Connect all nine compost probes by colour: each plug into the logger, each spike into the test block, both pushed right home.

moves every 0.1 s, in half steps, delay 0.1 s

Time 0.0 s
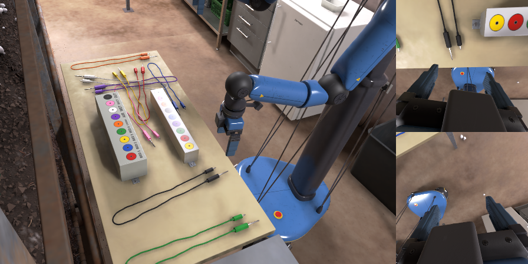C545 R511659624500600500478500598094e576625584 L538685426500600500478500598094e615636444

hold
B501499501
B505497504
R500500500 B510495508
B515492512
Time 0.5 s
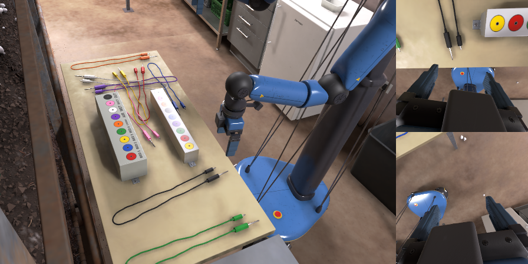C545 R510659624500600500477500597094e575625584 L538685425500600500477500597094e615636445

B519490515
B523488519
B526486522
B529484524
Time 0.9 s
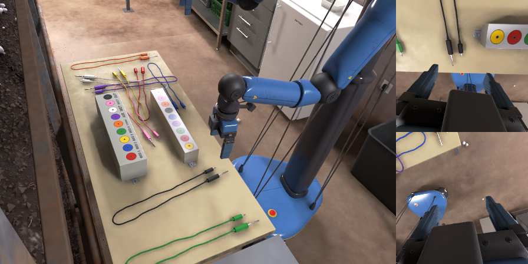C545 R493659619500600500472500596094e563625583 L532685422500600500472500596094e609636445

B532483525
B533483527
B534482528
B535482528
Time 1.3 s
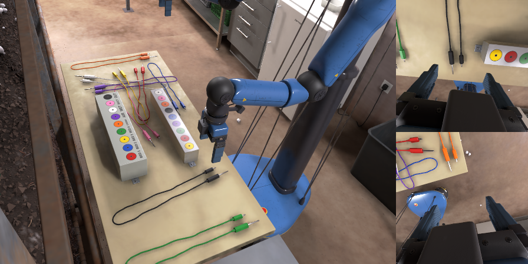C545 R469659609500600500464500593094e542625579 L524685417500600500464500593094e599636446

B534482528
B533483527
B531484525
B529485524
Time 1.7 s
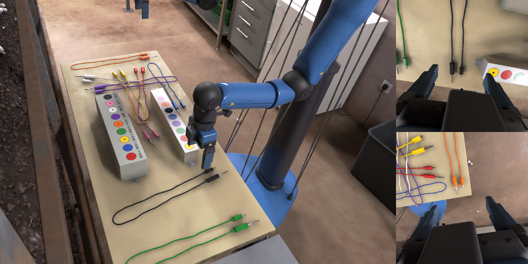C545 R444660597500600500457500590094e519625574 L515685410500600500457500590094e588636446

L503498500 B526486522
B522488519
B518490515
B514493511
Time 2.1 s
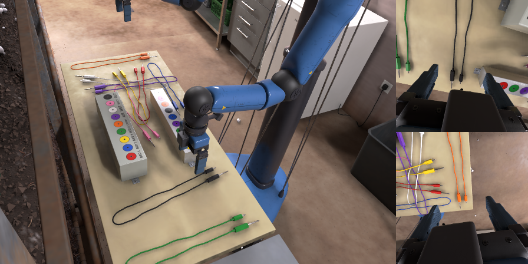C545 R427660587500600500451500587094e502625568 L509685405500600500451500587094e579636445

B510495507
B505497504
hold
hold
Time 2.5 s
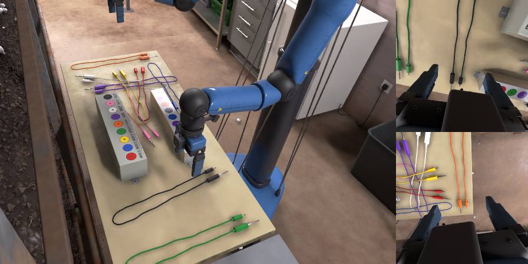C545 R421660584500600500449500586094e496625565 L507685403500600500449500586094e576636444

hold
hold
hold
R499502499500500500460
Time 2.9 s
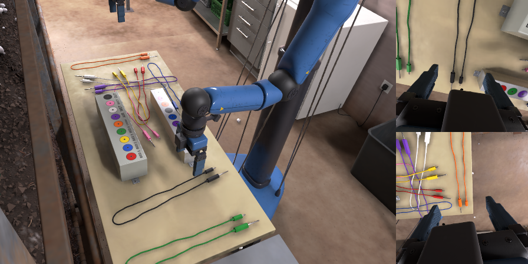C545 R422659584500600500449500586094e496625565 L508685403500600500449500586094e576636444

R502506489500504500460
R507512477500508500460
R514522458499514501500
R518530441499522501500
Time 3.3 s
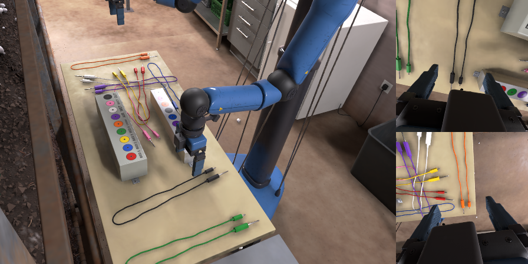C545 R423662580500600500453500588089e497626564 L508685403500600500449500586094e576636444

R522536425500528500460
R527540414501530499460
R531540409501530496472
R534538409501532493500
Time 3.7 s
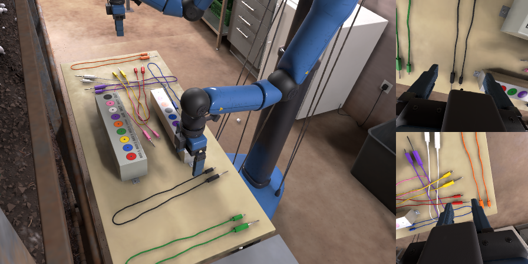C545 R428670563500600501473500596031e504631557 L508685403500600500449500586094e576636444

R537534409500534492500
R539532409499532489500
R541530407499532489500
R539530406498532487500
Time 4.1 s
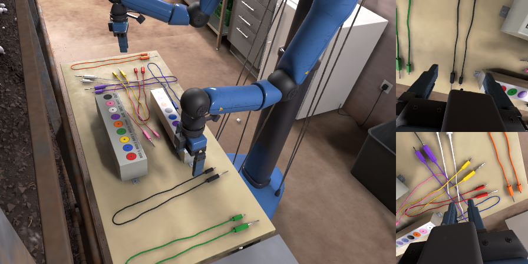C545 R437678542508600500498500600025e510633550 L508685403500600500449500586094e576636444

R541528407496532486500
R542524406496532486500
R544522404496534483500
R544520404493534480500
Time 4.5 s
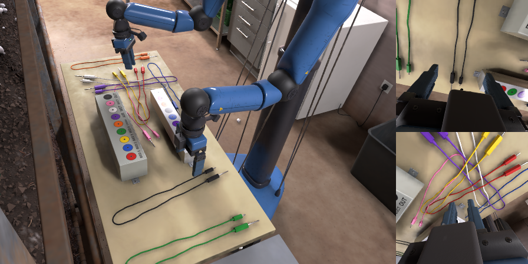C545 R446684521518598496523500597025e513634545 L508685403500600500449500586094e576636444

R545518406491532481500
R546516404491532481500
R546514401488534481500
R545514400488534481500
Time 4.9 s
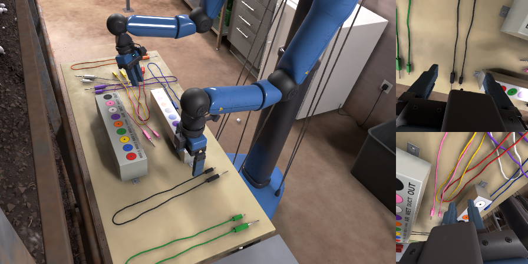C545 R457688500530594484546500589025e513634540 L508685403500600500449500586094e576636444

R546514401485532481500
R545512403484532482500
R538510413485530484500
R532506426487524488500
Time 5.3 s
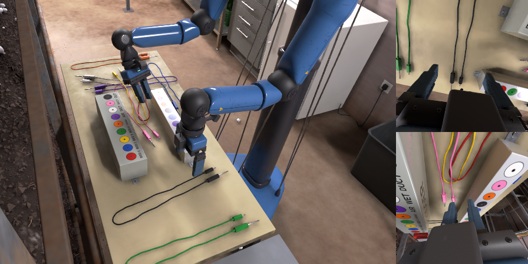C545 R467691478537587467566500575025e515634536 L508685403500600500449500586094e576636444

R523504448490518491500
R513502468493512493500
R503502484
hold
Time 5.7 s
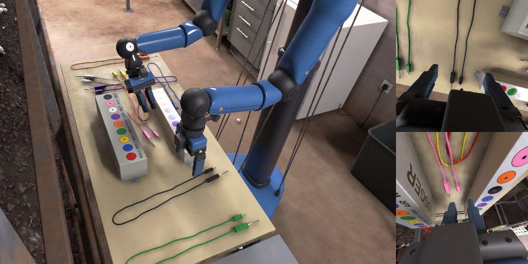C545 R472692468538582458575499566025e517634535 L508685403500600500449500586094e576636444

R500498500
hold
R500502500
R503510494
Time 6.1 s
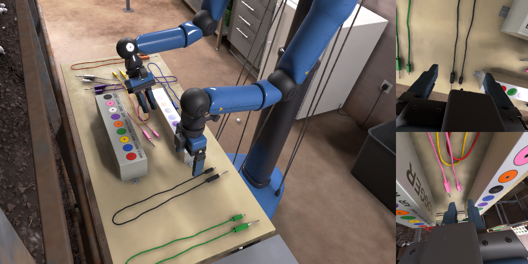C545 R472692468538582457575500566025e517634535 L508685403500600500449500586094e576636444

R508522488501502501500
R513540480502502504500
R517556472503502506500
R520560469
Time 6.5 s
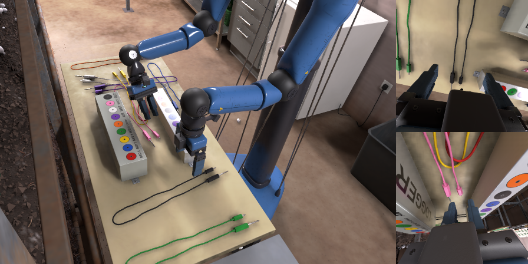C545 R474700464536583458576500566025e517634533 L508685403500600500449500586094e576636444

R517556472501500501500
R512544481500500500500
R507530490497502497500
R504518496
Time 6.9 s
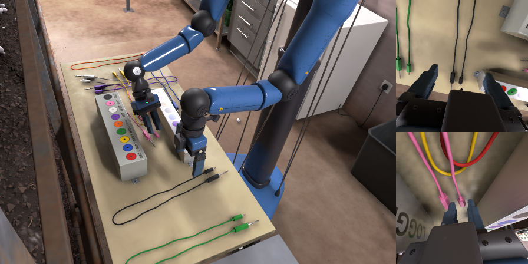C545 R477711459536583458576500565025e515632529 L508685403500600500449500586094e576636444

R503508500496500499500
R501502499
hold
R500500500
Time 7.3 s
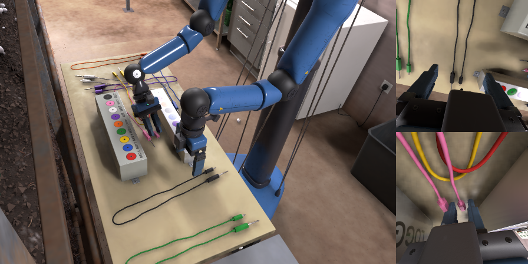C545 R478713458537582456576501565025e514632528 L508685403500600500449500586094e576636444

hold
R500500500500500500476
hold
hold
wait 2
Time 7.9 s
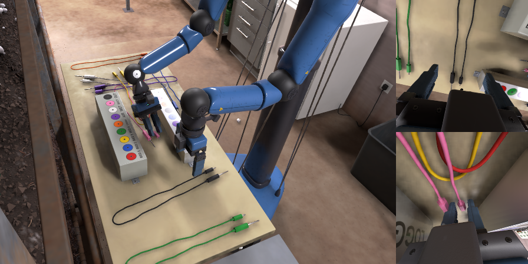C545 R478713459537582456576500565018e514632528 L508685403500600500449500586094e576636444

hold
hold
R500496503501500501500
R499490504504498504500
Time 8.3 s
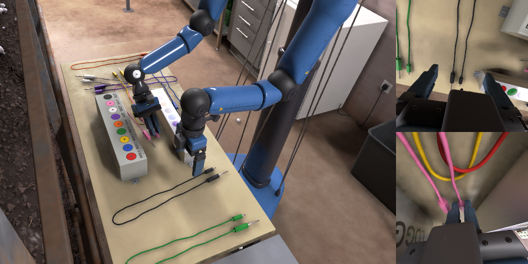C545 R478713458537582456576501565013e514632528 L508685403500600500449500586094e576636444

R492480506510496509500
R486472512516492515500
R480468517521484519500
R474464520524478524500
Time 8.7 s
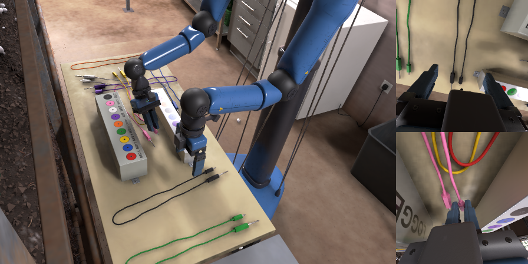C545 R475708461531589466572501569013e516633529 L508685403500600500449500586094e576636444

R468462520524474527500
R466466523525472529500
R464468522524470530500
R463468520520468532500
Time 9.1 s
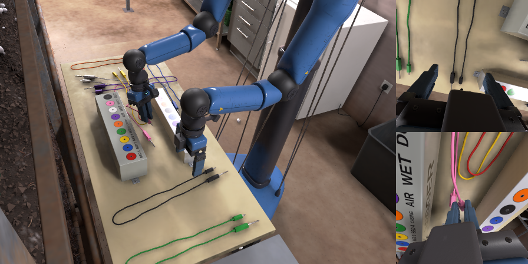C545 R468700465515598488557501582013e517632526 L508685403500600500449500586094e576636444

R460468520519468533500
R460468520517468535500
R461468519514468535500
R461468516512468535500
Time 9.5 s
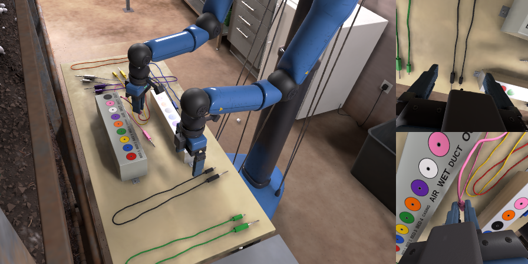C545 R459693469491600502534501594013e520633525 L508685403500600500449500586094e576636444

R460468515509468535500
R460470515507468536500
R460472515506468538500
R460472512503468538500
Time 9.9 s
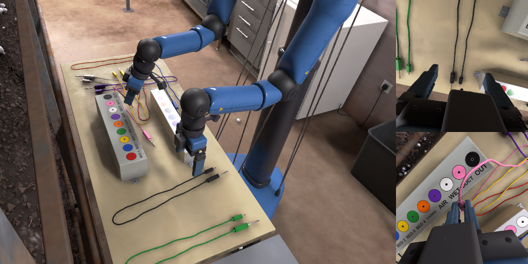C545 R450686473463593503509501600013e525635529 L508685403500600500449500586094e576636444

R459474509499468537500
R459478509496468537500
R461484508495470538500
R462492506493472537500
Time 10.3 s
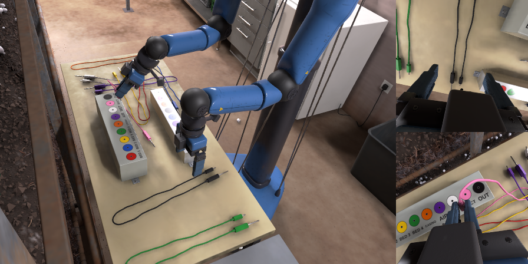C545 R441681475439579490484501599013e531639537 L508685403500600500449500586094e576636444

R468502506492474533500
R475510504493478529500
R485514502494486522500
R492516500495492514500
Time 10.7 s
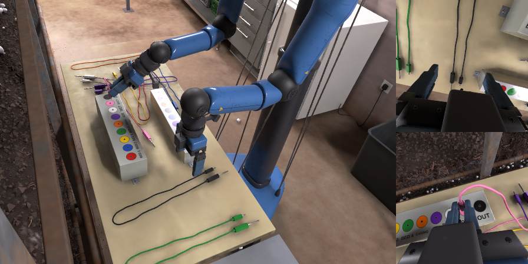C545 R434682476426561474467500594013e537640544 L508685403500600500449500586094e576636444

R497514500496496507500
R500510500
R500504500
hold
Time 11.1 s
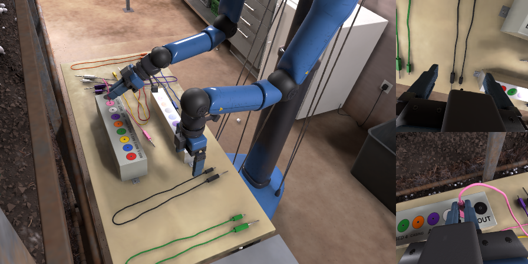C545 R433684476424557470464500593013e538641545 L508685403500600500449500586094e576636444

R500500500
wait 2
R501502501
R501504501
R501508501
R501510501
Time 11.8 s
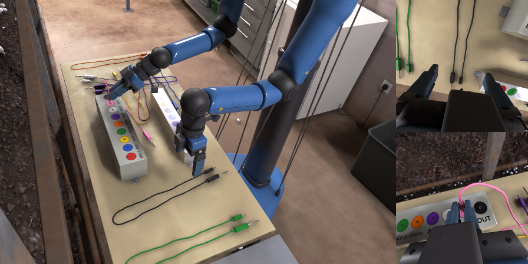C545 R433685476424557470464500593013e538641545 L508685403500600500449500586094e576636444

R500510500
R500510500
R500512500
R500514500
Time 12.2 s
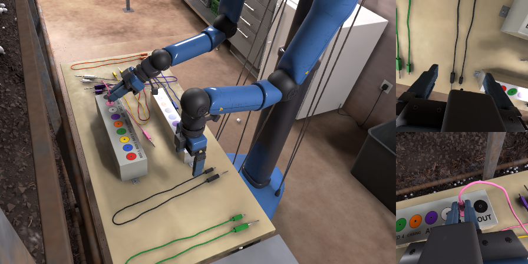C545 R434687476423557470464501593013e538640545 L508685403500600500449500586094e576636444

R500514500
R500516500
R500520500501500499500
R500524500
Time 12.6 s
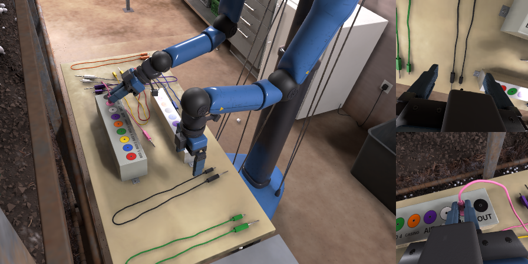C545 R434688476423556470464500593013e538640545 L508685403500600500449500586094e576636444

R500524500
R500526500
R499530501
R499536501
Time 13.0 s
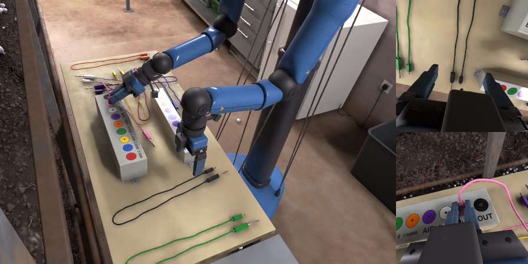C545 R434689476422555470464500593013e537640545 L508685403500600500449500586094e576636444

R500540503
R501544501
R494504497501500499500
hold
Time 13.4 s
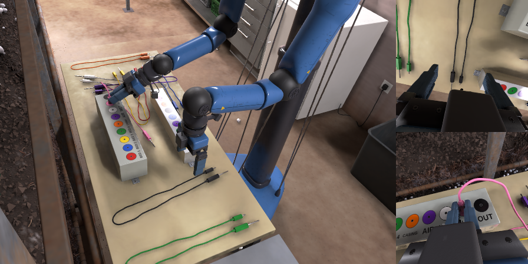C545 R433689476421553470464500593013e537640545 L509684403500600500449500586094e576636444

hold
hold
hold
hold
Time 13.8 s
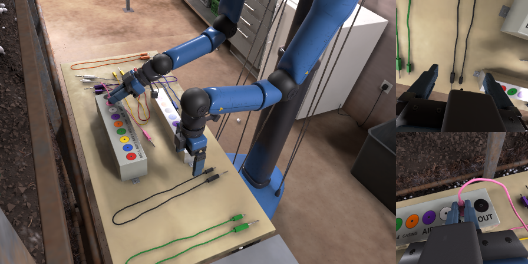C545 R433689476421554470464500593013e538641545 L508685403500600500449500586094e576636444

R494500497
R496496496
hold
hold
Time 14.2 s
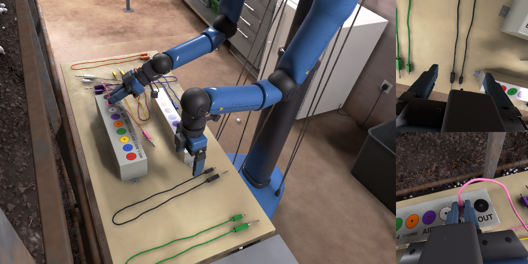C545 R433689476422555470464500593013e538640545 L508685403500600500449500586094e576636444

hold
R500500500500500500500
hold
hold
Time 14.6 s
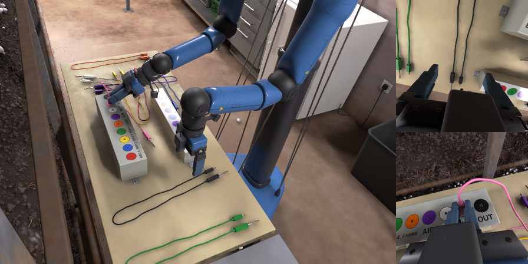C545 R433689476422555470464500593013e538640545 L508685403500600500449500586094e576636444

hold
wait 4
R500500500500500500537
hold
hold
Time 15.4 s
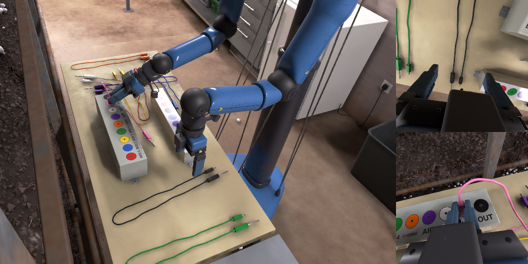C545 R433689476422555470464500593013e538640545 L508685403500600500449500586094e576636444

hold
hold
hold
hold
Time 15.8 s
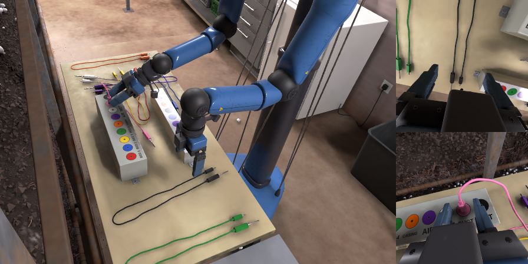C545 R433689476422555470464500593050e538640545 L508685403500600500449500586094e576636444

hold
R501496501
R504490501
R509484502
R519474506500504497500
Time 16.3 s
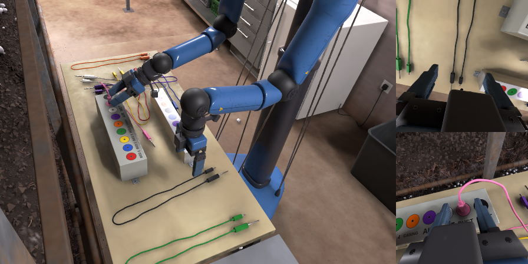C545 R434688476422555470464500593050e538641545 L508685403500600500449500586094e576636444

R527464509501510490500
R534460507503518481500
R536462503506524476500
R533466500507530469500
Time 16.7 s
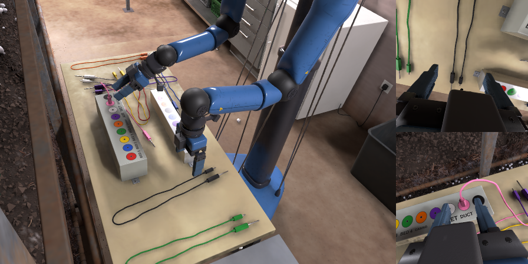C545 R439681477424561477472501596050e541641547 L508685403500600500449500586094e576636444

R530474497504534463500
R528482493502536462500
R528490493501536460500
R528496493498534460500
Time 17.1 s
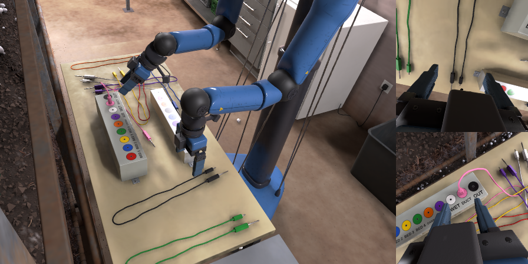C545 R446675477439579496496502600050e534639539 L508685403500600500449500586094e576636444

R528500490495534461500
R528504490492534461500
R526508489490534461500
R526514486485534462500
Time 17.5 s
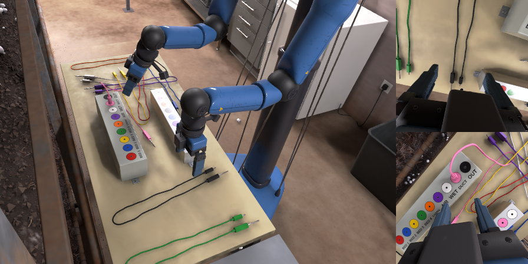C545 R453675475466594506523503597050e525636530 L508685403500600500449500586094e576636444

R526520486484534464500
R523528486481532464500
R521532486480532466500
R519534485477534469500
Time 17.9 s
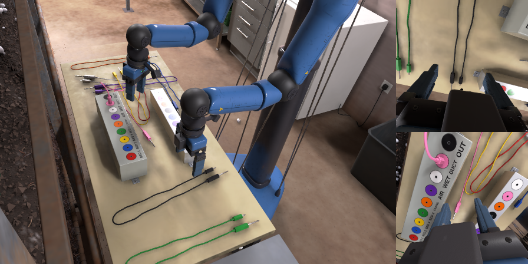C545 R458680472495600499548503588050e519633527 L508685403500600500449500586094e576636444

R519536485473534470500
R519540485472532472500
R515538484470530473500
R511534485472528477500
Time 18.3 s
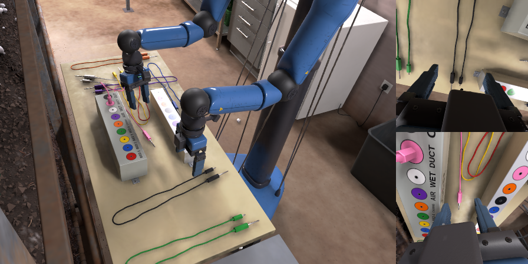C545 R463689468516596479570504571050e517633530 L508685403500600500449500586094e576636444

R509528490478524483500
R508520491484516488500
R505512494490510493500
R501504499496506496500
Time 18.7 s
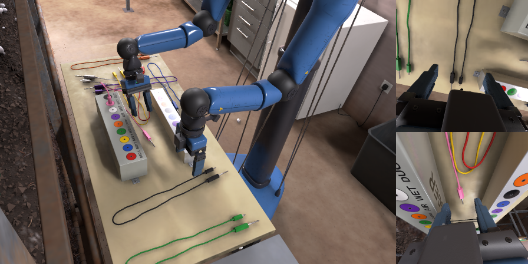C545 R465695466524588459582504557050e517634533 L508685403500600500449500586094e576636444

R500500500
hold
hold
R505508494
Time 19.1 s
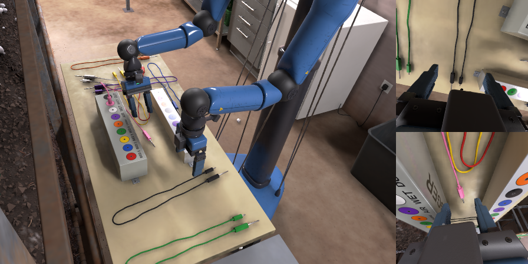C545 R465696465524587457584504555050e517634534 L508685403500600500449500586094e576636444

R511520488501498501500
R519536479504498501500
R523548472506500500500
R524552471504500498500
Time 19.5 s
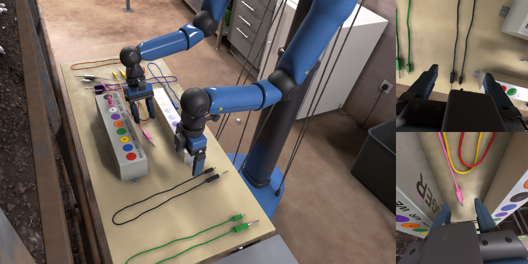C545 R468702462525588459583503556050e517634532 L508685403500600500449500586094e576636444

R523550475504500498500
R515538484500500497500
R508526491497500497500
R504514496496500499500
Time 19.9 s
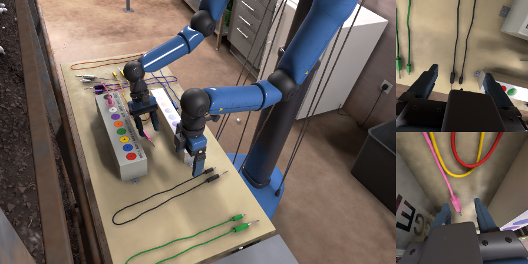C545 R472712457527588460583500556050e515632527 L508685403500600500449500586094e576636444

R501508499496500499500
hold
hold
hold
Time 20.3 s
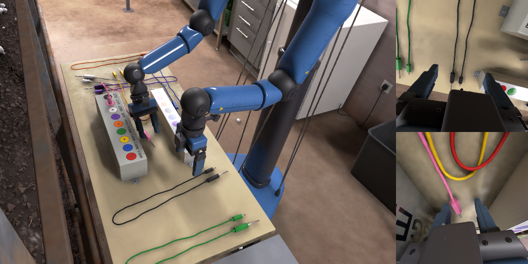C545 R472713457527587458583501556050e514631527 L508685403500600500449500586094e576636444

R500504500500500500460
R500504500500500500460
R500504500500500500460
R500504500500500500460
R499504499500500500469
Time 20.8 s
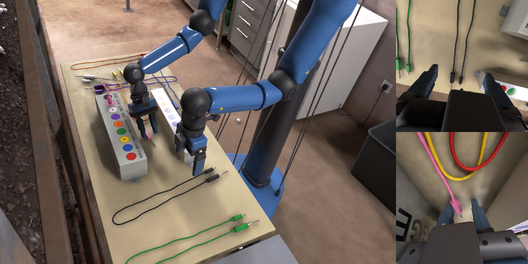C545 R473713457528587459583500556031e514631527 L508685403500600500449500586094e576636444

hold
hold
hold
R500502500
R499498501503500503500
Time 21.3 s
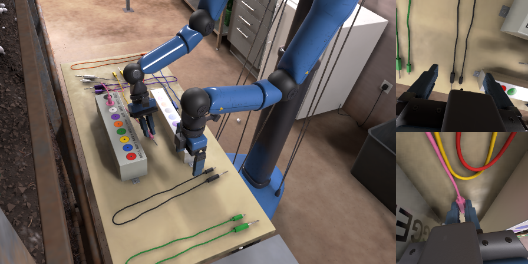C545 R472713457528587459583500556015e513631527 L508685403500600500449500586094e576636444

R499488504506498505500
R500470508510494509500
R501454514516490512500
R502436521522482517500
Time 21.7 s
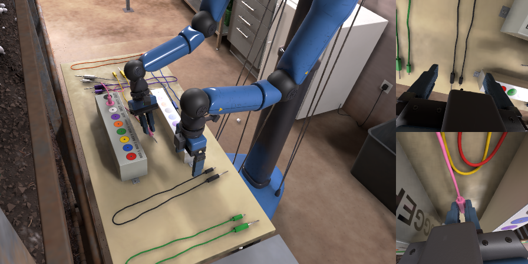C545 R472709458524590465581501558015e516632528 L508685403500600500449500586094e576636444

R501422528524476522500
R503416530524470524500
R503414532525466526500
R504414534525464529500
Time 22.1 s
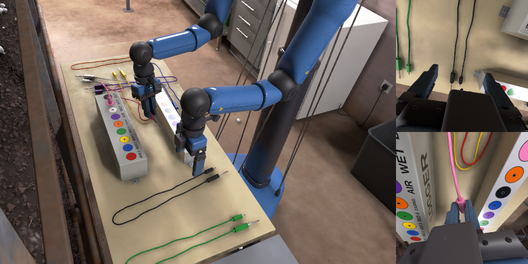C545 R472691464512598485568503573015e522634529 L508685403500600500449500586094e576636444

R504416534523464529500
R506420535518464530500
R506428538517464532500
R506440538516464533500
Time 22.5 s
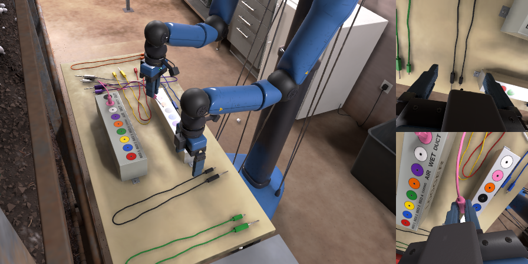C545 R473673472490600500545504589015e527636530 L508685403500600500449500586094e576636444

R508452539516464533500
R506466541512464535500
R506480541509464535500
R508494542507466536500
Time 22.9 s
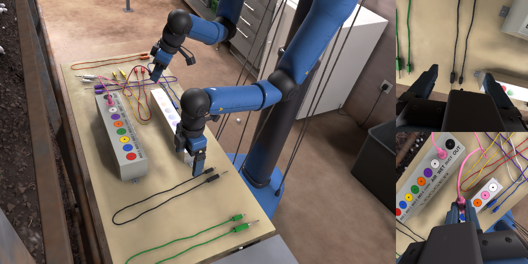C545 R474664481464593503517504598015e536639538 L508685403500600500449500586094e576636444

R510506539505468539500
R510516536502468540500
R510522536499468540500
R510530533496468540500
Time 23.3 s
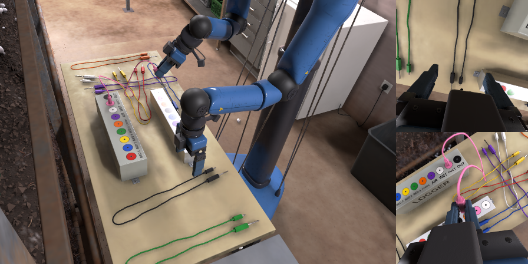C545 R476666489438579493491502600015e549641557 L508685403500600500449500586094e576636444

R510538531495470538500
R510542528493474534500
R510544522492478530500
R508540512494484522500
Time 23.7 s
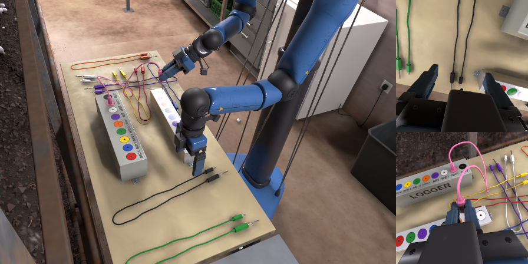C545 R479674496423558475470500595015e560636579 L508685403500600500449500586094e576636444

R506532505495490514500
R501520501498496509500
R500512500
hold
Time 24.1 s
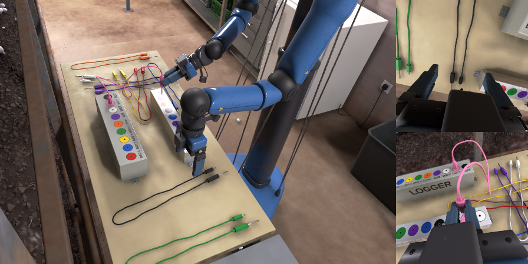C545 R479680497419550469464500593015e563634585 L508685403500600500449500586094e576636444

hold
hold
R500502500
R499506501
R499510501
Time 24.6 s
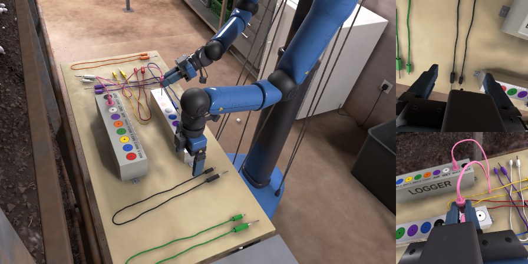C545 R479681497419550469464500593015e563634585 L508685403500600500449500586094e576636444

R500512503
R501510501 L500500500
R500510500
R500510500
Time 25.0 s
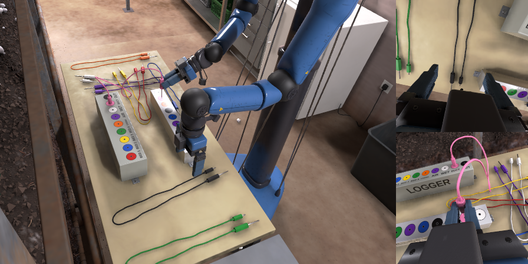C545 R479684498419550469464500593015e563634584 L508685403500600500449500586094e576636444

R500510500
R500510500
R500512500
R500512500
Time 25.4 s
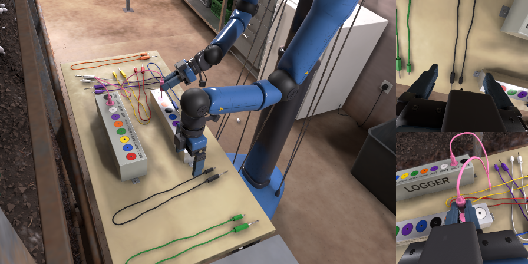C545 R479686497419550469464500593015e563634584 L508685403500600500449500586094e576636444

R499510501
R499510501
R500510500
R499512501
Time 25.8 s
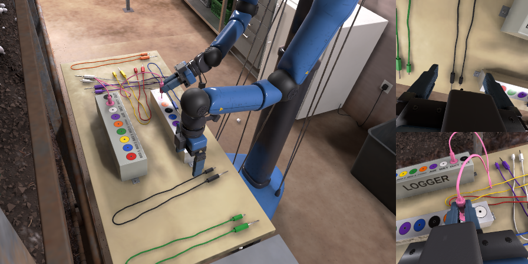C545 R479688497419550469464500593015e563634583 L508685403500600500449500586094e576636444

R499514501
R499514501
R499516501
R499516501
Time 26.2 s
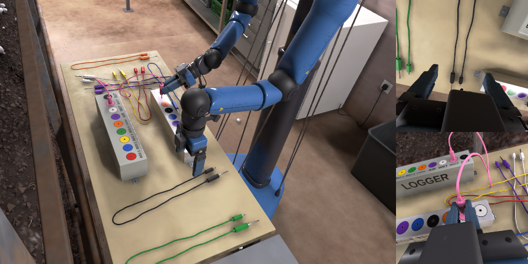C545 R479690497419549469464500593015e562635583 L508685403500600500449500586094e576636444

R499518501
R499522501
R499522501
R499520501
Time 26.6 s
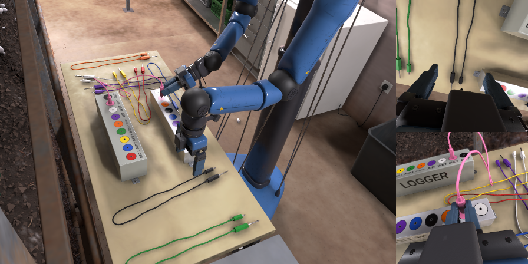C545 R479692497419549469464500593015e562635582 L508685403500600500449500586094e576636444

R499520501
R499520501
R499518501
R499518501
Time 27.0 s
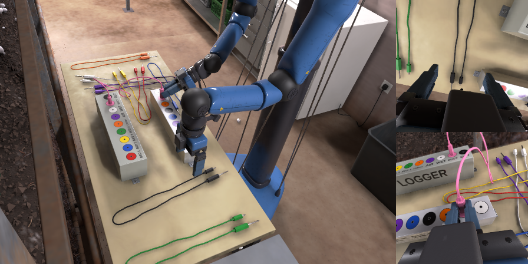C545 R479695497419549469464500593015e561635581 L508685403500600500449500586094e576636444

R497520503
R497526503
R497530503
R497536503
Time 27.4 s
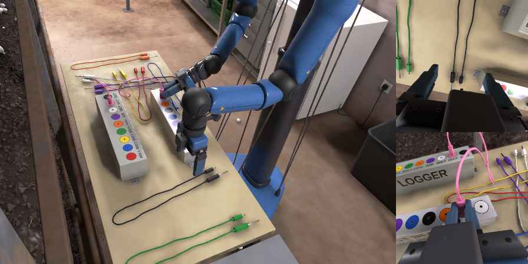C545 R479695497418547468464500593015e561636581 L509685403500600500449500586094e576636444

R496502499501500499500
R496502502503500494500
hold
R497502500
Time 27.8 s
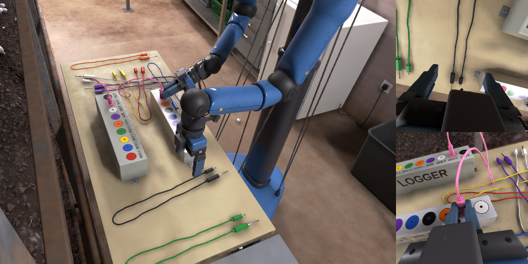C545 R479695497418548468464500593015e561636581 L508685403500600500449500586094e576636444

hold
hold
R499498501503500497500
R499496501
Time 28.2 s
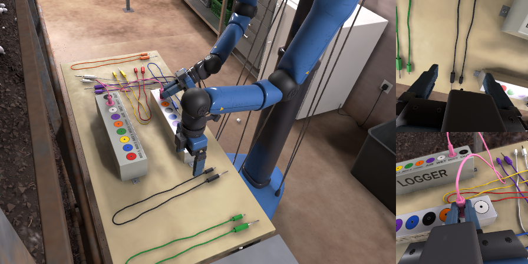C545 R479695497418548468464500593015e561636581 L508685403500600500449500586094e576636444

hold
R499494501
hold
hold
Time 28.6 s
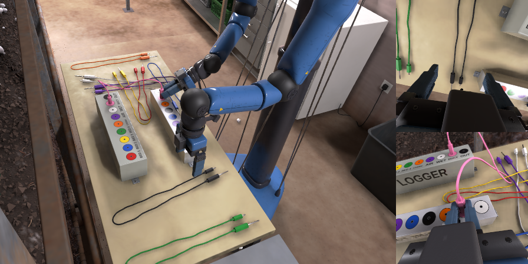C545 R479695497419549468464500593015e562635581 L508685403500600500449500586094e576636444

R500500500500500500500
hold
hold
hold
R499500501500500500513
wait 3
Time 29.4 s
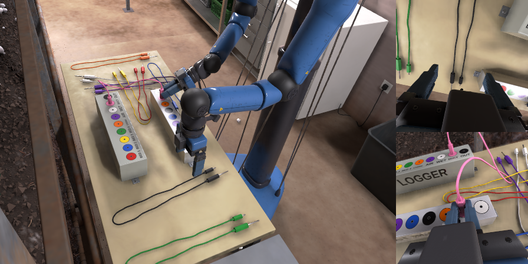C545 R479695497419549468463500593020e562635581 L508685403500600500449500586094e576636444

hold
hold
R503498500
R506492503
R509486505501500499500
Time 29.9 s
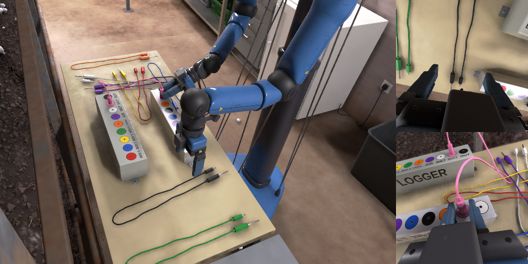C545 R479695497419549468464500593028e562635581 L508685403500600500449500586094e576636444

R516476509501498496500
R520470513504494493500
R519464517508488485500
R515460519512484478500
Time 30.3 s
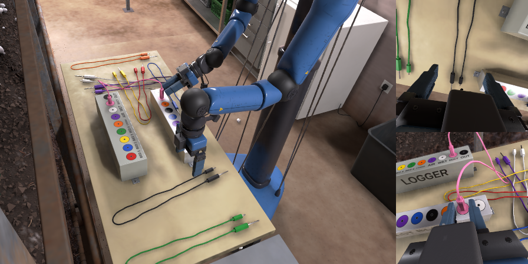C545 R483690499421552467462500592028e563633586 L508685403500600500449500586094e576636444

R506462517513480477500
R499470513513478477500
R493476510516478477500
R485478513519476474500
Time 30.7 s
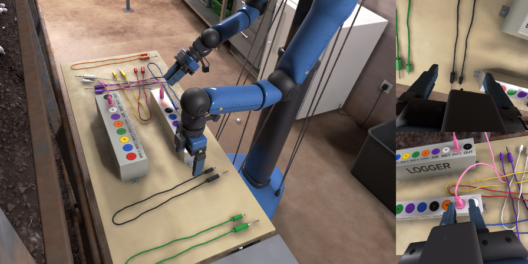C545 R484682504437568463449499586028e574631584 L508685403500600500449500586094e576636444

R478478515521470471500
R471480517524466471500
R467484521528466472500
R462492527530466473500
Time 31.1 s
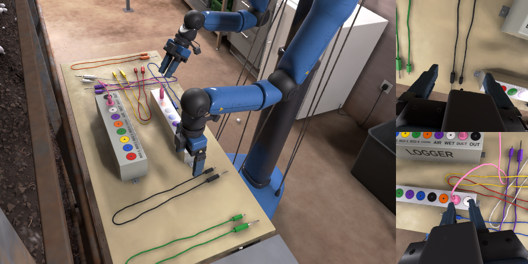C545 R480677507460585464431499573028e572636567 L508685403500600500449500586094e576636444

R458498529530466476500
R453502531532466480500
R451506534533466481500
R449510538532464483500
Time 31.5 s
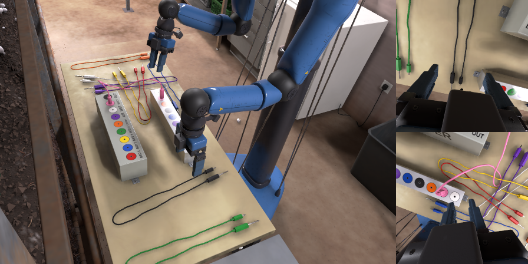C545 R470676513484596478415498552028e551641555 L508685403500600500449500586094e576636444

R448516537532462486500
R446520535535464488500
R445522537535464491500
R444526538532462494500
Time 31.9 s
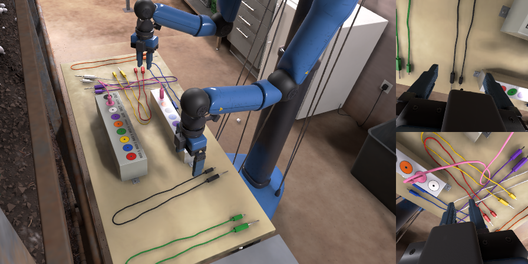C545 R458680521499600501403499526028e532640548 L508685403500600500449500586094e576636444

R442526537532462497500
R441526535534464501500
R438528536534462504500
R438528536533462505500
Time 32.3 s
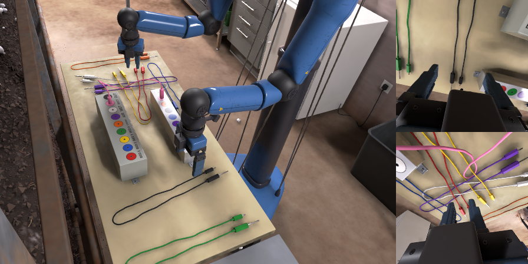C545 R445686529499597526400499497028e521637543 L508685403500600500449500586094e576636444

R437526534531462507500
R442524531530466508500
R450522525524470509500
R465516517517478508500
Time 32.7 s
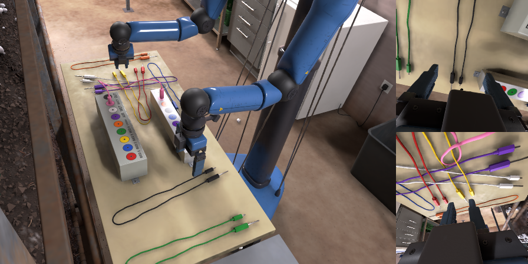C545 R432692537485587546405500469028e514634540 L508685403500600500449500586094e576636444

R478508510510486507500
R489504503504492504500
hold
R500500500
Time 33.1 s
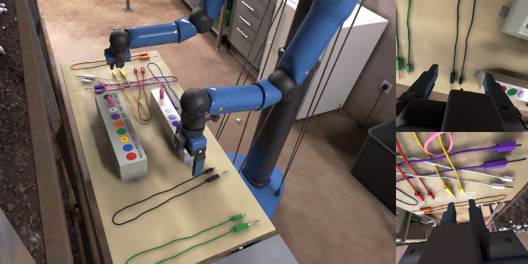C545 R426694539476582552409500458028e513634539 L508685403500600500449500586094e576636444

hold
R500500503
R497508506
R494520513496500499500
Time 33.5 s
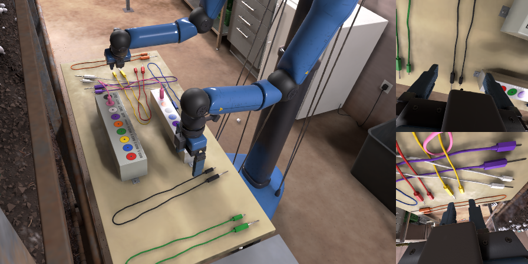C545 R426695540476582552409500457028e513634539 L508685403500600500449500586094e576636444

R490538523490500496500
R487552532488500495500
R485556535488500495500
R485554532490500496500
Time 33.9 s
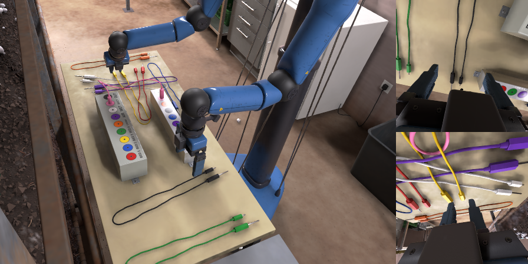C545 R423704545478586546409500458028e510633541 L508685403500600500449500586094e576636444

R490542523496500499500
R494530513501500501500
R497518506503500503500
R501508501503500503500
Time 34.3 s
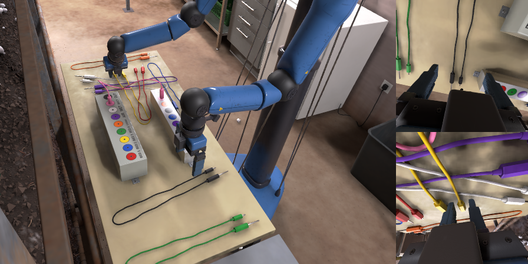C545 R421713550479587544409500458028e505630542 L508685403500600500449500586094e576636444

R500504500
hold
hold
hold
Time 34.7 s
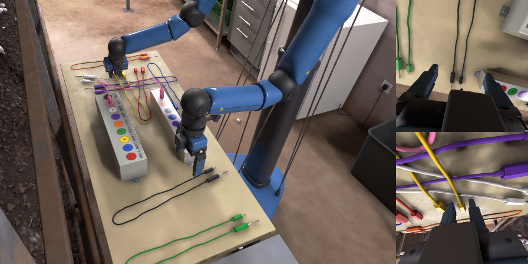C545 R421713550478586545409499458029e504630542 L508685403500600500449500586094e576636444

R500506500500500500471
hold
hold
hold
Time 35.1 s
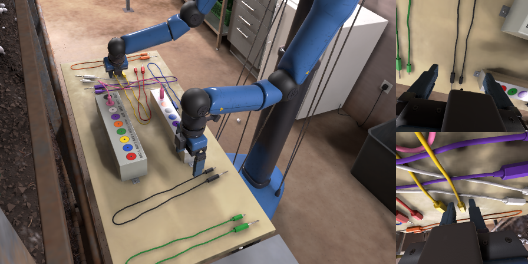C545 R421713550478586546409499458029e504630542 L508685403500600500449500586094e576636444

hold
hold
hold
hold
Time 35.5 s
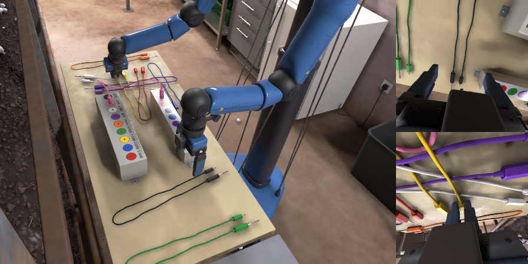C545 R421713550479586546409500458013e504630542 L508685403500600500449500586094e576636444

R500502500
R501496496496500499500
R505484488490502496500
R509466478484508494500
R515452462480512492500
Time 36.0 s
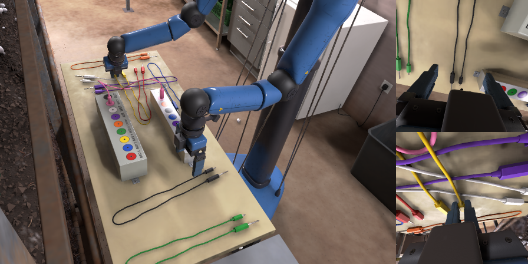C545 R421712549480588542409499459013e506631542 L508685403500600500449500586094e576636444

R520440445476518491500
R524434432474524490500
R526432421471530490500
R525434412471532493500
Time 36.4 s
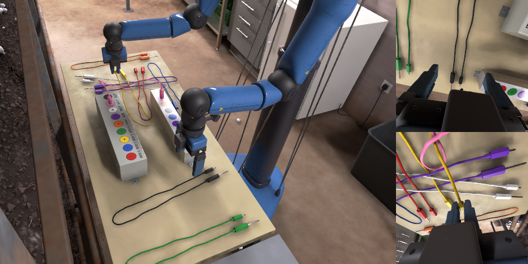C545 R426699537490596528404499471013e508632542 L508685403500600500449500586094e576636444

R525436410471532496500
R525438410473534497500
R527440408473536497500
R527442405473536500500
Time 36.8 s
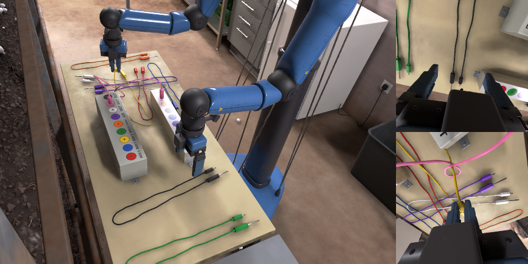C545 R431685518498600508400498496013e508632539 L508685403500600500449500586094e576636444

R526448402472536504500
R528454398472536504500
R526460397471536506500
R526466397471536508500
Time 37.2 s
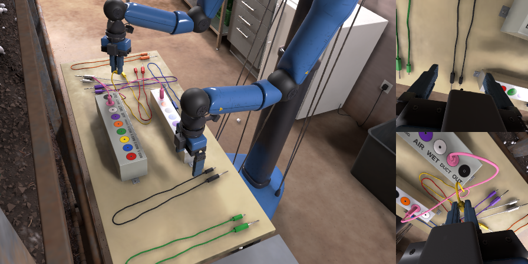C545 R438673496495599488403498524013e511632536 L508685403500600500449500586094e576636444

R525474395472538513500
R525478395474538514500
R526484394472536515500
R526486394473536518500
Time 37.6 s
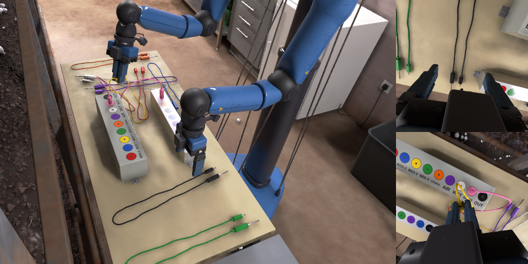C545 R443667473481594471414498551013e518634533 L508685403500600500449500586094e576636444

R523492397476538521500
R522496398477536522500
R522506401478536524500
R520520410480534525500
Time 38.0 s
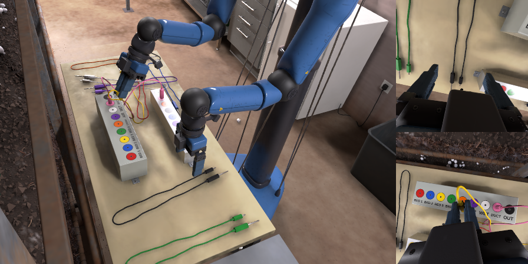C545 R449665450458583463432499573013e525635529 L508685403500600500449500586094e576636444

R518536424481528524500
R511552443484520521500
R505564464490512517500
R501562484494506513500
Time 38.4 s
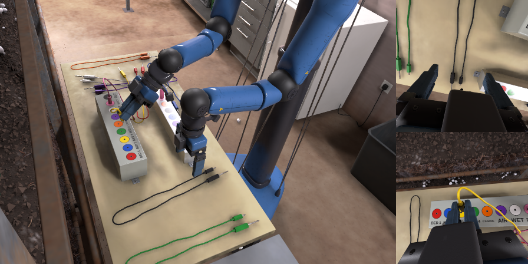C545 R453673432437569463450500586013e530635523 L508685403500600500449500586094e576636444

R500554497495502509500
R499538501497500506500
R500522503
R500508500
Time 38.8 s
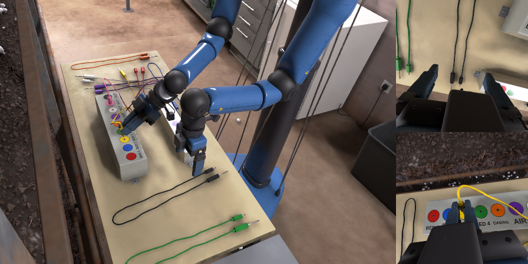C545 R453684430431562462452500588013e530634522 L508685403500600500449500586094e576636444

R500504500
hold
hold
hold
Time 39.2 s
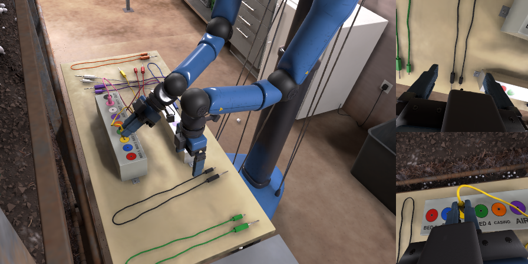C545 R453686430431562462452500588013e530634522 L508685403500600500449500586094e576636444

R500498503497500503500
R501496501493500510500
R504500501493500510500
R504506501
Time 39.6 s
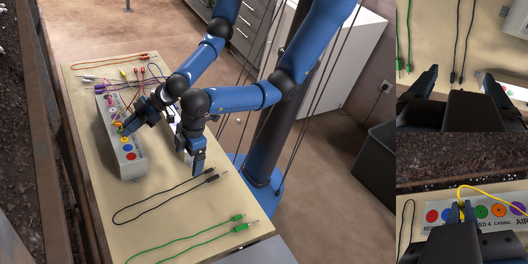C545 R453685430428558461452500588013e531635523 L508685403500600500449500586094e576636444

R503510500499500501500
R500510500
R500514500
R499518501
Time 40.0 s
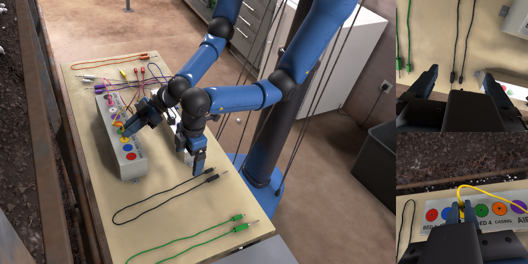C545 R454686430427556460452501588013e531635523 L508685403500600500449500586094e576636444

R497524500
R497520500
R497518500
R497524500
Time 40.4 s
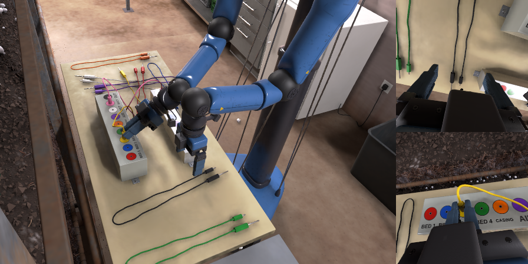C545 R454688430427555460452501588013e531635523 L508685403500600500449500586094e576636444

R494528500
R494530500
R494532500
R494532500
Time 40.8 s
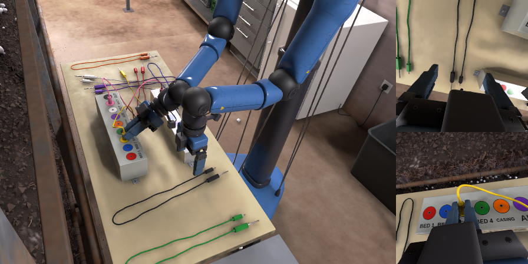C545 R454689430427555459452501588013e531634522 L508685403500600500449500586094e576636444

R496538502
R496542502
R496506496503500497500
R494506497
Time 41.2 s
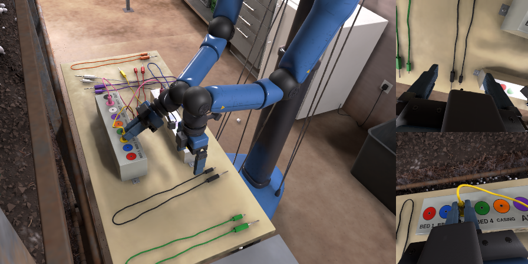C545 R454689430426553459452501588013e531634521 L509684404500600500449500586094e576636444

L496502496
hold
hold
R497506497500500497500
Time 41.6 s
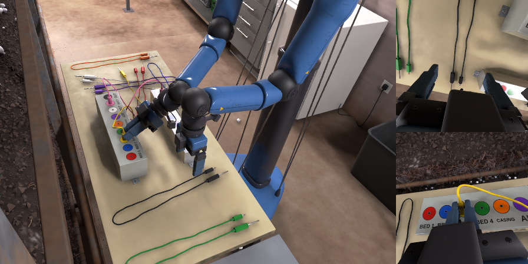C545 R454689430426555460452500588013e531634522 L508685403500600500449500586094e576636444

R497504497501500496500
R497500500
R497496500
R497494500
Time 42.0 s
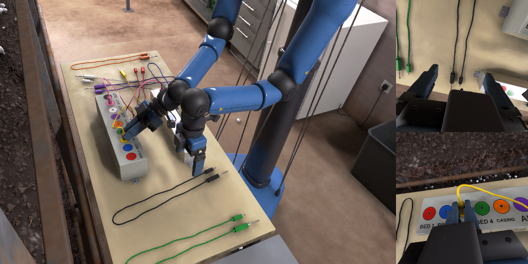C545 R454689430427556460452501588013e531635522 L508685403500600500449500586094e576636444

hold
R499494499500500500500
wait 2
R500498500
hold
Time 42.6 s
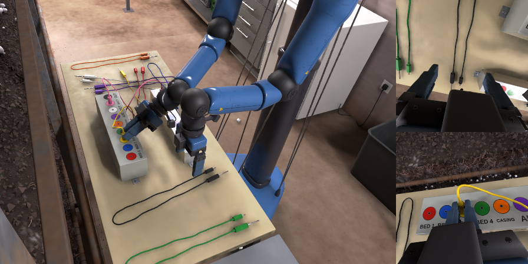C545 R454689430428556460452501588013e531635522 L508685403500600500449500586094e576636444

hold
hold
R500500500
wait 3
R500500500500500500515
hold
hold
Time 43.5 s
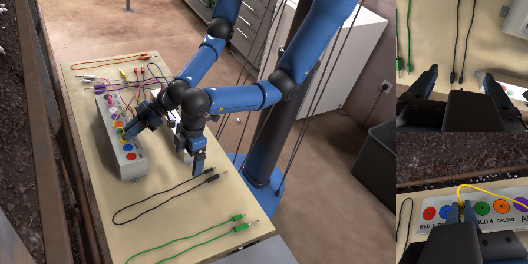C545 R454689430428556460452501588013e531634522 L508685403500600500449500586094e576636444

hold
hold
R503494503 L507496498499502501500
R507486507 L517490494499502504500
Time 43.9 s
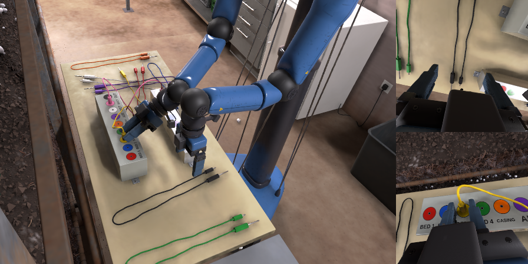C545 R454689430428556460452501588028e531634522 L508685403500600500449500586094e576636444

R515474516501498499500 L533484484496504507500
R520464526504496496500 L548476476492508512500
R523456543507492490500 L555472475492510515500
R523452558509486487500 L558472475492508515500
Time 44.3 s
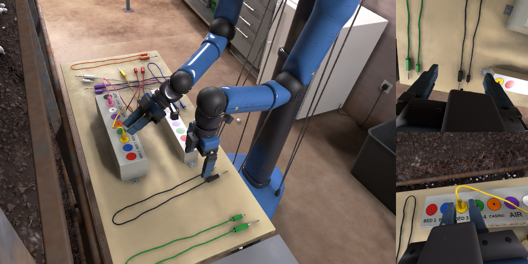C545 R457683434430559460450500587028e534637527 L516681399492600496454500589094e582638447

R516458574513480482500 L546476479493506510500
R510466587519476476500 L531484487496506507500
R503476595521472473500 L515492492
R499486599524470473500
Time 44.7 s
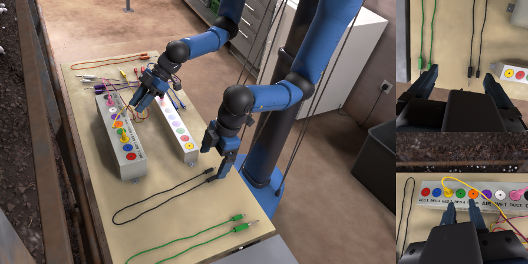C545 R461674452447574457437499577028e538640540 L525676395484599493458500591094e591640451

R498496603526470475500
R497500605527470476500
R494504608531468477500
R493506609533468479500
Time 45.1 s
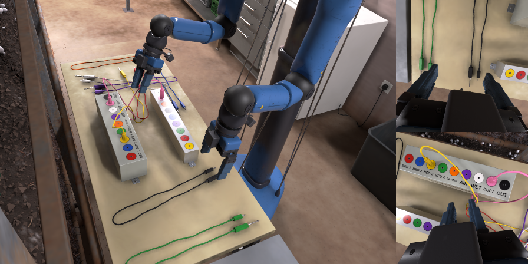C545 R460673475472589464420499560028e537640545 L525676395485599493458500591094e591640451

R493510609534470480500
R491514611536470481500
R490520612536470484500
R490524610539470487500
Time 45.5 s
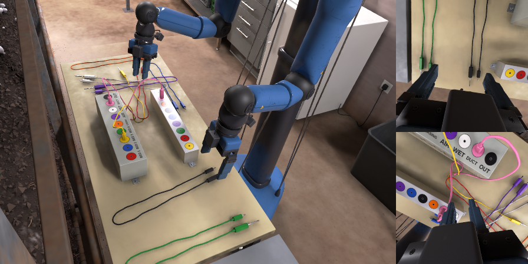C545 R459675499492598483407499538028e532640545 L525676395485599493458500591094e591640451

R491530608540470488500
R491532605541470491500
R492536604542472492500
R493538599542472495500
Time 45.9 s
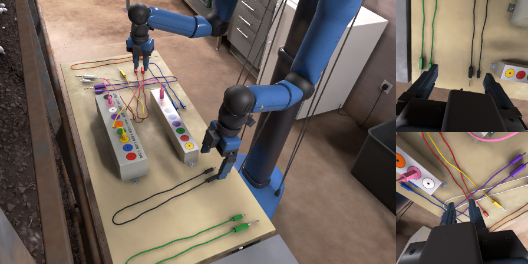C545 R457682522500599511401499515028e529639545 L525676395485599493458500591094e591640451

R492538598545472498500
R491538597545474501500
R491536587540476501500
R492530574536478503500
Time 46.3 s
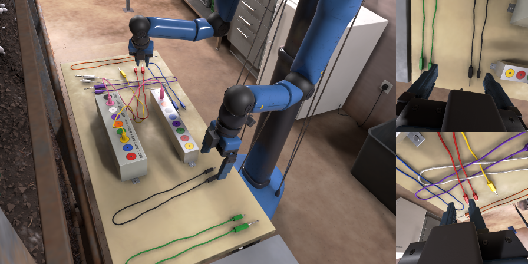C545 R455690543497591541400499494028e531640547 L525676395485599493458500591094e591640451

R494522557527482503500
R496516537519488503500
R495508520511494502500
R499502507
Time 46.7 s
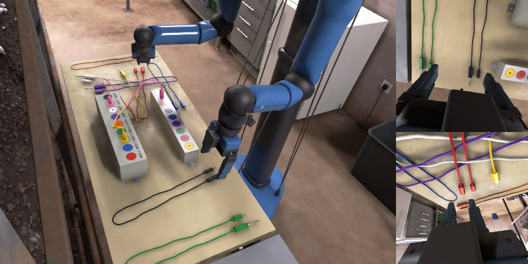C545 R454695553490582556402500482028e535640548 L525676395485599493458500591094e591640451

hold
hold
R499510507
R497522516497502500500
R494538527496504499500
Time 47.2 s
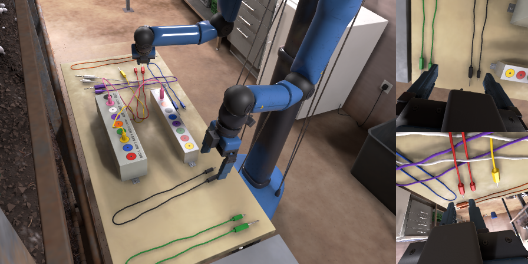C545 R453696554489582556402500482028e535640549 L525676395485599493458500591094e591640451

R493550534496504499500
R493554537496502499500
R495550533497502500500
R497540521501502501500
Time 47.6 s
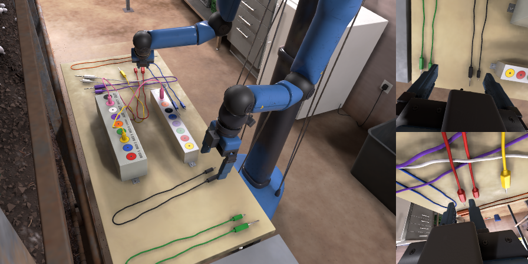C545 R452706561492584554401500484028e533640549 L525676395485599493458500591094e591640451

R498528511504500501500
R499516507504500501500
R500508503504500501500
hold
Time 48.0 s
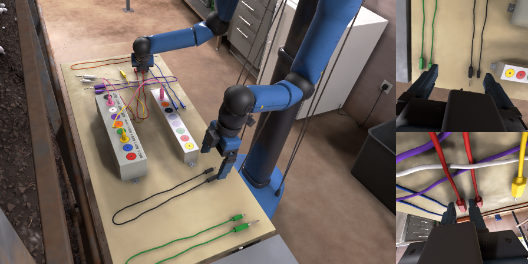C545 R451713565492583556401500485028e531640549 L525676395485599493458500591094e591640451

hold
hold
R499506501500500500472 L499500501
hold
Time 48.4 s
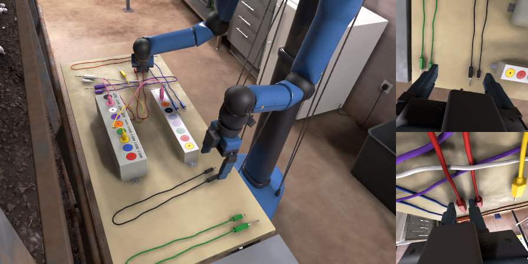C545 R451713565491582557401500485029e530640549 L526676395485599493458500591094e591640451

hold
hold
hold
hold
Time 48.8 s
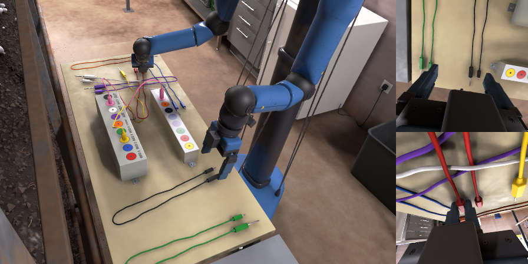C545 R451713565491582557401500485015e530640549 L526676395485599493458500591094e591640451

R500502500497500500500
R501496499494500500500
R505484488490502499500
R512466478483506498500
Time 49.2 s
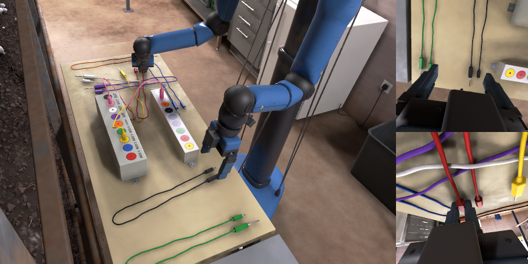C545 R452712564492583555401500485015e531640549 L525676395485599493458500591094e591640451

R522452464476510497500
R533442449470514497500
R539438436469518499500
R545438427469520499500
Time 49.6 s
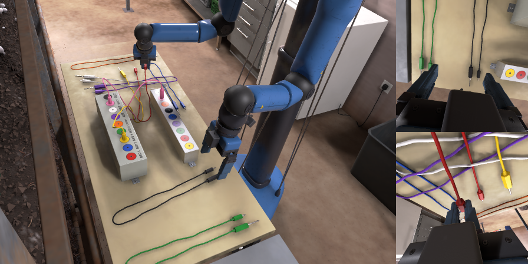C545 R457701555497592538400499494015e536641550 L525676395485599493458500591094e591640451

R547440421469522499500
R548442417470522500500
R550446415470522500500
R550450413470524503500
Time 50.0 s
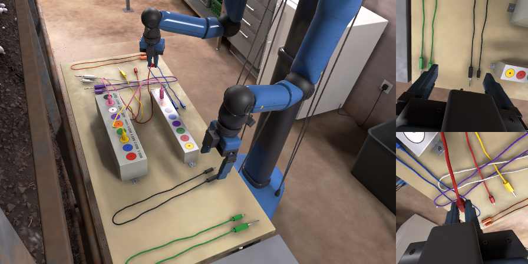C545 R468688537500599516401499511015e542641552 L525676395485599493458500591094e591640451

R549454410472524504500
R548456408471524506500
R545458406471524506500
R542462403471524508500
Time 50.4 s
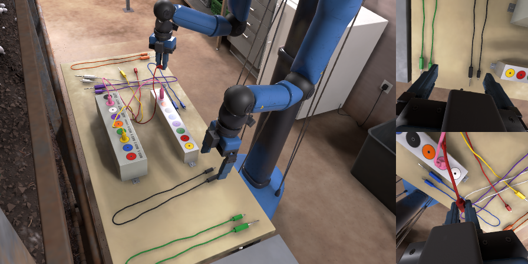C545 R478678518497600495404499529015e549641554 L525676395485599493458500591094e591640451

R539466400471524511500
R538468399471524511500
R536470398472524513500
R536472398472524513500
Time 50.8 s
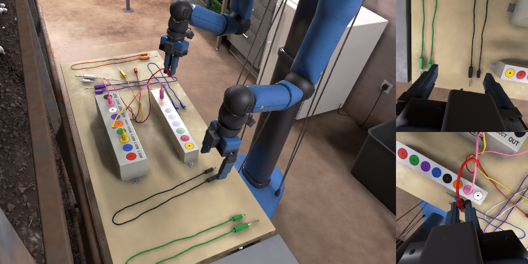C545 R487670496486596476411499546015e553641558 L525676395485599493458500591094e591640451

R535472399472524515500
R533472398473524518500
R533476398474524520500
R532480397474524520500
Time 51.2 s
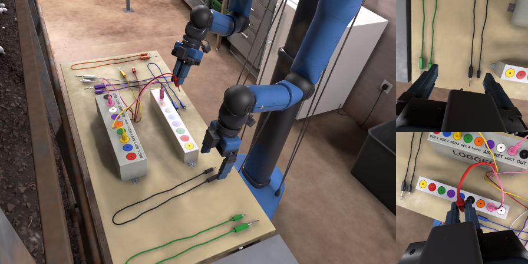C545 R495664474469587462421499562015e552641561 L525676395485599493458500591094e591640451

R530486398476524521500
R532496402477524522500
R528514412477520522500
R521536430480516522500
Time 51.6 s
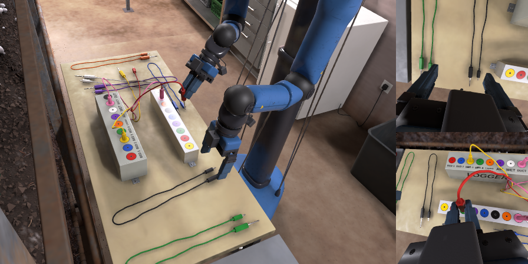C545 R502662452448573455434499575015e547641555 L525676395485599493458500591094e591640451

R516554452484510518500
R510564474488506513500
R504564487492502509500
R501552496496500507500
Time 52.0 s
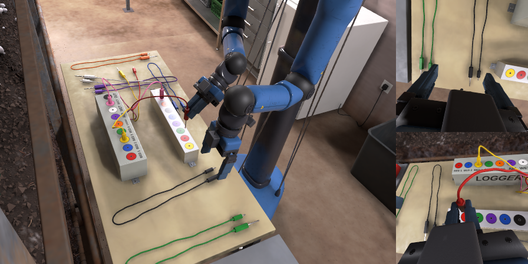C545 R505675443436560452440500580015e546641551 L525676395485599493458500591094e591640451

R500534500
R500518500499500501500
R500508500
hold
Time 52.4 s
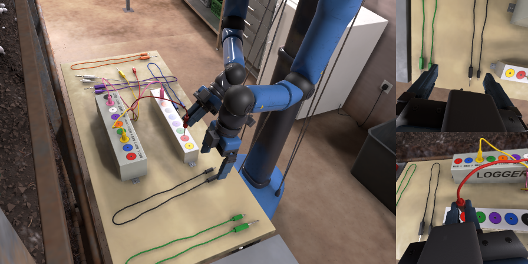C545 R505681443434558451440500580015e546641551 L525676395485599493458500591094e591640451

hold
hold
R500502500
R501508501
R501510501
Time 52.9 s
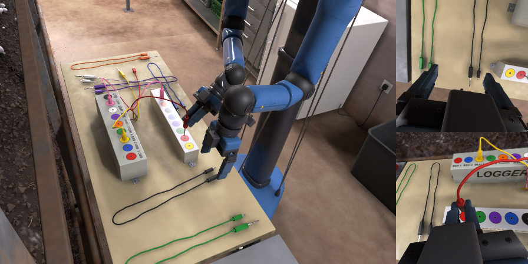C545 R505682443435558451440500580015e546641551 L525676395485599493458500591094e591640451

R501510501
R500510500
R500510500
R500512500
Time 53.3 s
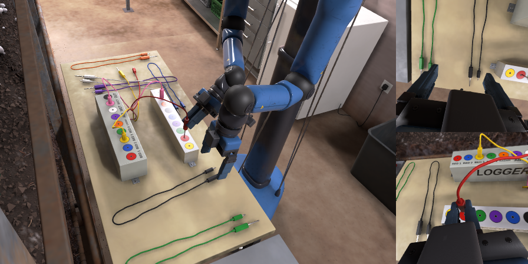C545 R505684443434558451440500580015e546641551 L525676395485599493458500591094e591640451

R500518500
R500522500
R499528499
R499532499
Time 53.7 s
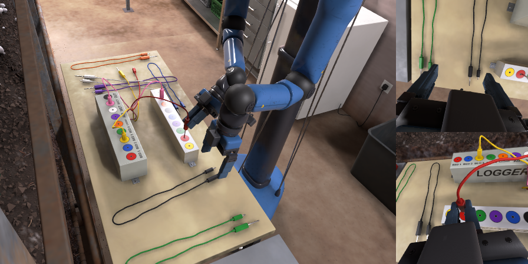C545 R505684443433555451440499580015e547641551 L526676395484599493458500591094e591640451

R497536500
R496542499
R496502496501500499500
hold
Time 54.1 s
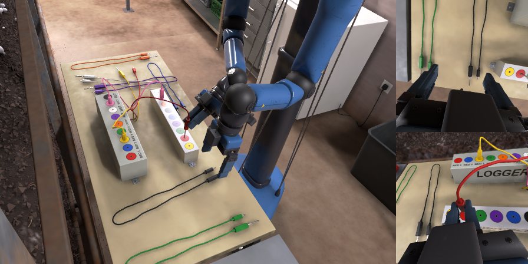C545 R506684443432553450441499580015e547641551 L526676396484598493458500591094e591640451

hold
R499502499
hold
hold
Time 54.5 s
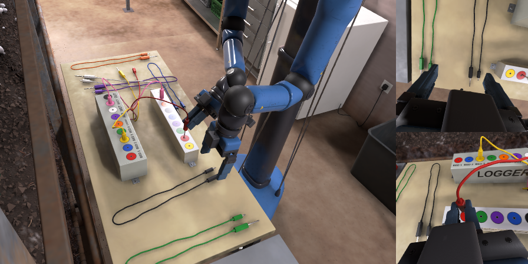C545 R505684442432555451441499580015e546641551 L525676395485599493458500591094e591640451

R500494500499500501500
R499488499
R499488499
hold
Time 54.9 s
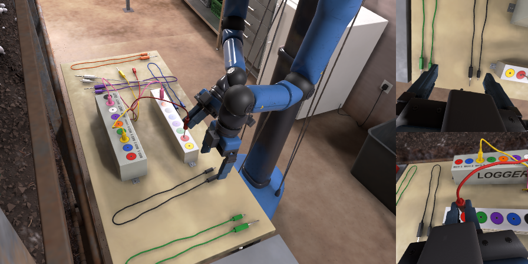C545 R505683442432554450440499580015e547641551 L525676395485599493458500591094e591640451

hold
R501500501499500499500
hold
hold
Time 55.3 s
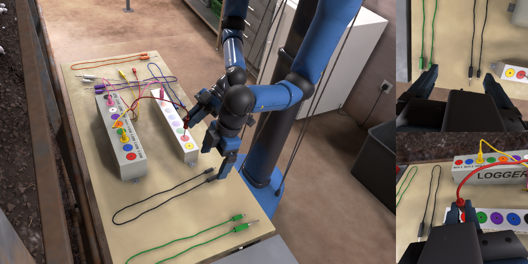C545 R505682443432554450441500580015e547641551 L525676395485599493458500591094e591640451

R500500500501500499500
R499504501503498497500
R500508503505498494500
R500510503
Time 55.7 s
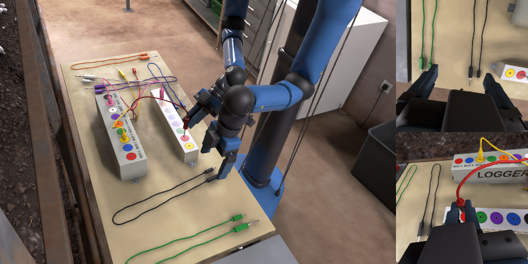C545 R505683443434556450440500580015e547641551 L525676395485599493458500591094e591640451

R501510501
R500510500
R500514500
R500520500
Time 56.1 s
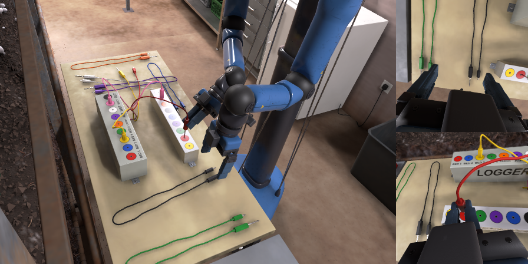C545 R505684443434557451440500580015e547641551 L526676395485599493458500591094e591640451

R500524500
R499530499
R497534500
R497540500502498491500
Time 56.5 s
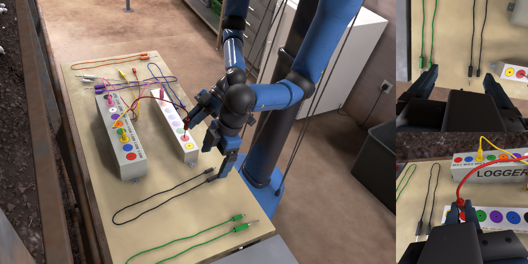C545 R505684443433555450440499580015e547641551 L526676395484599493458500591094e591640451

R497502494501500499500
hold
hold
hold
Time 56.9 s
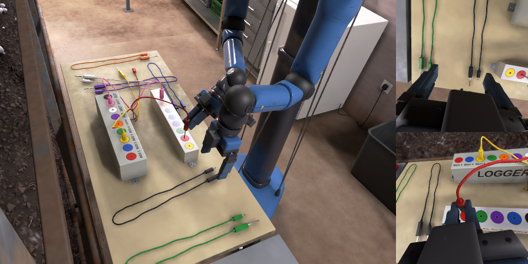C545 R505684442433555451440499580016e547641551 L525676395485599493458500591094e591640451

hold
hold
R499498504501500496500
R499496504501498493500
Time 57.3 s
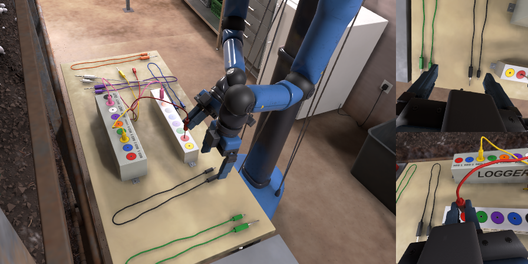C545 R505684442433555450440499580015e546641551 L526676395485599493458500591094e591640451

R500496503
R500500503
hold
hold
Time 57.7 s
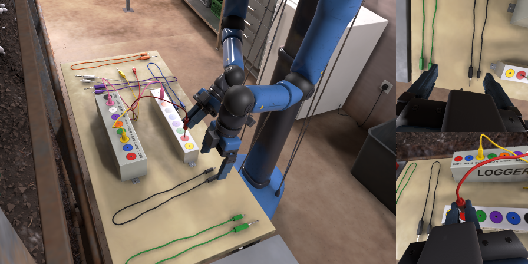C545 R505684443435557450439501580015e547641552 L525676395485599493458500591094e591640451

hold
hold
hold
hold
R503502500
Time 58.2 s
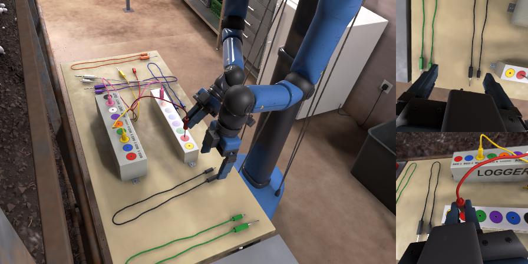C545 R505684443435557450439501580015e547641552 L525676395485599493458500591094e591640451

R503506500
R500508500
R500510500
R499514501
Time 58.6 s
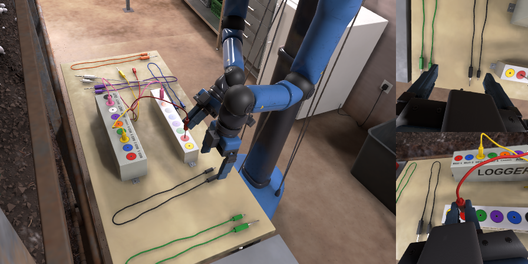C545 R505685443435557450439501579015e547641552 L525676395485599493458500591094e591640451

R499512501
R499510501
R500512500
R501512501
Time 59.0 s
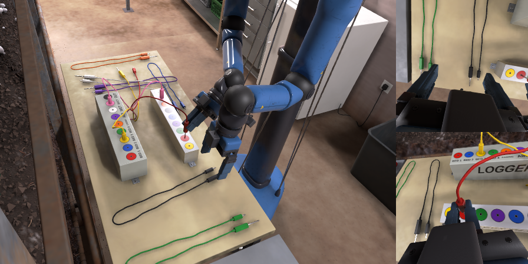C545 R505687443435557450439501579015e547641552 L525676395485599493458500591094e591640451

R500510503
R499514501501500499500
R499518501
R500520503
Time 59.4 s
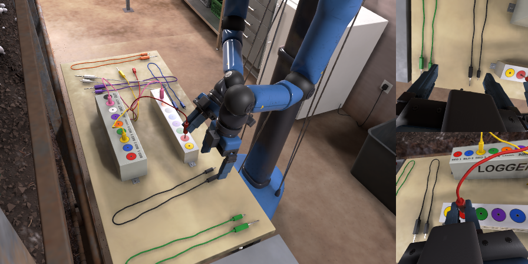C545 R505689443435556449439501579016e546641551 L525676395485599493458500591094e591640451

R500518503
R500520503
R500524503
R500526503
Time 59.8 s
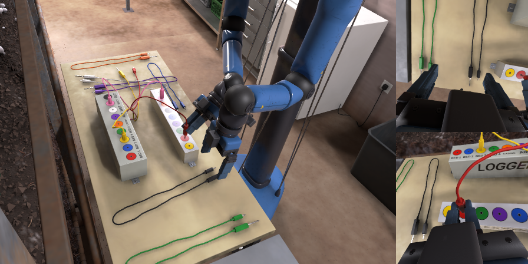C545 R505691443434556449439501580015e546641551 L526676395485599493458500591094e591640451

R500528503
R502528504
R502528504
R502526504
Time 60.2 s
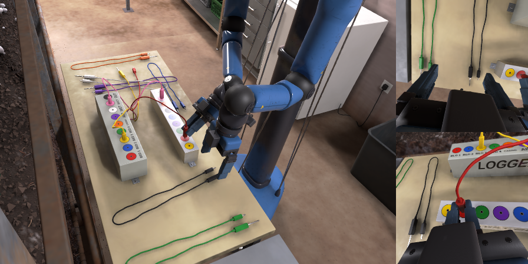C545 R505693443434555449439501580015e546641550 L526676395485599493458500591094e591640451

R502524504
R502524504
R502526504
R502530504
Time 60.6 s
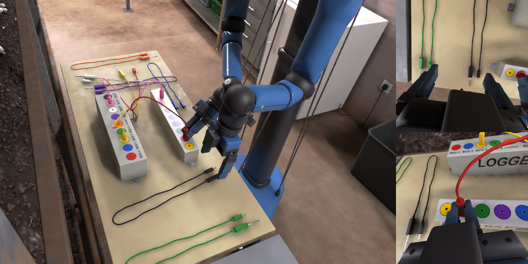C545 R505695443434555449439501580015e546641549 L526676395485599493458500591094e591640451

R502534504
R498502496500500500500
hold
hold
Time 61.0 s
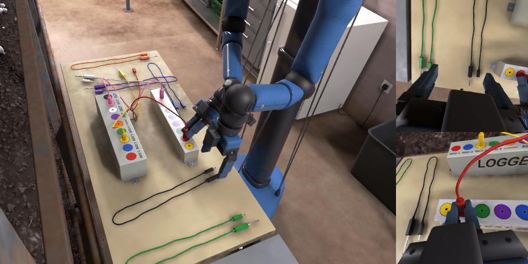C545 R505695443433554449440501580015e546641549 L526676395485599493458500591094e591640451

hold
hold
hold
hold
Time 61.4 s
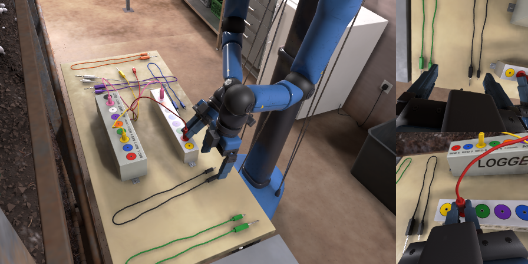C545 R505695443433555450440500580015e546641549 L526676395485599493458500591094e591640451

R500496497
R500492497
hold
hold
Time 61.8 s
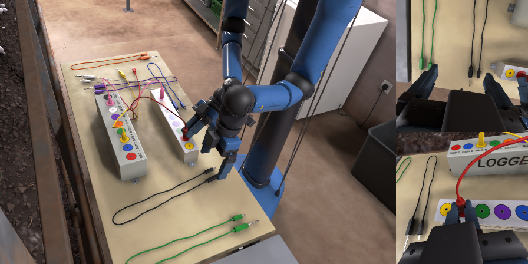C545 R505695443434556450440500580015e546641549 L525676395485599493458500591094e591640451

R501498501500500500500
hold
hold
hold
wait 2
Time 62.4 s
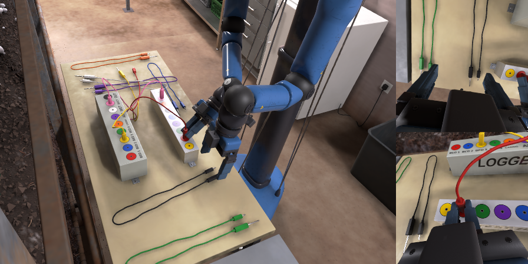C545 R505695443434556450440501580015e546641549 L525676395485599493458500591094e591640451

hold
hold
R500500500500500500511
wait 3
R501500501
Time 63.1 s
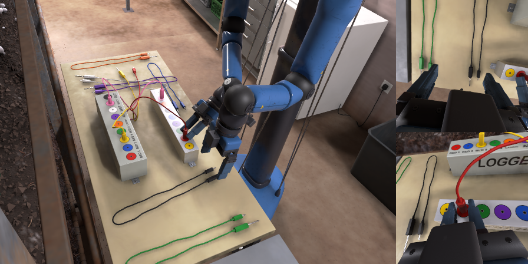C545 R505695443434556450440501580026e546641549 L525676395485599493458500591094e591640451

R503494503
R506484505
R509474514500502500500
R511466524501506496500
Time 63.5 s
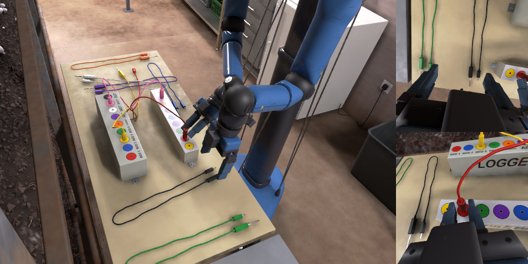C545 R506693443434556450440501580026e546641550 L525676395485599493458500591094e591640451

R506456535504514490500
R498450547508524485500
R487452553509532481500
R477456558507538477500
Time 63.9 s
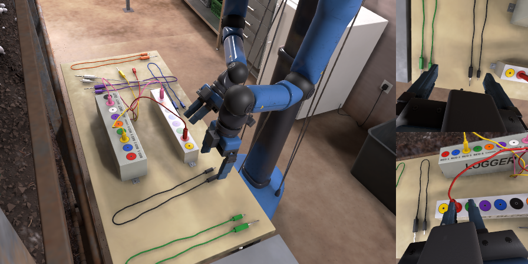C545 R506683452433563461451502587026e547641555 L525676395485599493458500591094e591640451

R470464557506542476500
R464474554506546476500
R460482553503546476500
R457486550500546476500
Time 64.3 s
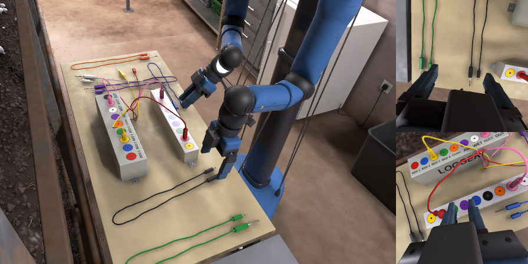C545 R499676464438577485482505598026e547641552 L525676395485599493458500591094e591640451

R458492549499546477500
R458494546497546476500
R457496545495546476500
R455498543493546478500
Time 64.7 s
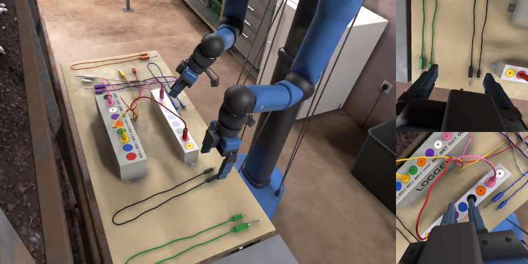C545 R490674475451587503518507598026e545641547 L525676395485599493458500591094e591640451

R457500542492546479500
R458498540491546481500
R458500540489546482500
R457500539486546482500
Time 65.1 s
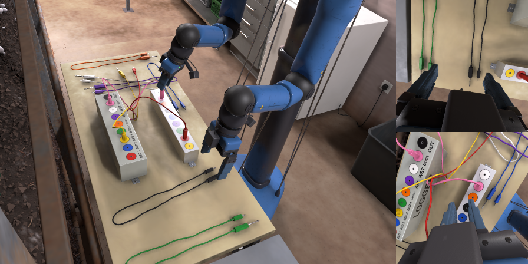C545 R480674484469594511552507585026e541640543 L525676395485599493458500591094e591640451

R455500538485544484500
R455500535484544485500
R456502536482546487500
R458500535483546490500
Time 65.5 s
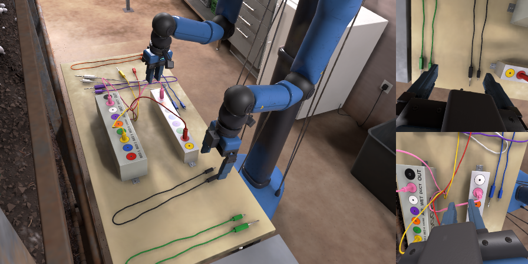C545 R470674492485599507579508561026e535640541 L525676395485599493458500591094e591640451

R456500533483546490500
R456500533481546491500
R456502530480544492500
R456504530480544495500
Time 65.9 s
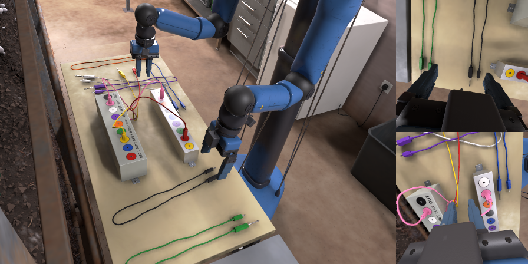C545 R460675500494600496596507528026e530639542 L525676395485599493458500591094e591640451

R456506530481546497500
R456506530480546498500
R455508529479546500500
R455512526479546502500
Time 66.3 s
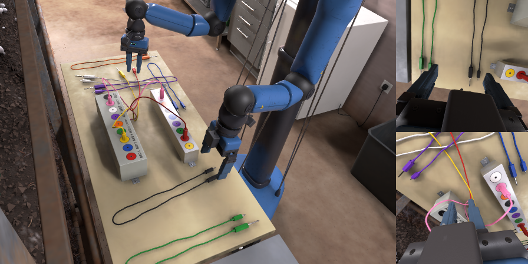C545 R450676506493598482600505492026e526639544 L525676395485599493458500591094e591640451

R456516525480546504500
R456520525482546505500
R456522525480546507500
R457526523482546508500
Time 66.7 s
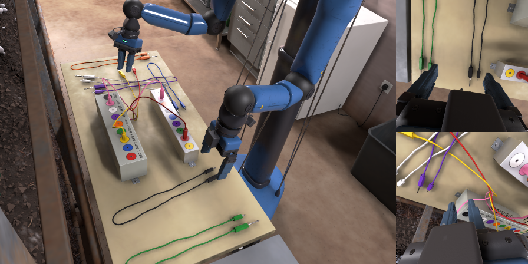C545 R440680512482594472590504456026e526639547 L525676395485599493458500591094e591640451

R457530520483548509500
R458532519485548511500
R460534518485546513500
R461540516487546515500
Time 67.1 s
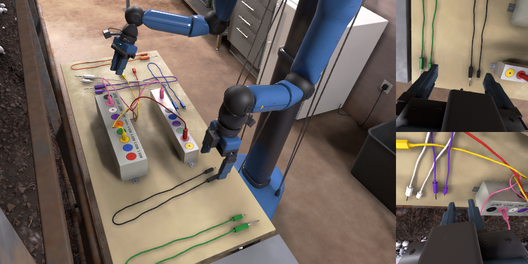C545 R430687516465589469568501427026e529639549 L525676395485599493458500591094e591640451

R465540514489544515500
R471536511491538513500
R478526507493528510500
R485518505496520507500
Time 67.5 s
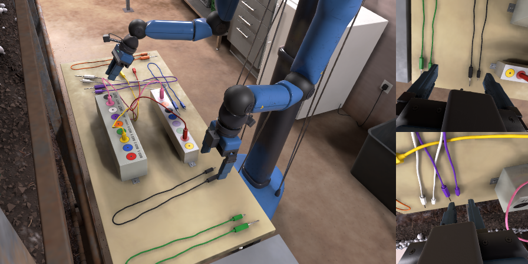C545 R423696519448582475542499409026e531640550 L525676395485599493458500591094e591640451

R492510503499512504500
hold
hold
R500500500500500500497
R494508497
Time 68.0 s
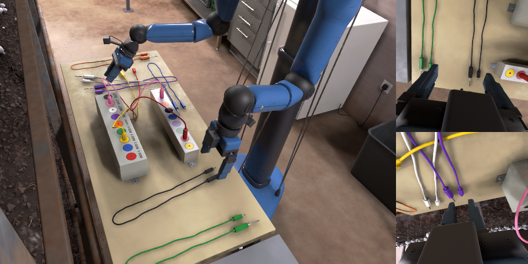C545 R421698520444580478535499406026e531640550 L525676395485599493458500591094e591640451

R486516495
R474530493
R466542490500502503500
R464544489
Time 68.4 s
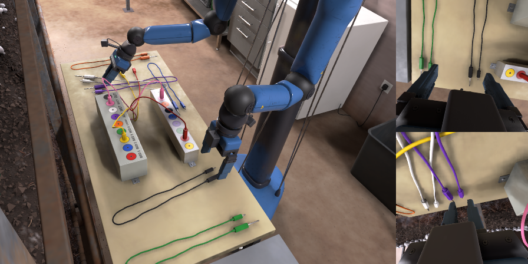C545 R418702519444580478535499406023e527639549 L525676395485599493458500591094e591640451

R471540490499502504500
R481530494499502507500
R491522498499500507500
R497514500497500506500
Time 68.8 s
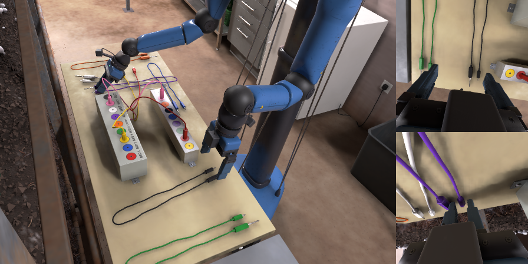C545 R411711517441578479533500406023e519637546 L525676395485599493458500591094e591640451

R500508500
R500502500
hold
R500502500500500500500
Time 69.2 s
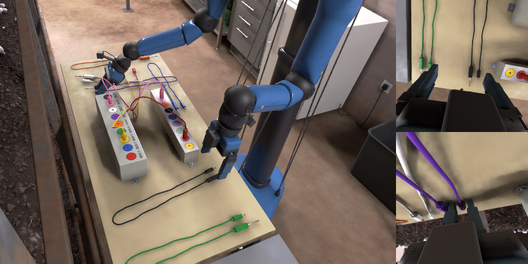C545 R411712517439576478533500406023e518636546 L526676395485599493458500591094e591640451

hold
R500502500500500500477
hold
hold
hold
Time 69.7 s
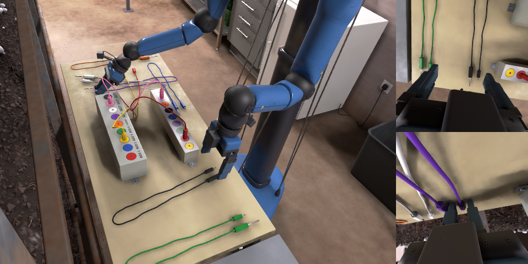C545 R411712517439576478533500406023e518636546 L526676395485599493458500591094e591640451

hold
hold
R500500500
R501496499500498497500
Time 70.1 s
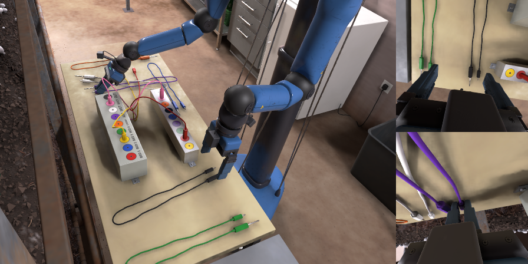C545 R411712517439576478533500406013e518636546 L525676395485599493458500591094e591640451

R503488500503498494500
R506474500505492488500
R508462497506486484500
R511448494509478481500
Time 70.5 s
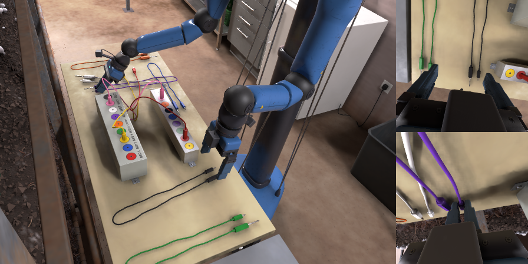C545 R412710516443579478536500407013e518637546 L525676395485599493458500591094e591640451

R514440491512468478500
R513436485515460478500
R512436484516456479500
R513440482515454481500
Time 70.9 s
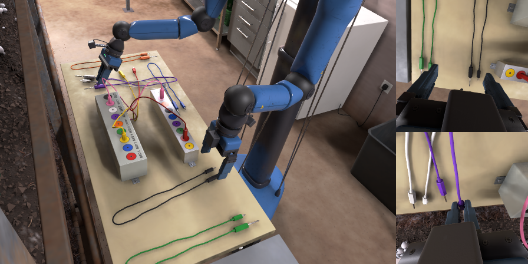C545 R414697515462589475556501417013e515635546 L525676395485599493458500591094e591640451

R515444481516452482500
R515448478518452486500
R515452478519452488500
R517458478518452489500
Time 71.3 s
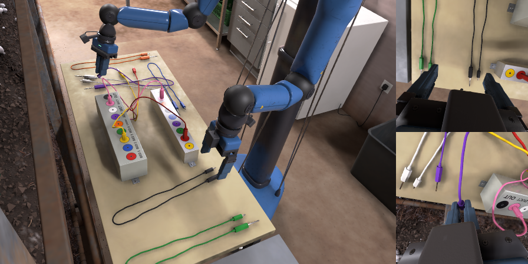C545 R418685511482596477582502443013e506631543 L525676395485599493458500591094e591640451

R517462478519452491500
R517468475520452493500
R517470475520452496500
R517472475520452496500
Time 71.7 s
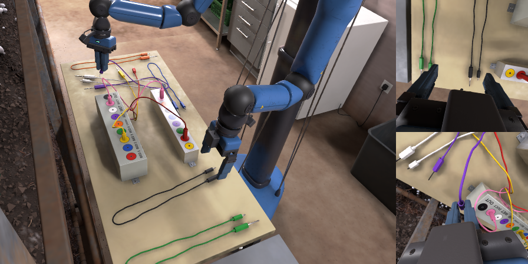C545 R421677505495599487597502477013e500627538 L525676395485599493458500591094e591640451

R519476474520452499500
R518478471520452502500
R518480471520452502500
R517482469520452505500
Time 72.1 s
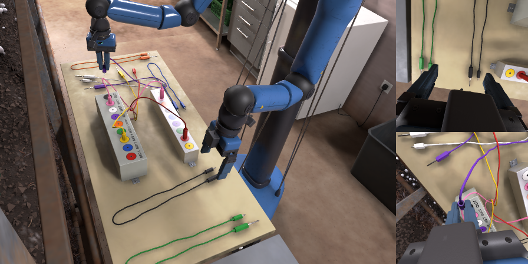C545 R426671499498600502599502515013e499625531 L525676395485599493458500591094e591640451

R515486468519452506500
R515488468517452508500
R515488468517452510500
R517488467516452512500
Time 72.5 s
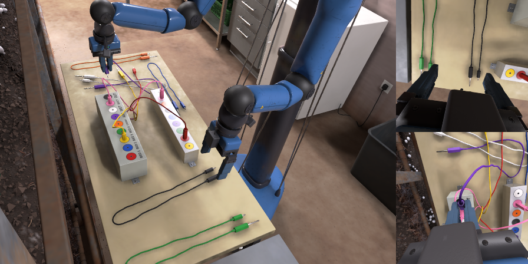C545 R429668492490599514586501550013e502625525 L525676395485599493458500591094e591640451

R515490465515452513500
R514490464513454515500
R515490462512454516500
R515492462511452518500
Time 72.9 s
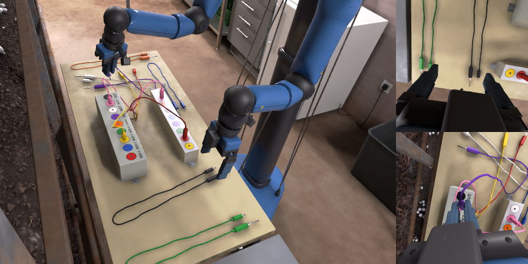C545 R432665484474595519562502578013e509627522 L525676395485599493458500591094e591640451

R514494461511452518500
R515496460508452518500
R516496458505452518500
R515498457504452520500
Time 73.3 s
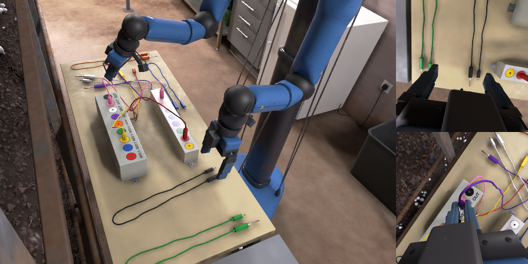C545 R436664476455588513529501596013e517631523 L525676395485599493458500591094e591640451

R515500457502452521500
R515506457498454523500
R518516457497454521500
R515530462497460521500
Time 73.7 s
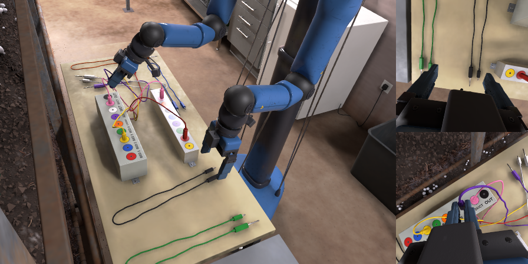C545 R439665466440579495492501600013e526635528 L525676395485599493458500591094e591640451

R511546467495466520500
R507560477495476517500
R504564487495486514500
R501558493496494510500
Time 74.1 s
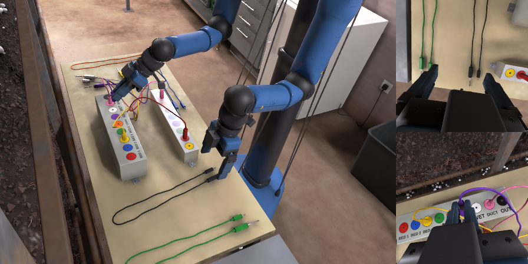C545 R442674459432569476467500594013e532638535 L525676395485599493458500591094e591640451

R500544497497498506500
R500528500499500504500
R500514503
R501504501499500501500
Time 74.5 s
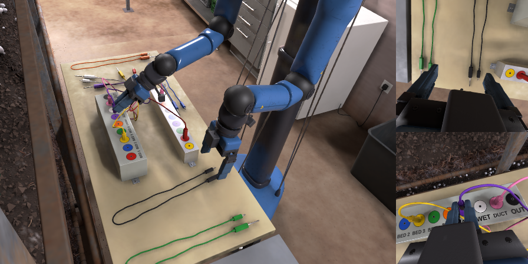C545 R442684458429565472464500593013e533639536 L525676395485599493458500591094e591640451

R500500500
hold
hold
R500500500501500499500
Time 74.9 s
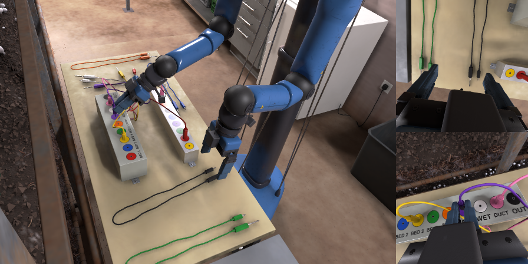C545 R442685458428564472464500593013e534639536 L525676395485599493458500591094e591640451

R499502501
R500506503503500500500
R500508503
R500510500
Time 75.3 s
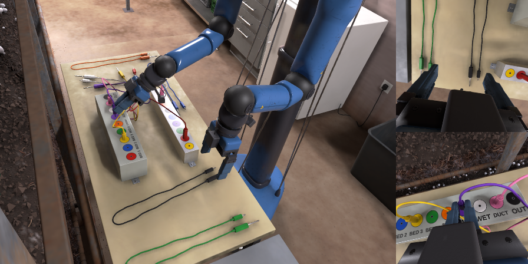C545 R442686458429565473464499593013e533639536 L525676395485599493458500591094e591640451

R500510500
R500512500
R500514500
R500514500
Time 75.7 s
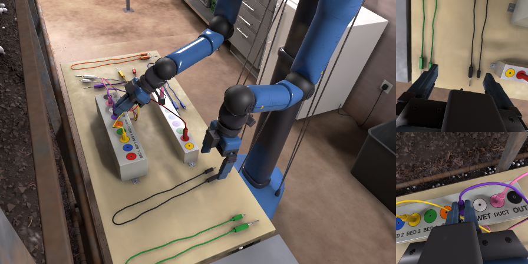C545 R442688458428564473464499593013e533639536 L526676395485599493458500591094e591640451

R500516500
R500520500
R499522501
R499524501501500496500
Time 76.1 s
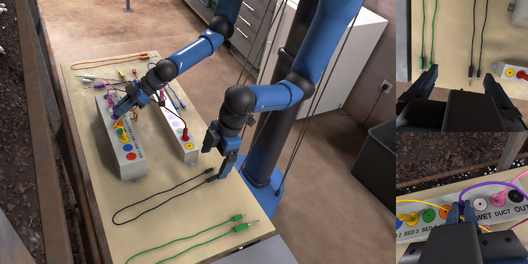C545 R442689458428564473464499593013e533638536 L526676395485599493458500591094e591640451

R499524501
R499530501
R499534501
R499538501
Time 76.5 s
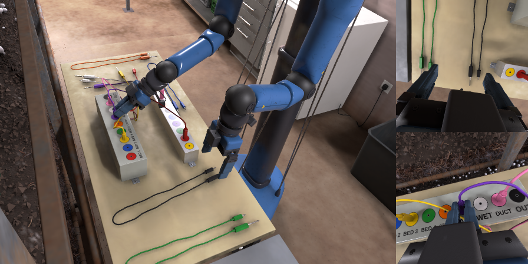C545 R442690458427563472464499593013e533638535 L526676395484598493458500591094e591640451

R499544501
R493506496501500499500
hold
hold
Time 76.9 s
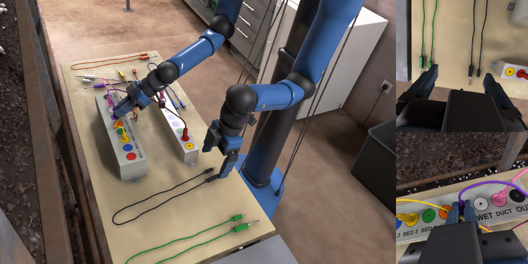C545 R442690458426561472464499593013e533639536 L526676395484599493458500591094e591640451

hold
hold
hold
R494500497
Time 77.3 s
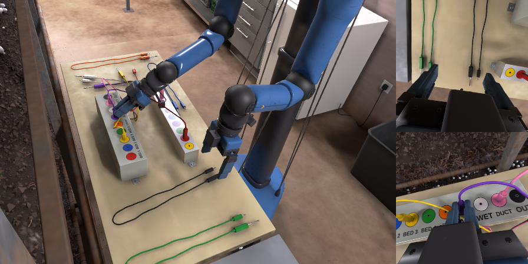C545 R442690458427562472464499593013e533639535 L526676395484599493458500591094e591640451

R496494496
hold
hold
hold
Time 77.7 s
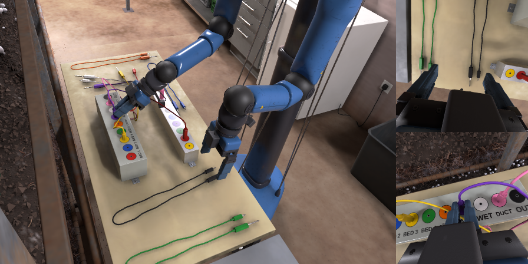C545 R442690458428563473464499593013e533639536 L525676395485599493458500591094e591640451

R501498501500500500500
hold
hold
hold
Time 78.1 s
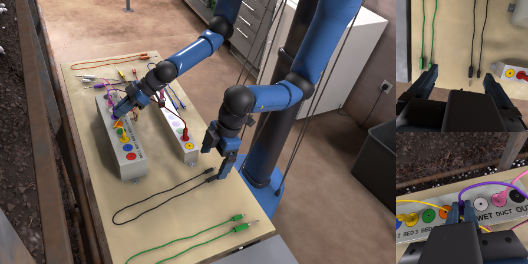C545 R442690458428563473464499593013e533639536 L525676395485599493458500591094e591640451

R501498501500500500513
hold
hold
hold
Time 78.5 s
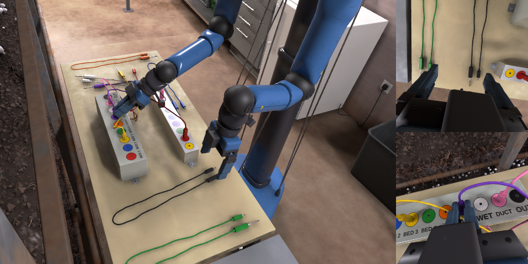C545 R442690458428563473464499593013e533639536 L525676395485599493458500591094e591640451

hold
hold
hold
R506496503499500501500
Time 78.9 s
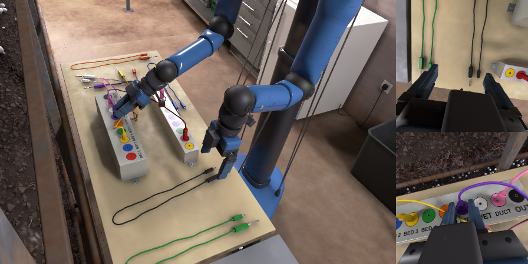C545 R442689458428563473464499593026e533639536 L525676395485599493458500591094e591640451

R514490505
R526484510
R535474518
R536458519501500499500
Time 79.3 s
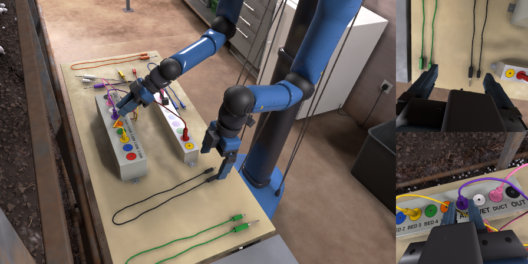C545 R446687459427563472464499593026e536639539 L525676395485599493458500591094e591640451

R535446518501502496500
R532440521502506491500
R531444528504514487500
R533456538503522481500
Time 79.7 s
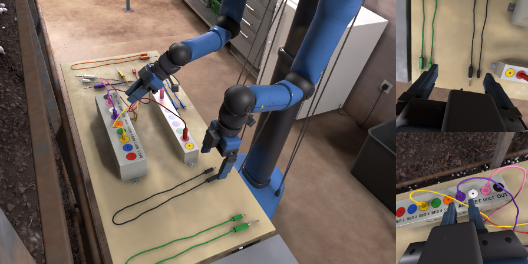C545 R454675465430567476467500594026e541641544 L525676395485599493458500591094e591640451

R538474548502530477500
R542490555502536474500
R545502560501540472500
R545510560500540470500
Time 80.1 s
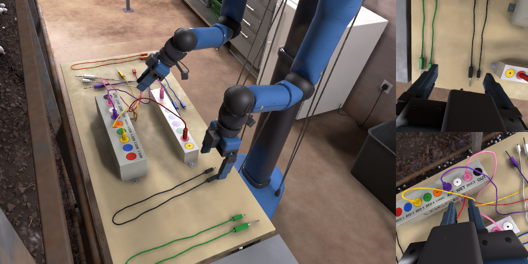C545 R463670475439579492490502599026e542641545 L525676395485599493458500591094e591640451

R545512560497540470500
R544514559494542471500
R544516556493542469500
R542520555492540471500
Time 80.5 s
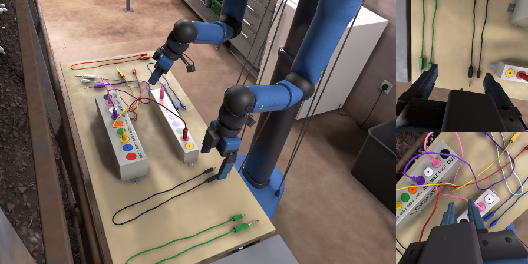C545 R473672488458590505521504598026e543641547 L525676395485599493458500591094e591640451

R542522552490540472500
R541522548486540474500
R537526542483538474500
R533532538483538474500
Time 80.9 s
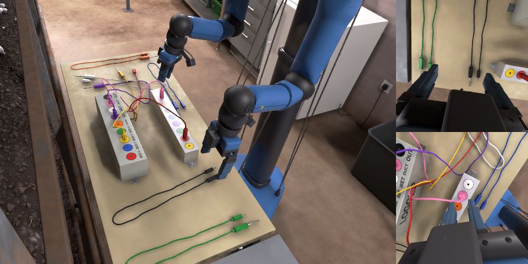C545 R482677500480598506551506586026e546641552 L525676395485599493458500591094e591640451

R527536533482538475500
R521540524480538477500
R517544520478538480500
R512546516475538480500
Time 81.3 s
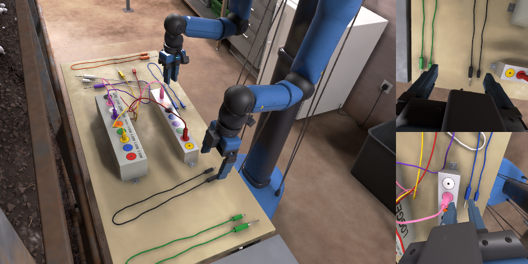C545 R488686506499600494575505566026e551641556 L525676395485599493458500591094e591640451

R511546512475536483500
R508540510478532485500
R505532507483526490500
R502522504487516494500
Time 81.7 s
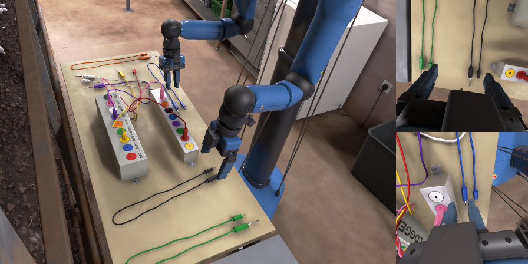C545 R490695509508597475590504544026e557641558 L525676395485599493458500591094e591640451

R500514503493510496500
hold
hold
hold
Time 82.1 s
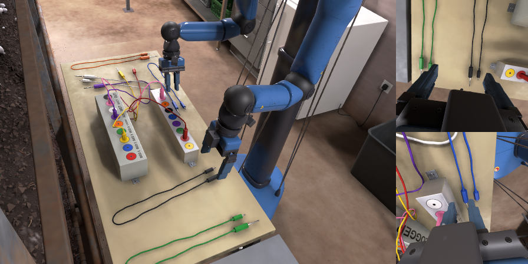C545 R490698509508595470593504537026e558640558 L525676395485599493458500591094e591640451

R504508496496500499500
R507520490493498496500
R510534483490498493500
R512544475485500489500 L500500500
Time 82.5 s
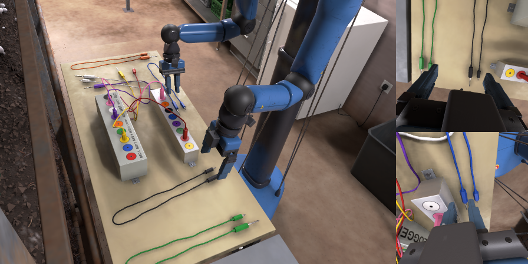C545 R491701508511594467592503538026e558640558 L525676395485599493458500591094e591640451

R510544477485500489500
R509540481485498492500
R509530487488498495500
R504520493493500496500
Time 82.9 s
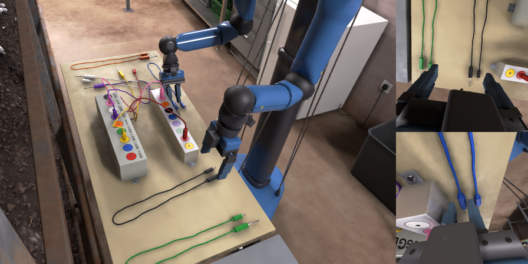C545 R493711503518588457592500539026e556641556 L525676395485599493458500591094e591640451

R501512496494500497500
R501506499496500499500
hold
hold
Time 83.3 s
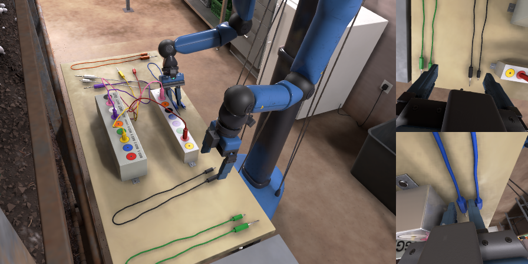C545 R493713502519586453592500539026e554641556 L525676395485599493458500591094e591640451

R500502500500500500474
hold
hold
hold
hold
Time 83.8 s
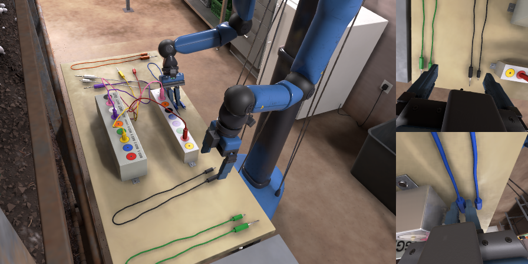C545 R494713502519586453592500538016e554641556 L526676395485599493458500591094e591640451

hold
R500500500501500501500
R499494501503500503500
R502484504509496505500
R505470507516492506500
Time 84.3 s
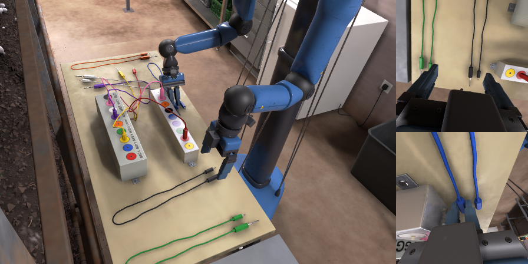C545 R493713502519587454592501538015e555641556 L525676395485599493458500591094e591640451

R509460505520486510500
R512452505526480513500
R513450501529474516500
R510450492529468518500
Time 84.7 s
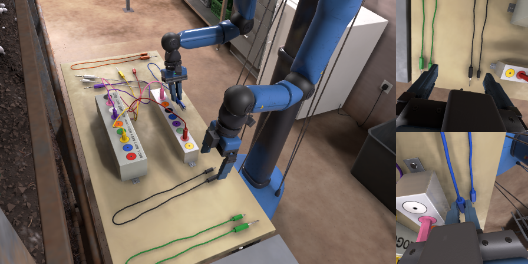C545 R495704504515594470588501548015e557641558 L525676395485599493458500591094e591640451

R505452486528464520500
R503456481527464521500
R500458479522464523500
R497458476521464524500
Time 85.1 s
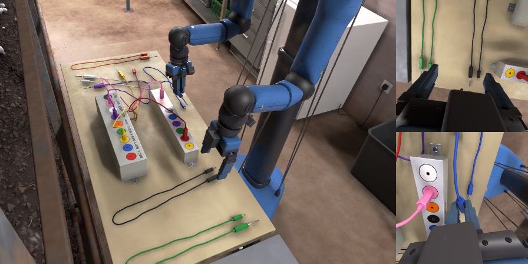C545 R497694501504600494572501570015e553641559 L525676395485599493458500591094e591640451

R496460475520464526500
R496460472518462527500
R494460471517462529500
R493460469514464529500
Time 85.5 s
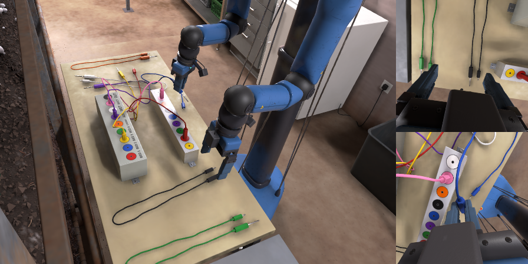C545 R496685495483598508549502587015e549641557 L525676395485599493458500591094e591640451

R491460468511464529500
R493462466510462531500
R494462465506462532500
R494460465503462532500
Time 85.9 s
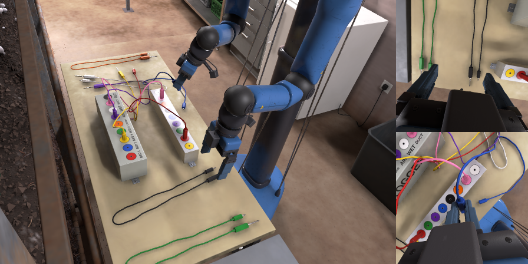C545 R494676488458590508522501598015e548641555 L525676395485599493458500591094e591640451

R494462465503462532500
R494464462500464533500
R495470461497464533500
R497478462495464533500
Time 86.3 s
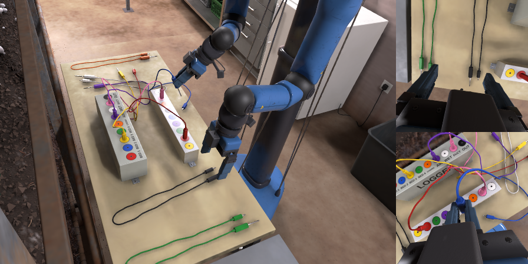C545 R493667480436577494492501600015e548641559 L525676395485599493458500591094e591640451

R497494468493468531500
R497518473494474527500
R499540480494482522500
R499558489494490516500
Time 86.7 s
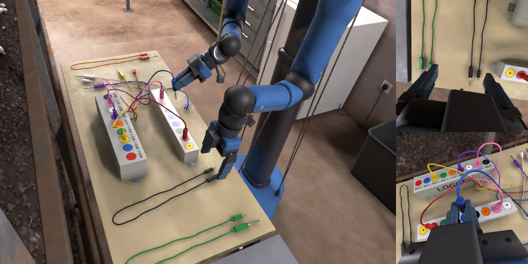C545 R492666472424560475469500595015e548640566 L525676395485599493458500591094e591640451

R500558494496494510500
R500548497497498506500
R500534500497500503500
R500518500497500503500
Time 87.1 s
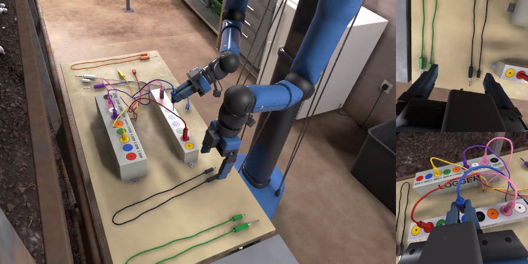C545 R492678470420552469464500593015e548640568 L525676395485599493458500591094e591640451

hold
R500502500
hold
hold
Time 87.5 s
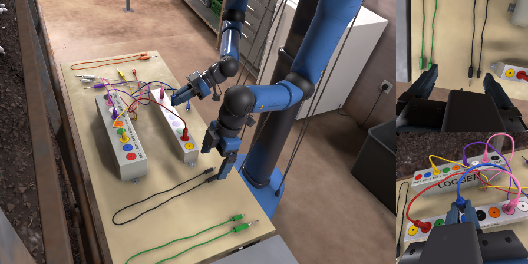C545 R492681470420550468464501593015e548640568 L525676395485599493458500591094e591640451

hold
R500502500
R499506501
R499508501
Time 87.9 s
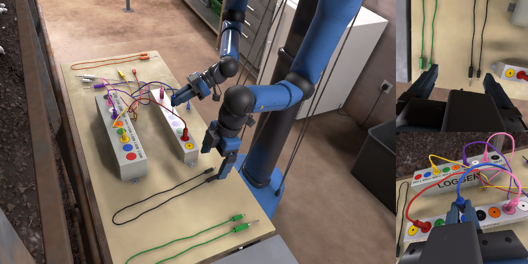C545 R492681470420550468464501593015e548640567 L525676395485599493458500591094e591640451

R500510500
R500510500
R500510500
R500512500
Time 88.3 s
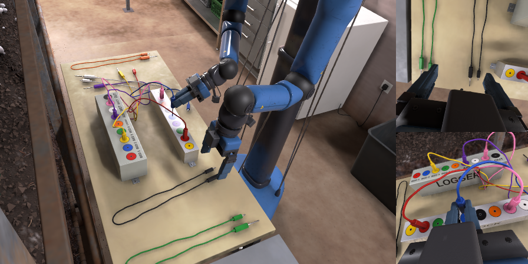C545 R492683470420550468464501593015e548640567 L525676395485599493458500591094e591640451

R501512501
R499510501
R499510501
R500510500
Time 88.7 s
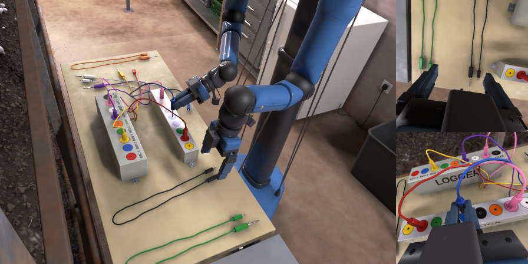C545 R492686470420550468464501593015e548640567 L525676395485599493458500591094e591640451

R500512500
R499512501
R499510501
R499514501
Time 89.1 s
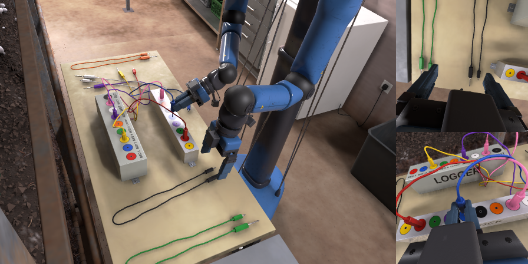C545 R492688470419550468464501593015e548640566 L525676395485599493458500591094e591640451

R499518501
R499518501
R499516501
R499520501
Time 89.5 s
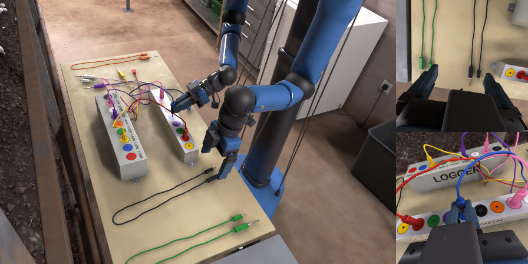C545 R492690470419549468464501593015e548640566 L526676395485599493458500591094e591640451

R497522500
R497526500
R497530500
R497532500
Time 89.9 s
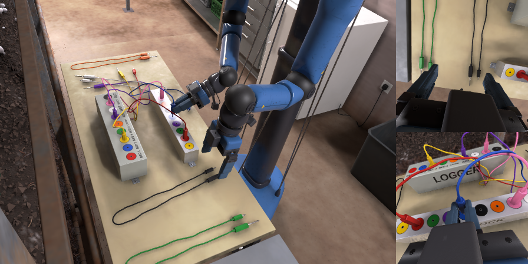C545 R492691470418548468464501593015e548640565 L526676395484599493458500591094e591640451

R499528501
R499524501
R499524501
R499526501
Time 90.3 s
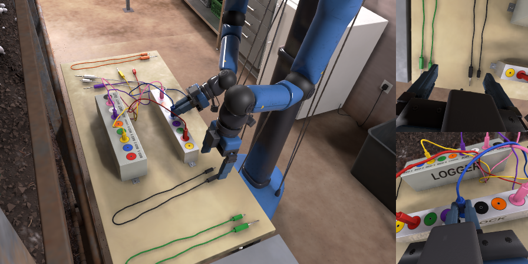C545 R492694470419548468464501593015e548640564 L526676395485599493458500591094e591640451

R497526500
R499528501
R499534501
R497502497500500500500
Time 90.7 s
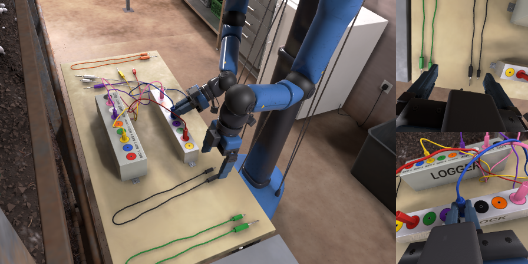C545 R492695470418547468464501593015e548640563 L526676395484599493458500591094e591640451

R497502500503500494500
hold
hold
hold
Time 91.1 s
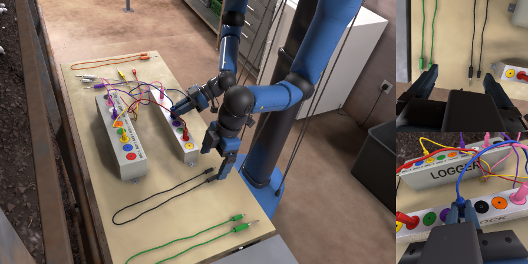C545 R492695470418549468464501593015e548641564 L525676395485599493458500591094e591640451

hold
R500502500501500499500
R499498501503500497500
R499496501
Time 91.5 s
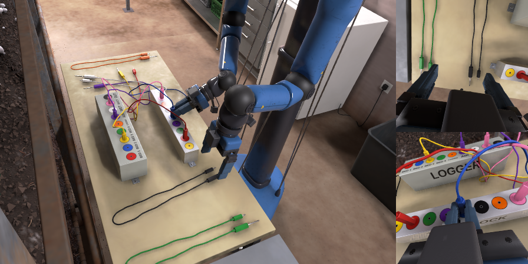C545 R492695470419549468464501593015e548641564 L526676395485599493458500591094e591640451

R499494501
hold
hold
R501500501500500500500
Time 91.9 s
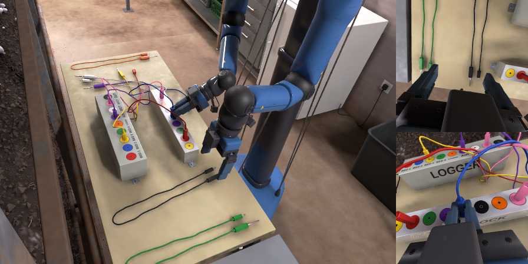C545 R492695470419550468464500593015e548641564 L525676395485599493458500591094e591640451

hold
hold
hold
R500500500
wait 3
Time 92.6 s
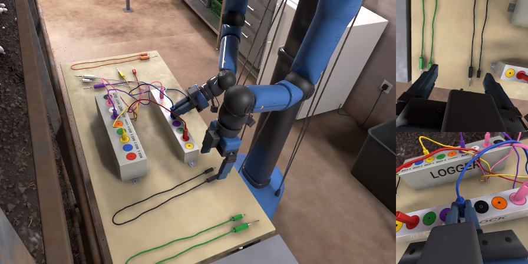C545 R492695470419550468464500593015e548641564 L525676395485599493458500591094e591640451

R500500500500500500515
hold
hold
hold
R501496501
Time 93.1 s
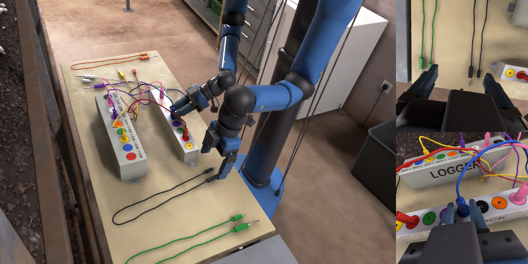C545 R492695470419550468464500593030e548641564 L525676395485599493458500591094e591640451

R506490503
R510482507501502499500
R516472515501506496500
R520464523501510493500
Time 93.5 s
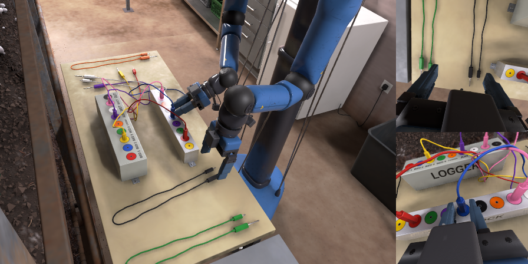C545 R494692471419551470465500594030e548640565 L525676395485599493458500591094e591640451

R514456532501520490500
R506454538502528486500
R494456543502536480500
R481460548502542477500
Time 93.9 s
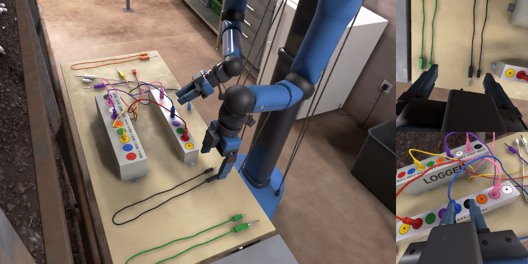C545 R496683479421559484481502598030e547640568 L525676395485599493458500591094e591640451

R474468547500544476500
R467476545497544476500
R462482544496544478500
R461488543495544476500
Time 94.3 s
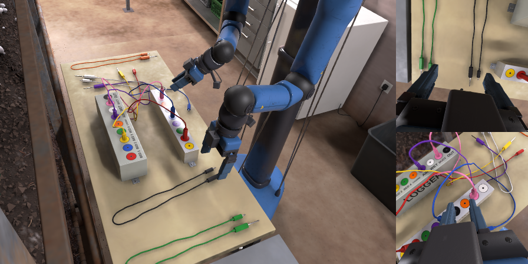C545 R490676489432573508515503599030e549641563 L525676395485599493458500591094e591640451

R459490539492544476500
R459494539490544478500
R458496537489544479500
R459498536488544481500
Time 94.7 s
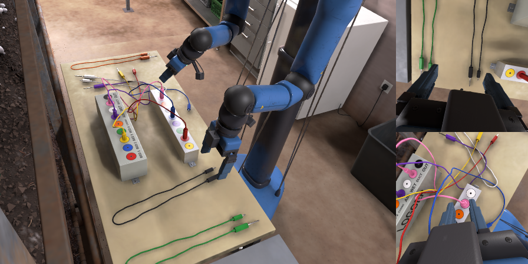C545 R481674498452585522547504588030e547641554 L525676395485599493458500591094e591640451

R458502535486544482500
R459504533484544482500
R458504532482544484500
R459504530482544487500
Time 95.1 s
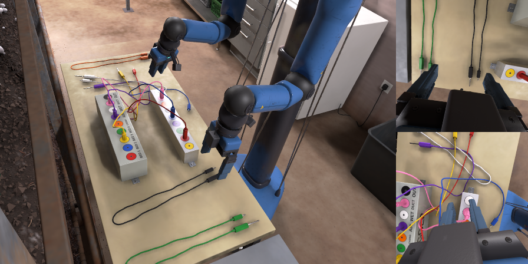C545 R471675505473593525575504566030e542641547 L525676395485599493458500591094e591640451

R459506527481544488500
R460508526478542488500
R459510525478542491500
R460512523478544494500
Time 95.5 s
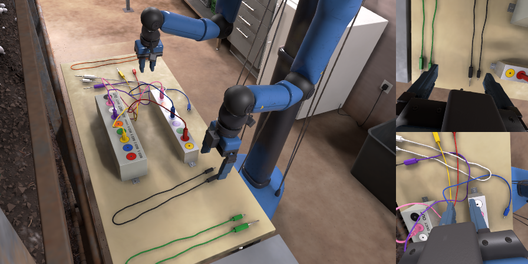C545 R462677512490598516593504537030e534640544 L525676395485599493458500591094e591640451

R460512520477544495500
R461514519477544495500
R460514518477544498500
R460516518477544501500
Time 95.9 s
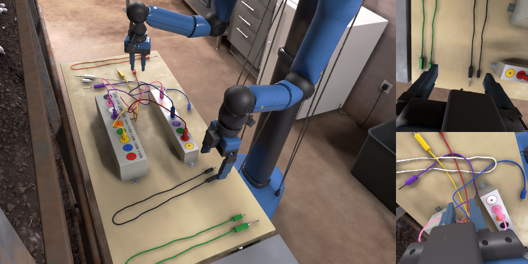C545 R453680516497600500600503503030e527639545 L525676395485599493458500591094e591640451

R460516518476542503500
R458516516476542505500
R458518516478544507500
R458518516479544508500
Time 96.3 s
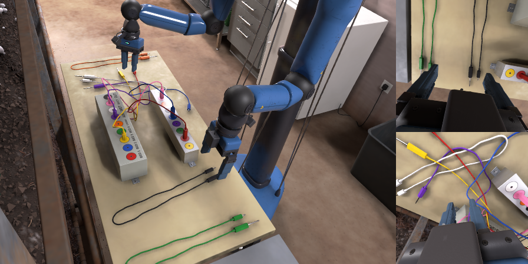C545 R443684520492598484595502469030e525638547 L525676395485599493458500591094e591640451

R458518516479544511500
R455518516481544512500
R455520516482544514500
R457520518482544516500
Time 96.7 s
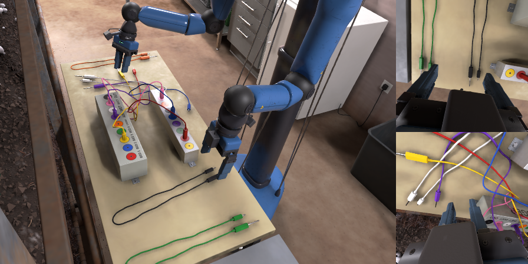C545 R433688523477594474579502438030e525639550 L525676395485599493458500591094e591640451

R457520520484544518500
R457518520485542516500
R461516516488538516500
R468512514491532516500
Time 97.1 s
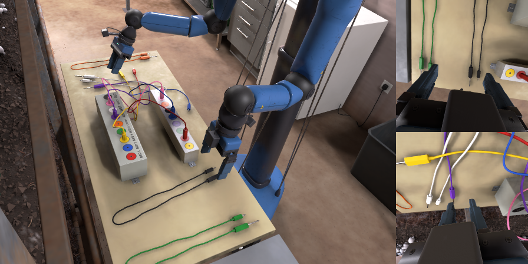C545 R424693527458586473554500416030e528639551 L525676395485599493458500591094e591640451

R479508511495522512500
R488506508496514507500
hold
R499500501500502500500
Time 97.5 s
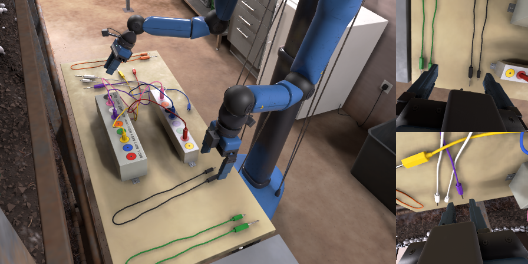C545 R419695529447582477540500408030e529640551 L525676395485599493458500591094e591640451

hold
hold
R494510497
R486522495501500499500
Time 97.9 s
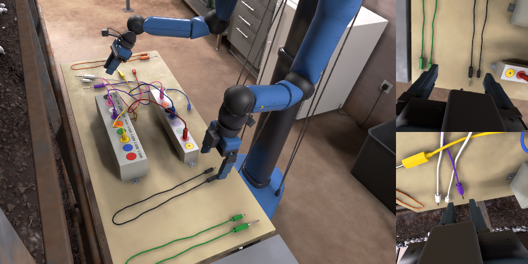C545 R419695529448582477540500408030e529640551 L525676395485599493458500591094e591640451

R473538491503498497500
R464550489503496497500
R464554489501498496500
R467550489500498497500
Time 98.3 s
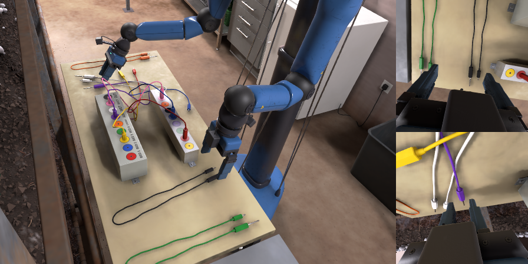C545 R413704527450583477541500409030e521638550 L525676395485599493458500591094e591640451

R478540491500498503500
R488528495499500504500
R496516499499500504500
R500508500499500504500
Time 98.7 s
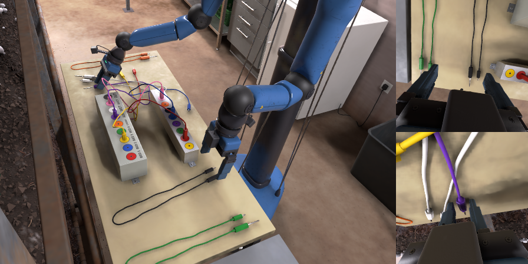C545 R408713526449583477542500409030e512634549 L525676395485599493458500591094e591640451

R500504500
hold
hold
R500504500500500500470
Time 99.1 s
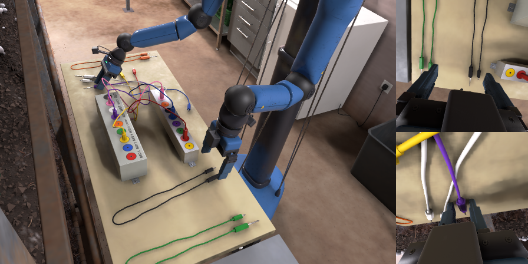C545 R408713526447582476542500409030e512634549 L526676395485599493458500591094e591640451

hold
hold
hold
R500504500501500499500
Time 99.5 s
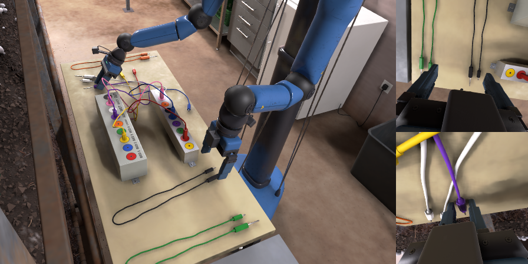C545 R408713525447581476542500409021e512634549 L526676395485599493458500591094e591640451

hold
hold
R500498503503500497500
R503490503504498493500
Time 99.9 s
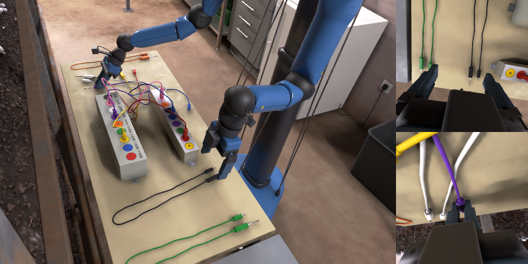C545 R408713525448582476542500409014e512634549 L526676395485599493458500591094e591640451

R507474498507492490500
R513458495509486487500
R520442493512478484500
R524430492513470482500
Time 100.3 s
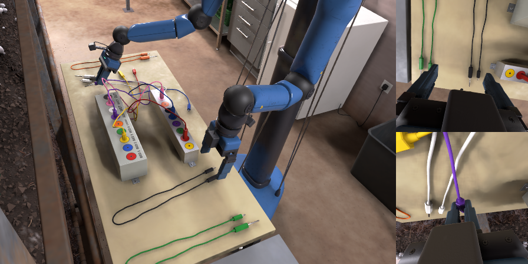C545 R410706525457587477549502413014e512634548 L525676395485599493458500591094e591640451

R526428486516462482500
R529430483516456482500
R530432482516454485500
R530438479518452489500
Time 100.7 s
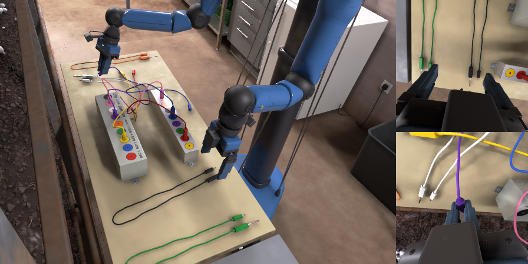C545 R416690522475594479573504432014e510634547 L525676395485599493458500591094e591640451

R534442477518452492500
R536446476518452492500
R536450476517452494500
R535456473518452495500
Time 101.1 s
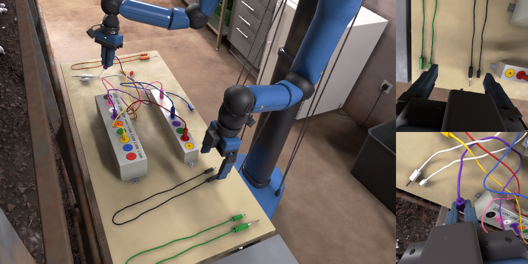C545 R424678517487598485593507463014e509632544 L525676395485599493458500591094e591640451

R535462473518452498500
R537466471520452499500
R538470470520452502500
R540474468519454503500
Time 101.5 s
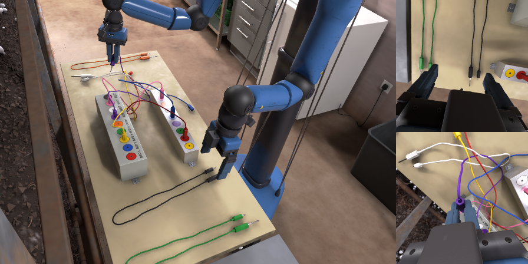C545 R432670511492600496600508501014e509632540 L525676395485599493458500591094e591640451

R542478468519454503500
R541482467520454505500
R542484465519454506500
R544486464519454509500
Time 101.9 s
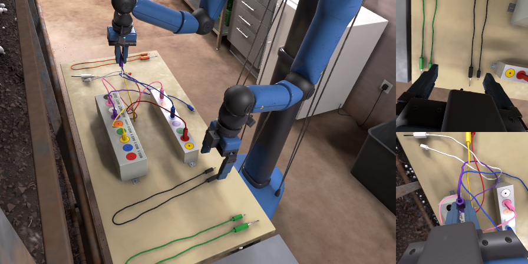C545 R441665504487599507592509537014e514634536 L525676395485599493458500591094e591640451

R546488464517454510500
R551488462517454510500
R552488461518456513500
R555488458516456515500
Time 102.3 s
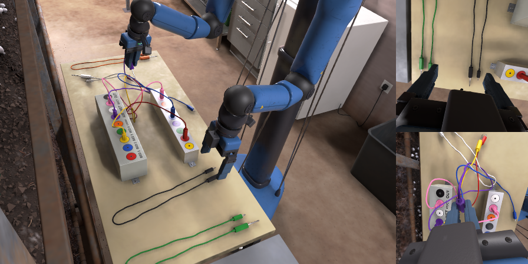C545 R452662495475596514572509569014e523636534 L525676395485599493458500591094e591640451

R556490456515454516500
R557490458515454516500
R559490456514456518500
R560490455511456518500
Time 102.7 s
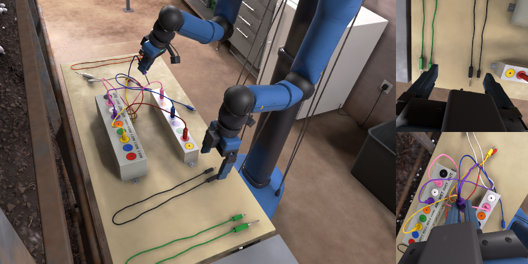C545 R465660486458590513543507590014e533639536 L525676395485599493458500591094e591640451

R561492453509454519500
R561494453508454521500
R561496453507456522500
R563500452504456522500
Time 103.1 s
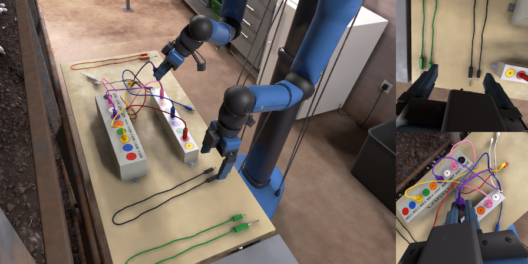C545 R479659475441581502508504600014e541640542 L525676395485599493458500591094e591640451

R563510452501456523500
R559522453500458524500
R549540461498464523500
R538554470497472519500
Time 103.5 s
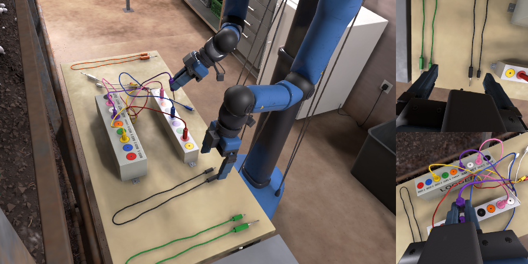C545 R492662465430569482476501597014e546641551 L525676395485599493458500591094e591640451

R523566480497482516500
R512570489496490513500
R506558497498496509500
R501542499499498504500
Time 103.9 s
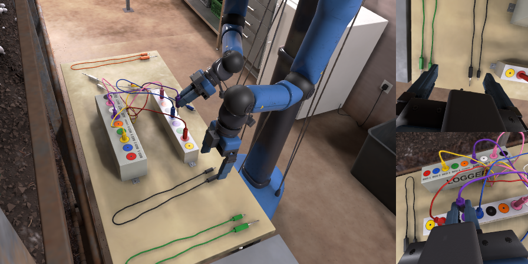C545 R497676461425560472464500593014e547641557 L525676395485599493458500591094e591640451

R500526500497500503500
R500512500
hold
R500500500
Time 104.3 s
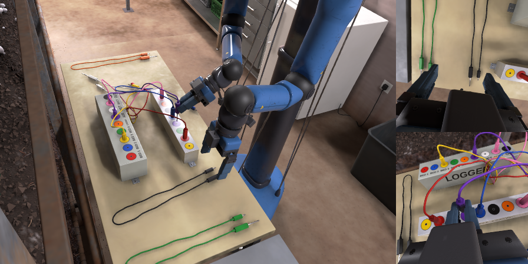C545 R497682461424558471464500593014e547641558 L525676395485599493458500591094e591640451

hold
hold
hold
hold
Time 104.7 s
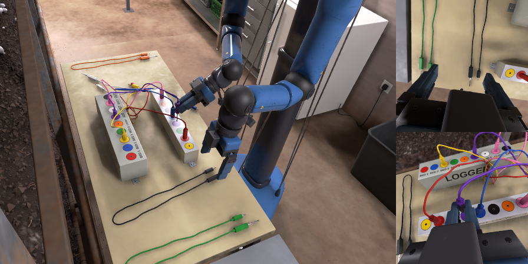C545 R497682461424558471464500593014e547641558 L525676395485599493458500591094e591640451

R499502501
R499508501
R499510501
R500510500
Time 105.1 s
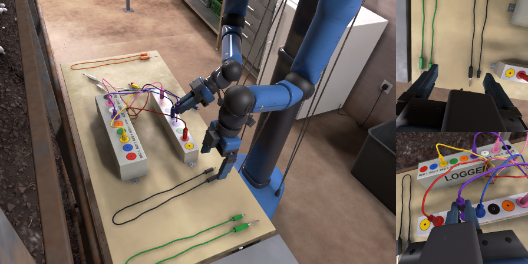C545 R496683461424558471464500593014e547641558 L525676395485599493458500591094e591640451

R500510500
R500510500
R501510501
R501512501
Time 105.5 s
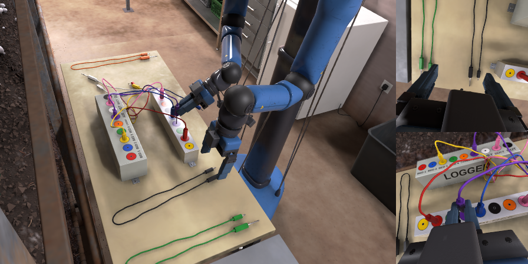C545 R496685461424558471464500593014e547641558 L525676395485599493458500591094e591640451

R500512500
R500510500
R500510500
R500510500
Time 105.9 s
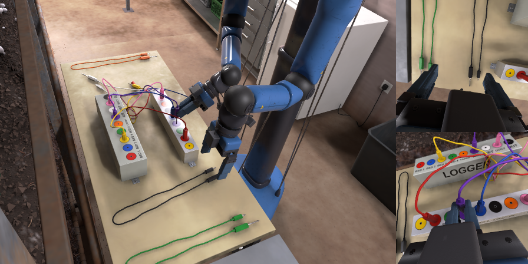C545 R496688461424558471464500593014e547641557 L525676395485599493458500591094e591640451

R500510500501500501500
R500512500
R499516501
R499518501
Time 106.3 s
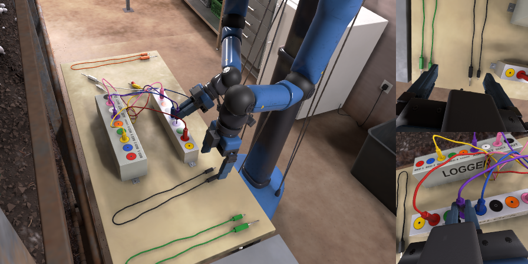C545 R497689461423557471464500593014e547641557 L526676395485599493458500591094e591640451

R499516501
R499518501
R499522501
R497526503
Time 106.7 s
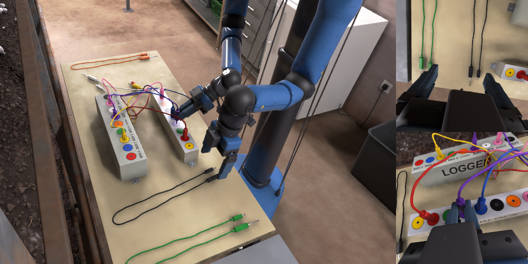C545 R497691461423556470464500593014e547641556 L526676395485599493458500591094e591640451

R497528503
R497528503
R497526503
R497524503
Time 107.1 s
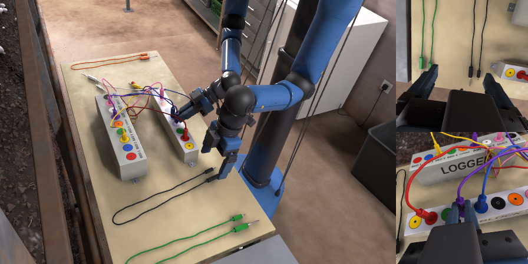C545 R497693461423556470464500593014e547641556 L526676395485599493458500591094e591640451

R497524503
R497526503
R497526503
R497526503
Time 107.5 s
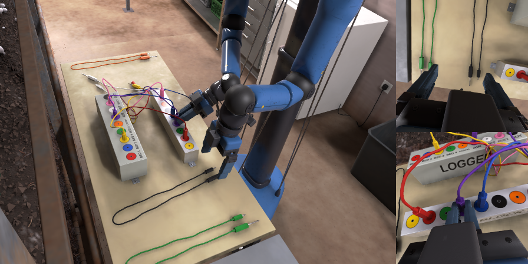C545 R497695461423556470464500593014e547641555 L526676395485599493458500591094e591640451

R497532503
R497536503
R497502497501500499500
hold
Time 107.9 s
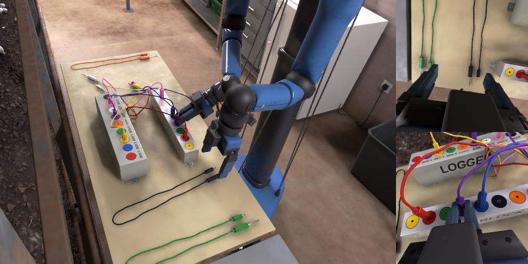C545 R497695461421554470465500594014e547641554 L526676395484599493458500591094e591640451

hold
hold
hold
hold
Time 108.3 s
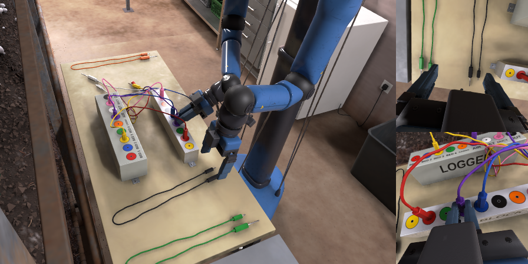C545 R497695461422555471465500594014e547641555 L526676395485599493458500591094e591640451

R497498497
R497494497
hold
hold
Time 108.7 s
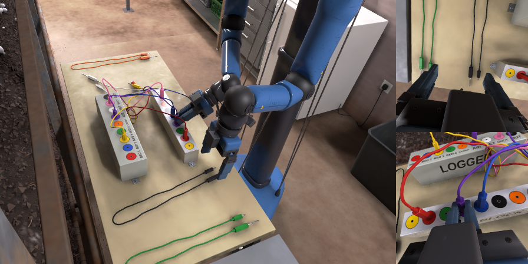C545 R497695461422555471465500594014e547641555 L525676395485599493458500591094e591640451

R500500500
hold
hold
hold
R500500500500500500515
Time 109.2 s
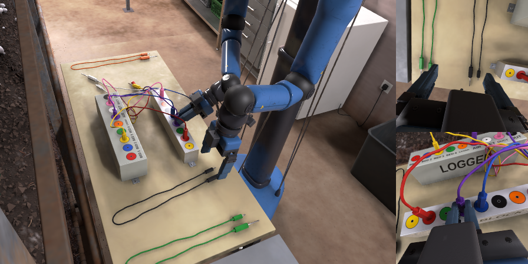C545 R497695461422555471465500593013e547641555 L525676395485599493458500591094e591640451

hold
hold
hold
hold
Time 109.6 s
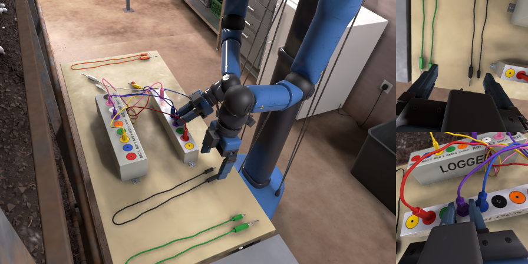C545 R497695461422555471465500594028e547641555 L525676395485599493458500591094e591640451

R504492501
R509482502
R513472509500496497500
R518462519503490494500
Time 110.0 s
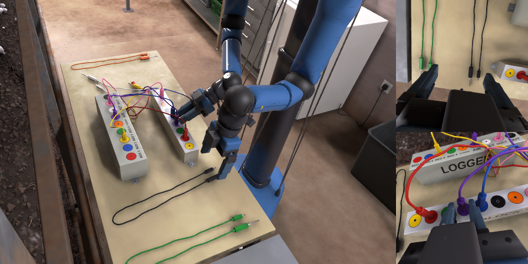C545 R498693461422556470464500593028e547641556 L525676395485599493458500591094e591640451

R515454528508482488500
R509450535510474483500
R493454540513468480500
R478458542517462478500
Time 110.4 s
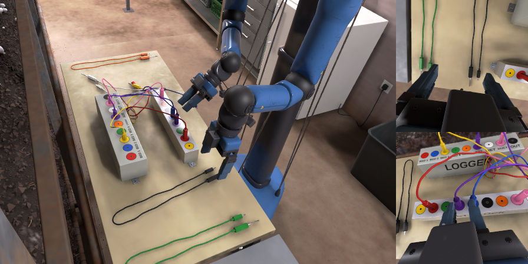C545 R500683468435566462449499586028e548640568 L525676395485599493458500591094e591640451

R465466541520460478500
R459474539520460481500
R455482538522458482500
R448486539526458483500
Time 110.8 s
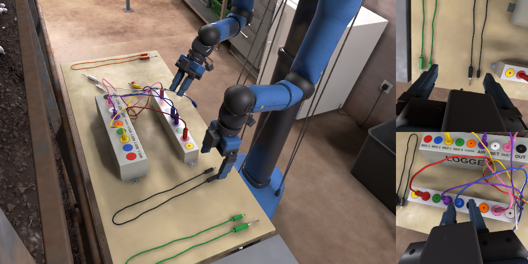C545 R492676478459581457426498567028e556639572 L525676395485599493458500591094e591640451

R442490540528458485500
R441494541529458486500
R438498544531458487500
R437500546532458489500
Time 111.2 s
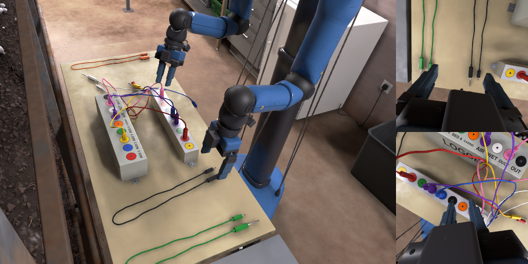C545 R479673486482592466408496539028e552641557 L525676395485599493458500591094e591640451

R436500544534460493500
R436500544534460496500
R434502543534458498500
R434506543535460500500
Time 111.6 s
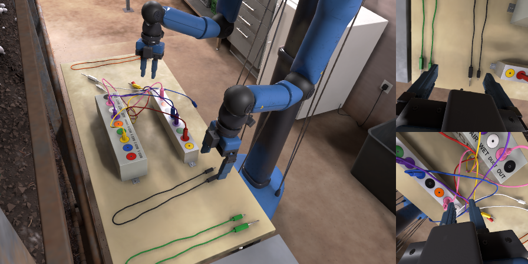C545 R465674496495599486400496507028e535640546 L525676395485599493458500591094e591640451

R433510541536460503500
R431512540533460505500
R432516539533460508500
R432522536533460511500
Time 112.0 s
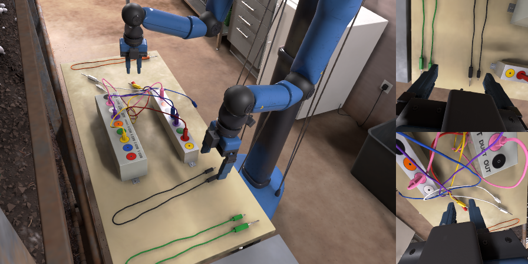C545 R449676505493599510403496475028e522637539 L525676395485599493458500591094e591640451

R432528533530460514500
R432532530529458516500
R433534526529458518500
R436538523527458521500
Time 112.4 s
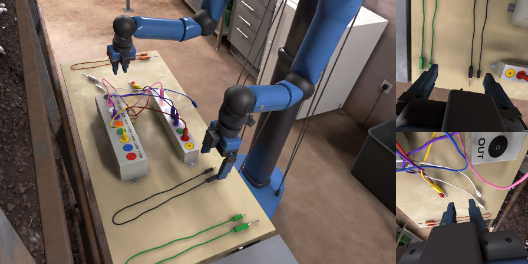C545 R434683513478593528416497445028e517634536 L525676395485599493458500591094e591640451

R440538518524462522500
R450536514519468520500
R464528507513474515500
R478518504508482510500
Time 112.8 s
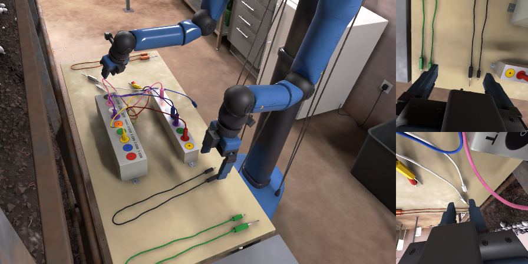C545 R422691517458584535434498425028e516634535 L525676395485599493458500591094e591640451

R489510501505490507500
hold
hold
R493510505499500499496
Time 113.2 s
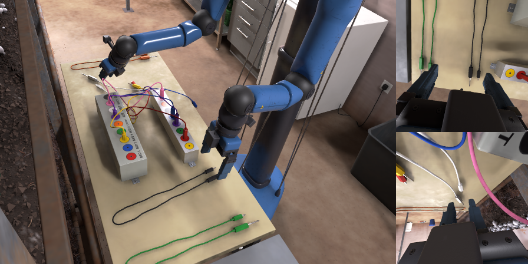C545 R420693517452581534439498421028e516634536 L525676395485599493458500591094e591640451

R488524511
R478540518497500497500
R471554523497500494500
R470560524498502493500
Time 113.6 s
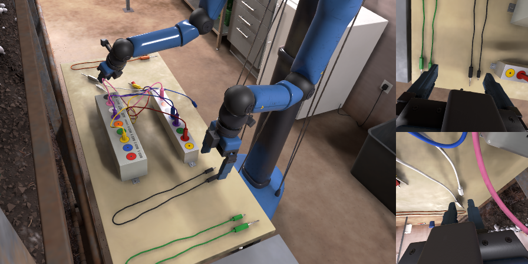C545 R416699520454582533439498421024e513633536 L525676395485599493458500591094e591640451

R471558520
R481544515500500500500
R489530509501500501500
R496518504502500504500
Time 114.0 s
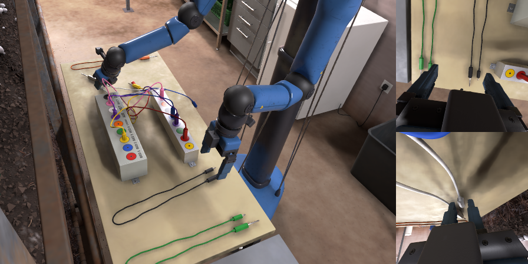C545 R410711524456583534438500421024e503628533 L525676395485599493458500591094e591640451

R499508501502500504500
R501504501
R500502500
hold
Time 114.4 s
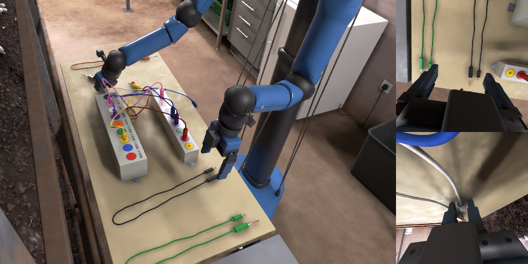C545 R410713524455582535438499421024e501626532 L526676395485599493458500591094e591640451

hold
R500502500500500500476
hold
hold
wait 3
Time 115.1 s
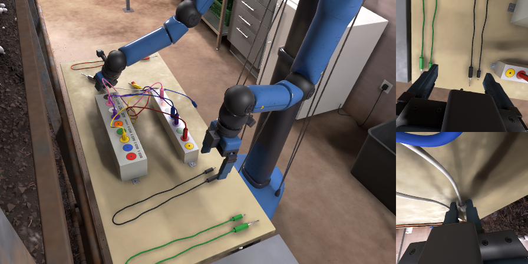C545 R410713524455582535438500421013e501626532 L526676395485599493458500591094e591640451

hold
hold
R499500499499500499500
R501494499497500497500
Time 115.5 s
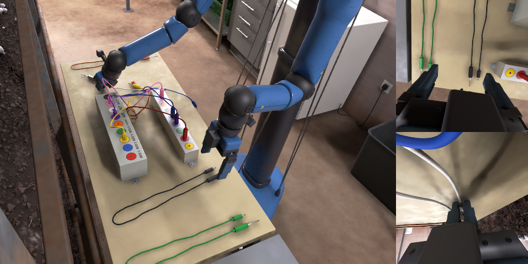C545 R410713524455582535438499421012e501626532 L525676395485599493458500591094e591640451

R504482496493504493500
R510468492489510488500
R515454487485516484500
R520442481481524480500
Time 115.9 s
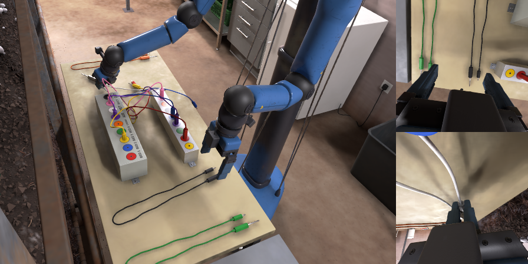C545 R411709523460586532435499424012e502627534 L525676395485599493458500591094e591640451

R522436476479532478500
R523436472476538478500
R524438468474542481500
R522442466474542484500
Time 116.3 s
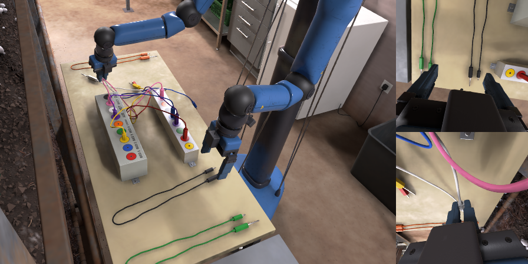C545 R416696518481595524419498441012e500626534 L525676395485599493458500591094e591640451

R524446465472542486500
R525452461473544489500
R525456458473544491500
R523458456471542493500
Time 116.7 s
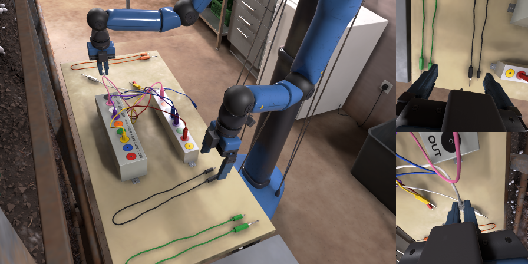C545 R421684510496600507405498470012e498625534 L525676395485599493458500591094e591640451

R522462455470542494500
R520464454470544497500
R520466454470544500500
R520468454470542503500
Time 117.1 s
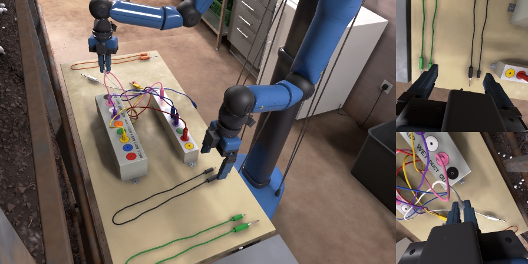C545 R426675500498599485400499504012e501627536 L525676395485599493458500591094e591640451

R519472452471542506500
R519474450472542510500
R519478450472542513500
R517482451472542513500
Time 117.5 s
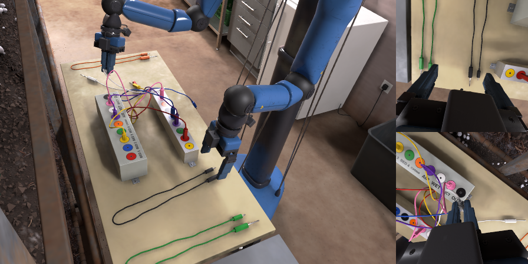C545 R430669489486593467407499536012e511633538 L525676395485599493458500591094e591640451

R516486452474542514500
R515490454475542518500
R515496454476542521500
R513502455477540522500
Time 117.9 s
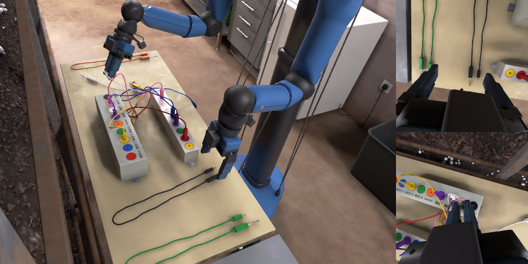C545 R434665478463582457424499564012e524637540 L525676395485599493458500591094e591640451

R512516460480538522500
R511534467483532522500
R507550474484524521500
R502560483487516518500
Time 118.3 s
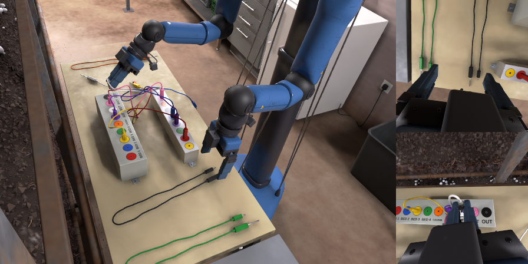C545 R437669470438568460445499583012e535640543 L525676395485599493458500591094e591640451

R501560490492508512500
R501550496495502509500
R500536500
R501522501499500501500
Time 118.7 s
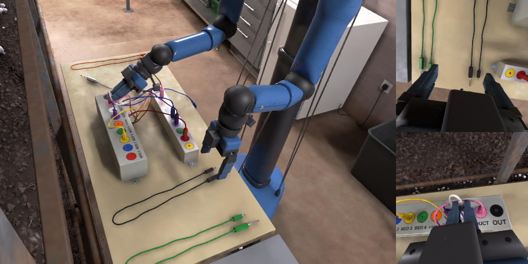C545 R437682467429558460451500587012e538640544 L525676395485599493458500591094e591640451

hold
R501504501
hold
hold
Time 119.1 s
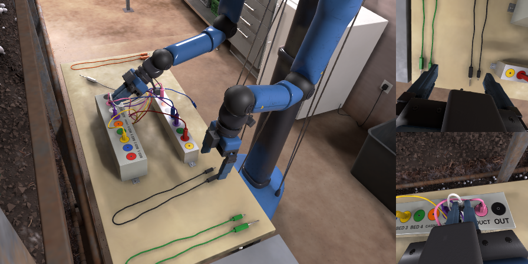C545 R438684467428557460451500587012e538640545 L525676395485599493458500591094e591640451

R499500501
R499502501
R497504500
R497506500
R499508501
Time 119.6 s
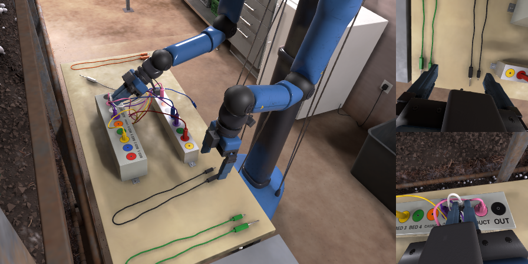C545 R437685467428557460451500587012e538640544 L525676395485599493458500591094e591640451

R499512501
R500514500
R501516501
R499518501
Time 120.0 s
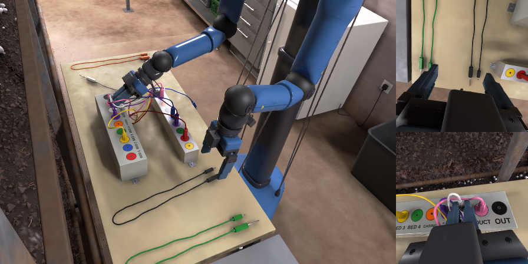C545 R437687467428556459451501587012e537640544 L526676395485599493458500591094e591640451

R499518501
R499516501
R499518501
R499522501
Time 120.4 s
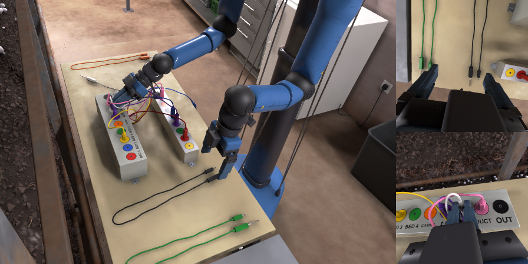C545 R437688467428556459451501587012e537640544 L526676395485599493458500591094e591640451

R499524501
R499524501
R497502500501500499500
hold
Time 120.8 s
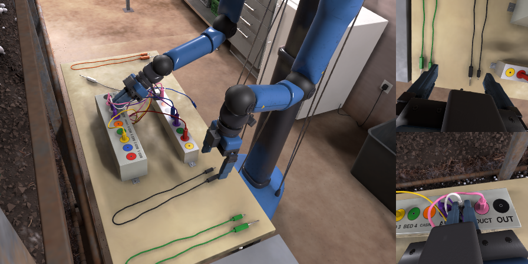C545 R438689467427555459451501587012e537640544 L526676395484599493458500591094e591640451

hold
hold
hold
hold
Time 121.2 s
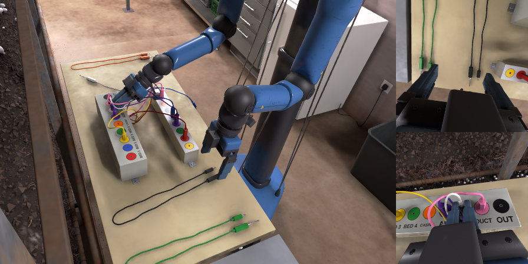C545 R437689467428556459451501587012e537640544 L526676395485599493458500591094e591640451

R499504501501500499500
R499508501
R499514501
R499518501
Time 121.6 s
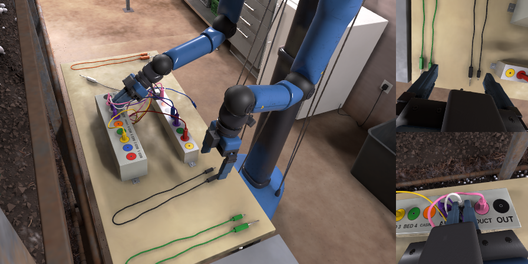C545 R437689467428556459451501587012e537640544 L526676395485599493458500591094e591640451

R499524501
R499528501
R499534501
R499538501
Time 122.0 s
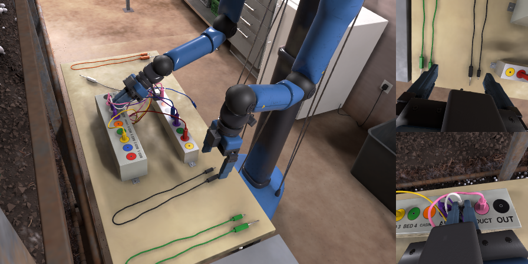C545 R437689467427554458451500587012e537640544 L526676395484598493458500591094e591640451

R497544503
R497548503
R494506497501500499500
hold
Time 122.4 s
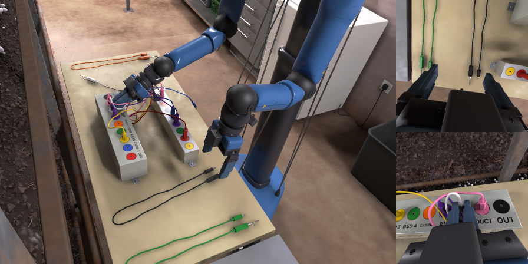C545 R437689467426552458451500587012e537640544 L527676395484598493458500591094e591640451

hold
hold
hold
hold
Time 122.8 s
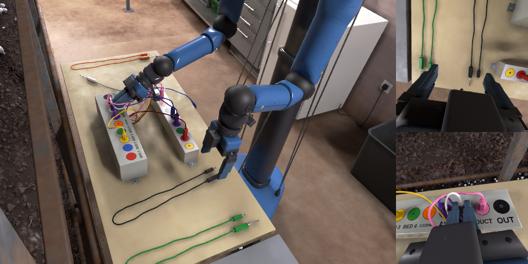C545 R437689467426553458451500587012e537640544 L526676395485599493458500591094e591640451

R494500497
R494496497
hold
hold
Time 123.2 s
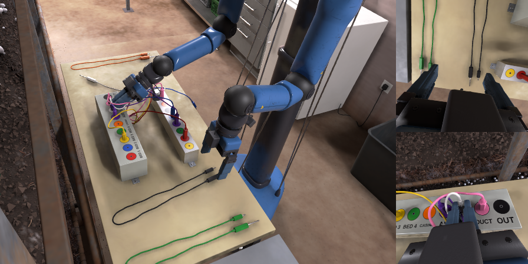C545 R437689467427554458451500587012e537640544 L525676395485599493458500591094e591640451

hold
R500500500500500500500
hold
hold
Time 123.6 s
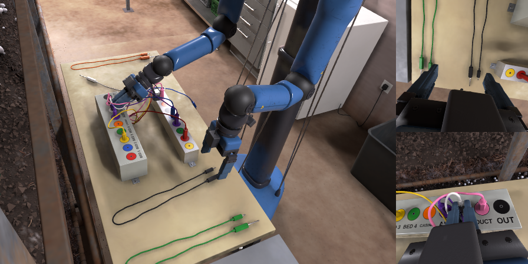C545 R437689467427554458451500587012e537640544 L525676395485599493458500591094e591640451

hold
hold
hold
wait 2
R501498501500500500519
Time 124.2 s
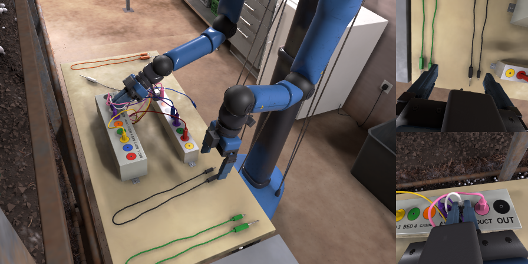C545 R437689467427554458451500587012e537640544 L525676395485599493458500591094e591640451

hold
hold
R501500501
L501500499
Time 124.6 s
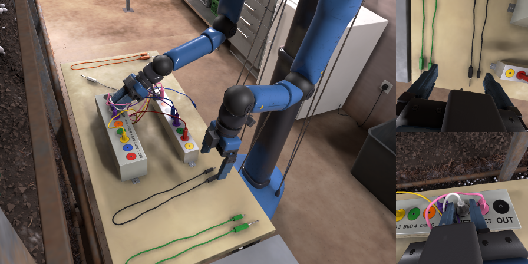C545 R437689467427554458451501587031e538640545 L525676395485599493458500591094e591640451

R504498501 L504500490500498500500
R512492505499500501500 L509500478500496500500
R526486510 L518500462500494500500
R536476514500500500500 L526500448500490500500
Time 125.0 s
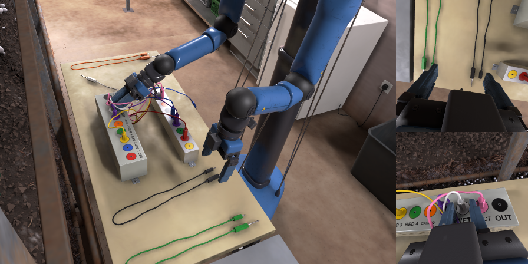C545 R439688468427553458451501587031e539641546 L527676391485599493456500590094e591640450

R539460517501500499500 L532500435500488500500
R535444515503500497500 L536498427500486500500
R526436513504496496500 L536498425500486500500
R519436515505490491500 L535500426499486499500
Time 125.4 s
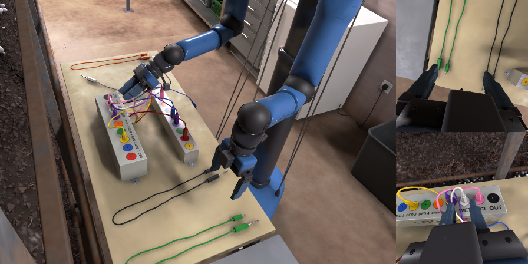C545 R447678471428555459450500587031e545641552 L534676377485599492448499585094e589639444

R512450522511482485500 L531500433499488499500
R508466529513476482500 L524500446499490501500
R506484535516468482500 L518498462499492501500
R505498542520462481500 L512498478499496499500
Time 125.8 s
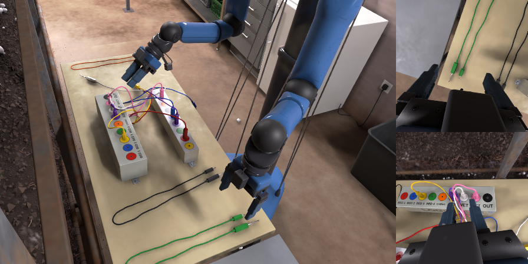C545 R450668477441566454438500578031e547641553 L541676363486598490440499580094e588637437

R504508547523460480500 L505498488499498499500
R502512548525458482500
R502516548526458483500
R501516550528460485500
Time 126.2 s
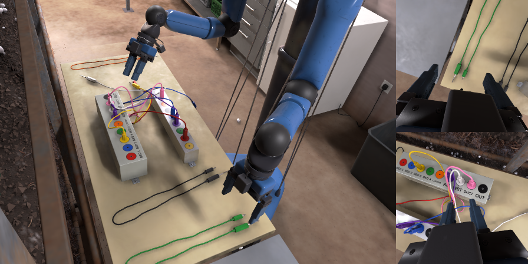C545 R451670487467581452416498555031e541641550 L542676361486599489439500579094e587637435

R500518551529460489500
R500518551529460492500
R501518552531460493500
R500520551532460494500
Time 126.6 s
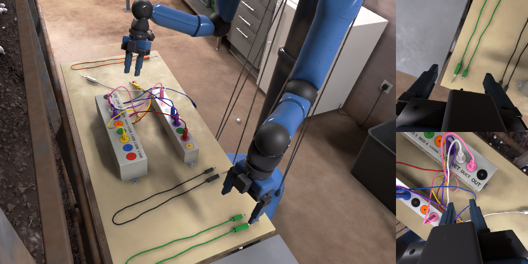C545 R451674498487593464403497525031e532640547 L542676361486599489439500579094e587637435

R498522550531460496500
R497524551531460498500
R498526550533460503500
R497530545531460504500
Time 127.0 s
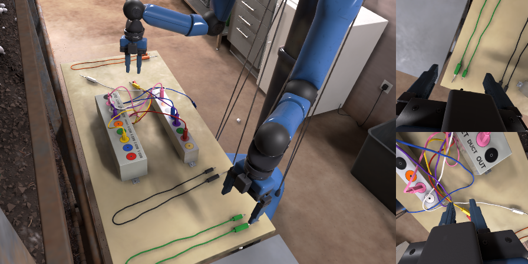C545 R450679510497599485400496493031e526638545 L542676361486599489439500579094e587637435

R496536543531460507500
R498542541529460510500
R499550537527460511500
R499552531528462514500
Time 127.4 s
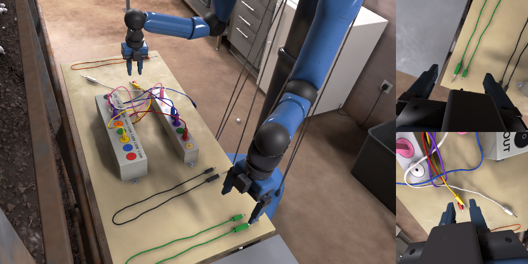C545 R450688519492599507408496462031e527639545 L542676361486599489439500579094e587637435

R498548526525466514500
R498542520519472512500
R499530516513480509500
R500518508507486507500
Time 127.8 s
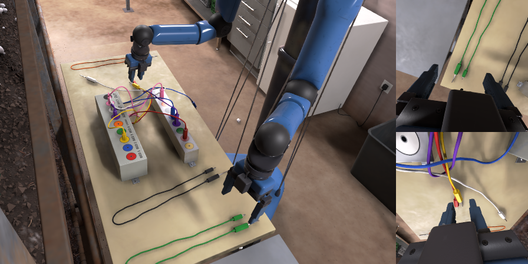C545 R449699524480596520420496440031e533640546 L542676361486599489439500579094e587637435

R500508503
R499502501
hold
hold
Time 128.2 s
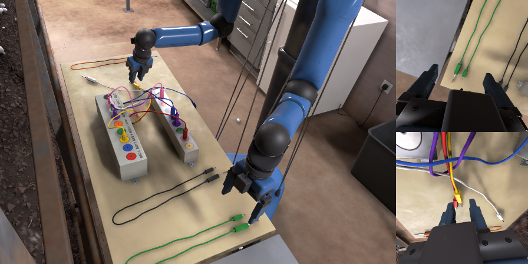C545 R449700525477595521423495436031e535640547 L542676361486599489439500579094e587637435

R502502504500500497500
R502504507500502494500
R502514510500502492500
R499522510498500490500
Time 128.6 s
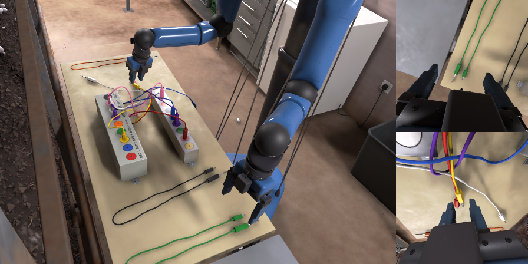C545 R449701526480596521422498437031e534640547 L542676361486599489439500579094e587637435

R498526509
R496524507
R497520506
R499516504
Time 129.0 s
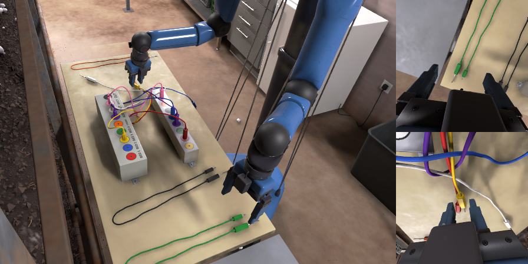C545 R449707528483596521422500437031e532640547 L542676361486599489439500579094e587637435

R499512501
R499508501
hold
hold
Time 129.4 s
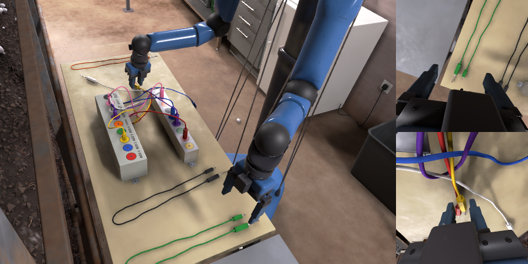C545 R448709529483596521422500437031e531640546 L542676361486599489439500579094e587637435

hold
R501500501500500500469
hold
R500498500
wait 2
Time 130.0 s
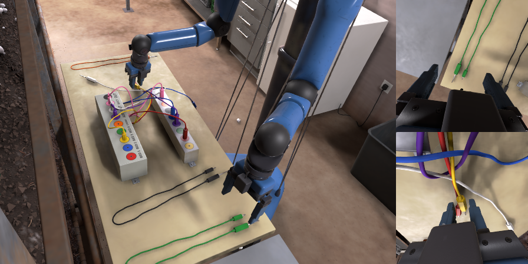C545 R448709529483596521422500437022e531640547 L542676361486599489439500579094e587637435

R500500500
R501496499499500499500
R503490497497502497500
R505474494493504496500
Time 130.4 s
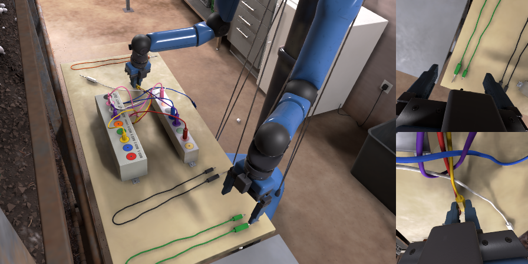C545 R448709528484597520422500437015e531640547 L542676361486599489439500579094e587637435

R511454488488508492500
R517436481484516491500
R523418472480524490500
R528410463477528490500
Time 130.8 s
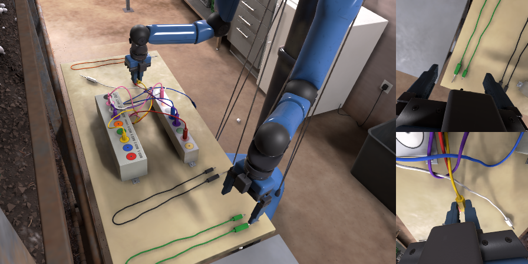C545 R451699526489599513418498443015e532640547 L542676361486599489439500579094e587637435

R532408456476532491500
R537414447474538493500
R541420437473540494500
R546428428474538496500
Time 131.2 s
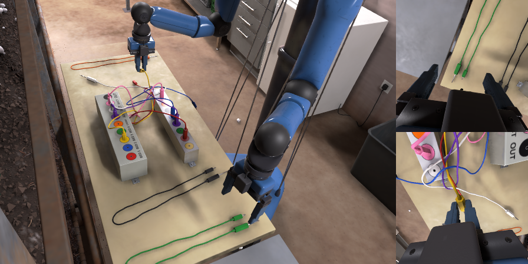C545 R458680516496600496406495465015e532640547 L542676361486599489439500579094e587637435

R550440421474538496500
R554450417473538497500
R555458412472536499500
R558468409473534500500
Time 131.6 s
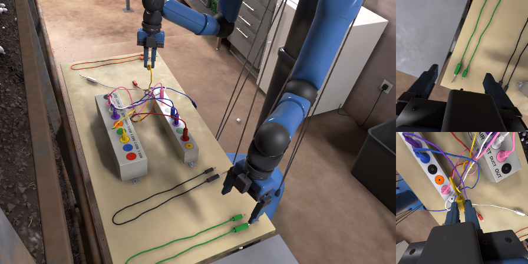C545 R468666500494597478400493495015e536640547 L542676361486599489439500579094e587637435

R558476407473532500500
R558482407473532500500
R556486405473532503500
R556490405473532506500
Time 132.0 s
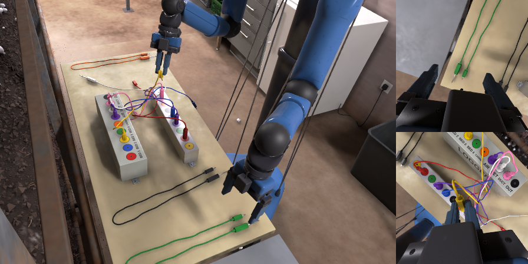C545 R481660479486591462403495522015e543641550 L542676361486599489439500579094e587637435

R558492407475532507500
R556494408474532508500
R555498407475530510500
R554506408476530511500
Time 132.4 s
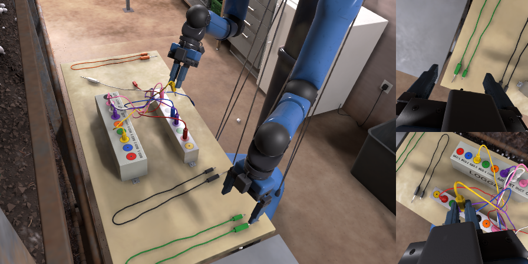C545 R494658459471582451411496546015e546641552 L542676361486599489439500579094e587637435

R552516413477530514500
R547530424477526514500
R540546439479520514500
R526560456484512512500
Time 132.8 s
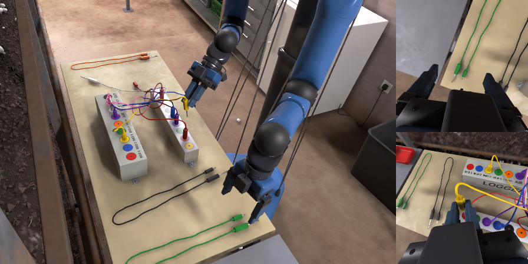C545 R505662440452569446424498566015e546641548 L542676361487599489439500579094e587637435

R514568475488506508500
R505566491492504506500
R501554499495502506500
R500536500496500504500
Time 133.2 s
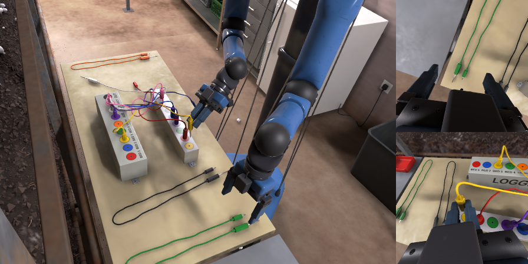C545 R509676434443560444430500571015e546641547 L542676361486599489439500579094e587637435

R501518501
R501508501
hold
hold
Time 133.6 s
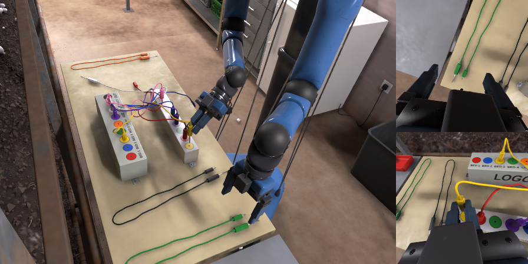C545 R509681434442558443430500571015e546641547 L542676361486599489439500579094e587637435

hold
R500500500499500501500
R500504500496500502500
R501510501494500500500
R500510503494500500500
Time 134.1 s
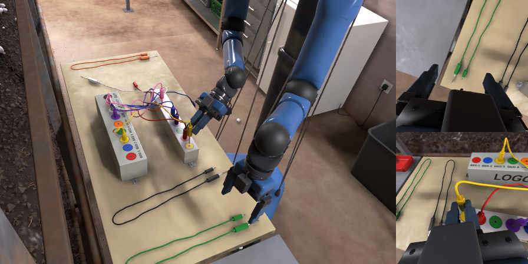C545 R509682434442557442430500571015e546641547 L542676361486599489439500579094e587637435

R500510500
R500510500
R500510500
R500512500
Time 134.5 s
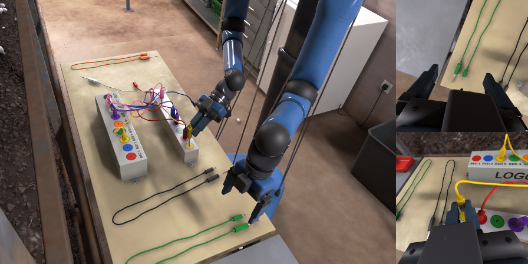C545 R509684434442555441430502571015e546641548 L542676361486599489439500579094e587637435

R500510500
R500510500
R500510500
R500514500
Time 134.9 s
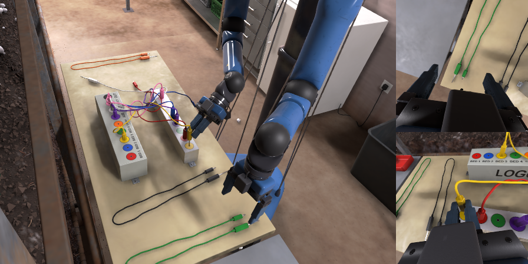C545 R509686434441555441430502571015e546641548 L542676361486599489439500579094e587637435

R500518500
R499520499
R497518497
R497520500
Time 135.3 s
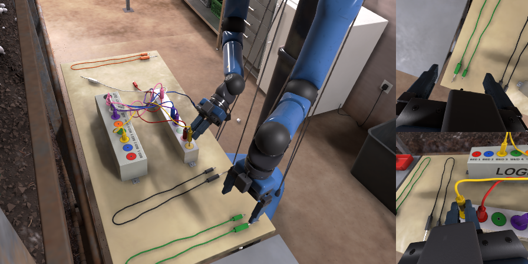C545 R509688434441554440430502571015e546641547 L542676361486598489439500579094e587637435

R497522500
R496518499
R496522499
R496526499
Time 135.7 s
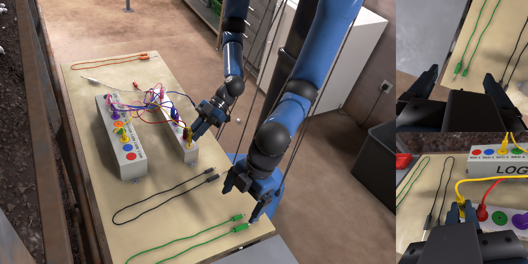C545 R510690434441554440430502571015e546641547 L542676361486598489439500579094e587637435

R496528499
R496532499
R496530499
R496530499
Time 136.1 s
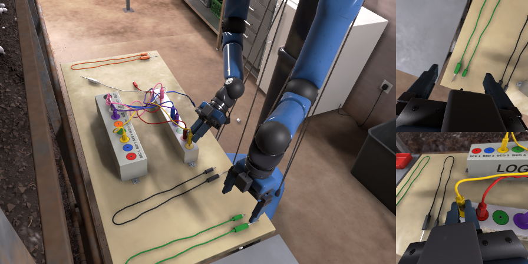C545 R510692434441553440430502571015e546641547 L542676361486598489439500579094e587637435

R496528499
R497528500
R496530499
R497530500
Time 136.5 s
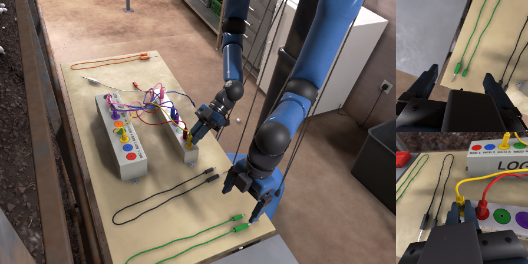C545 R509695434440553440430502571014e546641546 L542676361486598489439500579094e587637435

R497530500
R497534500
R497540500
R497502494501500499500
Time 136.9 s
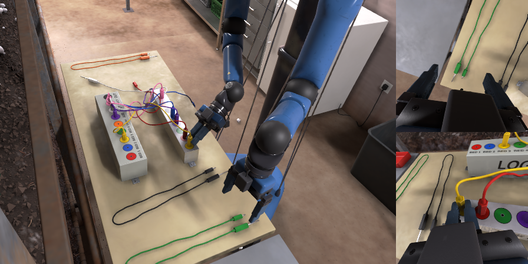C545 R509695434440552439430502571014e546641545 L542676361486598489439500579094e587636435

hold
R497502494
hold
hold
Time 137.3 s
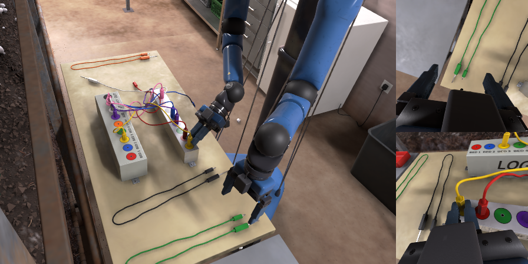C545 R509695434440552440430501571014e546641546 L542676361486599489439500579094e587637435

hold
R498498496
R498494496
hold
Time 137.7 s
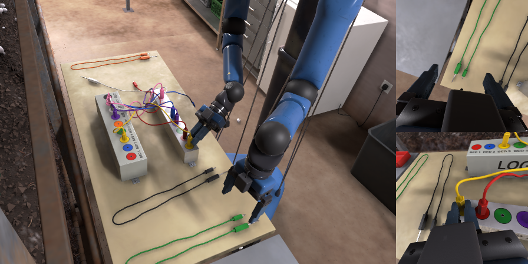C545 R509695434440552440430501571014e546641546 L542676361486598489439500579094e587637435

hold
hold
R501498501500500500500
hold
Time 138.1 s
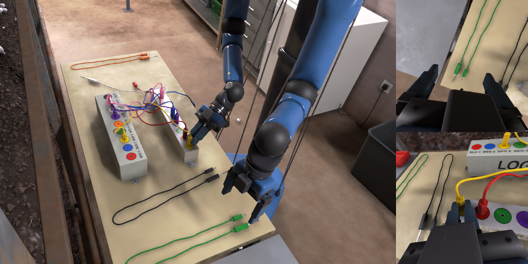C545 R509695434440553440430501571014e546641546 L542676361486598489439500579094e587637435

hold
hold
R500498500500500500510
hold
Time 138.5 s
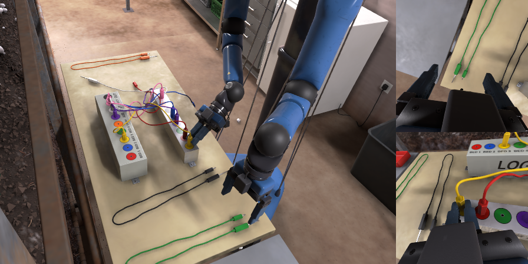C545 R509695434440553440430501571014e546641546 L542676361486599489439500579094e587637435

hold
hold
R500502503
hold
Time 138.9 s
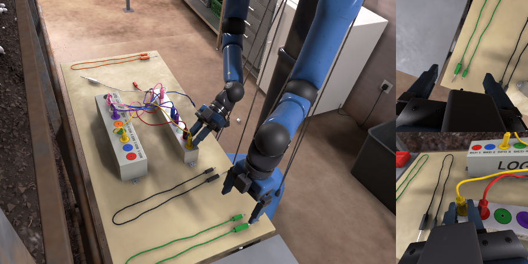C545 R509695434440553440430501571024e546641546 L542676361486599489439500579094e587637435

R501498501
R503490503
R508480510500498497500
R514470526503496497500
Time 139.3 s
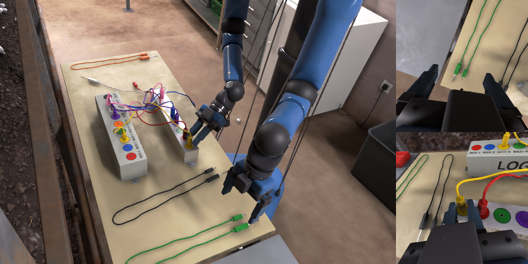C545 R510694434440553440430501571024e546641546 L542676361486599489439500579094e587637435

R516460542507492495500
R513454557512486492500
R502454572518482489500
R487460583522476488500
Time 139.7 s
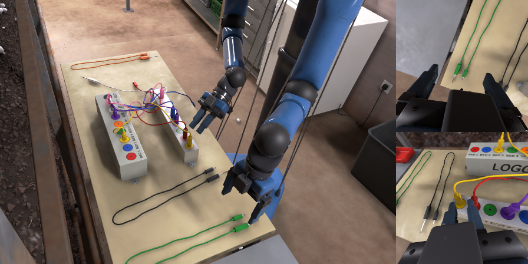C545 R513686443446559439425500566024e547641558 L542676361486599489439500579094e587637435

R473466586526472486500
R460472585529470486500
R452480583532468486500
R443486583535468488500
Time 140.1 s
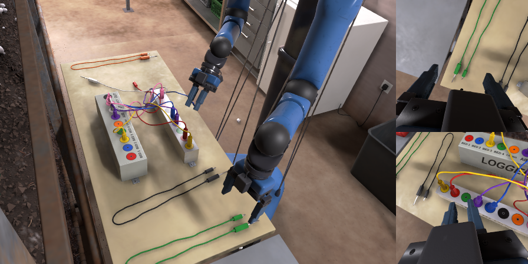C545 R507678462466575443413498549024e553639571 L542676361486598489439500579094e587637435

R439490582535468491500
R435494584536468493500
R432496587538468494500
R429498587538470497500
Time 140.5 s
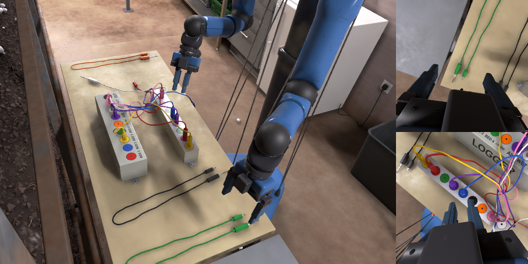C545 R494675481484590458403495525024e556640563 L542676361486598489439500579094e587637435

R428502586541470499500
R429506584543472501500
R430510583544472502500
R432514578544472505500
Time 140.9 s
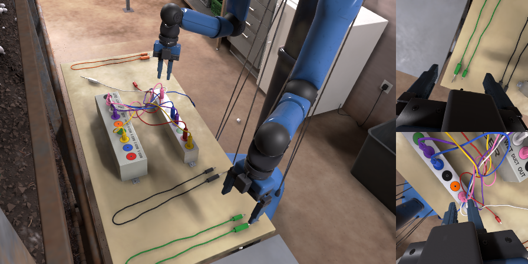C545 R479675499493598483400492499024e546641553 L542676361486599489439500579094e587637435

R434520570546474506500
R439528561547476508500
R446538554546478509500
R451546545547478510500
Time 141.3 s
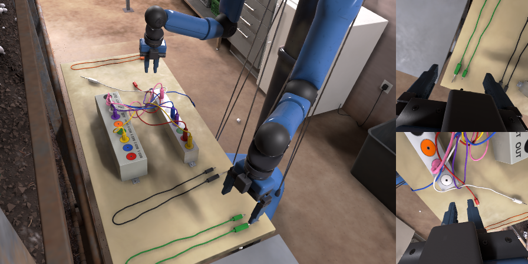C545 R465680514489599513403493476024e538641547 L542676361486599489439500579094e587637435

R456550533546480512500
R463548523540482512500
R471540517530484511500
R479528511522488509500
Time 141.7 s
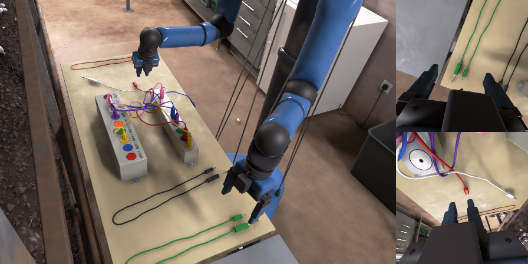C545 R456690522478588541409496460024e534640544 L542676361486599489439500579094e587637435

R487516505513494506500
hold
R499502501
hold
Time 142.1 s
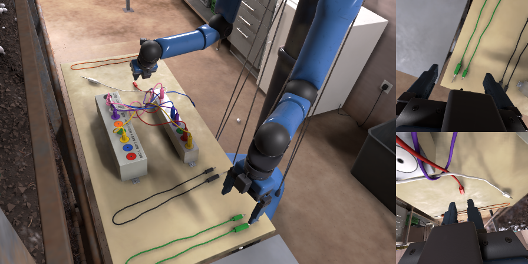C545 R453695524472582549411497454024e533640543 L542676361486599489439500579094e587637435

hold
R497510506500500500505
R492522515500500497500
R486536525498502496500
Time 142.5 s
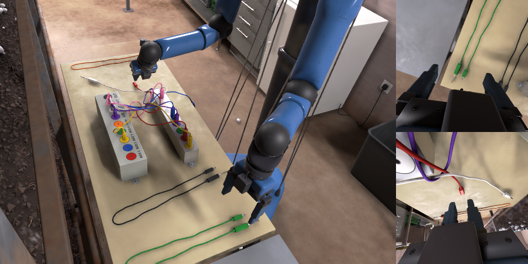C545 R452696525472582549411497454024e533640543 L542676361486599489439500579094e587637435

R482550532497502497500
R482554535497500497500
R483550531499500499500
R490540520503502500500
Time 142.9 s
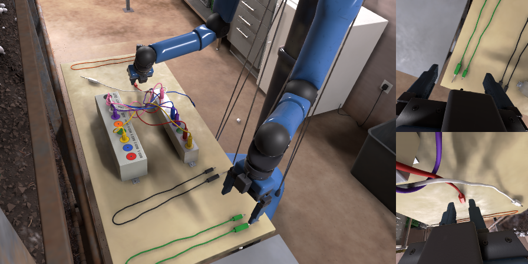C545 R448707532475584548411499455029e531639543 L542676361486599489439500579094e587637435

R493528510504500501500
R497516506504500501500
R500508503503500503500
R500504500
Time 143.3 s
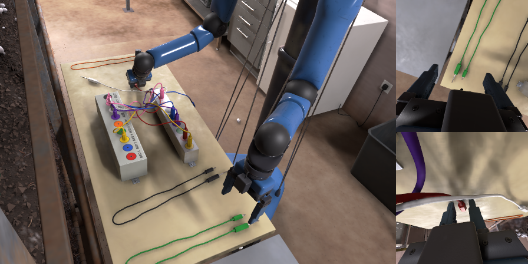C545 R447713534475582551410500456029e528639542 L542676361486599489439500579094e587637435

hold
R499504501500500500500
hold
R500504500500500500471
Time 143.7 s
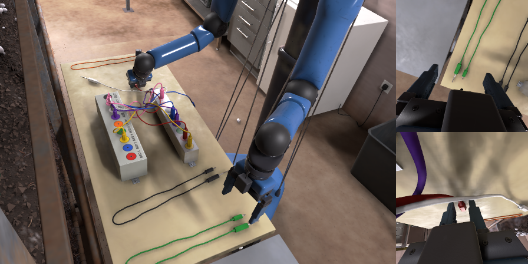C545 R447713534474582551410499456029e528638542 L542676361486598489439500579094e587637435

hold
hold
hold
hold
hold
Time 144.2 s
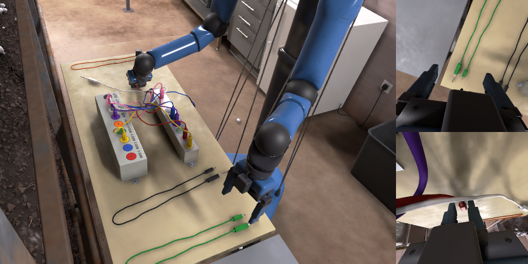C545 R448713534474582552410500456018e528638542 L542676361486598489439500579094e587637435

hold
hold
hold
R499498499497500500500
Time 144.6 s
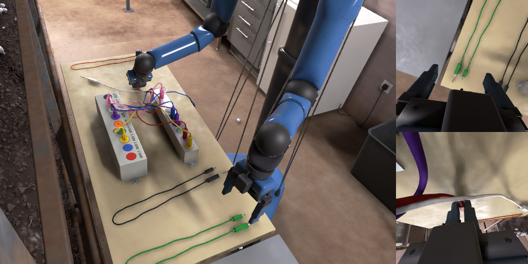C545 R447713534474582551410500456013e528638542 L542676361486598489439500579094e587637435

R498490496493500499500
R501470490488504495500
R503452481483508492500
R504434471477514490500
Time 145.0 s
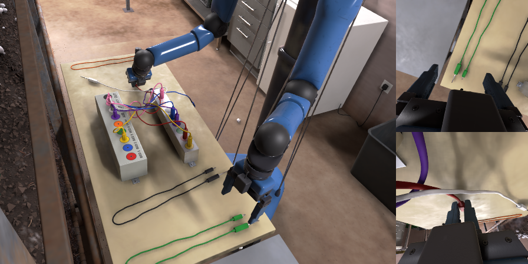C545 R447710533476585547410499457013e528639543 L542676361487599489439500579094e587637435

R504422463473518489500
R501416452471522490500
R500416443470524492500
R503418435469528493500
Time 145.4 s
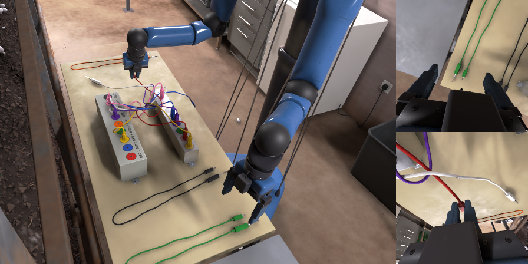C545 R448693524488594532405498469013e526638542 L542676361486598489439500579094e587637435

R505426426470530494500
R506434416469530496500
R510444409467530497500
R514454402467530500500
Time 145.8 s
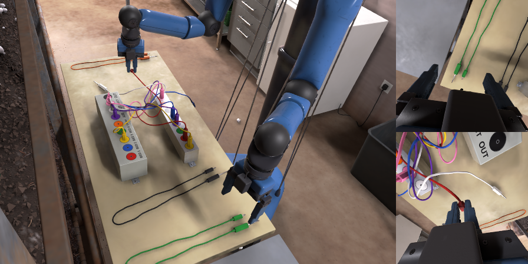C545 R449677508496599510400497491013e520636539 L542676361486599489439500579094e587637435

R515464397469532502500
R516472396469532502500
R515478395469530504500
R515482395469530507500
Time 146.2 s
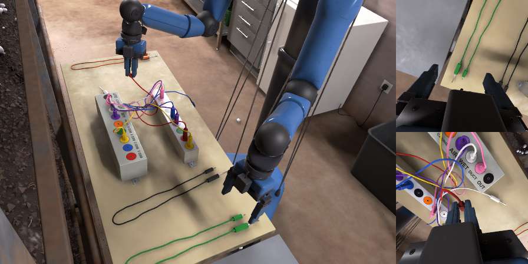C545 R452669486495599487401497516013e519635535 L542676361486599489439500579094e587637435

R516486393471530508500
R518490394469530510500
R518492394471532511500
R515492395472532513500
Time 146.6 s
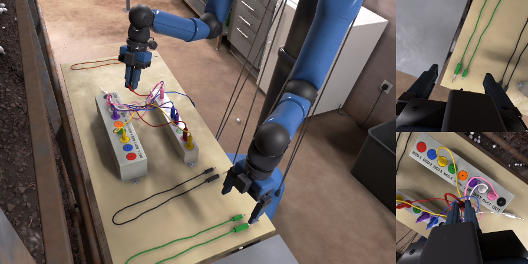C545 R456665462484593468408498539013e522635531 L542676361486599489439500579094e587637435

R515492395472530515500
R515496395473530518500
R513500396474532520500
R512506400476530521500
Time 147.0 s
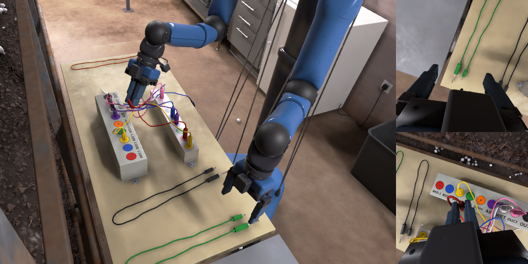C545 R460664439466583456420499560013e527635527 L542676361486599489439500579094e587637435

R511516407477528522500
R509532422480524522500
R508548437483518519500
R505560459485512516500
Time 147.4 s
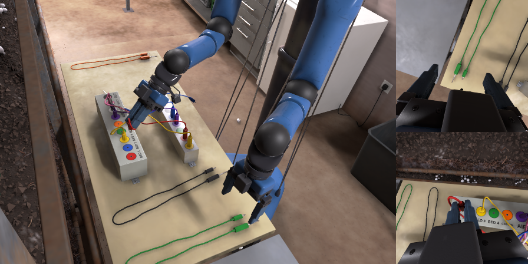C545 R462668419444568453435499576013e530633518 L542676361486599489439500579094e587637435

R503562479491506513500
R502552491493502507500
R500540497496500504500
R500526500497498503500
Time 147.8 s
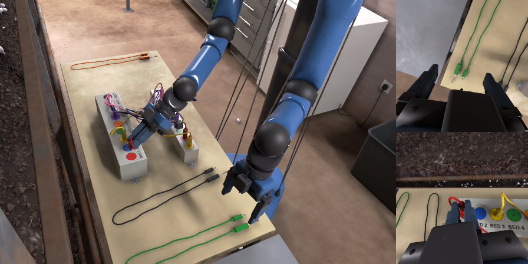C545 R463681413435559452440500580013e531631514 L542676361486599489439500579094e587637435

R500512500
R499504501499500501500
R499500501
hold
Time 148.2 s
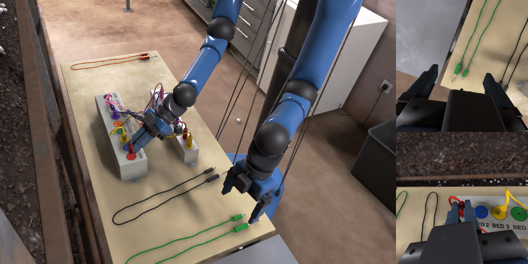C545 R463685413434557450440500580013e531631513 L542676361486599489439500579094e587637435

hold
hold
R501502499
R501504499
R500506500
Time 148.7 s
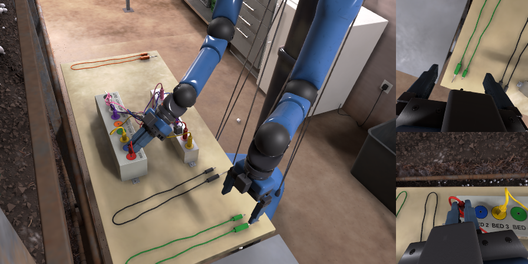C545 R463685413434557450440500580013e531631513 L542676361486599489439500579094e587637435

R500510500
R500510500
R500510500
R500514500
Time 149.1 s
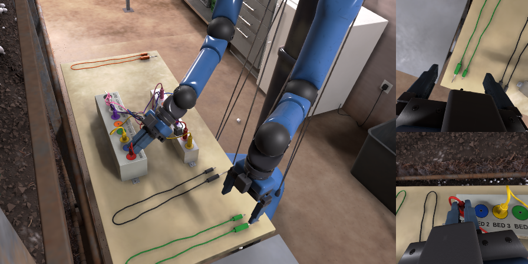C545 R463686413434556450440500580013e530630513 L542676361486598489439500579094e587637435

R500518500
R500520500
R500522500
R500526500
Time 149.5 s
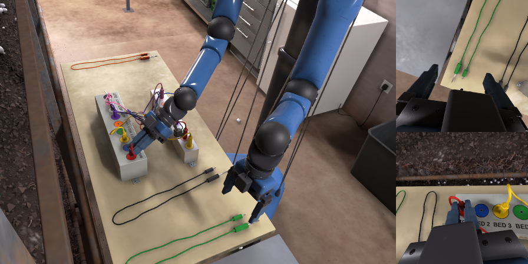C545 R463687413434555450440500580013e530630512 L542676361486598489439500579094e587637435

R500530500
R499536501
R499538501
R500540503
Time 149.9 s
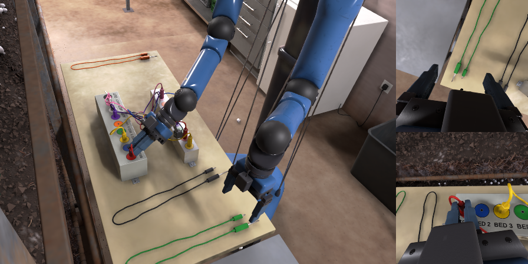C545 R463688412433554449440500580014e530629511 L542676361486598489439500579094e587637435

R500538503
R502542504
R497504497501500499500
hold
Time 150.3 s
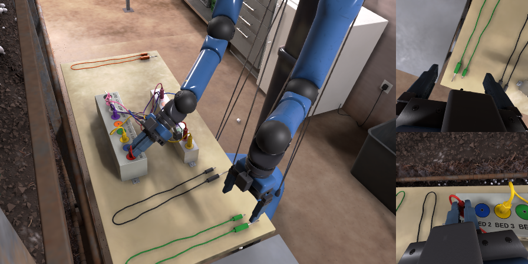C545 R463689412432553449440500580013e529629510 L542676362486598489439500579094e587637435

hold
hold
hold
hold
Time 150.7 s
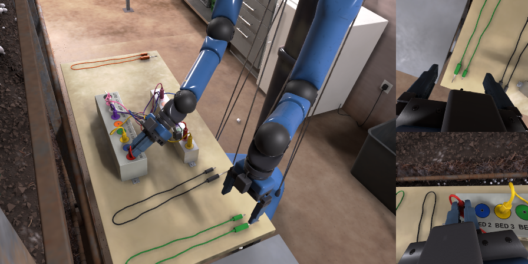C545 R463689412433554450440500580013e530629511 L542676361486598489439500579094e587637435

R500498497
R500496497
R500494497
L501500501
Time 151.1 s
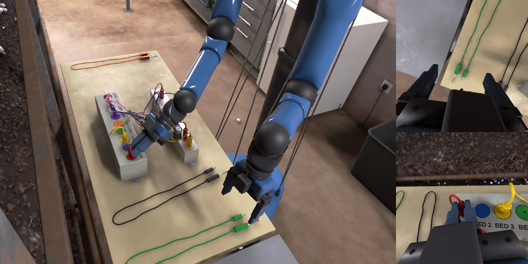C545 R463689412433555450440500580013e530630511 L542676361487599489439500579094e587637435

hold
hold
R500500500500500500500
hold
hold
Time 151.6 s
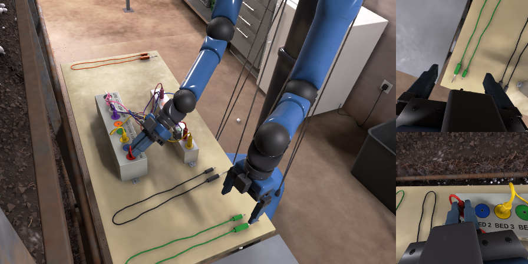C545 R463689412433555450440500580013e530629511 L542676361486599489439500579094e587637435

hold
R500500500500500500511
hold
hold
hold
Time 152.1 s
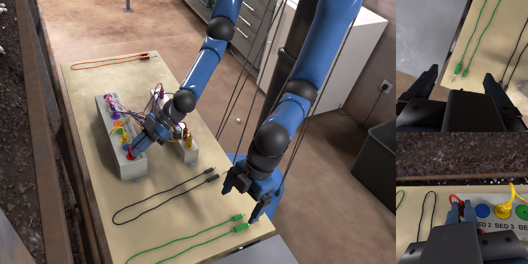C545 R463689412433555450440500580013e530629511 L542676361486599489439500579094e587637435

hold
hold
hold
R504494501
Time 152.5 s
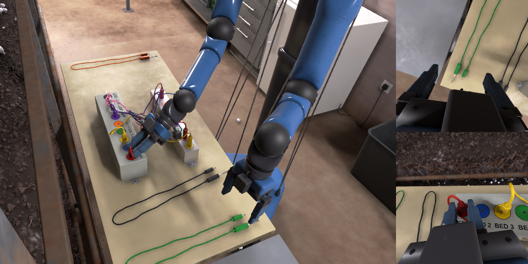C545 R463689412433555450440500580024e530629511 L542676361486599489439500579094e587637435

R510486504499500501500
R519474506
R525460512
R526444516
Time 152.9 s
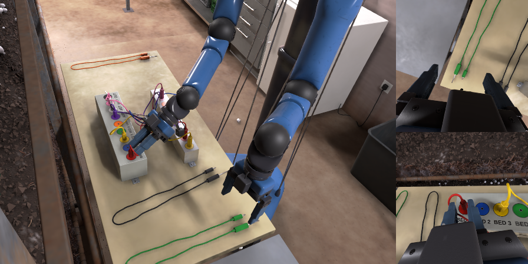C545 R466685413433554449440500580024e532631514 L542676361486599489439500579094e587637435

R523432516501498499500
R514430521505494494500
R502436531511488491500
R490454547515480487500
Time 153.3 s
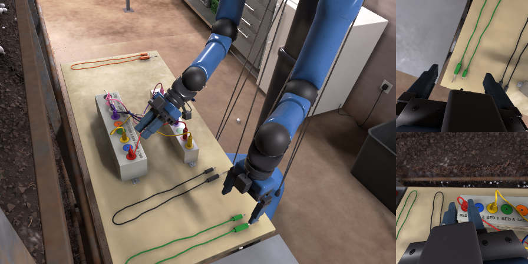C545 R470670418437558449437500578024e535635522 L542676361486599489439500579094e587637435

R480472560520472483500
R475486572523466483500
R474498579526462483500
R473506581528460485500
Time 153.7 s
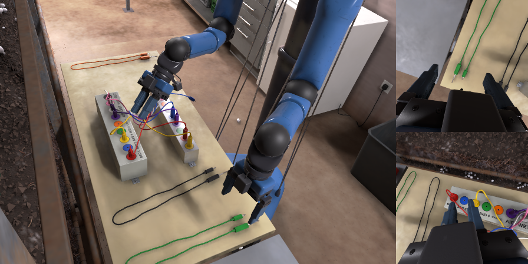C545 R466665432456573447421497561024e533637529 L542676361486599489439500579094e587637435

R471510582531460487500
R469512582532462489500
R467512584532462491500
R467514587534462496500
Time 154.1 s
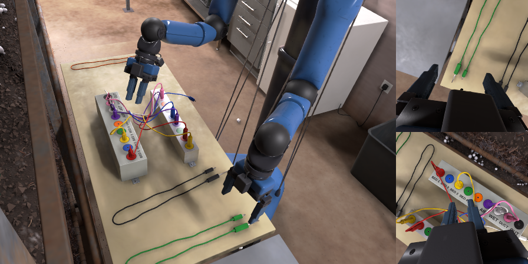C545 R459667450479587456406494533024e527636531 L542676361486598489439500579094e587637435

R466516588535462497500
R466518588534462498500
R466518588534464501500
R465520587534464504500
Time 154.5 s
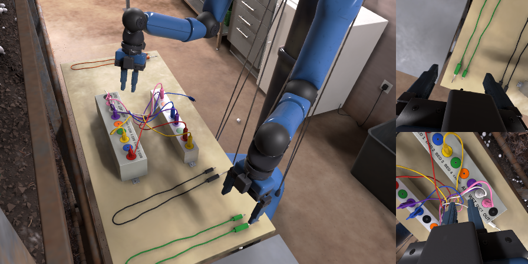C545 R452670469491596474400491502024e519634531 L542676361486599489439500579094e587637435

R463522585534462507500
R463530582534462510500
R464540578532462513500
R467552572530462514500
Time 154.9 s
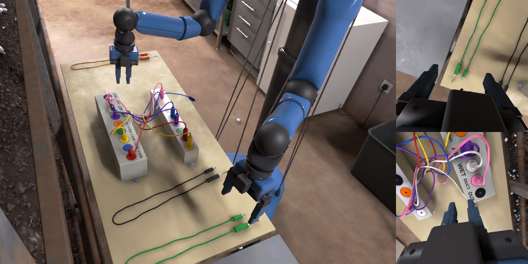C545 R443676488490599497405489471024e515633532 L542676361486599489439500579094e587637435

R468562565529462516500
R473566554525466517500
R478564542521470516500
R483550528515478513500
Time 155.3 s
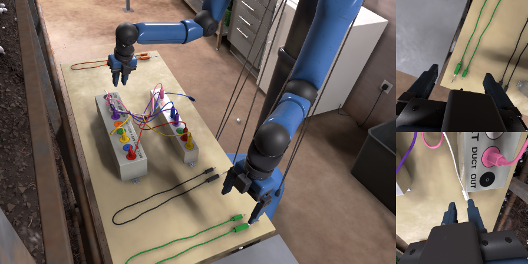C545 R437690501477597512418488444024e518635535 L542676361486599489439500579094e587637435

R489532515509486511500
R496518507
R500506503501498501500
hold
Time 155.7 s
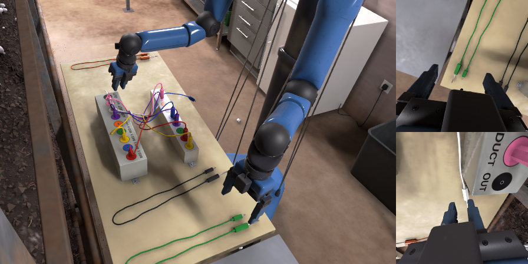C545 R435697505471594516424487436024e520636537 L542676361486599489439500579094e587637435

hold
R499508504501500499540
R496520510501502496540
R492536517503502494540
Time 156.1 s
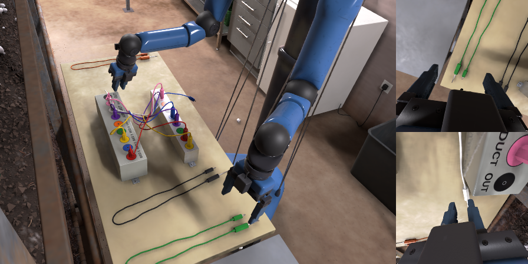C545 R435698505471594516424488436024e520636537 L542676361486599489439500579094e587637435

R490550523505502491540
R490550523505502491540
R492544520505502494534
R495534514507500498500
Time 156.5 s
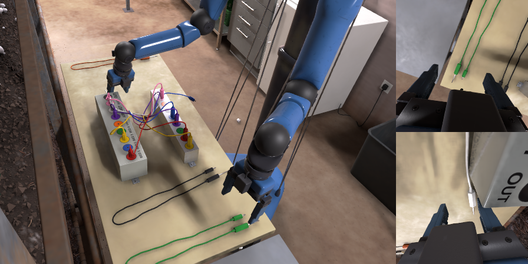C545 R432708510478595520423495437069e515634535 L542676361486599489439500579094e587637435

R498524509506500503500
R497514503504500504500
R499508501
hold
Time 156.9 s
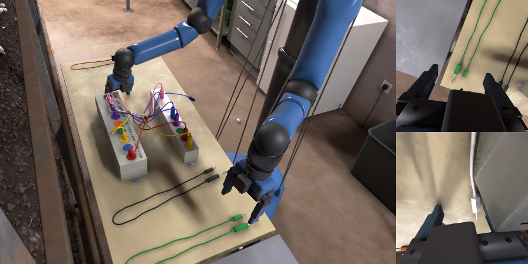C545 R431713512477594524423497437081e512632534 L542676361486599489439500579094e587637435

hold
hold
R500502500500500500460
R500502500500500500460
R500502500499500501460
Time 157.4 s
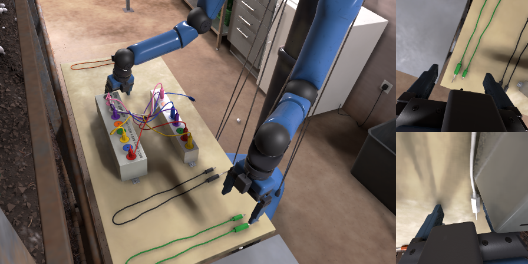C545 R431713512477594525423497437081e511632534 L542676361486599489439500579094e587637435

hold
hold
R499502499500500500460
R499502499500500500460
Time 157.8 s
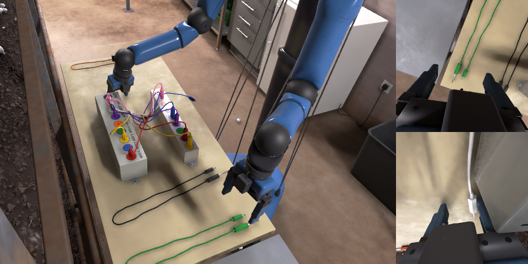C545 R432713512477594525423497437053e512632534 L542676361486598489439500579094e587637435

R499502499499500501460
R500502500499500501460
hold
hold
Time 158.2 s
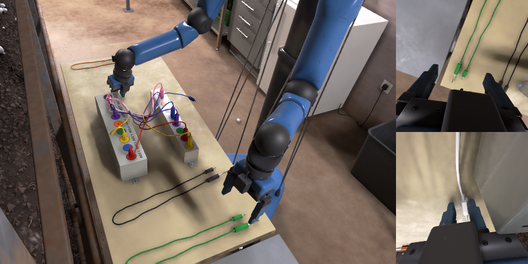C545 R432713512477594525423497437022e512632534 L542676361486598489439500579094e587637435

hold
R500498500499500499500
R501492499497502497500
R504480498493506496500
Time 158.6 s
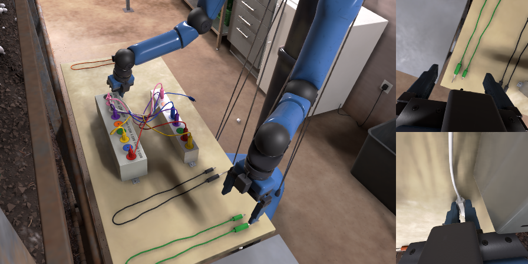C545 R432713512477594524423497437015e512632534 L542676361486599489439500579094e587637435

R510464498488510492500
R517448499484516488500
R521434500480526487500
R527428500478534488500
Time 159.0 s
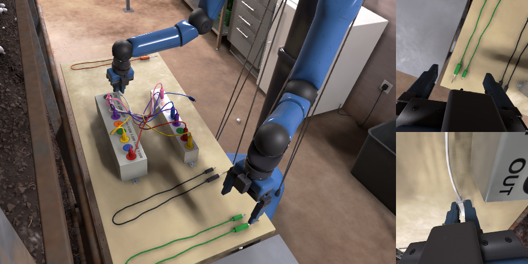C545 R434706511484597518418496443015e513633536 L542676361486599489439500579094e587637435

R531428501478540488500
R531432501478542488500
R530438500478544491500
R531444496476544494500
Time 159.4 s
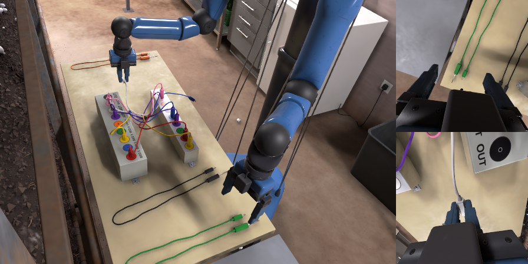C545 R440690511495600503405496470015e517635540 L542676361486599489439500579094e587637435

R532452494474544496500
R532456491476542497500
R532458489476542500500
R532462489475542504500
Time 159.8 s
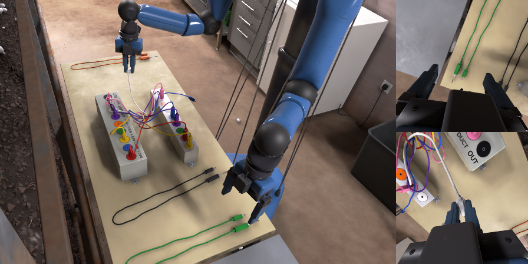C545 R447679510496599486400497504015e523638544 L542676361486599489439500579094e587637435

R531464487473542506500
R529466489475542507500
R529466489476542508500
R531468490475542513500
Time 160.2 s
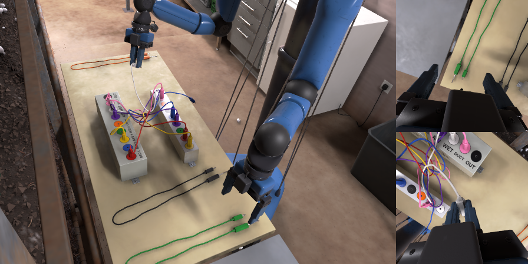C545 R454670507485594470407497537015e535640549 L542676361486599489439500579094e587637435

R529470492475540515500
R529474492477540517500
R528478493478540518500
R528482496478538521500
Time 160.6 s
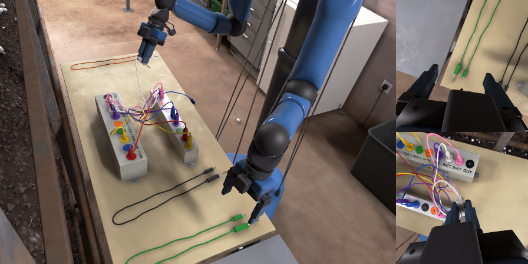C545 R461664505464585461424497565015e552641555 L542676361486599489439500579094e587637435

R528486499478538524500
R527488500479538527500
R528492501480536528500
R529498504483534531500
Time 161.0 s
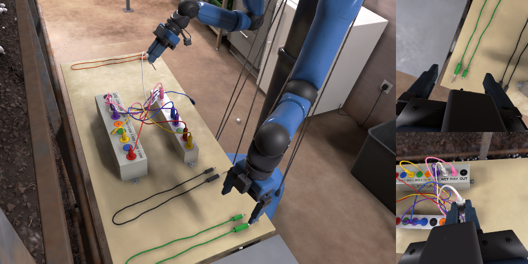C545 R467661505439570463447498585015e569637566 L542676361486599489439500579094e587637435

R526506504486530528500
R523516505487526526500
R519532506490524526500
R514548505491518524500
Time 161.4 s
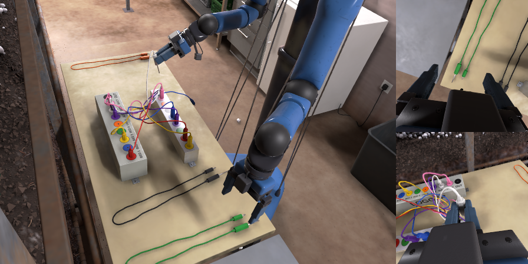C545 R473662506419552473468499595015e572632583 L542676361486598489439500579094e587637435

R509558502492512520500
R504562501495506514500
R500552500496504510500
R499538501497502506500
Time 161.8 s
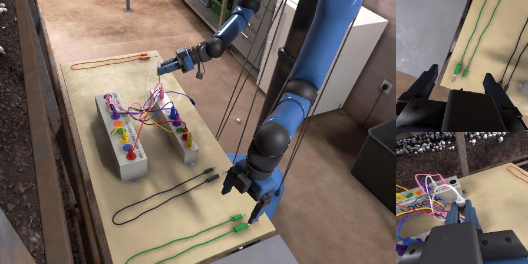C545 R475675506410537478477500597015e565633587 L542676361486599489439500579094e587637435

R499522501
R500510500
R500504500500500500500
hold
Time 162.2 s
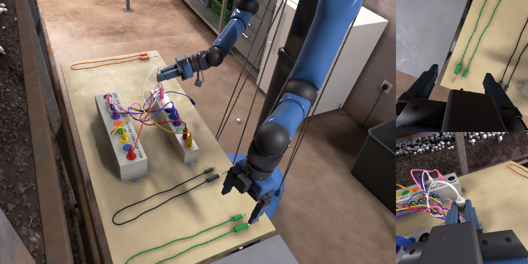C545 R475681506409534479477500597015e564633586 L542676361486599489439500579094e587637435

hold
R500500497
R498502493
R497502492
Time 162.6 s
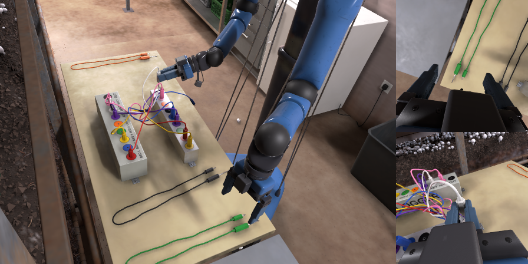C545 R475681506409534479477500597015e563634585 L542676361486599489439500579094e587637435

R498502493
R501504496
R501506499
R500506500
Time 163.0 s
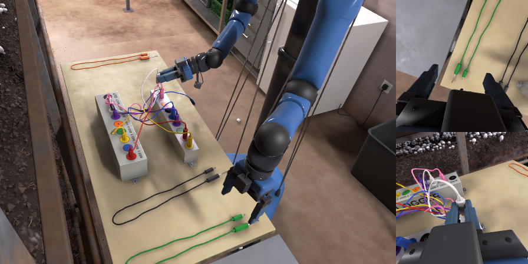C545 R475682504409534479477500597015e562634584 L542676361486599489439500579094e587637435

R499506501
R502504507
R505502515
R507500522
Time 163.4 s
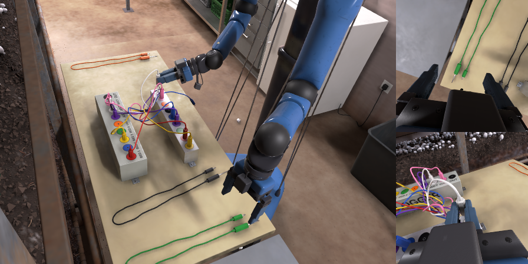C545 R475683505409534479477500597015e562634584 L542676361486599489439500579094e587637435

R506498527
R505498524
R505500518
R502500504
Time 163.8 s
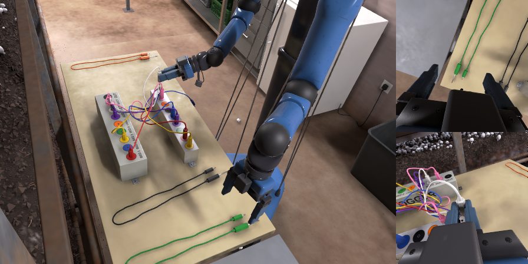C545 R476683510409534478477500597015e566632587 L542676361486599489439500579094e587637435

R498500493
R495500485
R495498482
R496498483
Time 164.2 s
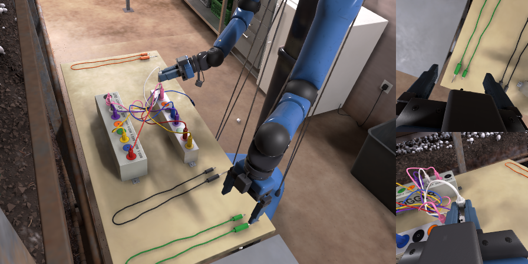C545 R476683509408534479477500597015e565633587 L542676361486599489439500579094e587637435

R498498487
R498498493
R500500497499500501500
R500500500
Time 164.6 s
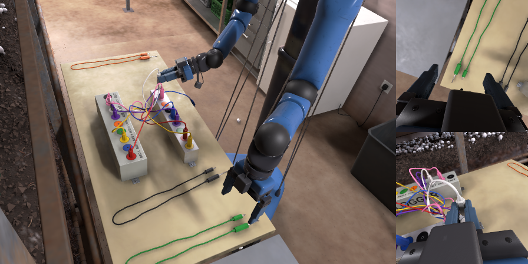C545 R475683506408534479477500597015e563634585 L542676361486599489439500579094e587637435

hold
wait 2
R500500500
R500504500
R500510500
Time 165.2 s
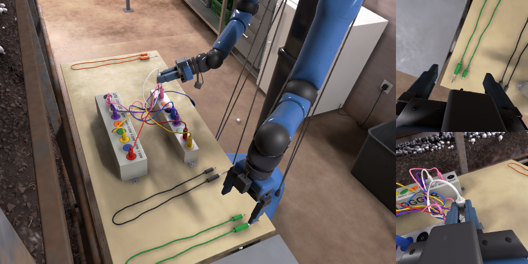C545 R475683506408534479477501597015e563634585 L542676361486599489439500579094e587637435

R501512501
R501512501
R500510500
R500510500
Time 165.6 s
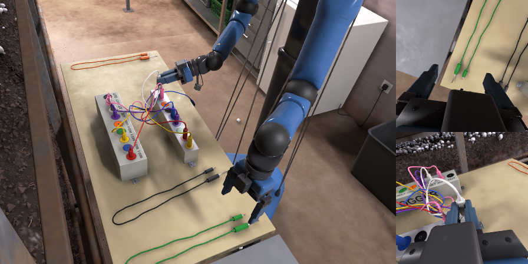C545 R475685506408533478477501597015e563634584 L542676361486599489439500579094e587637435

R501510501
R501510501
R500512500
R500514500
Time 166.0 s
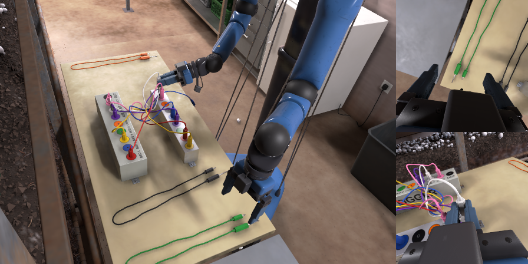C545 R475687506408533478477501597015e562634583 L542676361486599489439500579094e587637435

R500514500501500499500
R500514500
R501516501
R501518501
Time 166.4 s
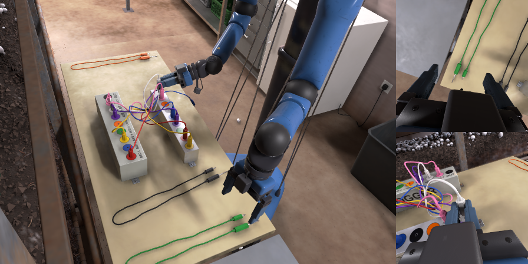C545 R475689506408533479478500597015e562635583 L542676361486598489439500579094e587637435

R500522500
R499526501
R499528501
R500526500
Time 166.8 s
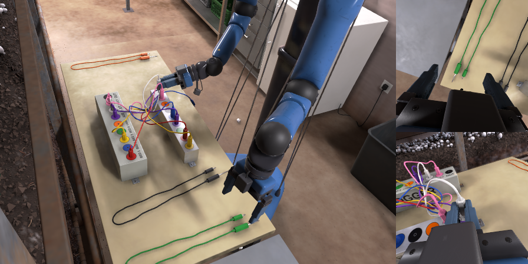C545 R475691506408532479478500597015e561635582 L542676361486598489439500579094e587637435

R500524500
R501522501
R501522501
R500524500
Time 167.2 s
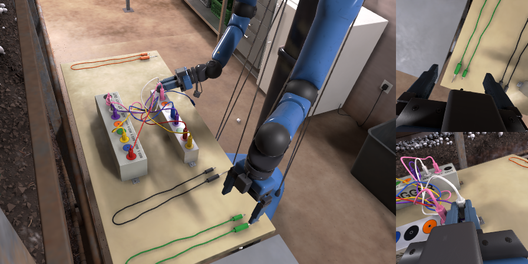C545 R475693506408532479478500598015e561636581 L542676361486598489439500579094e587637435

R500524500
R501526501
R501532501
R496502499501500499500
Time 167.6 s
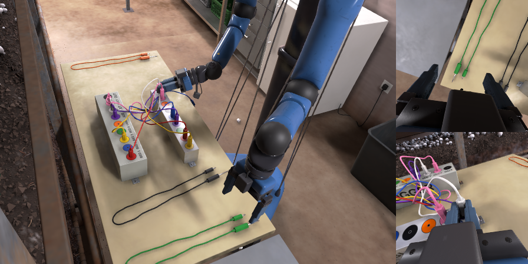C545 R475694506407531479478500598015e560636580 L542676361486598489439500579094e587637435

R499502499503498494500
hold
hold
R500502500
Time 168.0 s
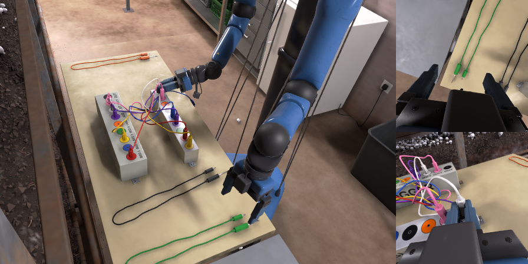C545 R475694506408532479478500598015e560636581 L541676361487599489439500579094e587637435

hold
R500502500500500497500
R503500500
R503496500501500496500
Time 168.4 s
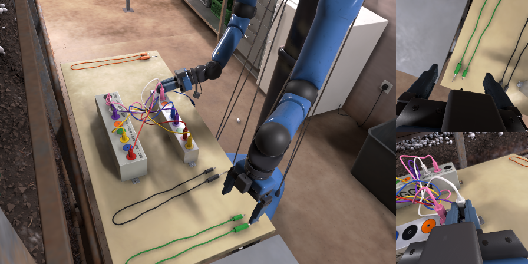C545 R475694506408532479478500597015e561636580 L542676361486598489439500579094e587637435

R503494500
hold
hold
R503498500500500500500
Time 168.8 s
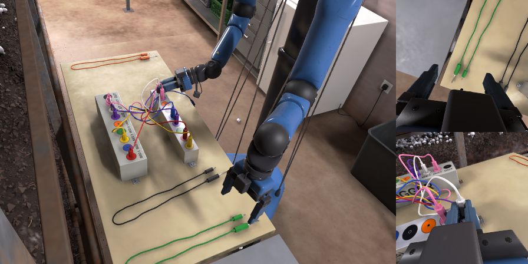C545 R475694506408533479478500597015e561636581 L541676361487599489439500579094e587637435

hold
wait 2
R500498500
hold
hold
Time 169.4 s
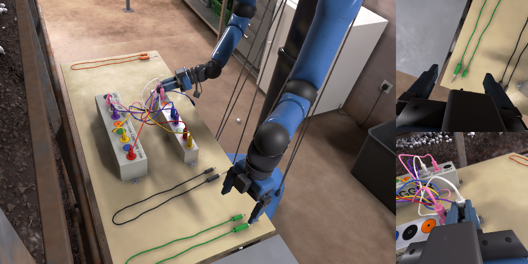C545 R475694506408533479478500597015e561636581 L542676361486599489439500579094e587637435

hold
R500498500500500500514
hold
hold
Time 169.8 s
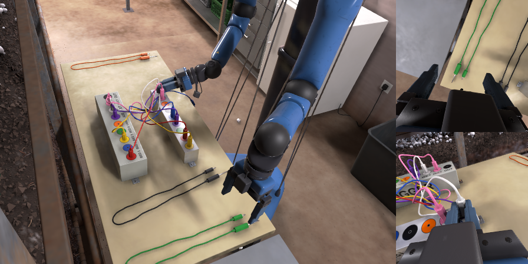C545 R475694506408533479478500597015e561636581 L542676361486599489439500579094e587637435

hold
R503502500
R507498501
R516490503
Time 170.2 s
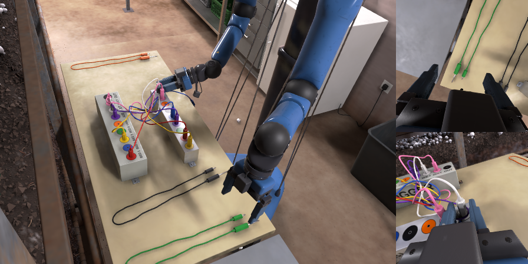C545 R475694506408533479478500598029e561636581 L542676361486598489439500579094e587637435

R529486507501498493500
R542484514502496489500
R553490521505494480500
R561498525508492470500
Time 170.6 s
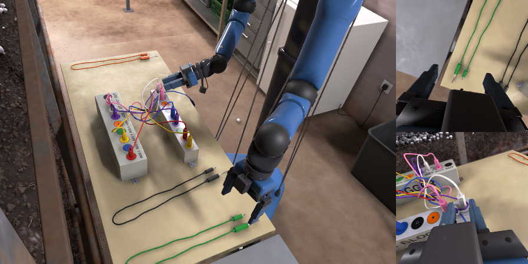C545 R482691508411539478476500597029e560633587 L542676361486599489439500579094e587637435

R561514528511488464500
R559528530512486457500
R557538530515488454500
R557544530516488455500
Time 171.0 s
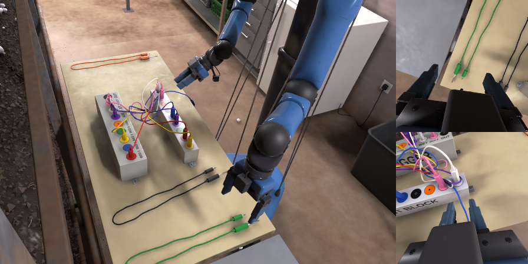C545 R496695515429566476467500595029e563627598 L542676361486599489439500579094e587637435

R555548528516486455500
R554550530519486455500
R549546526518488459500
R542540522515490465500
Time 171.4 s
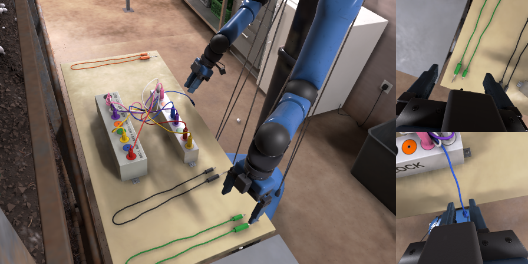C545 R507705522457588481458499591029e575626596 L542676361486598489439500579094e587637435

R529532516513492474500
R517522510508494483500
R509510505504496490500
hold
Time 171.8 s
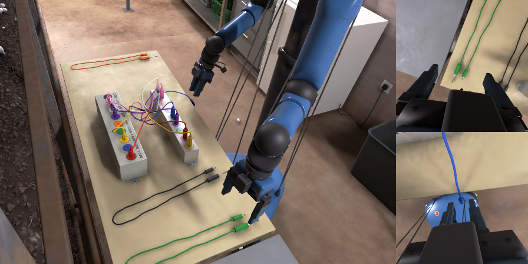C545 R513712525474595486453500588029e579627589 L542676361486599489439500579094e587637435

hold
R501504501497502503500
R503508503493504507500
R507514504487504515500
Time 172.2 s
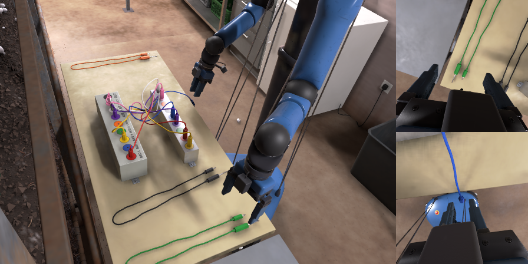C545 R513712525473595485454501589029e579627589 L542676361486599489439500579094e587637435

R510518504483506519500
R507522504484506518500
R500526500485504513500
R496530496490502508500
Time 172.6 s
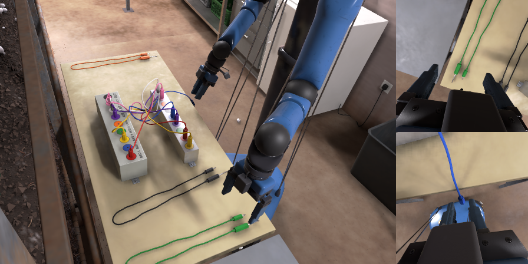C545 R515717526460589476457505590029e576624597 L542676361486598489439500579094e587637435

R491528492496502504500
R488522492
R490518493
R494512497
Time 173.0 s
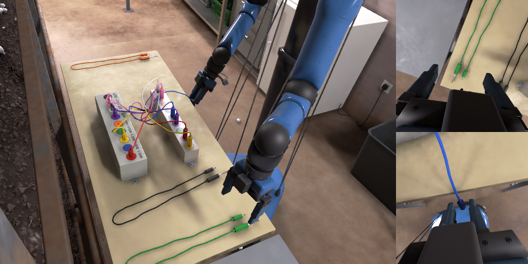C545 R513723524457586473458507590029e575626595 L542676361486599489439500579094e587637435

R497508497
hold
hold
hold
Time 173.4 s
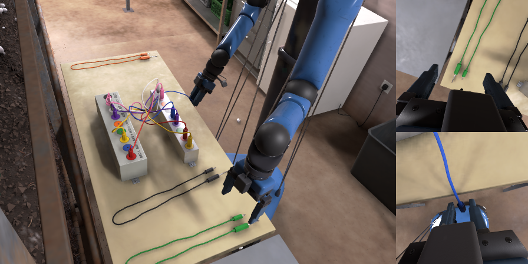C545 R512724524457586473458507590029e574627593 L542676361486599489439500579094e587637435

R500498500500500500471
hold
hold
hold
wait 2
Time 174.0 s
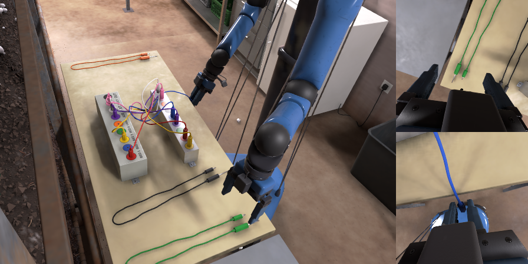C545 R512724524457586473458507590015e575627593 L542676361486599489439500579094e587637435

hold
R500492500499500501500
R499482499497500506500
R499462499498500509500
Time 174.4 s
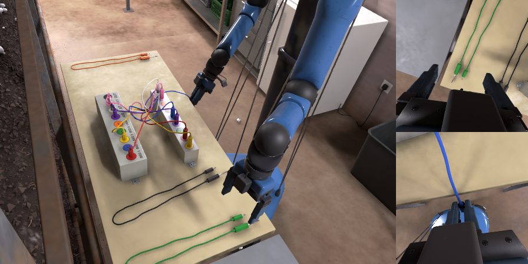C545 R512723524457586473458507590013e575627593 L542676361486599489439500579094e587637435

R498442496496500510500
R493424493496500513500
R485410487497502516500
R475404480496502513500
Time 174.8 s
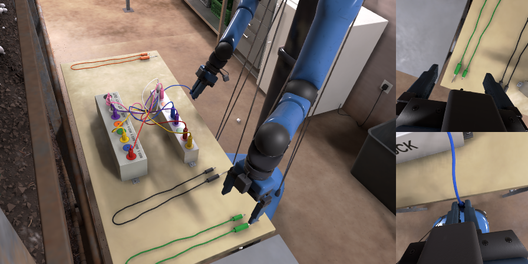C545 R511711523451582471457506590013e570623602 L542676361486599489439500579094e587637435

R465404473498500511500
R456406468501500511500
R449410464501500511500
R444414463499502510500
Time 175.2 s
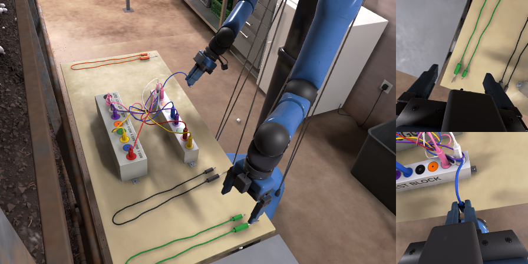C545 R504690517443577470457504590013e571622603 L542676361486599489439500579094e587637435

R443418462499502510500
R440420459500500508500
R440426456499500507500
R444436446499500507500
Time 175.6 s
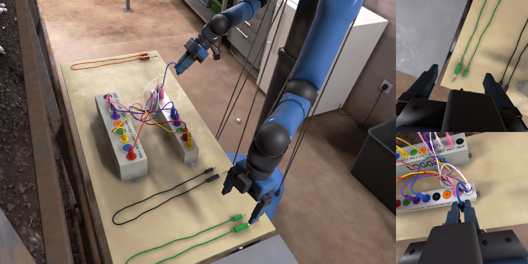C545 R492672508438573470457501591013e573628592 L542676361486598489439500579094e587637435

R450450433500500508500
R455468419
R459484409499500504500
R463494404
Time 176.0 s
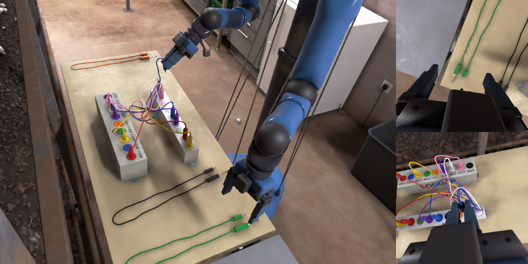C545 R480661494435569470458499591013e562637576 L542676361486598489439500579094e587637435

R467502400497500503500
R468506398
R470506400499500501500
R471506401499500501500
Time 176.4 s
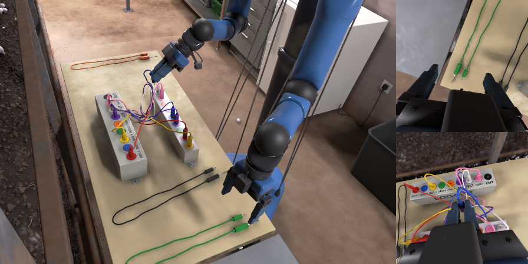C545 R472661471433568470458499591013e549641557 L542676361486599489439500579094e587637435

R471508398497500503500
R470510400
R471512401499498501500
R473516402497498503500
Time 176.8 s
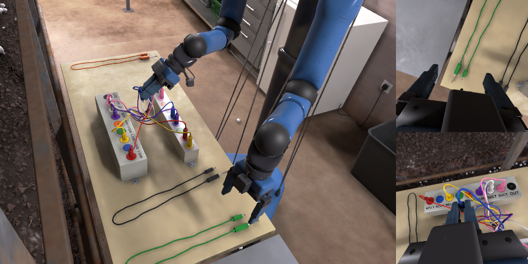C545 R466663449432566469459499591013e539640538 L542676361486599489439500579094e587637435

R471522407497500503500
R476536419497500506500
R483550436496498507500
R488562460496498507500
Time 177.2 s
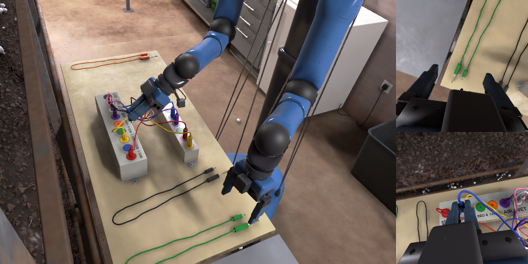C545 R460668428429564469459499591013e533634520 L542676361486599489439500579094e587637435

R492566479496498507500
R497558492496500507500
R500544500496500504500
R501528501497498503500
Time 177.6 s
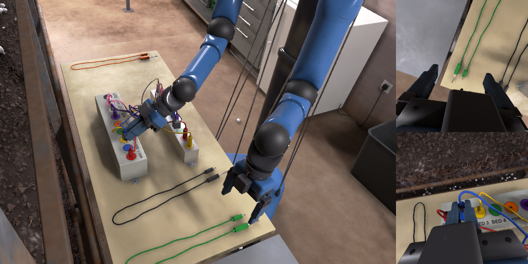C545 R458681421426558467458499591013e531631514 L542676361486599489439500579094e587637435

R500514500
hold
hold
R500500503
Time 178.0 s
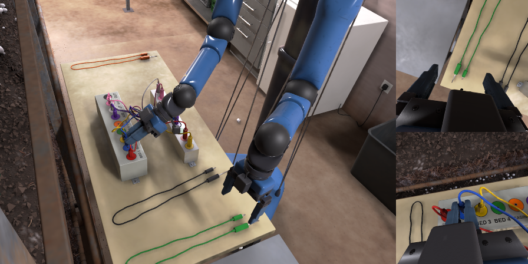C545 R458685421426557465458500591013e530630513 L542676361486599489439500579094e587637435

hold
hold
R501498499
R504500498
R504504498
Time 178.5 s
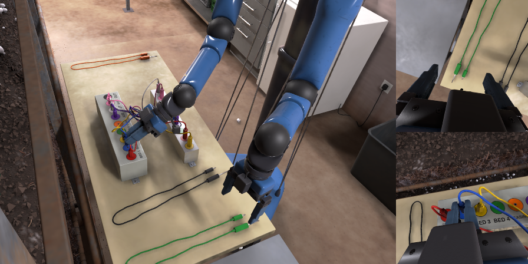C545 R458685421426557465458500591013e530631513 L542676361486599489439500579094e587637435

R500510500
R500510500
R500512503
R499514501
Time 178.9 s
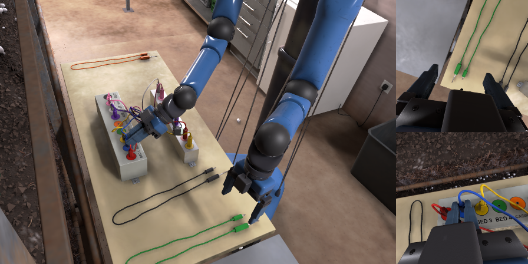C545 R458687421426557465457500591013e530630513 L542676361486598489439500579094e587637435

R499516501
R499516501
R499520501
R499502499500500500500
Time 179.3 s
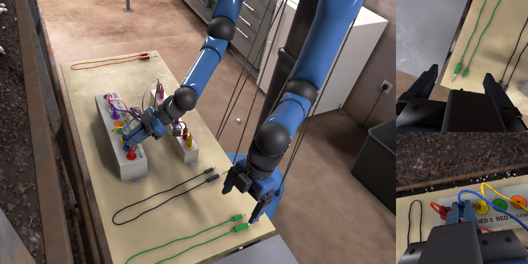C545 R458688421425556465458500591013e530630512 L542676361486598489439500579094e587637435

R497500500501500499500
hold
hold
hold
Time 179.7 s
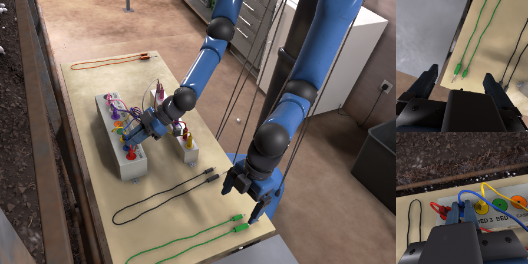C545 R458688421426557465458500591013e530630512 L542677361486599489439500579094e587637435

hold
hold
R499504501
R499508501
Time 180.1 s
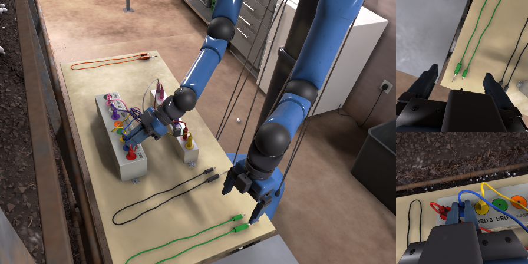C545 R458688421425557465458500591013e530630512 L542676361486598489439500579094e587637435

R499512501
R499518501
R499522501
R499528501
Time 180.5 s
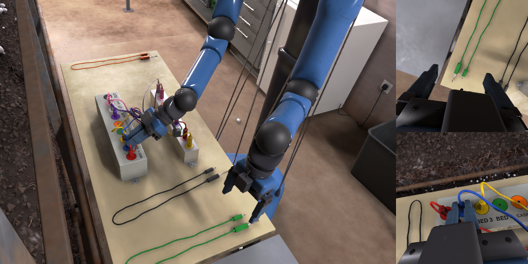C545 R458688421425555465458500591013e530630512 L542676361486598489439500579094e587637435

R499530501
R499530501
R499534501
R499540501
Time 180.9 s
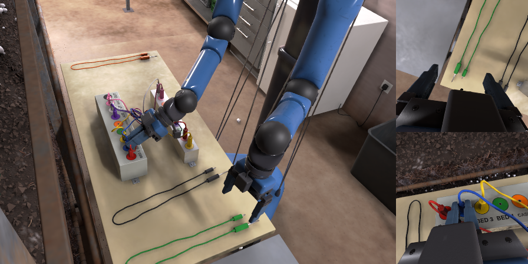C545 R458689421424555465458500591013e530629511 L542676361486598489439500579094e587637435

R494506495501500499500
hold
hold
hold
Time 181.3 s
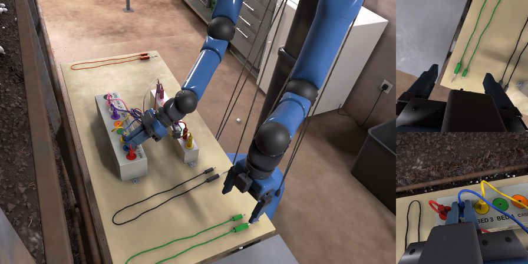C545 R458689421424555465458499591013e530629511 L542676361486598489439500579094e587637435

hold
hold
R497498494
R497492494
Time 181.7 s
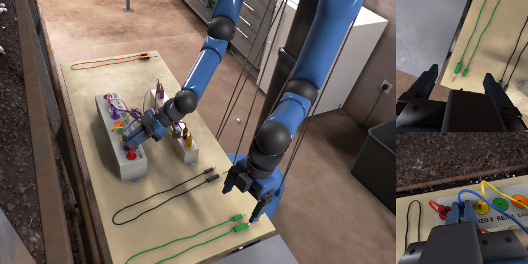C545 R458689421424555465458499591013e530629511 L542676361486598489439500579094e587637435

R497490494
hold
hold
R501498501500500500500
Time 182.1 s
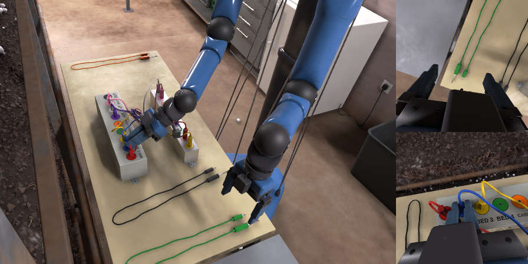C545 R458689421425556466458499591013e530630511 L542676361486599489439500579094e587637435

hold
hold
hold
R501498501500500500511 L501500501500500500460
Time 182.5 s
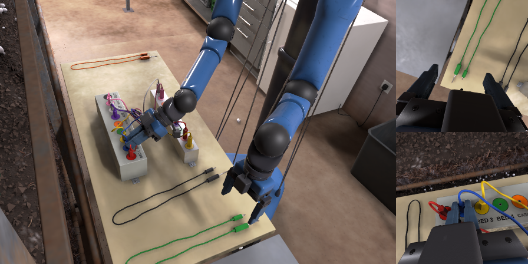C545 R458689421425556466458499591013e530630512 L542676361486599489439500579094e587637435

L501500501500500500460
L500500500500500500460
L501500501500500500460
L501498501500500500460
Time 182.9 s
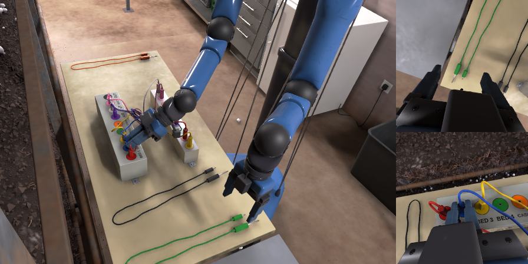C545 R458689421425556465458499591022e530630512 L542677361487599490439500579076e587637435

L500498500500500500462
hold
L500500500
hold
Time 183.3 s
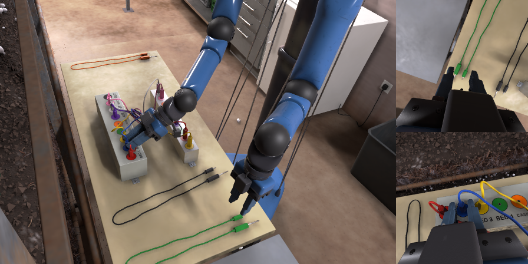C545 R458689421425556466458499591024e530630512 L542676361487599489439500579027e587637435

hold
R503496500 L499502504
R504486501497500503500 L494506513504500496500
R509474502 L486512525507502490500
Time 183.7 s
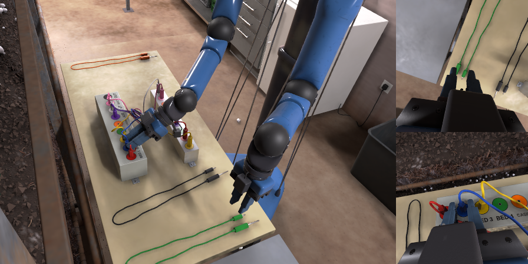C545 R459688421425556465458499591024e530630512 L541677361487599490439500579023e587637435

R516462506 L475522539512504484500
R522450515 L467530554517504478500
R521440527501502499500 L459536566520504472500
R515436540501504496500 L457540574520506469500
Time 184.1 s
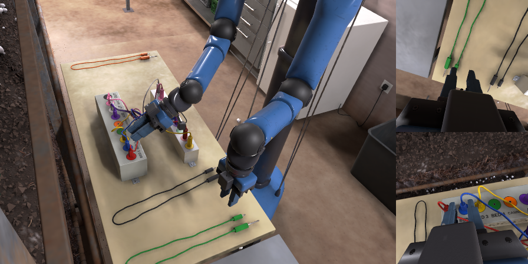C545 R462679424424555465458500591024e533633517 L535683371501600501441500581023e583636434

R506442559502506491500 L456540579521506468500
R500452578505508488500 L457538580524506468500
R495468595506512487500 L463536580524504468500
R491482605505514486500 L470534578521504468500
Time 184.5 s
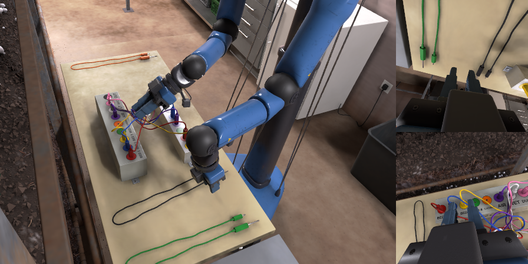C545 R464667438427561470462500593024e537637528 L525692388526595517445500584023e571631432

R493490609505514483500 L478530572518504471500
R491494611505514483500 L486522560516502477500
R491496611506514484500 L492512544512500484500
R493498612506512484500 L497506527507500490500
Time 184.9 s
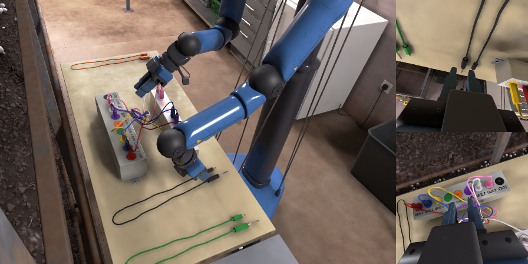C545 R462665462433571479472501596024e540640540 L521698403546584528447500585023e558624430

R493500612505514483500 L501502511504500496500
R494500611503514481500 L501500501
R494500611503514481500
R494500611505514483500
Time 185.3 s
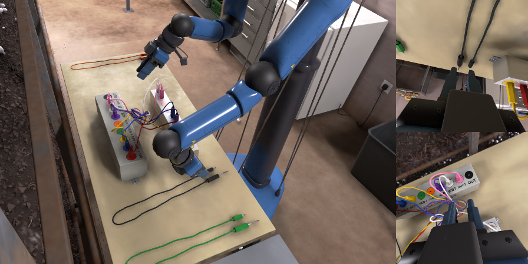C545 R460664486442580487481502598024e544641550 L521698405549582531447500585023e554622429

R493500609505514483500
R493502609503514481500
R493500609502512483500
R495500609502512483500
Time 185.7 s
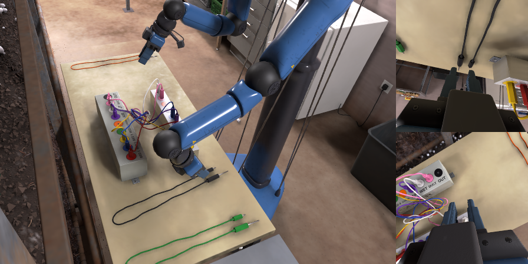C545 R459665511453588494490501600024e549641555 L521698405549582531447500585023e554622429

R495500609501514482500
R494500608501514482500
R493500609502514483500
R494498605502512483500
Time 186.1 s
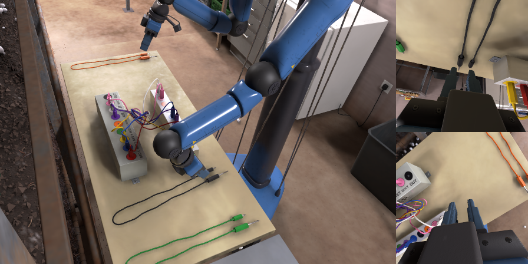C545 R458664535465594498500502600024e550641554 L521698405549582531447500585023e554622429

R495498592501512484500
R494500575501510487500
R495500553501506490500
R499498531501504496500
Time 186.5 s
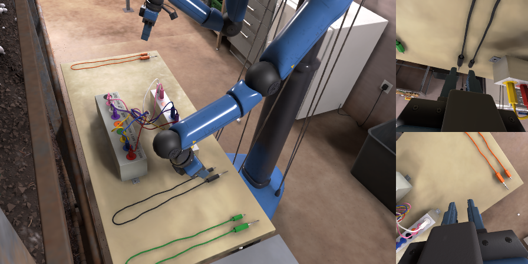C545 R457664553475597500508502600024e544641553 L521698405549582531447500585023e554622429

R499500513501502499500
R500500503
hold
hold
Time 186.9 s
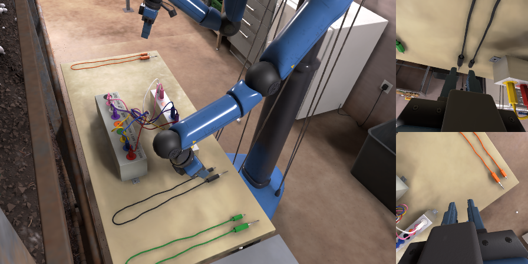C545 R456664556476597501509501600024e543641553 L521698405549582531447500585023e554622429

L507508504499500501507
L516518509
L529530516497498503500
L538540521
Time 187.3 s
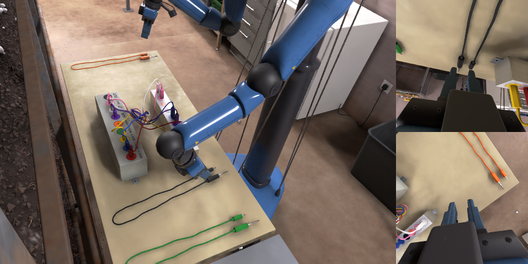C545 R456664556476597501509501600024e543641553 L523701407548583530447500585023e556624430

L538544521497498503500
L533540517
L522532512501500499500
L510524507503500497500
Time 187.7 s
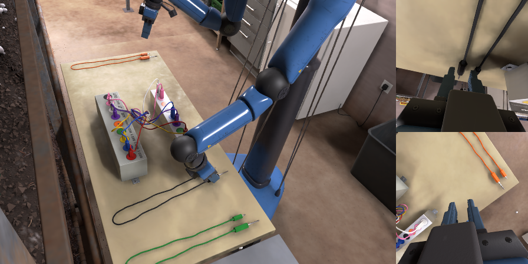C545 R457664556476597501509501600024e543641553 L531710411546584529446500584030e564629435

L503516503503500497500
L503508503503500497500
L500504500
hold
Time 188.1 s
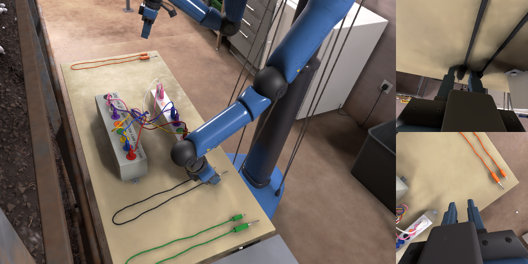C545 R456664556476597501509501600024e543641553 L532713412548582531446500584030e562628433

hold
hold
L500504500500500500470
hold
hold
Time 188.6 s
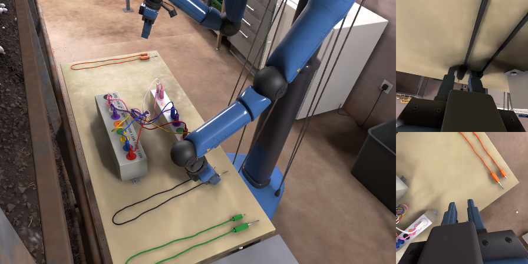C545 R457664556476597501509501600024e543641553 L532713412548582531446500584030e562628433

hold
hold
hold
hold
L500498500497500503500
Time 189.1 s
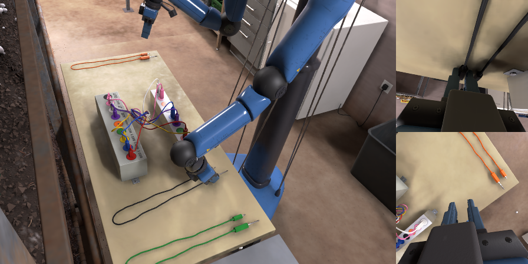C545 R456664556476597501509501600024e543641553 L532713412548582531446500584015e562628433

L499492501495500506500
L499476507492502512500
L498462514488502519500
L498452526486502525500
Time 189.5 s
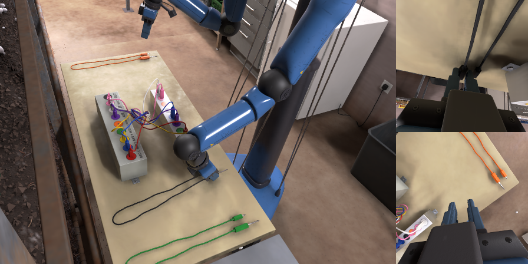C545 R456664556476597501509501600024e543641553 L531709412542587527446500584015e568632437

L500446533484502526500
L499442543483502528500
L497434554480504534500
L489430563479504535500
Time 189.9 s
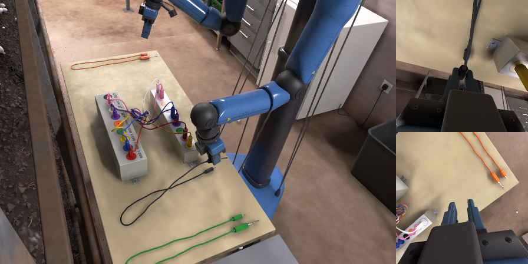C545 R456664556476597501509501600024e543641553 L531697420523596513448501585015e584639450

L481432569479506535500
L470438572482506535500
L458444576483506536500
L450448576483506536500
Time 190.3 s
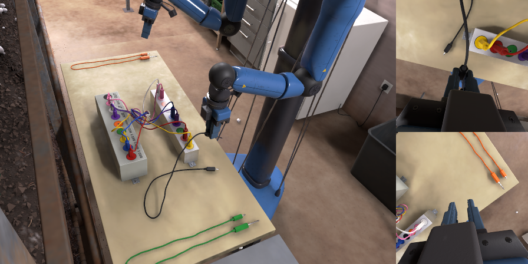C545 R456664556476597501509501600024e543641553 L525682436496600497451501587015e601641460

L443452575483508536500
L440454575483508536500
L439456577483508536500
L436458577483508536500
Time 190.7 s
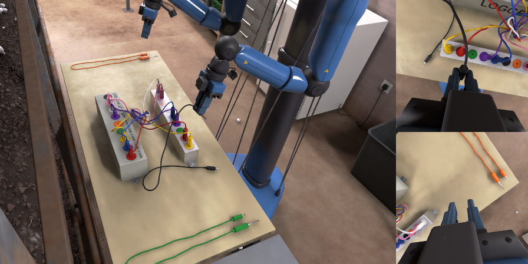C545 R456664556476597501509501600024e543641553 L513672452470594484456501590015e607641460

L433460577485508538500
L433468577485508538500
L436480574486508539500
L441502565486506536500
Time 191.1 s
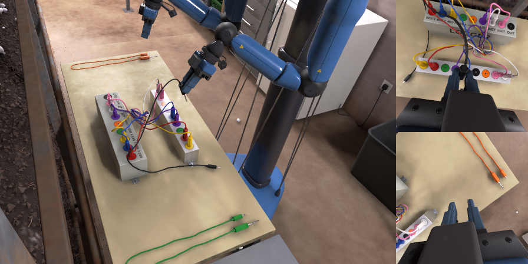C545 R456664556476597501509501600024e543641553 L498664469444579475461501592015e604641459

L451528550487504532500
L466548534491504524500
L483562519494504519500
L493562507496502513500
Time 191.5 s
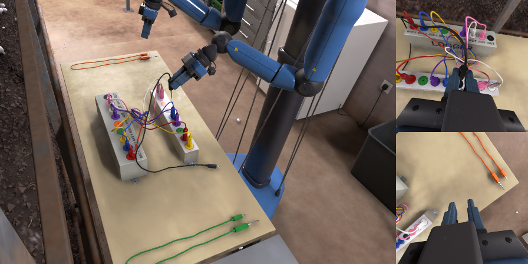C545 R456664556476597501509501600024e543641553 L489671479428563471463501593015e602641460

L497550500498502509500
L499534499
L501520499499500501500
L501510499
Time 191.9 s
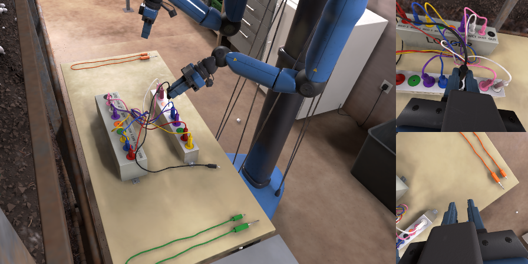C545 R456664556476597501509501600024e543641553 L488681480424558471465500593015e603641459

hold
hold
hold
L500502500
L500506500
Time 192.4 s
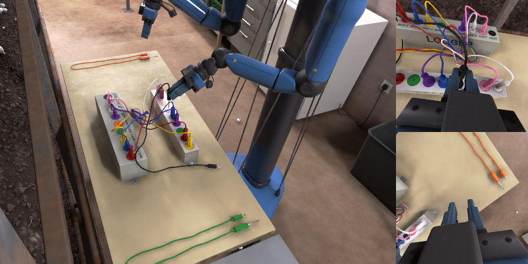C545 R456664556476597501509501600024e543641553 L488682479424558471464500593015e603641459

L499510499
L500510497
L501510499
L501510501
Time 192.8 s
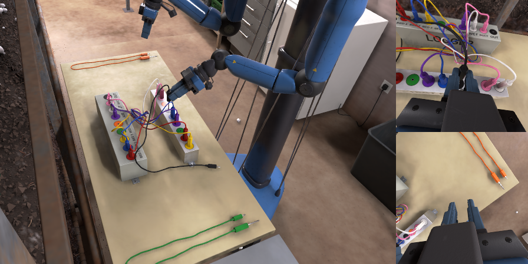C545 R456664556476597501509501600024e543641553 L488684479424558471464501593015e603641459

L501510501
L500512500
L499510499
L500510500
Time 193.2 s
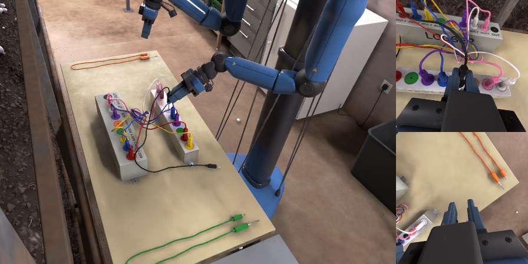C545 R456664556476597501509501600024e543641553 L488686479424558471464501593015e603641459

L500510500
L500510500
L500510500
L500512500
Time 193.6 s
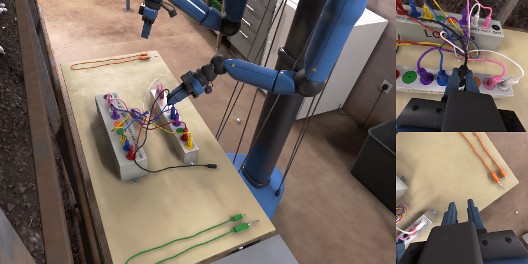C545 R456664556476597501509501600024e543641553 L488688479424558471464501593015e602641459

L500516500
L500516500
L500514500
L500518500
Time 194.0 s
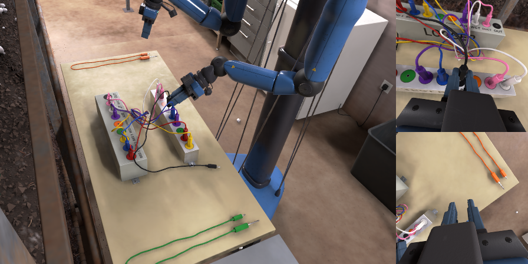C545 R457664556476597501509501600024e543641553 L488690479423557470464501593015e602641460

L499520499
L499524499
L499524499
L499522499
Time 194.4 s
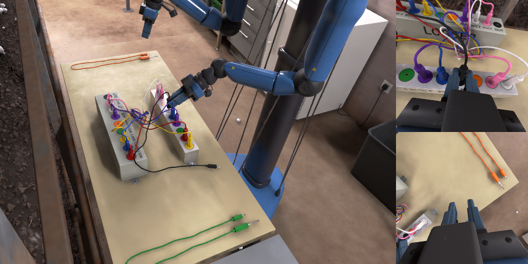C545 R457664556476597501509501600024e543641553 L488692479423556470464501593015e602641460

L499522499
L499522499
L499524499
L499524499
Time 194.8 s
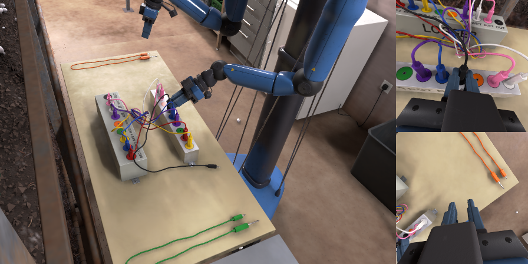C545 R457664556476597501509501600024e543641553 L488694479423556470464500593015e601641460

L499524499
L499526499
L499530499
L499536499
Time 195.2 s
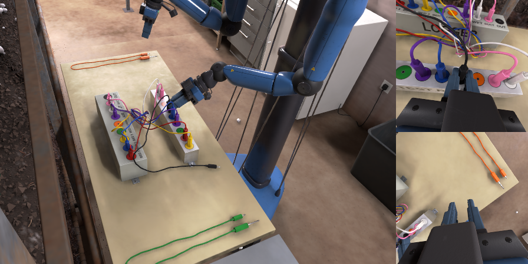C545 R457664556476597501509501600024e543641553 L488695479422555470464500593015e601641460

L494502500500500500500
L496502499503500494500
hold
hold
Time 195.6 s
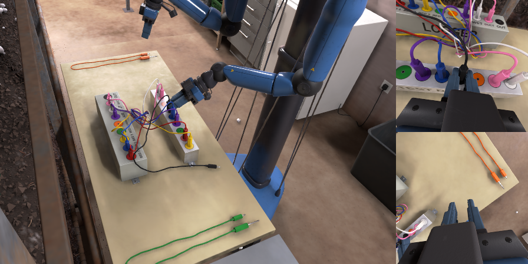C545 R456664556476597501509501600024e543641553 L488695479423556470464500593016e601641460

hold
hold
L497502500500502497500
L499498499
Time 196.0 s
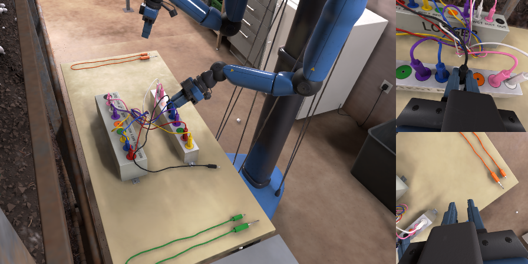C545 R457664556476597501509501600024e543641553 L488695479423556470464500593015e601641460

L499496499
hold
hold
L501500499500500500500
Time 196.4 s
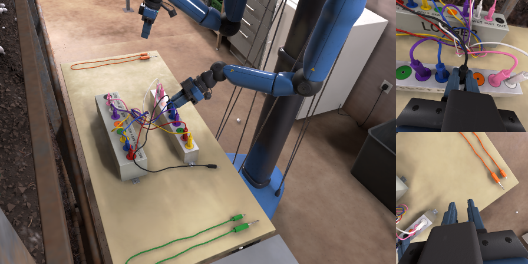C545 R456664556476597501509501600024e542641553 L488695479423557471464500593015e601641460

hold
hold
hold
L500500500500500500500
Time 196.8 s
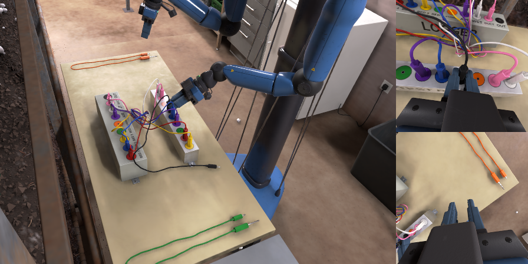C545 R456664556476597501509501600024e542641553 L488695479423557471465500594015e602641460

hold
hold
hold
L500500500500500500513
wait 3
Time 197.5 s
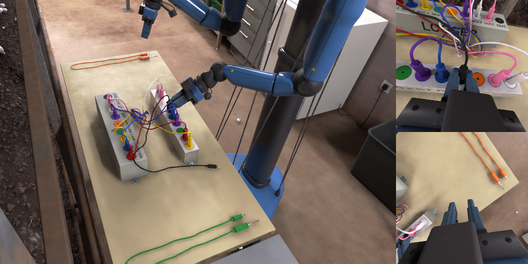C545 R456664556476597501509501600024e543641553 L488695479423557471465500594020e602641460

hold
L503494500
L507486501500500497500
L518476501501500493500
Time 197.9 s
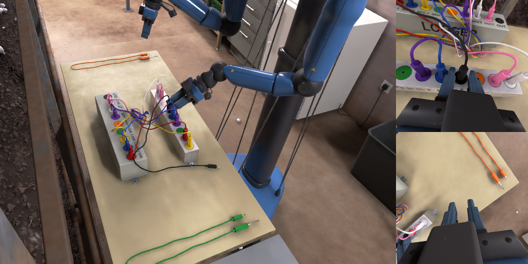C545 R456664556476597501509501600024e543641553 L488695479423557471465500594028e602641460

L532466497504502490500
L549462485506506481500
L561460472509508473500
L566466454510510466500
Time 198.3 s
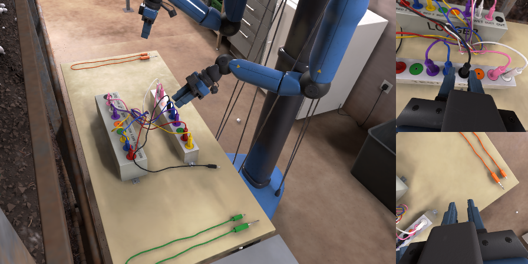C545 R456664556476597501509501600024e543641553 L495688478428564474467500594028e608641456

L564478439512512460500
L557488428511512456500
L551494420509512454500
L547500416509512454500
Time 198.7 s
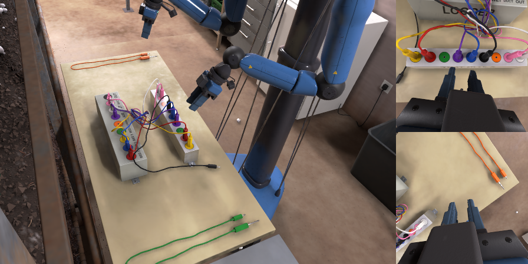C545 R457664556476597501509501600024e543641553 L510683466448585486475501597028e617640456

L544504413509512454500
L538508410508514453500
L531514409503514452500
L518522414503514452500
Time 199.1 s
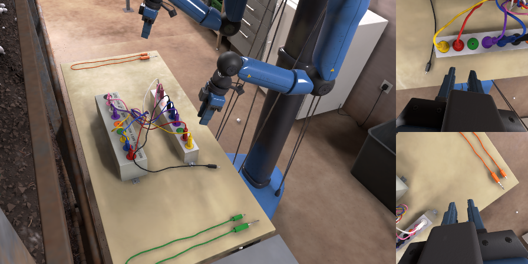C545 R456664556476597501509501600024e543641553 L520683447479598497486500599028e609641461

L506534419502514453500
L497538429499512456500
L489540444498512460500
L485532460500510470500
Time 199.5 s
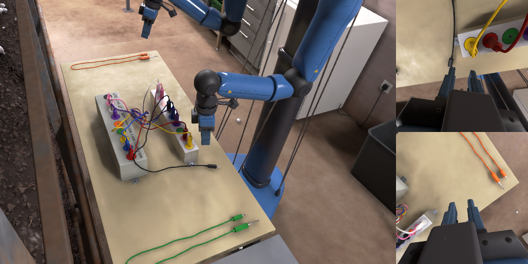C545 R456664556476597501509501600024e543641553 L522690430513599500498500600028e589640456

L489522474499506480500
L495512487
L498504496499502499500
hold
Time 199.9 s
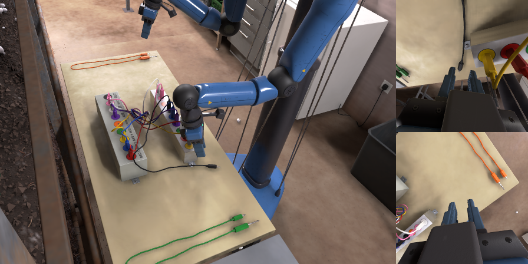C545 R456664556476597501509501600024e543641553 L519695424529596499503500600028e578638451

hold
hold
R500506500 L500506500
R500520500e500518500 L500520500e500518500
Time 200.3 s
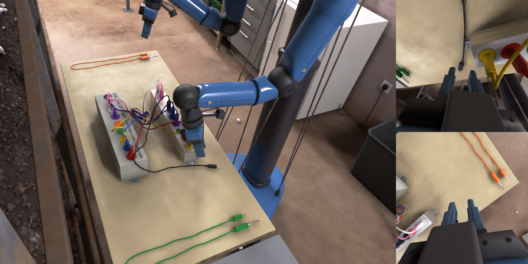C545 R456664556476597501509501600024e543641553 L519695424529596499504500600028e577638451

R500534500e500536500 L501534501e499536499
R500540500e500542500 L500540500e499542499
R500536500e497540500 L500536500e499540499
R500524500e497530500 L501528501e500532500
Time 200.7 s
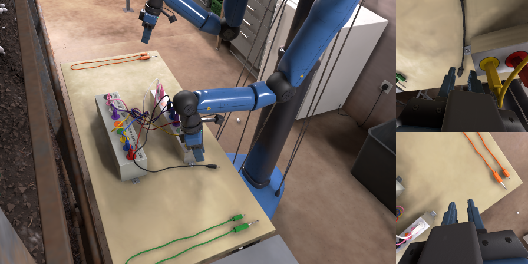C545 R456671556476597501509501600024e543647553 L519702424529596499503500600028e577644451

R500508500 L504516504
hold
hold
hold
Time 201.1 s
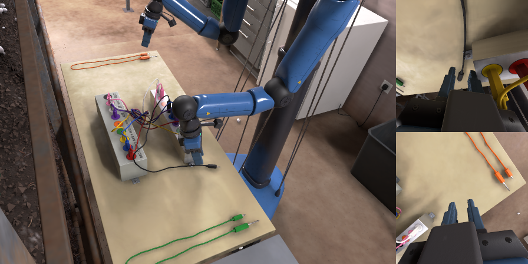C545 R456674556476597501509501600024e542651553 L519704423528596500503499600028e577647451

hold
L517504502496502499500
L531504498496504502500
L545510501496506496500
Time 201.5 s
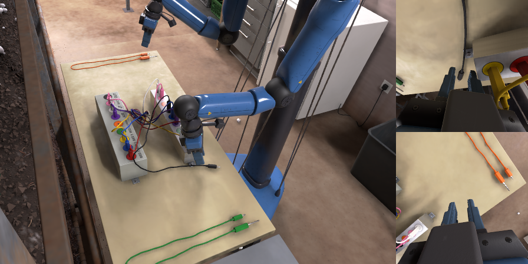C545 R456674556476597501509501600024e543651553 L520704423527596500503499600028e578648451

L554520503495506490500
L550534505495506485500
L528538501495504482500
L513534501498500485500
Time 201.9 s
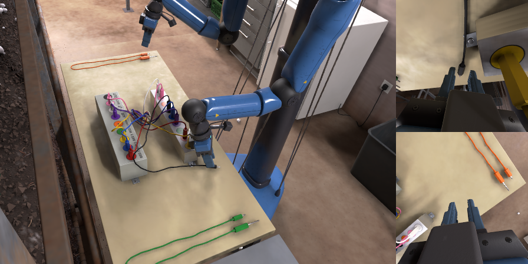C545 R457674556476597501509501600024e543651553 L530709424535594497506501600028e584649454

L504526501499500489500
L501516501500500492500
L501510501500500494500
hold
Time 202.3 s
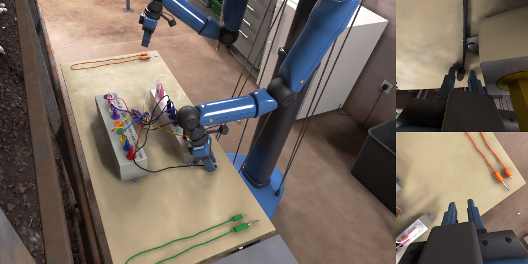C545 R456674556476597501509501600024e543651553 L531713424543590496506501600028e580648452

hold
hold
hold
L501512501499500501472
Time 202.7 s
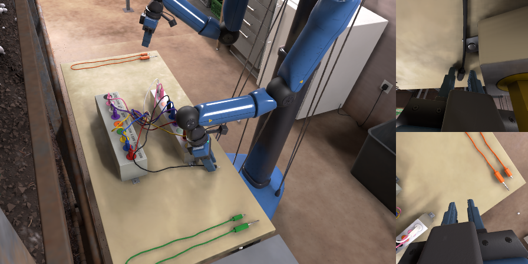C545 R457674556476597501509501600024e543651553 L531713424544590496506501600028e579648452

hold
hold
L500512500500500500500
hold
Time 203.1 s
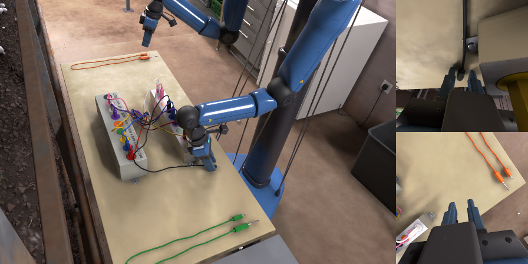C545 R457674556476597501509501600024e543651553 L531713425544590497507500600022e580648452

hold
hold
L500506492499500504500
L500498494498500509500
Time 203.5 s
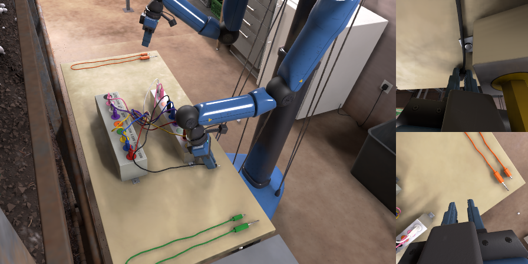C545 R457674557476597501509502600024e543651553 L531713425544590497507500600014e579648452

L496482502499498516500
L493464510501498523500
L492446520501496528500
L487432532502496534500
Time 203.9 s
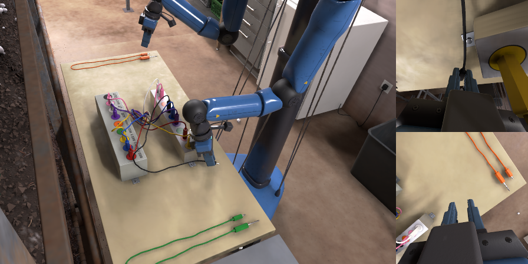C545 R456674556476597501509501600024e542651553 L529708425531595497505501600013e585650454

L481424542502496537500
L474422549502496537500
L464424554500496535500
L455430559502496534500
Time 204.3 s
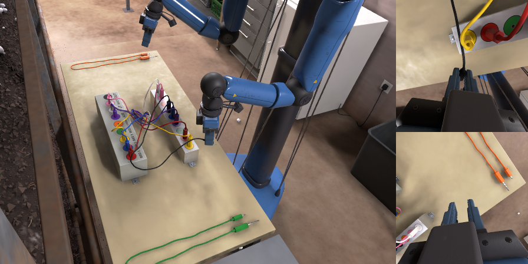C545 R457674556476597501509501600024e543651553 L525691435503600498502502600013e596651458

L442436561502496531500
L433444558501496528500
L423452558501496528500
L416460554501496528500
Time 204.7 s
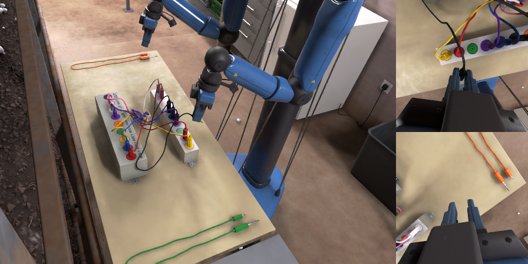C545 R456674556476597501509501600024e543651553 L511677448480598498498502600013e596651459

L410470551500496530500
L407476548499496528500
L403482547499496528500
L402486546499496528500
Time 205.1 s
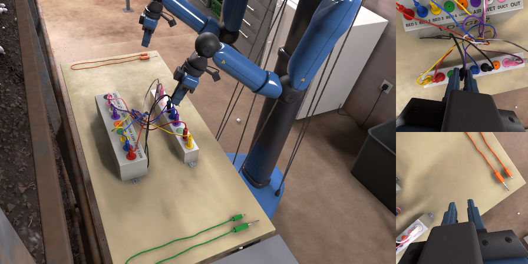C545 R456674556476597501509501600024e543651553 L491671460460591496494502600013e588650460

L402488546499496528500
L402490543499496528500
L402494543497496527500
L402496543497498527500
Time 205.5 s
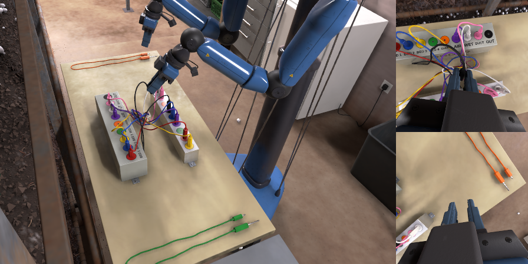C545 R456674556476597501509501600024e543651553 L469668470442581493490502600013e579648463

L403498542499498528500
L403502542497496530500
L406508541496496529500
L408516538496496529500
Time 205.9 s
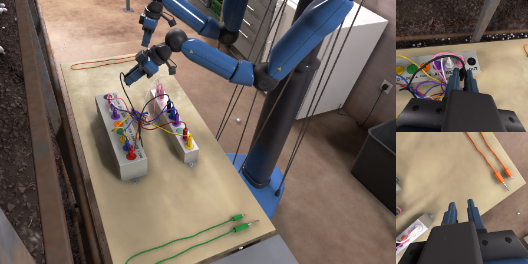C545 R456674556476597501509501600024e543651553 L447668479426567490487501599013e568645467

L421532531496498526500
L440550524495498523500
L464562513497498519500
L482564505498500514500
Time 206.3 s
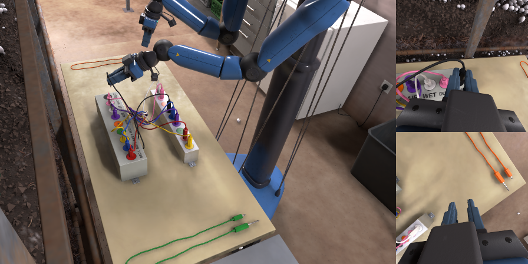C545 R456674556476597501509501600024e543651553 L431676486416552486484502599013e558639472

L493556502499502510500
L500544500499502507500
L501526499499500504500
L503520497
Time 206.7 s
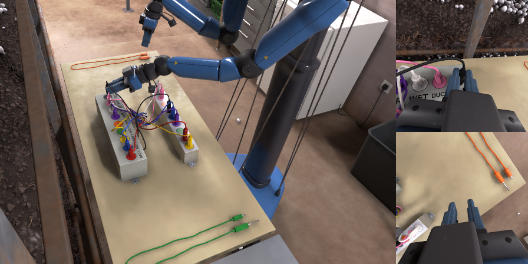C545 R457674556476597501509501600024e543651553 L429686487411544486485501599013e555637473

L503520497500500497500
hold
hold
hold
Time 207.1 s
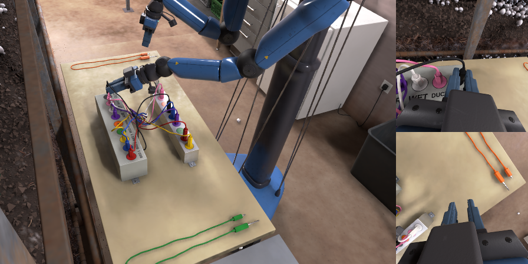C545 R457674556476597501509501600024e543651553 L429686487411543486485501599013e555637474

L501514499
L500508497
L498504493501500493500
L498502490
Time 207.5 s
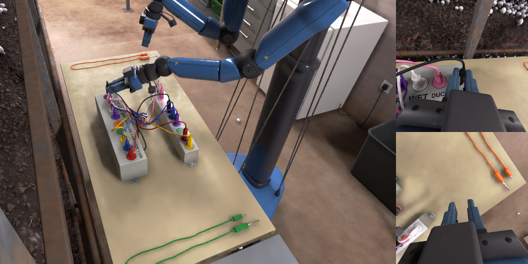C545 R456674556476597501509501600024e543651553 L429686487411544486485501599013e555637473

L498500487
L497500489
L497500492
hold
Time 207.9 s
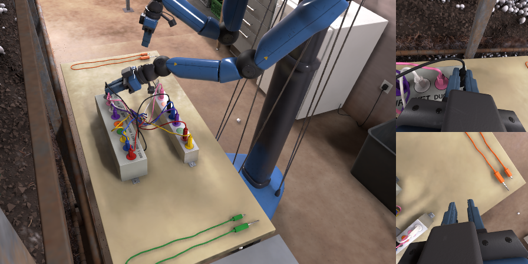C545 R456674556476597501509501600024e543651553 L429686485412546486485501599013e555637473

hold
hold
L501500501501500501500
L501500501502500504500
L501502501
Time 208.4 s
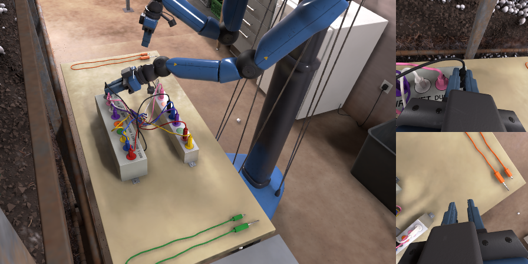C545 R456674556476597501509501600024e543651553 L429686485412545487485500599013e555637473

L501506501501500501500
L501508501
L501512501
L501514501
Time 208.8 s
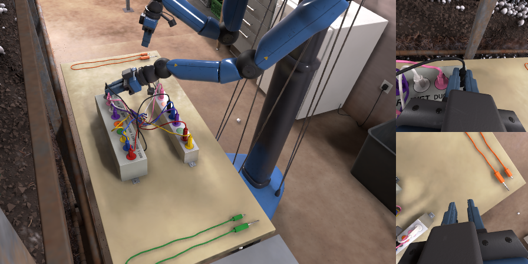C545 R456674556476597501509501600024e543651553 L429687485411544487485500599013e555637473

L500518500
L500522500
L497502500500500500500
L499500501
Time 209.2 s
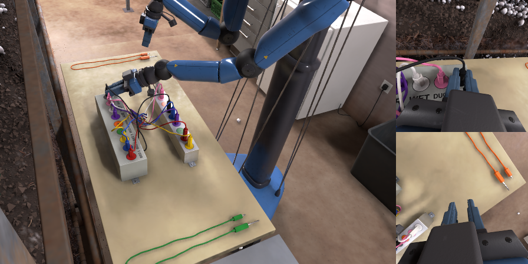C545 R457674556476597501509501600024e543651553 L429688485411543486485500599013e554637473

L499500501500500497500
hold
hold
hold
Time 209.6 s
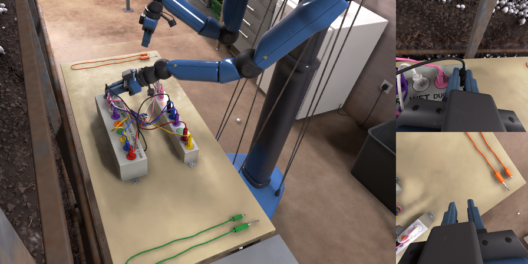C545 R456674556476597501509501600024e543651553 L429688485411544486485500599013e554637473

hold
L500504500
L500508500
L500514500
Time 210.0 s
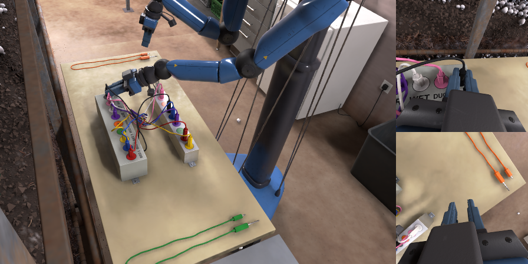C545 R457674556476597501509501600024e543651553 L429688485411543486485500599013e554637473

L500518500
L500524500
L500528500
L500532500
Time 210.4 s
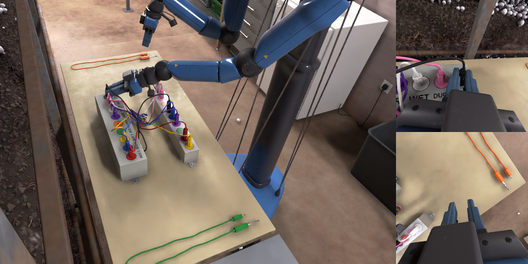C545 R457674556476597501509501600024e543651553 L429688485410542486485500599013e553636473

L500536500
L500534500
L500538500
L500544500
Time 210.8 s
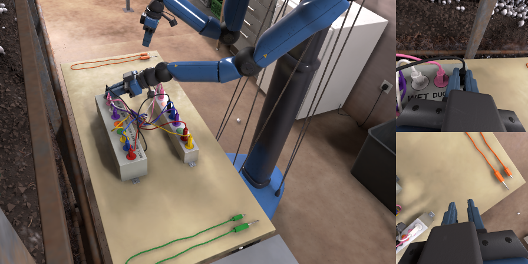C545 R457674556476597501509501600024e543651553 L429690485410541486484500599014e552635473

L492506500500500500500
L493506499500500497500
hold
L494506500
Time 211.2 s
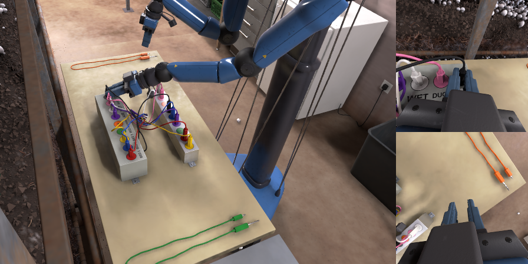C545 R457674556476597501509501600024e543651553 L429690485410540485484500599013e553636474

hold
hold
L494498500
L496494502
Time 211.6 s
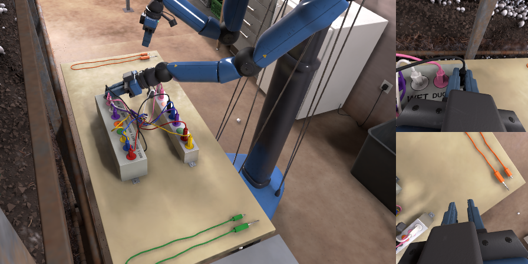C545 R457674556476597501509501600024e543651553 L429690485410540485484500599013e552636474

L496492502
hold
hold
hold
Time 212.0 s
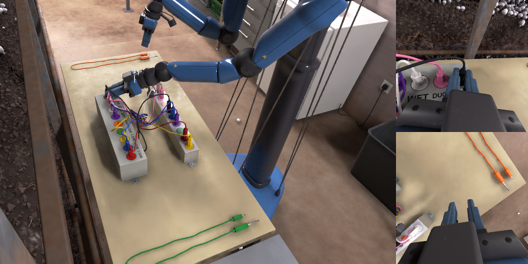C545 R456674556476597501509501600024e542651553 L429690485410541486484500599013e553636473

L500500500500500500500
hold
hold
hold
R500500500500500500504 L500500500500500500511
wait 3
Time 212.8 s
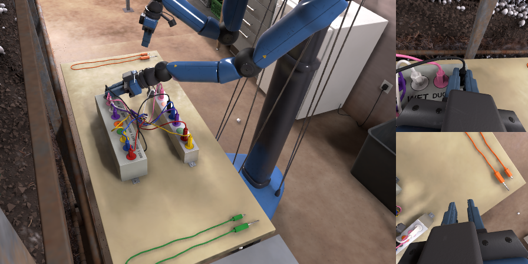C545 R456674556476597501509501600024e543651553 L429690485410541486484500599013e553636473

R500500500 L500498500
R496504504500498497500 L500488500500498500500
R492510512500494494500 L503476500500494500500
R484520523499488489500 L506458503500492500500
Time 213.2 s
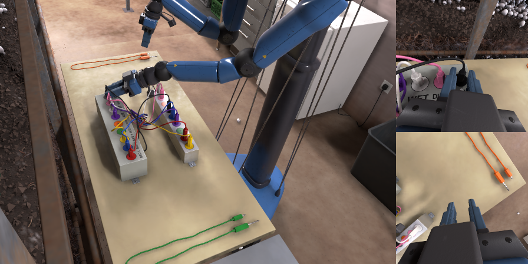C545 R456675556477597501508501600028e542651553 L428688485410541485484500599024e553636473

R476532535501482482500 L510444504500492500500
R470542545503476476500 L515430498501492499500
R463550553504472471500 L522418493500494497500
R464552554505472467500 L533418484501498493500
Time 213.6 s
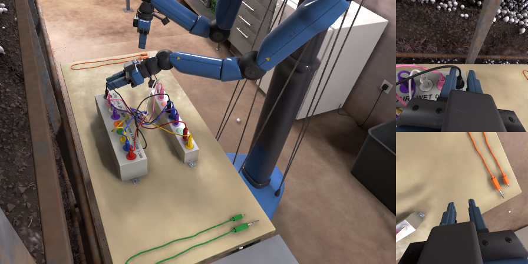C545 R451682564490600499495500600028e531650555 L431677485412543480478500597024e558639473

R470548554507474466500 L549436469502500489500
R476542551510476466500 L565460449504500487500
R482536546511478464500 L576482434503498484500
R486526542512480463500 L581496428503496481500
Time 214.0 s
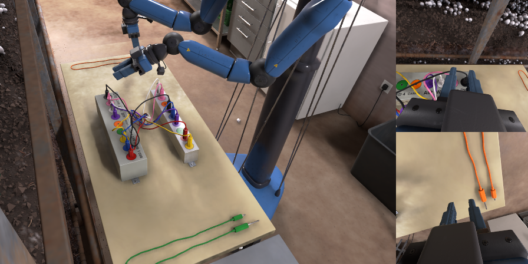C545 R443693576517598505474500597028e512644559 L441663479415549480477499597024e568644469

R490520537515482462500 L584506425505494480500
R496512531514484467500 L584512425505494480500
R500506527513488471500 L584514425505494480500
R501502520510492477500 L587516425505494480500
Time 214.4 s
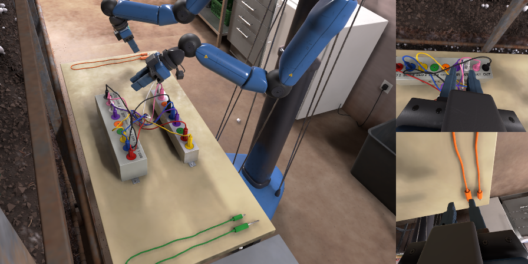C545 R441698584542589518461500592028e495635561 L460663463424562480475499597024e581649463

R501500511508494485500 L588518424506494481500
L587518422506492481500
R501500501 L586518424505492480500
R501500501500500500500 L587518425505494480500
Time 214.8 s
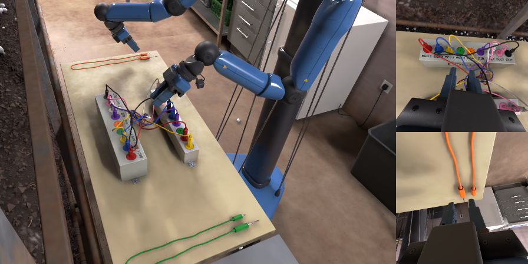C545 R441698587552582525457500590028e487629561 L479666447434573481471499596024e593651460

L587518425505494480500
L586518424506492481500
L586518424506492481500
L588518424508492480500
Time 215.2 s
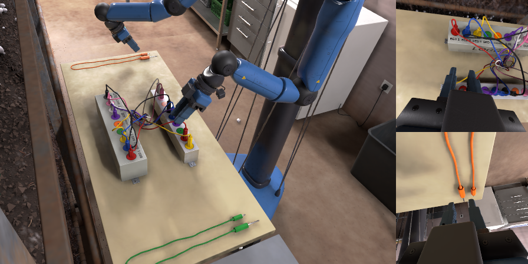C545 R441698587552582525457500590028e487629561 L498669431446582482467499594024e601651460

L588518424508492480500
L587518425505492480500
L587518425505494480500
L587518425508494480500
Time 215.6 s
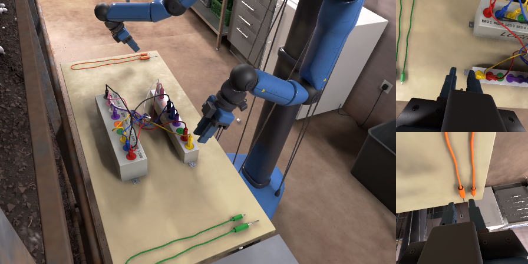C545 R441698587552582525457500590028e487629561 L517673415459590485463499593024e605651462

L587518425508492480500
L580516432506492481500
L569514441506494484500
L552510455505496488500
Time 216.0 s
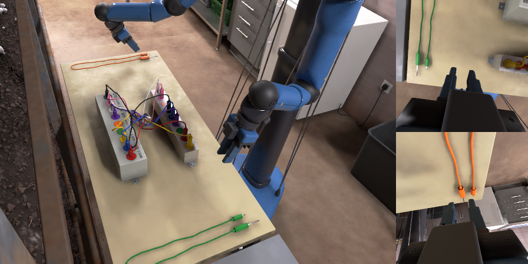C545 R441698587552582525457500590028e487629561 L536676400472595489459499591024e602651461

L535506470502496491500
L519504485
L505502494500498497500
hold
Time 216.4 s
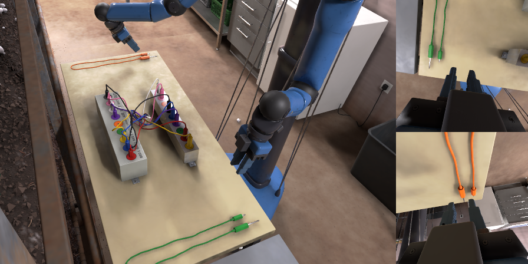C545 R441698587552582525457500590028e487629561 L544677393477597491458499591024e600651458

hold
R506506503
R516516506499500501500
R527532511497500503500
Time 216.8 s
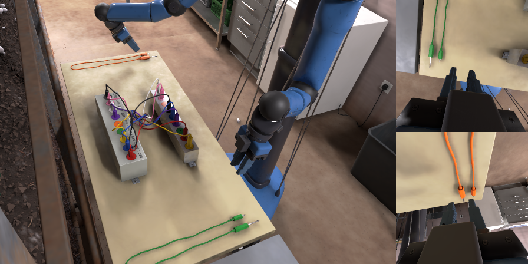C545 R442699587552582525457500590028e488629561 L544677393478597491457499590024e600651458

R535542515497500506500
R533544517
R529540513499500501500
R519532509500500497500
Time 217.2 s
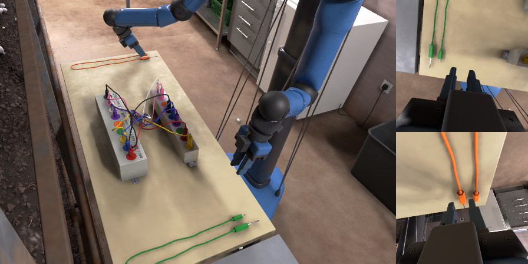C545 R448707591549584524457500590028e494634563 L544677393478597491457499590024e600651458

R510524504501500496500
R504514501503500497500 L500500500
R501508501503500497500
hold
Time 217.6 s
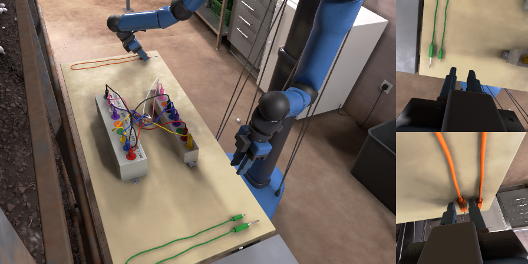C545 R451713592551582524457500590028e494633563 L544677393478597491457499590024e600651458

hold
hold
R500502500500500500472
hold
hold
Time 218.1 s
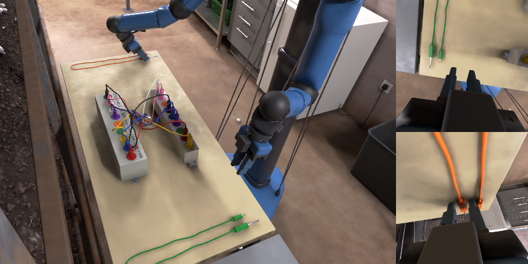C545 R451713592552582525457500590028e492633563 L544677393478597491457499590024e600651458

hold
hold
hold
hold
R500498500497500503500
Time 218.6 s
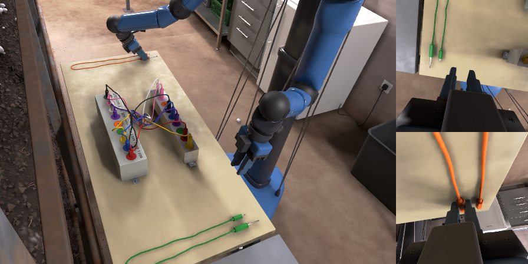C545 R451713592552582525457500590015e492633563 L544677393478597491457499590024e600651458

R498490496496500507500
R499478483495500514500
R503466467491500522500
R510458453487500526500
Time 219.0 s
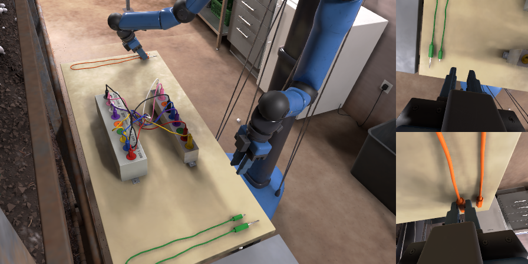C545 R451711590547586523457500590015e499637562 L544677393478597491457499590024e600651458

R514454440486500530500
R518454427485500532500
R523452415483500533500
R525450410483500533500
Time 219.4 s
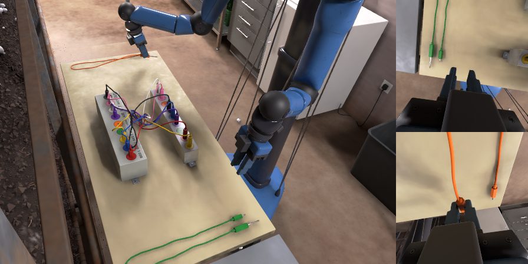C545 R453701577526596513457499590015e517646557 L544677393478597491457499590024e600651458

R527450405485500532500
R529452405486500528500
R531450406486502528500
R531450406487502526500
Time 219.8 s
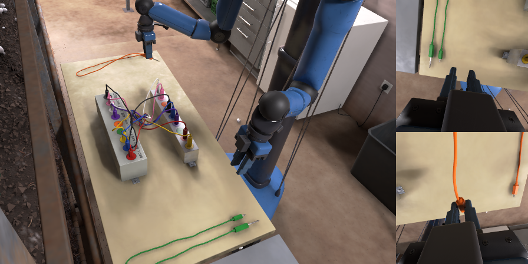C545 R460690557502600502457499590015e536651553 L544677393478597491457499590024e600651458

R531450406486500525500
R531450406486500525500
R532448408487500526500
R535450408486500528500
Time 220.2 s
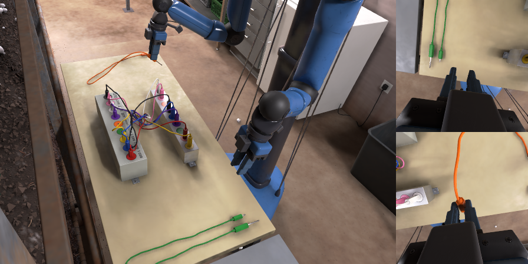C545 R467678536482598493458499591015e550651554 L544677393478597491457499590024e600651458

R537452406484500529500
R535452405482500532500
R534456404482500535500
R534468404481498536500
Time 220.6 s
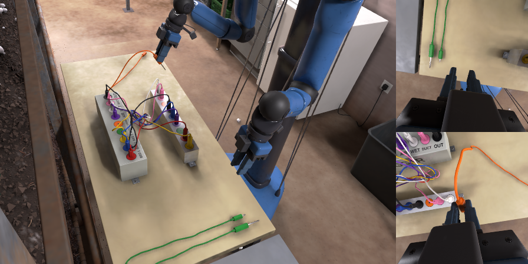C545 R475668516460590483458499591015e561650561 L544677393478597491457499590024e600651458

R532480402481498539500
R527502414482500538500
R522528428483500533500
R513550450486498525500
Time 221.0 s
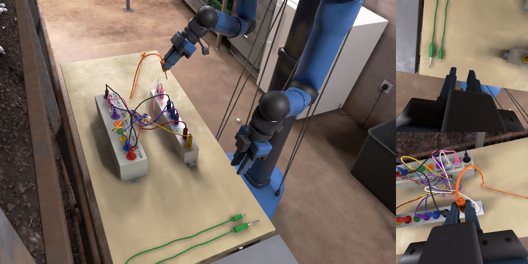C545 R482664496437573472459499591015e561647574 L544677393478597491457499590024e600651458

R508564470490496517500
R505564486494498513500
R501552496496500510500
R500534500
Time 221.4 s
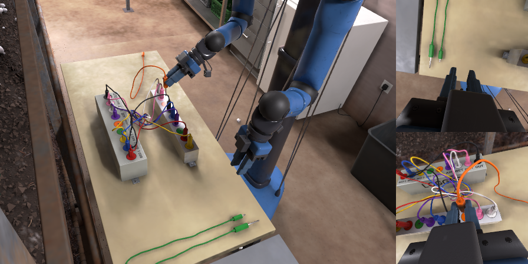C545 R484676489427560466458500591015e559646581 L544677393478597491457499590024e600651458

R500516500499500501500
R501506499
hold
R500500500
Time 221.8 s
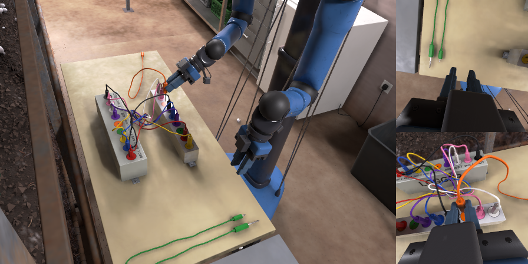C545 R484681488426558466458500591015e559645582 L544677393478597491457499590024e600651458

hold
hold
hold
R500502500
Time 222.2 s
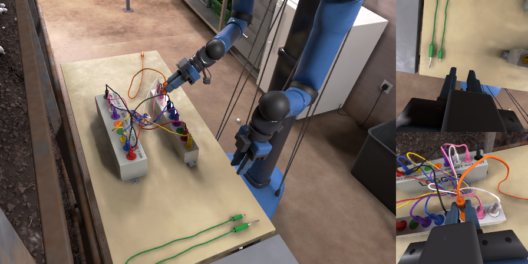C545 R484681488426558466458500591015e559645582 L544677393478597491457499590024e600651458

R499508499
R499510499
R499510501
R500510500
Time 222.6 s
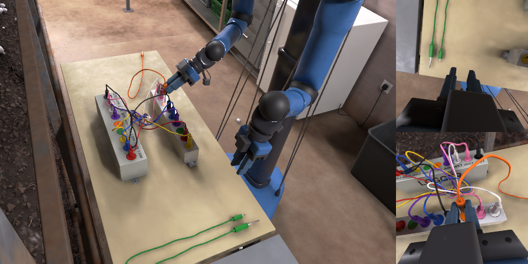C545 R484682488426558466458500591015e559646582 L544677393478597491457499590024e600651458

R500510500
R500510500
R501514501
R500518500
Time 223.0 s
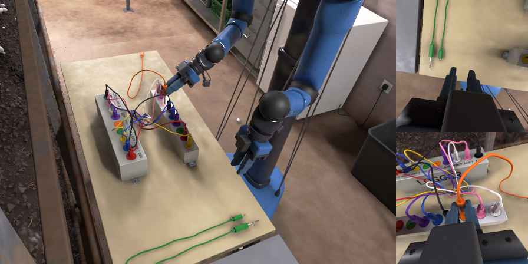C545 R484684488426557466458500591015e559646582 L544677393478597491457499590024e600651458

R497512500
R499510501
R500510500
R500510500
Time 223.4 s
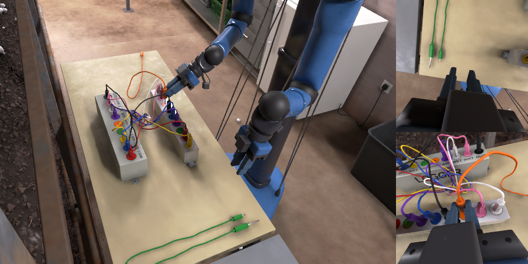C545 R484687488426558466458500591015e559646581 L544677393478597491457499590024e600651458

R500512500
R499516501
R499518501
R499518501
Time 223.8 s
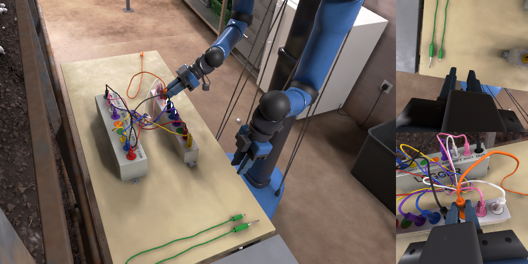C545 R484689488425557465458500591015e559646581 L544677393478597491457499590024e600651458

R499518501501500499500
R499522501
R499524501
R497528500
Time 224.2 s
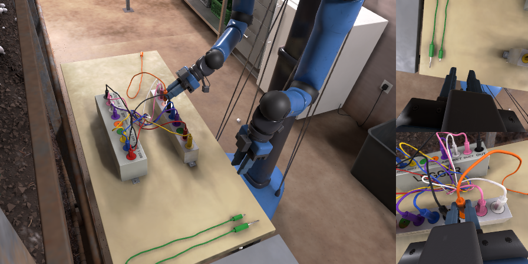C545 R484690488425556465458500591015e559646581 L544677393478597491457499590024e600651458

R497532500
R497528500
R499530501
R497530503
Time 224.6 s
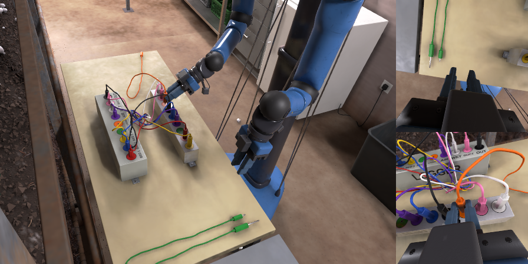C545 R484692488425555465458500591016e559646581 L544677393478597491457499590024e600651458

R497530503
R499530501
R499530501
R499530501
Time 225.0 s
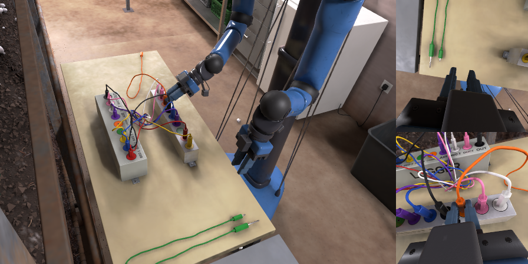C545 R484695488424555465458500591015e558646581 L545677393478597491457499590024e600651458

R499534501
R497502497500500500500
hold
hold
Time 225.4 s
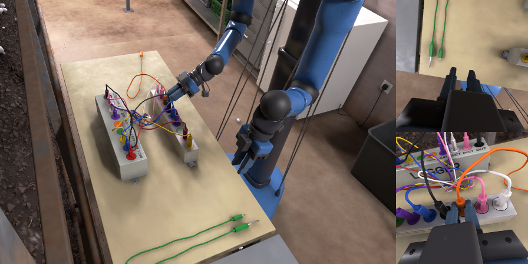C545 R484695488423554465458500591015e558646581 L544677393478597491457499590024e600651458

hold
hold
hold
hold
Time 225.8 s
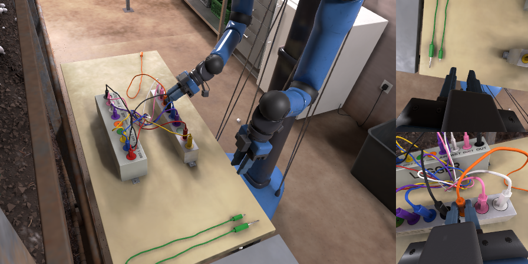C545 R484695488424555465458500591015e558646581 L544677393478597491457499590024e600651458

R497498497
R497494497
hold
hold
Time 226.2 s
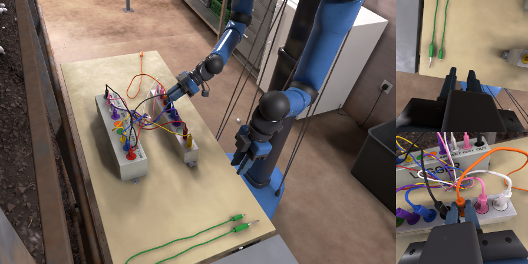C545 R484695488424555465458500591015e558646581 L544677393478597491457499590024e600651458

R500500500
hold
hold
hold
R500500500500500500513
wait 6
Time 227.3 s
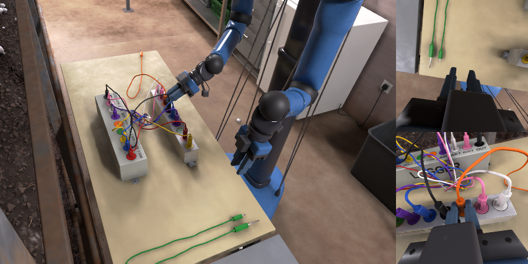C545 R484695488424555465458500591015e558646581 L544677393478597491457499590024e600651458

hold
R501496501
R504488501
R510480507501498499500
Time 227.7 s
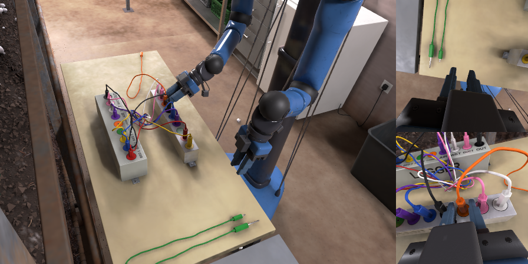C545 R484695488424555465458500591028e558646581 L544677393478597491457499590024e600651458

R519472515503496494500
R522470526508494488500
R523470537512492481500
R518472546516488474500
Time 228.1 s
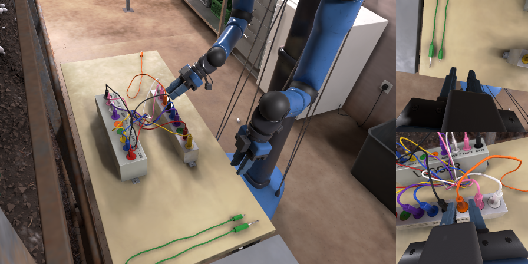C545 R487689492428559464455499589028e560644586 L544677393478597491457499590024e600651458

R508478551521484468500
R501484552525480466500
R493490553525478466500
R484498553528476466500
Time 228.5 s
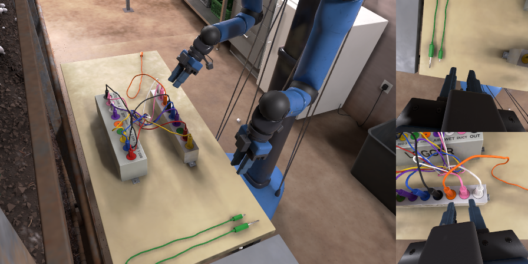C545 R490684503448579468445497583028e572642583 L544677393478597491457499590024e600651458

R479504556530476467500
R472508564531474469500
R465512571533472473500
R460516577533472476500
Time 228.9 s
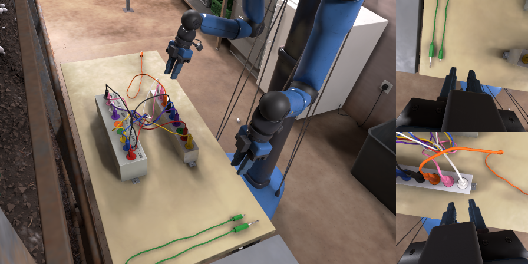C545 R485684515474594479429496571028e569648565 L544677393478597491457499590024e600651458

R456520584530470479500
R452524589530468482500
R451524593530468484500
R449522594531468487500
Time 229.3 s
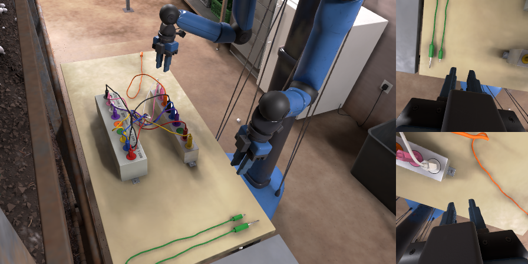C545 R476688533493600497414495551028e555651555 L544677393478597491457499590024e600651458

R448518596532468489500
R449516597533468490500
R448512599535468491500
R448510599536468493500
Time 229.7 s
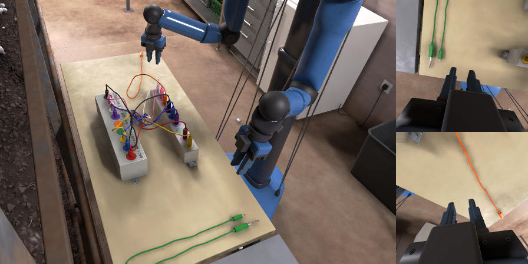C545 R465692554500598518404495527028e543651552 L544677393478597491457499590024e600651458

R445506599538468494500
R447504595538470497500
R452502583534472498500
R462502568528476499500
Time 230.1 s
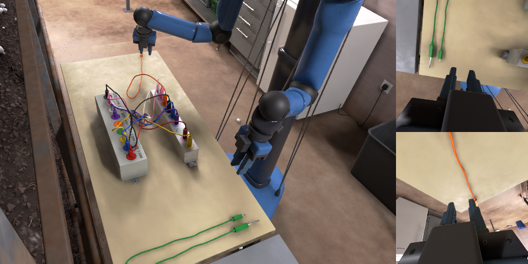C545 R453694576497590543400496502028e534650553 L544677393478597491457499590024e600651458

R473500548520484502500
R483500528514490502500
hold
hold
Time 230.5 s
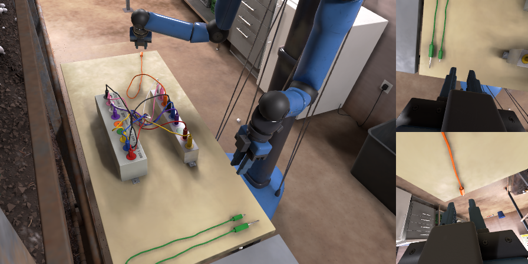C545 R447694587491583555401497489028e532650553 L544677393478597491457499590024e600651458

hold
hold
R498510509
R497522516499500499500
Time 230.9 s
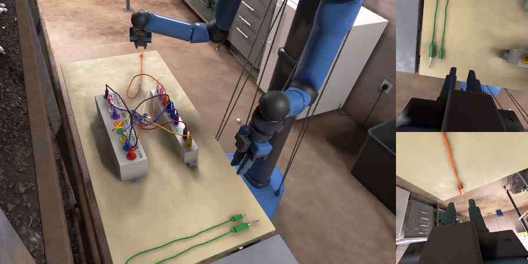C545 R447694587491582556401497488028e532650553 L544677393478597491457499590024e600651458

R494538527496502499500
R495550536496502499500
R495554538497500497500
R495552536499500499500
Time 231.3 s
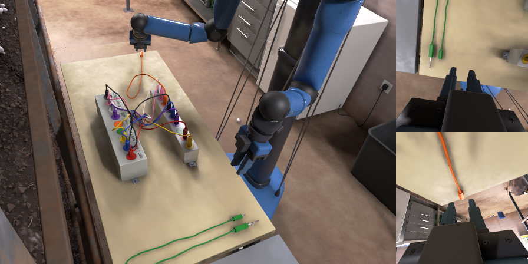C545 R446703593492584554401498489028e530650554 L544677393478597491457499590024e600651458

R497540524503502500500
R499528513
R499516504504500501500
R500508503
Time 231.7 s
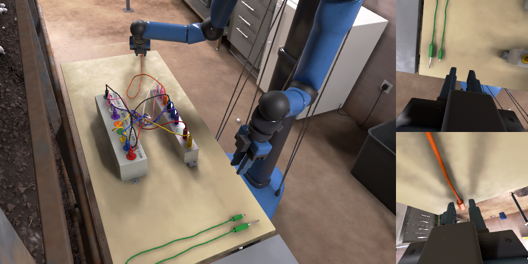C545 R445712598494583555401499490028e527649556 L544677393478597491457499590024e600651458

R500504500503500500500
hold
hold
R500504500500500500472
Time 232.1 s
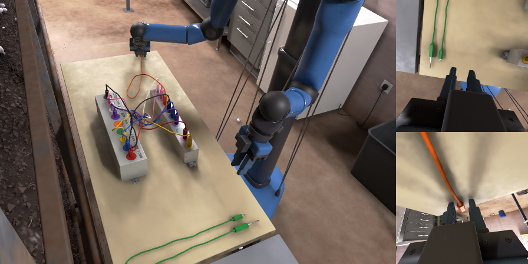C545 R445713598493582557401499490028e526649555 L544677393478597491457499590024e600651458

hold
hold
hold
hold
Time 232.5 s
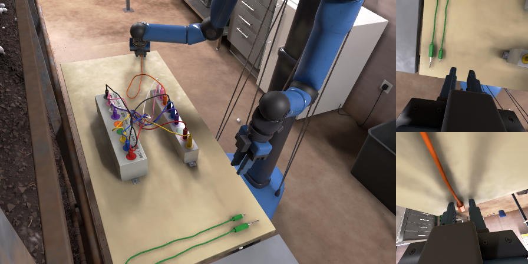C545 R445713598494582557401500490025e526649555 L544677393478597491457499590024e600651458

hold
hold
R499498499494500500500
R501492493492500500500
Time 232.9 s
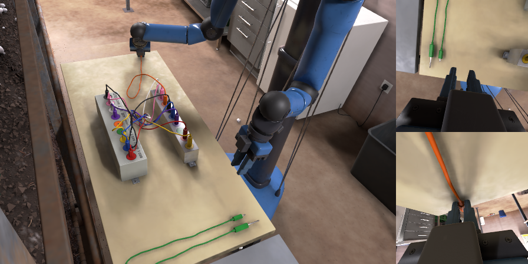C545 R445713598494582557401499490012e526649555 L544677393478597491457499590024e600651458

R502478480487504499500
R503464464480506498500
R503456443473510500500
R503452425469516499500
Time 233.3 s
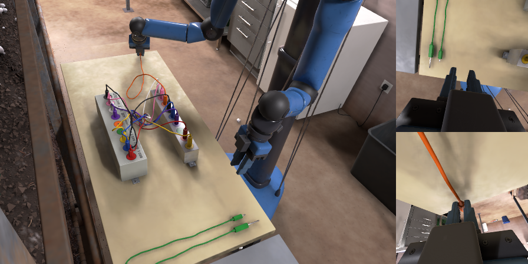C545 R445708594495587548400499492012e527649555 L544677393478597491457499590024e600651458

R504450412467520500500
R504452404467520500500
R502456399467522500500
R502456397468524503500
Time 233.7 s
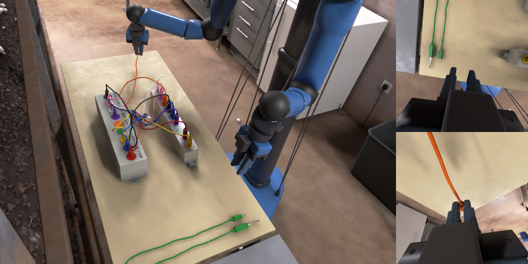C545 R446698575500596527400498506012e526649554 L544677393478597491457499590024e600651458

R502458397471524506500
R501458395472524507500
R501460395472522507500
R501460395472522507500
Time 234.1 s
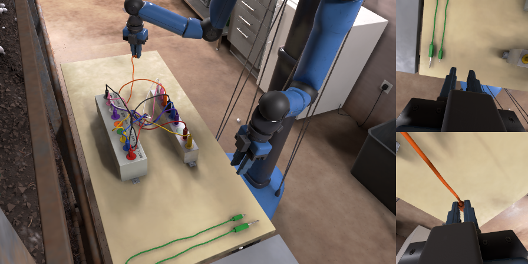C545 R446688552498600505403497524012e525649552 L544677393478597491457499590024e600651458

R499460397474524508500
R498460395475524510500
R499460394475524510500
R501462395475524510500
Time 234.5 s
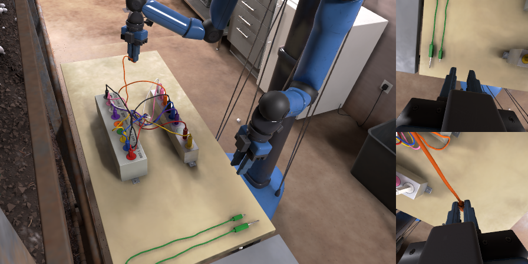C545 R446679529491599486409498541012e526649549 L544677393478597491457499590024e600651458

R499464397475524513500
R498466395477524514500
R499468394478524515500
R499472394480524517500
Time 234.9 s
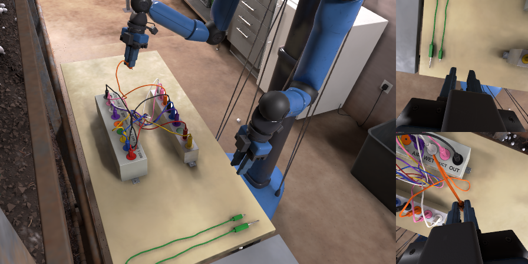C545 R447671506479594472418499557012e528649546 L544677393478597491457499590024e600651458

R498476395478524518500
R498478395480524519500
R499484394480524519500
R499490394481524521500
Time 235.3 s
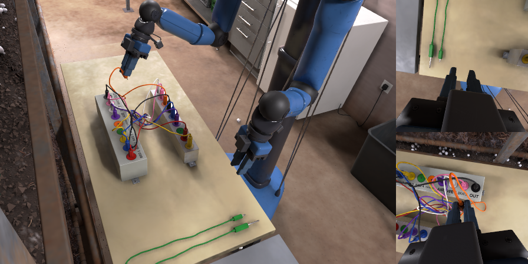C545 R447666483461585464430499572012e531649543 L544677393478597491457499590024e600651458

R498500395481522524500
R498510401481522524500
R497528417484518523500
R498544434487514520500
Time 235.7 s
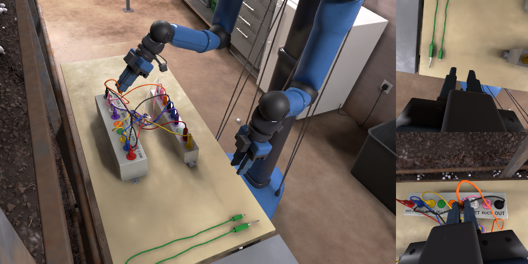C545 R447666460442572461444500583012e533649538 L544677393478597491457499590024e600651458

R498558458490510517500
R497564476492506515500
R498556490493502510500
R499542499
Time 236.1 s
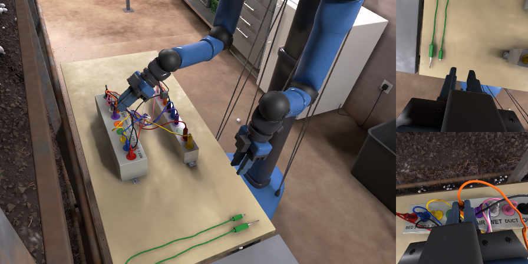C545 R446677449430560461452500587012e534649536 L544677393478597491457499590024e600651458

R500526503499500504500
R499514501
R500506500
hold
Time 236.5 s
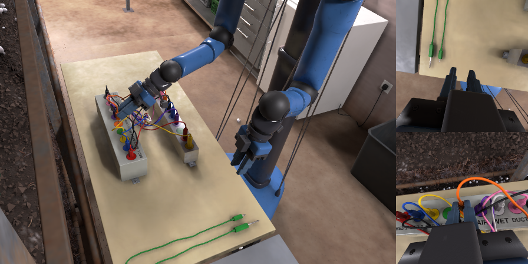C545 R446684449428557460452500588012e535649537 L544677393478597491457499590024e600651458

R500500500
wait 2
R500502503
R500504503
R500506500
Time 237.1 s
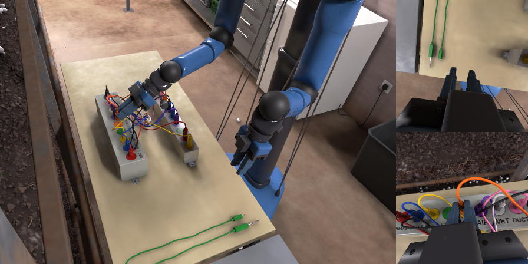C545 R446684449428557460452500588012e535649537 L544677393478597491457499590024e600651458

R500510500
R500512500
R500512500
R500514503
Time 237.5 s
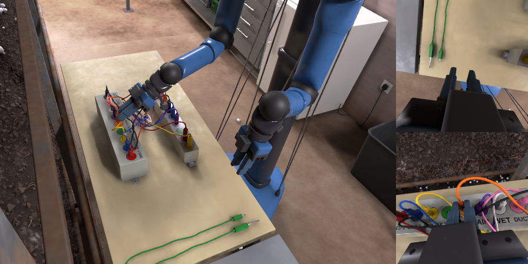C545 R446686449428556460452500587012e535649537 L544677393478597491457499590024e600651458

R500514503
R500518503
R500520503
R500522503
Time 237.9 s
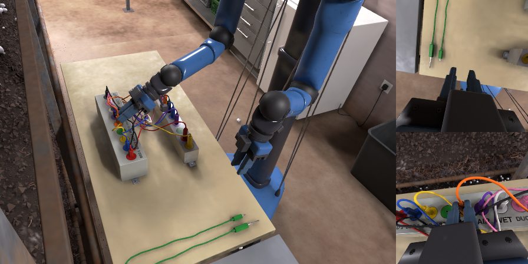C545 R446688449427556460452500587012e535649537 L544677393478597491457499590024e600651458

R500526503
R499530504
R497534503
R497538503
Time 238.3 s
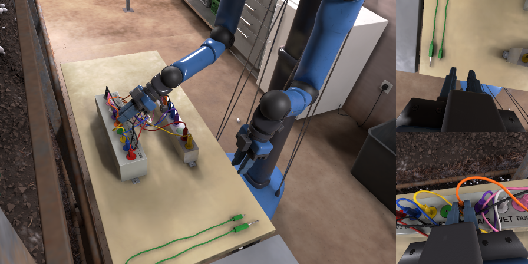C545 R446688449426554459452500587012e535649537 L545677393478597491457499590024e600651458

R500536503
R500540503
R499544504
R494504497501500499500
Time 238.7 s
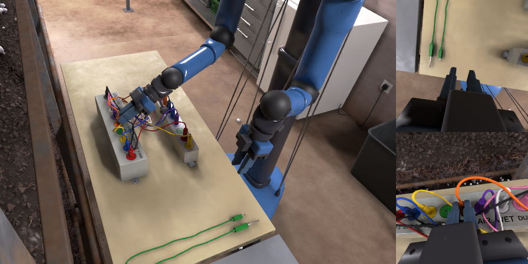C545 R446689448426553459452500588012e535649537 L545677394478597491457499590024e600651458

hold
hold
R497504497
hold
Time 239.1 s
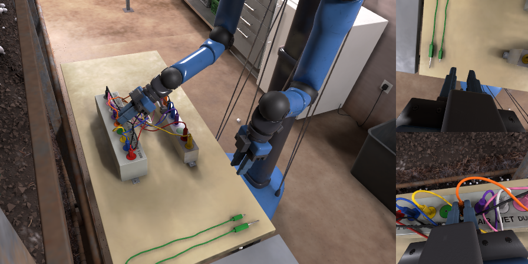C545 R446689448426554460452499588012e535649537 L544677393478597491457499590024e600651458

hold
R497500497
R497496497
hold
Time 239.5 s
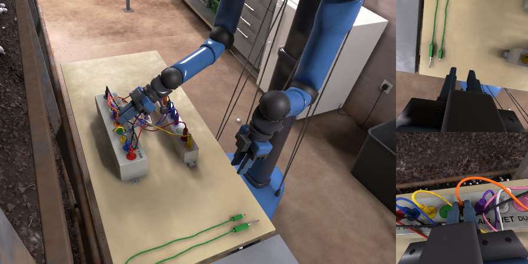C545 R446689448426554460452499588012e535649537 L544677393478597491457499590024e600651458

hold
hold
R497494497499500501512 L500500500500500500504
hold
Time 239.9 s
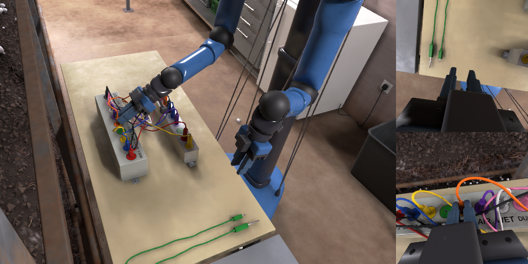C545 R446689448426554460452499588012e535649537 L544677393478597491457499590024e600651458

hold
hold
R503496503 L500504497501500499500
R506488503 L499508489503500494500
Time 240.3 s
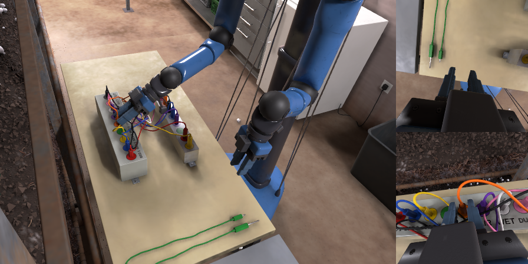C545 R445688448426554460452500588024e535649537 L544677393478597491457499590028e600651458

R509472502 L496516475505500488500
R510454504500502500500 L494528462508502483500
R512438508501502499500 L492538449510502474500
R513428515501502496500 L491544438511500470500
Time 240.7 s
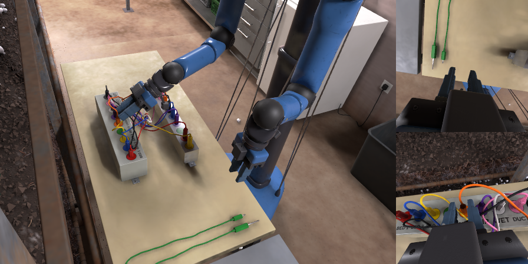C545 R447682449426554460452500588024e536649538 L543681388486599495458499591028e595651452

R513430531504502493500 L491544432514500467500
R511444550506502487500 L493542434514502464500
R508466572508502483500 L494532441515502462500
R507488590510502480500 L496524448515500462500
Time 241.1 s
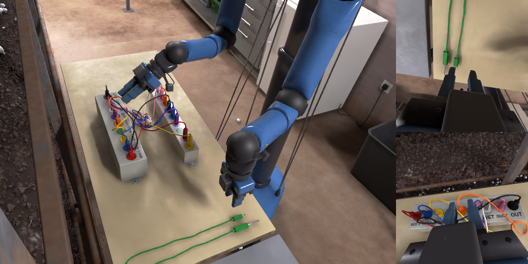C545 R450667456429559462453500589024e538650541 L541691373512599506458500591028e582645433

R508502602512502478500 L498514458515500465500
R507512609512502478500 L501506469513500468500
R507516612512502478500 L503500479510498474500
R507518612512502478500 L504498487508498483500
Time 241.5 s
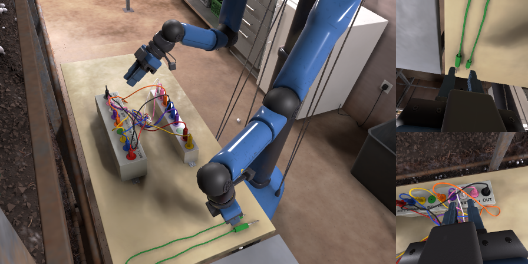C545 R452667477439573468454500589024e542651548 L541695363538591518458500591028e567632416

R507522612513502477500 L504498493504500490500
R508522613512504475500
R510520611512504475500
R510522611513502477500
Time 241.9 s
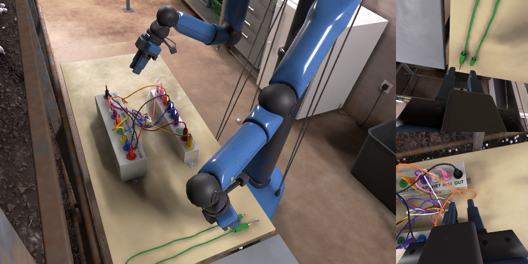C545 R453671501452585476455501590024e546651552 L541694361546586521458500591028e563626410

R507522612513502477500
R507522612512504475500
R507520606512504478500
R506516595510502480500
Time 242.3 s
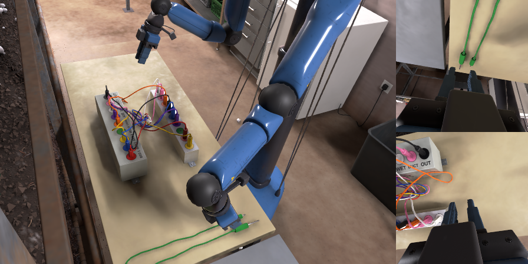C545 R455675526468593484457501590024e545651553 L542694361546586521458500591028e563626411

R505514575509502484500
R504510552507502490500
R504506531504502493500 L500500500
R501502514
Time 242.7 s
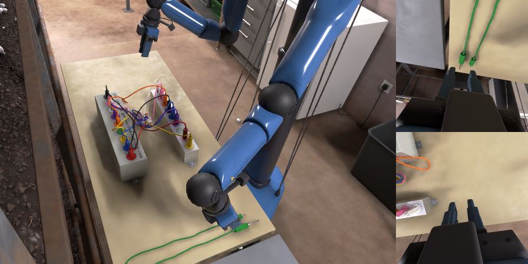C545 R456678542479597490458501591024e542651553 L541694361546586521458500591028e563626411

hold
hold
hold
L507510504
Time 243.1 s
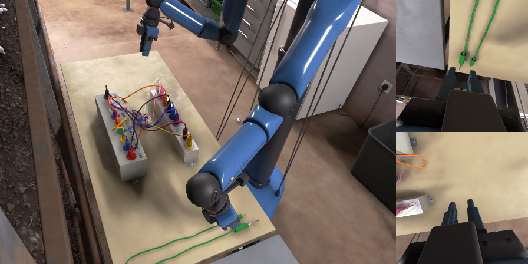C545 R456679544481598491458500591024e542651553 L541695361546586521458500591028e563626411

L515522508500500503500
L525538512499500504500
L532550513497500506500
L535556515
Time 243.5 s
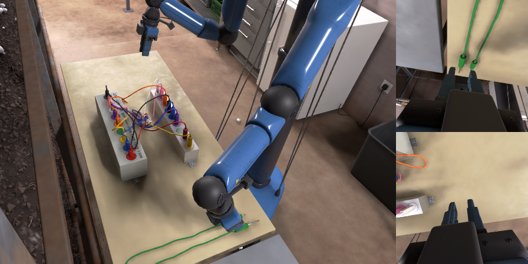C545 R456679544481598491458500591024e542651553 L545701363544588521458500591028e565629413

L530552514
L522542509
R500500500 L512528505501500496500
L506518503
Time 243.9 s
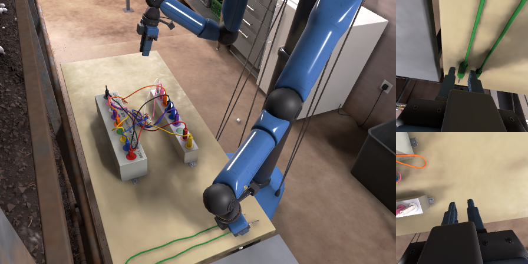C545 R456678544481598491458500591024e542651553 L551712366543588521458500591028e570633415

L501508501503500497500
L501504501501500499500
hold
hold
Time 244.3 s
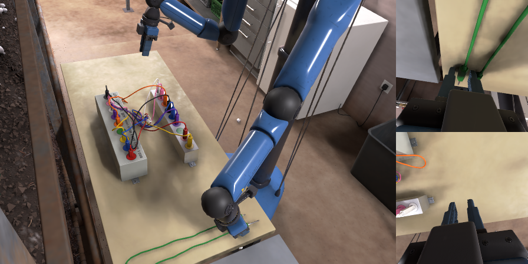C545 R456679544481598491458500591024e542651553 L552713366545587521457500590028e568630413

L501502501500500500472
hold
hold
hold
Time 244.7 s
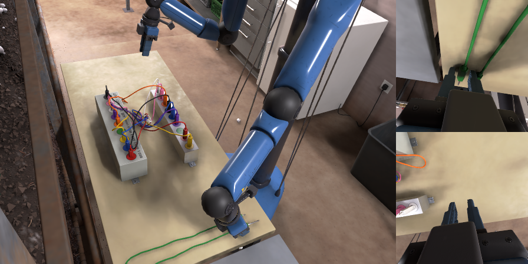C545 R456679544481598491458500591024e542651553 L552713366545587521457500590022e568631413

hold
hold
L500500500
L499494501499500504500
L492484506496500510500
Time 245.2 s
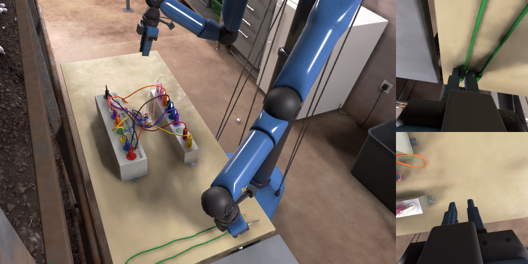C545 R456679544481598491458500591024e542651553 L551713366545587521457500590015e568631413

L487470515494500516500
L479458529490500520500
L474450544487500526500
L469446555487500529500
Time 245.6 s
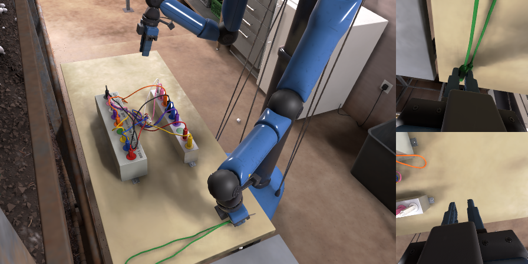C545 R456679544481598491458500591024e542651553 L547706371532593515458500591015e575639423

L465446565487500532500
L460446574487500532500
L458448578487500532500
L457448580487500532500
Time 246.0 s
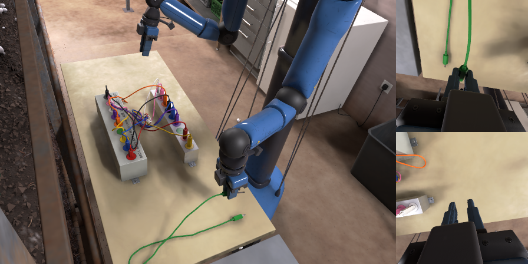C545 R456679544481598491458500591024e542651553 L539694386509599504458500591015e585647440

L457450580487500532500
L457452580487500532500
L456452581486498533500
L456452581486500533500
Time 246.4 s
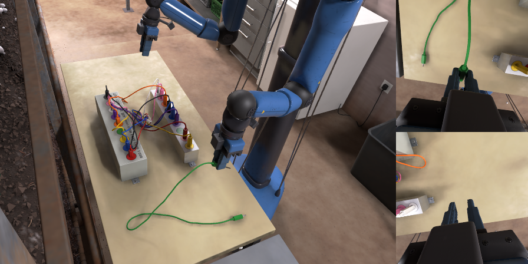C545 R456679544481598491458500591024e542651553 L530682403485599493458500591015e595651454

L456452581486500533500
L456452581486500533500
L454452583486500533500
L454454583486500533500
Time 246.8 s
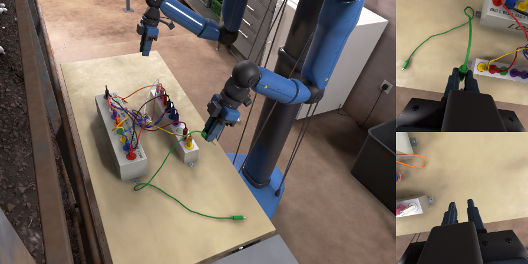C545 R456679544481598491458500591024e542651553 L520672421462591482457500590015e607651463

L452458583485500535500
L450466582483502536500
L450478579485502538500
L451496572485500538500
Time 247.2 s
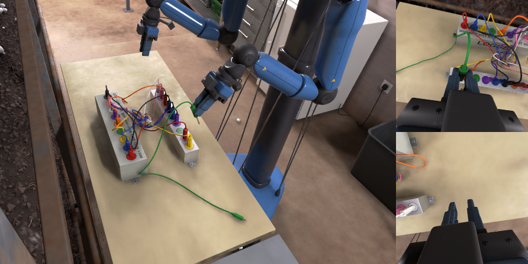C545 R456679544481598491458500591024e542651553 L509663440440575471457500590015e617650462

L458524559486500533500
L468548544487502526500
L481562526491502519500
L492564512494502513500
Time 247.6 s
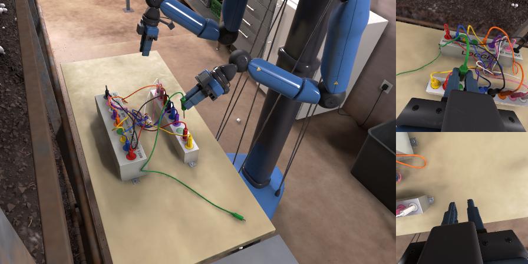C545 R456679544481598491458500591024e542651553 L501670451425556465457500590015e622649456

L497554503498500509500
L500536500499500504500
L500520500499500501500
L500510500499500501500
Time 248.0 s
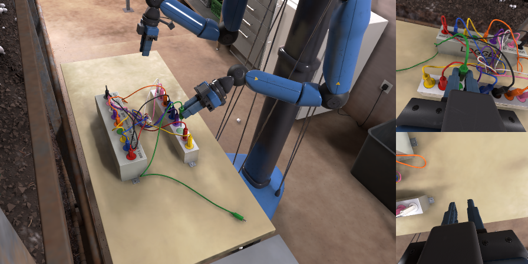C545 R456678544481598491458500591024e542651553 L500680452422551464458500591015e624648455

hold
L500500500
hold
hold
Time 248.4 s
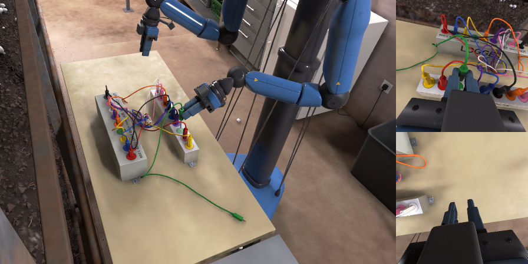C545 R456679544481598491458500591024e542651553 L500681452422550463458500591015e624648454

hold
hold
hold
hold
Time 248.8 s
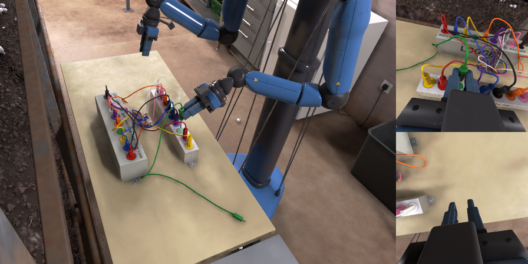C545 R456679544481598491458500591024e542651553 L500681452422550463458500591015e624648454

hold
hold
L500500500
L500504500
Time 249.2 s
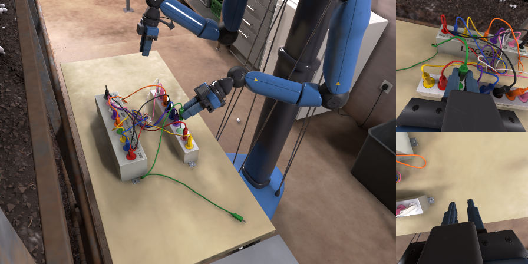C545 R456679544481598491458500591024e542651553 L500681452422550463458500591015e624648454

L500508500
L500510500
L501512501
L501512501
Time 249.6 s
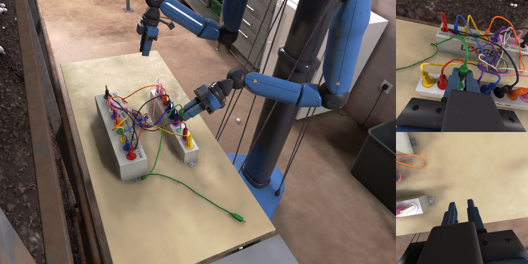C545 R456679544481598491458500591024e542651553 L500683452422550463458500591015e624648455

L500510500
L500510500
L500510500
L500510500
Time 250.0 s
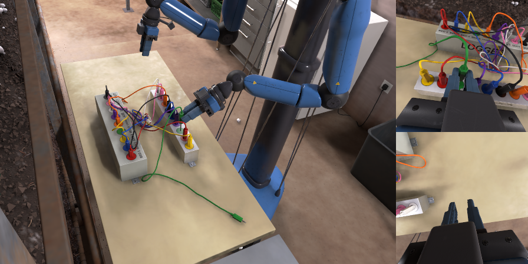C545 R456679544481598491458500591024e542651553 L500685452422550463458500591015e624648455

L500510500
L500510500
L500510500
L500510500
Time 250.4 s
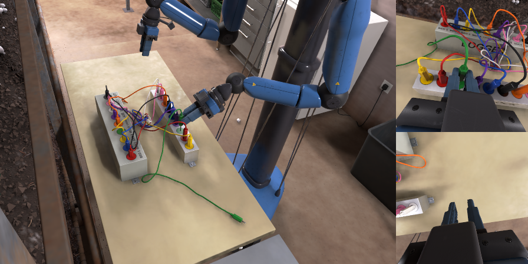C545 R456679544481598491458500591024e542651553 L500688452422550463458500591015e623648455

L500512500
L500514500
L500518500
L500520500
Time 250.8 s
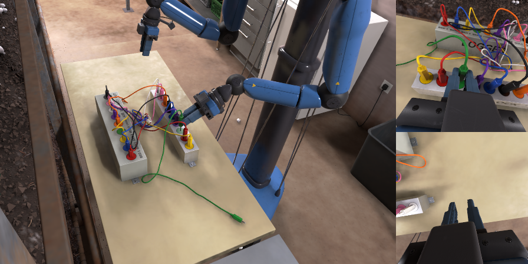C545 R457678544480598491458500591024e542651553 L501689452421549463458500591015e623648455

L500516500
L500520500
L500524500
L499528499
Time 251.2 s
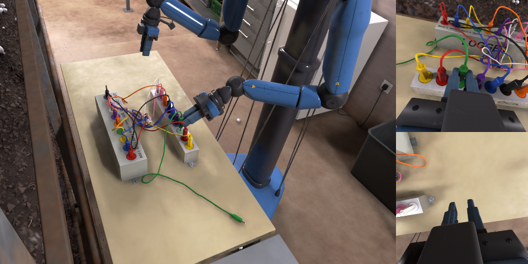C545 R457678544480598491458500591024e542651553 L501690452421548463457500590015e623648455

L499532499
L499536499
L499534499
L499528499
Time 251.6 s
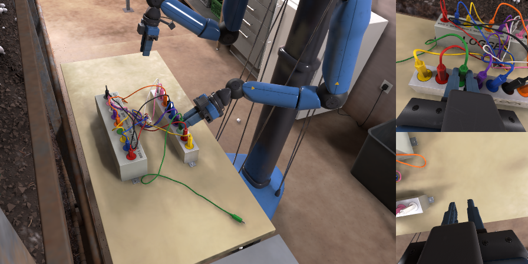C545 R457678544480598491458500591024e542651553 L501693452421548463457500590015e623648455

L500528500
L499530499
L499532499
L499530499
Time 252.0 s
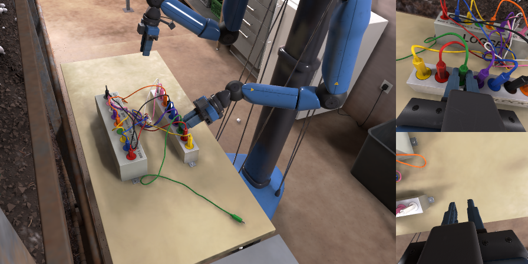C545 R457678544480598491458500591024e542651553 L501695452421548463457500590015e622649455

L499534499
L499538499
L496502499503500497500
L497502500503502494500
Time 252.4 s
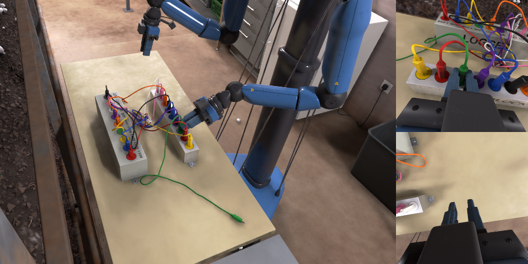C545 R457678544480598490458500591024e542651553 L501695452420546462457500590015e622649455

hold
hold
hold
hold
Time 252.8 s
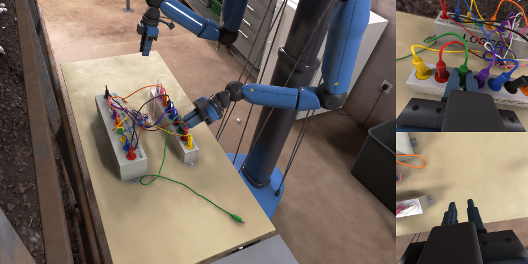C545 R456678544480598491458500591024e542651553 L500695452421548463458500591015e623649455

L499500501503500494500
L499496501
hold
hold
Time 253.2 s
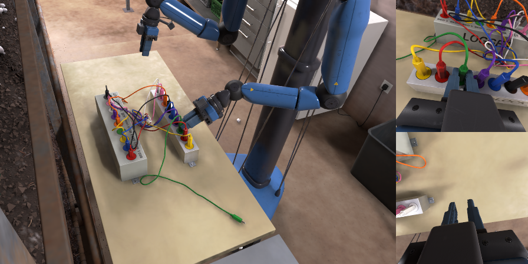C545 R456679544481598491458500591024e542651553 L501695452422550463458500591015e622649455

hold
L501498501500500500500
hold
hold
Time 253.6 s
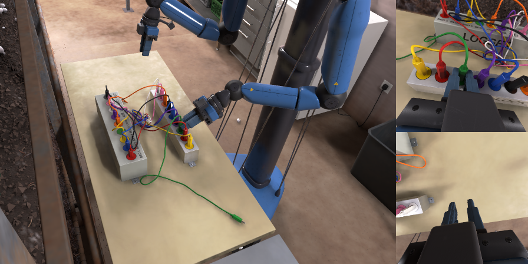C545 R456678544481598491458500591024e542651553 L501695452422550463458500591015e622649455

hold
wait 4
L501498501500500500513
hold
hold
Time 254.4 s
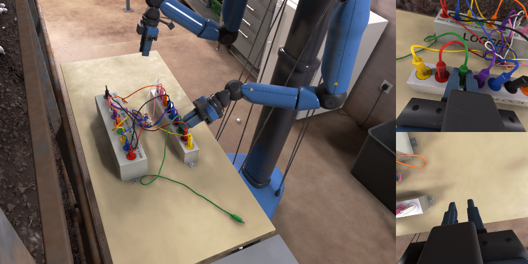C545 R456679544481598491458500591024e542651553 L501695452422550463457500591017e622649455

hold
hold
L504494501
L511484502501502499500
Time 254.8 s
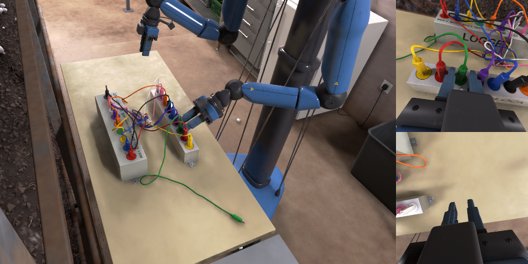C545 R456679544481598491458500591024e542651553 L501694452422550463457500591028e622648455

L526476502503504494500
L540470498505506488500
L552470488506512481500
L557474476507518474500
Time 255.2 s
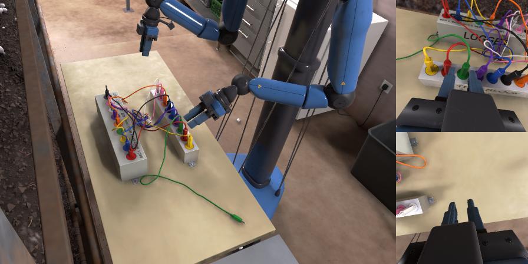C545 R456679544481598491458500591024e542651553 L507689452424556468461500592028e628647454

L554482465510520468500
L545490460510522466500
L539498454508524464500
L536506446507526460500
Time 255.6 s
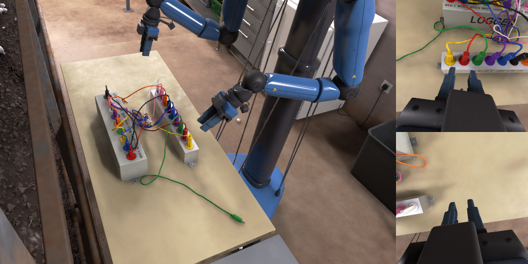C545 R456678544481598491458500591024e542651553 L519685444436575484476501597028e636644463

L531510439505528459500
L528514434504530457500
L525518431501528457500
L523520427496528456500
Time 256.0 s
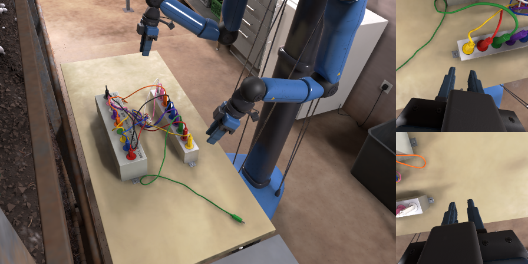C545 R456679544481598491458500591024e542651553 L526688430460592499498501600028e621648470

L522520425495528455500
L520520424494528456500
L520518424491528457500
L520516424488526457500
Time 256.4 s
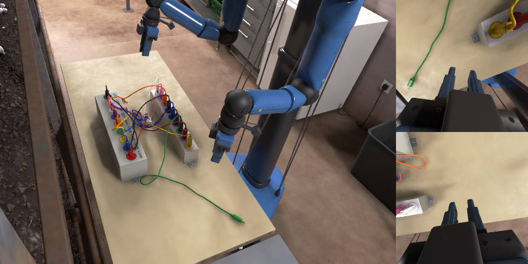C545 R456679544481598491458500591024e542651553 L531692414491600501520501598028e602651460

L518514424485526457500
L516510423482526457500
L515506424481526458500
L516502426481524458500
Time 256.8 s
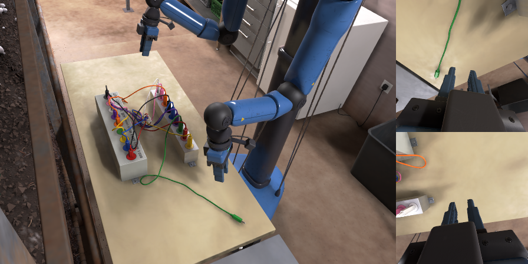C545 R456679544481598491458500591024e542651553 L536695397522597490540501592028e588650450

L514500431480522463500
L510498441480520468500
L508498456485516475500
L504496471489510485500
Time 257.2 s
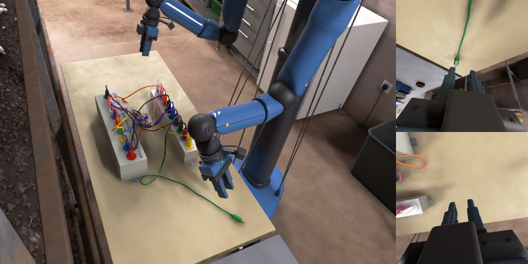C545 R456679544481598491458500591024e542651553 L539695383544586473554499584028e579647445

L502496486494506492500
hold
hold
L506512497499500501500
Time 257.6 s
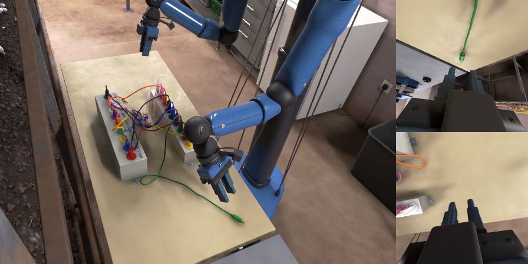C545 R456679544481598491458500591024e542651553 L539694380547582468557499582028e578646444

L512524489
L523538483502498504500
L527550479
L530556479502498504500
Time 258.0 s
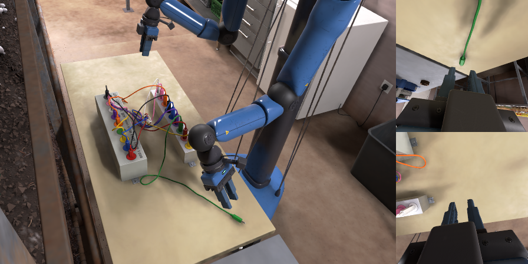C545 R456679544481598491458500591024e542651553 L543701377546583469556500583028e579647444

L527552482
L519540488499500499500
L511528491496500496500
L504518496
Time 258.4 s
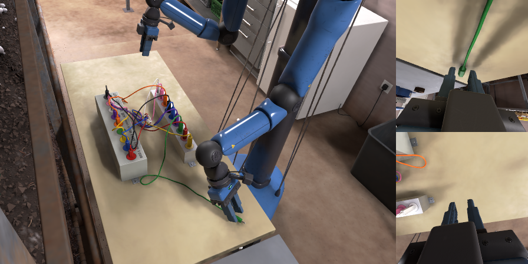C545 R456678544481598491458500591024e542651553 L548712374546583469556500583028e581647443

L501508499497500497500
L500506500
hold
hold
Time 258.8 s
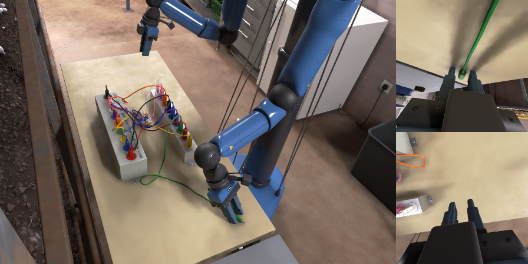C545 R456679544481598490458501591024e542651553 L548713373548582467556501583028e580647442

L501506499501500501472
hold
L501506499500500500500
hold
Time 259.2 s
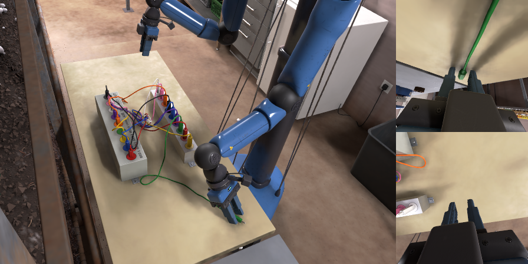C545 R456679544481598491458501591024e542651553 L548713374548582468555500583024e580647442

L500506497
hold
hold
L497500500502500504500
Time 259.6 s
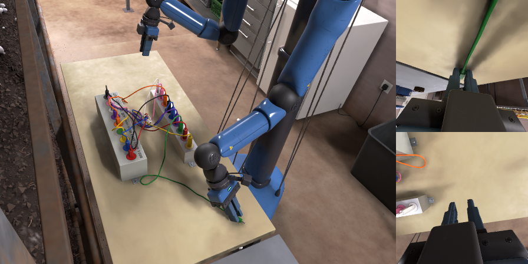C545 R456679544481598490458501591024e542651553 L548713374548582468555500583013e580647442

L493492502505498507500
L482476511508496512500
L470462521511494518500
L455450535515488525500
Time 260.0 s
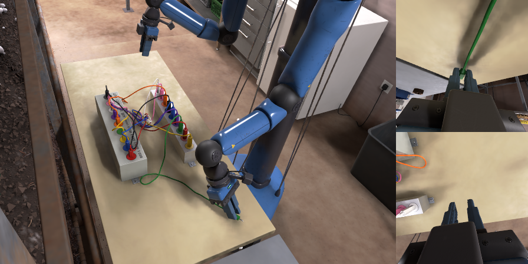C545 R456679544481598491458500591024e542651553 L545709375542586472554501584013e581647443

L441442547518484530500
L430440553517480532500
L422440556516478533500
L418442558516476533500
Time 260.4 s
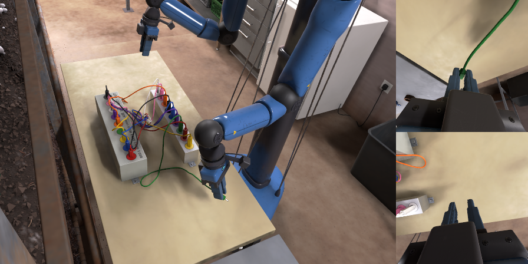C545 R456678544481598491458500591024e542651553 L532697385524596487542502591013e580647443

L416444556514476532500
L415444558511476532500
L415446561510476533500
L414448559509476535500
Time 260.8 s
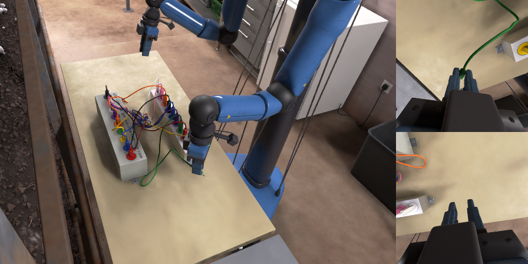C545 R456679544481598491458500591024e542651553 L513684398500600498525501597013e577646443

L411448560507474536500
L411452560506474535500
L411456560503474535500
L408460560502474537500
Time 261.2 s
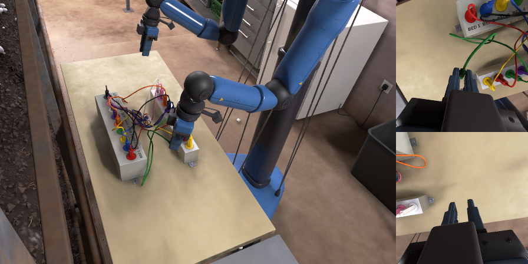C545 R456679544481598491458500591024e542651553 L494674411474597500505501600013e575646445

L410466561499476537500
L408474562497476536500
L408482562496474537500
L408492562495474538500
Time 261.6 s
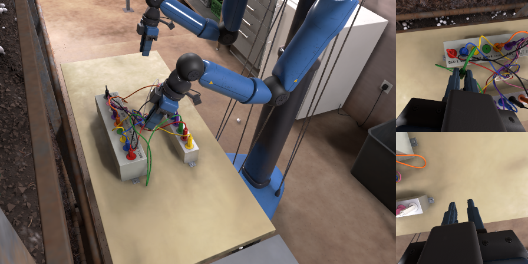C545 R456679544481598491458500591024e542651553 L473667425450586492485501599013e573646451

L414504559492476539500
L425524550490480534500
L440542540490484532500
L459556527493488526500
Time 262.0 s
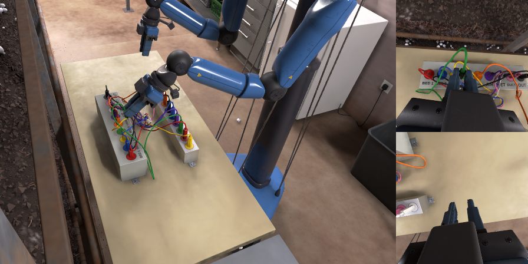C545 R456679544481598491458500591024e542651553 L455670436432569477468501595013e573646457

L477564517494494519500
L490560508495498512500
L499546501496500507500
L501528499
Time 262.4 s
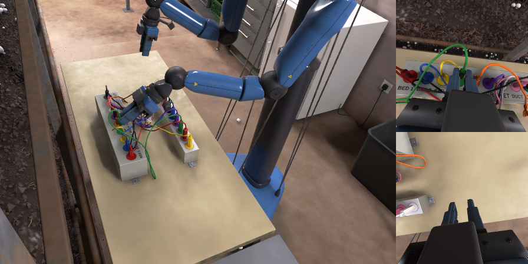C545 R456679544481598491458500591024e542651553 L450682440425559471464500593013e574647459

L501516499499500501500
hold
hold
hold
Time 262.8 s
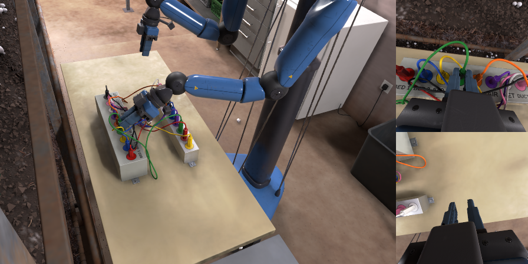C545 R456679544481598491458500591024e542651553 L450685440424558470464500593013e575647459

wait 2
L501502501
L501508501
L500510500
L500510500
L501512499
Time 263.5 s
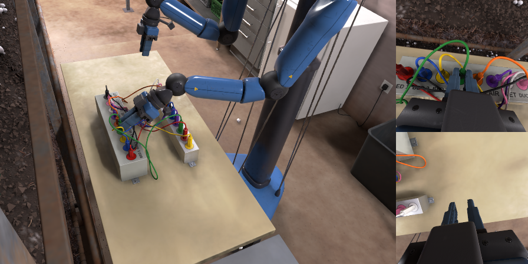C545 R456679544481598491458500591024e542651553 L450687440424558470464500593013e575647459

L501514499
L500516500
L500518500
L500520500
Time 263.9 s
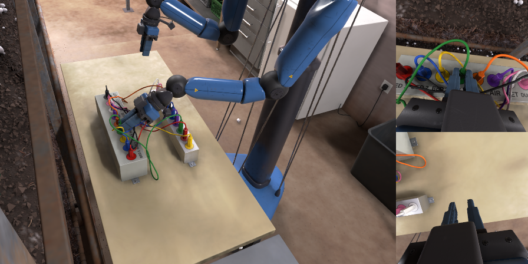C545 R456678544480598491458500591024e542651553 L450688440423557470464500593013e575647459

L500524497
L499528499
L499526499
L500530500
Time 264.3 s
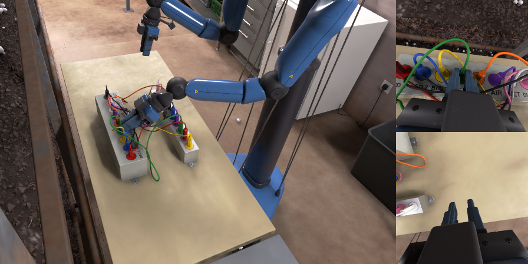C545 R457678544480598491458500591024e542651553 L450689440423556470464500593013e574647459

L500534500
L499540499
L500544497
L494504497501500499500
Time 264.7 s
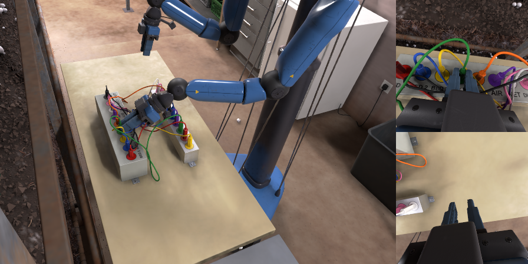C545 R457678544480598490458500591024e542651553 L450689440422554469464500593013e574647459

hold
hold
hold
hold
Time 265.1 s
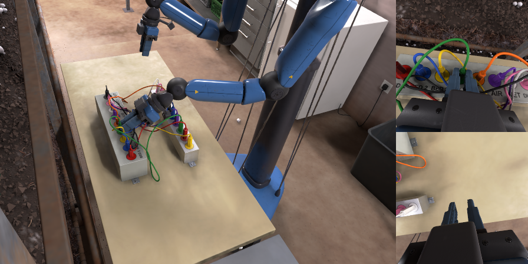C545 R456678544481598491458500591024e542651553 L450689440422555470464500593013e575647459

hold
L494500500
L494498500
L494496500
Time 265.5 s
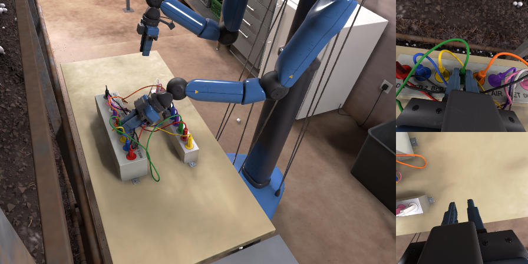C545 R456678544481598491458500591024e542651553 L450689440422555470464500593013e575647459

hold
hold
L500500500500500500500
hold
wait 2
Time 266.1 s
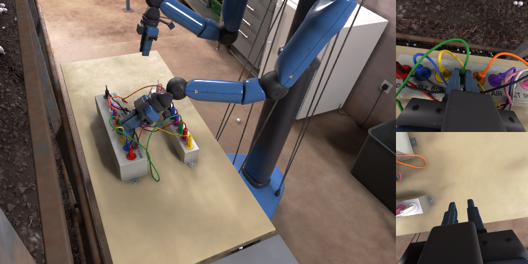C545 R456678544481598491458500591024e542651553 L450689440423555470464500593013e575647459

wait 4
L500500500500500500511
hold
hold
hold
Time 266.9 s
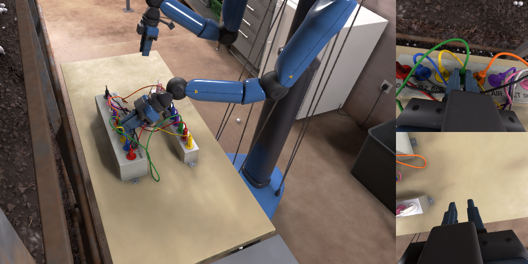C545 R456679544481598491458500591024e542651553 L450689440422555470464500593015e575647459

hold
hold
L501496501
L501488501
L503480503
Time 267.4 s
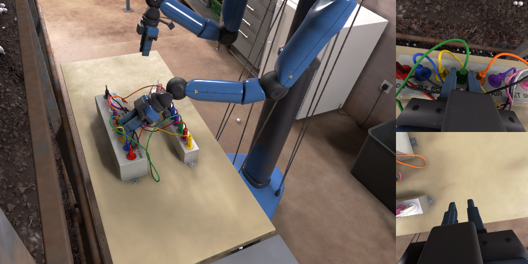C545 R456679544481598491458500591024e542651553 L450689440422555470464500593024e575647459

L507464504
L512448505
L513434504
L518428501501500496500
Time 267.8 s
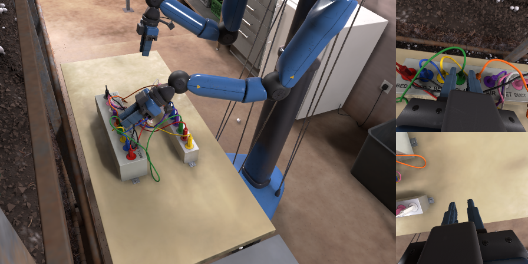C545 R456679544481598491458500591024e542651553 L452681440423555470464500593024e577648460

L531434493504498490500
R500500500 L545446487505498486500
L563464476508496480500
L578480468510494477500
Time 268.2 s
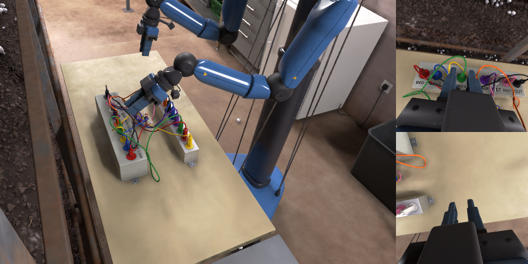C545 R456679544481598491458500591024e542651553 L458667439427561471463500593024e580649459

L587492463511494473500
L590498463513496471500
L582500466512496475500
L568500473509494478500
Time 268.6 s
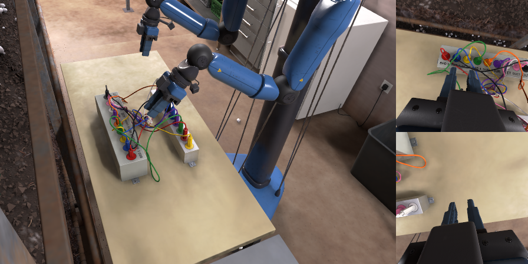C545 R456679544481598491458500591024e542651553 L477664432441577474460500592024e585650458

L550500481506496484500
L531500487504498490500
L514502494503498494500
hold
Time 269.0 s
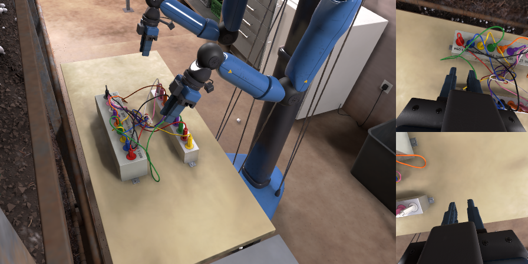C545 R456679544481598491458500591024e542651553 L489664428451584478458500591024e587650457

hold
hold
hold
hold
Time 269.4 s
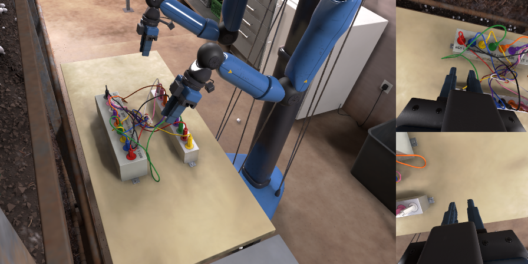C545 R456679544481598491458500591024e542651553 L489664427452585478457500590024e587650457

hold
hold
hold
hold
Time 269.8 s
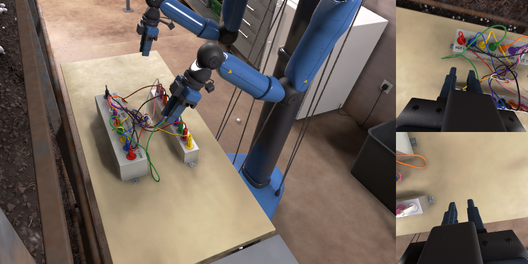C545 R456679544481598491458500591024e542651553 L489664428452585478457500590024e587650457

hold
hold
hold
hold
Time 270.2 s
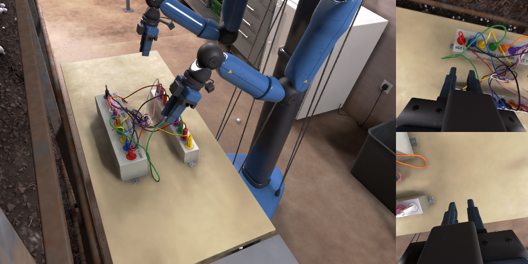C545 R456679544481598491458500591024e542651553 L489664428452585478457500590024e587650457

done
